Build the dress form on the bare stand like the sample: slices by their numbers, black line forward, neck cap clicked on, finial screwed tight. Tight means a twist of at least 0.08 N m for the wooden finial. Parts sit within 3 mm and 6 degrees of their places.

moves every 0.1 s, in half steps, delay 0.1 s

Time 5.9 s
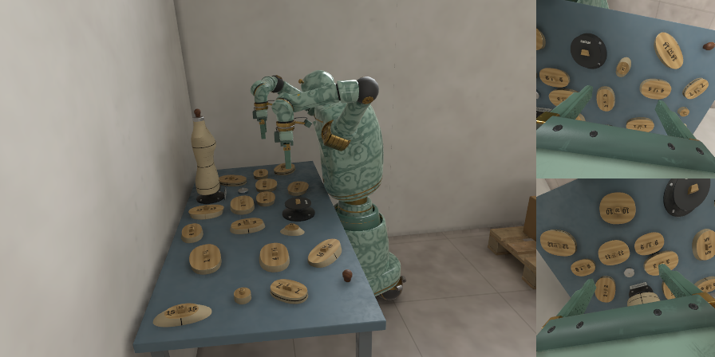C522 R484622699499600500496500400110e504570769 L509622590500600501496501400110e580557585

hold
R506502503495506495500
R513508506488512488500
R524514511480524478500
R536520513472538466500 L502498502
R543516510465548457500
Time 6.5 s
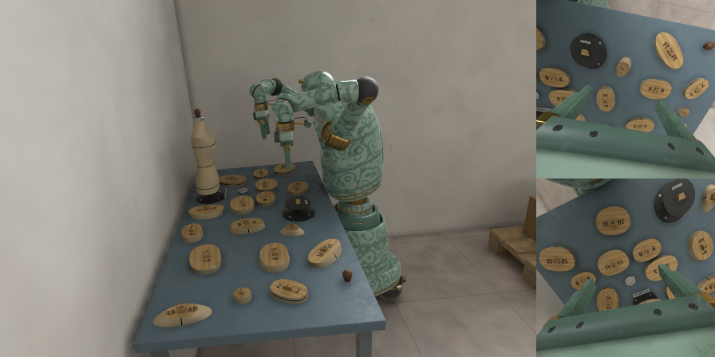C522 R487624700510599488482490402110e502575775 L508622589500600501496501400110e580558585

R545508508464552451466 L502498500
R546498506465556447500
R542490504468556443460
R534482502472556442466
R526476501474554440500
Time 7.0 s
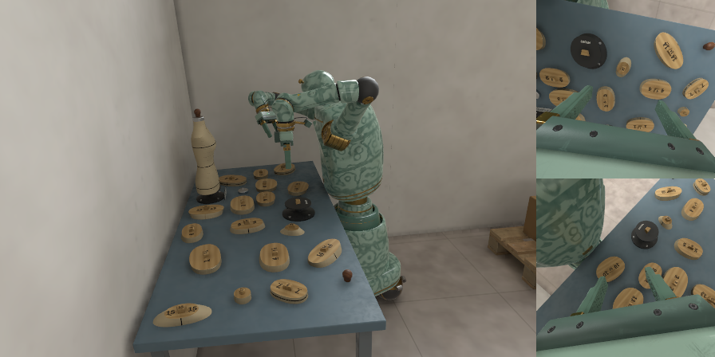C522 R499625702536577447431484429053e502597796 L509622590500600501496501400110e580558585

R516470501476554441500
R508466501477554439500e538548556
R499464504479552437500
R493464507481548437500
R484466507483546438500
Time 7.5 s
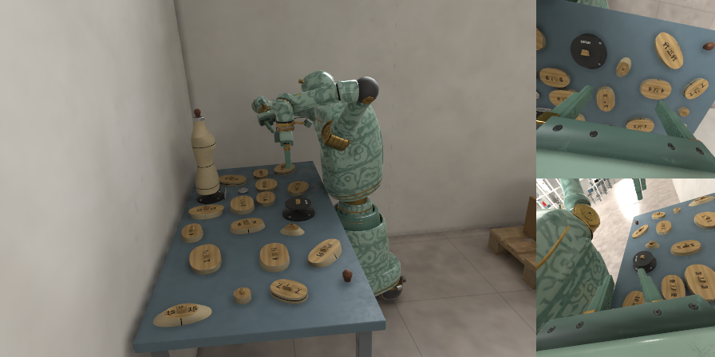C522 R501616702535541416406521471042e511611811 L509622590500600501496501400110e580558585

R478470510483544440500
R471472513482540442500
R466474516484538444500
R464478518486536446500
R462482519486536446500
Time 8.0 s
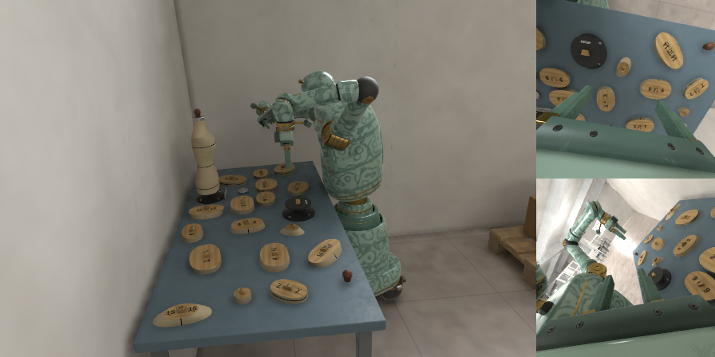C522 R493609706513513402425566498042e521618820 L509622590500600501496501400110e580558585

R459486521486534446500
R457490525485532448500
R456494526485530450500
R456496528487530451500
R456500530487530451500 L498504498500502500500
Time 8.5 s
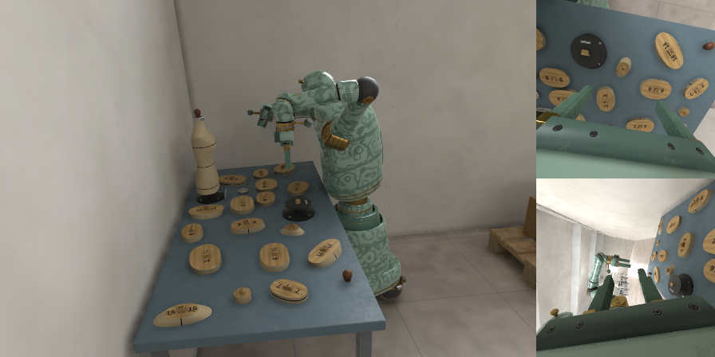C522 R482606713486499401464593504042e529619826 L509622590500600501496501400110e580558585

R455504532486530453500 L494510491500504500500e491516480
R455508534484530452500 L485522481500510500500e483536460
R453512536484530452500 L476534473500516500500e476544453
R454516538484530452500 L469548468500522500500e468548455
R456520541484530452500 L463558467500526500466e462554454
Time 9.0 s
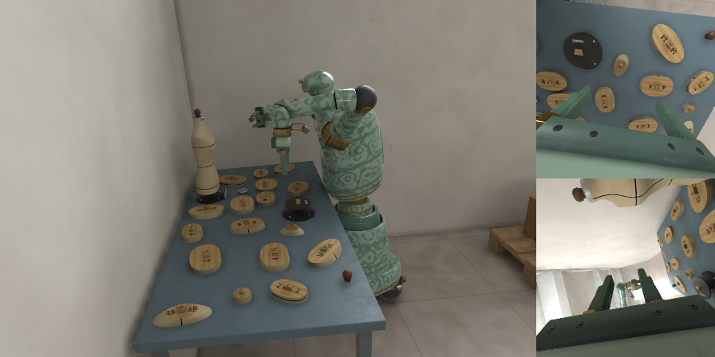C522 R470608722459498409508599494042e536615829 L505627585501600501487501401110e577564578

R457524545482532452500 L460564466500532502500
R457528545483532450500 L459568468500536502460
R461534548483532450500 L460574476498540500466
R460538552481534450500 L460576484498542500500
R463542556481536448500 L460578497500544502500
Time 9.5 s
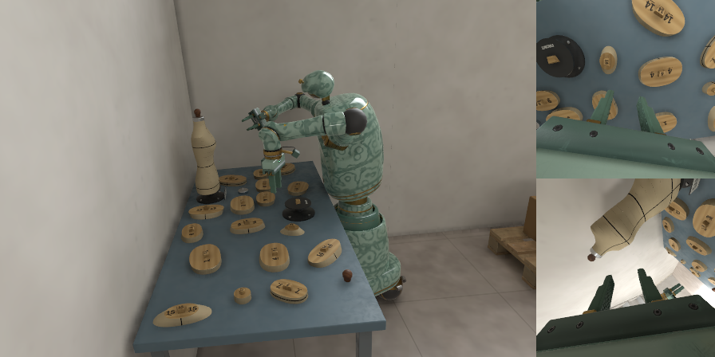C522 R460615733437507422543586473042e541606831 L495644578501600501460501408042e566580566

R467546557482536446500 L464578508500544502500e462590473
R474544550482534452500e506476499 L465566514500538502500e461594479
R482540541485528461500e502490498 L471546513500528500500e467550492
R488534534488524467500e502496500 L472532511498524500500e463468511
R489530535489524470500e502498500 L467528514498524502500e454442520
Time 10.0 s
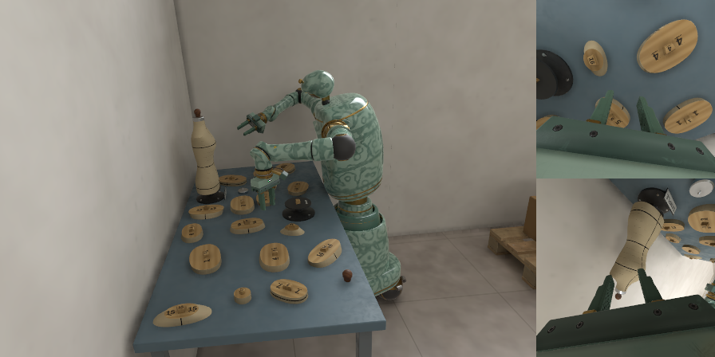C522 R451627748423527443562553442042e543599831 L485663580501600501430502429042e555600561

R490542545485530461500e502504502 L450530519500530502500e436452525
R491556557481540448500e501512504 L433534522502536502500
R498566565479548439500e499510504 L420530524500538502500
R506568566479552437500e498508502 L416524525500538502500e449490523
R517564562479554437500 L414514525502536502500e415494543
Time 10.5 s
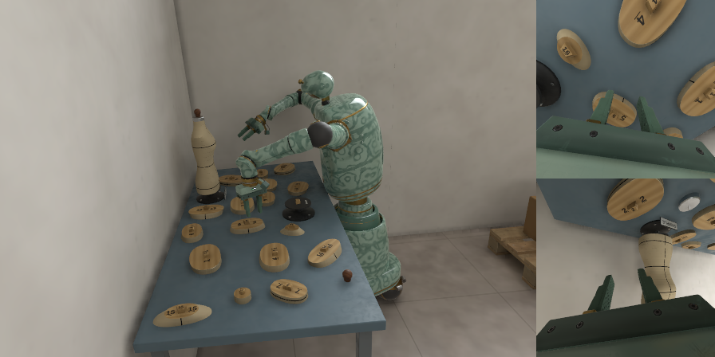C522 R449639760423550461554520419042e544601831 L472671584501600500414501450042e537589568

R528560558481554437500 L413510520502532500500
R534554557485556438500 L409508522500524502500
R541548552489556437500e483488493 L410508522500514502500
R550536548493556438500 L413508520500508502500
R557526545495556438500 L415512521
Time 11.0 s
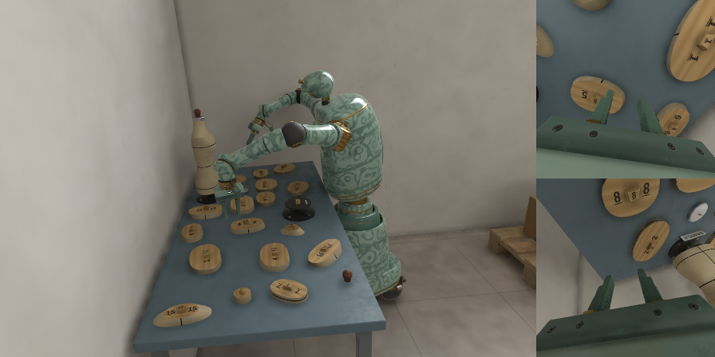C522 R458656777451586486502485401042e542599830 L447674589502600500404501473042e514591581

R560510540499554439500e476476485 L425518519
R561498534503550442500e475474483 L440522515e455550543
R552490526507540452500e475480483 L462524509
R535486519506528467500e480486486 L483524503502498502500
R521490510504514480500e487492492 L493512503
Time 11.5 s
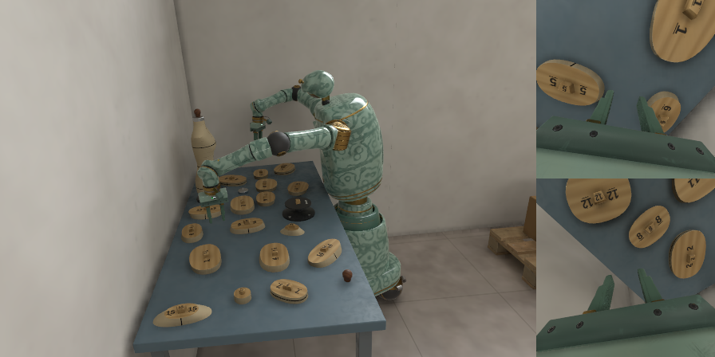C522 R472657786491600498457495410042e537594827 L432680593501600500403501474042e500602594

Re494498497
L500498500
hold
hold
hold
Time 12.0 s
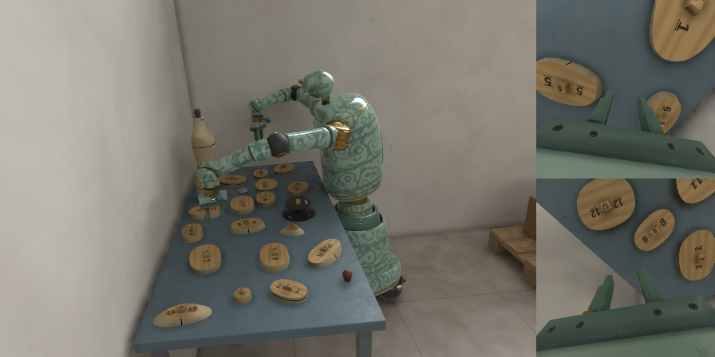C522 R474656787500600500451500413042e535594826 L431682593500600501404500473042e499604594

hold
R502498500 L502496500
hold
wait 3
B500505499
B499516498
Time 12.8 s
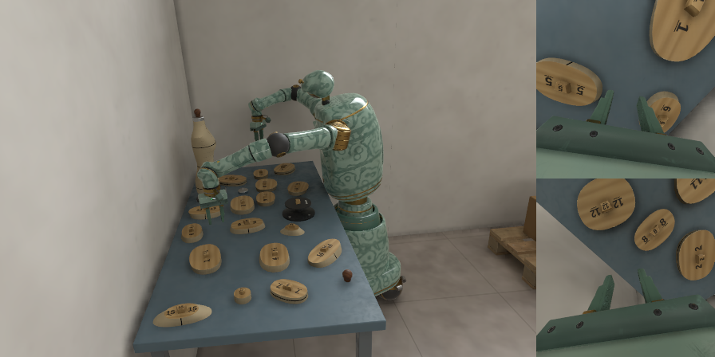C522 R474656787500600500451500413042e535593826 L431682593500600501404500473042e500603594

B498529495
B498540493
B498549492
B498556491
B498559491
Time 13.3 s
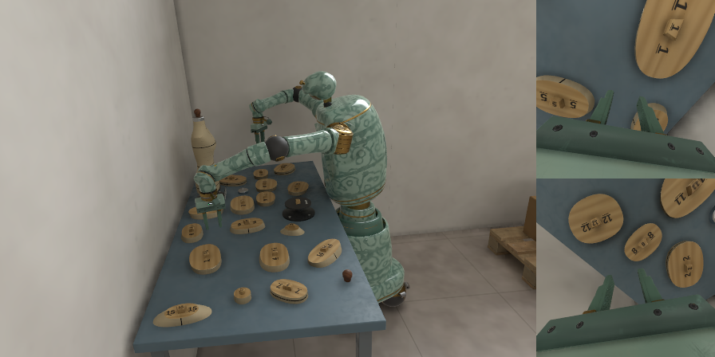C522 R476656773500600500449500414042e538594811 L429681580500600500403500475042e498603579

B497558491
B497554492
B498547492
B499538494
B499526496
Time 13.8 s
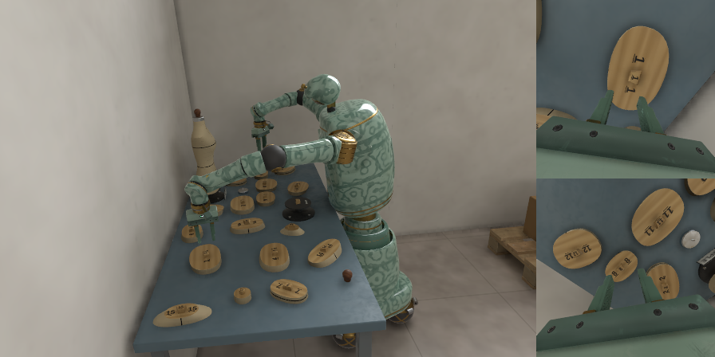C522 R479656747500600500447500415042e541593783 L426682555500600501402500478042e494603553

B499513498
hold
hold
hold
hold
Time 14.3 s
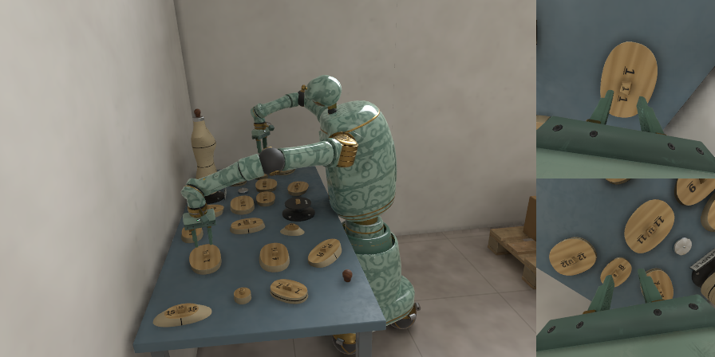C522 R479656742500600500446500416042e542593777 L425681550500600501402500479042e493603547

hold
hold
hold
hold
L503516496500498500500
L503534496
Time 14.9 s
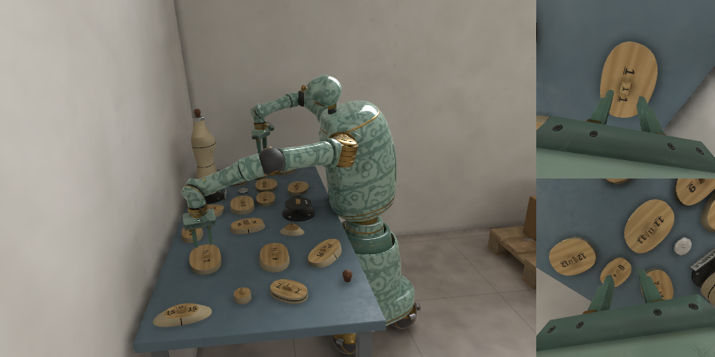C522 R479656741500600500446500416042e542594777 L425681550500600501402500479042e493603547

L503544496
L500542498
L502532500
L502522500
hold
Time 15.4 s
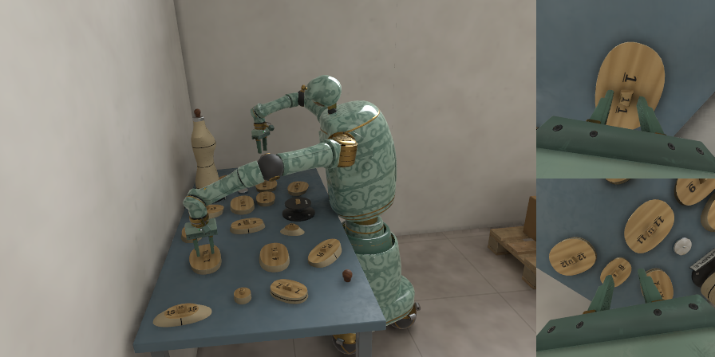C522 R479656741500600500446500416042e542594777 L425691549501600501402501478042e492609548

L500502500
hold
L502500500498500500460
L502500498498500500460
L500498500500500500460
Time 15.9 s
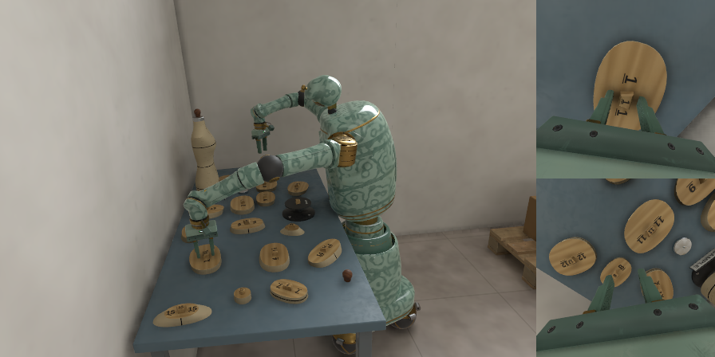C522 R479656741500600500446500416042e542593777 L425693549500600500402500478042e491610549

hold
hold
L502498500
hold
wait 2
L502478498
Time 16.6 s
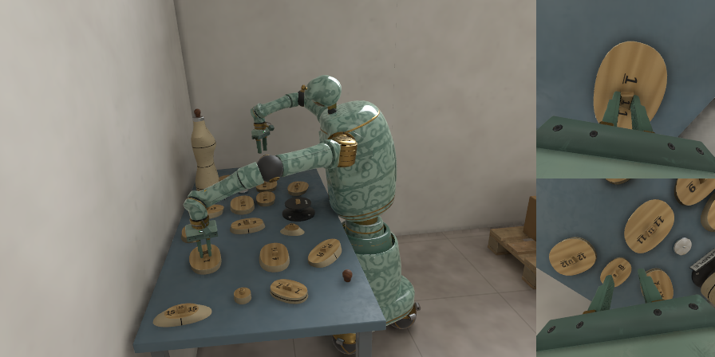C522 R479656741500600500446500416042e542593777 L425693549501600500402501478020e491610549

L503454496
L510424490500502500500
L520402481500504500500
L532390467500506500500
L545390455500508500500
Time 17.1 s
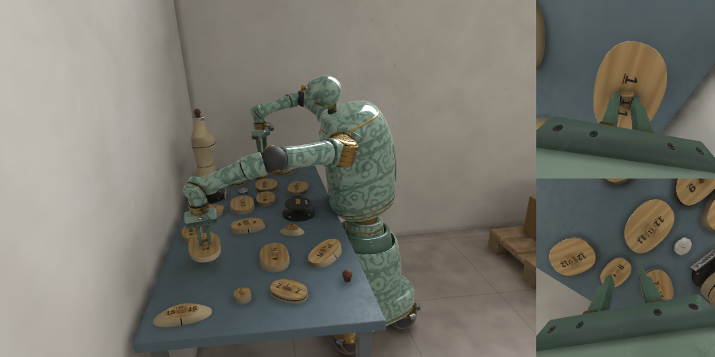C522 R479656741500600500446500416042e542593777 L427676547500600500402500480020e495601544

L555396445500508498500
L560402440500508498500
L563408434500508498500
L565412433500508500500
L570416430500510500500
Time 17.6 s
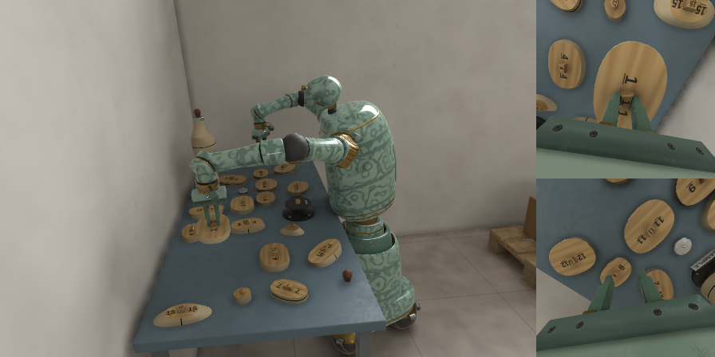C522 R479656741500600500446500416042e542594777 L442650532500600500401500488020e512588530

L572418428500510498500
L573422426500510498500
L574424428500510498500
L581426434498510498500
L587432445498510498500
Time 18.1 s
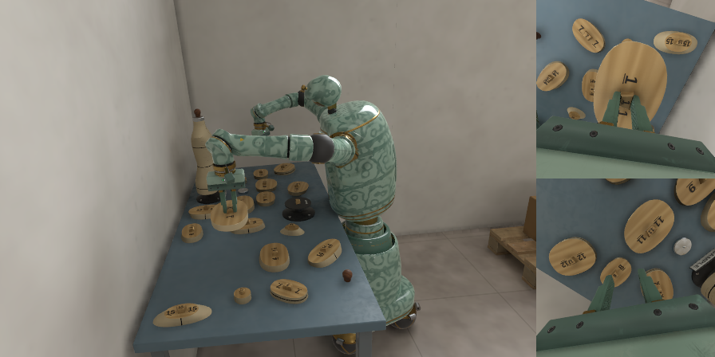C522 R479656741500600500446500416042e542594777 L460630513500600501400500497020e530587519

L589450472500510500500
L584474505500508500500
L569508545498508498500e555538478
L552536579501510496500
L536554600501512496500
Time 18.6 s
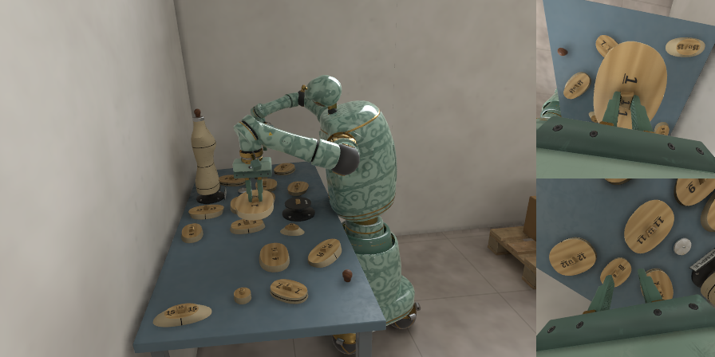C522 R479656741500600500446500416042e542594777 L479623512499600500400499504020e547594512

L525562608502512498500
L517566607502510498500
L511568608502510498500e469572500
L507568607502510498500e452582505
L502566608502510500500e445568512
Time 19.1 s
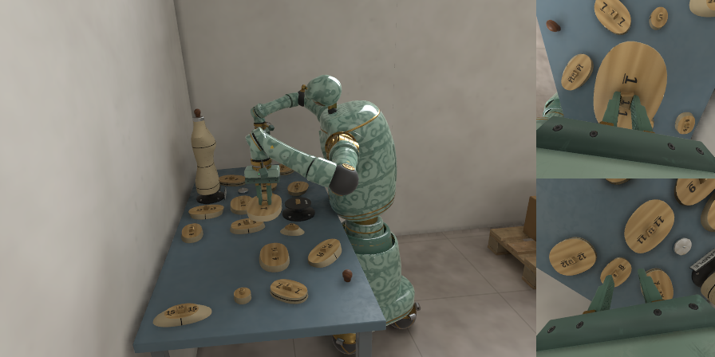C522 R479656741500600500446500416042e542593777 L485641542500600500401500516020e546609510

L502562610500508500500e442548518
L504558613500508500500e437538523
L503552614502510500500e427534533
L503550616502510498500e419534540
L500544620502508498500e411532553
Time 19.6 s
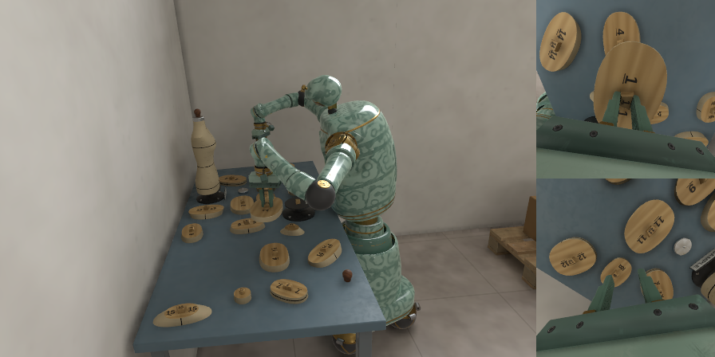C522 R479656741500600500446500416042e542593777 L486655568500600500403500523020e529623515

L500540620502508500500
L502534622502508500500
L501530624500506500500
L501524624500506500500e416528600
L501520626502506500500e425526608
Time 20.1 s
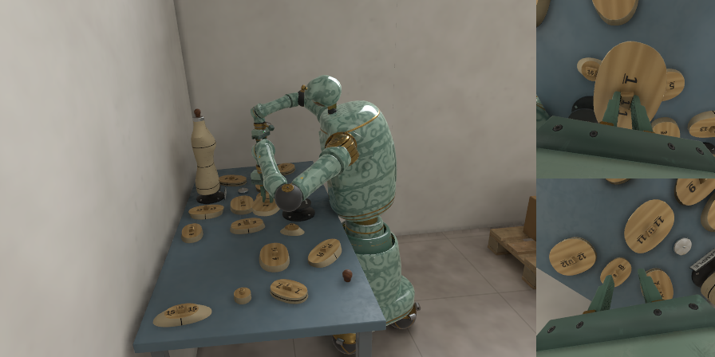C522 R479656741500600500446500416042e542593777 L486666603500600499405501531020e505632534

L501516626502506500500e434520614
L501512626e442512617
L501506628e453506621
L501504628e463502623
L501498628e475498625
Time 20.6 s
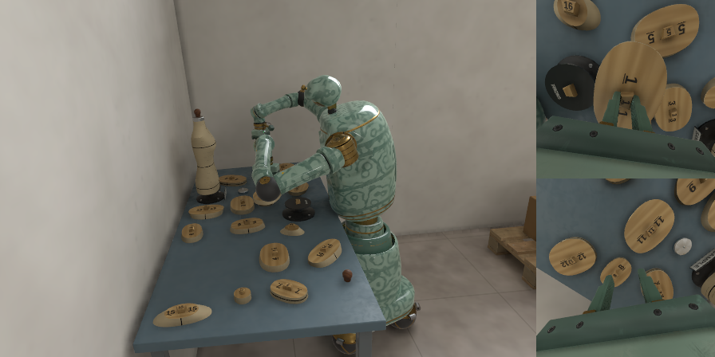C522 R479656741500600500446500416042e542593777 L486669637500600499406501534020e488635564

L501496626e485496623
L502490620e494492619
L502490610e502492608
L500490586e509494585
L501492559
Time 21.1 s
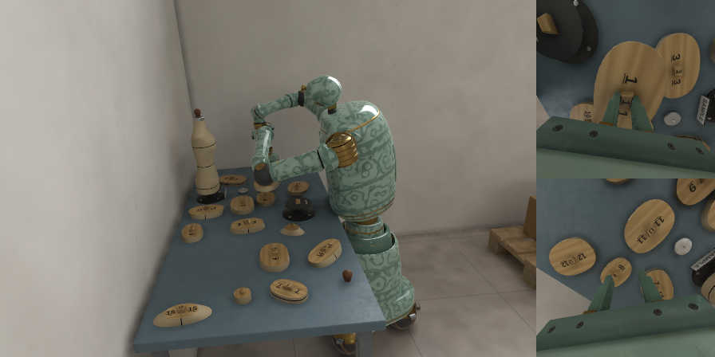C522 R479656741500600500446500416042e542594777 L486668668500600499406501534020e485633596

L500494531
hold
hold
hold
hold
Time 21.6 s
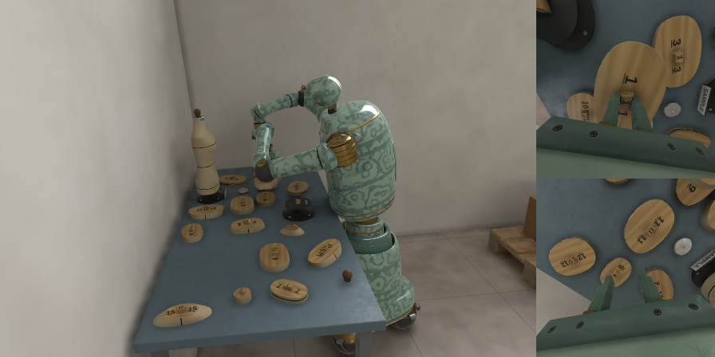C522 R479656741500600500446500416042e542593777 L486667674500600500406500534020e486633604

hold
L500500498
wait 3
L500498500 B499500504
B497500515
B494500532
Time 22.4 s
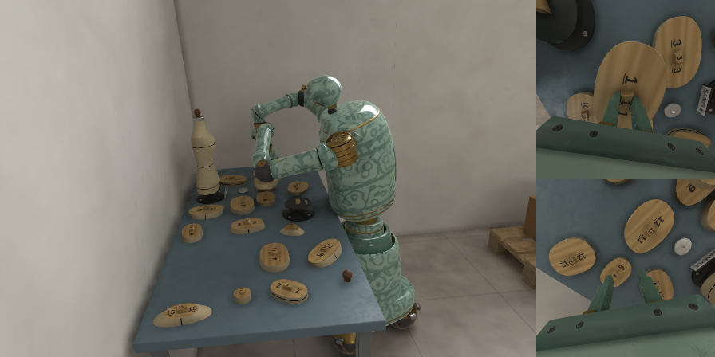C522 R479656741500600500446500416042e542593777 L486667673500600500406500534020e486633603

B492500547
B489500559
B488500566
B487500570
B488499568
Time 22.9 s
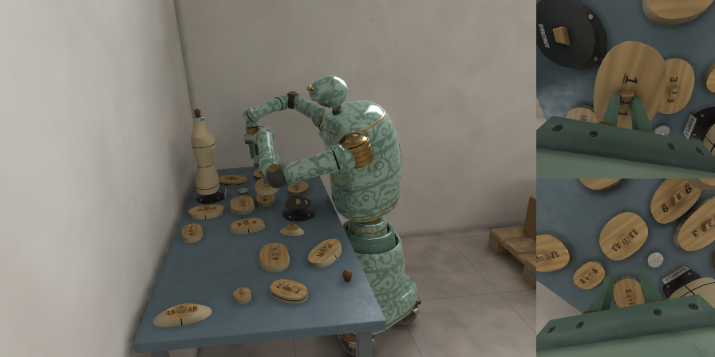C522 R468656719500600500462500407042e524593765 L487667653500600500401500516020e500633584

B489499562
B491500551
B493501537
B496500520
hold
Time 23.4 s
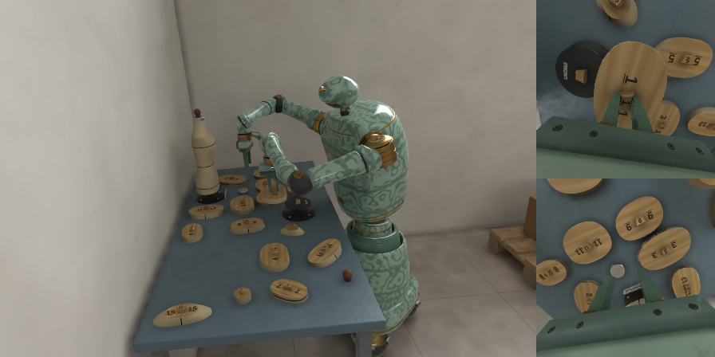C522 R461656692500600500481500402042e506593747 L493667631500600500400500497020e519633566

hold
hold
hold
hold
hold
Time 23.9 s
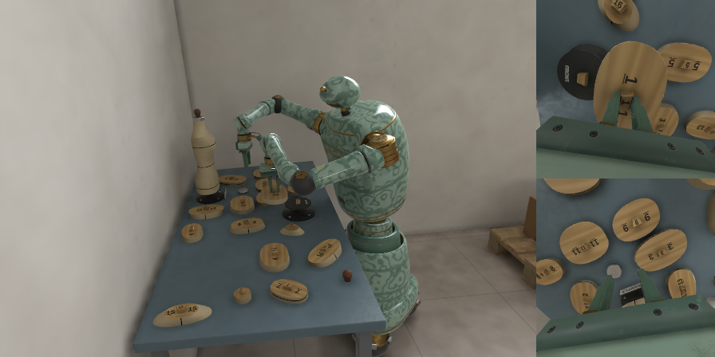C522 R461656689500600500483500401042e505593747 L494667629500600500400500495020e521633565

L524500502
L550500505500502500500
L570502509
L579506511e502500490
L579512511500502500500e503508494
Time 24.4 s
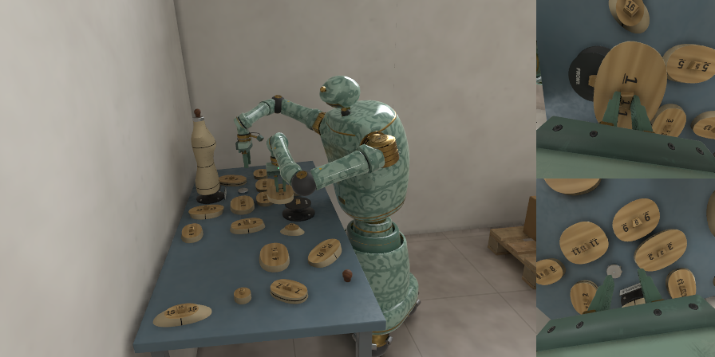C522 R461656689500600500483500401042e505593747 L500668630500600500400500495020e521632563

L570516509e502510498
L550518507498502498500
L532518504
L516516503
L506516501
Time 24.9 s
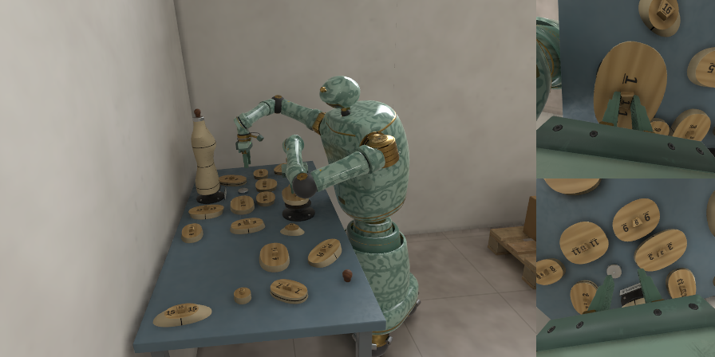C522 R461656689500600500483500401042e505594747 L517672632500600499400500497020e521635562

L502516500
L502514500
L502512500
L502512500
L500512500
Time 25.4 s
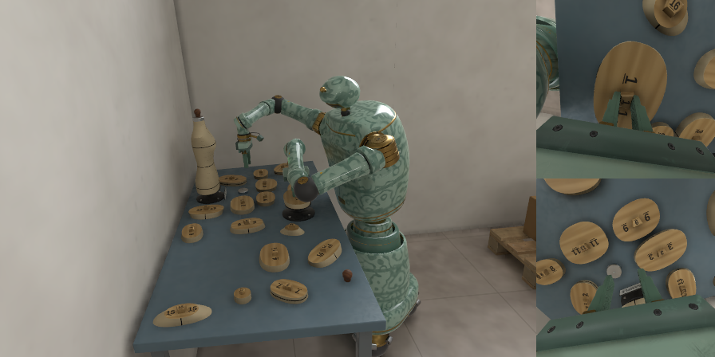C522 R461656689500600500483500401042e505594747 L518676632500600499400500497020e523638562

L500510500
hold
hold
hold
L502500500500500500522
hold
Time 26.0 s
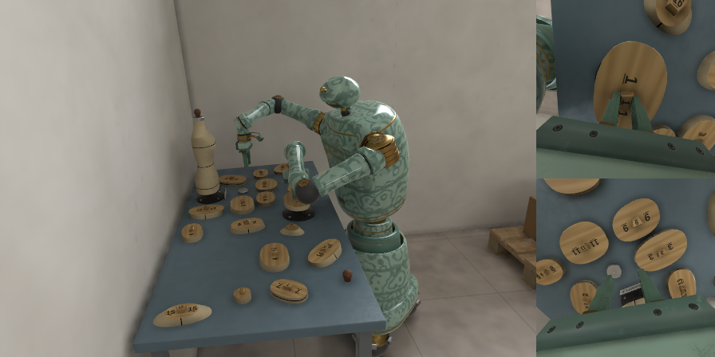C522 R461656689500600500483500401042e505594747 L518679632500600499400500497020e523640562

hold
L500498500
R499500506 L500488500
R493504515 L500470498e494480499
R486508530 L497456483
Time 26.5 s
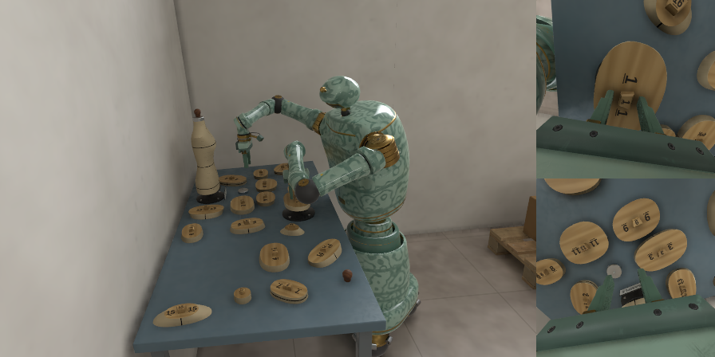C522 R461656690500600500483500401042e505594747 L518678632500600499400500497042e523639562

R479512545500502500500 L488454455
R473518558500506500500 L476462422
R466524571500508500500 L466476396500500500500e531492410
R463526579502510500500 L461490381e547508403
R463526581502512500500 L460498375e554514406
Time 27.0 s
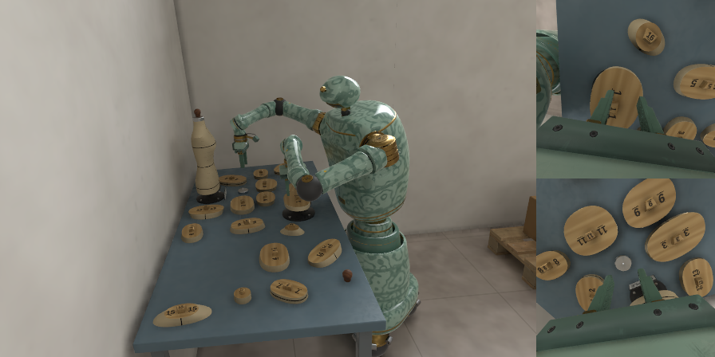C522 R454660703500600500480500402042e508598751 L513669618500600500400500497042e525632549

R461524578502512500500 L460502375500498500500e559510413
R459526580502512502500 L460506375e560502420
R457526577502512502500 L460508375
R457526577502512500500 L460508375
R454526575500512500500 L460510375
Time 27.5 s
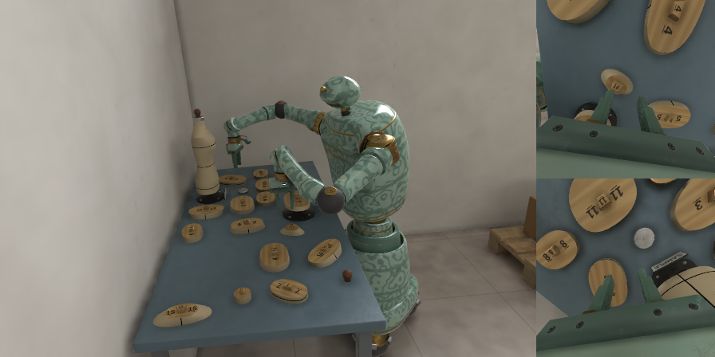C522 R444668724501600501469501405042e509603753 L502669585500600501400500496042e541635526

R454530573500510502500 L460516375e546524470
R459536566502508502500 L463524379e540532483
R466540551502506502500 L464534388
R478538532 L473542414
R489532516 L485546450498498502500
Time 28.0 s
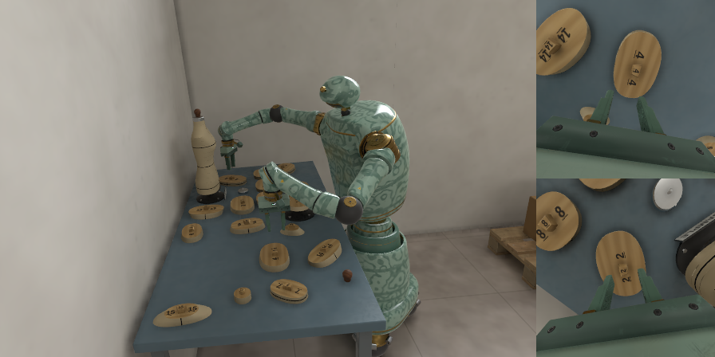C522 R433677742501600501461501408042e504607748 L491674553500600501400500496042e552641519

R497522506 L495536481
L498518498
L500504502500500500500
hold
hold
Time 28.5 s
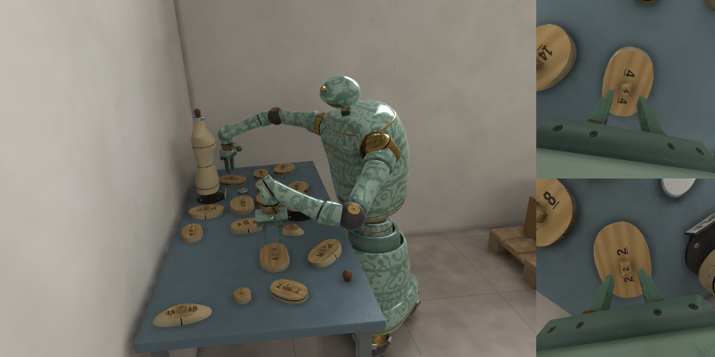C522 R432682744500600501461501408042e502609747 L489682546500600501400500495042e554646520

R500516500500502500500
R500534500
R500542498
R500540498
R502532500
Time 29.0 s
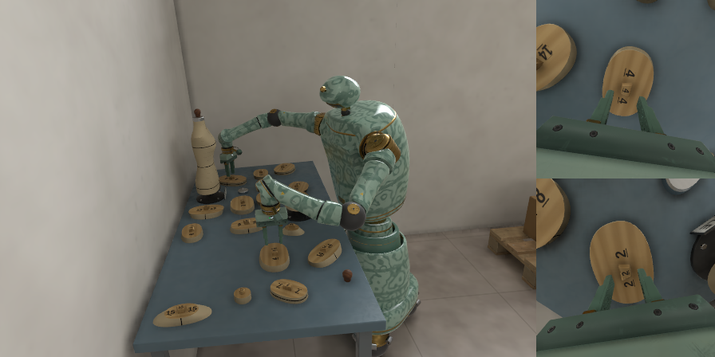C522 R432687744501600501460501408042e501612746 L489682546500600501400500495042e554646520

R502522502
hold
R500502500
hold
R500498498500500500460
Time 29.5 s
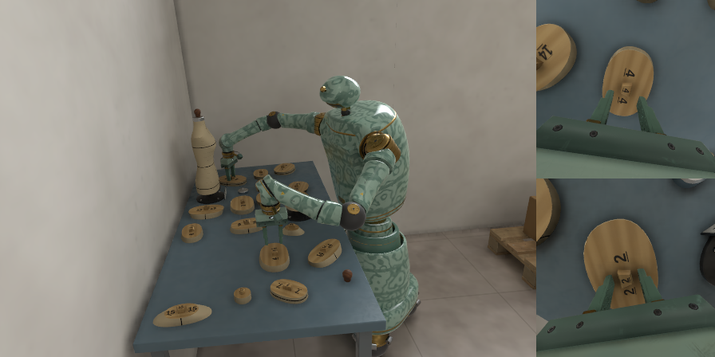C522 R432693744500600501460501408042e500614745 L489682546500600501400500495042e554646520

R502498500500500500460
R502498500500500500460
hold
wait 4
R502482498
R505464493
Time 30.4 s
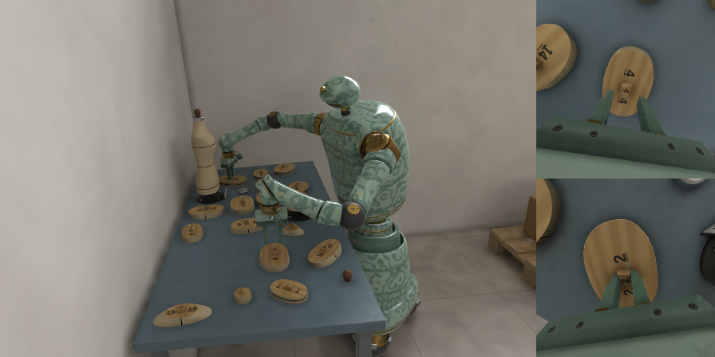C522 R432693744501600501460501408019e500614745 L489682546500600501400500495042e554646520

R518450469500496500500
R533448443500488500500
R546452417500474500500
R555462402500460498500
R560468395500448498500
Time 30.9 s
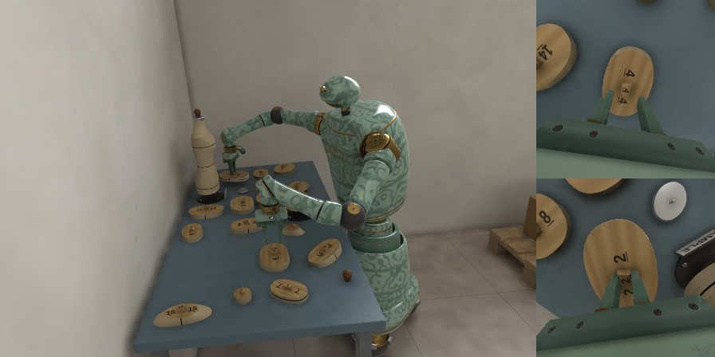C522 R436683736500600501466501406019e506609751 L489682546500600501400500495042e554646520

R562474396498442498500
R562476394498436500500e498486498
R563478392498432500500
R563478390500428498500
R561480391500426498500
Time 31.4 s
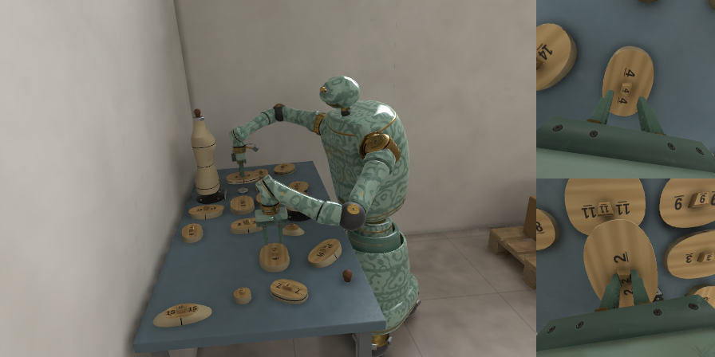C522 R453675705499600501522502402019e507606751 L489682546500600501400500495042e554646520

R561480391500426498500
R563480392498426498500
R563478390498428498500e459478446
R563478390498428500500e457476435
R561480391500432500500
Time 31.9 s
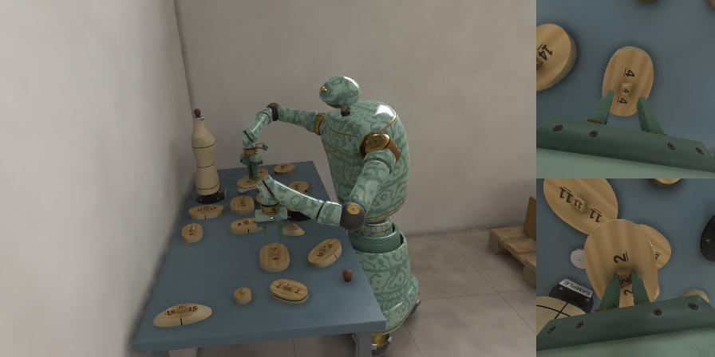C522 R468670677500600502578501437019e498601741 L489682546500600500400500495042e554646520

R561482391500436498500
R561480391498440498500
R561480391498446500500
R560482397498456500500
R556484407498470500500
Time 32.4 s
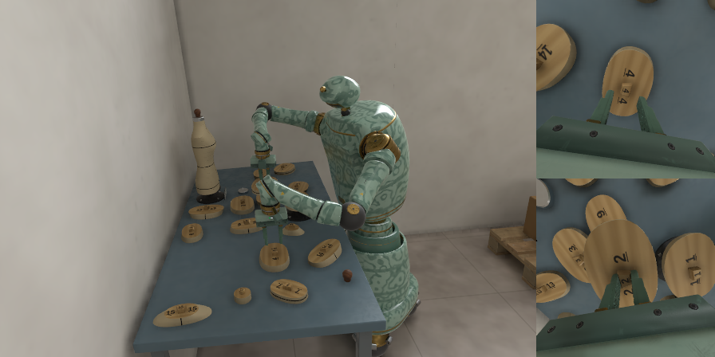C522 R483665648499600502599501489019e487596718 L489682546500600500400500495042e554646520

R544486427498484498500
R532490449
R517494475
R505498493500500500500
hold
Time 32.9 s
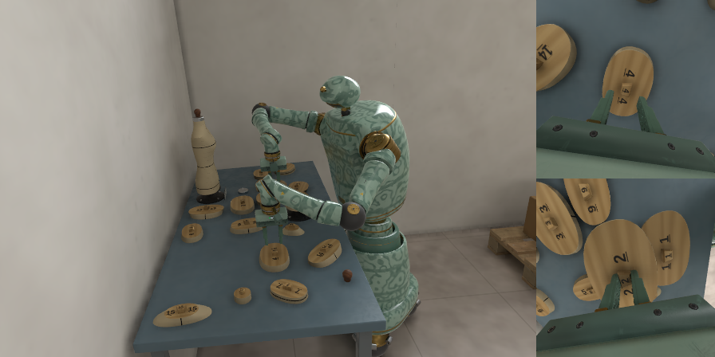C522 R493663631500600501600500503019e484593701 L489682546500600501400500495042e554646520

hold
R522498500
R546500502
R569502503
R579506504
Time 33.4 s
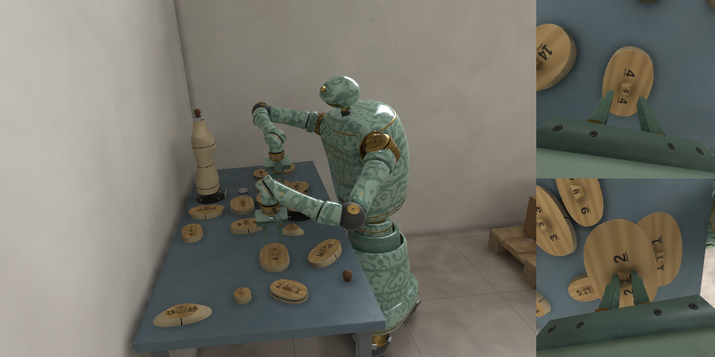C522 R499663631499600501600501503019e484592700 L489682546500600501400500495042e554646520

R577512504
R566516504
R546516502
R528516501
R514518501
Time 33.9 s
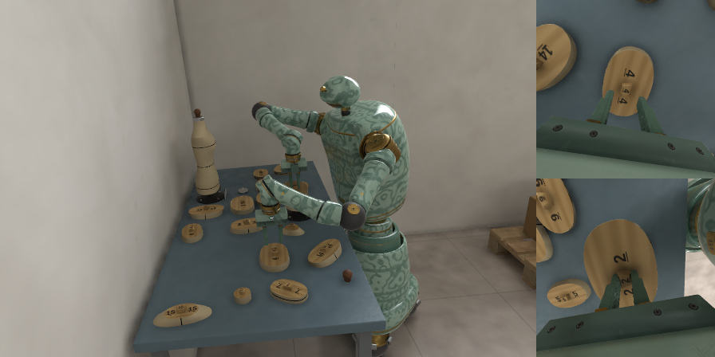C522 R515667631499600501600501503019e484591693 L489682546500600501400500495042e554646520

R506518501
R502514500
R502512500
R502512500
R500512502
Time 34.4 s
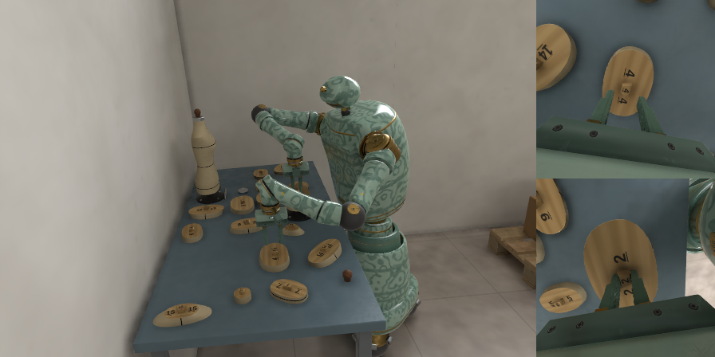C522 R517672631500600501600500503019e483594691 L489682546500600501400500495042e554646520

R500510500
R502508500
R502504500
hold
hold
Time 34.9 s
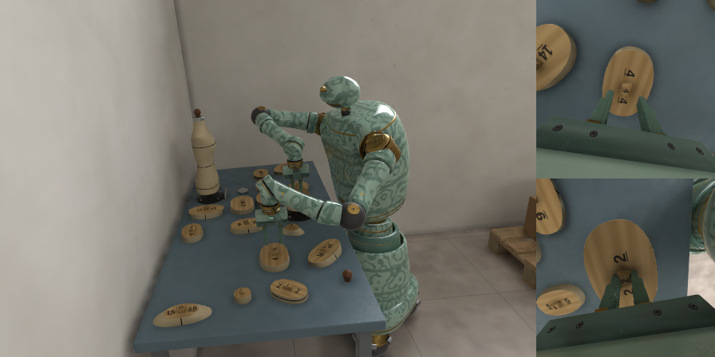C522 R517674632499600501600500503019e483596691 L489682546500600501400500495042e554646520

R502500500500500500522
hold
hold
hold
R500488500
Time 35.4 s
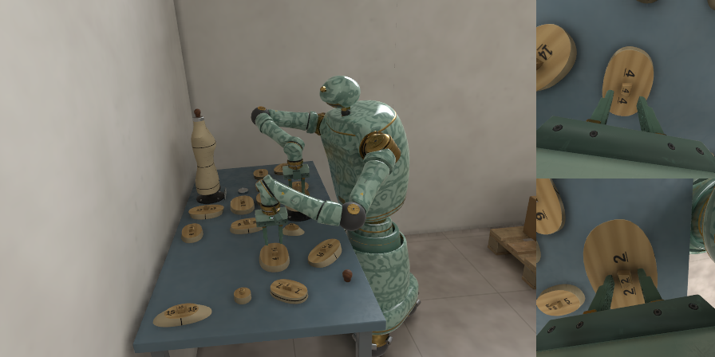C522 R517674632500600501600500503041e483596691 L489682546500600501400500495042e554646520

R500470500
R486458508
R464454518
R435466531500498500500
R409484542500496502500
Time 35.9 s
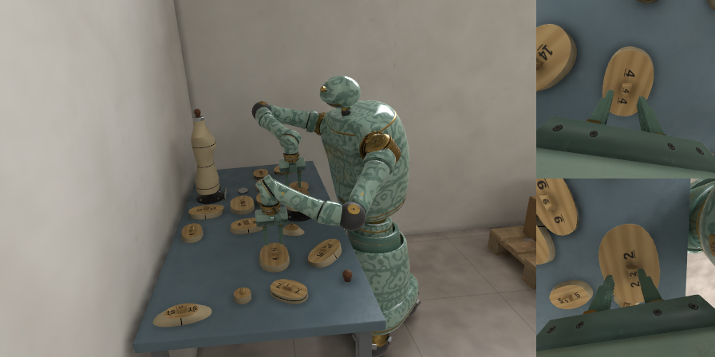C522 R511666634500600501600500504041e484591696 L489682546500600501400500495042e554646520

R391498549500496502500
R387508552500496500500
R386516554502494500500
R386520554502494502500
R387522552500496502500
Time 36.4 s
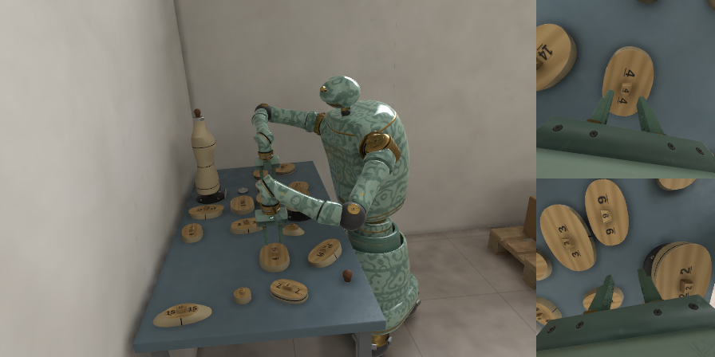C522 R483667648500600501600500508041e486597717 L489682546500600501400500495042e554646520

R387526552500496502500
R393534549502496502500
R402542545502496502500
R427548533
R458548519
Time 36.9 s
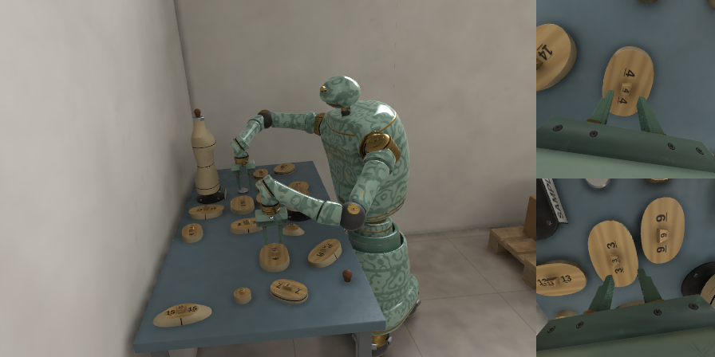C522 R455676661501600501599499512041e487607724 L489682546500600501400500495042e554646520

R484536507
R496516501
hold
hold
hold
R502516498
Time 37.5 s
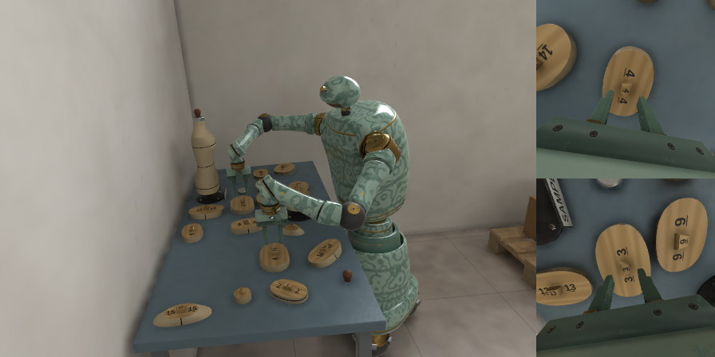C522 R452682662500600502599500512041e487612724 L489682546500600501400500495042e554646520

R502534498
R502544500
R500542500
R502532500
R502520500
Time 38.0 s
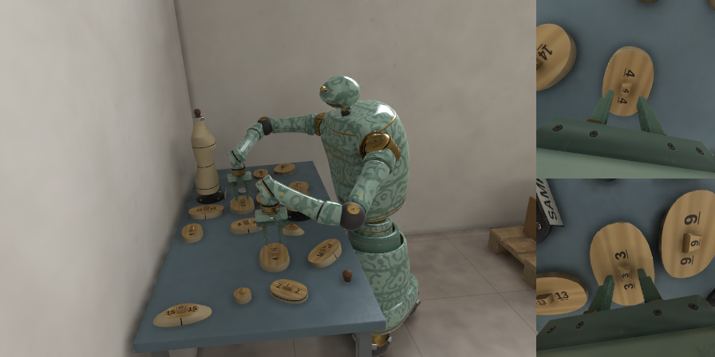C522 R452689662500600502599500512041e487616722 L489682546500600501400500495042e554646520

R502510502
hold
hold
R500498500500500502460
R500498500500500500460
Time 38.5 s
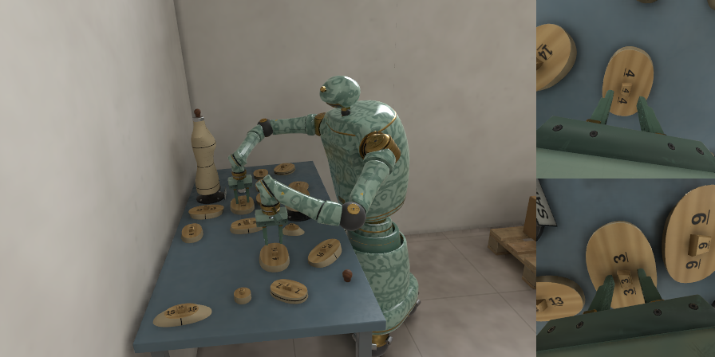C522 R452693662500600502599500512041e487618722 L489682546500600501400500495042e554646520

R500498500500500500475
hold
hold
hold
R502480500
R504458499
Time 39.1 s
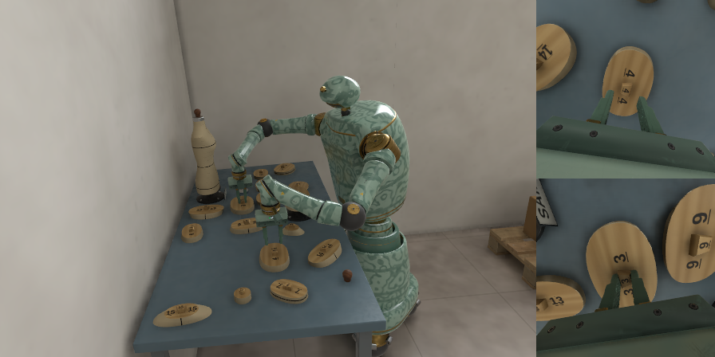C522 R452693662499600502599501512019e487618722 L489682546500600501400500495042e554646520

R509428496
R520406491500502500500
R540398481
R562404471500502500500
R582422462500504498500e503442492
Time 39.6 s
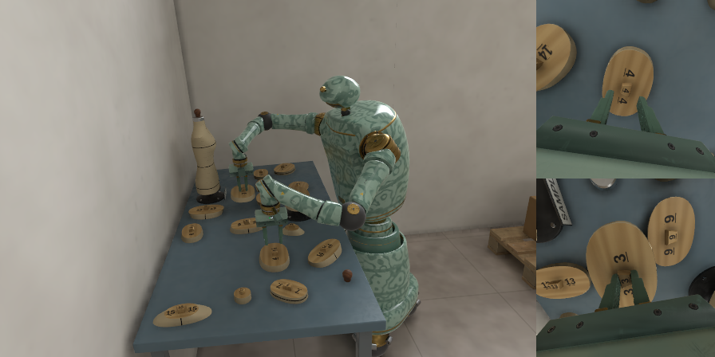C522 R456674660499600501599501511019e487608724 L489682546500600501400500495042e554646520

R597440457500504498500e501446482
R607458451500504498500e498454475
R611468449500504498500
R611474449500504498500
R613476450500504500500
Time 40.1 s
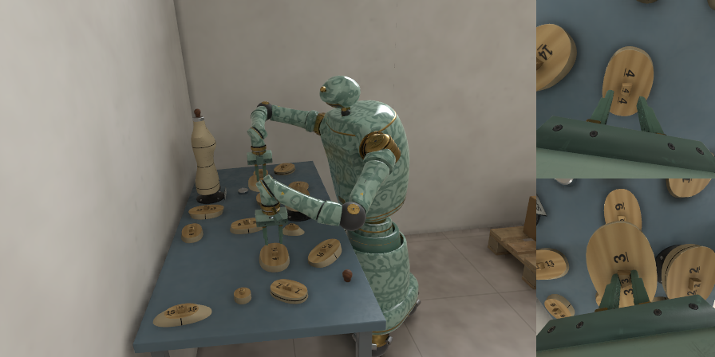C522 R481660648499600501600501507019e488595719 L489682546500600501400500495042e554646520

R615480450500504500500
R613486450
R604498456500502498500
R590512464
R559526476498502498500
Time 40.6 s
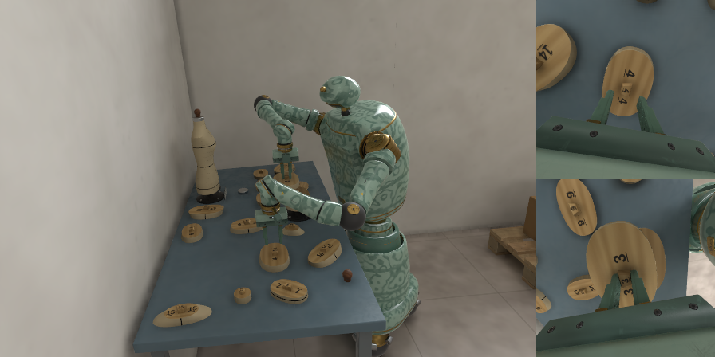C522 R506656636498600501600502504019e487584701 L489682546500600501400500495042e554646520

R529534487
R511524496
hold
hold
hold
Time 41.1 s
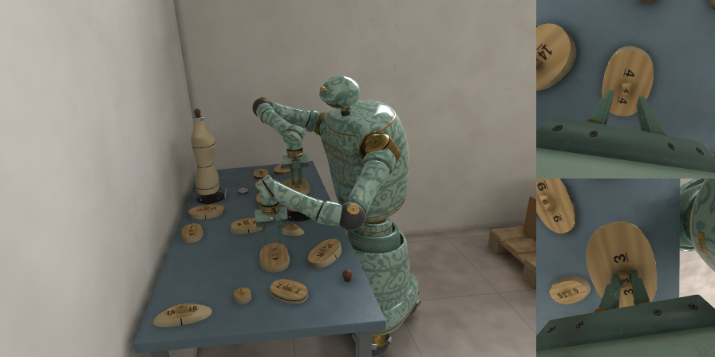C522 R517662631499600500600501503019e486586693 L489682546500600501400500495042e554646520

R500508502 L500516500
R500518502 L500534500
R500520502 L500544500
R500514500 L500540500e509534518
R502512500 L502530502500502500500
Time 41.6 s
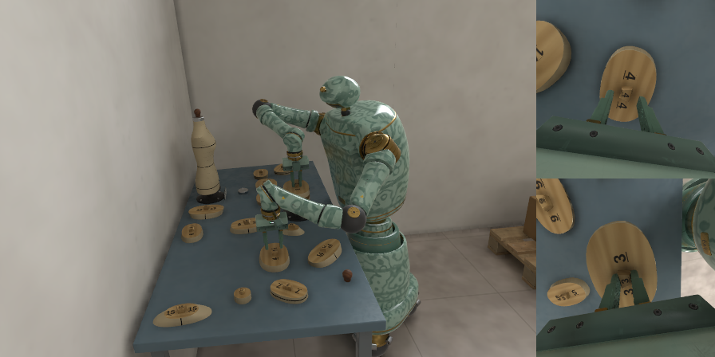C522 R517665632499600500600501503019e485588693 L489688546500600501400500495042e555650522

R502512500 L502522500
R502512500
R502510500
L502498502
hold
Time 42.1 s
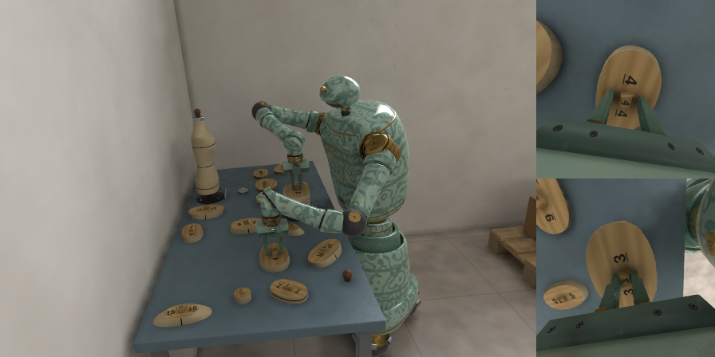C522 R517669632499600500600501503019e484590692 L489693546500600501400500496042e556654524

hold
L500500500500500500460
L500498500500500500460
L502498500500500500466
hold
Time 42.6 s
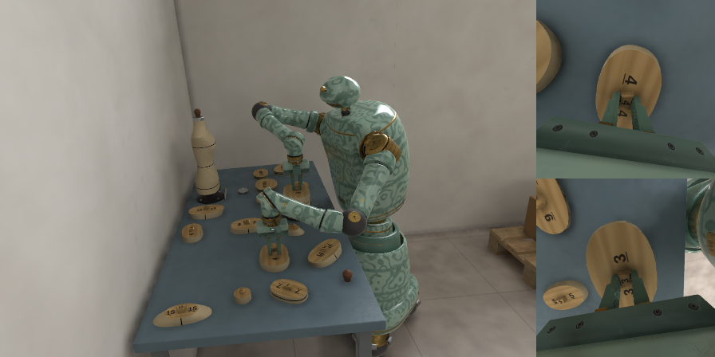C522 R517669632499600500600501503019e484590692 L489693546500600501400500496021e556654524

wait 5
L500496500
hold
hold
L502498502
R500500500500500500523
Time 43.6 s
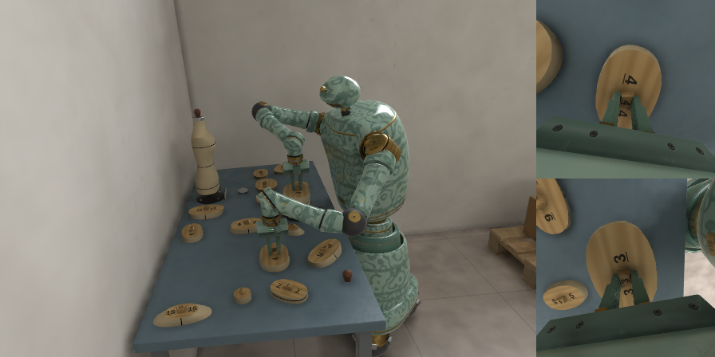C522 R517669632499600500600501503019e484590692 L489693546500600501400500496020e556654524

hold
hold
R502498502
R502496502 L502494500
R502486500 L502480500
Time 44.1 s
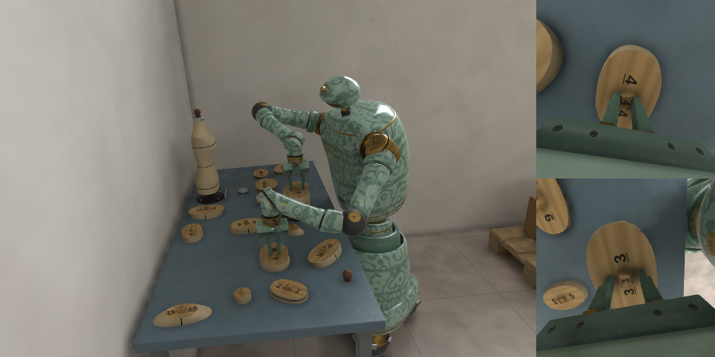C522 R517669632499600500600501503042e484591692 L489693547500600501400500496020e556654524

R500472500 L503462507
R493462507 L509442530
R483460515500502500500 L516428556
R462470530500512500500 L524426580500500500500
R443484544500528500500 L527430595
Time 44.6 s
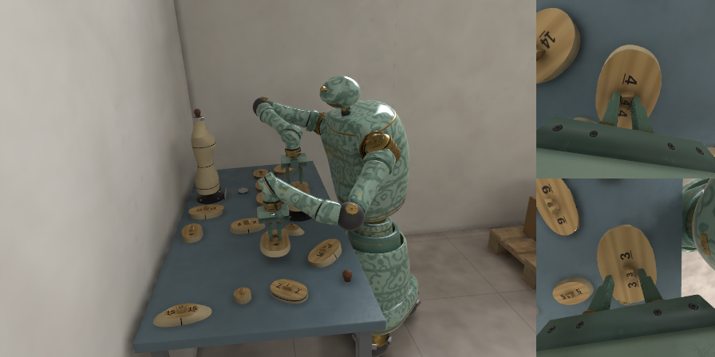C522 R514661634499600500600501502042e486586696 L491680554500600500400500496020e553646521

R431500554500542500500 L530436603e457450510
R424510559500550502500 L531440605
R422514559502556502500 L533444608
R422516559502560500500 L533446610
R422520559500558500500 L533448610502502500500
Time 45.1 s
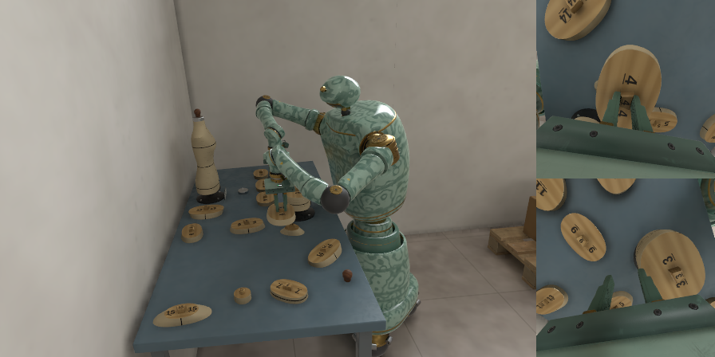C522 R495662649499600501592501460042e489587716 L499664581500600500400500496020e542632524

R424524559500556502500 L534450610e443450556
R424526557500550502500 L538454613e443452567
R427528554500542500500 L540460613e445452575
R432528548502524500500 L542468614e450458582
R443526542502508502500 L544478612500502498500e457466590
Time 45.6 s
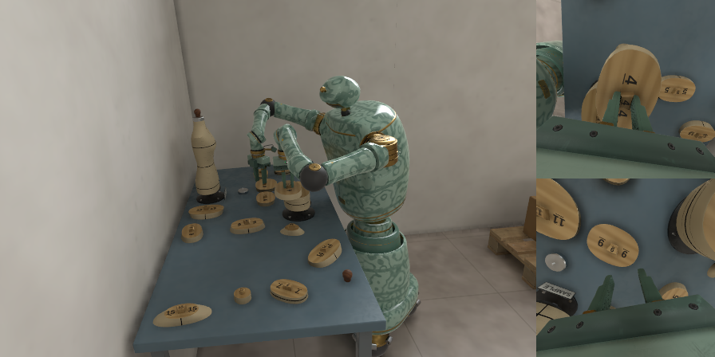C522 R474669664500600501565500424042e493594730 L509653610500600500400500496020e527618539

R458520531 L541492605e465480589
R472512521 L538506592
R486506510 L527522562
L515528531
L506520511
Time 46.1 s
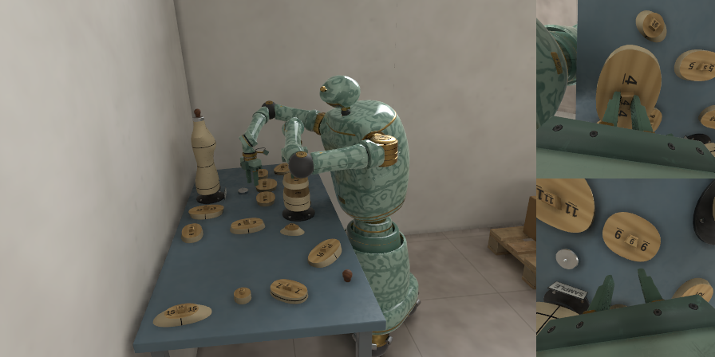C522 R466673671499600501564501423042e494598734 L518655632500600499400500497020e519613560

hold
L502500502
hold
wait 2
L500508500
L500518500
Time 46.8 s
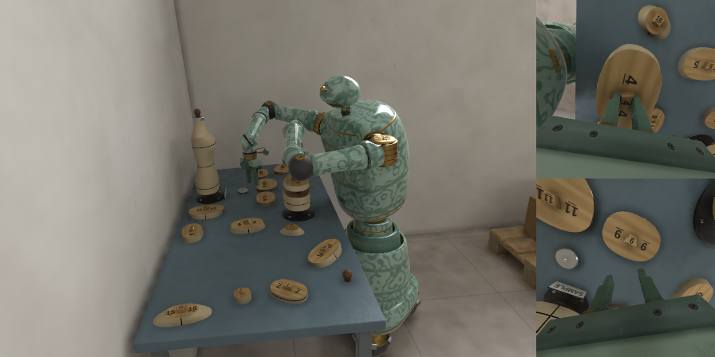C522 R466673670499600501564502423042e494598734 L518657632501600500400501497020e519616561

L500520500
L500514498
L500512498
L502512500
L502512500
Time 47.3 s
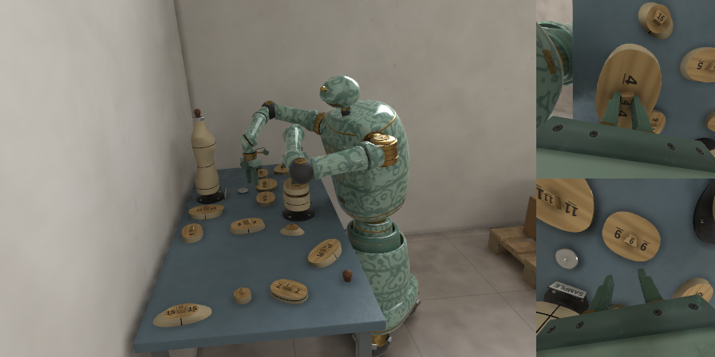C522 R466673670499600501564502423042e494598734 L518661632501600500400501497020e519620561

L502508500e502518500
L500504500e500514500
hold
hold
hold
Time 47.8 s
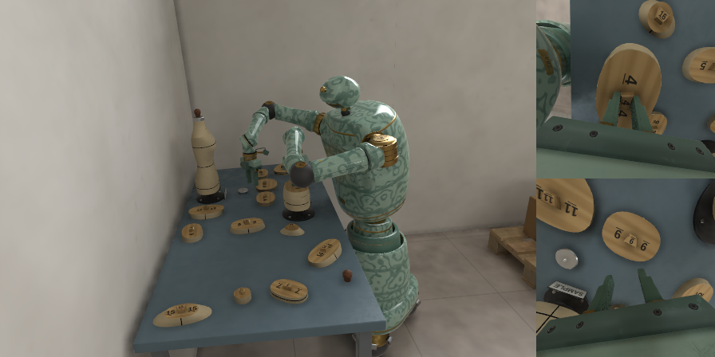C522 R466674670499600501564502423042e494598734 L518663632501600500400501497020e519623561

L502498500500500502523
hold
hold
hold
L502496500
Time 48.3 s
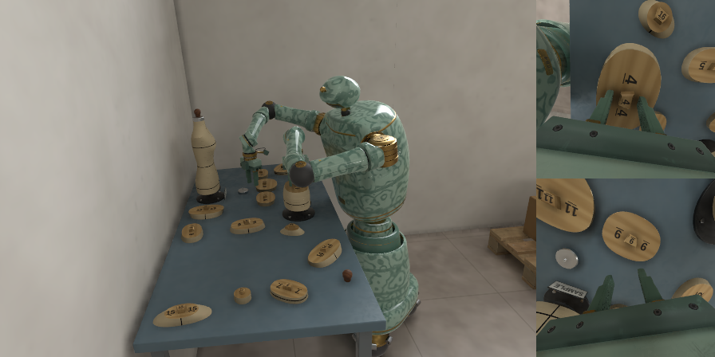C522 R466673670499600501564502423042e494598734 L518663632500600500400500497043e519623561

L502482500
L501466496
L501462474
L502468445500498500500
L502482411500486498500e528490414
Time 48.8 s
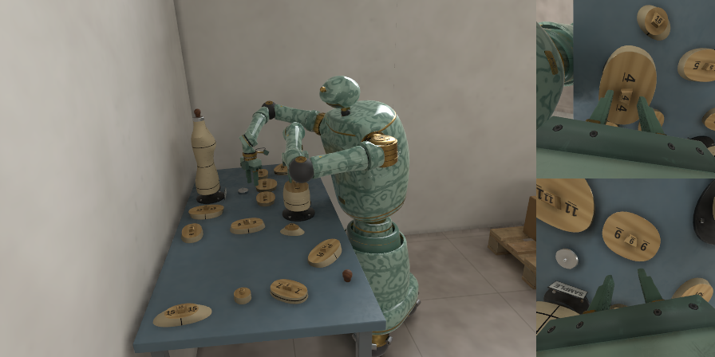C522 R466673670499600501564502423042e494598734 L518658630500600500400500497043e519617559

L503492387500474498500e544500392
L503502374500466500500e561502381
R500498498 L503506372500460500500e574502384
R500498490500502500500 L503510372498454500500e583504393
R498498475500504500500 L502514370498450500500e594506401
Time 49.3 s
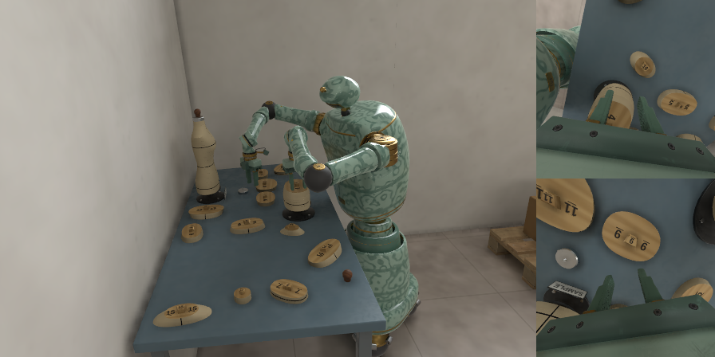C522 R466673670499600501564502423042e494598734 L518656605500600501403500478043e532616531

R497498459500506500500 L502516370498448498500e602508409
R496498444500510500500 L504516370498446498500e606508422
R495498430500516500500 L504516370498446500500
R493496419500520500500 L502518370498448500500
R492494413500524500500 L502518370498452500500
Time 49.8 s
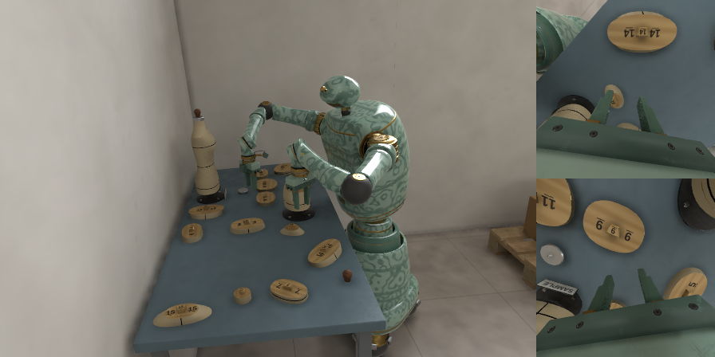C522 R465673660499600501559502420042e488596722 L518659571500600501423501437043e559619509

R492496411498526500500 L504518370500454500500
R494500411498526500500 L503518372500458500500
R492502411500526502500 L503520372498464500500
R492502411500526502500 L501520372498478500500
R492504411498524502500 L503522372
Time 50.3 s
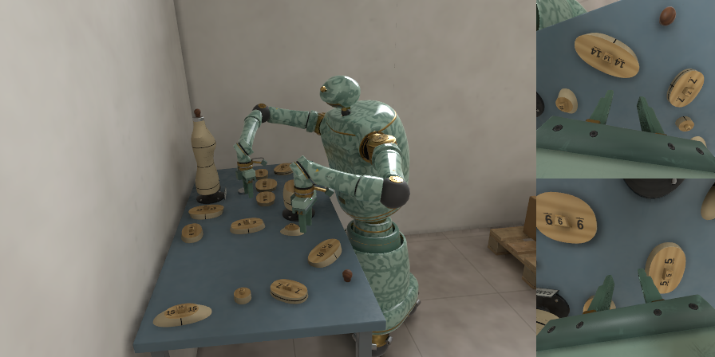C522 R462673634499600502537502407042e483594699 L518665534500600501458501409043e583619501

R492508413498522500500 L503526374498498502500
R493514419500520500500 L502530378
R492522431500516502500 L503538387
R495530448498512502500 L502548401
R497530473 L502550435
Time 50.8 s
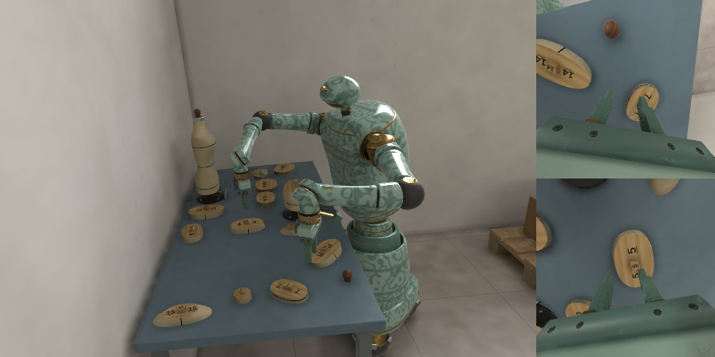C522 R460676612499600502519502402042e484599676 L519673502500600501462501408043e591621500

R498524491500502502500 L500544469
R498514500 L499526492
hold
hold
hold
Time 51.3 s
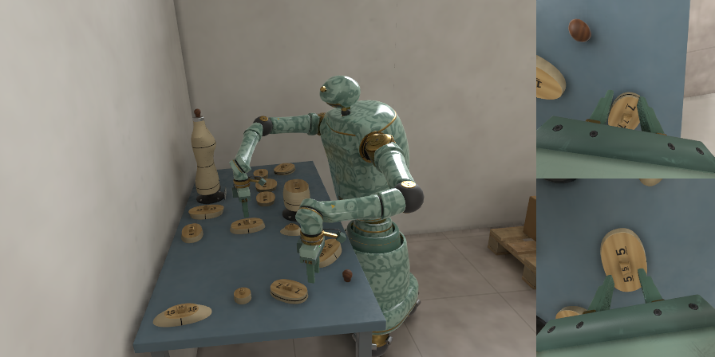C522 R460682608499600501516501401042e485603672 L519682492500600501462501408043e591623501

hold
R502516500
R502534500
R502544502
R500540500
R502532500
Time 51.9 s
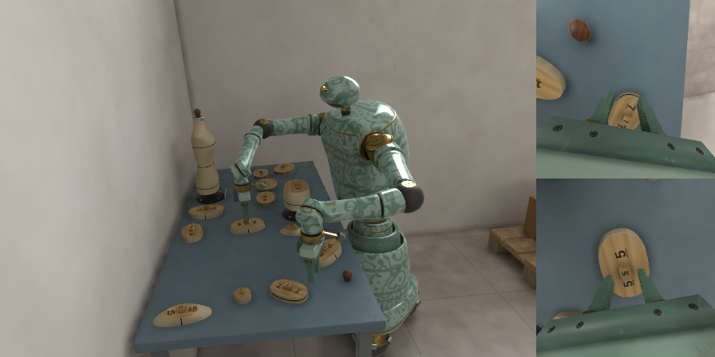C522 R460688608499600501516501401042e484607671 L519682492500600501461500408043e591623501

R502522500
hold
hold
R502498500500500500460
R500500500500500500460
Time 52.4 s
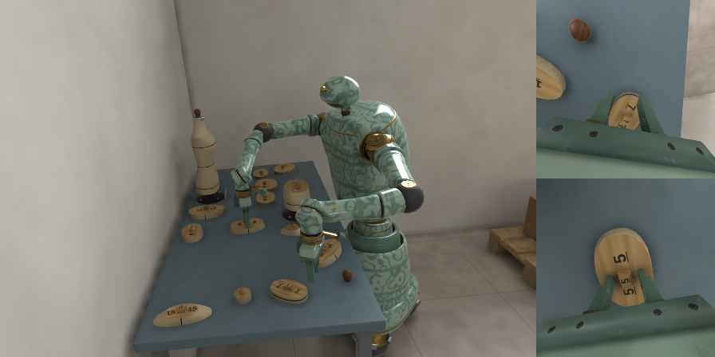C522 R460693608499600501516501401042e484610671 L519682493500600501461500408043e591623501

R500500500500500500460
hold
hold
hold
R502478500500498500500
R506454503500494500500e498468510
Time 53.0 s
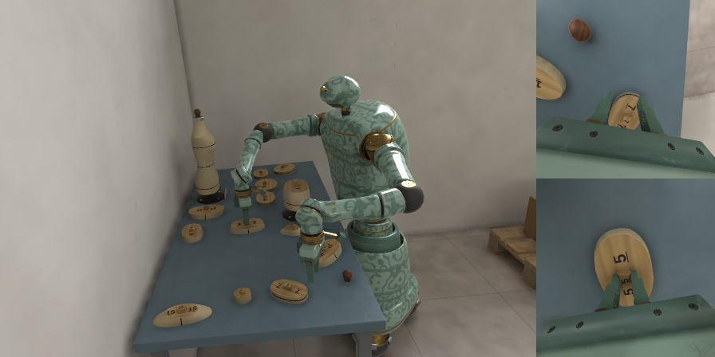C522 R460693608499600501516501401019e484610671 L519682493500600501461500408043e591623501

R518424512500478500500e497446526
R537404521500460498500e499432540
R554394528500442498500e501430551
R567394535500430500500e504434558
R574400538500424500500e507440560
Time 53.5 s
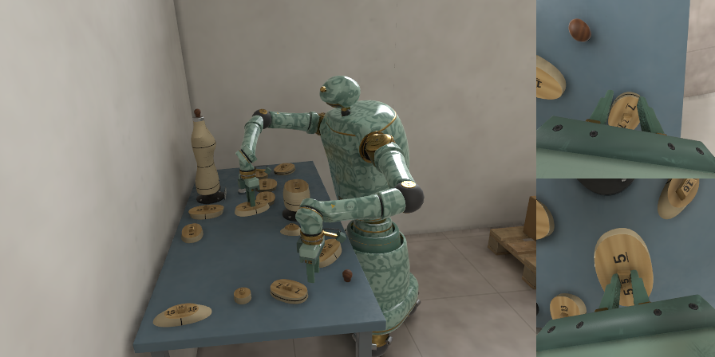C522 R468671613499600501548501412019e484596679 L519682492500600501462500408043e591623501

R582406542500420498500
R594416544500418498500
R602430543502420500500
R610448543502424500500
R616464544502430498500
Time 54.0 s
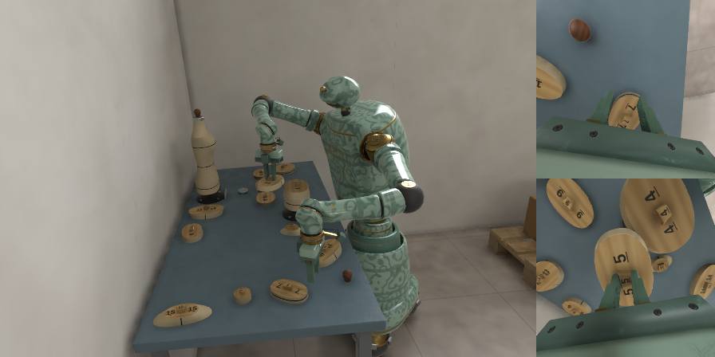C522 R492649623498600500594502465019e487583694 L519682493500600501461500408043e591623501

R614484542500444498500
R603502537500458498500
R571520525500476498500
R536530513
R513522505
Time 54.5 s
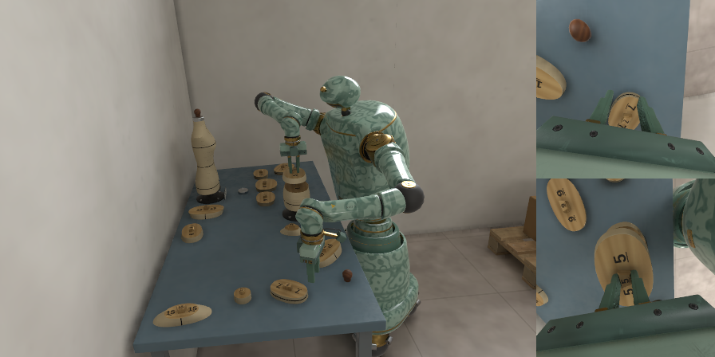C522 R516649631499600499600501504019e488580698 L519682493500600501461500408043e591623501

R506508501
hold
hold
R500510500
R500520500
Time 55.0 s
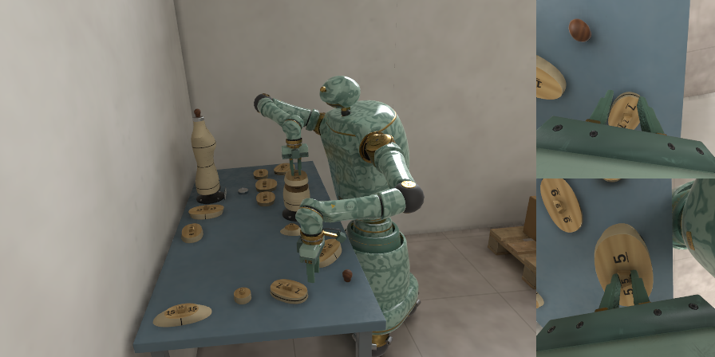C522 R517651632499600499600501503019e487582697 L519682493500600501461500408043e591623501

R500520500502500502500
R502514500
R502512500
R502512502
R500512502
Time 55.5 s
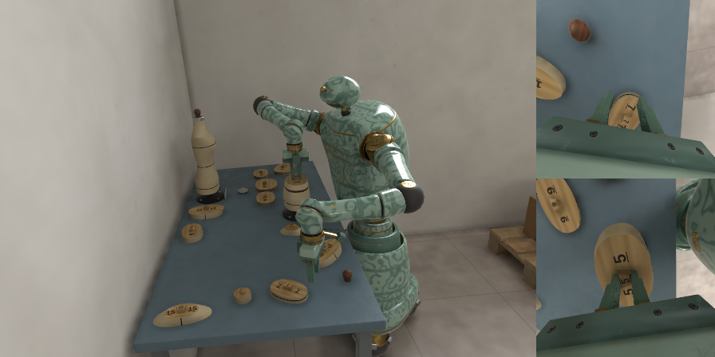C522 R517656632498600500600501503019e486584695 L519682492500600501461500408043e591623501

R500510500
hold
hold
hold
R502500502500500500523
hold
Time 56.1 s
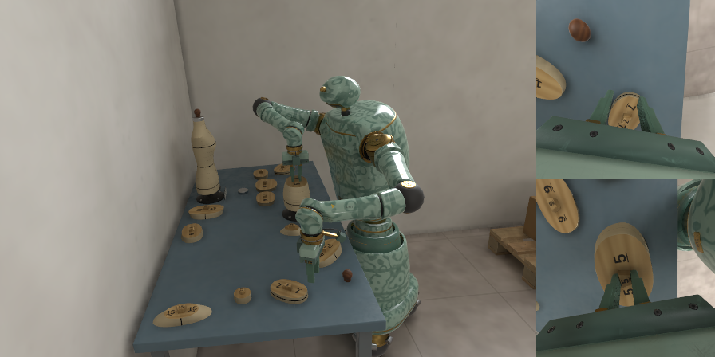C522 R517658632499600500600501503019e486586695 L519682493500600501461500408043e591623501

hold
hold
R500488500
R500466500
R488456510
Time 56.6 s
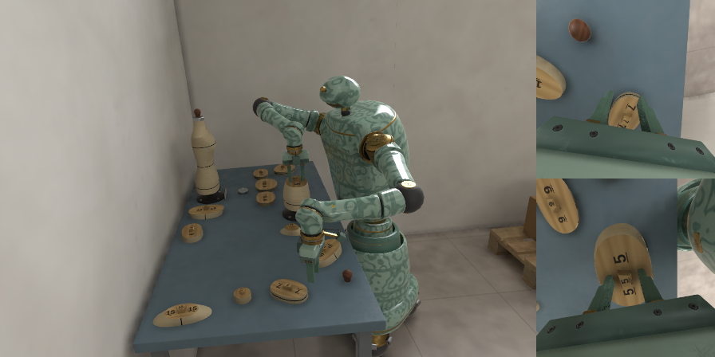C522 R517657632499600500600501503042e486585695 L519682493500600501461500408043e591623501

R467460526500504500500
R437480545500516500500
R413506561500536500500
R401528571500554500500
R399540575500566498500
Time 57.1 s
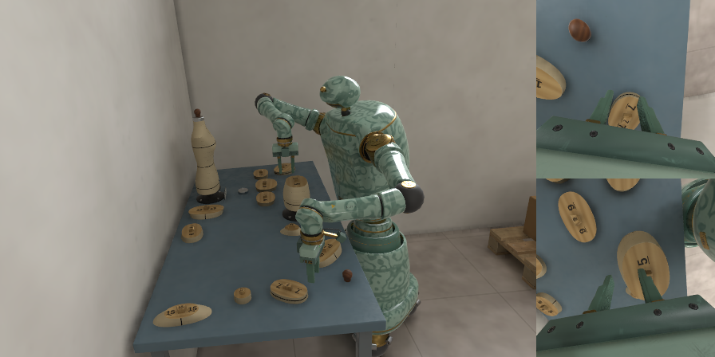C522 R507650639499600500600501495042e488584710 L519682493500600501461500408043e591623501

R401548575500570500500
R405558574502572500500
R409562573502564500500
R412562569502552502500
R426554558502534502500
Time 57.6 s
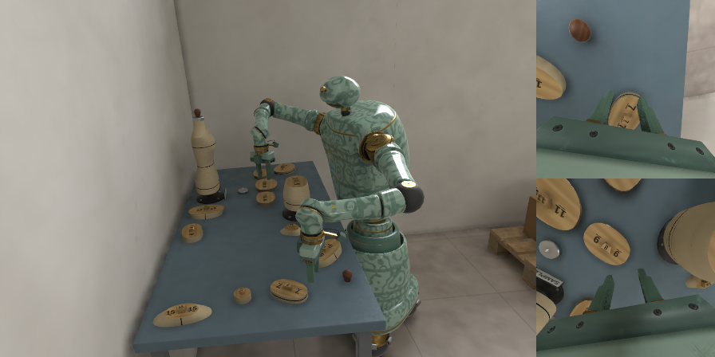C522 R481663658500600500579500439042e492595730 L519682493500600501461500408043e591623501

R447540543
R467522526
R486508512
hold
hold
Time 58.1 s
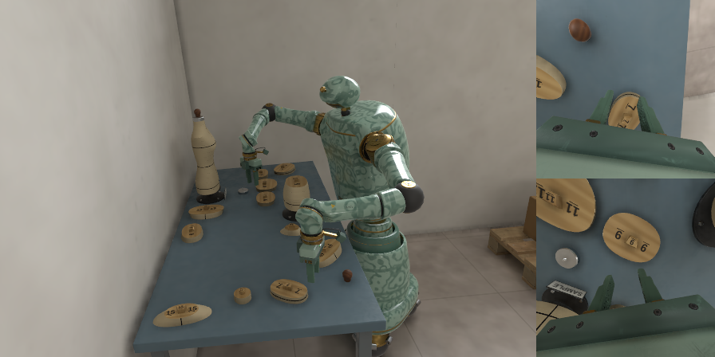C522 R466673670500600501566501425042e494601735 L519682493500600501461500408043e591623501

hold
R500500500
B501501502
B504504509
B508508520
B512512530
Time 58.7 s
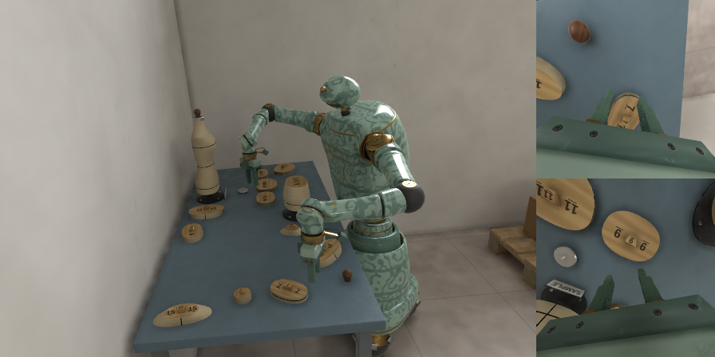C522 R466673670500600501566501425042e492601733 L519681492500600500462500408043e592623500

B515516538
B518519545
B520522550
B521523553
B521523553
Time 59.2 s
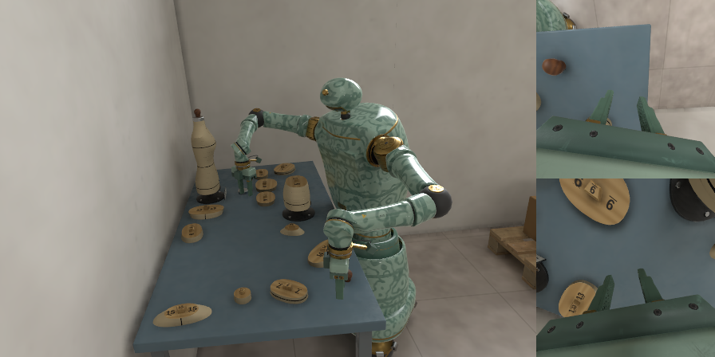C522 R459673637500600501577501436042e476601705 L538682469500600500476500403043e608623488

B520522551
B518520547
B516518542
B513514534
B510510525
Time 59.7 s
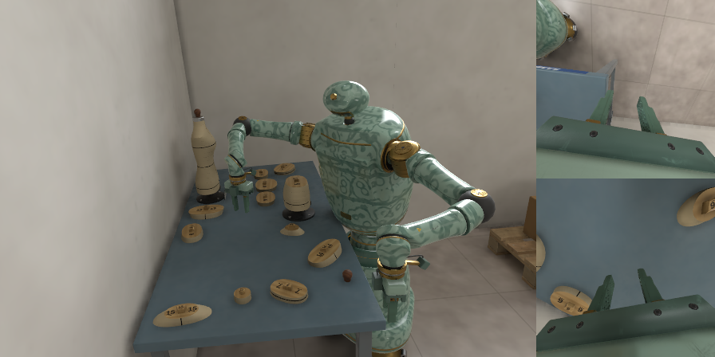C522 R457673596499600501587501451042e461601666 L565682446499600501494500400043e631623477

B506506515
hold
hold
hold
hold
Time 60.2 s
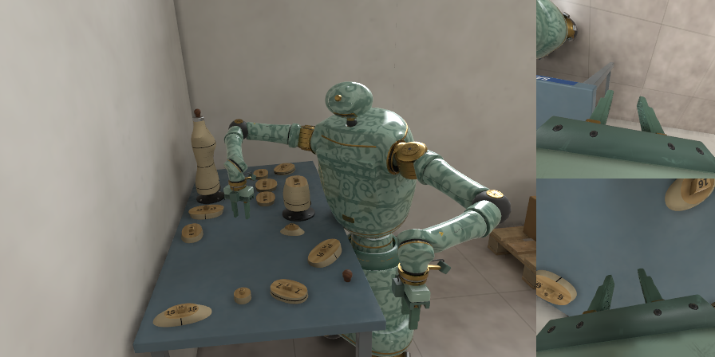C522 R458673585499600501589501455042e459601655 L573682440499600500499500400043e637623475

hold
R480498507500498500500
R457498514500492500500
R425498523500480500500
R401496530500468500500
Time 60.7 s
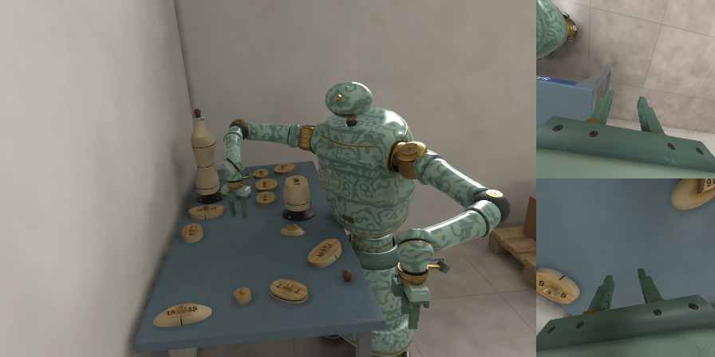C522 R455673586499600501590501456042e459602657 L573682440499600500499500400043e637623475

R384496535500458500500
R377498536500452502500
R373504537500448502500
R375508538500450502500
R382516535500458502500
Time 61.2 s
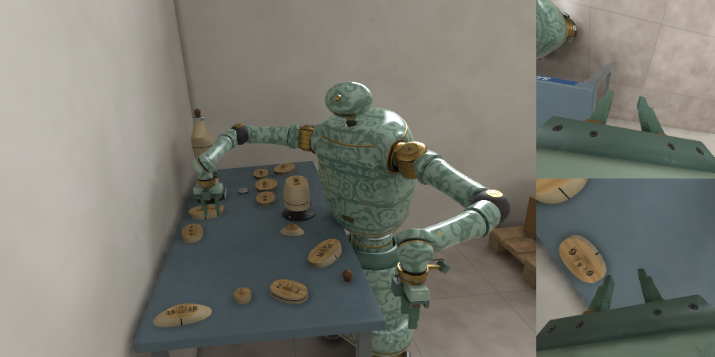C522 R423673596500600501600500494042e458607658 L573682440499600500499500400043e637623475

R393526531500468502500
R429536521500482502500
R463538511
R487524504501498504500
hold
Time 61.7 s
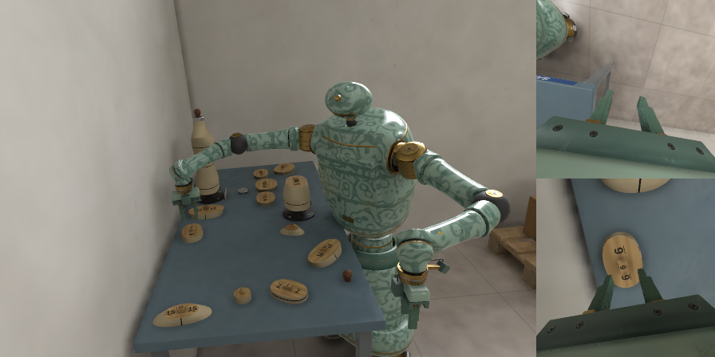C522 R401681603501600501598498518042e457615647 L573682440499600500499500400043e637623475

hold
hold
R500516500500502500500e501500496
R500534500
R500542500
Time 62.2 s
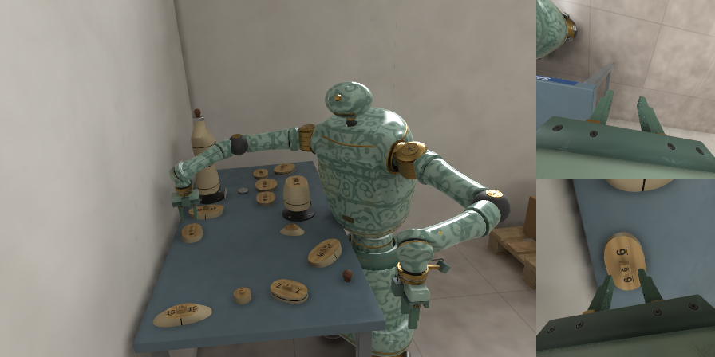C522 R401683603500600502598500518042e457615646 L573682440499600500499500400043e637623475

R500540502
R502532502
R502522500
R500510500
hold
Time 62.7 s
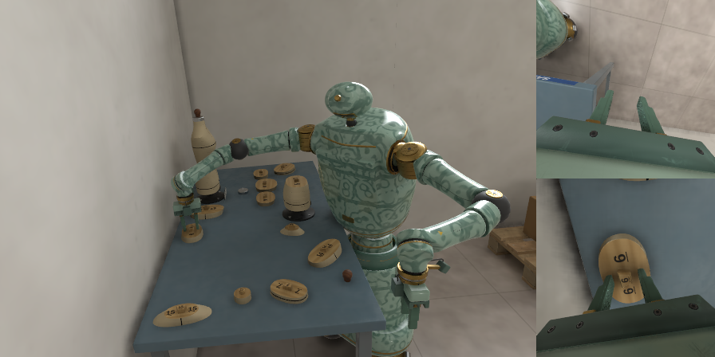C522 R401692603500600502598499518042e457620645 L573682440499600500499500400043e637623475

hold
R502498500500500502460
R502498500500500500460
R500498500500500500471
hold
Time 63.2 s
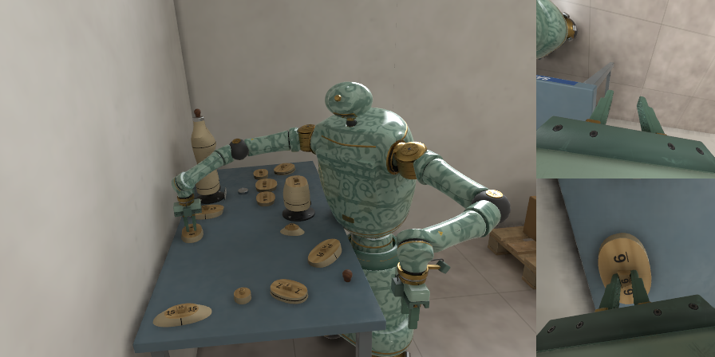C522 R401693603500600502598500518019e457620645 L573682440499600500499500400043e637623475

hold
hold
R504480501
R509460498
R533442486
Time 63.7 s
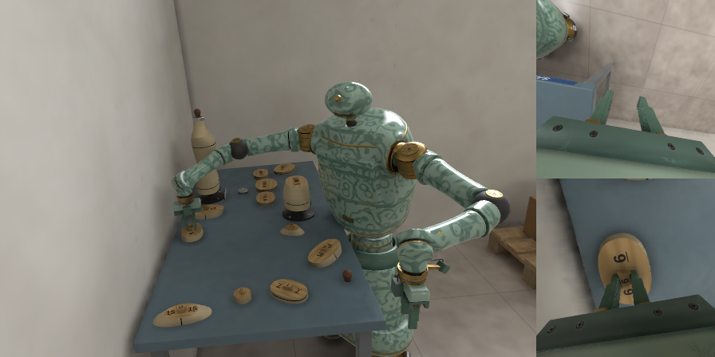C522 R401691603500600502598500518019e457619645 L573682440499600500499500400043e637624475

R560434474
R584434463498496500500e503454537
R597442457498492498500
R604450452500488498500
R607454451500486498500
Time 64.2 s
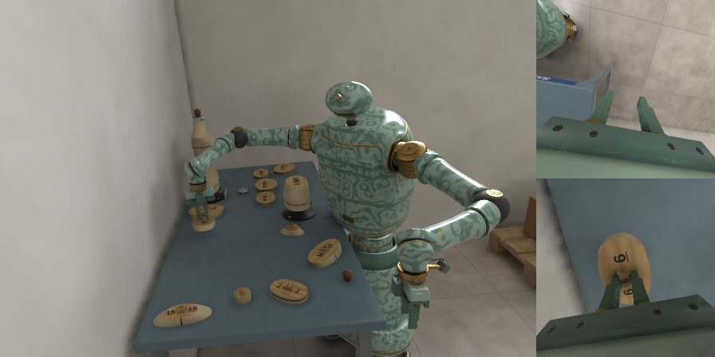C522 R420675594499600501598501522019e458609654 L573682440499600500499500400043e637623475

R609454451500484498500
R609454451500484498500
R609456449500482498500
R609456449500482498500
R609454449500482498500e502460454
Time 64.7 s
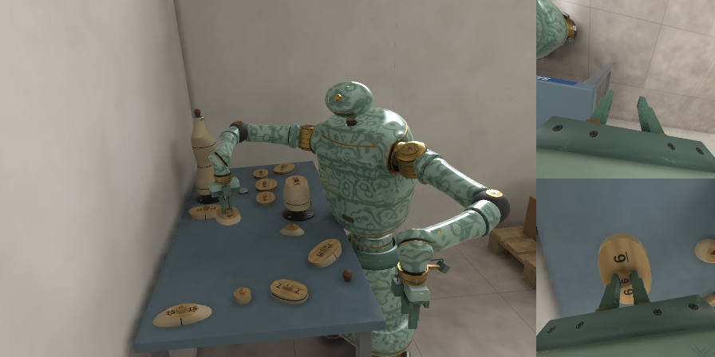C522 R447664580498600501593501536019e458602652 L573682440499600500499500400043e637623475

R607452449500482498500e506454448
R607452449500484498500
R607452449500486498500
R609454451500486500500
R609454451500488500500
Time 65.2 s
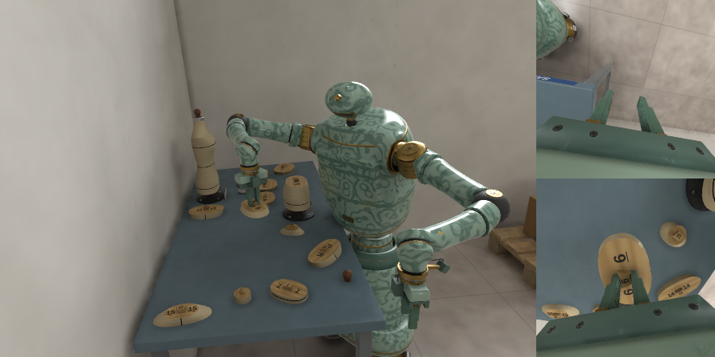C522 R475651566498600501587501549019e460591638 L573682440499600500499500400043e637623475

R602456454
R593460458
R573470469498498498500
R551478479
R526488491
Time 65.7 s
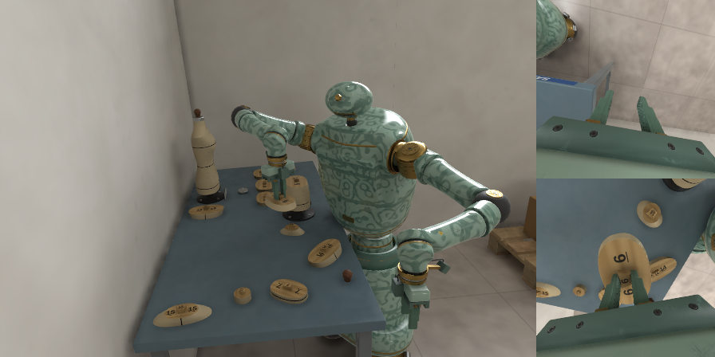C522 R498642556498600501585501553019e467580621 L573682440499600500499500400043e637623475

hold
R502500500500500500500
hold
B500500499
R500498502 B498498492
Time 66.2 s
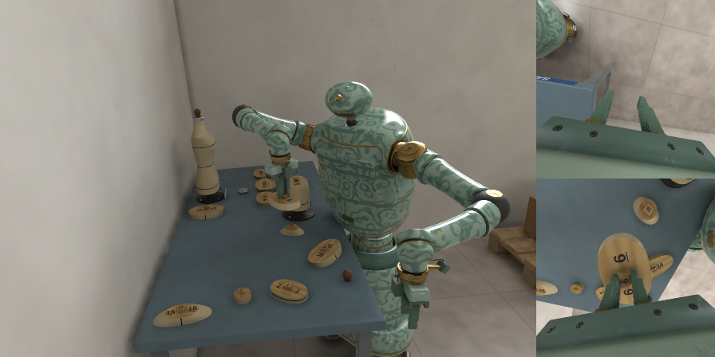C522 R501641555499600501585501553019e468579619 L573682440499600500499500400043e637623475

B495496479
B491493464
B488490451
B485488440
R500498502 B483487432
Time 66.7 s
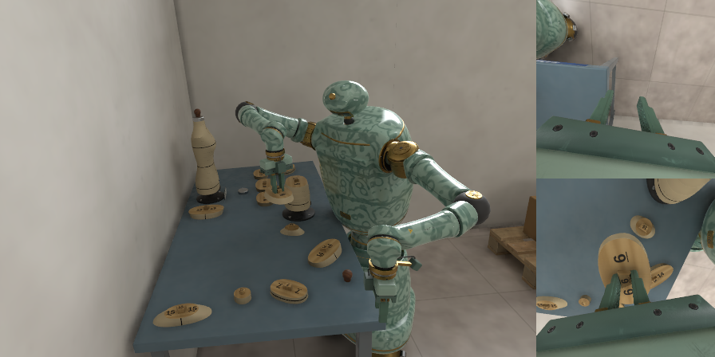C522 R495641572499600501591501542019e470579636 L554682449499600501487501401043e625623476

B481486427
B481486426
B482487428
B484488434
B486489443
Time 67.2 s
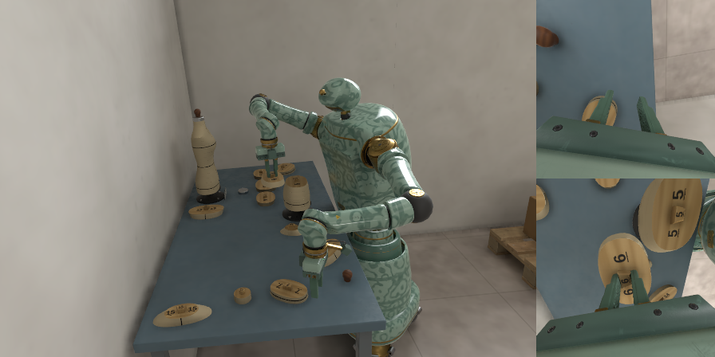C522 R491641608499600501598501520019e484579679 L519682475500600501464500407043e591623485

B489491455
B492494468
B496497483
hold
hold
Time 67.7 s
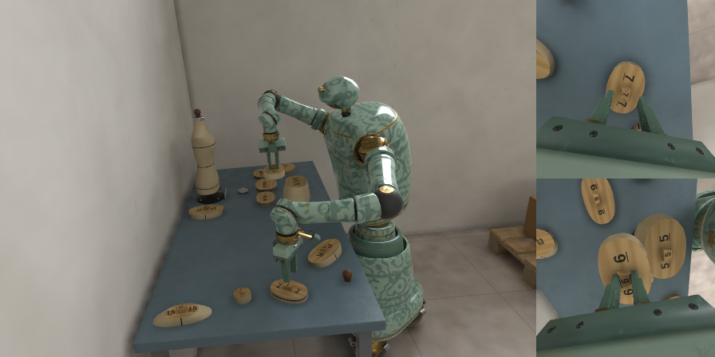C522 R493641630499600501600501505019e496579702 L501681495500600500450500413043e574623494

hold
hold
hold
hold
R524500502 L497510504
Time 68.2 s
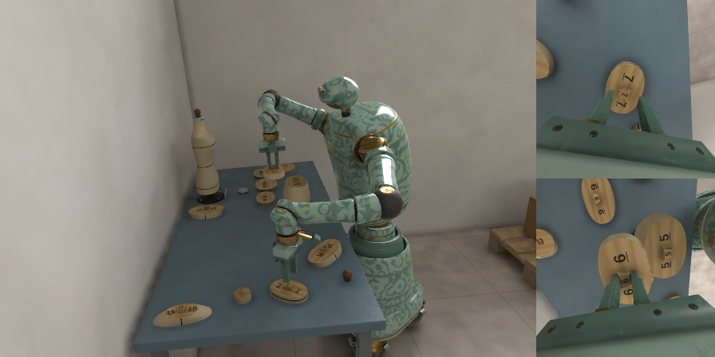C522 R493641630499600501600501505019e496579701 L501682494500600501451500413043e574623494

R548500505 L493520505500502500500
R568502507500502500500 L491528506
R578506508 L491530506500502500500
R576512508 L493532505
R568516507 L498532502
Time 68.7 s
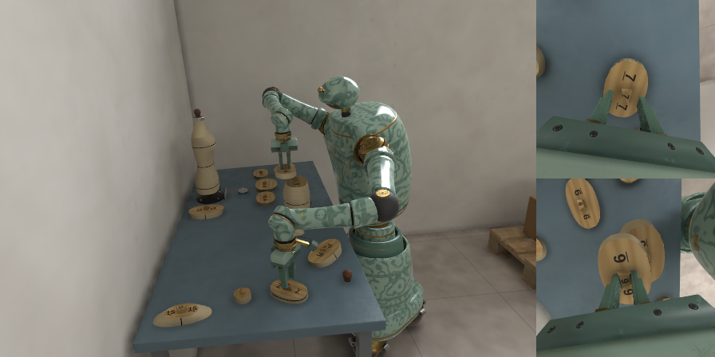C522 R507642631499600501600501504019e498576702 L499688495500600501449501414043e571626494

R548518505 L502526500
R528518503 L502516500
R516518503 L500508500
R508518501500502500500 L500502500498500500460
R502516500 L502498500500500500460
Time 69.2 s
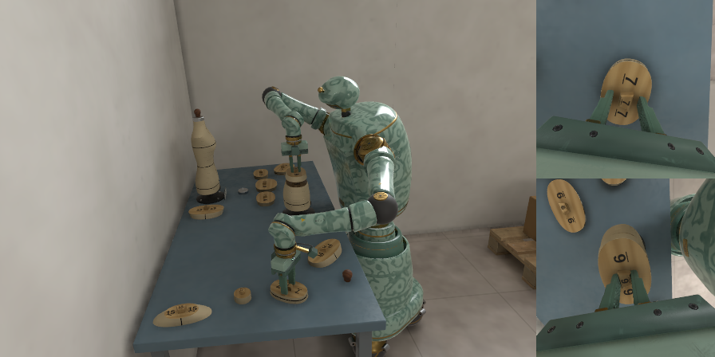C522 R517648632499600501600501504019e498575699 L498693496500600501449500414041e571628495

R500514500 L502500500500500500474
R502512500
R502512500
R500512500
R502510500
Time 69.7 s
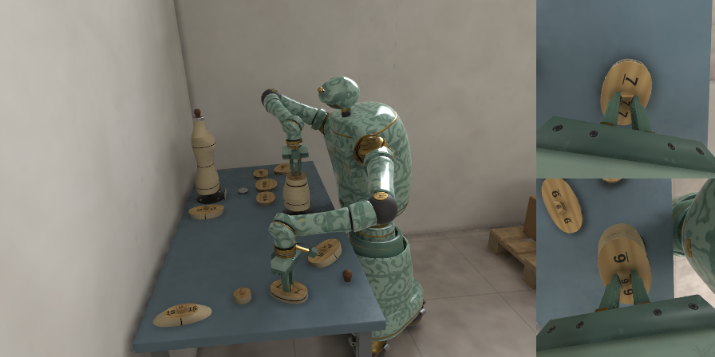C522 R517652632499600501600501503019e497577698 L499693496500600500449500414019e571628495

R502504500
hold
hold
R500500500500500500523
hold
hold
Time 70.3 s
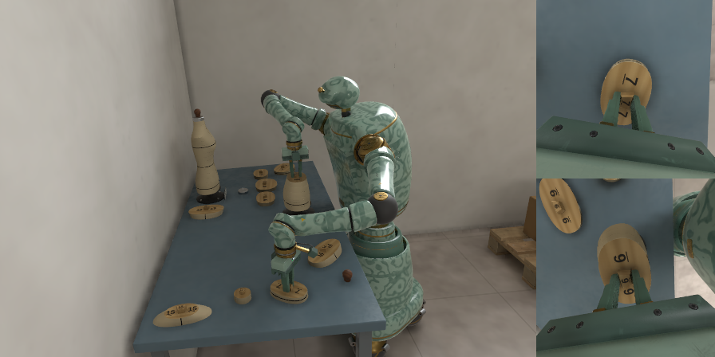C522 R517653632499600501600501503039e496578698 L499693496500600500449500414019e571628495

hold
R502492500 L500488502
R502480500 L499468504500502500500
R497466504500502500500 L500446522500506500500
R492458511500510500500 L502430555500512500500
R479464525500520500500 L502428586500518500500
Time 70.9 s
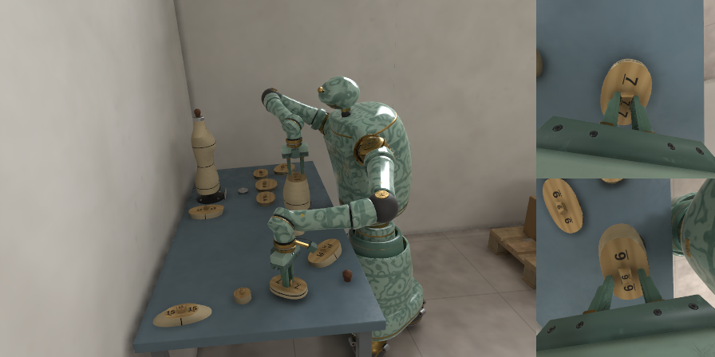C522 R517650631499600501600501503042e497576699 L498689496500600500449500414019e571626494

R464480542500530500500 L503432606500524500500
R449498556500538500500 L503438616500528498500
R439510564500548500500 L502440620500530498500
R437520568500556500500 L502442620502530498500
R437528568500560502500 L504446623502532500500
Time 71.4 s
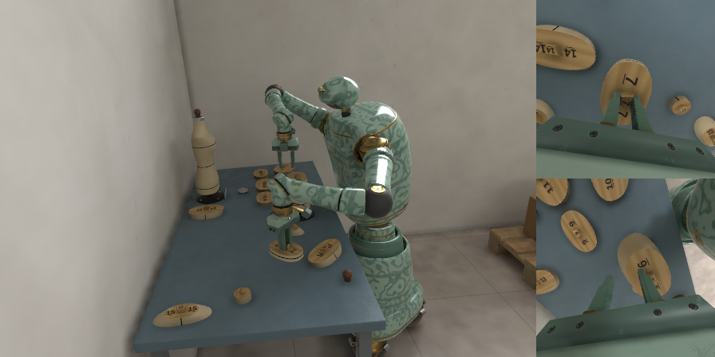C522 R506645643500600501596500473042e502575714 L499670524500600499431499428019e566622495

R437534564502562502500 L504446623502532500500
R438536562502562500500 L504444623500530498500
R438542558500562500500 L502444620500528498500
R441550556500562500500 L502444622500526500500
R441554554502560502500 L500442620502518500500
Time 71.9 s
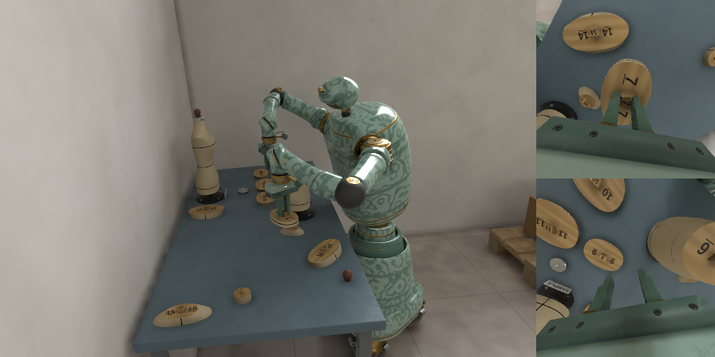C522 R489654660500600501567500425042e506582729 L500656556500600499414500450019e547616503

R442556550502558502500 L500442620502510500500
R447554547500550502500 L502442618
R452548542500540502500e495538517 L501446614
R461538533500528502500e497538514 L503454596
R472528521500520500500e496532509 L501466569
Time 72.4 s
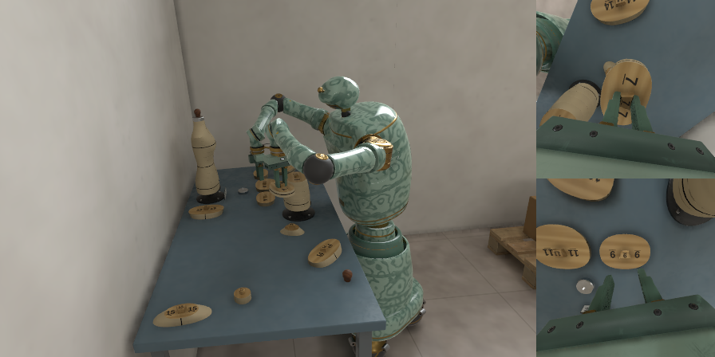C522 R475669674500600501524501403042e506591734 L500641586500600499409499458019e527601521

R486516512e497518504 L503480541
R495506505502504502500 L503492517
L501496504
R502498498500500500500
hold
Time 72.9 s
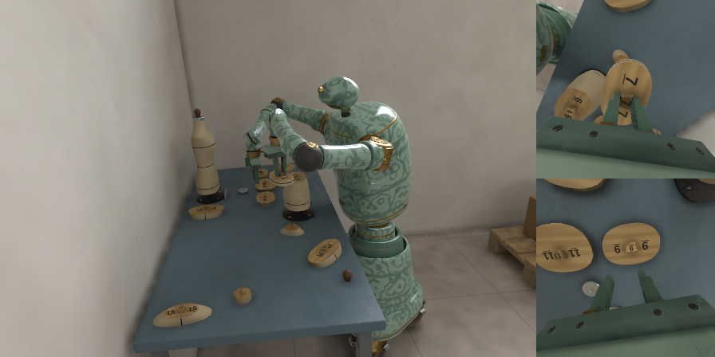C522 R471673677499600501514502401042e506595736 L501636597500600500410500457019e523596529

hold
hold
B500500499
B500501491
B500504477
B500507460
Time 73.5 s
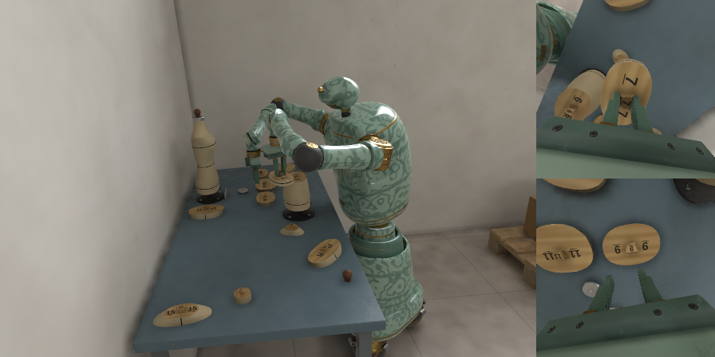C522 R471673678500600501514501401042e506595736 L500637597500600500409500458019e522596529

B500510446
B500511436
B500512431
B500512430
B500511433
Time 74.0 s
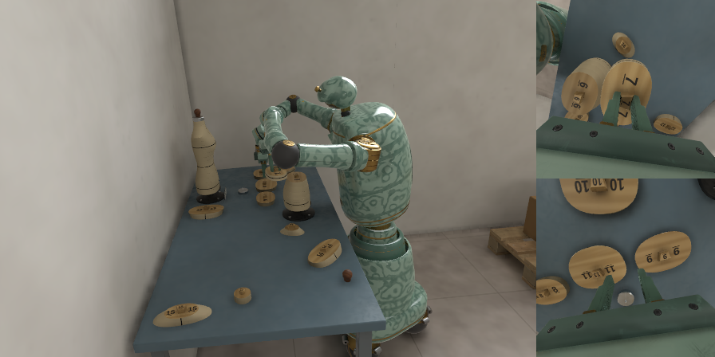C522 R483673699500600501494501400042e529595749 L496637614500600500403500477019e503596543

B500510441
B500508453
B500506468
B500503485
hold
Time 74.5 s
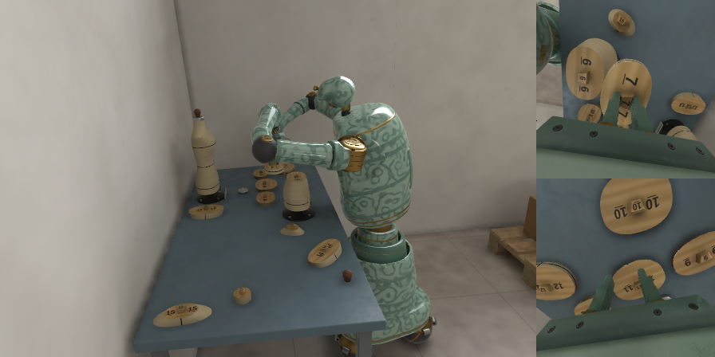C522 R498673717500600501475501403042e554595757 L494636631500600500400500497019e488596560

hold
hold
hold
L522500500
L547502501
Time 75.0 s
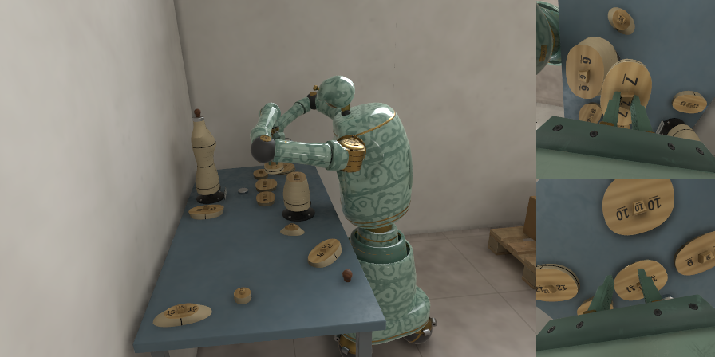C522 R499673717500600501474501403042e554595757 L494637632500600500400500497019e487596561

L569502501
L579506502
L575512502
L565516502e498498522
L547518501e497506518
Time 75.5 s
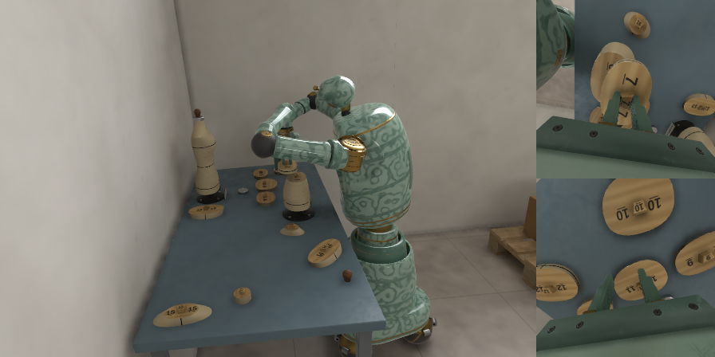C522 R499673717500600501474501403042e554595757 L511638632499600500400499497019e488593564

L531518500e495514513
L514518499e497514508
L506518499
L502516500
L502512500500498500500
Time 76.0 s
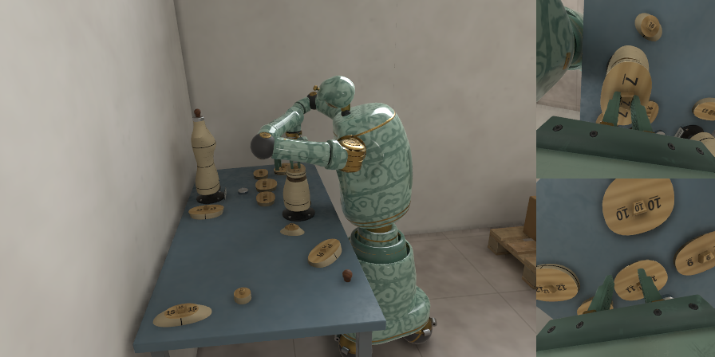C522 R499673717500600501474501403042e554595757 L518644632500600500400500497019e487595567

L502512500
L500512500
L500512500
L500508498
hold
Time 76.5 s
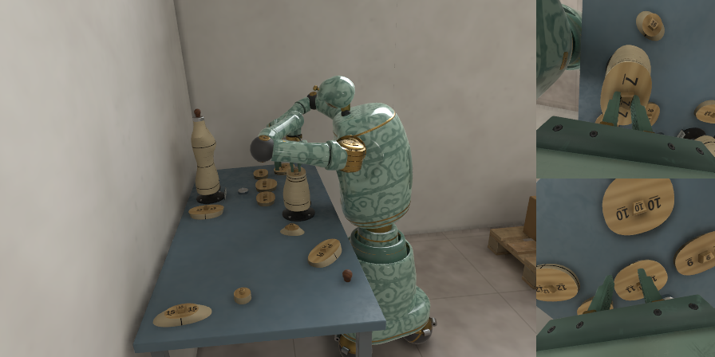C522 R499673717500600501474501403042e554595757 L518647632500600500400500496019e486598567

hold
hold
L500500500500500500523
hold
hold
hold
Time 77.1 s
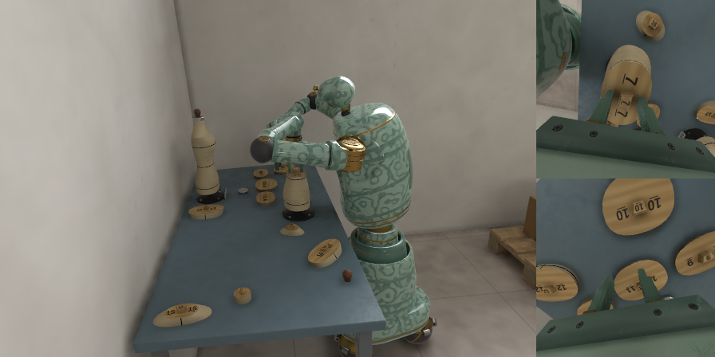C522 R499673717500600501474501403042e554595757 L518648632500600500400500496042e486599567

R497498506500504500500 L502490500
R490498519500510500500 L502472500
R479496539500524500500 L496460491
R467494557500540500500 L486458475500498500500
R457492567500554500500 L471470450500490500500e512492437
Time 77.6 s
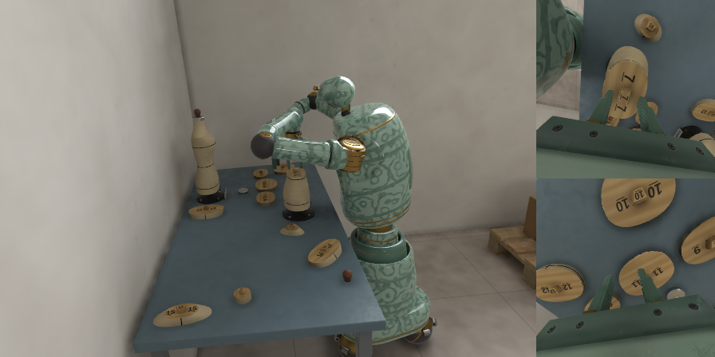C522 R496673722501600501466501406042e555595757 L517643631500600500400500496042e487595566

R454492573502562500500e496516501 L455494426500480500500
R452496574502568500500e490516498 L446516409500472500500
R454500575502570500500 L441528404498466500500
R454504573502570502500e479518492 L441534404498464500500
R454508575502570502500 L442540406498466500500
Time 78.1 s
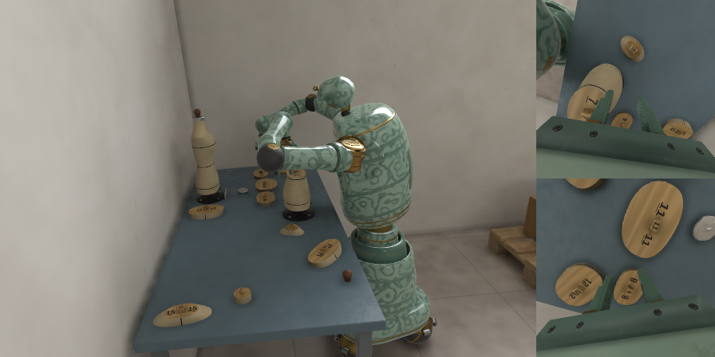C522 R483672743501600501417502445042e552597756 L504644610500600500404500474042e493598541

R458518574500566500500 L446544409498472500500
R459528568502558500500 L449546413500480500500
R470536549502544502500e470534484 L459540427500490502500
R485538526502526502500e483536493 L471530448
R496528511502514502500 L485518471
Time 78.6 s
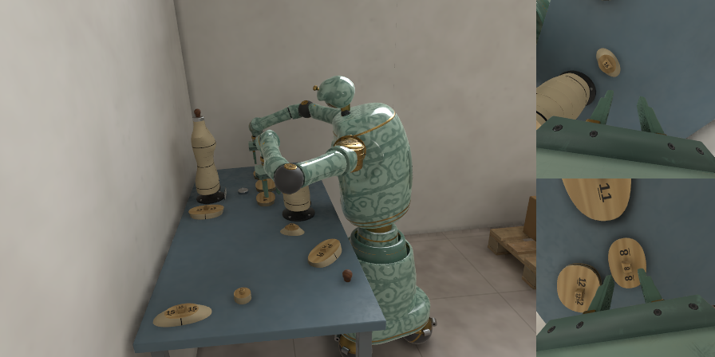C522 R474678758501600501400502490042e544605752 L491654590501600501410501457042e506609519

R498514502 L494508487
hold
hold
hold
hold
hold
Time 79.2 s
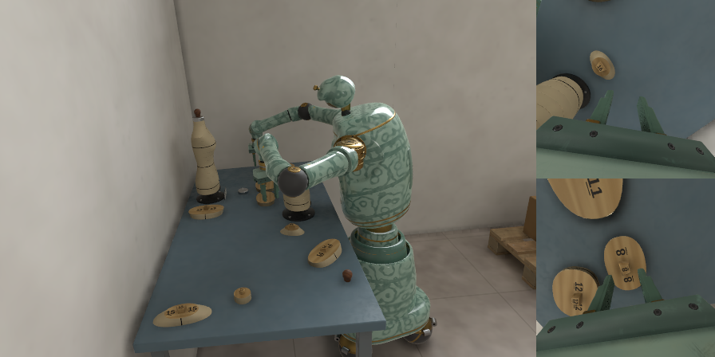C522 R473682760501600501400501496042e543608752 L489656586500600500410500457042e509611516

R502498500 L500500502
hold
hold
hold
R500516500
R500534500
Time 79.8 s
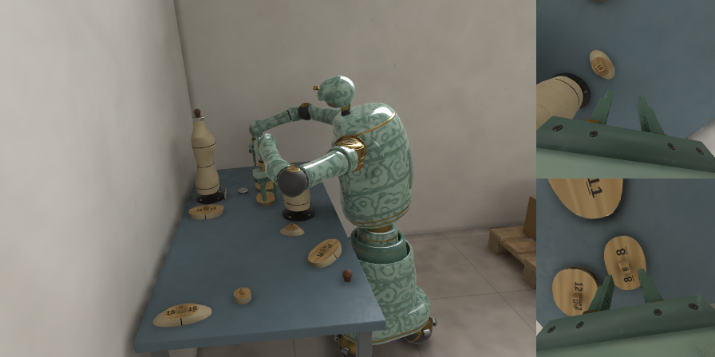C522 R474682760501600501400501496042e543607752 L489656586500600500410500457042e508611517

R502544498
R500540498
R502532500
R502522500500500500500
R502510500
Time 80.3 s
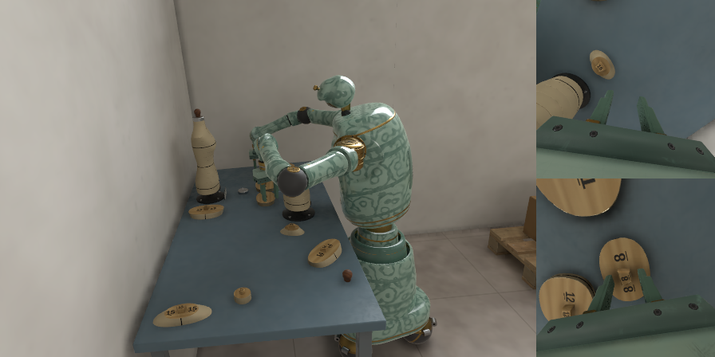C522 R474691759501600501400501496042e542613751 L489656586500600500410500457042e508611517

hold
hold
R500500500500500500460
R500500500500500500460
R502498498500500500460
R502498498
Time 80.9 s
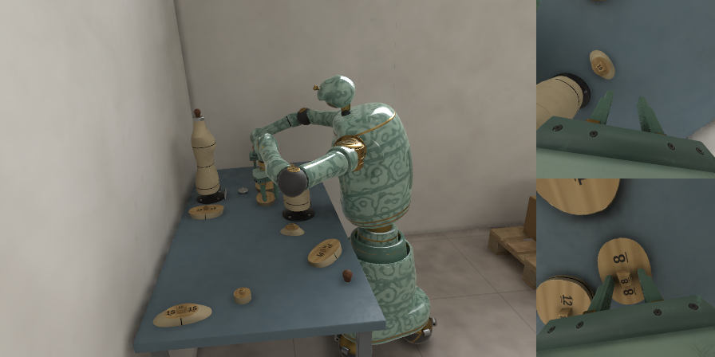C522 R473693760501600501400501496042e541614751 L489656586500600500410500457042e508611517

hold
R500500500500500500468
hold
hold
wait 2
R502482498500498500500
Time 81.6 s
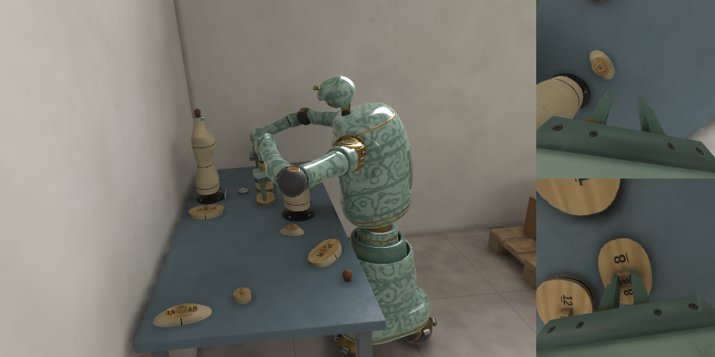C522 R474693759501600501400501496019e541614751 L489656586500600500410500457042e508611517

R503462492500494500500
R511444472500480500500
R520436447498466500500
R528432424498452500500
R533434409500442500500e523452510
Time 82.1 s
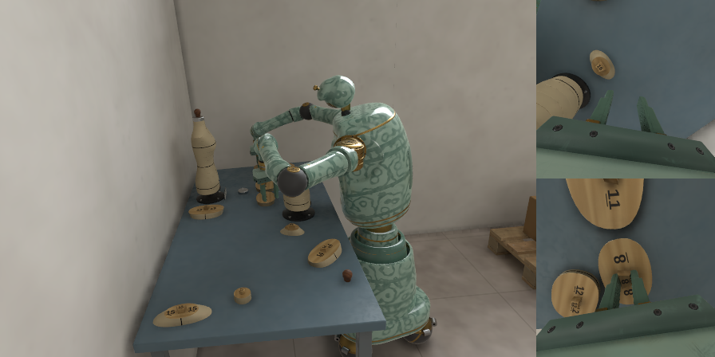C522 R476681752500600501402501478019e545608754 L489656586500600500410500457042e508611517

R535434399500434498500e517458505
R537436397498428498500e514466503
R537440397498424498500
R537442399500422500500
R537444397500420500500
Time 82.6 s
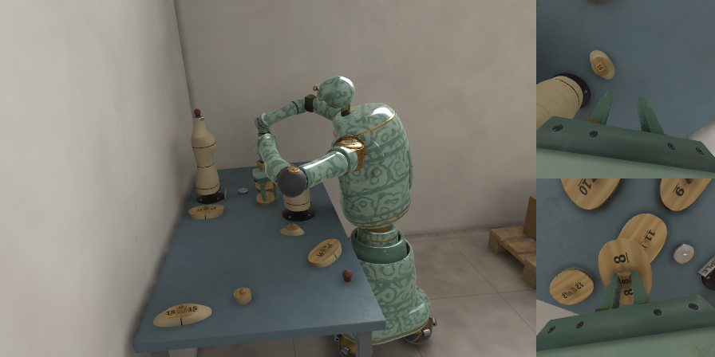C522 R484667728500600501429501430019e550598755 L489656586500600500410500457042e508611517

R537446399498420498500
R535448401498420498500
R534450403498420500500
R536452403500420500500
R536452403500420500500
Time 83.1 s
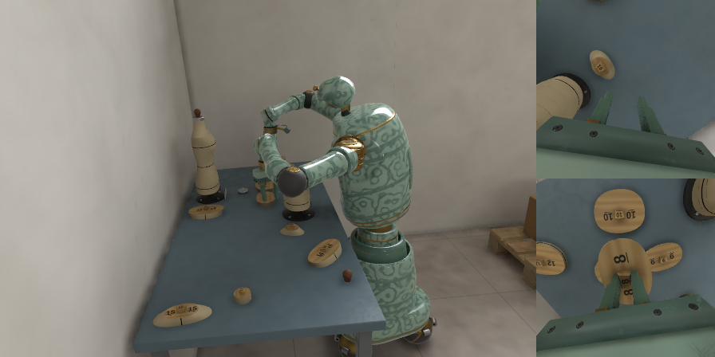C522 R494652700500600501501501400019e546591751 L489656586500600500410500457042e508611517

R535452401500420500500
R535452401498420498500
R537452399498420498500
R538454395498422500500
R538456393500424502500
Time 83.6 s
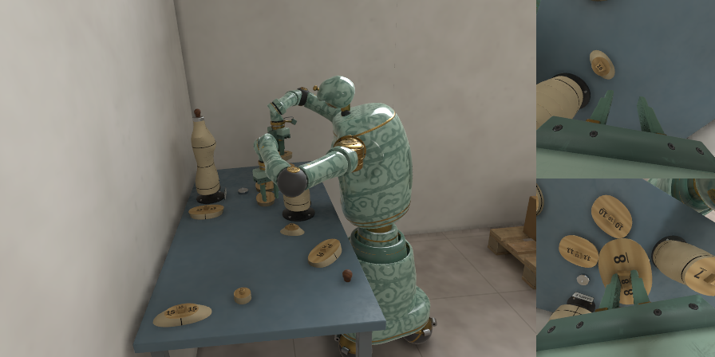C522 R503639673500600501568501427019e537585739 L489656586500600500410500457042e508611517

R539458391500426500500
R541464390498430500500
R541472390498436500500
R538488395498444500500
R532504406498454500500
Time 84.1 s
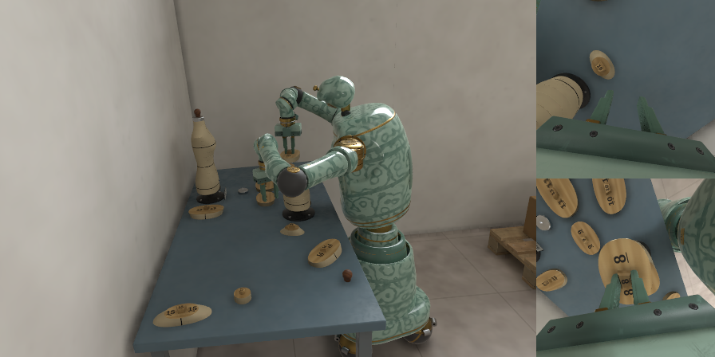C522 R513630644500600501598501483019e526579717 L489656586500600500410500457042e508611517

R522522437498470500500
R512530470500484502500e479534470
R503522492500492500500e488524490
R500508498498498500500
hold
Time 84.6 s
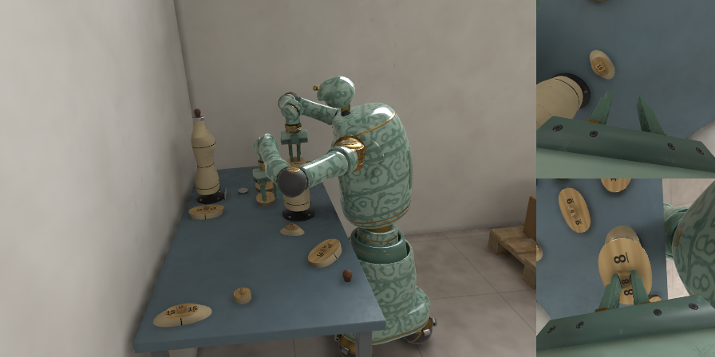C522 R517635632500600501600500504019e519584704 L489656586500600500410500457042e508611517

hold
R500510502
R500520500
R502520500502500500500
R502514500
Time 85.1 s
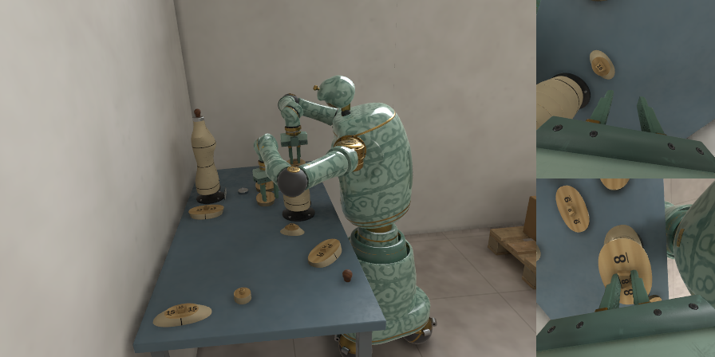C522 R517638632500600500600500503019e519586705 L489656586500600500410500457042e508611517

R502512500
R502512500
R500512500
R500510500
R502506500
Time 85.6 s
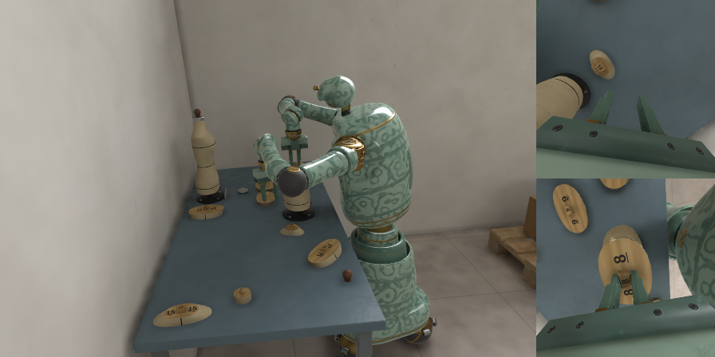C522 R517642632499600501600501503019e518588704 L489656586500600500410500457042e508611517

hold
hold
hold
R500498500500500500523
hold
hold
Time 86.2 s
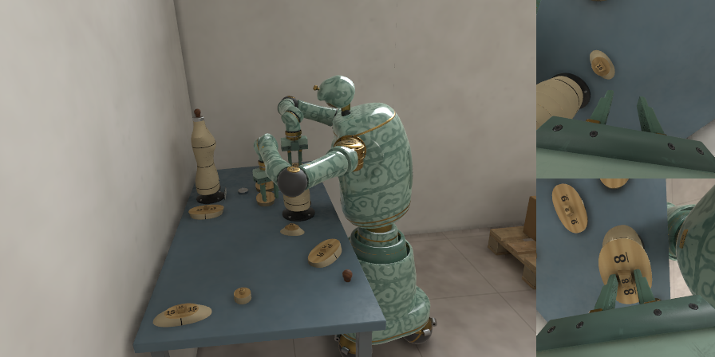C522 R517642632499600501600501503030e518588704 L489656586500600500410500457042e508611517

hold
R502490500 L499502508
R502472500 L492508523500502500500
R502460513 L483516546500504500500
R502460531500502500500 L474524573500508500500
R503478560500504500500 L470526594500512500500
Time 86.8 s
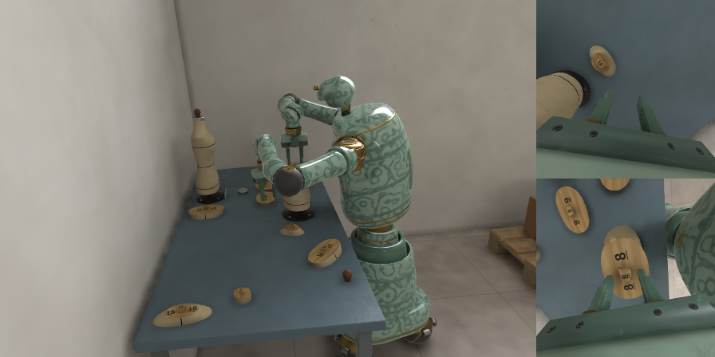C522 R517637633499600501600501503042e519585705 L487658591500600500409500458042e504612521

R504504590500508500500e522516590 L470524608500514500500
R507526607500510500500 L473520615500516500500
R506542611500512500500 L478518618502518502500e453522611
R507554607500514500500 L482516617502518502500e463524613
R507564603500516498500 L488518618502518500500
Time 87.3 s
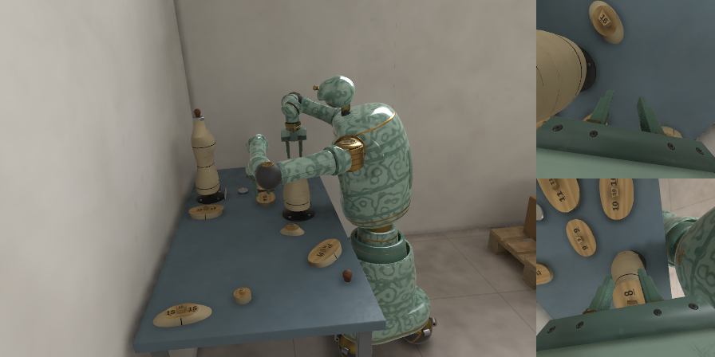C522 R518639656499600500600501496042e526589728 L480664619501600499405500470042e489616547

R508572599502514498500 L494518621502518500500
R507578595502514500500 L502518620502518502500
R506580591502514500500 L504520619502518502500
R506584587502512500500 L509524618502516502500
R506586578502508500500 L510530612502514500500e522530610
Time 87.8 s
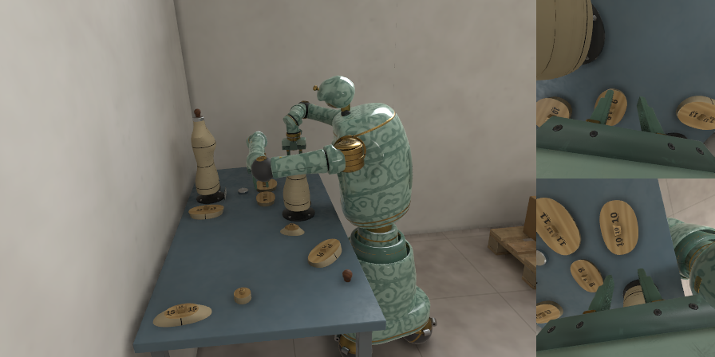C522 R519659682500600500598500483042e542606751 L479670650501600499401500486042e485620578

R506586568500506500500 L510538601502512500500e530536601
R505576550 L507542574502510502500
R503558527 L504542542502506502500
R500534510 L501530516
R500514502 L499514504
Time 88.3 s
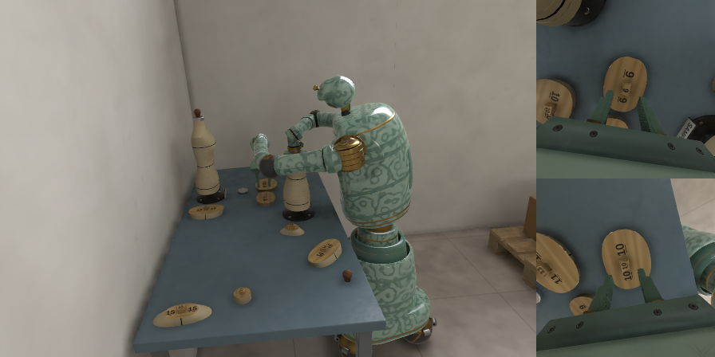C522 R521680698500600500598500478042e557621760 L481680673500600499400500496042e492628601

hold
hold
hold
hold
L500516498
L500534498
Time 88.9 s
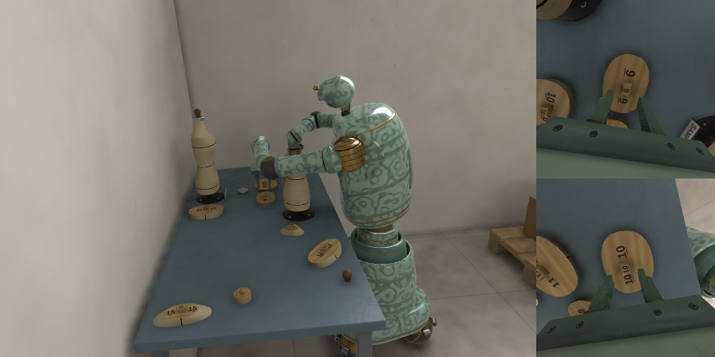C522 R521682698500600501598500478042e557622760 L481682673500600500400500496042e492629601

L500542498
L502540500
L502532500
L500522500
L500510498
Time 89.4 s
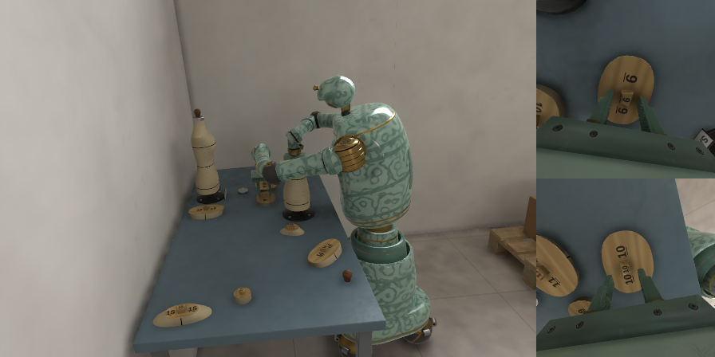C522 R521682698500600501598500478042e557622760 L481691673500600500400500496042e494635602

hold
hold
L500500500500502500460
L500500500500502500460
L502498500500500500462
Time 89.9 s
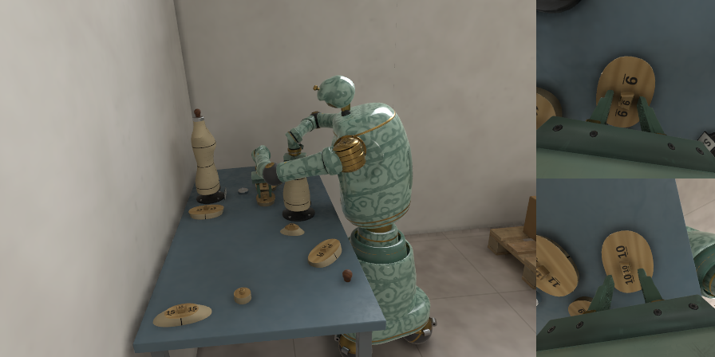C522 R521682698500600501598500478042e557622760 L480693673500600500400500497039e494636601

hold
hold
hold
L500478500
L500452498
L506420491
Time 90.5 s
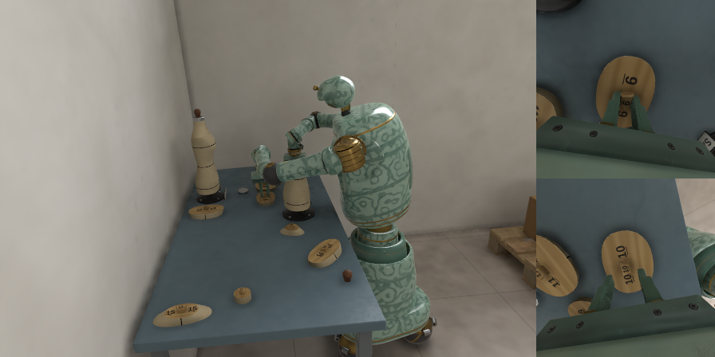C522 R521682698500600501598500478042e557622760 L481693673500600500400500497019e494635602

L509394485
L512378478
L518374471
L521372465
L523372462
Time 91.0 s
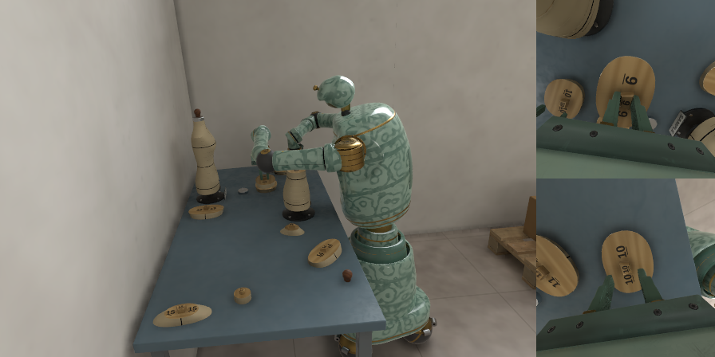C522 R521682698500600501598500478042e557622760 L482668669499600500400500497019e489618596

L531378455
L542386449e502414454
L556400437
L570414428
L584438420498502498500
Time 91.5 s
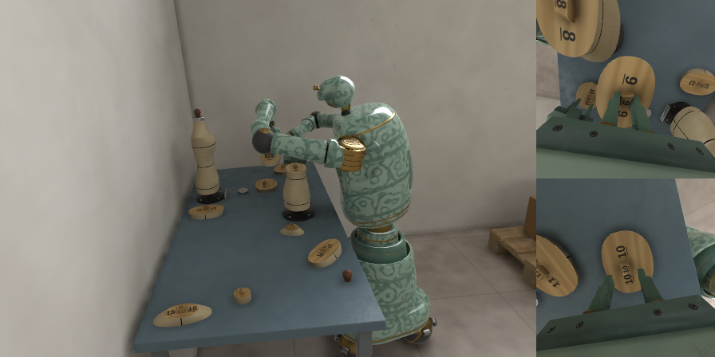C522 R521682698500600500598500478042e557622760 L492635656499600500400499496019e488594585

L593460418
L592482419e512470437
L583500428e508484445
L556520449e500504465
L531530473
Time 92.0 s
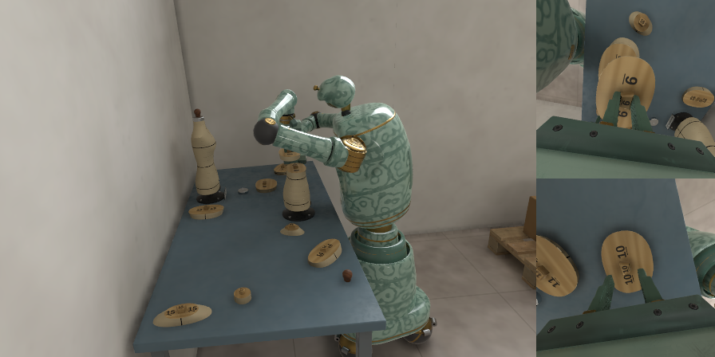C522 R521682698500600500598500478042e557622760 L514626635500600500400500497019e491583567

L512524490
hold
hold
L502498500
R500502498 L502500500
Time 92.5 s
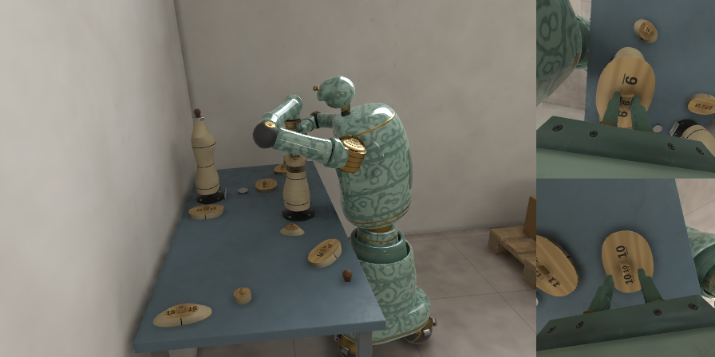C522 R521682698500600501598500478042e557622760 L518630632501600499400501497019e490585565

R500516498 L502510500
R502532498 L502518500
R502542500 L502518502
R500542500 L502514500
R500532500 L502512498
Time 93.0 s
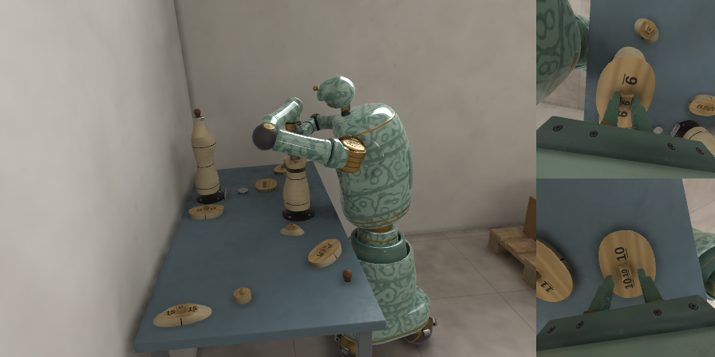C522 R521688698500600501598500478042e557626760 L518634632501600499400501497019e489587566

R502522500 L500514498
L500512500
L500508500
R500498500 L502504500
hold
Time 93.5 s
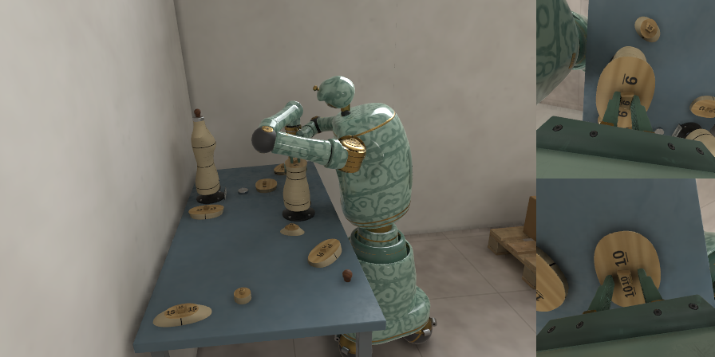C522 R521693698500600501598500478042e558629759 L518637632501600499400501497019e489589566

hold
R500500498502500500460
R500500498502500500460
R500498500500500500471
R502498500
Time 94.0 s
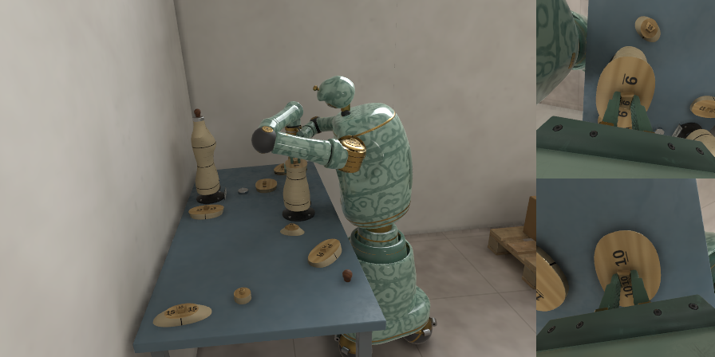C522 R521693698500600501598500478019e557629759 L518637632501600499400501497019e489590566

hold
hold
hold
hold
L500498500500500502523
hold
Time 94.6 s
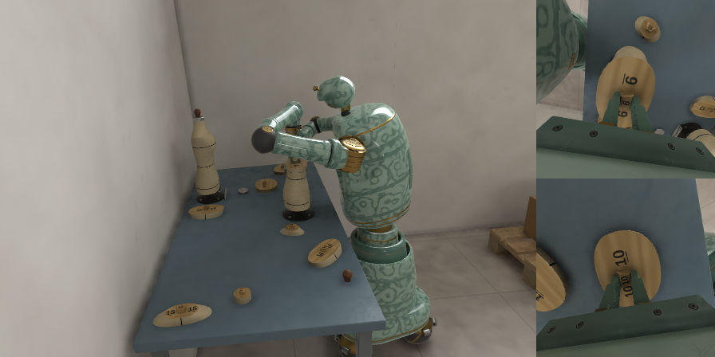C522 R521693698500600501598500478019e557629759 L518637632500600499400500497020e489590566

L502500498
L502500498
R500496500 L500498498
R500478500 L500486500
R500454498 L500472498
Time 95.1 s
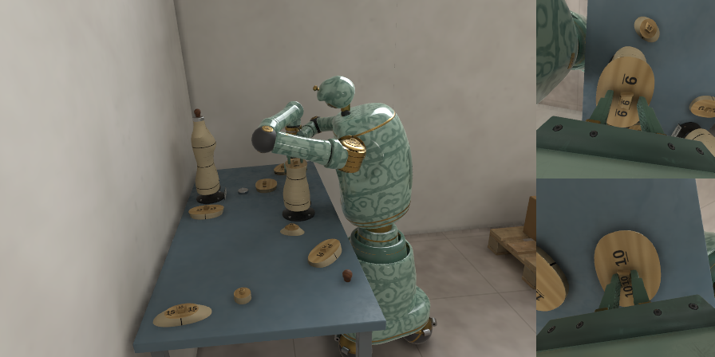C522 R521692698500600501598500478019e557629759 L518637632500600499400500497042e489589566

R501422494 L497460493500506500500
R500396490500498500500 L491458482500512500500
R497378485500496500500 L477472461500520500500e504506458
R494372479500492500500 L464490442500530500500
R493370472500490498500 L454512430500540500500
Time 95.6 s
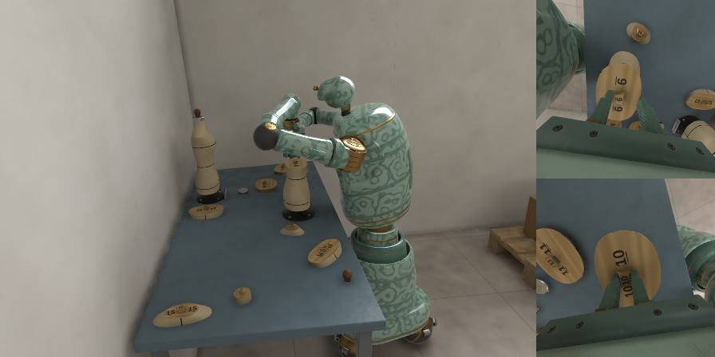C522 R520668696499600501598501480019e555616760 L514629626500600499400500509042e491586561

R494372466500488498500 L451528424500546500500
R494378454500486500500 L453542424500552500500e513564417
R496386436500484500500 L458554429500556500500e518568424
R495400416500484500500 L463566436500558502500e523566433
R496418400500486500500 L466576443498558502500e523574441
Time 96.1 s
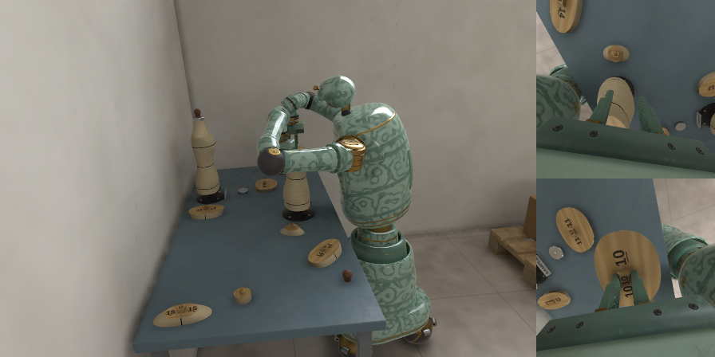C522 R518636683499600501600501492019e546593751 L502639608501600500415500552042e493601540

R496438387500488500500 L471580450498558502500
R500452380500488500500e440450393 L474582453500556502500
R501464376500490500500e447460391 L474582453500552502500
R501474374e452472385 L475580451500546500500
R500486380498498502500e463480391 L476572455500538500500
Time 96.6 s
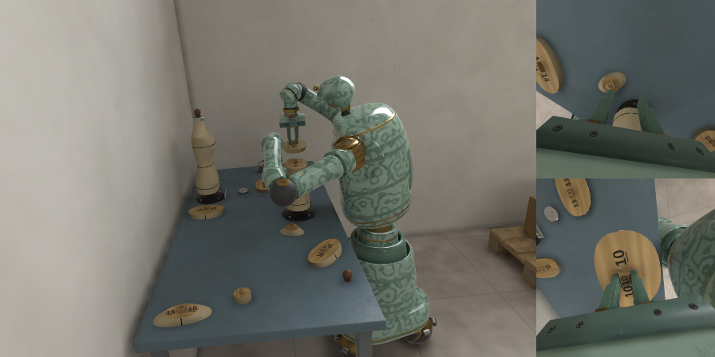C522 R517622652500600502600500502019e531576725 L494660595501600500451500587042e501623526

R500498392 L477560459500530502500
R500514425 L483544470500516502500
R499524461 L490528480500506502500
R501520486498500500500 L496514491
hold
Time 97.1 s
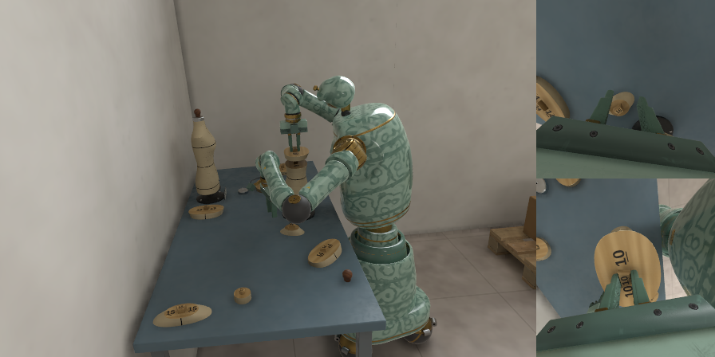C522 R517624632499600501600501503019e524574704 L489673586500600500467500594042e510635519

L500498500
hold
R500500502
R500510502
R500518500
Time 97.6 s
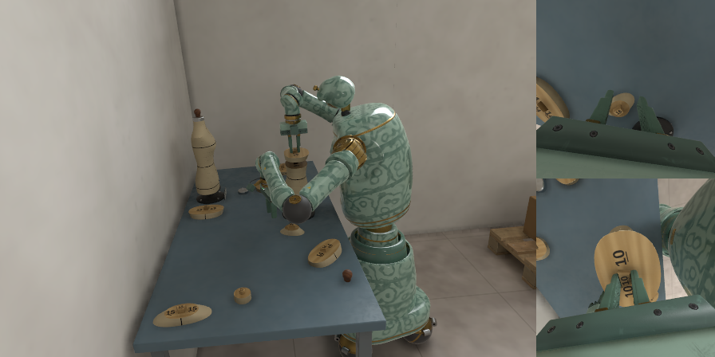C522 R517625632499600501600501503019e524575703 L489673586500600500467500594042e511635519

R500518500
R500514500
R502512500
R502512500
R502512500
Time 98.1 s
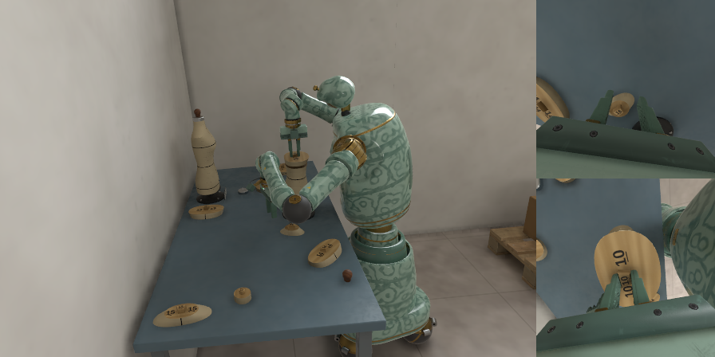C522 R517630632499600501600501503019e522578704 L489673586500600500467500594042e511635519

R500510500
R500506500
hold
hold
R502498500
R502498500500500500523
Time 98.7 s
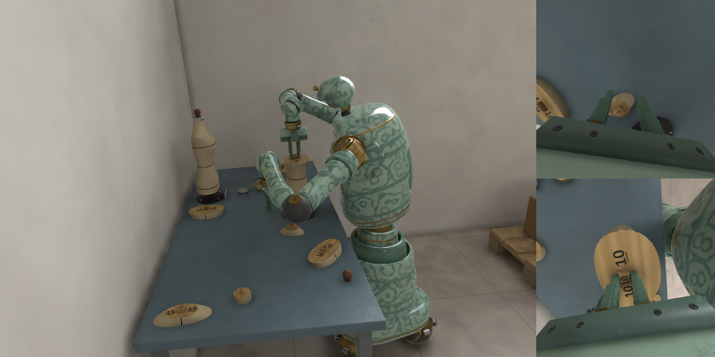C522 R517632632499600501600501503019e521579704 L489673586500600500467500594042e511635519

hold
hold
hold
R502496500
R502480500
R499462504
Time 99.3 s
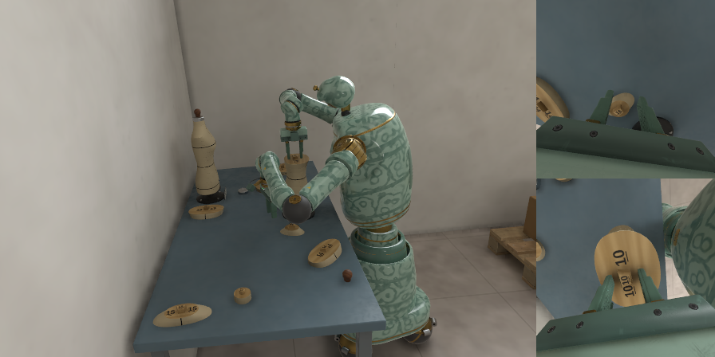C522 R517632632499600501600500503042e522579704 L489673586500600500467500594042e511635519

R488458522
R473466548
R456492575500502500500
R444518595
R441546601500502500500
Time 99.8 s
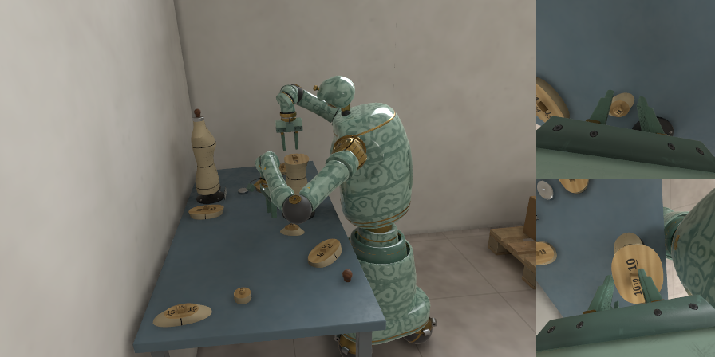C522 R513624639499600501600501503042e525577712 L489673586500600500467500594042e511635519

R444566593500504500500e502574576
R451586578e499586561
R458600563502504500500e499590549
R463612554502504502500
R469614549500504502500
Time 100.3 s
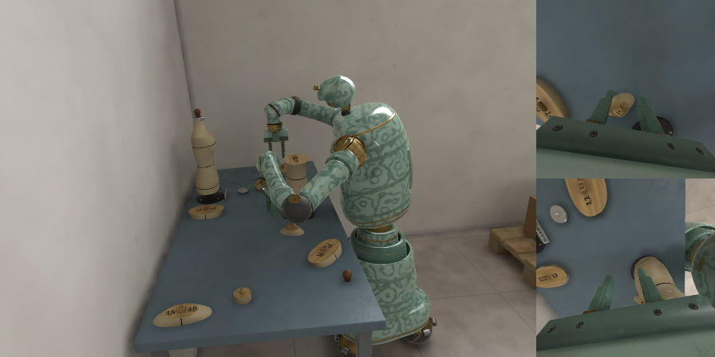C522 R497643664500600501600500500042e526596730 L489673586500600500467500594042e511635519

R473610548
R475602546
R483578538502502500500
R489552526
R494526511
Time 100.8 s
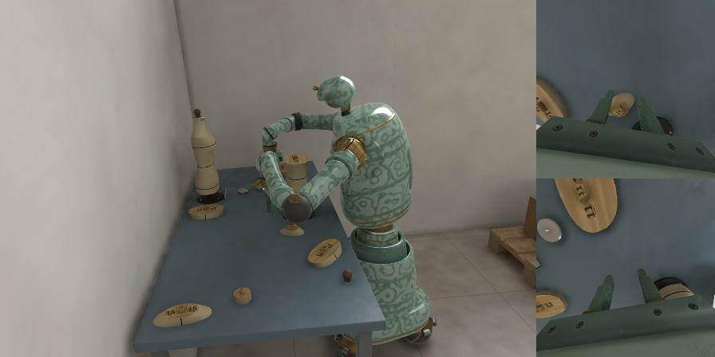C522 R490670677501600501600499498042e529618738 L489673586500600500467500594042e511635519

R499508504500500502500
hold
hold
R500498498
R500488498e500486498 L502490500e501480496
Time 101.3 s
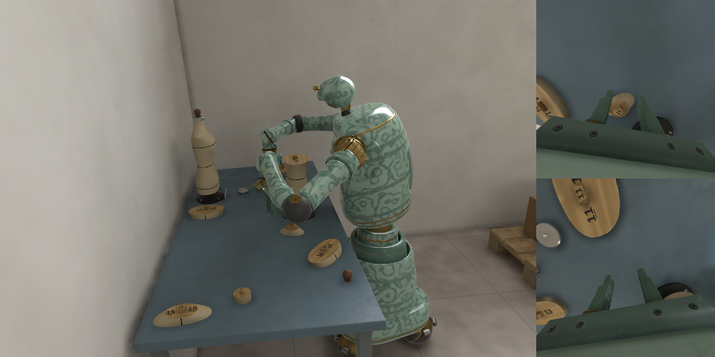C522 R490674678500600501600500497042e530620739 L489673586500600500467500594042e511635519

R502472498e507462495 L502474500e503452494
R502456498500500502500e511440494 L502456498e509434494
R502446498e514430492 L504446499502500502500e509428496
R502446500e512436492 L502446500e509434498
R500450500e512442492 L500450500e508442499
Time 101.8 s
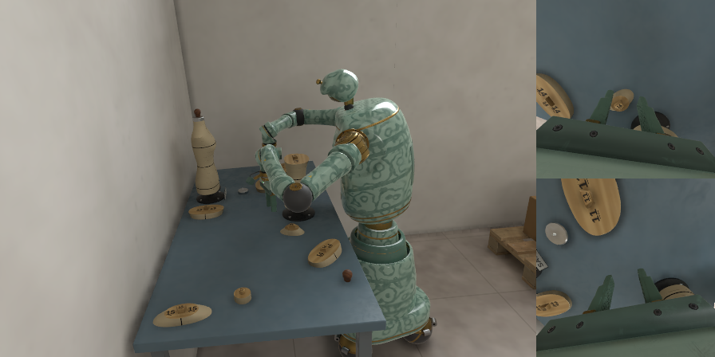C522 R490665678499600501600501497042e532609737 L489665586499600500467499594042e512623518

R500456500e512450490 L502456500e508448501
R502458500e512452490 L502458500e508450501
R502460500e512454490 L500460500e508452501
R500462500e510456490 L500460500e508452501
R500464500e510458490 L500462500500500498500e508452503
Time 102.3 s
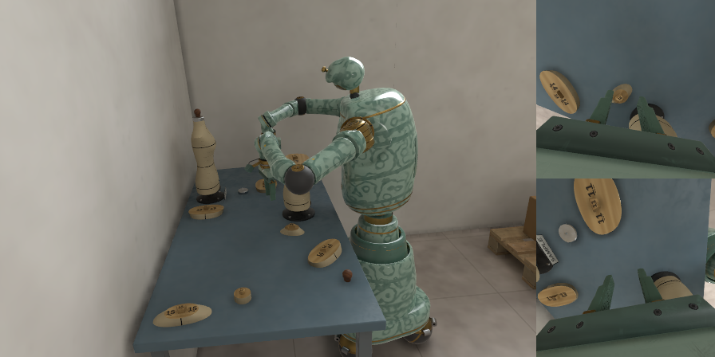C522 R490653678499600501600501497042e535595735 L489653586499600501467499594042e514609518

R500472500e510462490 L500470500e508456503
R500486500500500500500e505478493 Le506470503
hold
hold
R500498500500500500500
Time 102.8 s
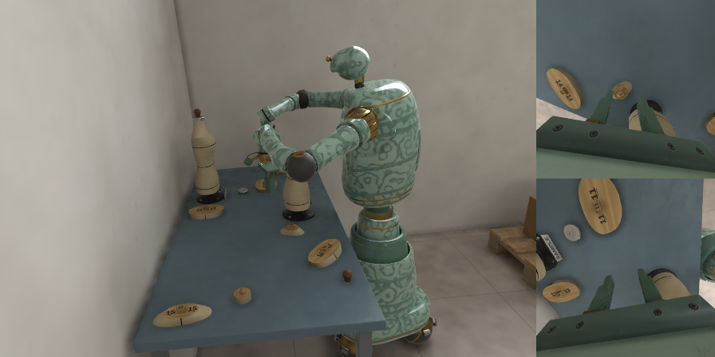C522 R490648678500600501600500497042e537588733 L489648586500600501467500594042e516600518

hold
hold
R498504510
R492514523
R486528544
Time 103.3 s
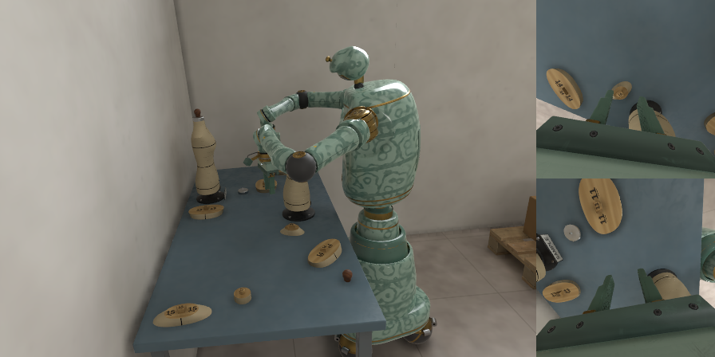C522 R489648679500600501600500498042e537588733 L489648586500600501467499594042e516600518

R482542564500498500500
R480554578500496500500
R476560585
R475562589500498500500
R475564589500496500500
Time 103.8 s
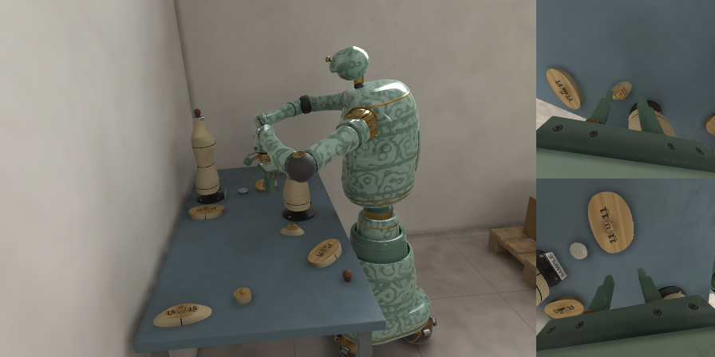C522 R485659693500600501600500499042e542596739 L489648586500600501467499594042e516600518

R479566581
R481568568502498502500
R488560544
R494548521
R499528506
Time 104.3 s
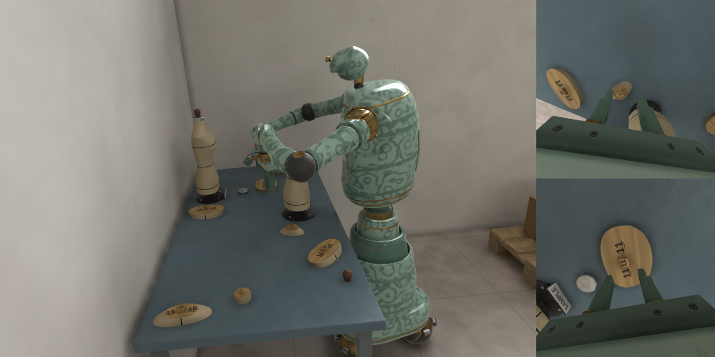C522 R480678715501600501600499502042e545607740 L489648586500600501467499594042e516600518

hold
hold
R500498500
hold
R500504498
R498520498
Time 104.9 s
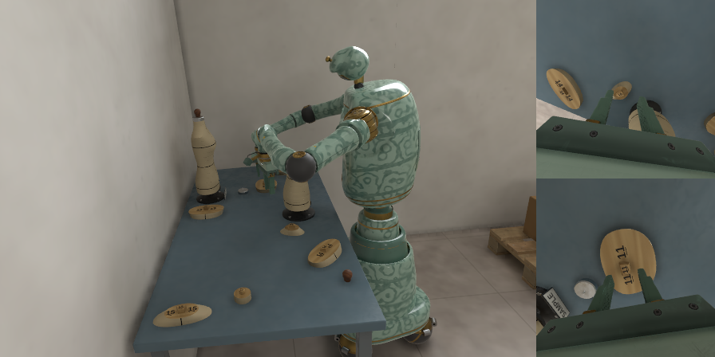C522 R479682716501600501600499502042e545609739 L489648586500600501467499594042e516600518

R498536498
R500542500
R502540500
R502530500
R500520498
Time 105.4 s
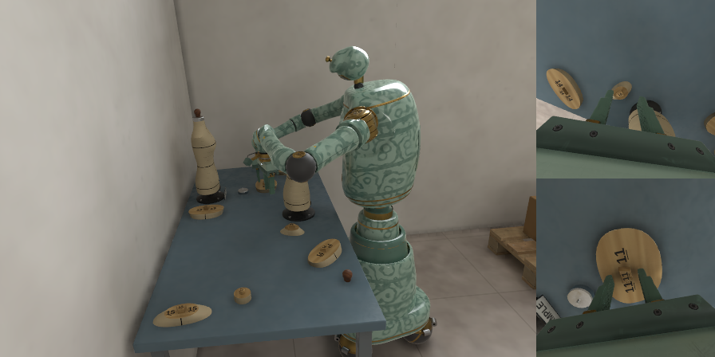C522 R479689716501600501600499502042e545613736 L489648586500600501467499594042e516600518

hold
hold
R502498500500500500460
R502498500500500500460
R500500500500500500474
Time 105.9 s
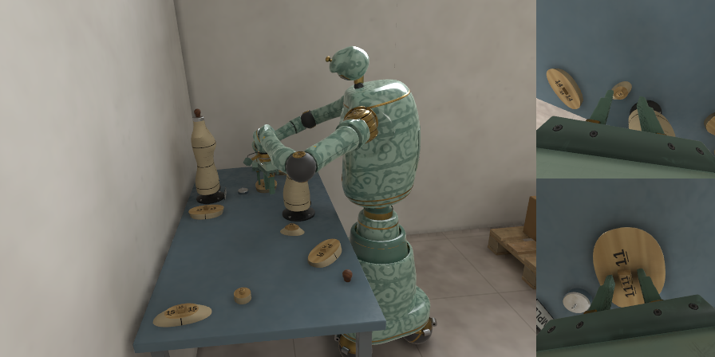C522 R479693716501600501600499502026e545615735 L489647586500600501467499594042e516600518

hold
hold
hold
R502478498
R503454494
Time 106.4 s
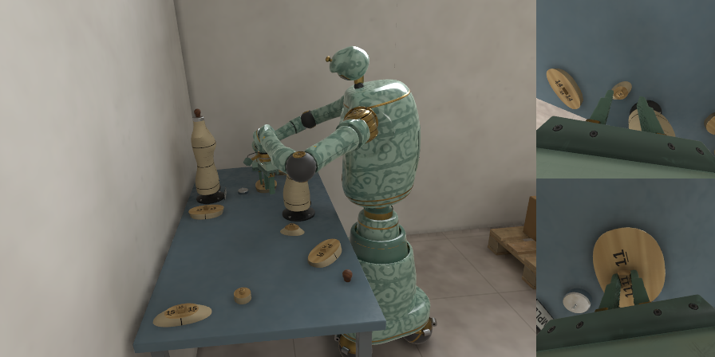C522 R479693715501600501600499502019e545615735 L489648586500600501467499594042e516600518

R510424477e502456523
R520404459e502444525
R525392444
R529390434
R532390429
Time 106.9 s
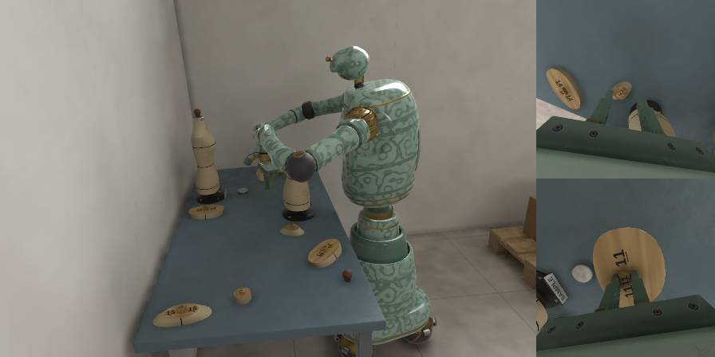C522 R483670706500600501600500502019e545604740 L489647586500600501467499594042e516600518

R534392427
R536394425
R535396423
R535396419500498498500
R538400417
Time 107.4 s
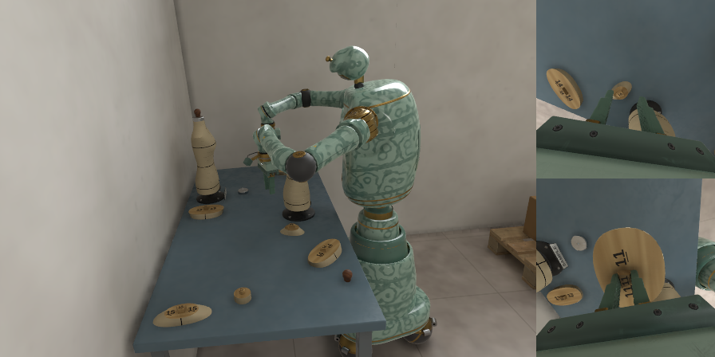C522 R491643687500600501600500501019e542587739 L489648586500600501467499594042e516600518

R543404412
R543410408498498500500
R547420401
R550432395
R555450390
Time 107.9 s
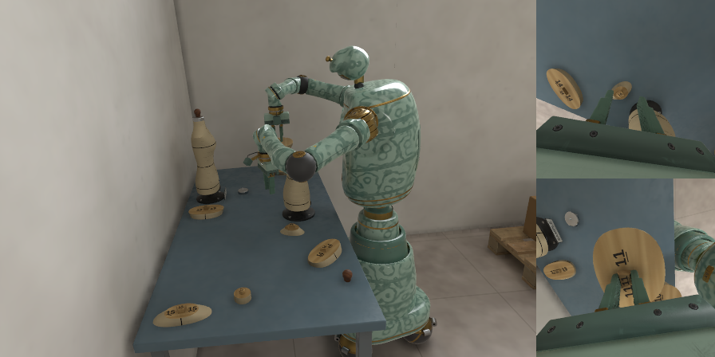C522 R501621665499600501600501503019e536568728 L489648586500600501467499594042e516600518

R558468387
R557488391
R551504400
R535522429
R519532463
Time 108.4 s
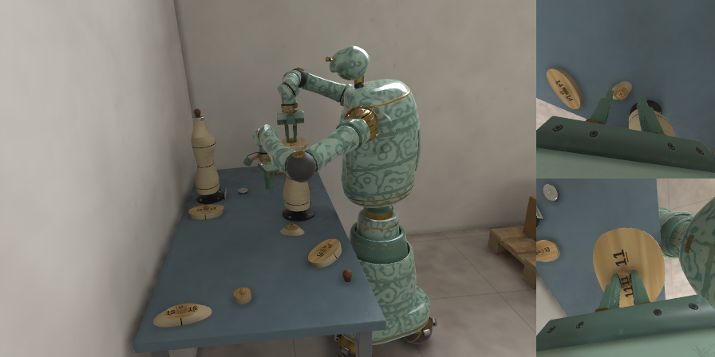C522 R515615635499600501600501503019e531557707 L489648586500600501467499594042e516600518

R506524487
hold
hold
hold
R502508500
R502518500
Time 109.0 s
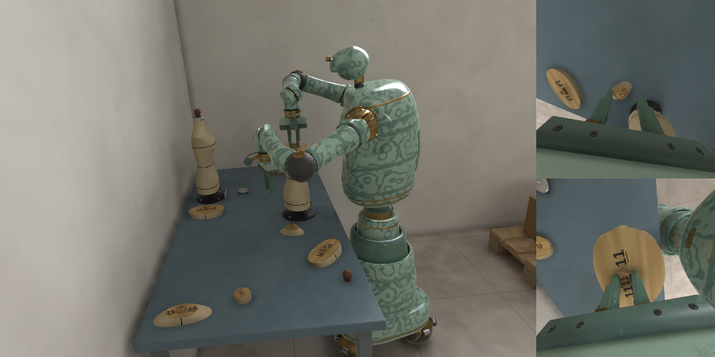C522 R517620632499600501600501503019e529559703 L489647586500600501467499594042e516600518

R502520500
R502514500
R502512500
R502512500
R500512500
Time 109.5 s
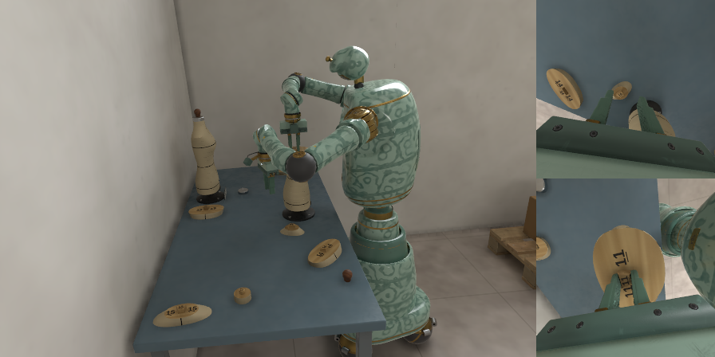C522 R517624632499600501600501503019e528562703 L489648586500600501467499594042e516600518

R500510500
R502506500
hold
hold
hold
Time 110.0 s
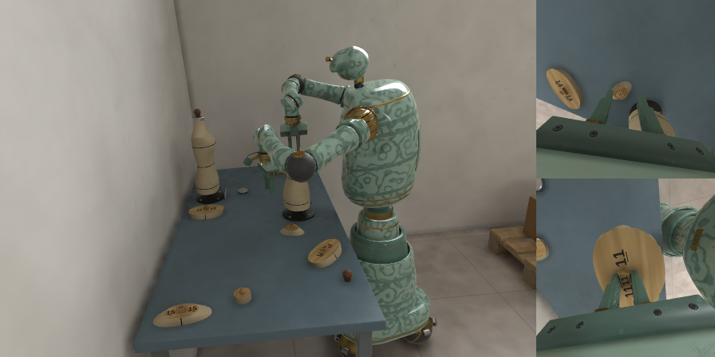C522 R517627632499600501600501503019e527564703 L489648586500600501467499594042e516600518

R500498500500500500523
hold
hold
R502500500
R502490500
R502472500
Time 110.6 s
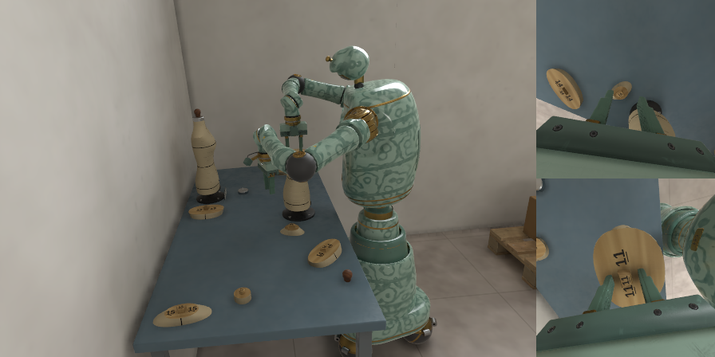C522 R517626632499600501600501503042e527564703 L489648586500600501467499594042e516600518

R499460514
R497464538
R495480570
R492502600500504500500
R491520616502508498500
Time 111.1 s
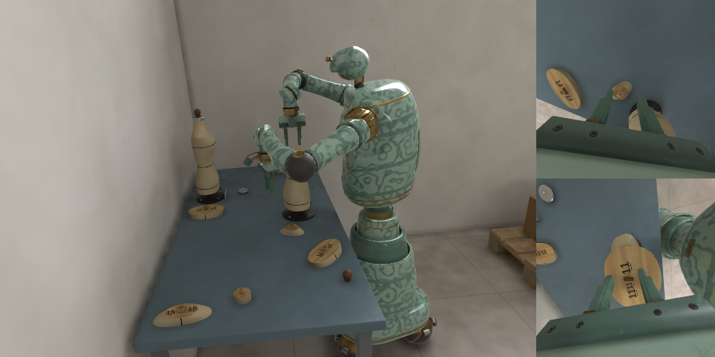C522 R516619640499600500600501503042e531560711 L489648586500600501467499594042e516600518

R492532621502510498500
R492538621500510500500
R492540623500512500500
R492542621502512500500
R490546618502514500500e563552577
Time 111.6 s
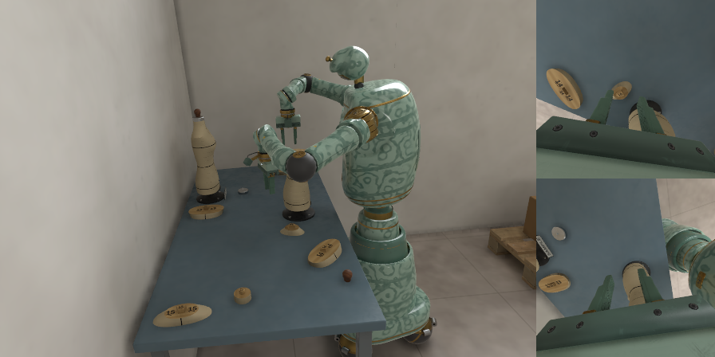C522 R514627671500600500600500494042e543568738 L489648586500600501467499594042e516600518

R490548618502514500500
R490548620502514498500
R490548618502514500500
R493550617502514500500
R491552616502514500500
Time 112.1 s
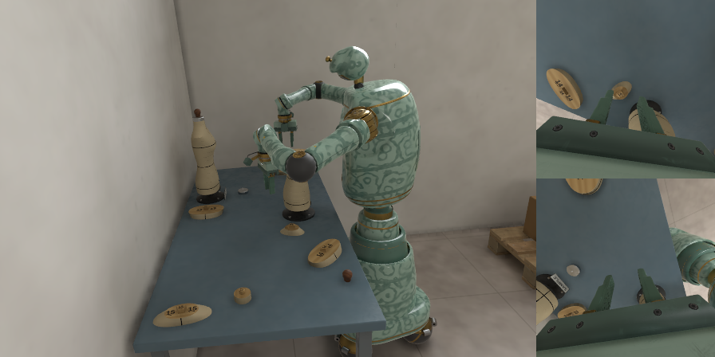C522 R511641706500600501598500481042e561581755 L489647586500600501467499594042e516600518

R491554616502514500500
R491554616502514500500
R491554614502514502500
R491556614502512502500
R491558614500512500500
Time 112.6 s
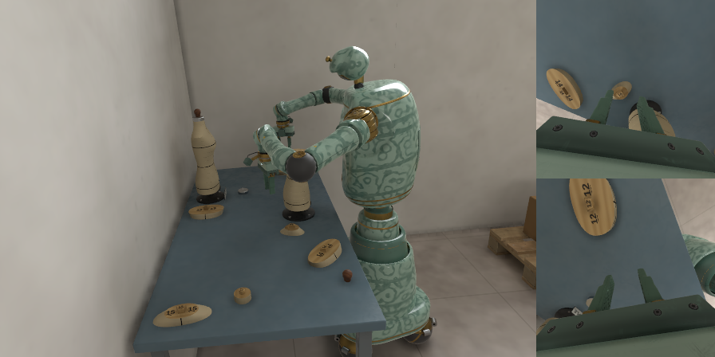C522 R509656737501600501595500468042e575589762 L489647586500600501467499594042e516600518

R491558612500510500500
R490560610502510502500
R491562604
R492564596502504500500e479522490
R492560574
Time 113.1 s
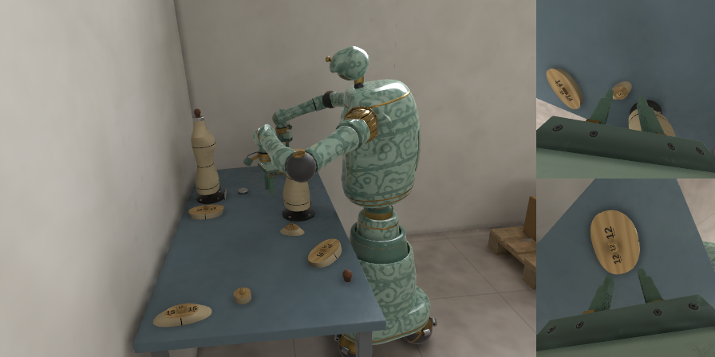C522 R508670763501600501592499461042e578596762 L489647586500600501467499594042e516600518

R494550546
R496534520502500502500
R497514506
R498502500
hold
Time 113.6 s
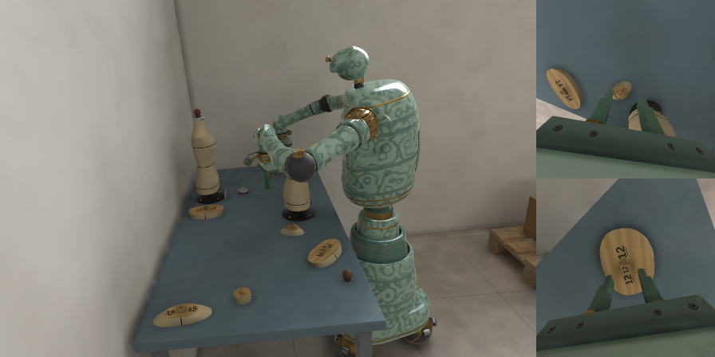C522 R507682775501600501592499461042e573601760 L489647586500600501467499594042e516600518

hold
hold
R500516498
R500534498
R500544498
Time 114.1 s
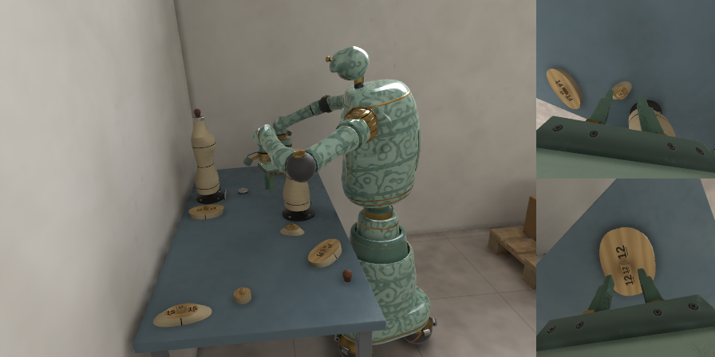C522 R507684774501600501592499461042e573601760 L489647586500600501467499594042e516600518

R500542500
R502532500
R500520500
R500510500
hold
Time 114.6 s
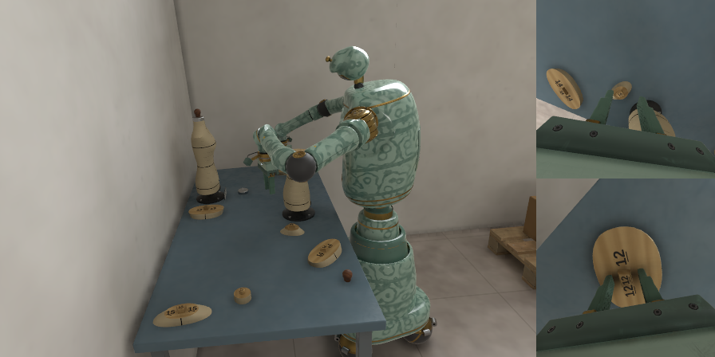C522 R507693774501600501592499461042e570606757 L489647586500600501467499594042e516600518

hold
R502498500500500500460
R502498500500500500460
R500498500500500500468
hold
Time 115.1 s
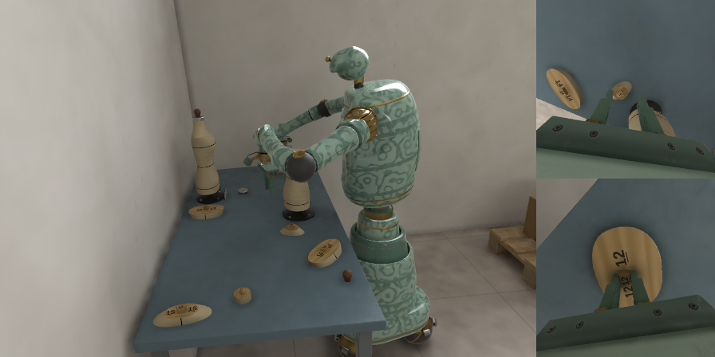C522 R507693774501600501592499461019e570606757 L489647586500600501467499594042e516600518

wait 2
R502482498
R501460492
R504438470
R506426446
R510420427500498500500
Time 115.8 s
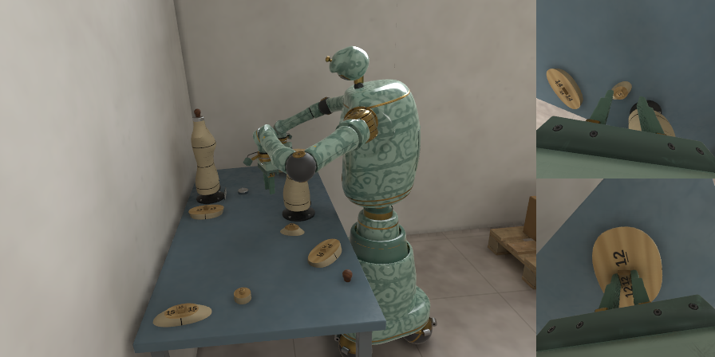C522 R507686772501600501592500461019e573603759 L489647586500600501467499594042e516600518

R510418412498496500500e522456514
R510420404498492500500
R510422402498492498500
R510424400498492498500
R511426398498490498500
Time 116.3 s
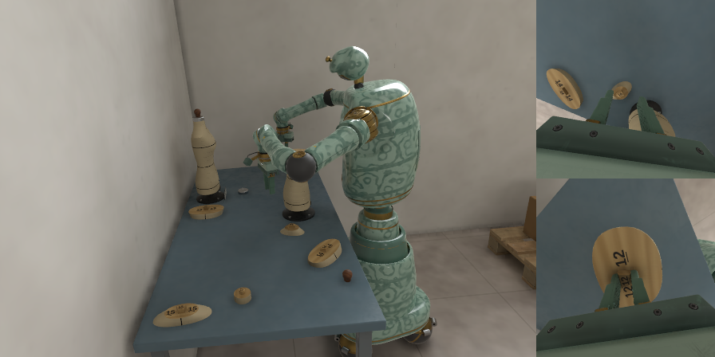C522 R509665750500600502594500465019e578593763 L489648586500600501467499594042e516600518

R511428398498488500500
R511428396498488500500
R511428396500488498500
R511430394500488498500
R511432394498488500500
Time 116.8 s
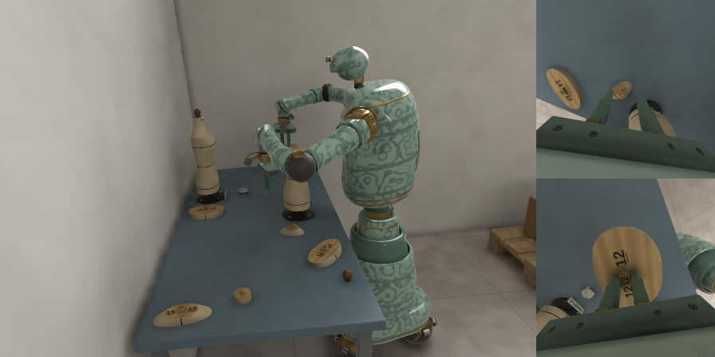C522 R511646723500600502597501474019e572586761 L489647586500600501467499594042e516600518

R512432392498488500500
R510434392498488498500
R508438390500488498500
R509440388500486500500
R511442388498486500500
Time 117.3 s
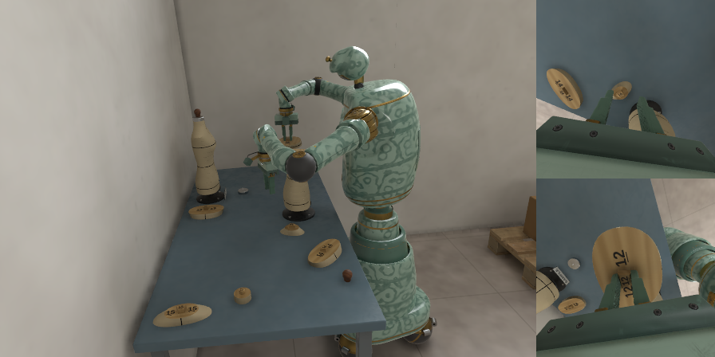C522 R513629695500600502599500484019e557574752 L489648586500600501467499594042e516600518

R511446388498488500500
R509450386498490500500
R507454383498490500500
R508456381498490500500
R508462379500490500500
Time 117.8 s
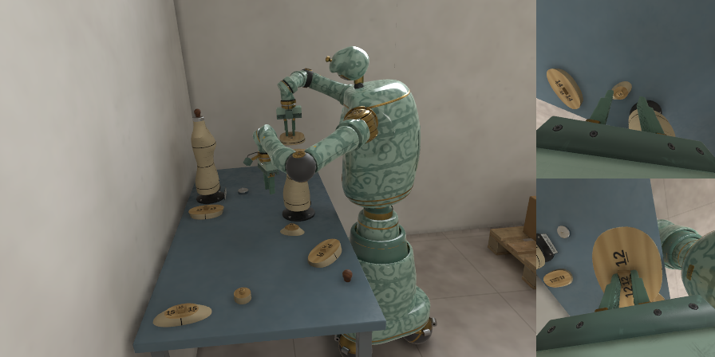C522 R515615665500600502600501495019e542560732 L489648586500600501467499594042e516600518

R508470381500490500500
R508486390498492500500
R508504404498494502500
R505520438
R502528470
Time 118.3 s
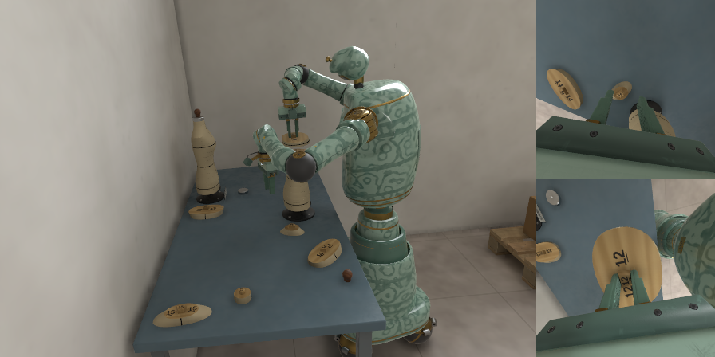C522 R517610636499600502600501503019e532553706 L489648586500600501467499594042e516600518

R499522492
R500508498
hold
hold
R500508502
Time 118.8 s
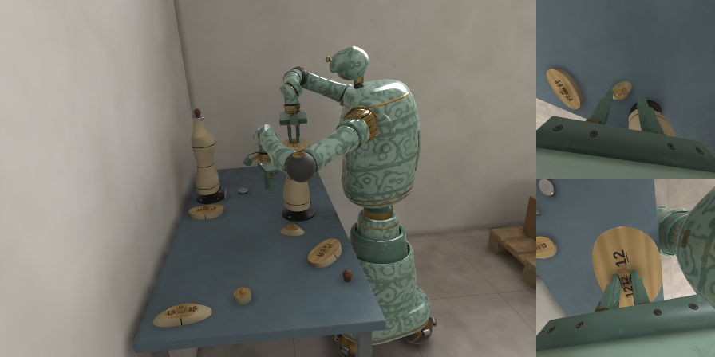C522 R517614632499600502600501503019e530555703 L489647586500600501467499594042e516600518

R500518502
R500518502498500498500
R502514500
R502512500500500500500
R502514500
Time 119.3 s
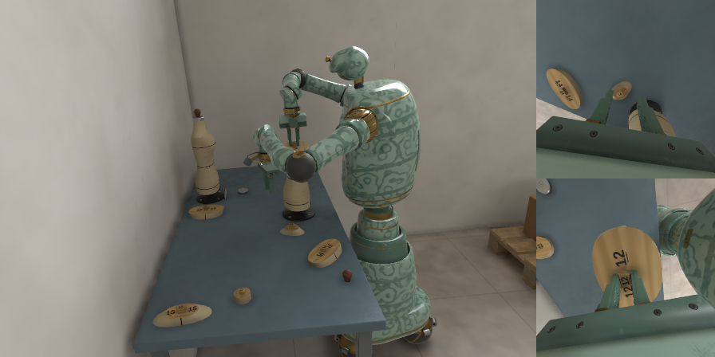C522 R517618632500600501600500503019e529558703 L489648586500600501467499594042e516600518

R502514500
R500510500
R500504500
hold
hold
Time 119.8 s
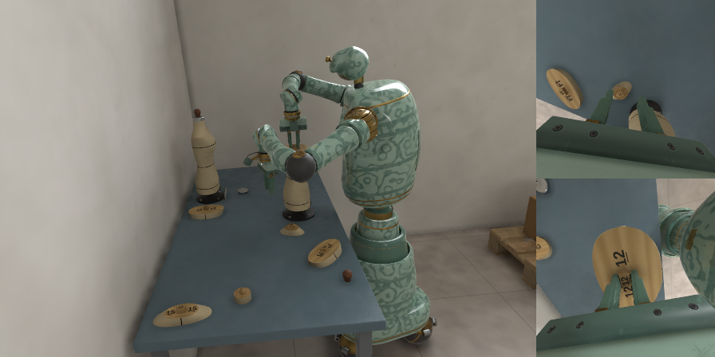C522 R517621632500600501600500503019e529560703 L489648586500600501467499594042e516600518

R502500500500500500523
hold
hold
hold
R500494500
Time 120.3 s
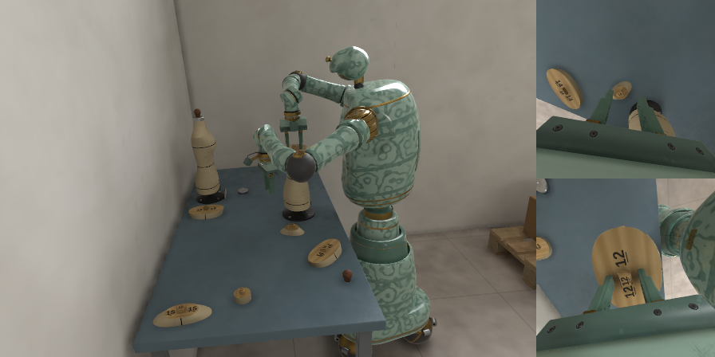C522 R517621632500600501600500503042e529560703 L489648586500600501467499594042e516600518

R502478500
R501462504
R502460525
R502470553500504500500
R504494588500520500500
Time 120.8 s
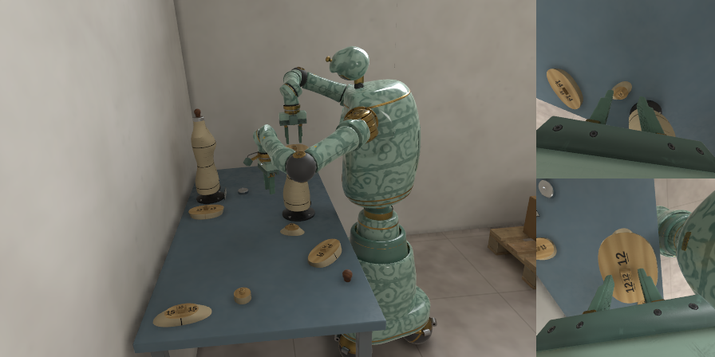C522 R517614635499600501600501503042e531556705 L489648586500600501467499594042e516600518

R504518611500538500500
R504536621500550500500
R506546619500560498500
R505558615502566498500
R504566611502568500500
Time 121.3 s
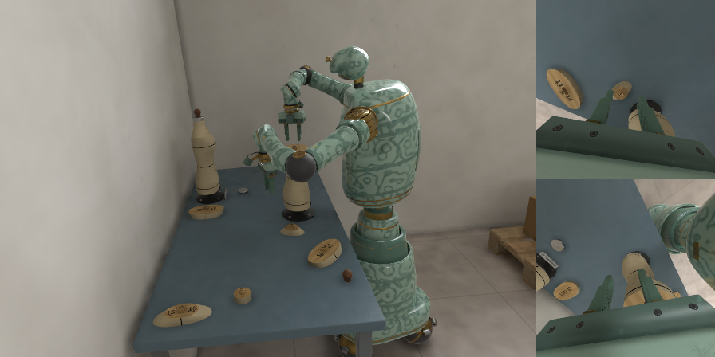C522 R518620662500600500595500468042e541558730 L489648586500600501467499594042e516600518

R503574606502568500500
R503578604500568500500
R501578602500566500500
R501576602502560500500
R500572600502548500500
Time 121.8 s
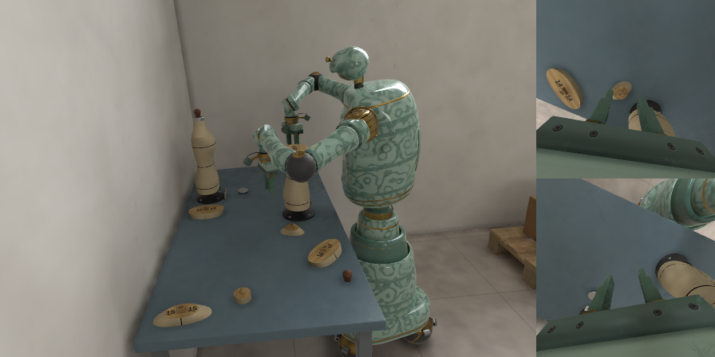C522 R518642693500600501554501416042e556569750 L489647586500600501467499594042e516600518

R497564593502536500500
R499550573500520500500
R499534549500508500500
R500514524
R499502508502500500500
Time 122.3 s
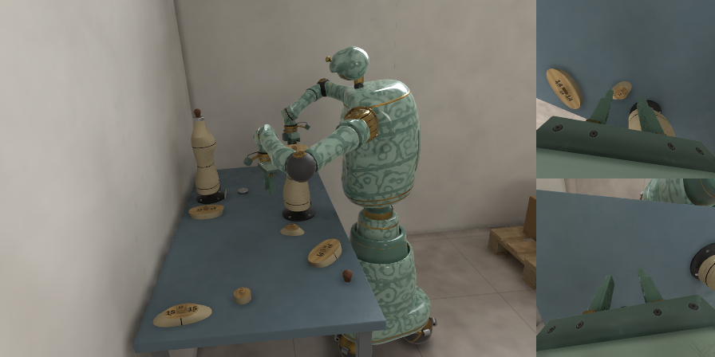C522 R519656712500600501533500406042e569579759 L489647586500600501467499594042e516600518

hold
hold
hold
B500500505
B501500514
B502500526
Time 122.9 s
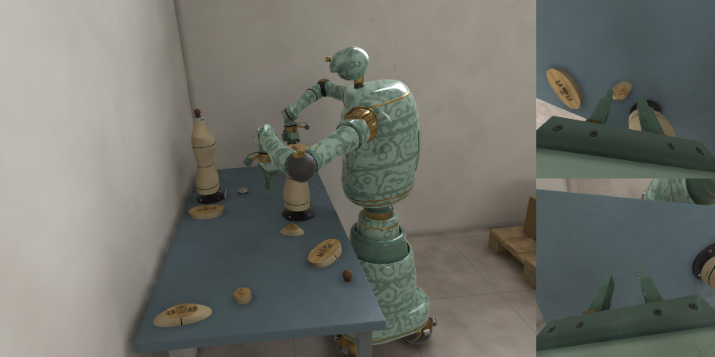C522 R518656713500600501534501406042e569579759 L489647586500600501467499594042e516600518

B503499536
B504499546
B504499554
B505500562
B505500568
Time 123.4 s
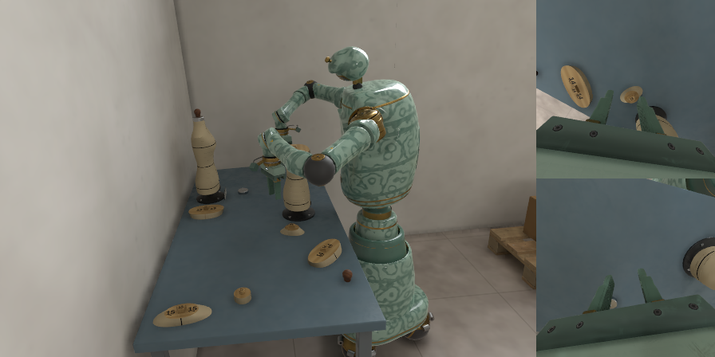C522 R505656700500600501547501412042e548579753 L495647570500600501454499589042e531600507

B506499574
B506499578
B506499580
B506499581
B507499581
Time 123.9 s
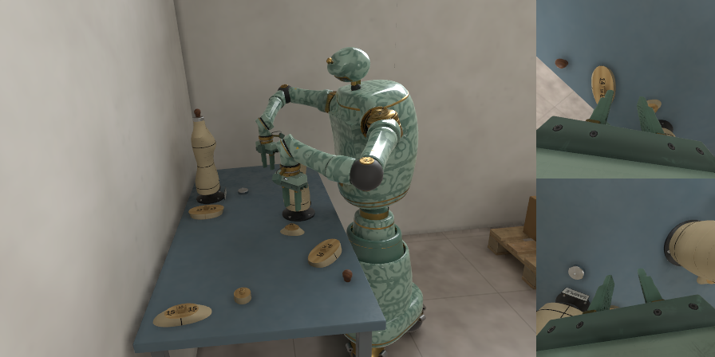C522 R485656670500600501569501428042e513579733 L510647543500600501431499573042e563600492

B507499579
B506499575
B505499571
B505500565
B505500558
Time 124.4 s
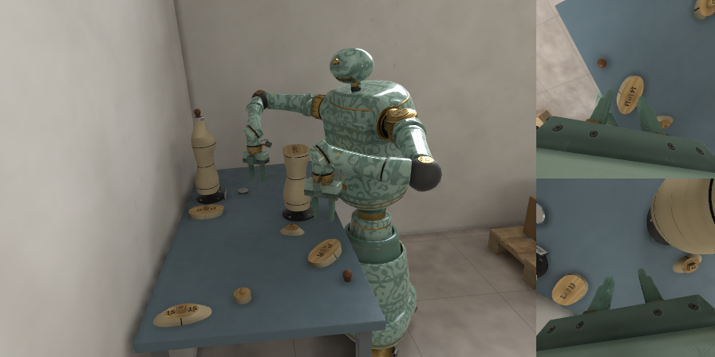C522 R474656635499600501587501450042e482579704 L534648520499600501414499550042e599600486

B504500550
B503499541
B502499531
B501500519
B501500509
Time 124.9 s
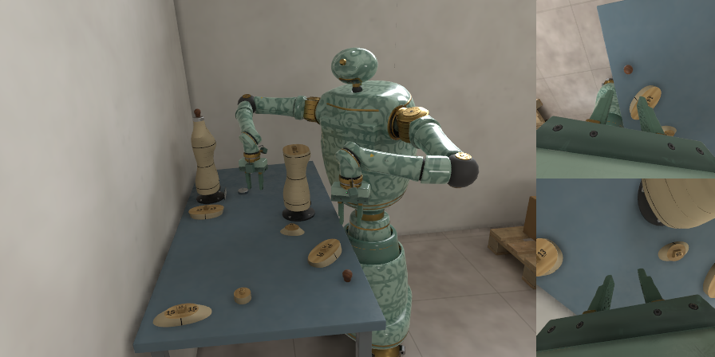C522 R472656614499600501594501465042e469579682 L551648510499600501406499535042e621600487

hold
hold
hold
hold
hold
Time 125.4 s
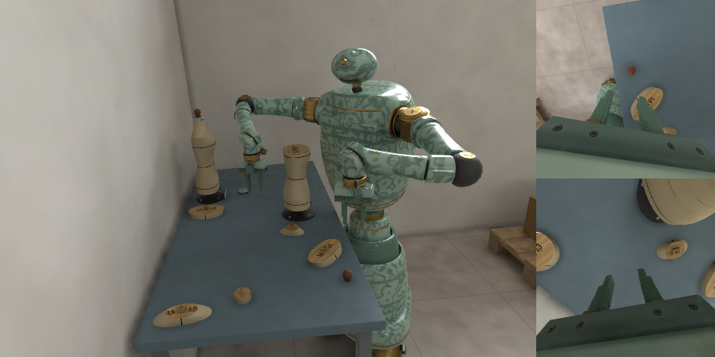C522 R472656611499600501594501467042e468579679 L553647509499600500406499533042e623600488

hold
R486504510500504500500
R467508522500510500500
R444514536500522500500
R426520549500536500500
R412524557500550500500
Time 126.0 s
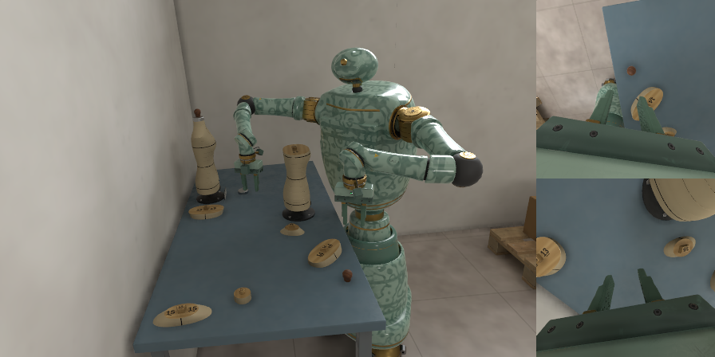C522 R466658615499600501592501460042e469581684 L553647509499600501406499533042e623600488

R403526561500560500500
R401526563500566502500
R401528563500568502500
R401528563502568502500
R403530563502566500500e496508491
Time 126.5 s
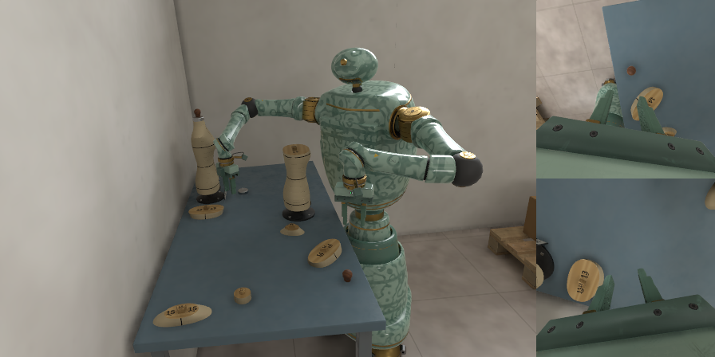C522 R441665631500600501558501418042e472585692 L553647509499600500406499533042e623600488

R403530563500562500500e493506482
R403532561500556502500
R413538555502540502500
R425546545502524502500
R450546529
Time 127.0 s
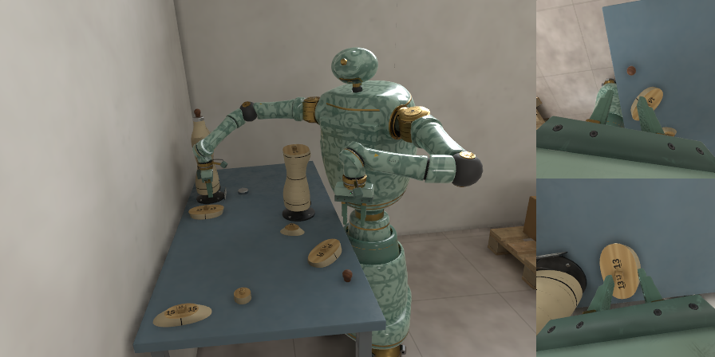C522 R416674648501600502509501400042e469589686 L553647509499600500406499533042e623600488

R475538514500502502500
R491522504
R498506500500500502500
hold
hold
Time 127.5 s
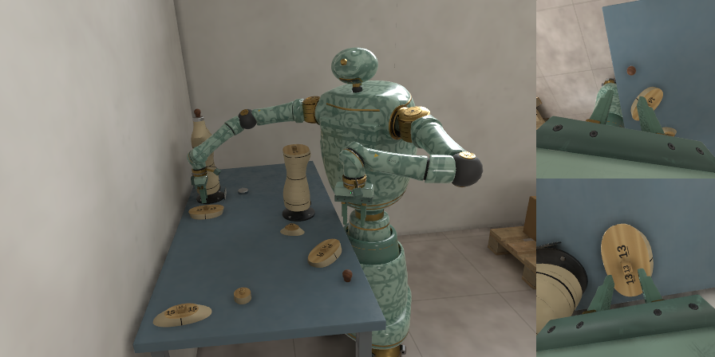C522 R409682652501600502505502400042e468595680 L553647509499600500406499533042e623600488

R500516498
R500534498
R502544498
R502542500
R502532500
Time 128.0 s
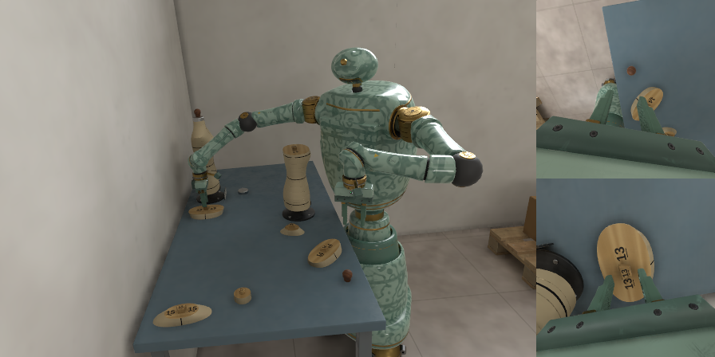C522 R409688652500600502505502400042e468599677 L553648509499600500406499533042e623600488

R500520500
R500510500
hold
hold
R502500500500500502460
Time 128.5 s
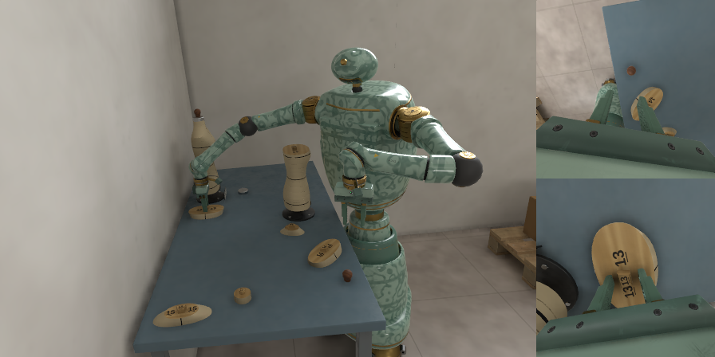C522 R409693652500600501505501400042e468602675 L553647509499600500406499533042e623600488

R500500500500500502460
R500498500500500500460
hold
hold
hold
R502480500
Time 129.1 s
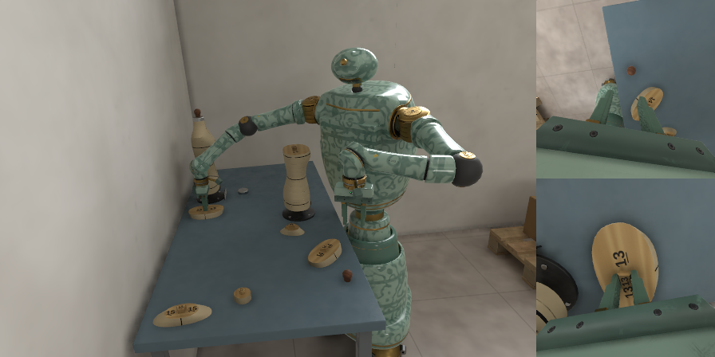C522 R409693652500600502505502400019e468602675 L553648509499600500406499533042e623600488

R505458495
R520436479e500448531
R540424461500496500500
R555420443500482498500
R566422431500466498500
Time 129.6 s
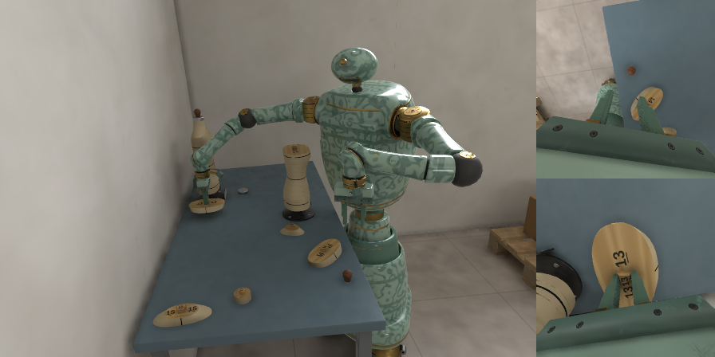C522 R413681647499600502506502400019e468593681 L553647509499600500406499533042e623600488

R571426426500454498500
R573430424500448498500
R573430424500442498500
R571430422498438500500e497466485
R574432420498434500500
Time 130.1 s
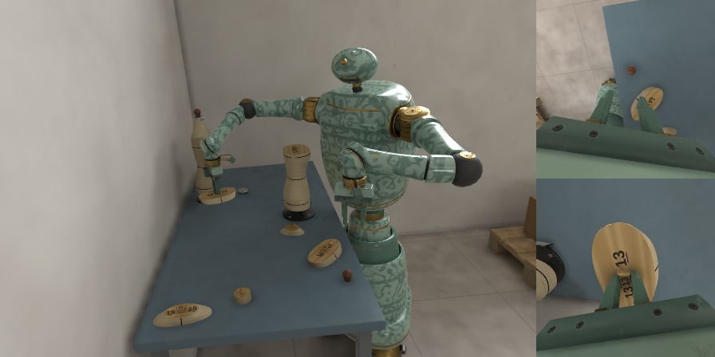C522 R431662628499600502545502411019e469583685 L553648509499600500406499533042e623600488

R574432420500432498500
R573432422500430498500
R573432422500430498500
R573432422500430500500
R571432422500430500500
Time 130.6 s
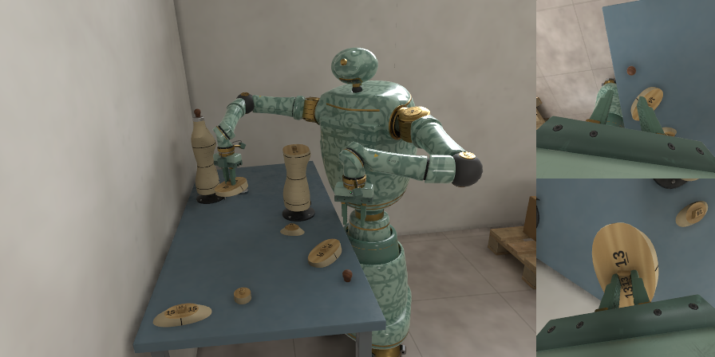C522 R447646609499600501585501448019e467575676 L553648509499600500406499533042e623600488

R571430424500432500500
R571430424500434500500
R571430424500438500500e509460428
R571432424500442500500e514458425
R571432426500446500500
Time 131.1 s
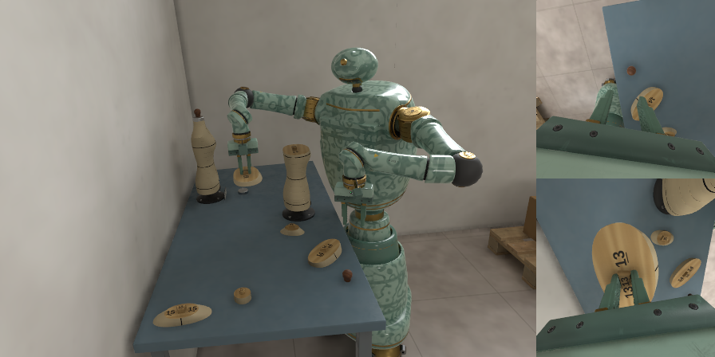C522 R466628588498600501600501508019e468566658 L553648509499600500406499533042e623600488

R571432426500452498500
R568434429498464498500
R561440436498478500500
R548454452498490500500
R532468467500496500500
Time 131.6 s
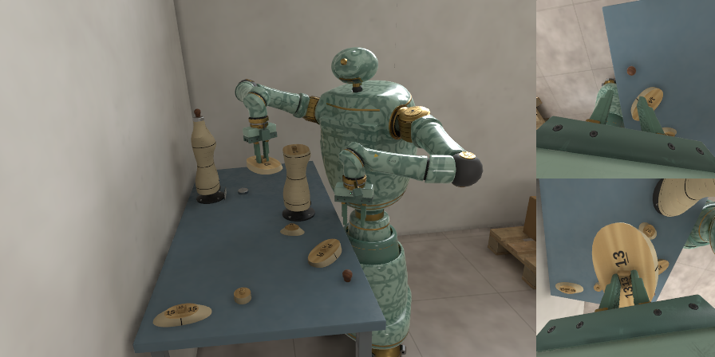C522 R484611569499600501588500548019e474556638 L553648509499600500406499533042e623600488

R515484484
R505494495
hold
hold
B499500497
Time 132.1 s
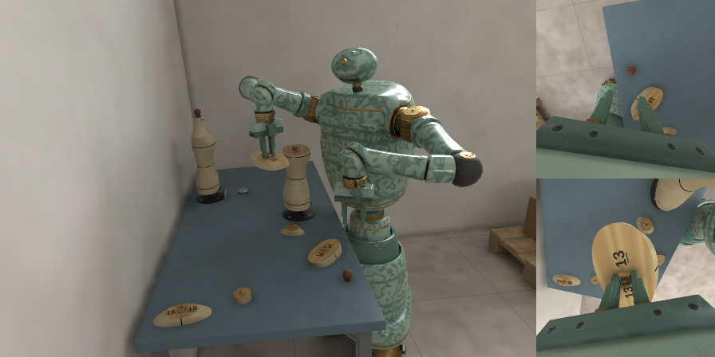C522 R490605562499600501586501551019e477553633 L553648509499600500406499533042e623600488

B496500486
B491500472
B487499457
B484499445
B481500435
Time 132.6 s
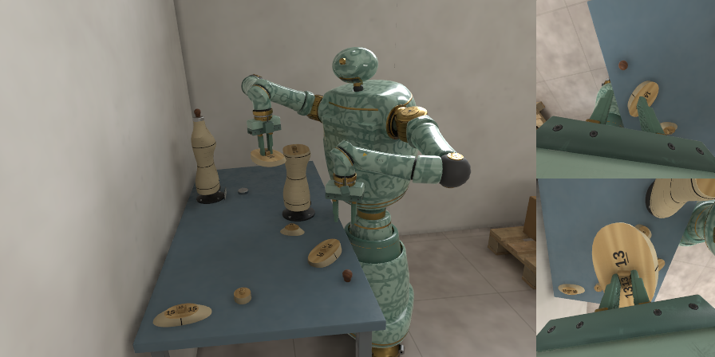C522 R488605575499600501591501542019e481553644 L546648516499600501409499542042e615600488

B478500429
B477500426
B478500427
B479500430
B481499437
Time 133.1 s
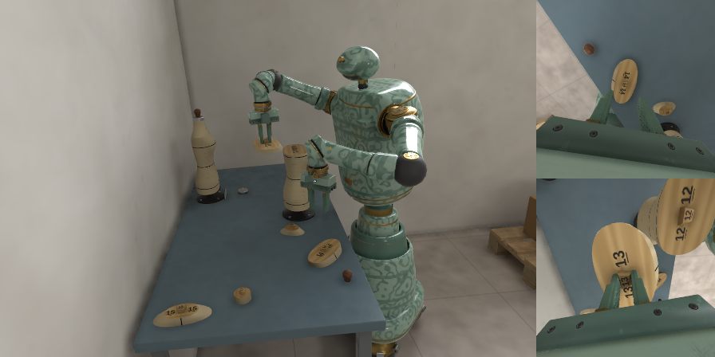C522 R488605612499600501599501517019e499553679 L529647540500600501423499564042e589600494

B484499447
B488499460
B493500474
hold
hold
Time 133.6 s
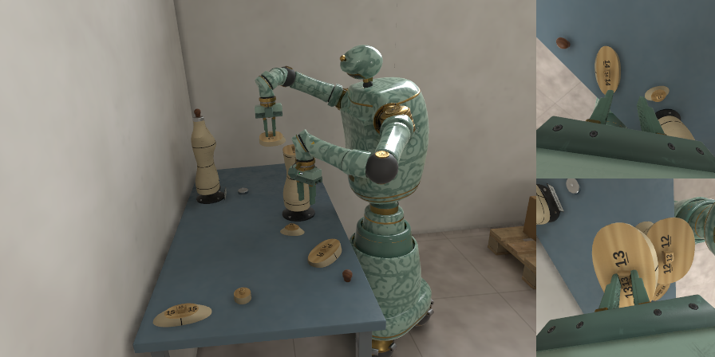C522 R493605633499600501600501502019e516553701 L522647555500600501434499575042e572600502

hold
hold
hold
R524500500
R549500501
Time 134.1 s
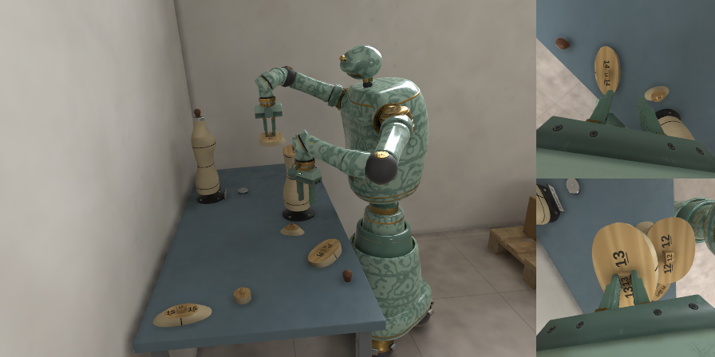C522 R493605632499600501600501502019e516553701 L521647555500600501434499575042e572600502

R571502501500498500500
R581504501
R577510500
R567514500
R549516501
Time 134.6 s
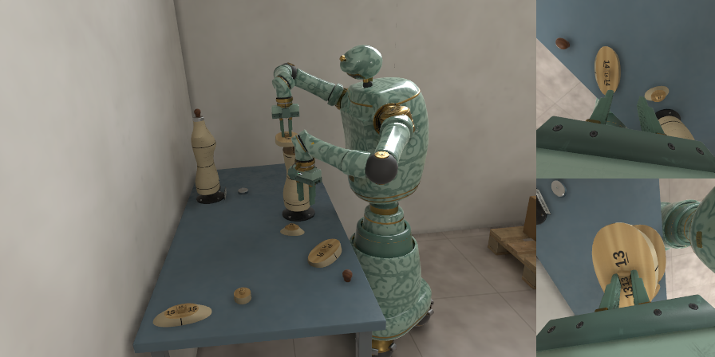C522 R511607632499600501600501503019e518550704 L522648555500600501434499575042e572600502

R530516502
R514516501
R506514499
R504512501
R502512500
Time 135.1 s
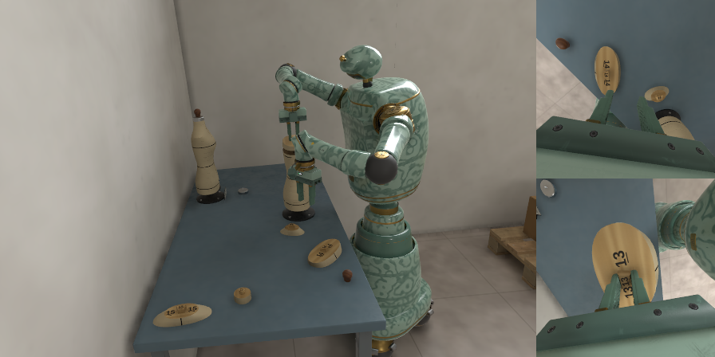C522 R517612632499600501600501503019e518551704 L521648555500600501434499575042e572600502

R500512500
R500514500
R502512500
R502508500
hold
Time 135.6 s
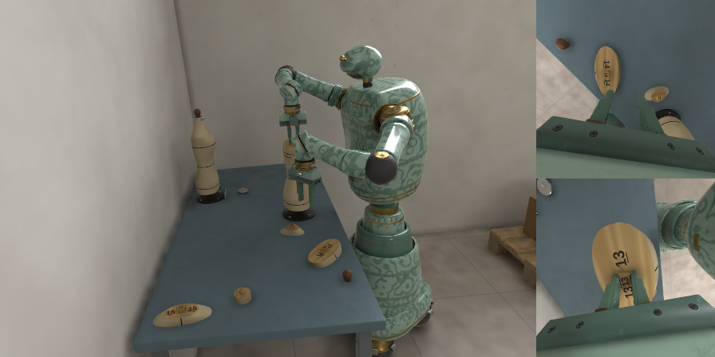C522 R517616632499600501600501503019e517553704 L521648555500600501434499575042e572600502

R502500502
hold
hold
R502500500500500500523
hold
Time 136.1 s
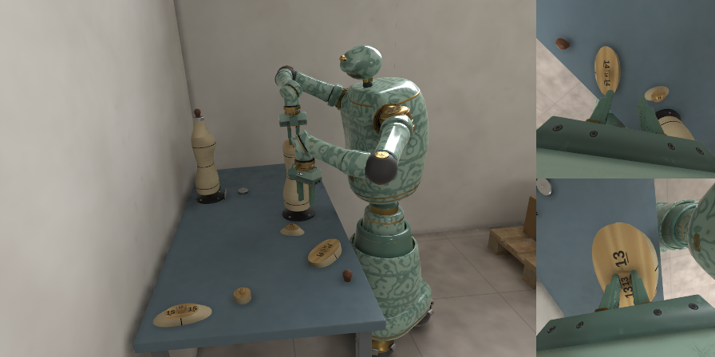C522 R517616632499600501600501503019e517553704 L522648555500600501434499575042e572600502

hold
R500498500
R500496500
R500480500
R499464504
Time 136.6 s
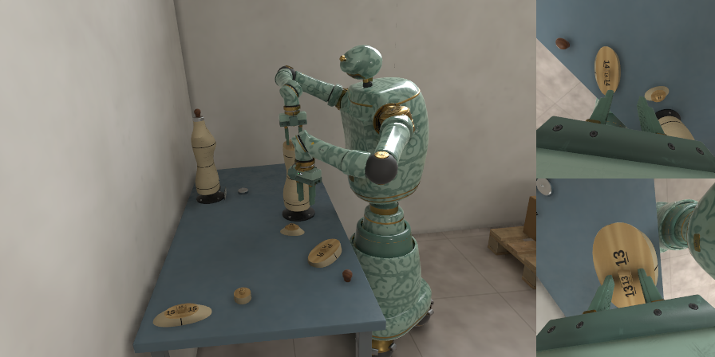C522 R517615632499600501600500503042e517553704 L521648555500600501434499575042e572600502

R490456519
R477462536
R458482563500506500500
R444508585500516500492
R440530593500524500500
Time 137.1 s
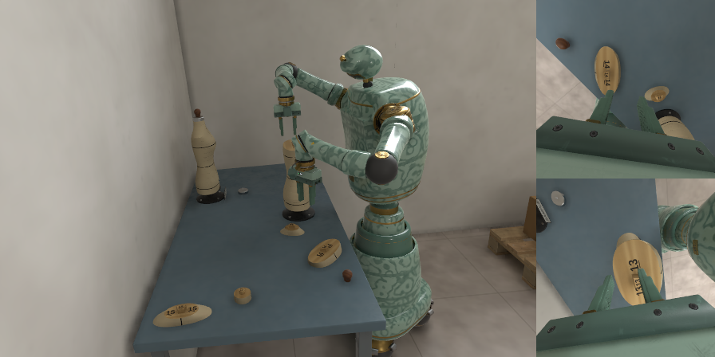C522 R510608642499600501600501500042e520550712 L522648555500600501434499575042e572600502

R440546591500528500485
R444564581502532500500
R448580570502536500500 L502502498
R455594557502538500500 L507512495500498500500
R461602546500536502500 L516526491500496500500
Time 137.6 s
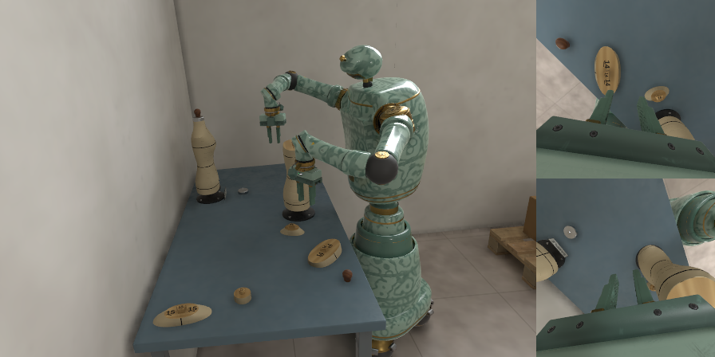C522 R495624664500600501596500471026e523562730 L522648555500600501434499575042e572600502

R467608537500536502500 L526546482500492500500
R470612531500536502500 L537564476500488500500
R472614531502534500500 L544580472500484500500
R472612531500532500500 L544588472498484500500
R472604531500526502500 L537586476498484500500
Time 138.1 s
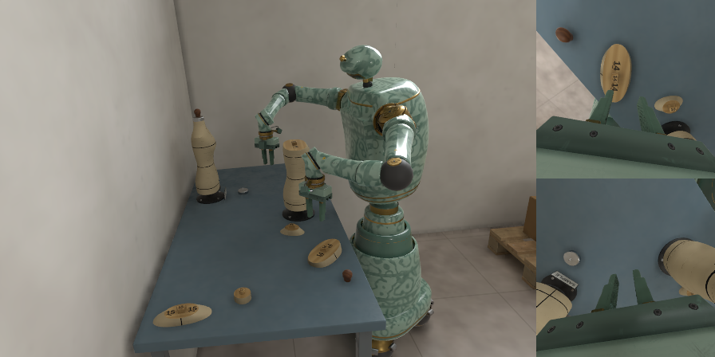C522 R487654674501600502582500443026e521578734 L530664549500600501426499568042e582604499

R474594530500520502500 L528578483500488502500
R480572523 L516562489500492502500
R487550514 L509542496
R495524507500500502500 L502522500
hold
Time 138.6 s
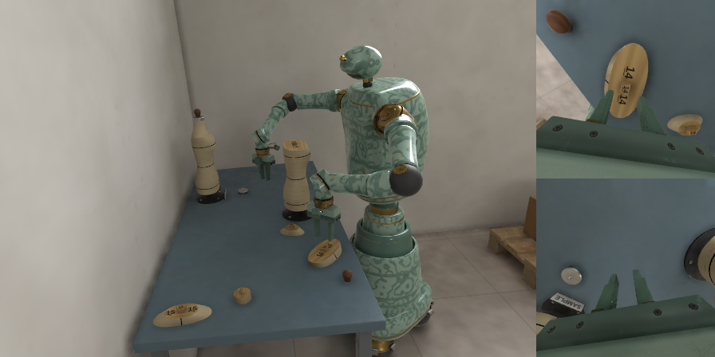C522 R482673680501600501575501433026e521590734 L535681546499600500421499562042e588609499

R500498500
hold
hold
hold
L502516500
L502534498500500498500
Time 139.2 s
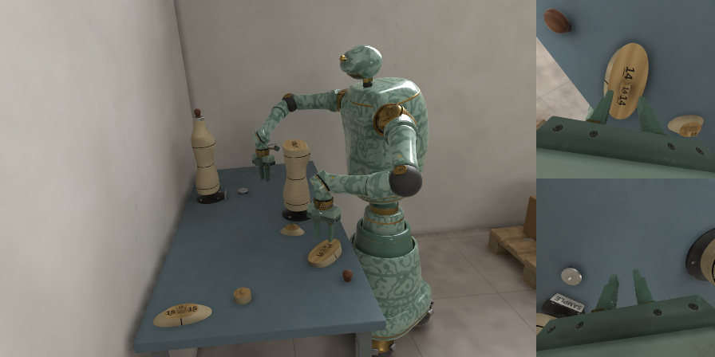C522 R481674680500600501574501433026e521591734 L535681546499600500421499562042e588610499

L500544498
L500542500
L500534500
L502522500
L502510502
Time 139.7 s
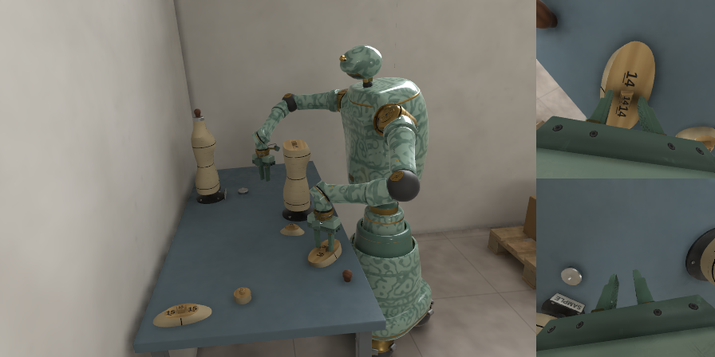C522 R481674680500600501575501433026e521590734 L535692546500600500421500562042e588614501

hold
hold
L500500498500500500460
L500500498500500500460
L502498500500500500460
hold
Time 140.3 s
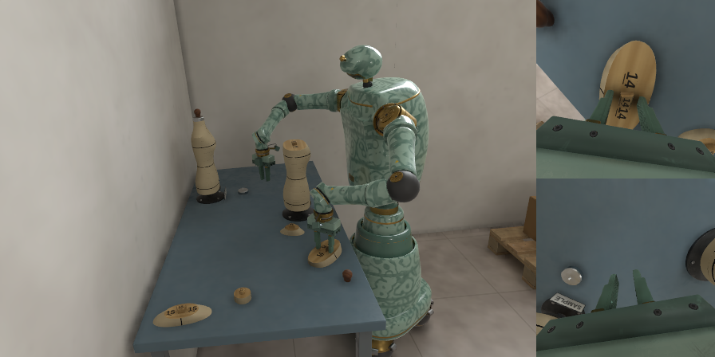C522 R481674680500600501575501433026e521590734 L535693546500600501421500562042e588615501

hold
L500500500
L500500500500500500481
hold
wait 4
L500482500
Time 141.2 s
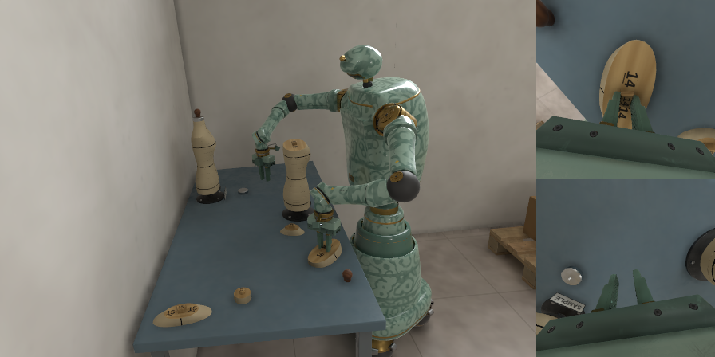C522 R481674680500600501575501433026e521590734 L535693546500600501421500562020e588615501

L500458502
L498428510500496502500
L498406520500494500500
L496392530500492500500
L495386538500488500500
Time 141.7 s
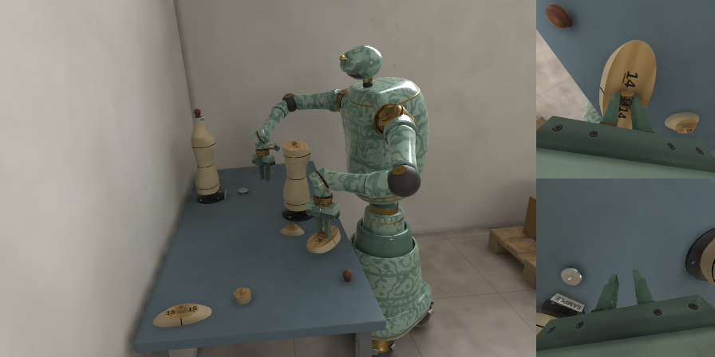C522 R481674680500600501574501433026e521590734 L535676549500600500420499560020e587610499

L494384544500484498500
L493384548500482498500
L492386551500482500500
L492388553500482500500
L492390555500480498500
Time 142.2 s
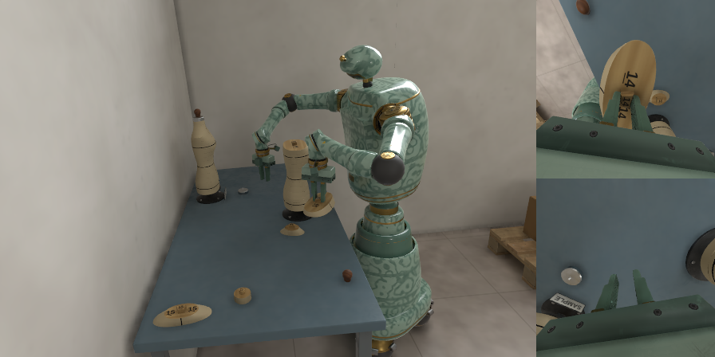C522 R481674680500600501575501433026e521590734 L533646561499600500412500547020e576600500

L491390559500480498500
L490392565500478500500
L489396571500478500500
L487404579500478500500
L484412585502480500500
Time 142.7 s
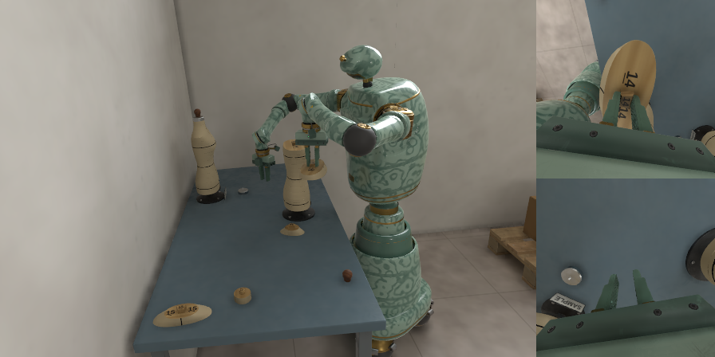C522 R481674680500600501575501433026e521590734 L530618577500600499404501529020e558580510

L481422592502480500500
L480432598502480500500
L478446606500480500500
L475458613500482502500
L472470617502482502500
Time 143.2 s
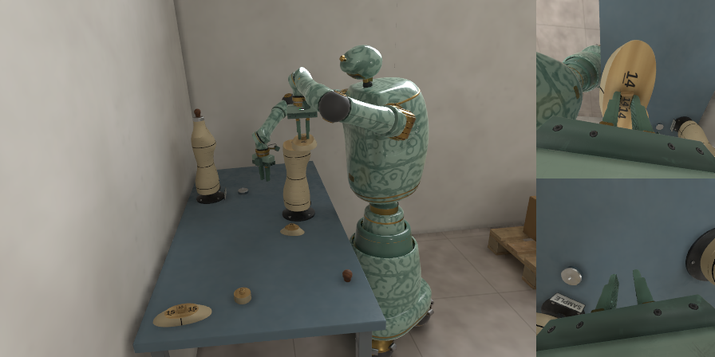C522 R481674680500600501575501433026e521590734 L525601603501600498401501510020e544559531

L473480615502484500500e464480607
L474498607502486500500
L479516594502490502500
L485530560502494502500
L493534527
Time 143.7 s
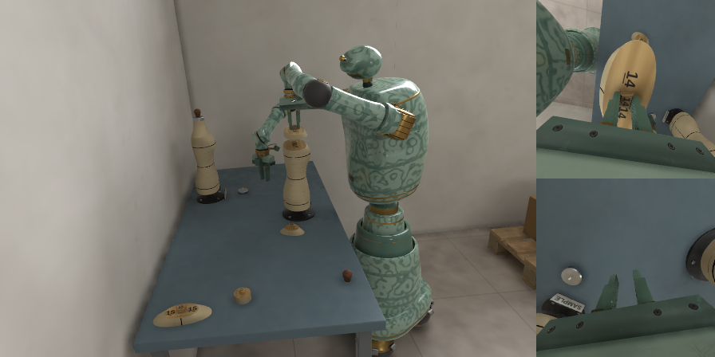C522 R481674681500600501575501433026e521590734 L519600630500600498400500498020e535553559

L497524506502498500500
L500508500
hold
hold
hold
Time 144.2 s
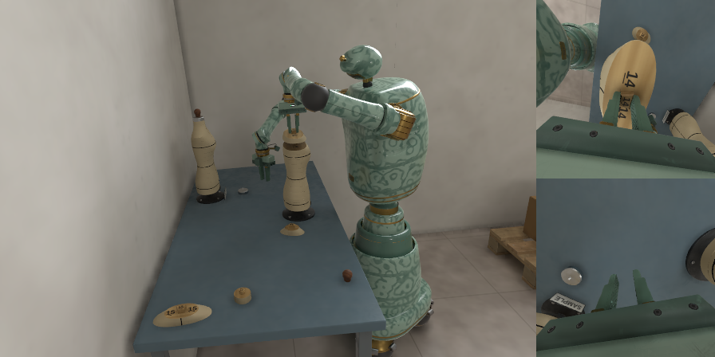C522 R481674680500600501575501433026e521590734 L518604632500600499400500496020e534556562

hold
L502500498
L502500498
hold
L500498498
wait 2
L502508500
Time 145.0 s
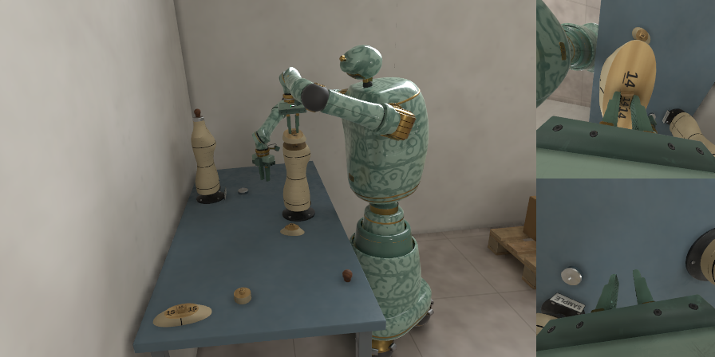C522 R481674680500600501575501433026e521590734 L518604632500600499400500497020e534556562

L502518502
L500518502
L500514500
L502512498
L502512498
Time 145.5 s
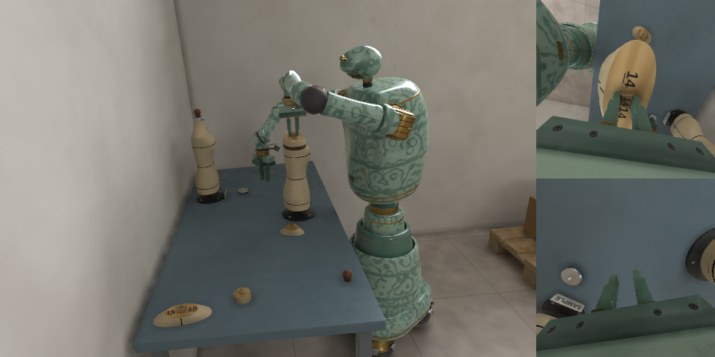C522 R481674680500600501575501433026e521590734 L518608632500600499400500497020e533558562

L500512500
L500512500
hold
hold
L502498500
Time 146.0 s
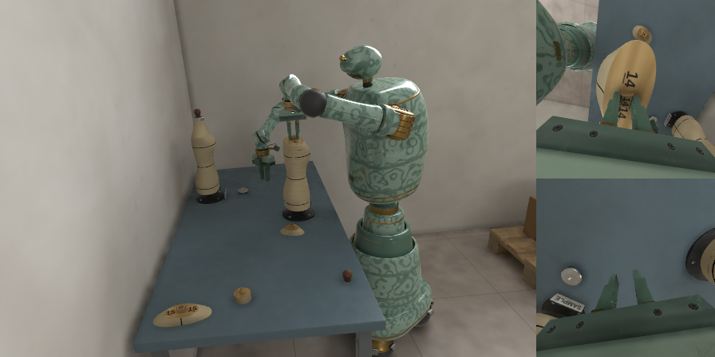C522 R481674680500600501575501433026e521590734 L518611632500600499400500497020e532560561

hold
hold
hold
L502498500500500500523
hold
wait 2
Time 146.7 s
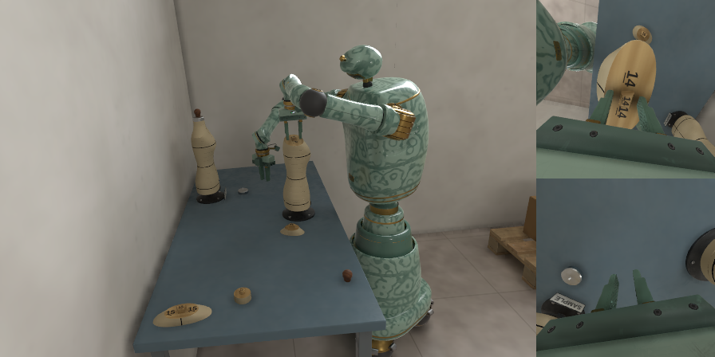C522 R481674680500600501575501433026e521590734 L518611632500600499400500497043e532560562

L500490498
L500474498
L504466489
L510470467
L518484436
L523500409e521510406
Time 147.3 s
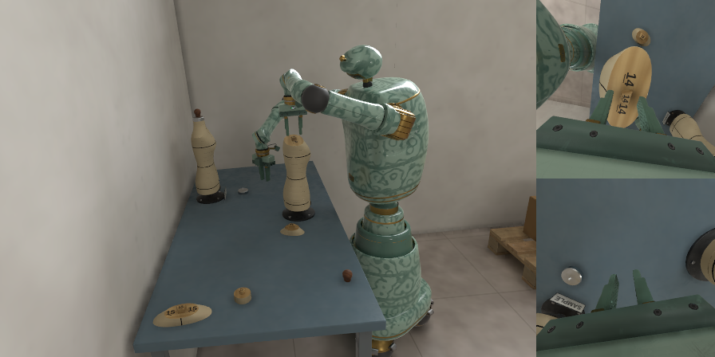C522 R481674681500600501575501433026e521590734 L519605629500600499400500497043e534556559

L528514391
L529524385
L530530383500494500500
L530534383500484500500
L530536383498472498500
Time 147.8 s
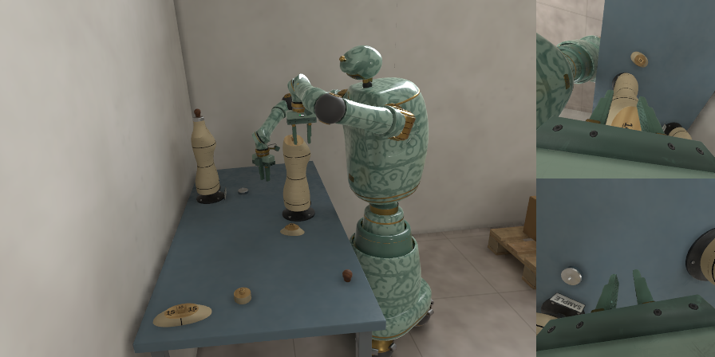C522 R481674680500600501575501433026e521591734 L524608605500600499400500496043e543561531

L532536384498464498500
Re500498500 L529538385498458500500e588540411
L530540383498454500500
L530540383498450500500
L531540386500448498500
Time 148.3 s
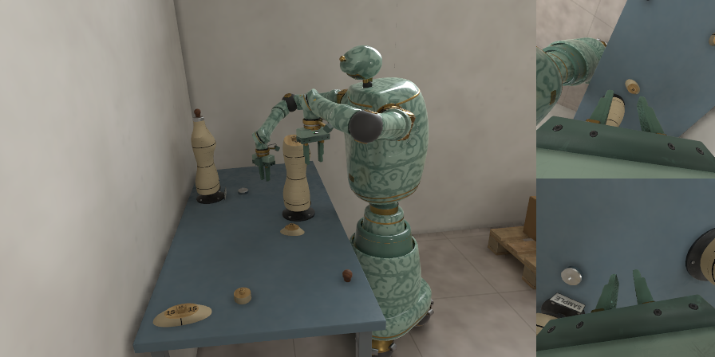C522 R481674680500600501574501433026e521590734 L532619571500600500407500463043e565571506

L531542386500446498500
L531542386498442500500
L531542386498440500500
L531544386498440500500
L532544384498440500500
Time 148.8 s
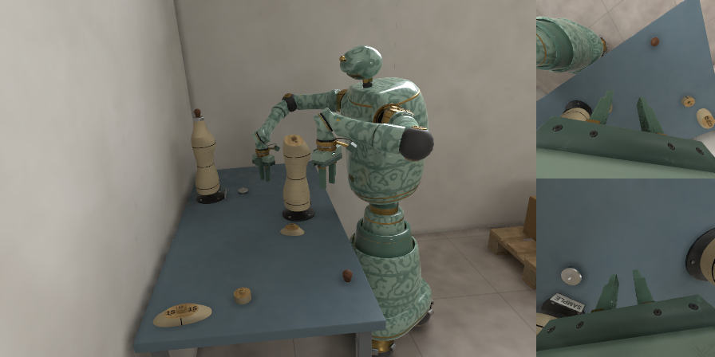C522 R481674680500600501575501433026e521590734 L540629541500600501437501423043e595582494

L532544384498438500500
L533546386498436500500
L533546386498436500500
L533546386500438500500
L535546389500438500500
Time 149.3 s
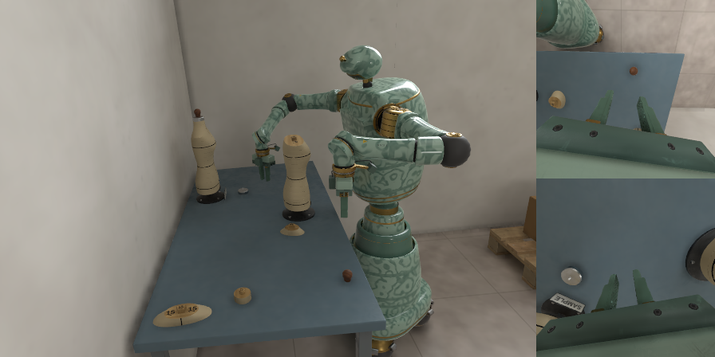C522 R481674680500600501575501433026e521590734 L547640515500600501482501402043e619588495

Re500498500 L535548389498440500500e535512509
L535550389498440500500e524510504
L535550389498442500500e514506503
L537552389498444500500e504502499
L537554389498446500500e492502497
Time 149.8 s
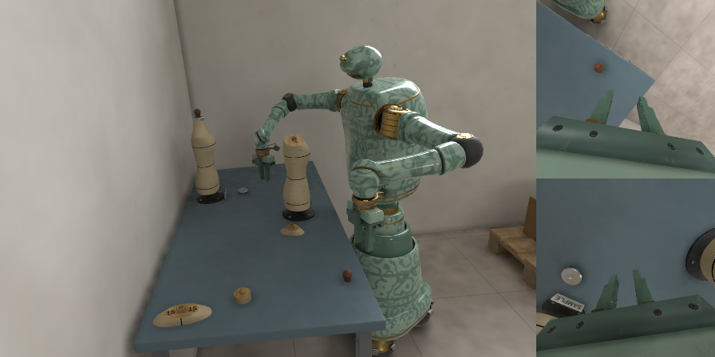C522 R481673680500600501575501433026e521590734 L556654483500600501541501409043e627590497

L537554391498448500500e481500494
L536554393498452500500e469500494
L536556395498456500500
L533560398498462500500
L532560406498468500500
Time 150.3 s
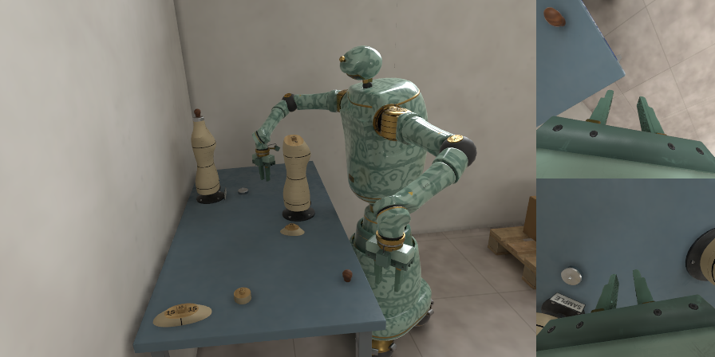C522 R481673680500600501575501433026e521590734 L565669454500600502577501436043e620590495

L524554425496478499500
L513544454
L506530479496496501500
L501514492
hold
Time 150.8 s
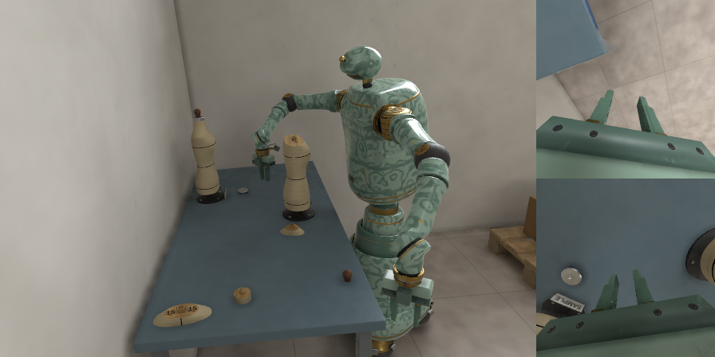C522 R481674680500600501575501433026e521590734 L570682439500600501586500449043e604593494

L500500498
hold
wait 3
L502500502
hold
L502498502
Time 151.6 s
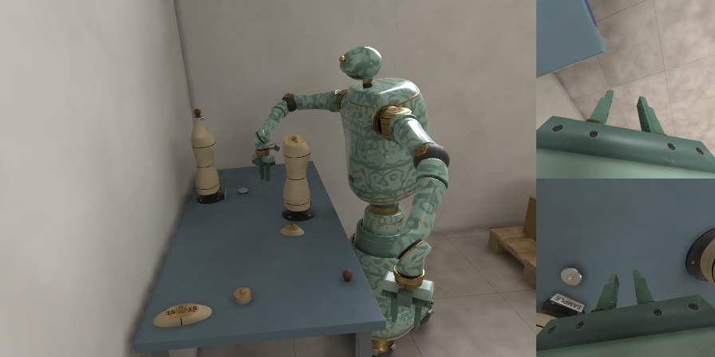C522 R481674680500600501575501433026e521590734 L570682438500600500586500450043e603593494

L500498502
hold
hold
B500503495
B500509485
B499516474
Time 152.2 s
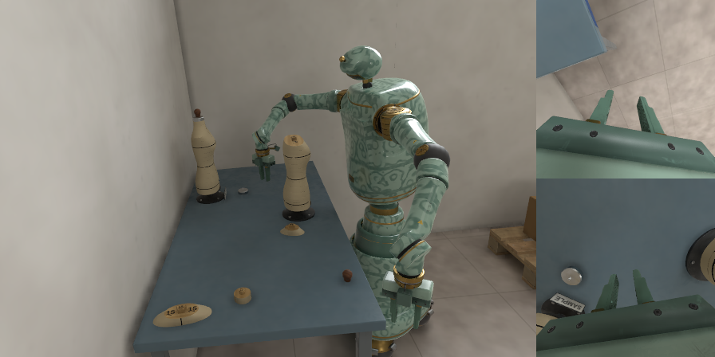C522 R481674680500600501574501433026e521590734 L570682439500600500586500450043e603593493

B499521464
B499527455
B500532445
B500537437
B500541431
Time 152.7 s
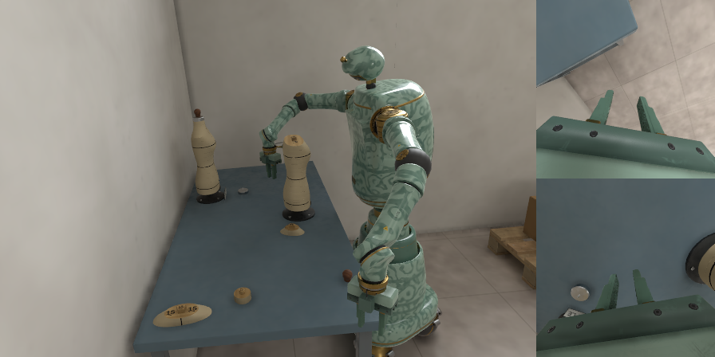C522 R490674686500600501566501425026e538590734 L548682435500600500580500439043e585593485

B500544426
B501546422
B501548420
B501548419
B501548419
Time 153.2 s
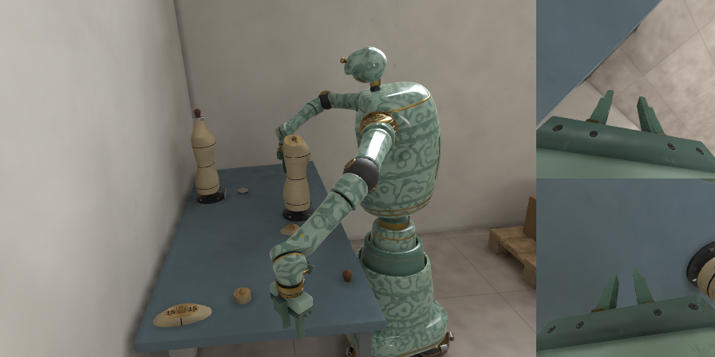C522 R512674696500600501540501409026e570590728 L494682439500600500558500419043e547593475

B501547421
B500545424
B500541429
B500538435
B500534443
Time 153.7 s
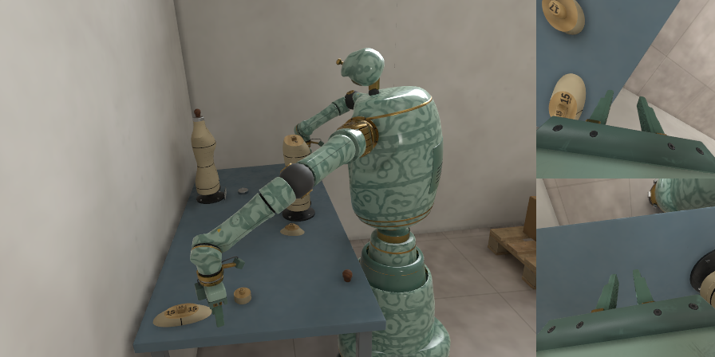C522 R536673698501600501513501401026e600590713 L445682457500600500533500405043e506593477

B500529451
B500523460
B499517471
B499511481
hold
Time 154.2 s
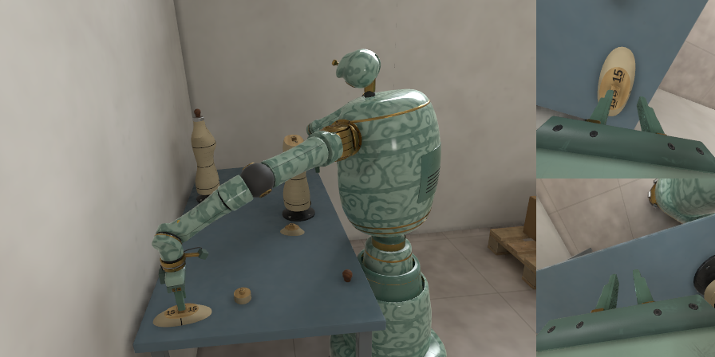C522 R549674696501600501496501400026e616590700 L419682474500600500516500401043e483593484

hold
hold
hold
hold
L497516508
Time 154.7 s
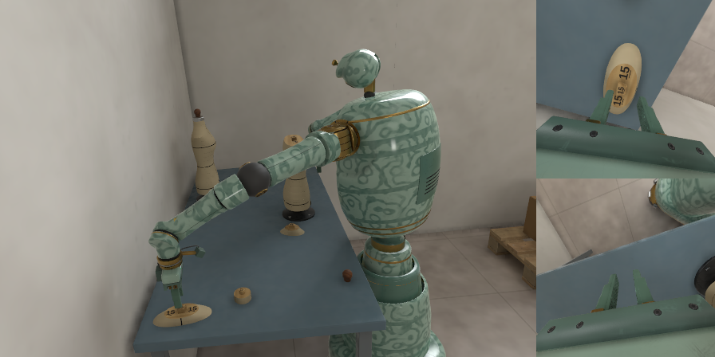C522 R550674696501600501494501400026e617590699 L417682476500600500515500401043e481593484

L495532515500502500500
L496542511
L499540504e490532521
L500532500
L502522498
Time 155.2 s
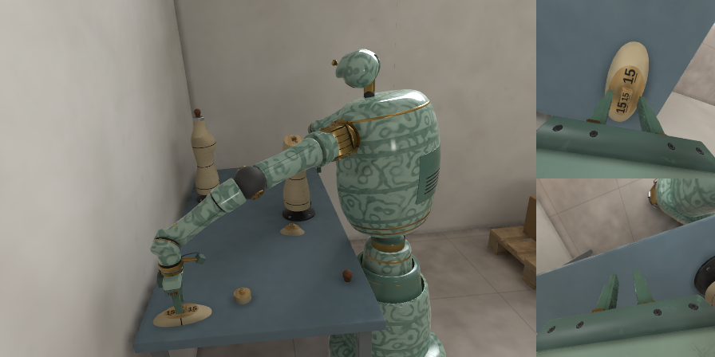C522 R550674696501600501494501400026e617590699 L416690478500600500514500401043e478598489

hold
L500502500
hold
L500498500500500500460
L500498500500500500460
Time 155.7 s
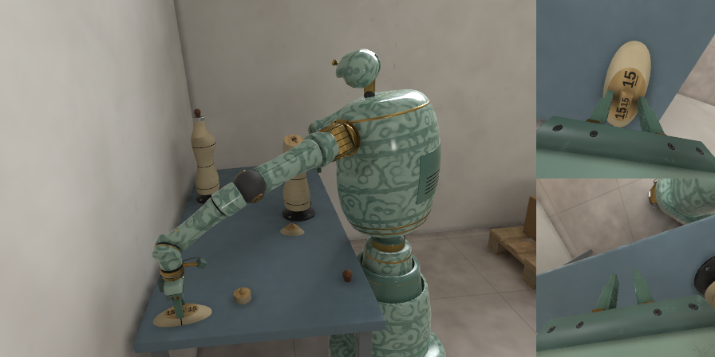C522 R550674696501600501494501400026e617590699 L417693478500600500514500401043e477601491

L500498500500500500461
hold
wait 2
L502480500500504500500
L507458507500510500500
L518438532500526500500
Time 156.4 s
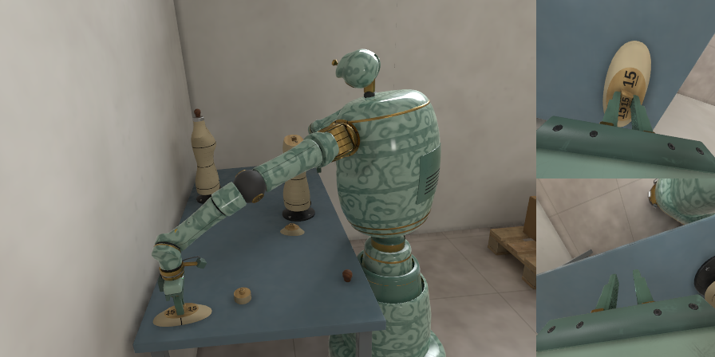C522 R550674696501600501494501400026e617590699 L416692478500600500513500401019e478600490

L531428561500546500500
L540424583500562500500
L546426594500572498500
L549432599500578498500
L549438599500582498500
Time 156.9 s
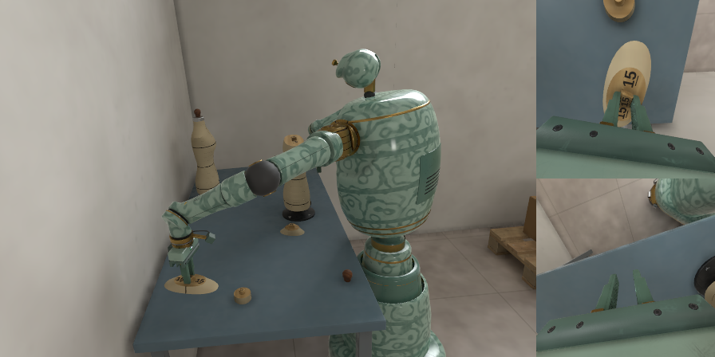C522 R550674696501600501494501400026e617590699 L423676492499600500476499403019e489589475

L549442597500584498500
L547446596500584498500
L546448592500586498500
L546450590500586498500
L545452588500584498500
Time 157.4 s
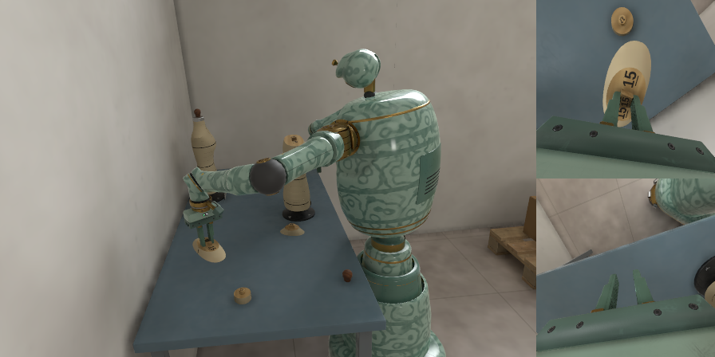C522 R550674696501600501494501400026e617590699 L437659519499600500412499452019e491587473

L543454585500584498500
L541454585500586498500
L542454583500586498500
L542454581500584498500
L540454579500582500500
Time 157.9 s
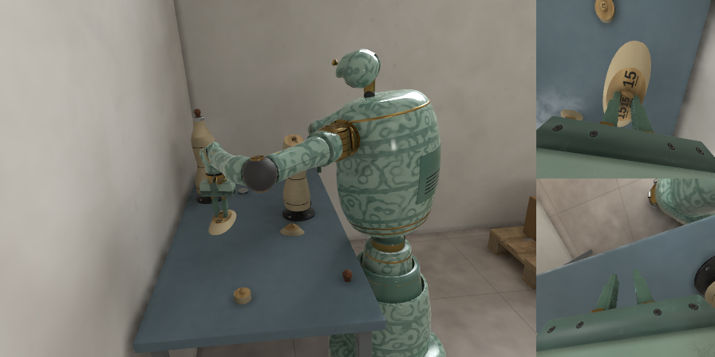C522 R550674696501600501494501400026e617590699 L447647540499600500402499521019e485587479

L540454579500582500500
L540454581500584500500e459488555
L540454581500584500500e460482564
L540454581500582500500e461484568
L542454581500582498500e465482571
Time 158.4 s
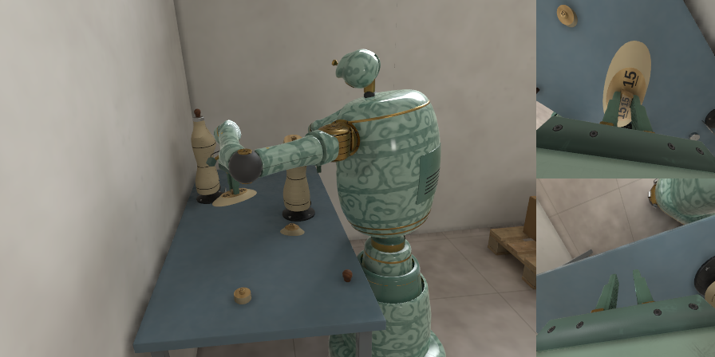C522 R550674696501600501494501400026e617590699 L459634563499600500451500587019e475585492

L540454581500582500500
L542450583500582500500
L544452583500582500500
L543450587500584500500
L544448590502584500500
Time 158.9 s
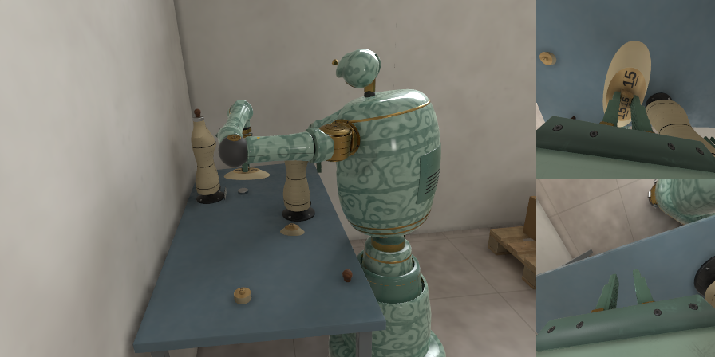C522 R550674696501600501494501400026e617590699 L469623582500600499518501598019e467580514

L548444592502582500500
L552444595500582500500
L553442597500580500500
L553440599500578500500e522464610
L552440595502570498500e532456602
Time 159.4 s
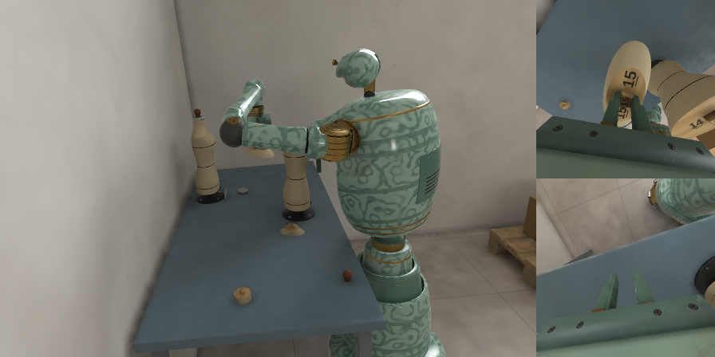C522 R550674696501600501494501400026e617590699 L483607610500600499586501552019e466573543

L549446588502560500500e539450587
L538456568502544500500
L526470546502528500500
L510484522502512500500
hold
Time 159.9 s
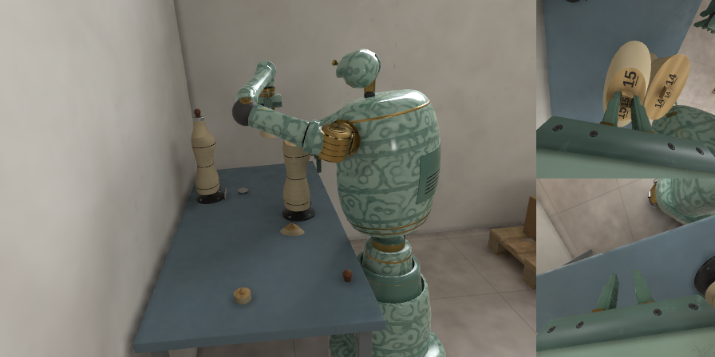C522 R551674696501600501494501400026e617590699 L494595630500600499600500505019e475563564

hold
L500500498500500500500
L504500499
L522500500
L545500500
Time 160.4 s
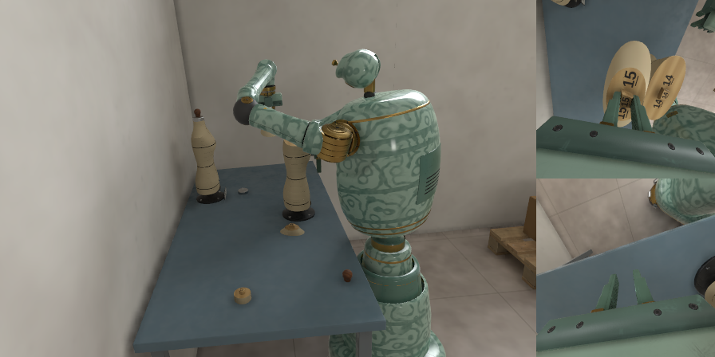C522 R550674696501600501494501400026e617590699 L494594631499600500600501503019e476563565

L567502500
L579506500
L577512502
L565516502500500498500
L545518500
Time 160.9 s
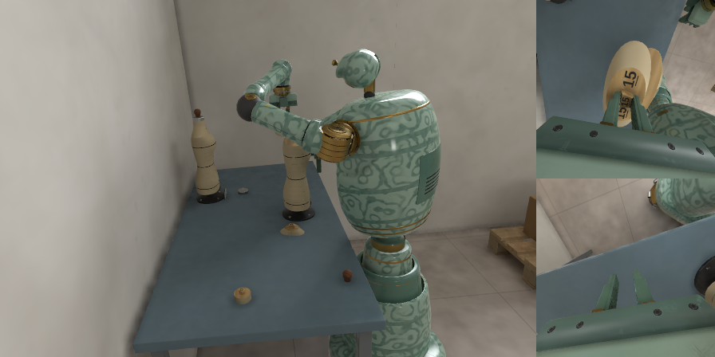C522 R550674696501600501494501400026e617590699 L511596631499600500600501504019e479561570

L529518499
L514518499
L506516499
L502514498
L500512498
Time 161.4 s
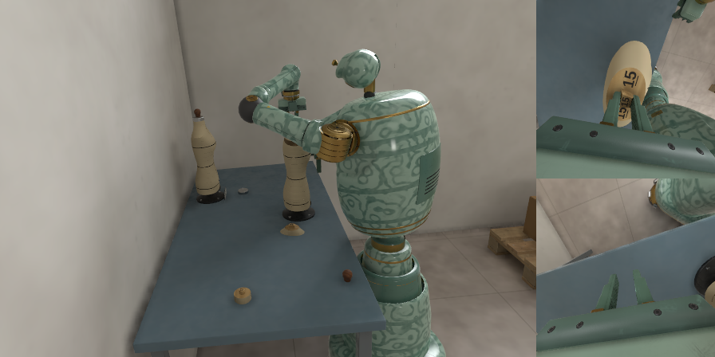C522 R550674696501600501494501400026e617590699 L518601632500600500600500504019e480563572

L500512498
L500514500
L500512500
L500508500
L500504498
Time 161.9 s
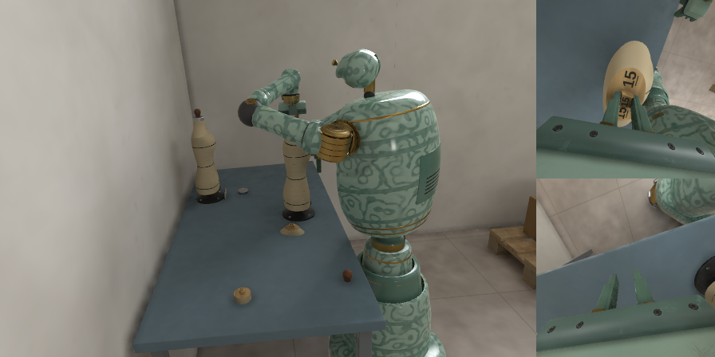C522 R550674696501600501494501400026e617590699 L518605632500600500600500504019e479566573

hold
hold
hold
L502500500500500500523
hold
hold
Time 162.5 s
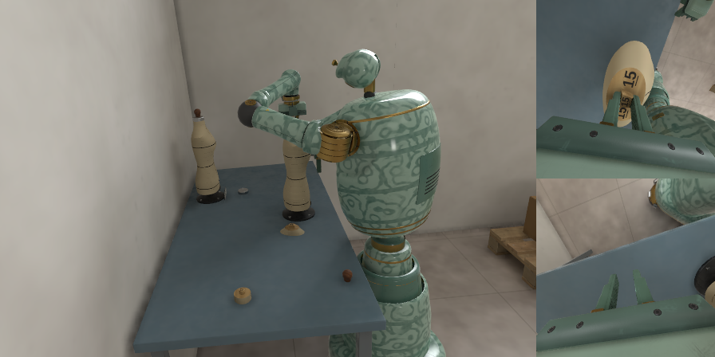C522 R550674696501600501494501400026e617590699 L518606632500600500600500504021e479567573

L500498498
L500488498
L500472498
L491460496
L473456493
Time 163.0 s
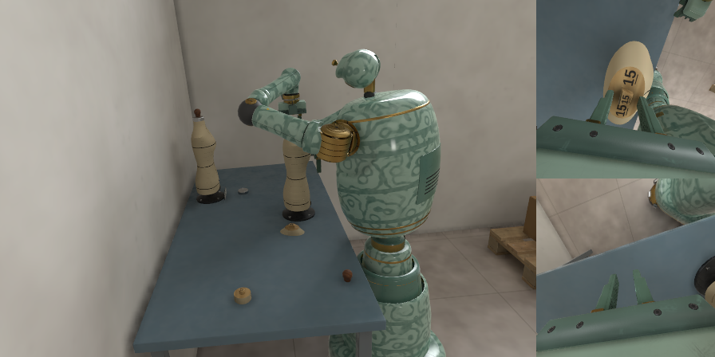C522 R550674696501600501494501400026e617590699 L518604632500600500600500504042e479565572

L445472488500492500500
L418500481500480500500
L401528475500470500504
L395546472500462500500
L406564470500456502505
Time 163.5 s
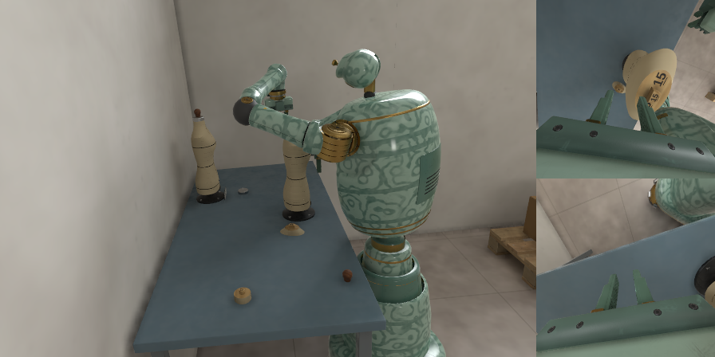C522 R550674696501600501494501400026e617590699 L502600628500600500599500516045e474564563

L420580469500452502500
L439594468500452500500
L455604467500452500500
L469610468500454502500
L476614473500456502500
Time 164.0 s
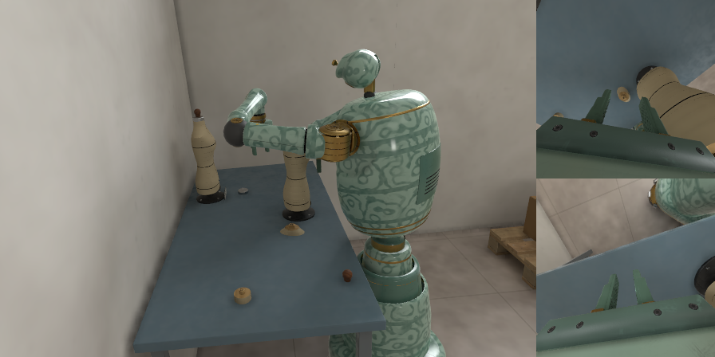C522 R550674696501600501494501400026e617590699 L482622620500600500583500556050e467579550

L482612478500462500500
L485608483500470500500
L490588488500482500500
L493564495
L496538497
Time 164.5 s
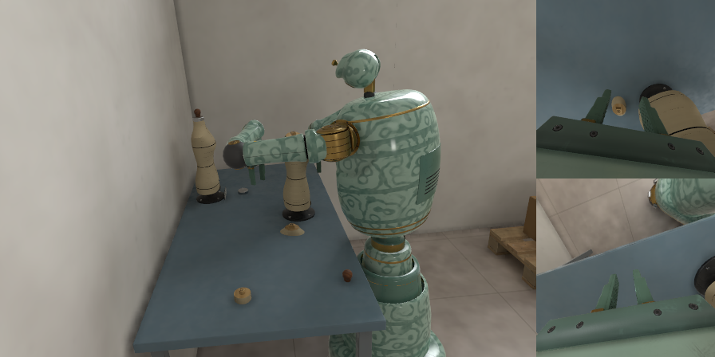C522 R550674696501600501494501400026e617590699 L477651615501600499562500579050e466595543

hold
hold
L500498500
hold
R500494500 L500494500
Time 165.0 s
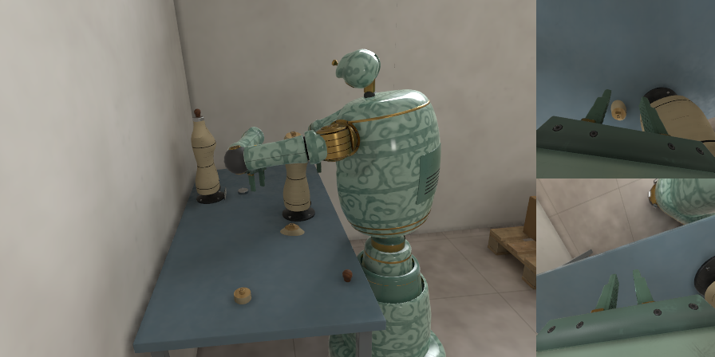C522 R550674696501600501494501400026e617590699 L476656615500600500562500579050e466598543

R500480500e509498496 L502478500502500502500e505490497
R502462500e514492490 L502462498e511474496
R502448498502500502500e512480488 L502448498e513456496
R502444498e510474488 L502444498e511450498
R500448500e508472489 L500448498e511454498
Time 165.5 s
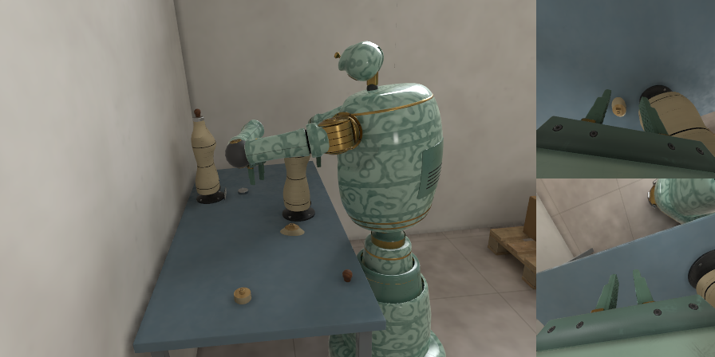C522 R550665696500600501495501400026e619588698 L476647615499600500562500579050e467593542

R500456500e504474489 L500456500e511458498
R500460498e502476488 L500460500e510462500
R502468500e500480488 L500466500e512466500
R500482500500500500500e500492490 Le510480500
Re499504494 L500498498498500498500
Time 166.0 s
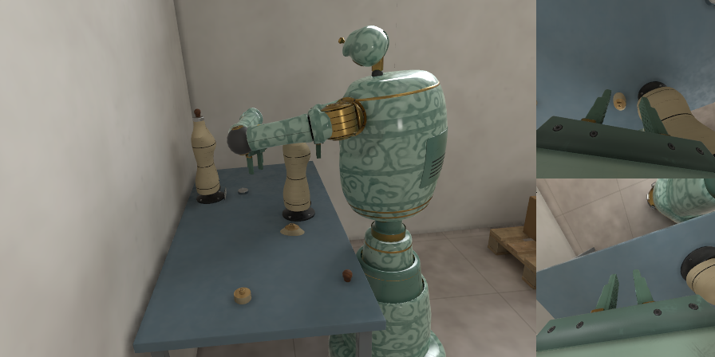C522 R550654696500600501495501400026e621581695 L476636615500600500562500579050e470582542

L500502498
R500498500500500500500 L500498500500500500500
hold
hold
R500498500 B501498504
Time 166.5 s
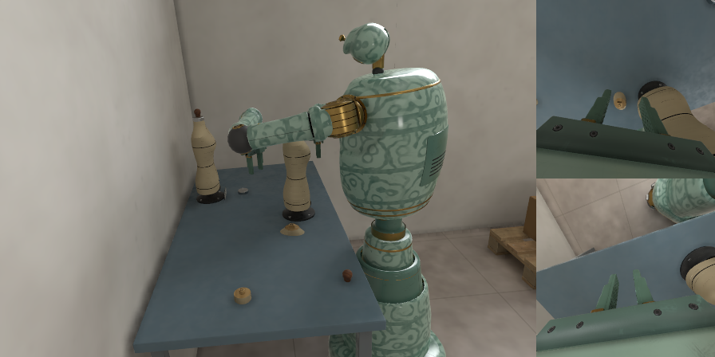C522 R550654696501600501495501400026e621582694 L476637615500600500562500579050e471581542

B504493515
B509486529
B513479544
B517474556
B520470565
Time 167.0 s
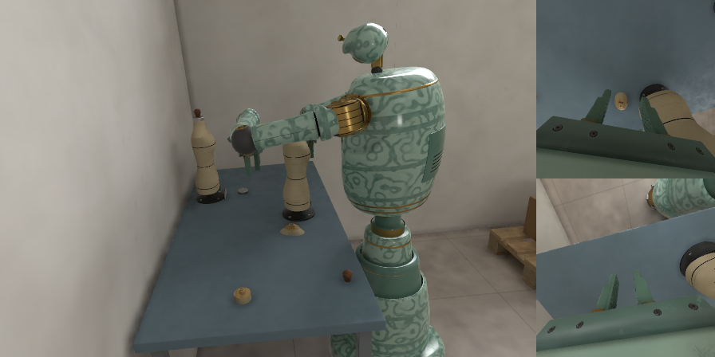C522 R539654699501600501505501400026e611582701 L473637610500600500554500584050e474581539

B522467571
B523465574
B523466574
B522467571
B520470564
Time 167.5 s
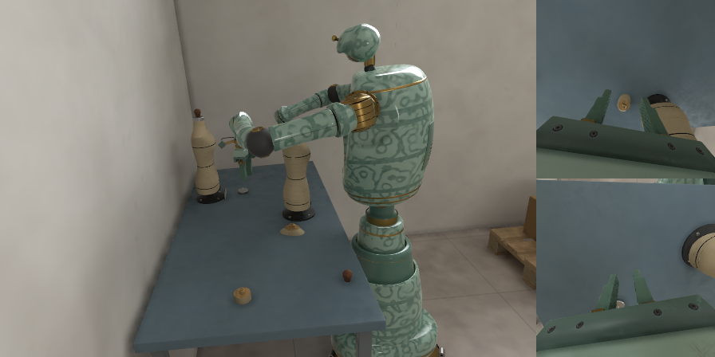C522 R510654700500600501528501404026e577582721 L467637599500600500532500595050e487581528

B517475554
B513481542
R502498498 B508487528
B504493513
hold
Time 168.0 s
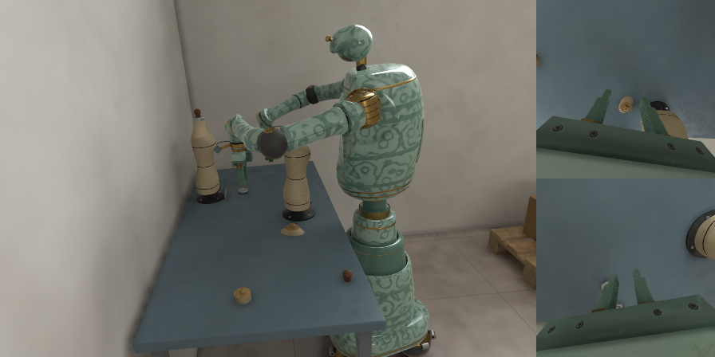C522 R488654696500600501545501411026e551582729 L465637588500600500514500599050e496581523

hold
hold
hold
hold
L513510496
L527524489500502500500
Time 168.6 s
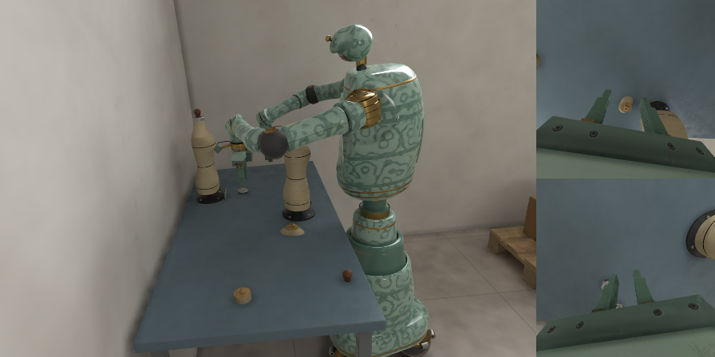C522 R488654696500600501545501411026e550582729 L465637588500600500514500599050e497581523

L544542480500506500500
L560556474500508500500
L572570473500510500500
L577576478500512500500
L583576493500512500500
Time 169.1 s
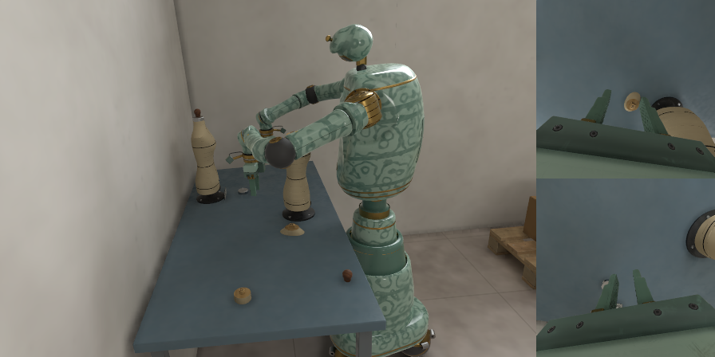C522 R488654696500600501545501411026e550582729 L477649583500600500519500598050e502588515

L587572512500512500500
L586568528500512498500
L584566538500512498500
L574566540500508500500
L561566534500506500500
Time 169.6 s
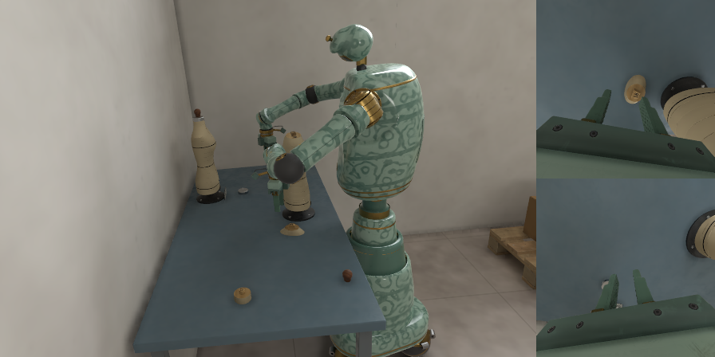C522 R488654696500600501545501411026e550582729 L497666586501600500529500596050e507600516

L537556521
L517542509
L506522501
hold
L500500500
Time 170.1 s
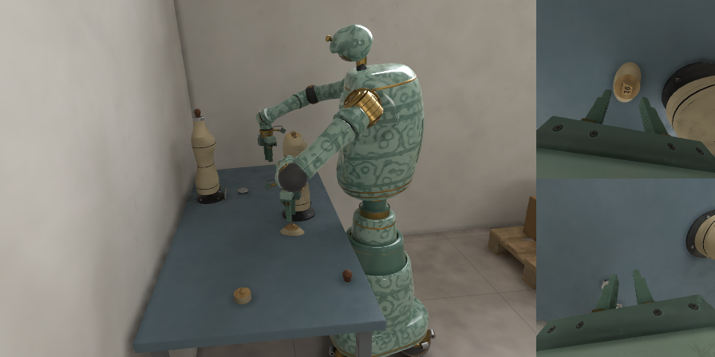C522 R488654696500600501545501411026e550582729 L509681592501600500533500595050e509609521

hold
L500502500
L500516500
L500532500
L500542500
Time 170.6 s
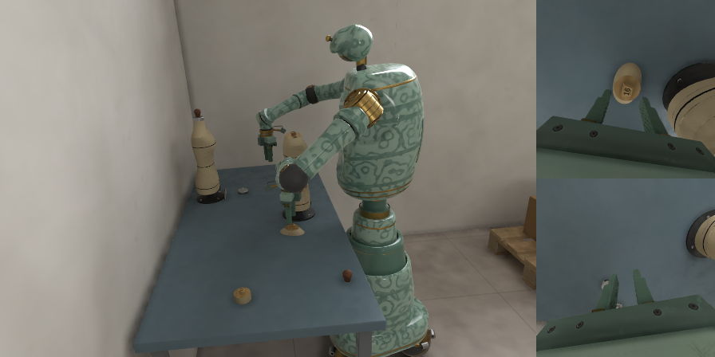C522 R488654696500600501545501411026e550582729 L508684592501600500533500595050e510610521

L500542498
L500532500502500502500
L502522500
L500510500
hold
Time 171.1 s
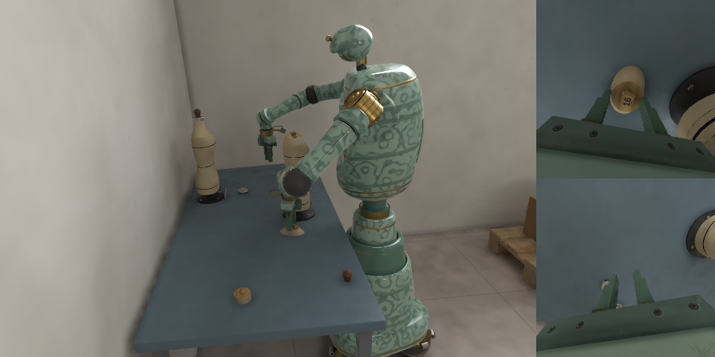C522 R488654696500600501545501411026e550582729 L508692592500600501533499594050e512614523

hold
L502500500500500500460
L502500500500500500460
L500498498500500500460
L500498498
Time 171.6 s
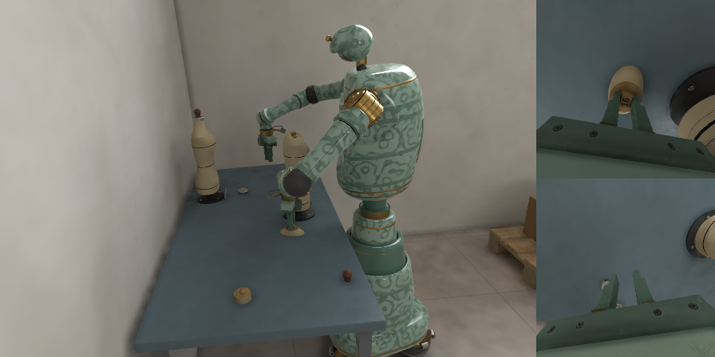C522 R488654696500600501545501411026e550582729 L508693592500600501533499595019e512614523

hold
hold
L500478500
L498454500
L493422495500506500500
L486398487500512500500
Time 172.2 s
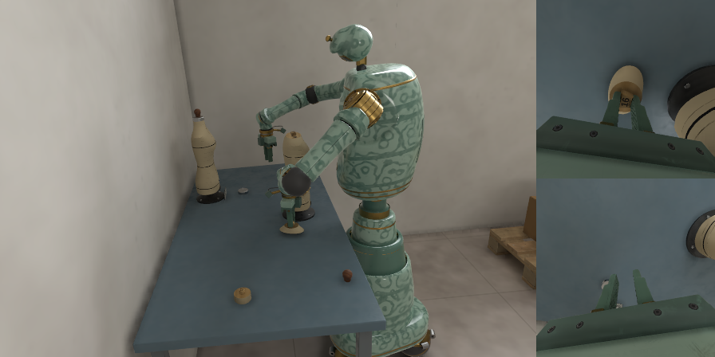C522 R488654696500600501545501411026e550582729 L508688592500600501533499595019e511612522

L481380482498520498500
L477374480498526498500
L476372477498532500500
L476372477498536500500
L475372479498538498500
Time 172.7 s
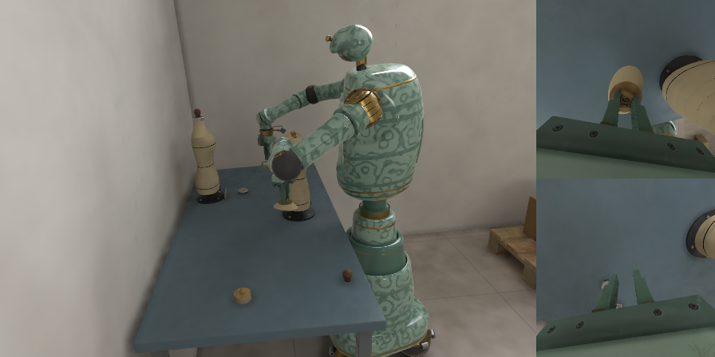C522 R488654696500600501545501411026e550582729 L504661588500600501547499588019e504595515

L476370485500540498500
L484370497500542500500
L492370511498542500500
L503372529498542500500
L511378549500542498500
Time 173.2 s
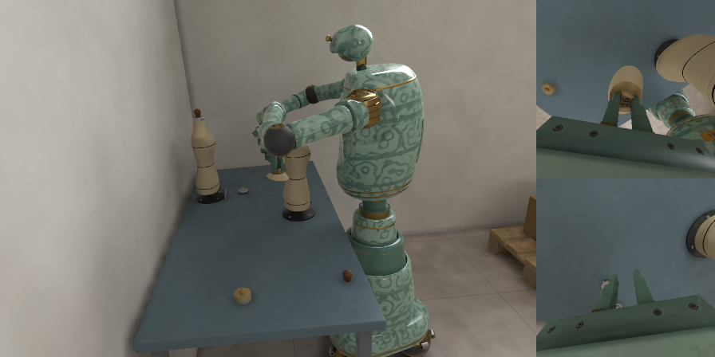C522 R488654696500600501545501411026e550582729 L498624585500600500578500563019e500573512

L524390568500542498500
L534404582500542500500
L542418593500540500500
L547430600500536500500
L549442607502534500500
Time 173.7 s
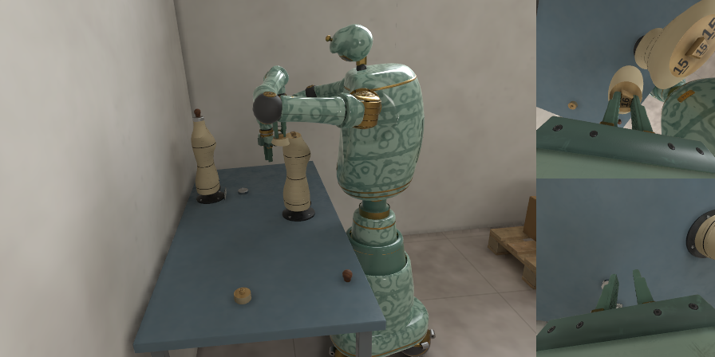C522 R488654696500600501545501411026e550582729 L505597603500600499596500529019e494553533

L551454607502530500500
L547478598502524500500
L538504580502518498500
L523528551e500534555
L510540522
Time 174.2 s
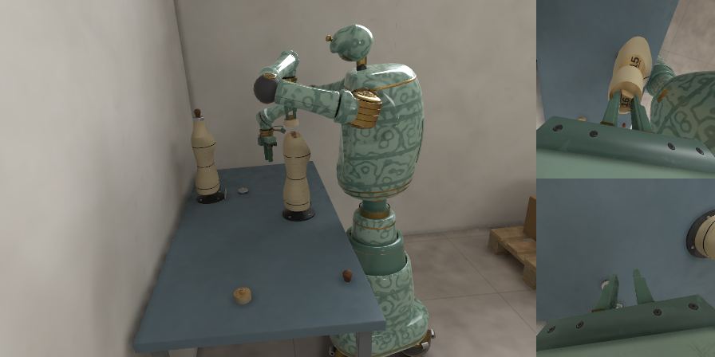C522 R488654696500600501545501411026e550582729 L517588629500600499600500504019e495546561

L503528505
L500510498
hold
L500500500
L500502500
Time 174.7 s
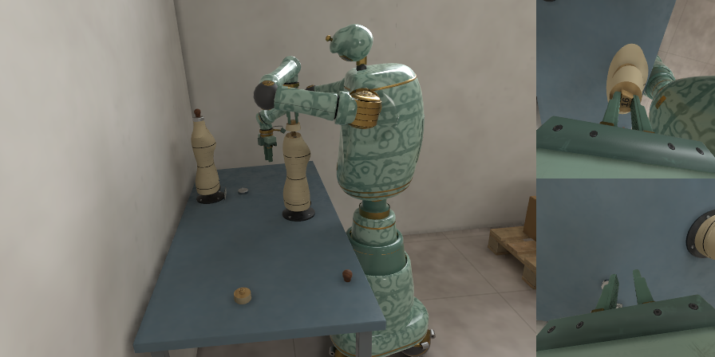C522 R488654696500600501545501411026e550582729 L518593632501600500600499503019e494551564

L500510500
L502518500
L502520498
L500516498
L500514500
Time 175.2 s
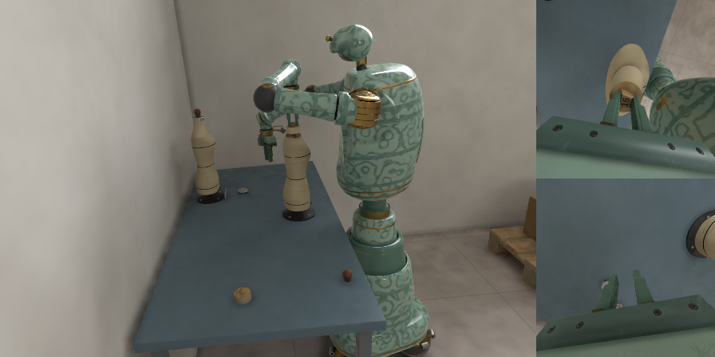C522 R488654696500600501545501411026e550582729 L518596632501600500600499503019e494554564

L500512500
L502512500500500502500
L502510498
L502506498
hold
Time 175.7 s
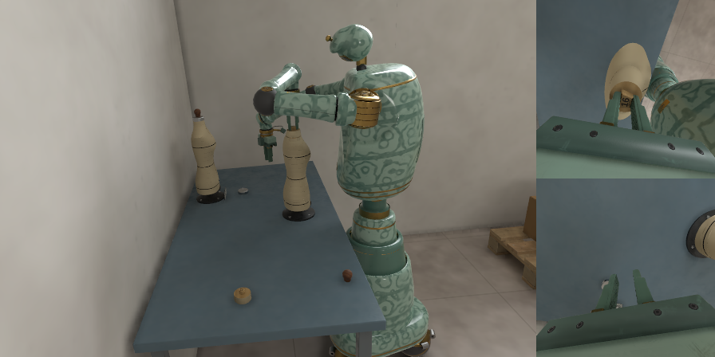C522 R488654696500600501545501411026e550582729 L518600632500600500600500503019e493556565

L500500500
hold
L500498500500500500523
hold
hold
hold
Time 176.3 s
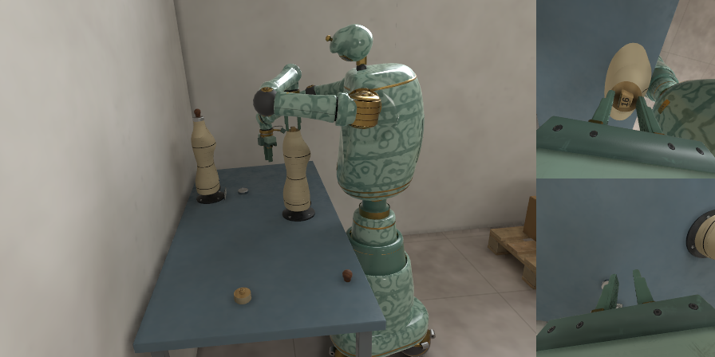C522 R488654696500600501545501411026e550582729 L518600632500600500600500503042e493557565

L502496498
L502480498
L499462496
L490462476500494500500
L481474450500484500500
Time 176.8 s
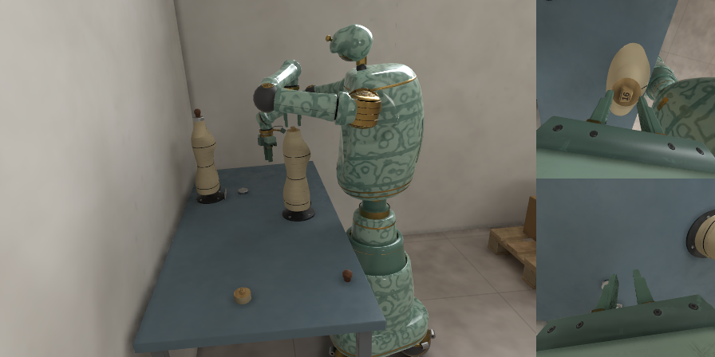C522 R488654696500600501545501411026e550582729 L518595631500600500600500504042e494553564

L468498419500470500500
L460522397500458500500
L456540388500446500500
L456550388498440498500
L458554388498436498500
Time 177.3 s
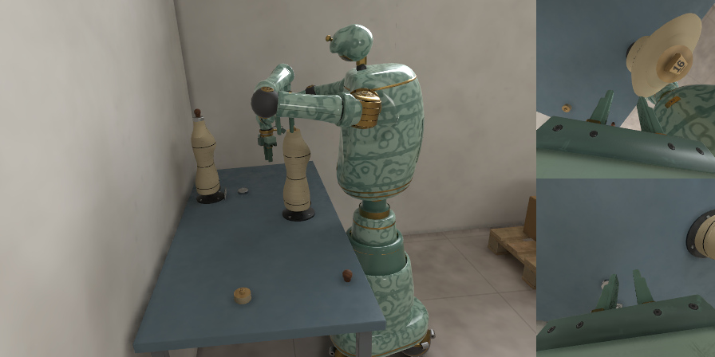C522 R488654696500600501545501411026e550582729 L508599608500600501592500539042e493553540

L457556390498432500500
L457560390498428500500
L459562393498424500500
L459564393498422502500
L459566395498422502500
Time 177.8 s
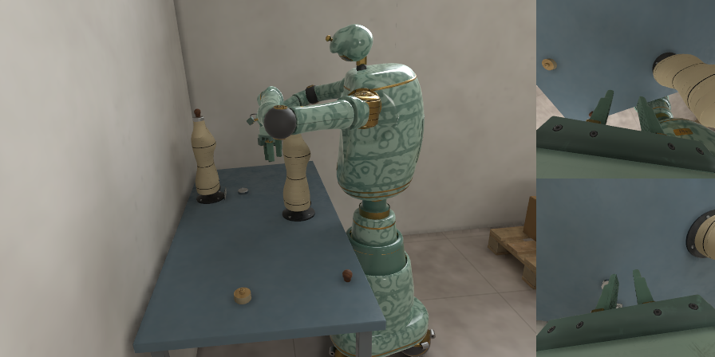C522 R488654696500600501545501411026e550582729 L497613582501600501555499583042e502562509

L458566397500420500500
L458566397500418500500
L460568397498420502500
L460570397498420502500
L460570397498420500500
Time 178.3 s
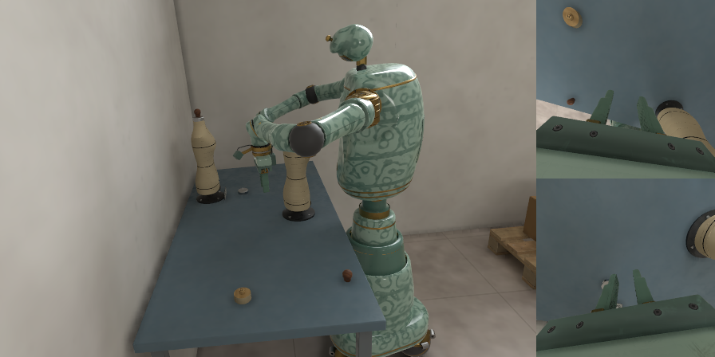C522 R488654696500600501545501411026e550582729 L485633552501600500477500597042e518570489

L462570399500422500500
L461572401500424502500
L461572401500426502500
L459572401498430502500
L459574401498434502500
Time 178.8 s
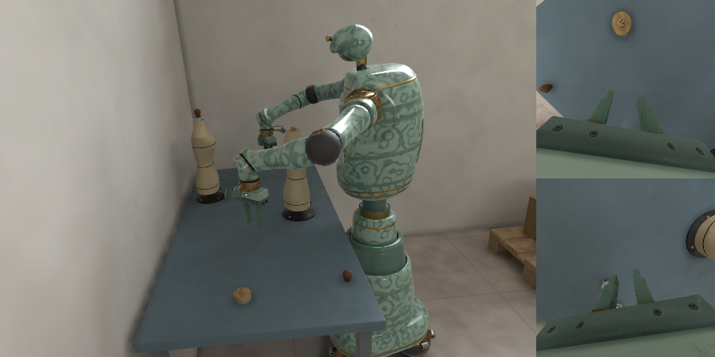C522 R488654696500600501545501411026e550582729 L475651528501600501423500564042e528574483

L461576405500438502500
L462578408500442502500
L463576414500450502500
L467574425500458502500
L477562451500474502500
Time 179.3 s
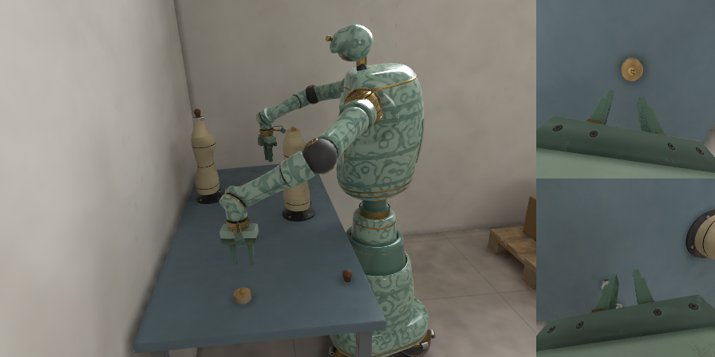C522 R488654696500600501545501411026e550582729 L464673500501600500400501509042e526581485

L486548477500488502500
L493526495
hold
hold
hold
hold
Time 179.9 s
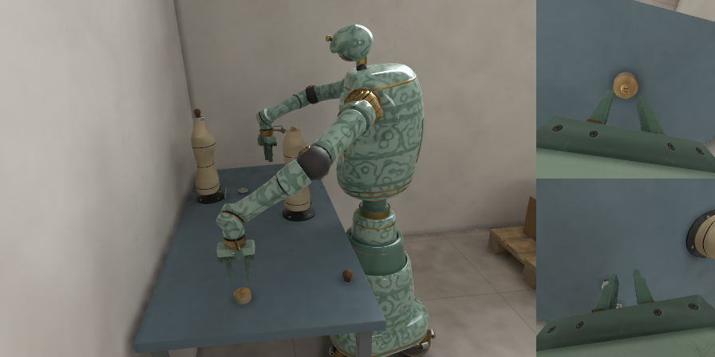C522 R488654696500600501545501411026e550582729 L462682495500600500400500500042e522587489

hold
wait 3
L500516500
L500534500500498500500e487514516
L502544500
L500540498500500500500
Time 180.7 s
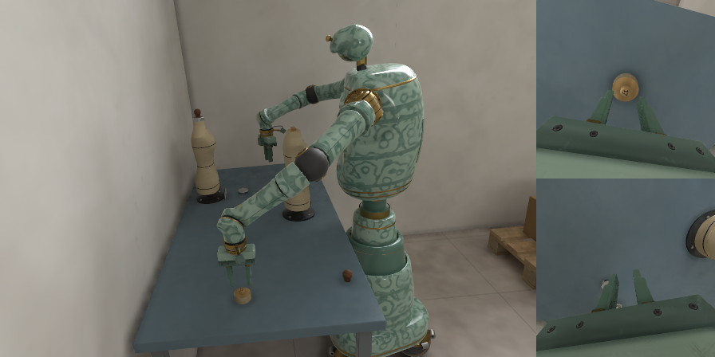C522 R488654696500600501545501411026e550582729 L462687495500600500400500500042e521589491

L502532500
L500520500
L500510500
hold
hold
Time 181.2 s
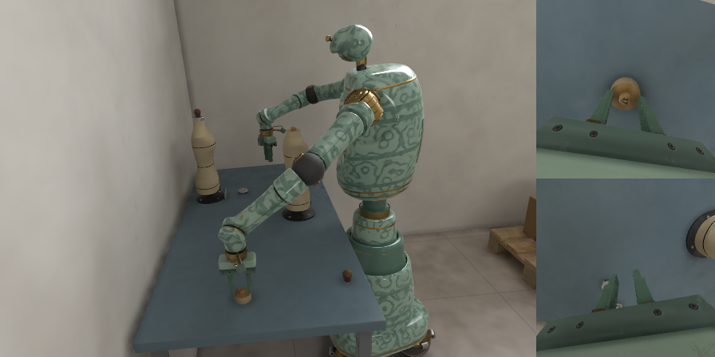C522 R488654696500600501545501411026e550582729 L462693495500600500400500500042e519593495

L502500500500500500460
L502500500500500500460
L500500500500500500462
L500498500
hold
hold
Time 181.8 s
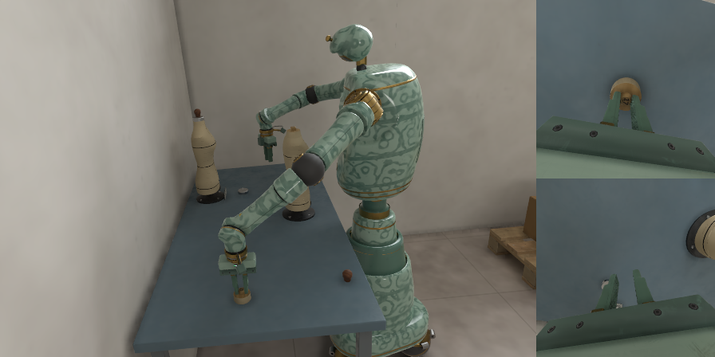C522 R488654696500600501545501411026e550582729 L462693495500600500400500500019e519593495

hold
L502480500
L503460507
L507440530
L512430557500502500500
L516424578500506500500
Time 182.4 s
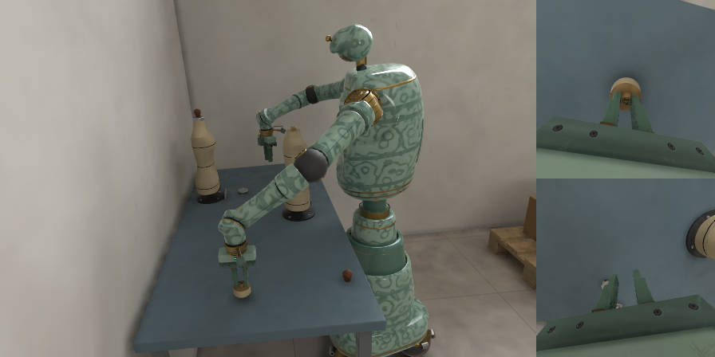C522 R488654696500600501545501411026e550582729 L462686497500600500400500500019e521588491

L520424591502508498500
L523424598502510498500
L522426602500510498500e494472499
L521430604500512498500e484474507
L523432608500512498500
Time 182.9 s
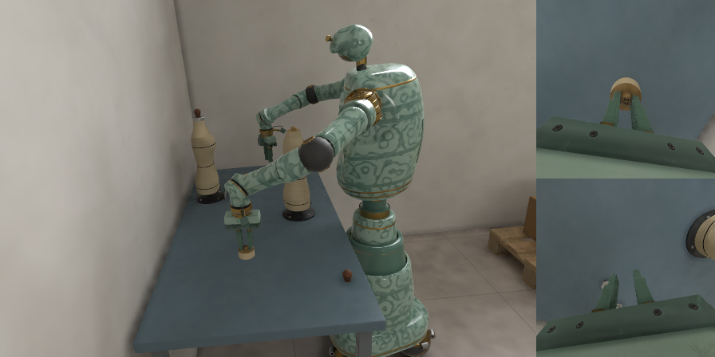C522 R488654696500600501545501411026e550582729 L467666520500600500400500507019e524579486

L523432606500514498500
L523432606500514500500
L523432606500514500500
L523432608500514498500
L523434606500514498500
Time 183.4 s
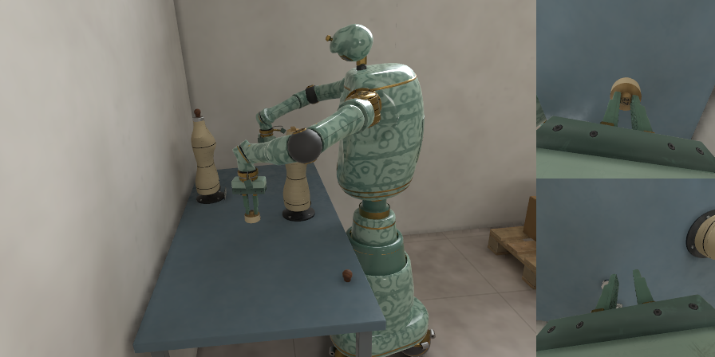C522 R488654696500600501545501411026e550582729 L473648548500600500402500519019e516574492

L523434604502514498500e449466556
L523432604502514500500e450462562
L521432604500514500500
L521432604500514500500
L523432604500512498500
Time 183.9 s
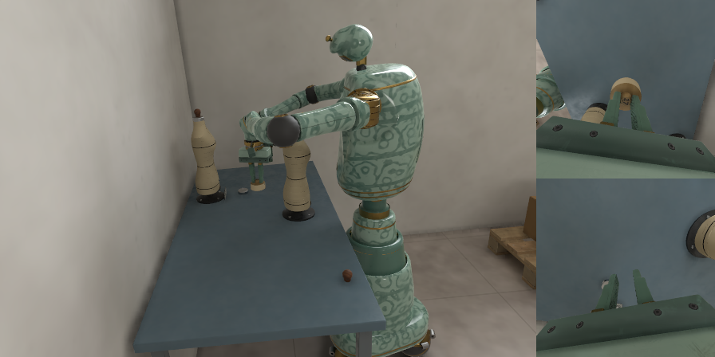C522 R488654696500600501545501411026e550582729 L479630576500600500405500532019e503566508

L524430602502512498500
L522430602502512500500
L522432602500510500500
L524432602500508500500
L522430602502506500500
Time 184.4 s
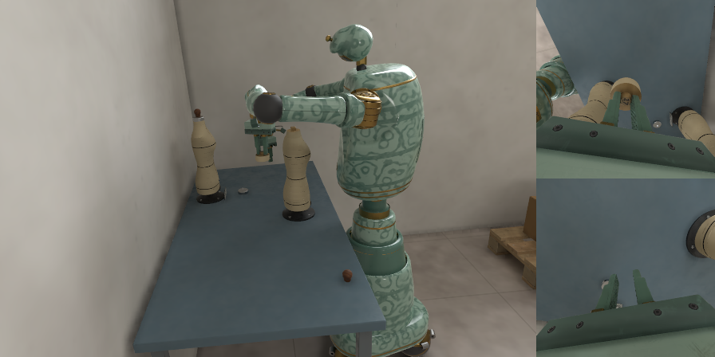C522 R488654696500600501545501411026e550582729 L485612603500600499409501542019e494553531

L522430602
L522432602
L522432602
L522436600
L520442589
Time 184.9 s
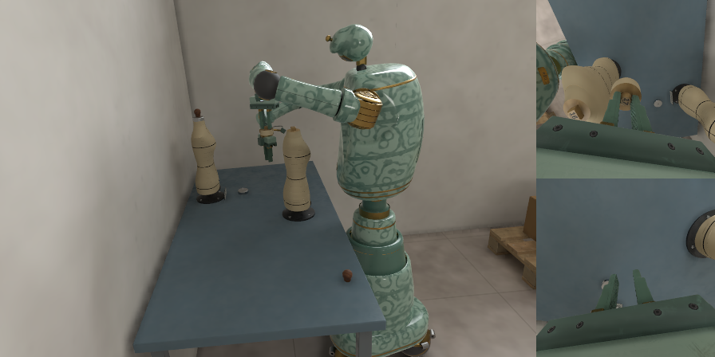C522 R488654696500600501545501411026e550582729 L491594630500600499410501544019e496540558

L516454568
L510468547
L504484521
L501494506
hold
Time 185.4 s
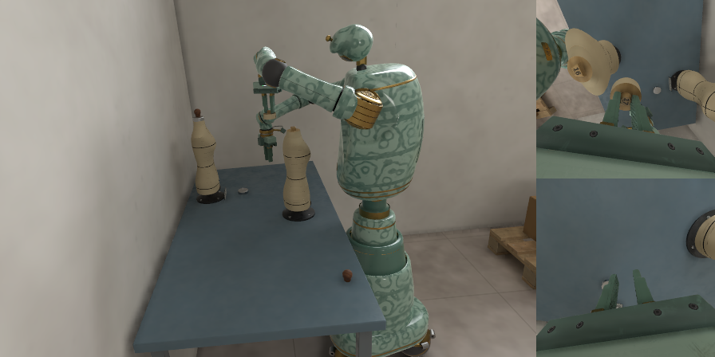C522 R488654696500600501545501411026e550582729 L495583647500600500410500544019e503535575

hold
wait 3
L503500496
hold
hold
hold
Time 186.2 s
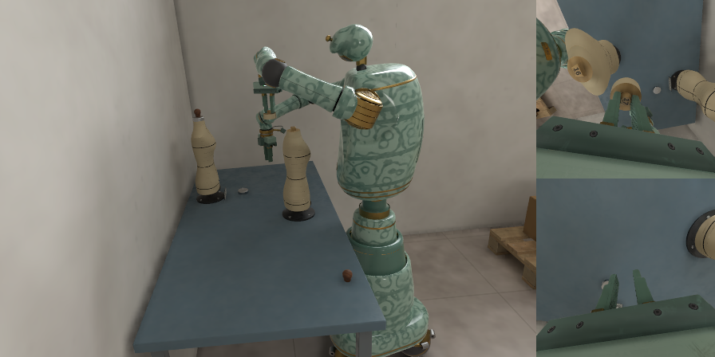C522 R488654696500600501545501411026e550582729 L495584646500600500410500544019e503535574

B499498503
B498493514
B496484529
B495476543
B493469555
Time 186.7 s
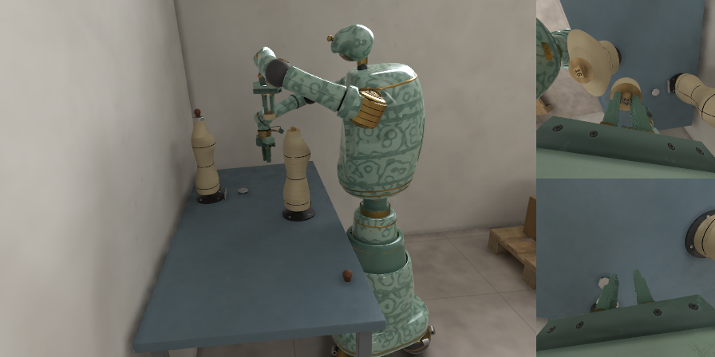C522 R485654694500600501550501414026e546582730 L494584644500600500408500539019e505535573

B492464564
B492461571
B492459574
B491460573
B492462569
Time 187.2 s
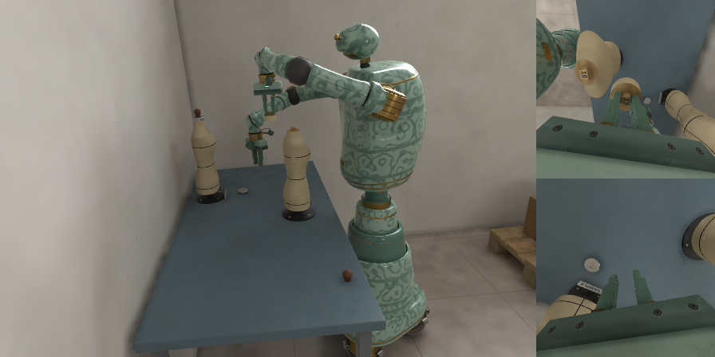C522 R474654683500600501570501429026e525582733 L495584637500600500401500515019e522535571

B493466562
B494471552
B495478539
B496487524
hold
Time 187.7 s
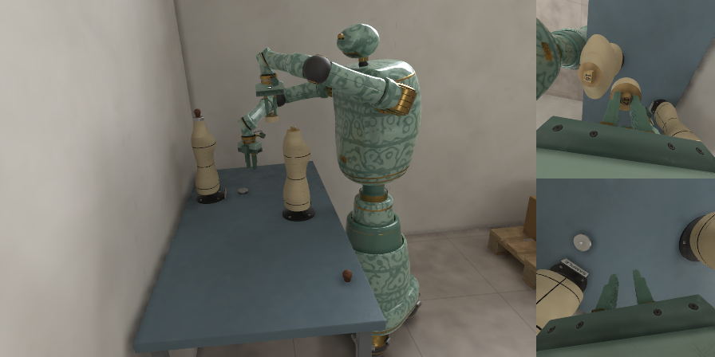C522 R467654672500600501583501444026e506582731 L497584632500600500400500495019e538535572

hold
hold
hold
hold
hold
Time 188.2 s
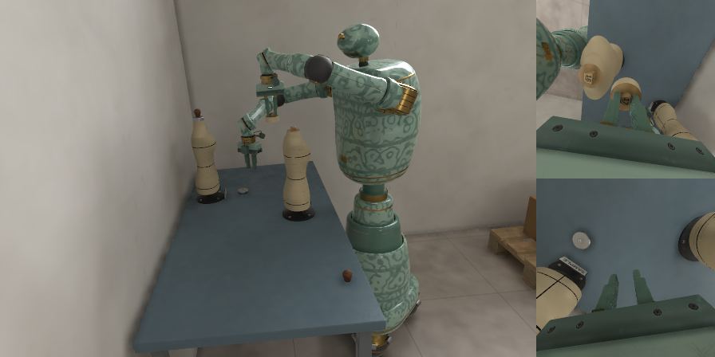C522 R467654672500600501583501444026e505582731 L497584631500600500400500495019e539535572

hold
hold
hold
L520500502
L542502502
L560504503
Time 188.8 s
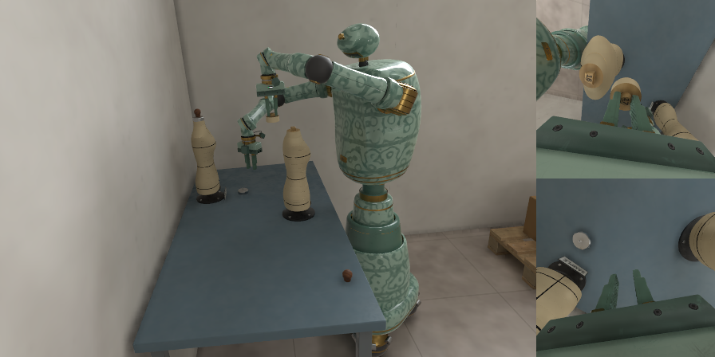C522 R467654672500600501583501444026e505582731 L498584632500600500400500495019e539535572

L569506503
L566510504
L558516503
L542520502
L526520501
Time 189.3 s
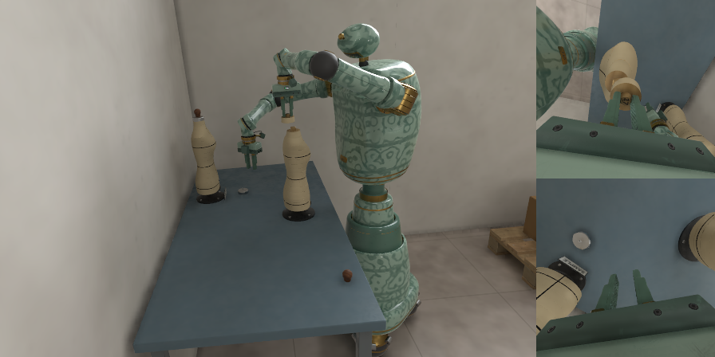C522 R467654672500600501583501444026e505582731 L514586632500600500400500495019e542532565

L514518501
L506518501
L502516500500498500500
L500512500
L500512500
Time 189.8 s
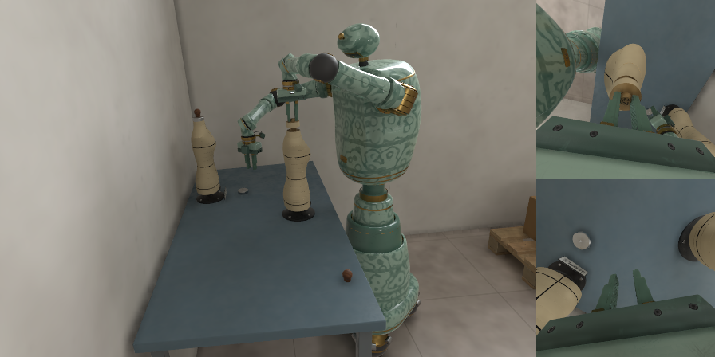C522 R467654672500600501583501444026e505582731 L518592632500600500400500494019e541534564

L502514500
L502514500
L502510500
L500506500
hold
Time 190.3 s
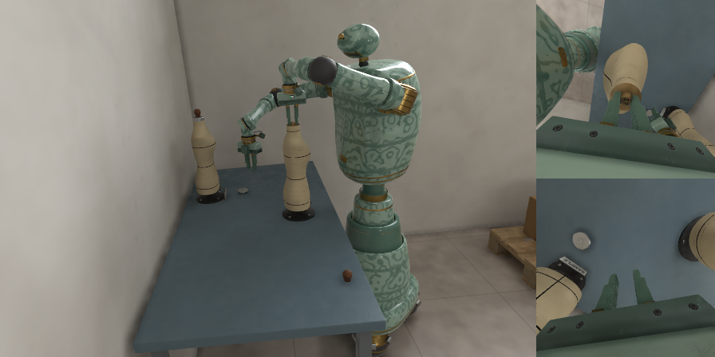C522 R467654672500600501583501444026e505582731 L518595632500600500400500494019e541536563

hold
hold
L502498500500500500523
hold
hold
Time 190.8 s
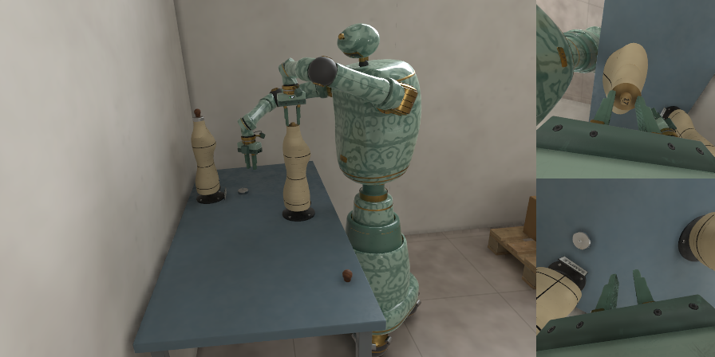C522 R467654672500600501583501444026e505582731 L518595632500600500400500494042e540536563

hold
L502488500
L502470498500498500500
L507460485500488500500
L515464462500474500500
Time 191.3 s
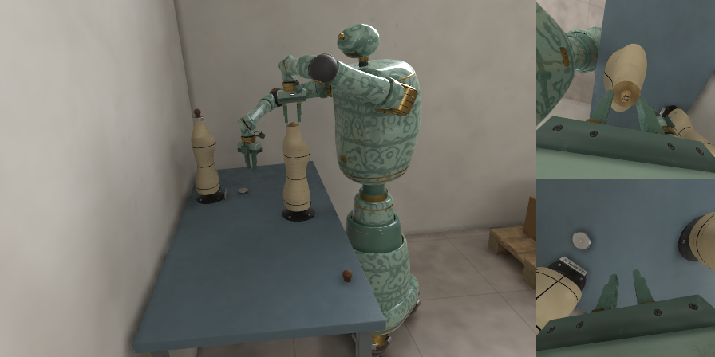C522 R467654672500600501583501444026e505582731 L518592632500600500400500493042e541534563

R499502504500504500500 L525486433500458500500
R494506513500512500500 L533516409500440500500
R487512526500522500500 L539540397500428500505
R483516538500532500500 L539554401500420498500
R482522543500544500500 L534564413498416498506
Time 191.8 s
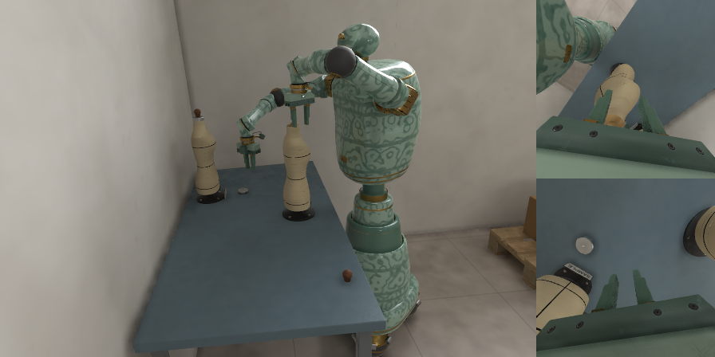C522 R465656676500600501576501435026e506582732 L525594611500600500416500445047e552528547

R477524549500554500500 L529570422498416498500
R477526549500558500500 L526572427500418500500
R477526545500560500500 L525574431500418500500
R480526543500562500500 L526576436498416500500
R480526543500560500500 L523578439498416500500
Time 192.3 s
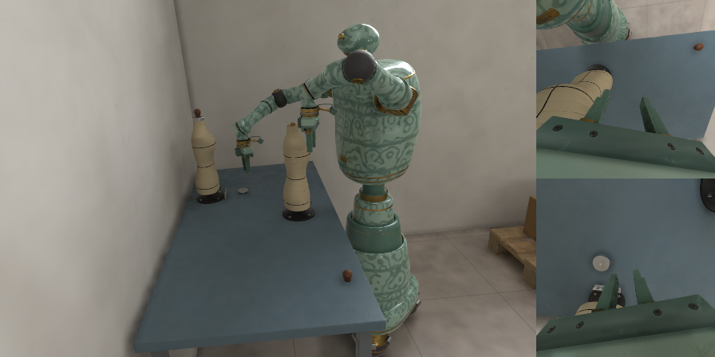C522 R459663688500600501534501406026e508584735 L533613591500600500478500402052e562531531

R480528543500560500500 L521580441500418500500
R480530541500560500500 L522582439500418500500e521558455
R479532539500560500500 L524586435500418500500e532592439
R479536539502560500500e501510496 L523592431500416500500e547618431
R481542535502556500500e497516485 L524592427500420500500e560612442
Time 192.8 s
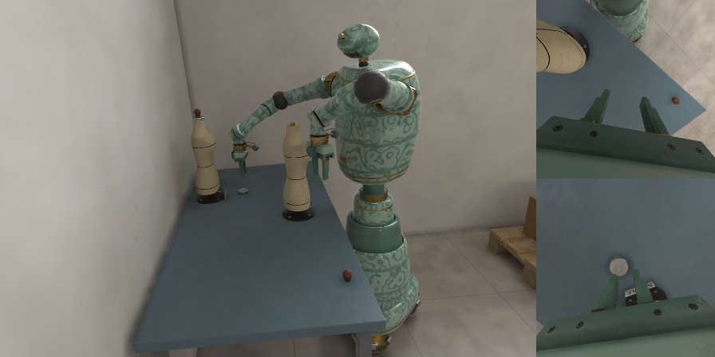C522 R454671699501600501479501402026e509587736 L538635575500600500552500414052e569545520

R483544527500548500500 L522588427498428500500e566594453
R490542519500536502500 L520574437498444502500e556570472
R496536509502524502500 L515556454498462502500e540538481
R500524502500512500500 L507532473500480500500
R502512502500504500500 L502514488500492500500
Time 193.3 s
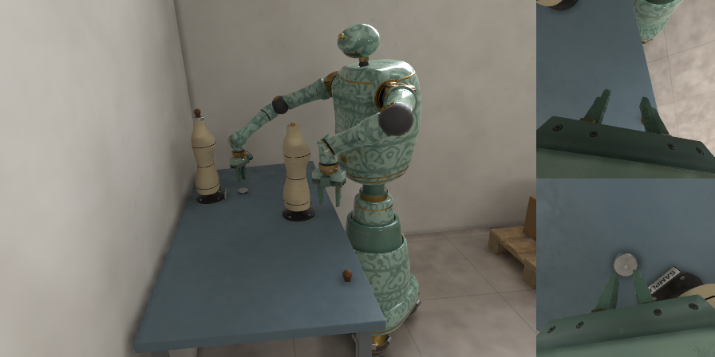C522 R451681704501600501447501415026e508592731 L543654560500600500587500450052e583566509

hold
hold
hold
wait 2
L500498502
hold
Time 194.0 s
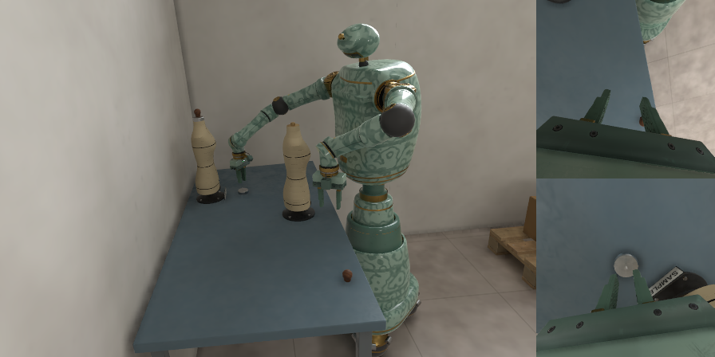C522 R451683705501600501446501416026e508593731 L543656558500600500588500453052e584567509

hold
hold
R500516500
R498534500
R500544498
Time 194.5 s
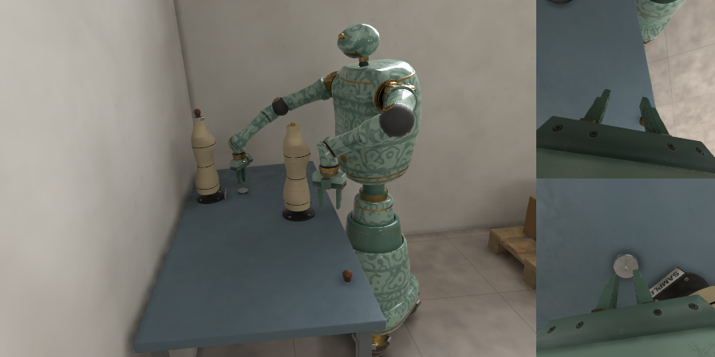C522 R451685704501600501446501416026e508594730 L543656558500600500588500453052e584567509

R500542500
R500532500
R500522500
R502512500
hold
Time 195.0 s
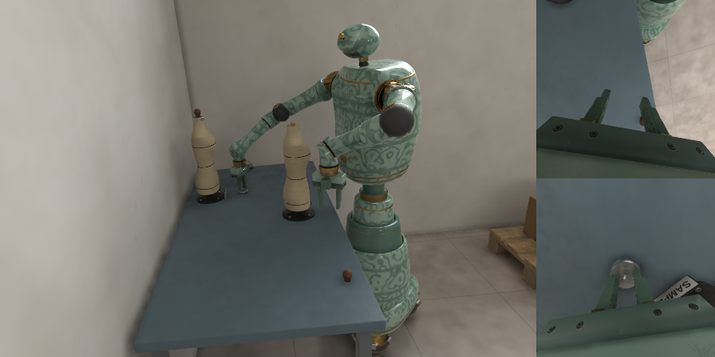C522 R451694704501600501446502416026e508600724 L543656558500600500588500453052e584567509

hold
R500498502500500500474
hold
R500500500
hold
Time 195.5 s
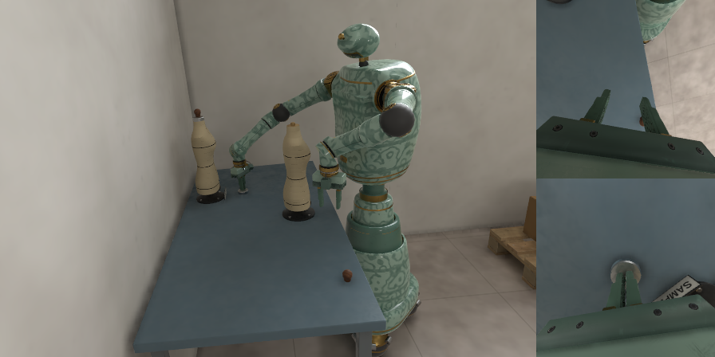C522 R451694704501600501446502416005e508600723 L543656558500600500588500453052e584567509

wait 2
R502482498
R505460497
R512430488500496500500
R525410476500490500500
R535396466500476500500e505436552
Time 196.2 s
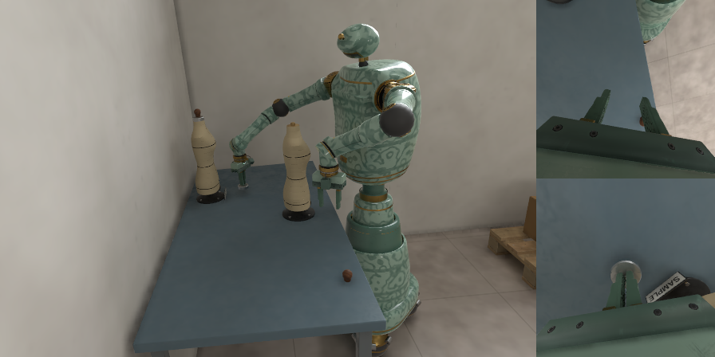C522 R451686703500600501447501415005e508595729 L543656558500600500588500453052e584567509

R542392461500462498500
R545392457500452498500
R547394454498446498500
R548394452500442498500
R550394452500438498500
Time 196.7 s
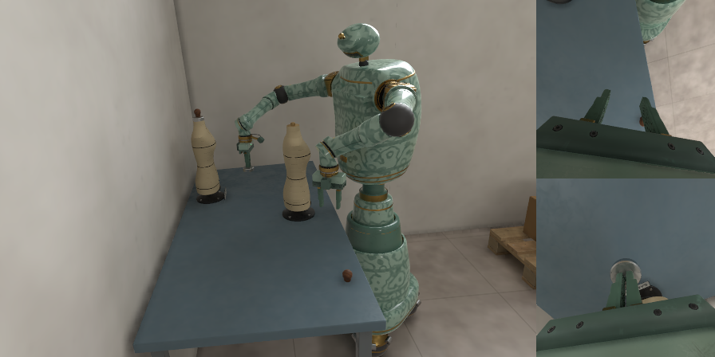C522 R463656692499600501484501401005e511580741 L543656558500600500588500453052e584567509

R550394450500434498500
R550396448500430498500
R551398446500430498500
R553400443500430498500
R556402441500428498500
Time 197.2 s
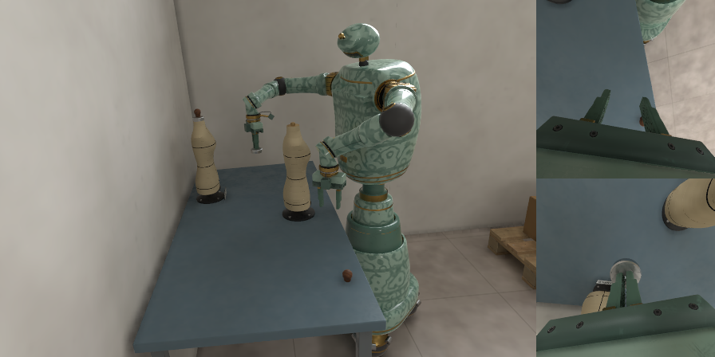C522 R475629678499600501543502410005e510570742 L543656558500600500588500453052e584567509

R558404440500428498500
R558406438500430498500
R561410434500432500500
R561412432500434500500
R564414430500438498500
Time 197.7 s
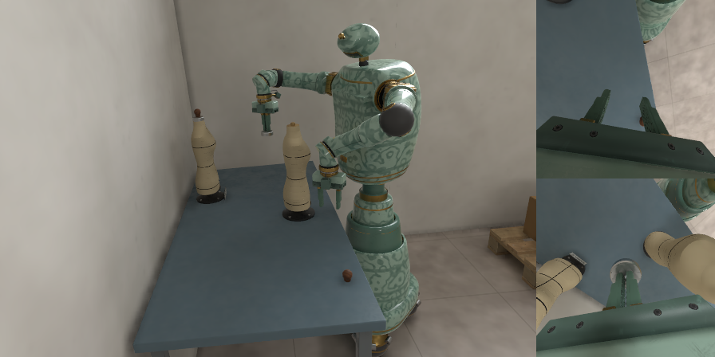C522 R490605662499600501588502452005e505558734 L543656558500600500588500453052e584567509

R566418429500442498500
R566422427500448498500
R567428425500458500500
R567436425498468500500
R561458432498482500500
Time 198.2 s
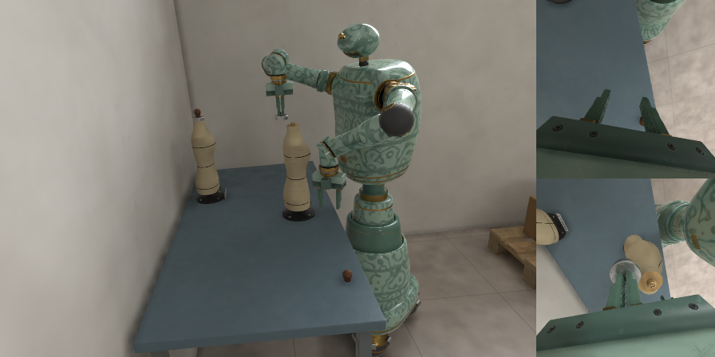C522 R506586644499600501600501494005e502543715 L543656558500600500588500453052e584567509

R551482444
R532508467
R515524484
R505522497
R500508500500498500500
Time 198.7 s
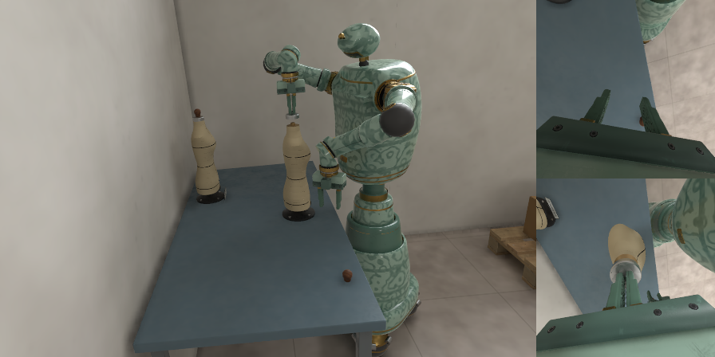C522 R517584632499600501600501502005e502538702 L543656558500600500588500453052e584567509

R500500500
hold
hold
R502510502
R502520502
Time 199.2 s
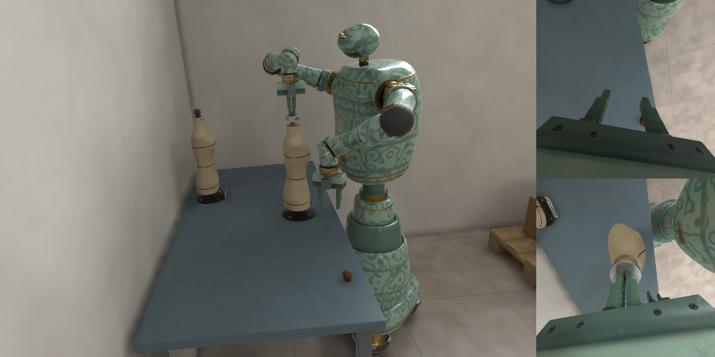C522 R516584632499600501600501503005e502539702 L543656558500600500588500453052e584567509

R502520500
R500514500
R502512500
R502510502
R500510502
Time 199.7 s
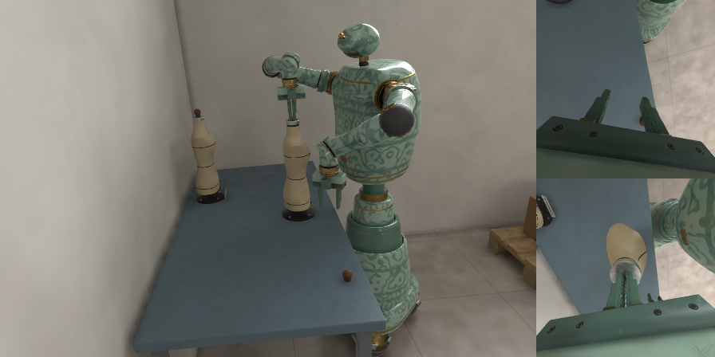C522 R517589632499600501600501503005e501542702 L543656558500600500588500453052e584567509

R500510500
R500510500
R502512500
R502514500e494518497
R500516500
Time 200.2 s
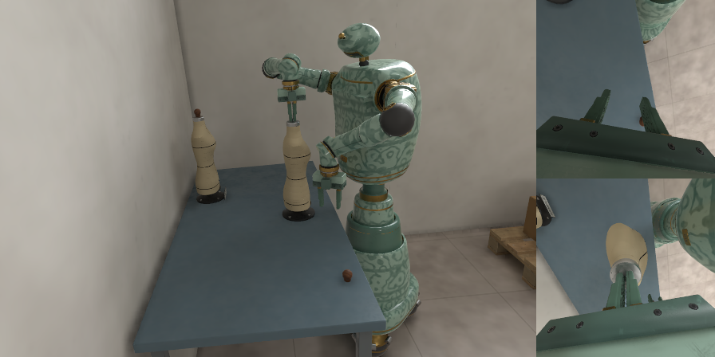C522 R517591632498600500600502503005e500543702 L543656558500600500588500453052e584567509

R500518500
R500514500
R500506500
R500496502
hold
R502496500
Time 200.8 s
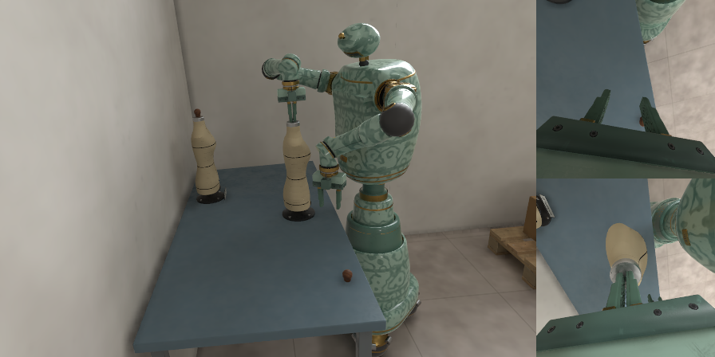C522 R517591632499600501600501503005e500544702 L543656558500600500588500453052e584567509

hold
hold
R500498500
R500498500500500500521
hold
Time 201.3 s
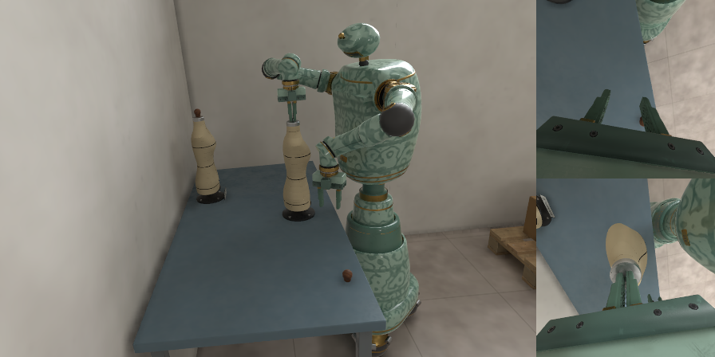C522 R517591632499600501600501503005e500544702 L543656558500600500588500453052e584567509

hold
hold
R500498500
R500482500496500497500 L502504490500498500500
R500464502491500496500 L502508476500496500500
R499458508473498493500 L504516458500488500500e539524489
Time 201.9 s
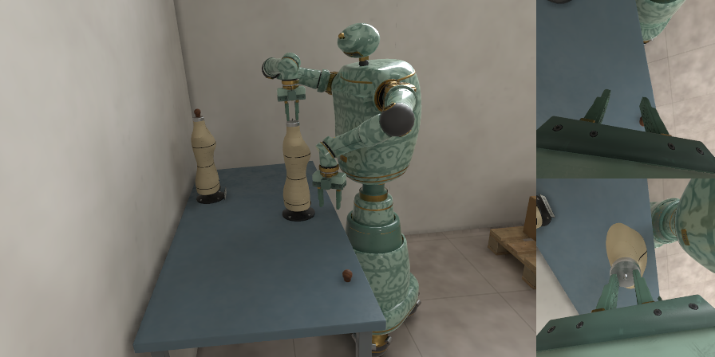C522 R517589632500600500600500503026e500543702 L543656558500600500589500454052e584567509

R497462516457496488500 L506522444500476500500
R491478525446492484500 L509528430500464500500
R489492528442490485527 L507532420500456500500
R491502529439490487500 L510536414500448500500
R494508523439490487540 L510536412498444500500
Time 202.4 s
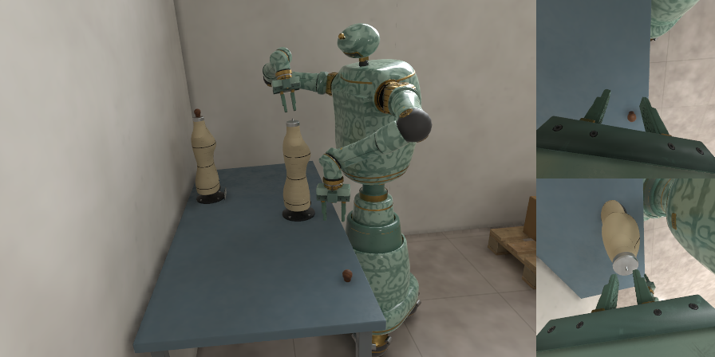C522 R515582636511592462599492510030e501558724 L544663542501600501597500477052e596571506

R494514519439488489527 L510536412498444500500
R494518519439490491500 L510536414500446500500
R494520519438492493500e581598576 L512540415500448502500
R496522520438492493500 L511542421498454502500
R496526520440492493500 L508544434498466500500
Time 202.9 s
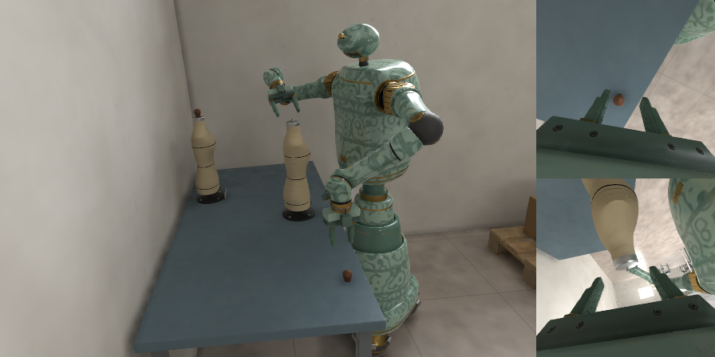C522 R513585642524556421597492524080e518586748 L546673519500600501596499527052e603574505

R494526521444496494500 L505546452500478500500
R494524519458500496500 L501540472500488500500
R497522516472500497500 L500530488
R501512508484500497500 L500516498
hold
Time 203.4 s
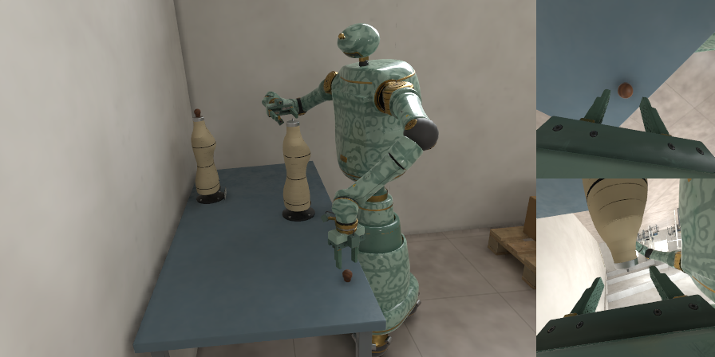C522 R512592647528517406596500529080e536602757 L547684508501600501589499545052e599578506

hold
hold
L500516500
L500534500500500502500
L502544500
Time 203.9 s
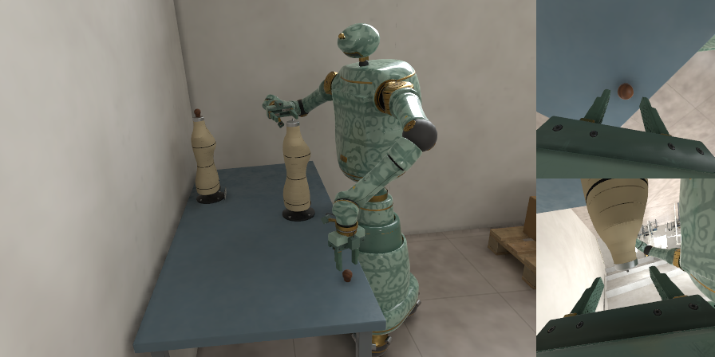C522 R512592647528514405596500529080e537603757 L547686508500600501589499545052e599579506

L502540498e474518507
L500532500
L500522500
hold
L500502500
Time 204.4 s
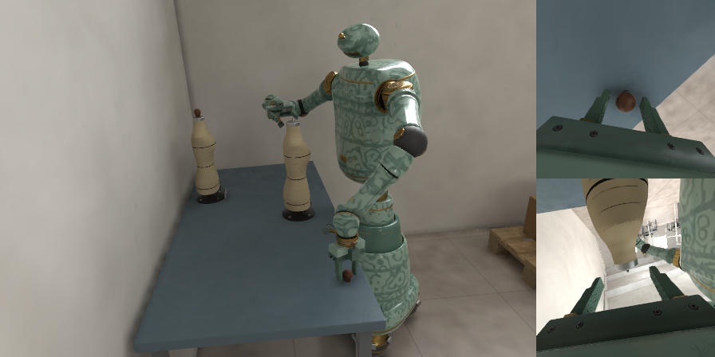C522 R512592647528514405596500529080e537603757 L548696508500600501589500545052e593584508

hold
R500500500 L500500500498500500460
L500498500498500500460
L500498500500500500460
L500498500500500500490
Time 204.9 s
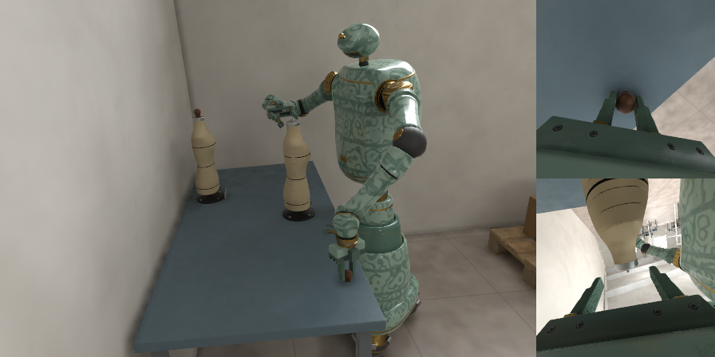C522 R512592647528514405596500529080e537603757 L548696508500600500589500545031e593584508

L500500500500500500490
L500500500500500500490
hold
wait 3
L502478502500498500500
L499456508500496500500
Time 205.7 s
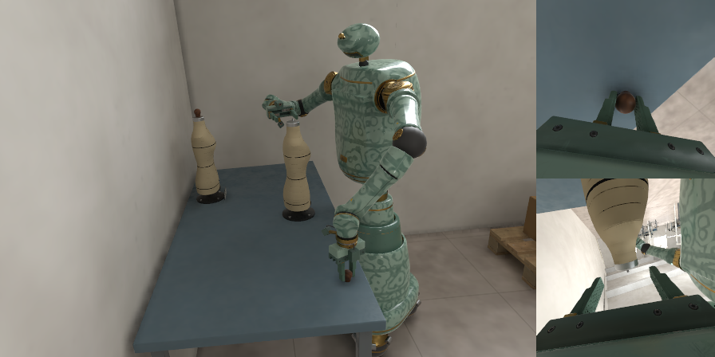C522 R512592647528514405596500529080e537603757 L548696508500600500589500545031e593584508

L495430528500496500500
L489414549
L484404566500506500500
L481400578502516498500
L481400582502522498500
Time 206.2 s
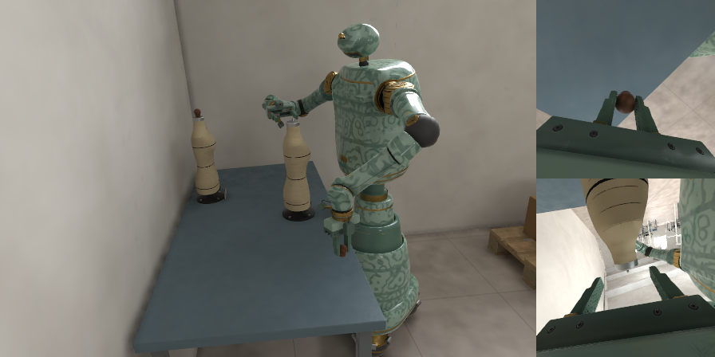C522 R512592647528514405596500529080e537603757 L545677517499600500589501546031e600576505

L480402584500526498500
L480404586500530498500e480466500
L480406588500534498500e465462504
L480406588500536498500
L479406590500538498500
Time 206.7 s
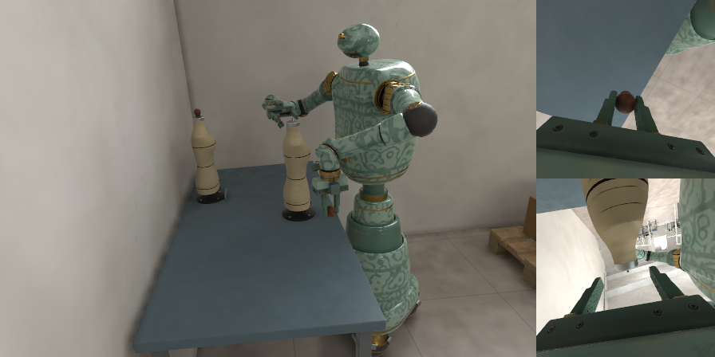C522 R512592647528514405596500529080e537604757 L540652538500600500597500523031e598567505

L481406590502540498500
L479406592502540500500
L479408592500540500500
L479410592500540498500
L479412594500538498500
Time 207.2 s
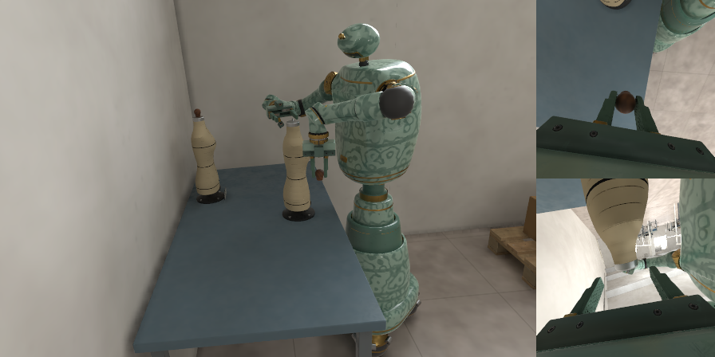C522 R512592647528514405596500529080e537603757 L534625564500600499599500484031e583555510

L478414596502538500500
L478414596502536500500
L478416598502534498500
L475418599500530500500
L475420599500528500500
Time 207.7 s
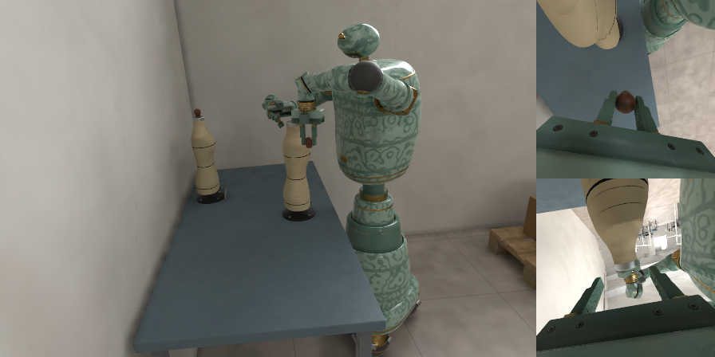C522 R512592647528514405596500529080e537603757 L529602589500600499588499453031e565538525

L477424602502524500500
L477426603502520500500
L474432605502516500500
L474438607502510500500e466470597
L477458600502498500500
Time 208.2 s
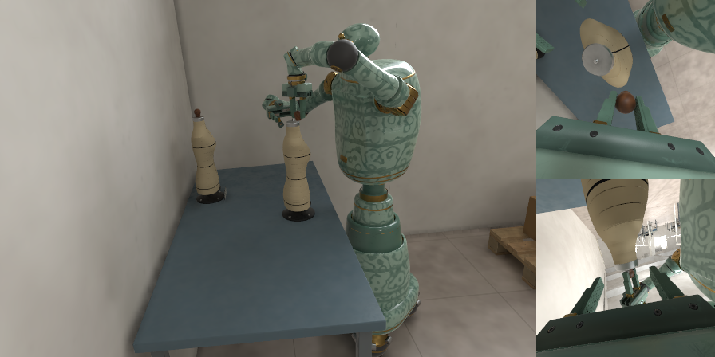C522 R512592647528514405596500529080e537603757 L522583617501600499578499437031e554524549

L480480584500490502500
L486508552502488502500
L493526525502488500500
L497524504
hold
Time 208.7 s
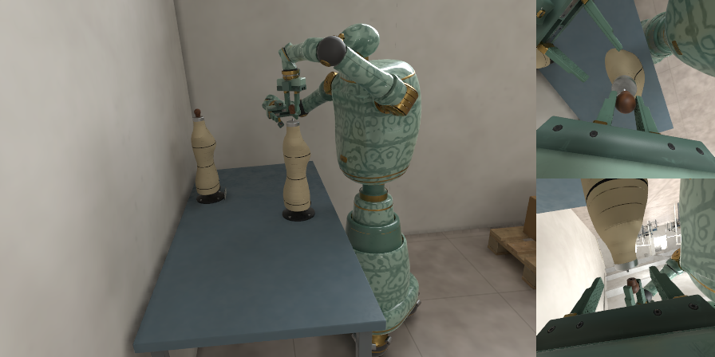C522 R512592647528514405596500529080e537604757 L518582633501600500582499443031e548521566

hold
hold
hold
L500500500
R506502487500498500496 L500506500
R513504462 L500516500
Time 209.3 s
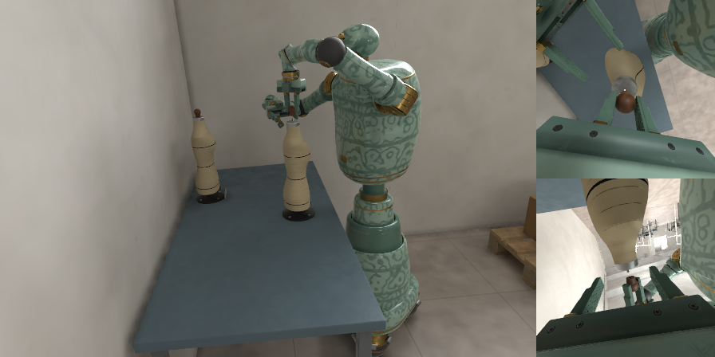C522 R512592647528514405596500529080e537604757 L518582632500600500582500443031e548522566

R518508446 L498520500500500502500
R518508444 L498516500
R517506450 L500512500
R516504456 L502510500
R513504464 L502508500
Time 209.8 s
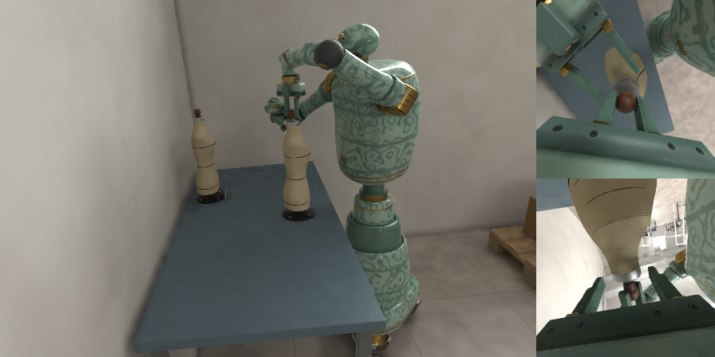C522 R516594635529514406596500530076e531609748 L518587632500600500582500443031e547524566

R509504473 L500506500
R505502485 L500504500
R503500494 L502502500
hold
hold
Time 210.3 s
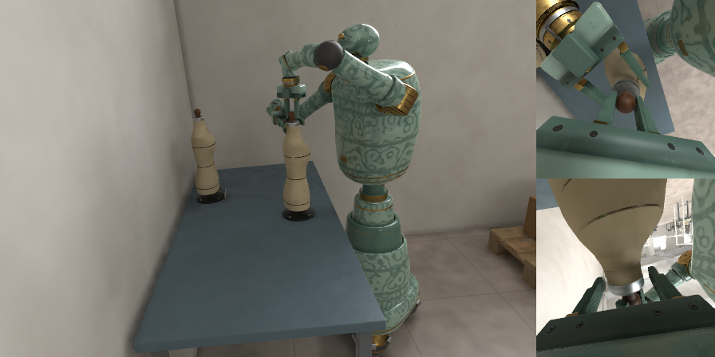C522 R518595629529514405596500530076e529612744 L518588632500600500582500443031e546524566

R502500500500500500460
R502500500500500500460
R500500500500500500460
R500500500500500500490
R500500500500500500490
R500498500500500500490
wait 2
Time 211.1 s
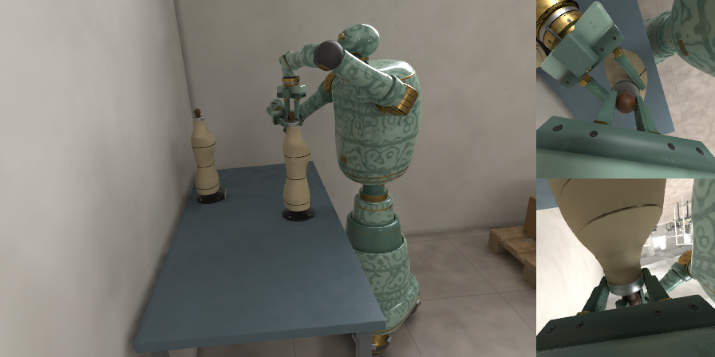C522 R518595629529514405596500530055e529612744 L518588632500600500582500443031e546524566

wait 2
R500500500 L502502500498524500505
L502502498498552500500
L502502498500578500500
L500502498500596498500e474552487
L500500500500606498500
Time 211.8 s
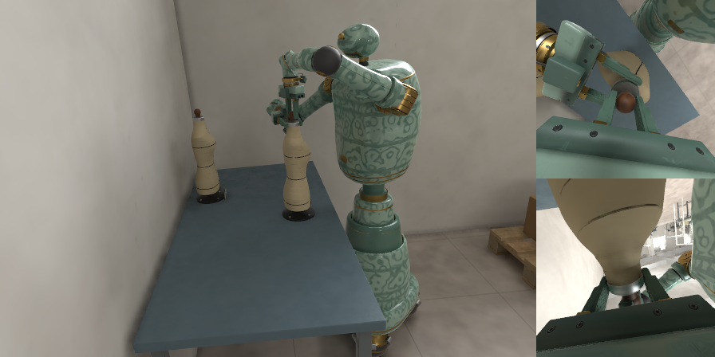C522 R518595629529515406596499530055e529612744 L518588632499600499559500420031e544528565

L500500500500608500500
L502500500500610500500e476558496
L502500498500608500500
L500502500500608500500
L500502500500608500500e482554507
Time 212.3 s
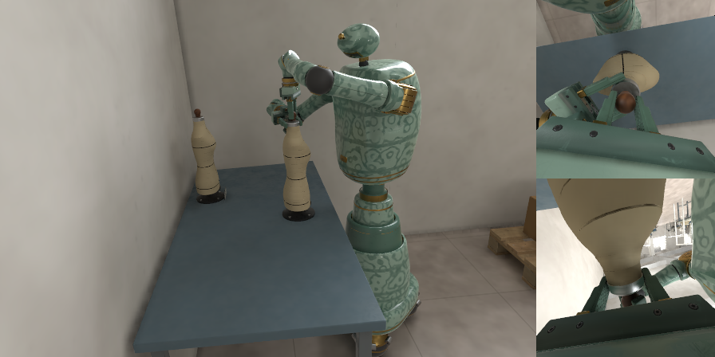C522 R518595629529515406596499530055e529611744 L518588632500600499457499410031e538542563

L500500500500608500500
R500500500 L500500500500606498500
L500500500500606500500e493530505
L502500500500608500500e495518505
L502500500500608500500e500500500
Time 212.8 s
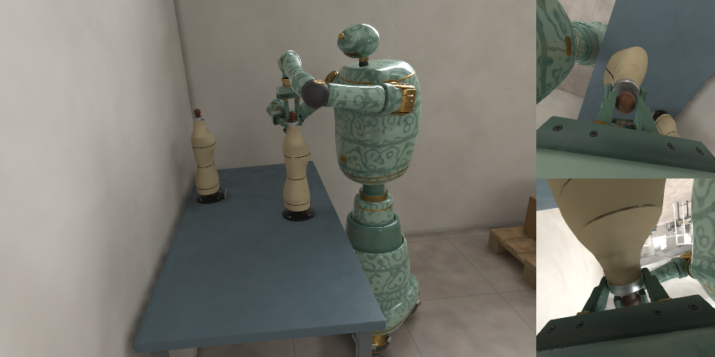C522 R518595629529515405596499529055e529611744 L518588632500600499401500486031e534554565

L500500500500606500500e503492496
L500500500500606500500e500500500
L502500500500608500500e500502500
L500500502500608500500e500500500
L502500502500608500500e500500500
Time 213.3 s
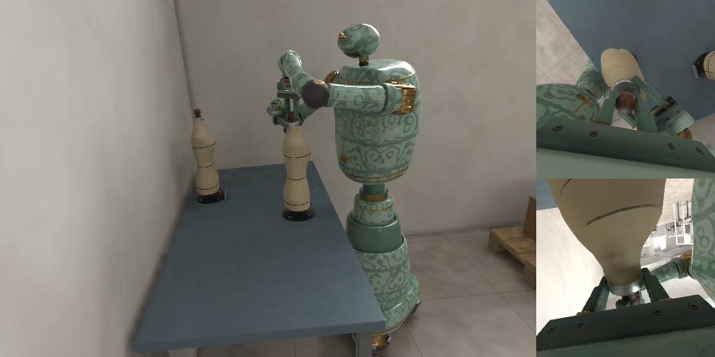C522 R518595629529514405596499530055e529611744 L518588632500600500427500568031e534554565

L502500500500608500500e497506504
L500500500500606500500e500502500
L502500500500606500500e500500500
L502500500500608500500e500500500
L502500500500608500500e500500498
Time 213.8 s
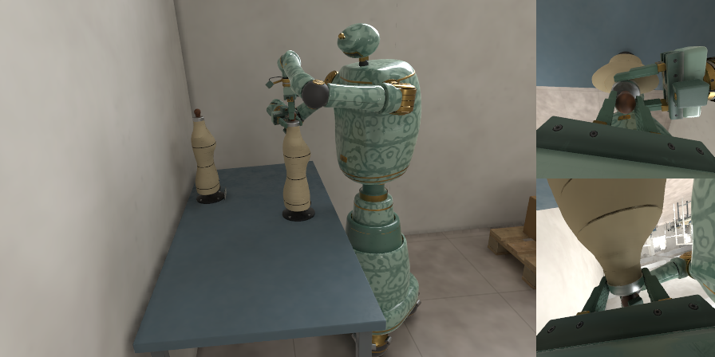C522 R518595629529514406596499530055e529611744 L518588633500600499526501597031e534554565

L502500500500606500500e500500500
L502500500500606500500e500500500
L502500500500608498500e500500500
L502500500500608498500e500502498
L502500500500608500500e498510502
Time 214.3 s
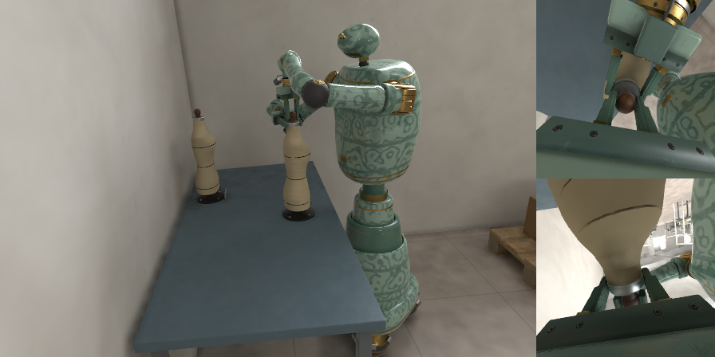C522 R518595629529514406596499530055e529612744 L518588633500600499595500531031e534554565

L502500500500608500500
L502500500500604498500
L502500500500588498500
L502500498500566500500
L502500500500536500500
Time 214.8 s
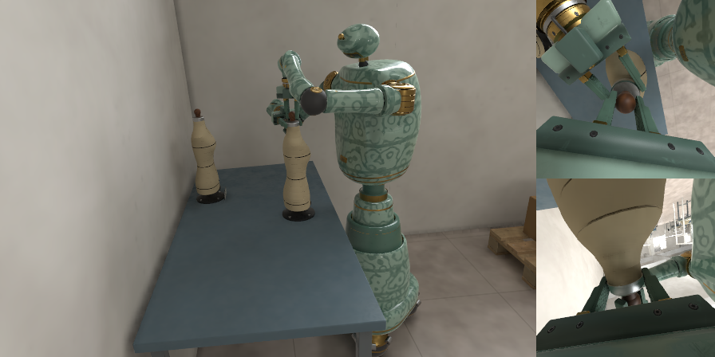C522 R518595629529514405596499530055e529612744 L518588633500600499584500446031e533560567

hold
hold
L502500500500500500510
hold
hold
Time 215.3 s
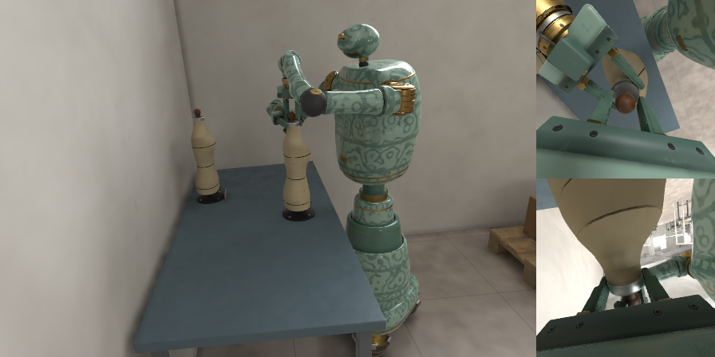C522 R518595629529514405596499530055e529612744 L518588633500600499578500437041e533561568

L500500498
L500500498500496500500
L500500498500474498500
L500500500500448498500
L500500500500418500500
L500498500500398500500
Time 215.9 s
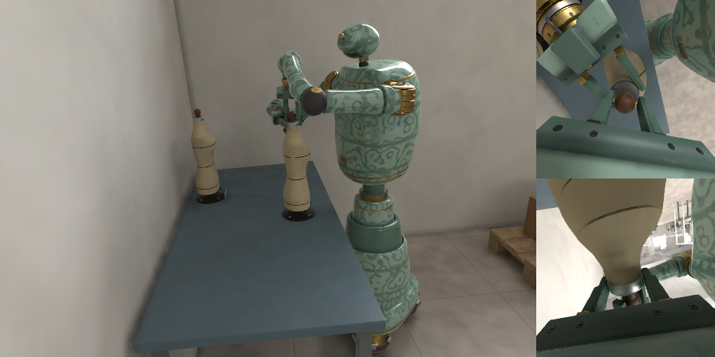C522 R518595629529514405596499529055e529612744 L518588632501600499588499453041e533560567

L500498500500390500500
L500498500500388500500
L500500500500388502500
L500498500500388502500
L502498498502388500500
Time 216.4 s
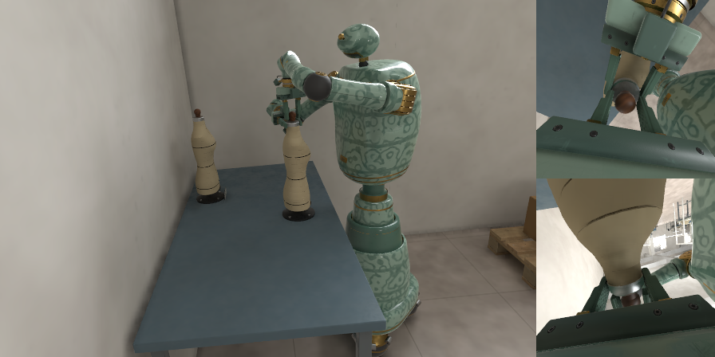C522 R518595629529514405596499529055e529612744 L518589632500600499588500548041e536546564

L502498498502386500500
L500500500500388500500
L500498500500388500500
L502498500500388500500
L502498500500388500500
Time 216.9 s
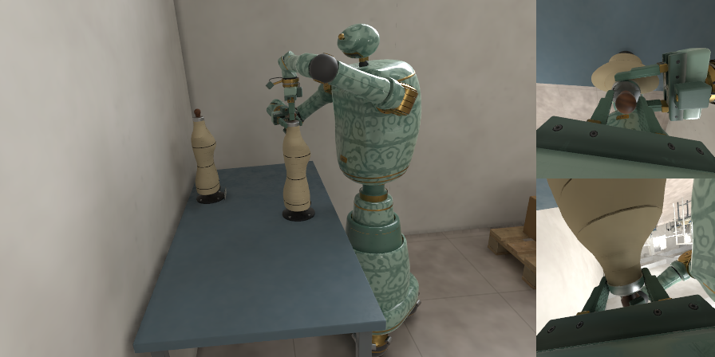C522 R518595629529514405596499530055e529612744 L518589632500600500502500600041e542532564

L502500500500388500500
L500500500500388500500
L500498500500388500500
L500498500500386500500e521466518
L500498500500386500500e511484508
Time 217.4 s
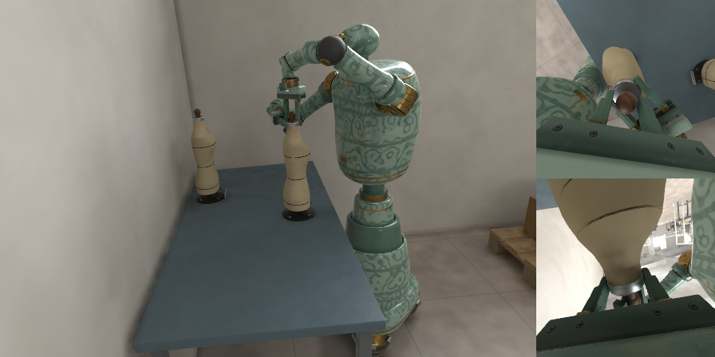C522 R518595629529514405596499530055e529612744 L518589632500600499421500561041e549520568

L502500500500388500500e504496503
L500500498500388500500e502498500
L500500500500388500500e502498500
L500498500500388500500e498502498
L502500500500386500500e496504497
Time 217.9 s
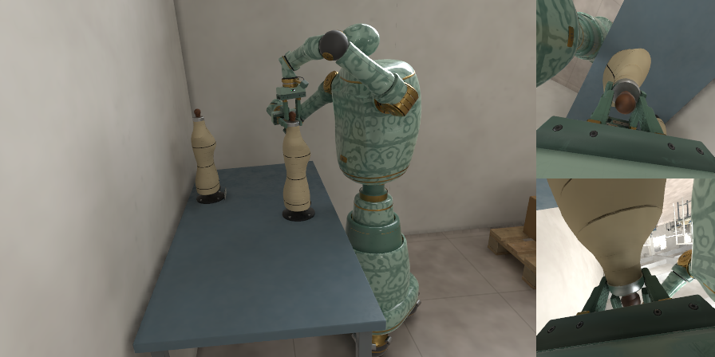C522 R518595629529514405596499530055e529612744 L518589632500600499407500462041e551517570

L500500500500386500500e498502498
L500500500500388500500e502498500
L502498500500388500500e504496501
L502498500502386500500e502498500
L502500500502386500500e498502498
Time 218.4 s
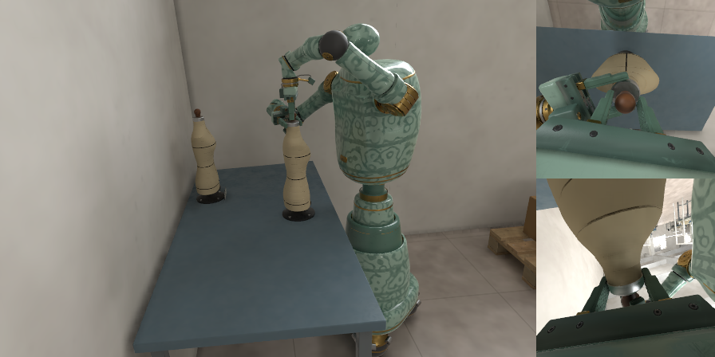C522 R518595629529514405596499530055e529612744 L518589632500600499485499401041e551517570

L500500498500386500500e498502498
L500500500500388500500
L502500500500390500500
L502498502500408500500
L502498500500432500500
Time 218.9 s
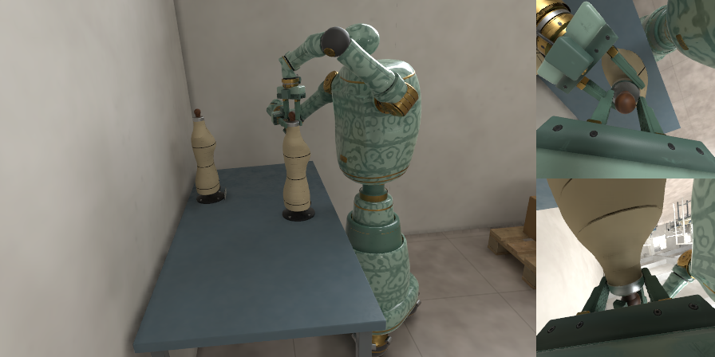C522 R518595629529514405596499530055e529612744 L518589632500600499584499445041e554513572

L500498500500462500500
hold
hold
hold
hold
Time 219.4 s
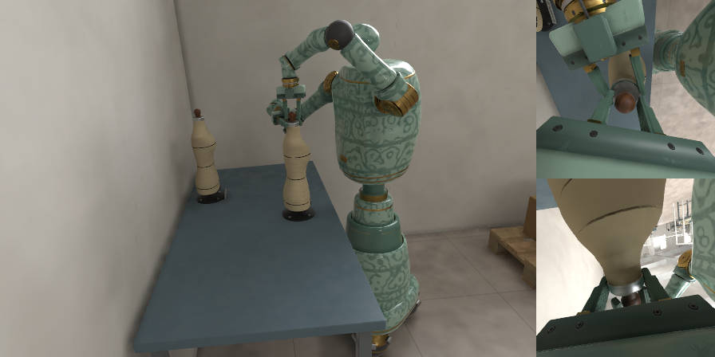C522 R518595629529514405596499530055e529612744 L518589632500600499597499475041e557510576

hold
L502500498
hold
hold
hold
L500500500500500500486
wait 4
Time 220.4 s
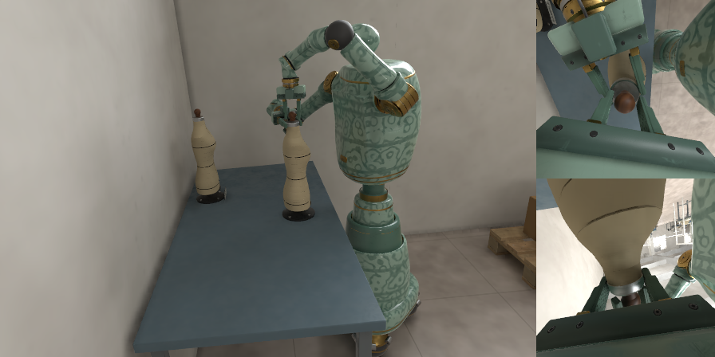C522 R518595629529514405596499530055e529612744 L518589632500600499597500475033e556510575

hold
L502498500500512500500
L502498500500538500495
L502498500500568500500
L502498500502592498500
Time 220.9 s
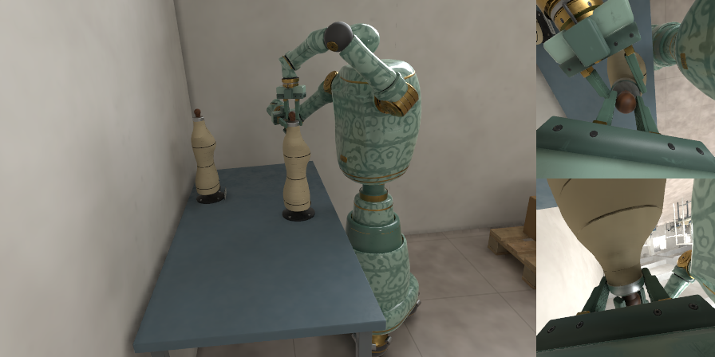C522 R518595629529514405596500530055e529612744 L518589632500600499590500457031e555511574

L502498500502608498500
L502498500500612500500
L502498500500614500500
L502498500500614500500
L502500500500614498500
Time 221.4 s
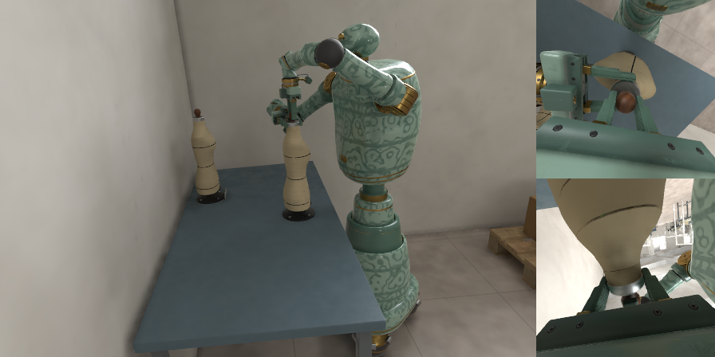C522 R518595629529514406595500530055e529612744 L518589632500600499524499403031e547523567

L502498500500612500500
L502498500500612500500
L502498500500612500500
L502500500500614498500e477560492
L502500500500614498500
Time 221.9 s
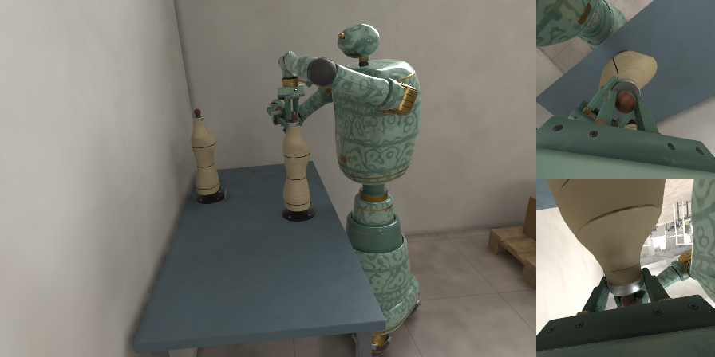C522 R518595629529514406596499530055e529611744 L518589632500600499421499438031e540536563

L502500500500612498500
L502500500500612500500e483556505
L502500500502612500500
L502500500500612498500
L502500500500612500500e492528509
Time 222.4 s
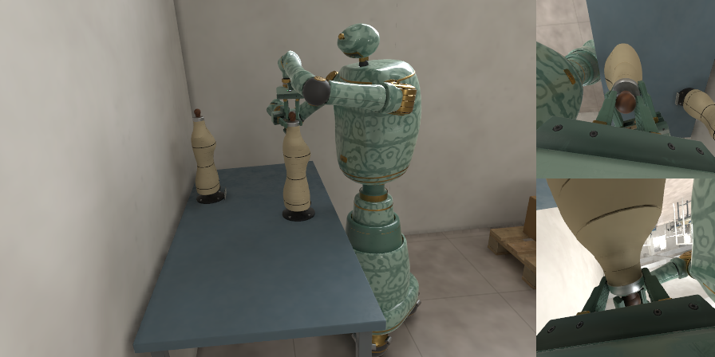C522 R518595629529514405596499530055e529612744 L518589632500600500407500537031e535551564

L502500500500614500500e497508504
L502498500500614500500e500500500
L502498500500612500500e500500500
L502500500500612500500e500500500
L502500500500614500500e500498500
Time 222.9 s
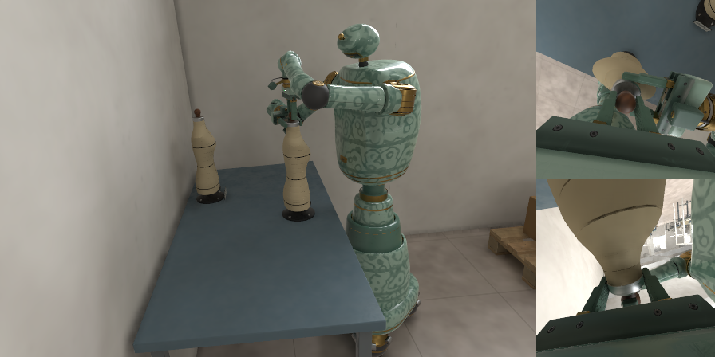C522 R518595629529514405596499530055e529612744 L518589632500600499484500599031e534555565

L502498500500614500500e500500500
L502498500500614498500e500504498
L502500500502614498500e500500498
L502500500502612498500e500498498
L502500500500612500500e500502498
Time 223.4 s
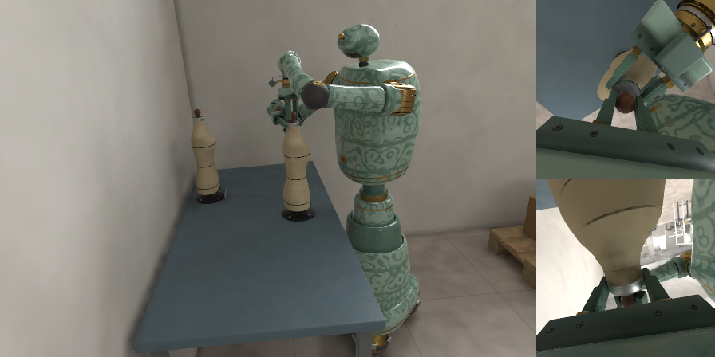C522 R518595629529514405596499530055e529612744 L518589632500600500577500563031e534555565

L502498500500614500500e500502500
L502500500500614500500e497514504
L502500500500614498500
L502500500500602498500
L502500500500582500500
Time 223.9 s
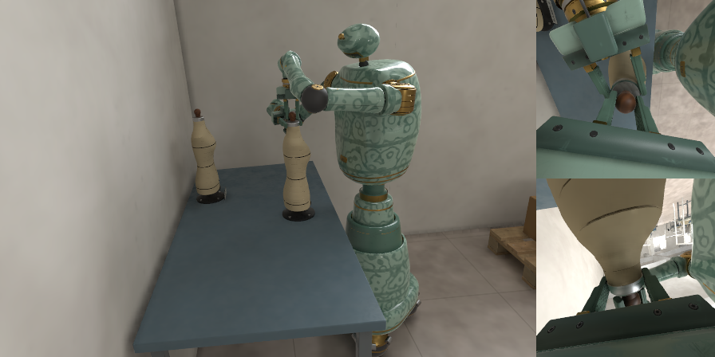C522 R518595629529514405596499530055e529612744 L518589632500600500594500466031e534558566

L502500500500554500500
L502500500500524498500
hold
L502500500500500500500
hold
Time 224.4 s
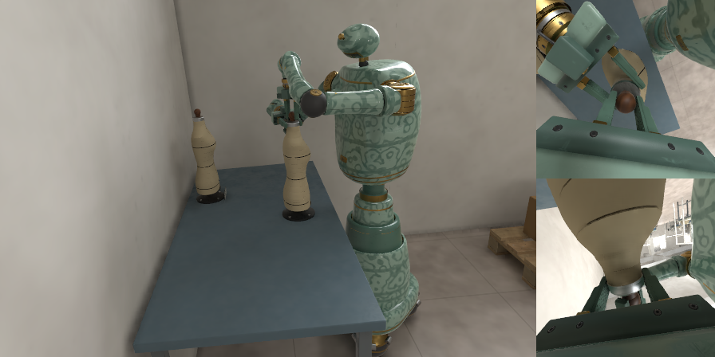C522 R518595629529514405596499530055e529612744 L518589632500600500578500437031e533562567

hold
L500500498500498500510
hold
hold
L502500500
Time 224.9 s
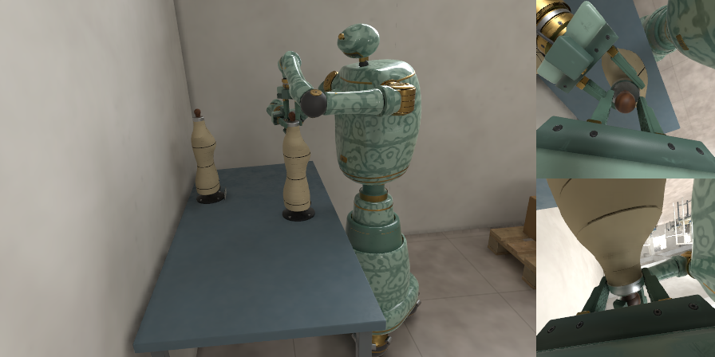C522 R518595629529514405596499530055e529612744 L518589632500600500578500437041e533562567

L502500500500486500500
L500500500500462500500
L500498500500434500500
L500498500500410500500
L500500500500394500500
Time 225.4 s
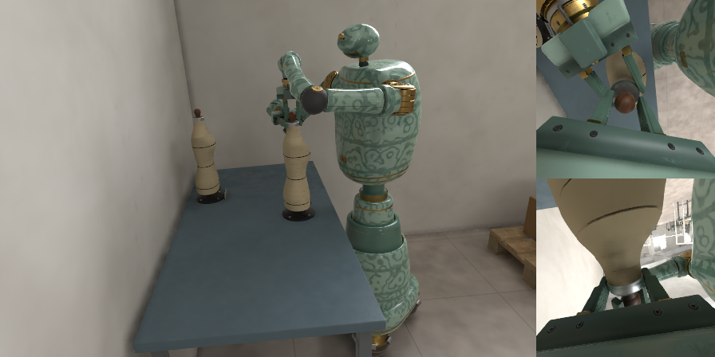C522 R518595629529514405596499530055e529612744 L518589632500600499595500468041e533559566

L500500500502390500500
L500498500502390500500e512456488
L502498498500390500500
L500498500500388500500
L500498500500390500500
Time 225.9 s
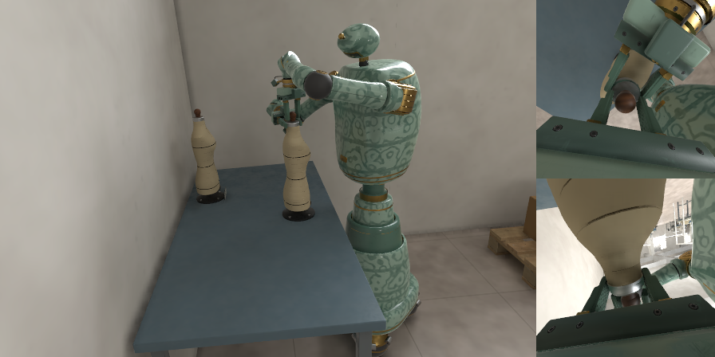C522 R518595629529514405596499530055e529612744 L518589632500600500583500555041e537546563

L500498500500390500500
L502498500500390500500
L502500500500390500500
L502500500500390500500
L500498500500390500500
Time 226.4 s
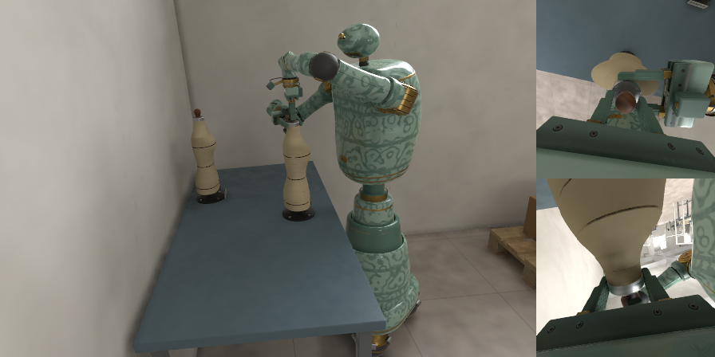C522 R518595629529514405596499530055e529612744 L518589632500600499486501599041e542532564

L500498500500390500500
L502498500500390500500
L502500498500390500500
L500498498500388500500e523464517
L500498500500388500500e512482510
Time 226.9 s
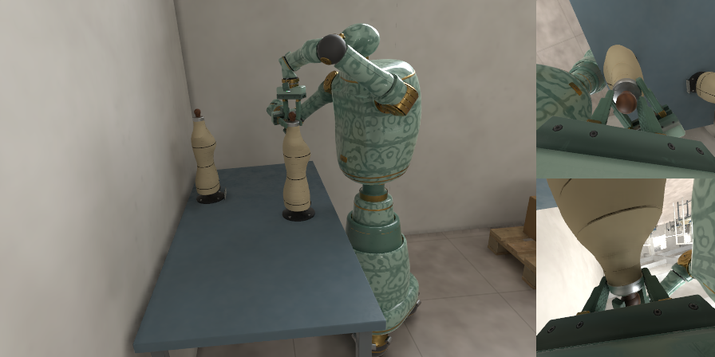C522 R518595629529514405596499530055e529612744 L518589632500600500408500540041e549520568

L500498500500390500500e504496503
L500500500500390500500e502498500
L500500500500390500500e502498500
L502500500500390500500e502498502
L502500500500388500500e502498500
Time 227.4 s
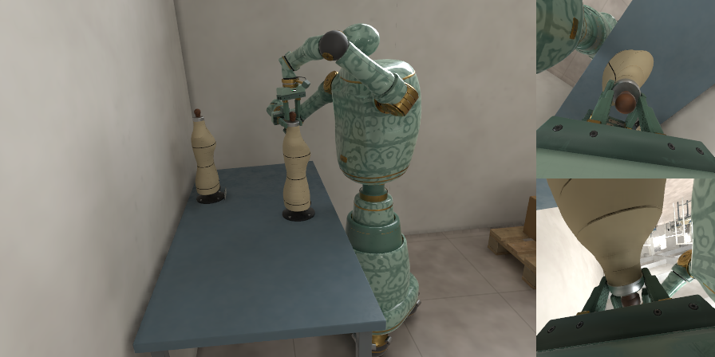C522 R518595629529514405596499530055e529612744 L518589632500600499418500443041e551517569

L500500500500388500500e502498500
L500498500500390500500e496504497
L500498500500390500500e497506495
L500500498500388500500e498502498
L502500498500388500500e502498500
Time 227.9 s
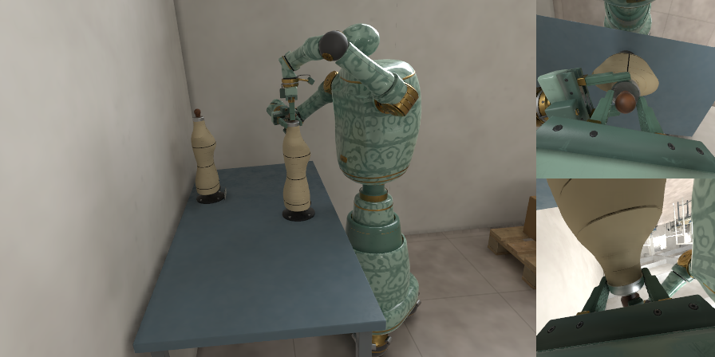C522 R518595629529514405596499530055e529612744 L518589632500600499506499400041e551517570

L502498500502390500500e502496500
L502500500502390500500e507490505
L500500500500400500500
L502500502500418500500
L502498502500446500500
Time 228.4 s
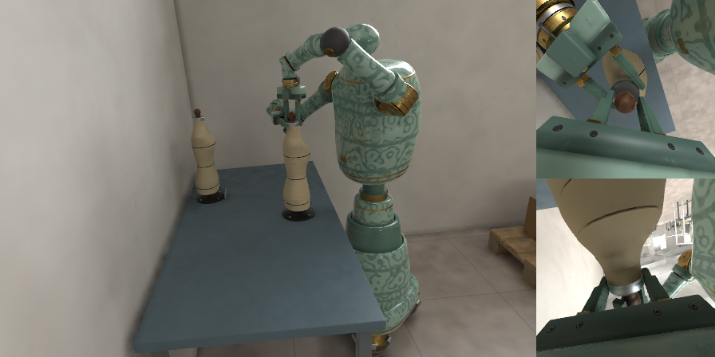C522 R518595629529514405596499530055e529612744 L518589632500600499582499442041e553515571

hold
L500498498500496500500
hold
L500500500
L500500500500500500486
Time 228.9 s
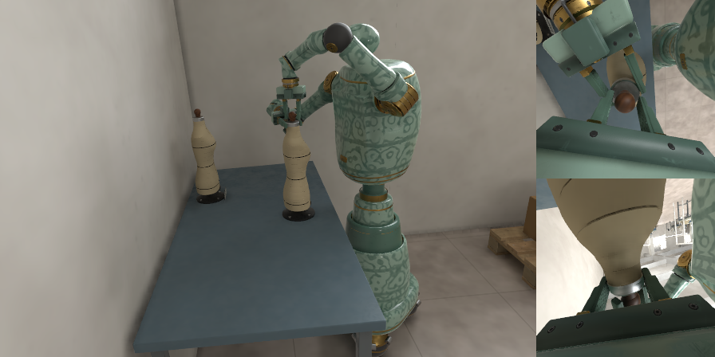C522 R518595629529514405596499530055e529612744 L518589632500600499593500463041e555512574

hold
hold
hold
L502500500500514500495
L502500500500536500500
L502500500500564500500
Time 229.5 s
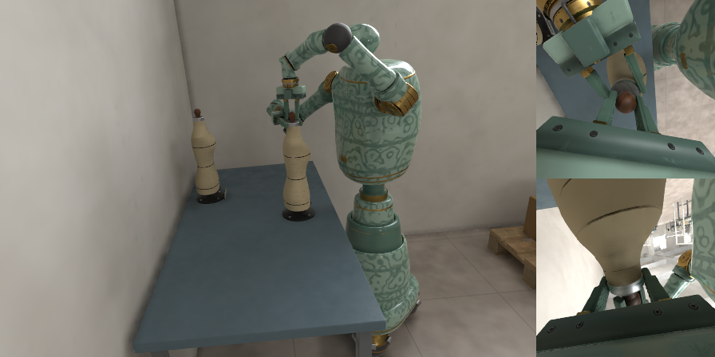C522 R518595629529514405596499530055e529612744 L518589632500600499592500460031e554512573

L502500500500588500500
L502500500502602498500
L502500500502606498500
L502498500500606500500
L502498500500606500500
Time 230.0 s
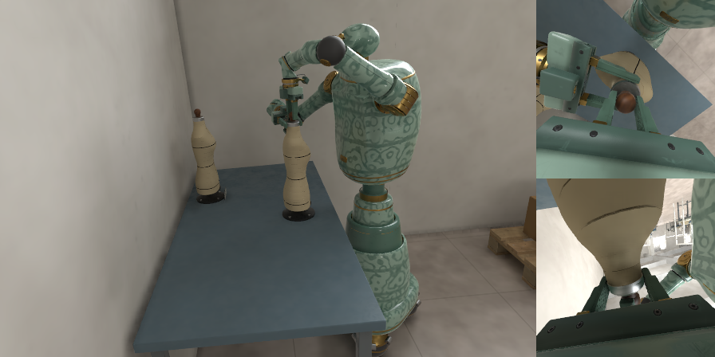C522 R518595629529514405596500530055e529612744 L518589632500600500536500407031e547522567

L502500502500606500500
L502500500500606500500
L502500500500606500500e475554491
L502500500500608498500
L502500500500606498500
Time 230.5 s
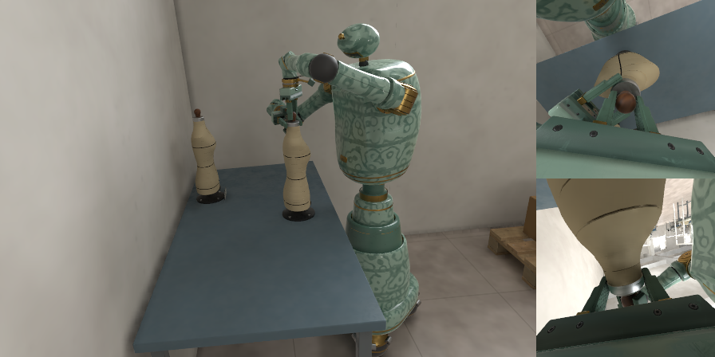C522 R518595629529514405596499530055e529612744 L518589632500600499443499418031e541535563

L502500500502606498500e480556500
L502500500502608500500
L502500500500608500500
L502500500500606500500e486548510
L502500500500606500500
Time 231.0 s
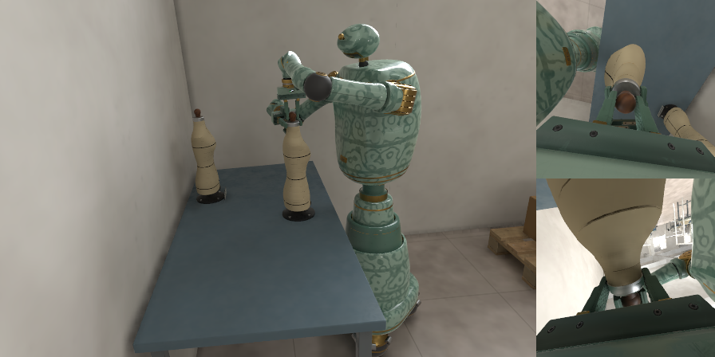C522 R518595629529514405596499530055e529612744 L518589632500600500400500503031e536549563

L502500500500606500500e492528509
L502500500500606500500e497508504
L502498500500606500500e500500500
L502498500500606500500e500500500
L502500500500608500500e500500500
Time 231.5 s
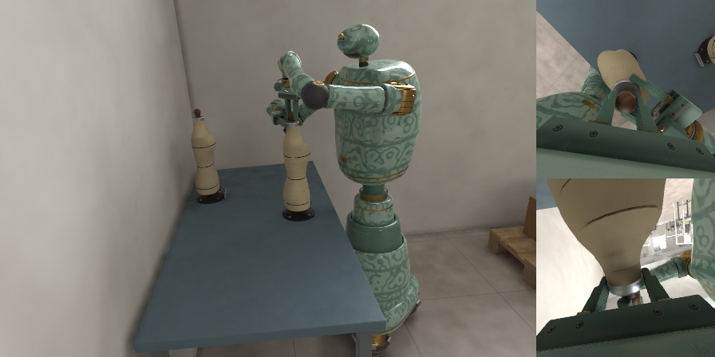C522 R518595629529514405596499530055e529612744 L518589632500600500439500579031e534555565

L502500500500608500500e500500500
L500498500500606500500e500498500
L502500500500606500500e500500500
L502500500500608498500e500500500
L502500500500608498500e500500500
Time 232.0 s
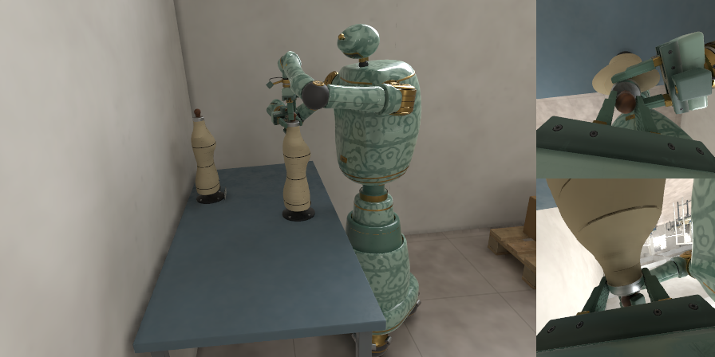C522 R518595629529514405596499530055e529612744 L518589632500600499541501591031e534555565

L502500500502596500500e500500498
L502498500502578500500
L502500500500562498500e500502498
L502500500500552498500
L502500500500542500500e500500498
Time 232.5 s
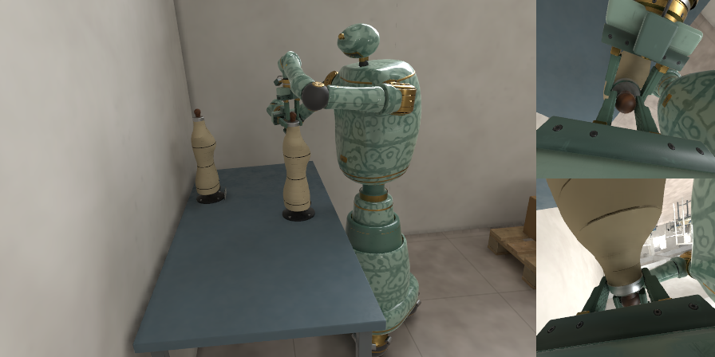C522 R518595629529514405596499530055e529612744 L518589632500600500594500534031e534555565

L502500500500534500500e503492496
L500500500500522500500
L502500500500512500500
L502500500500506498500
L500500500500504498500
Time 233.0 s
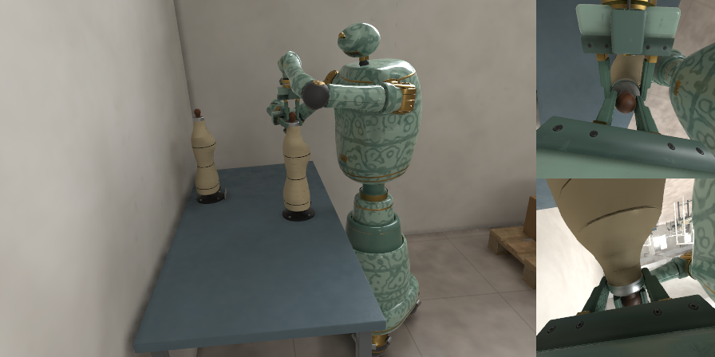C522 R518595629529514405596499529055e529611744 L518589632500600500600500509031e534555565

L502500500500504500500
L502498500500506500500
hold
hold
R500500500502500500525 L502500500500500500521
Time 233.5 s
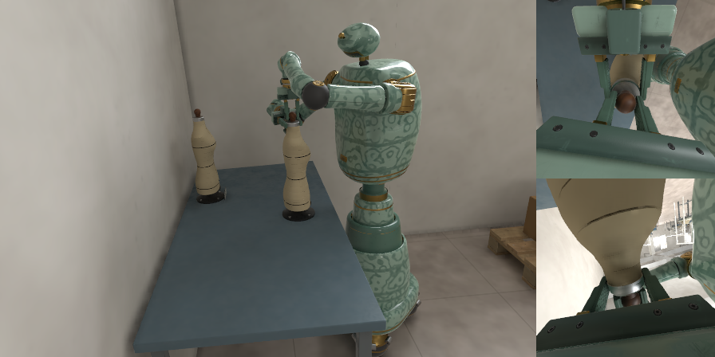C522 R518595629529514405596499529055e529611744 L518589632500600500600500505031e534555565

hold
hold
hold
L500496500
R498498510 L500486500
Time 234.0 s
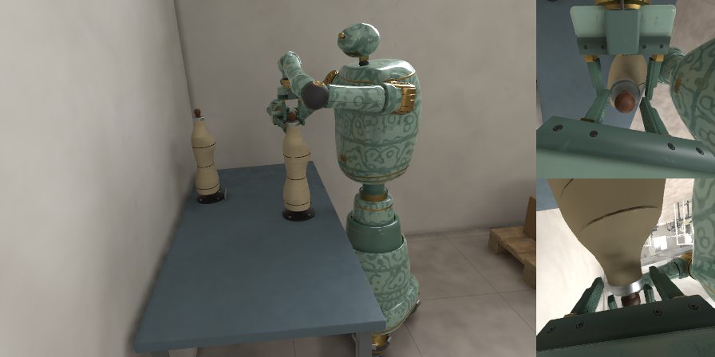C522 R518595629529515405596499529080e529611744 L518589633500600500600500505052e534555565

R496496524 L500476500
R490494543 L500464498
R484490556 L497456493500494500500
R480488565 L483458481500480500500
R479488571 L468466466500464500500
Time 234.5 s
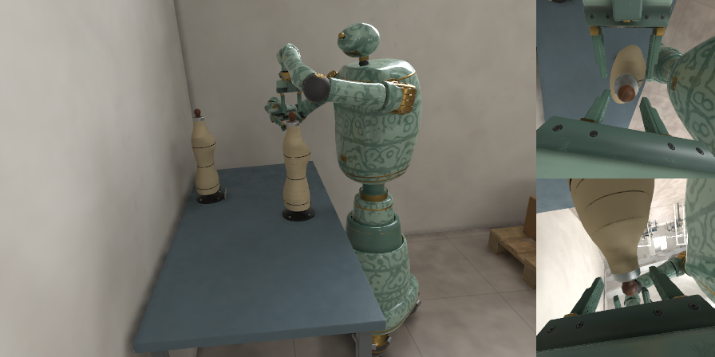C522 R515594639529515405596499529080e533608750 L517581632500600500600500509052e535549565

R479490569 L451474446500446500500
R480490565 L441480434500434500500
R482490556 L439484432500432500500
R487492546e519494518 L443488436500436500500
R491494535e515508507 L454492451500450502500
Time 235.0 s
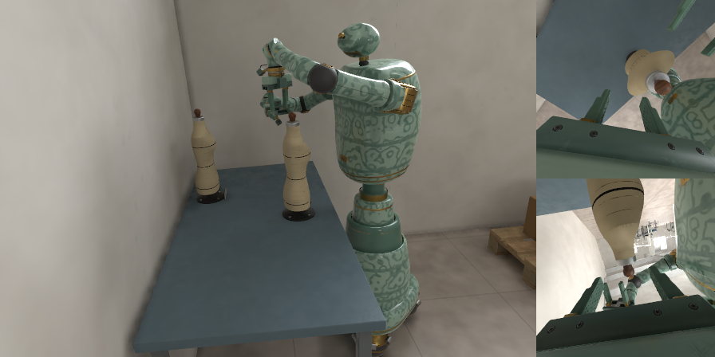C522 R510591655529515405596499529080e540600760 L504575618501600500585499553052e540541558

R494496521e510510502 L469494468500466502500
R496498509 L486494485500484502500
L497498495
L500500500498500500500
R502498500
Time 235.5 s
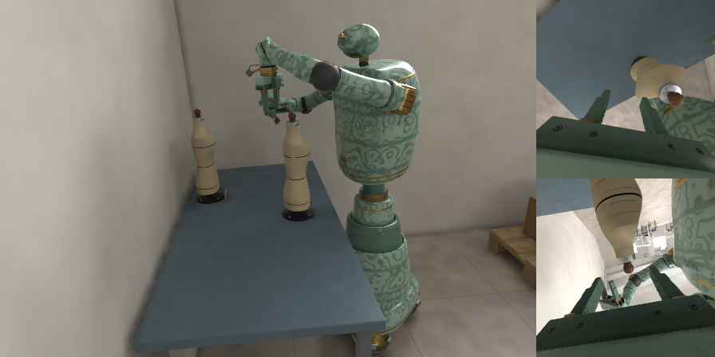C522 R508591660529515405596499529080e543601761 L497574611500600500567500574052e541539556

L502500500500500500500
hold
hold
hold
hold
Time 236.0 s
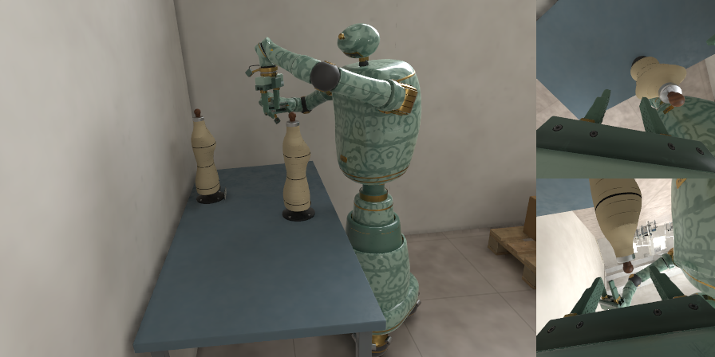C522 R508590660529515405596499529080e543601762 L497574611500600500567500574052e541539557

hold
hold
hold
hold
hold
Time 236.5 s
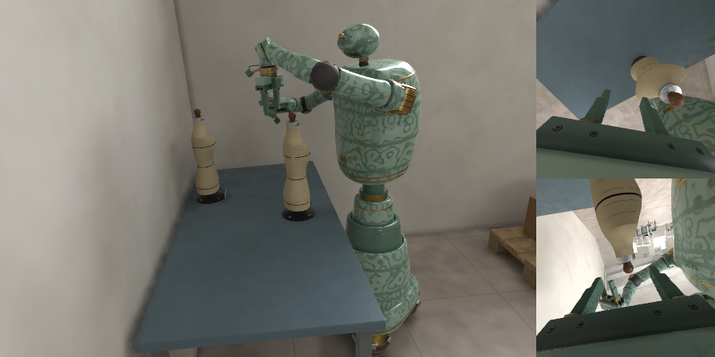C522 R508591660529515405596499529080e543601762 L497574611500600500567500574052e541539557

done
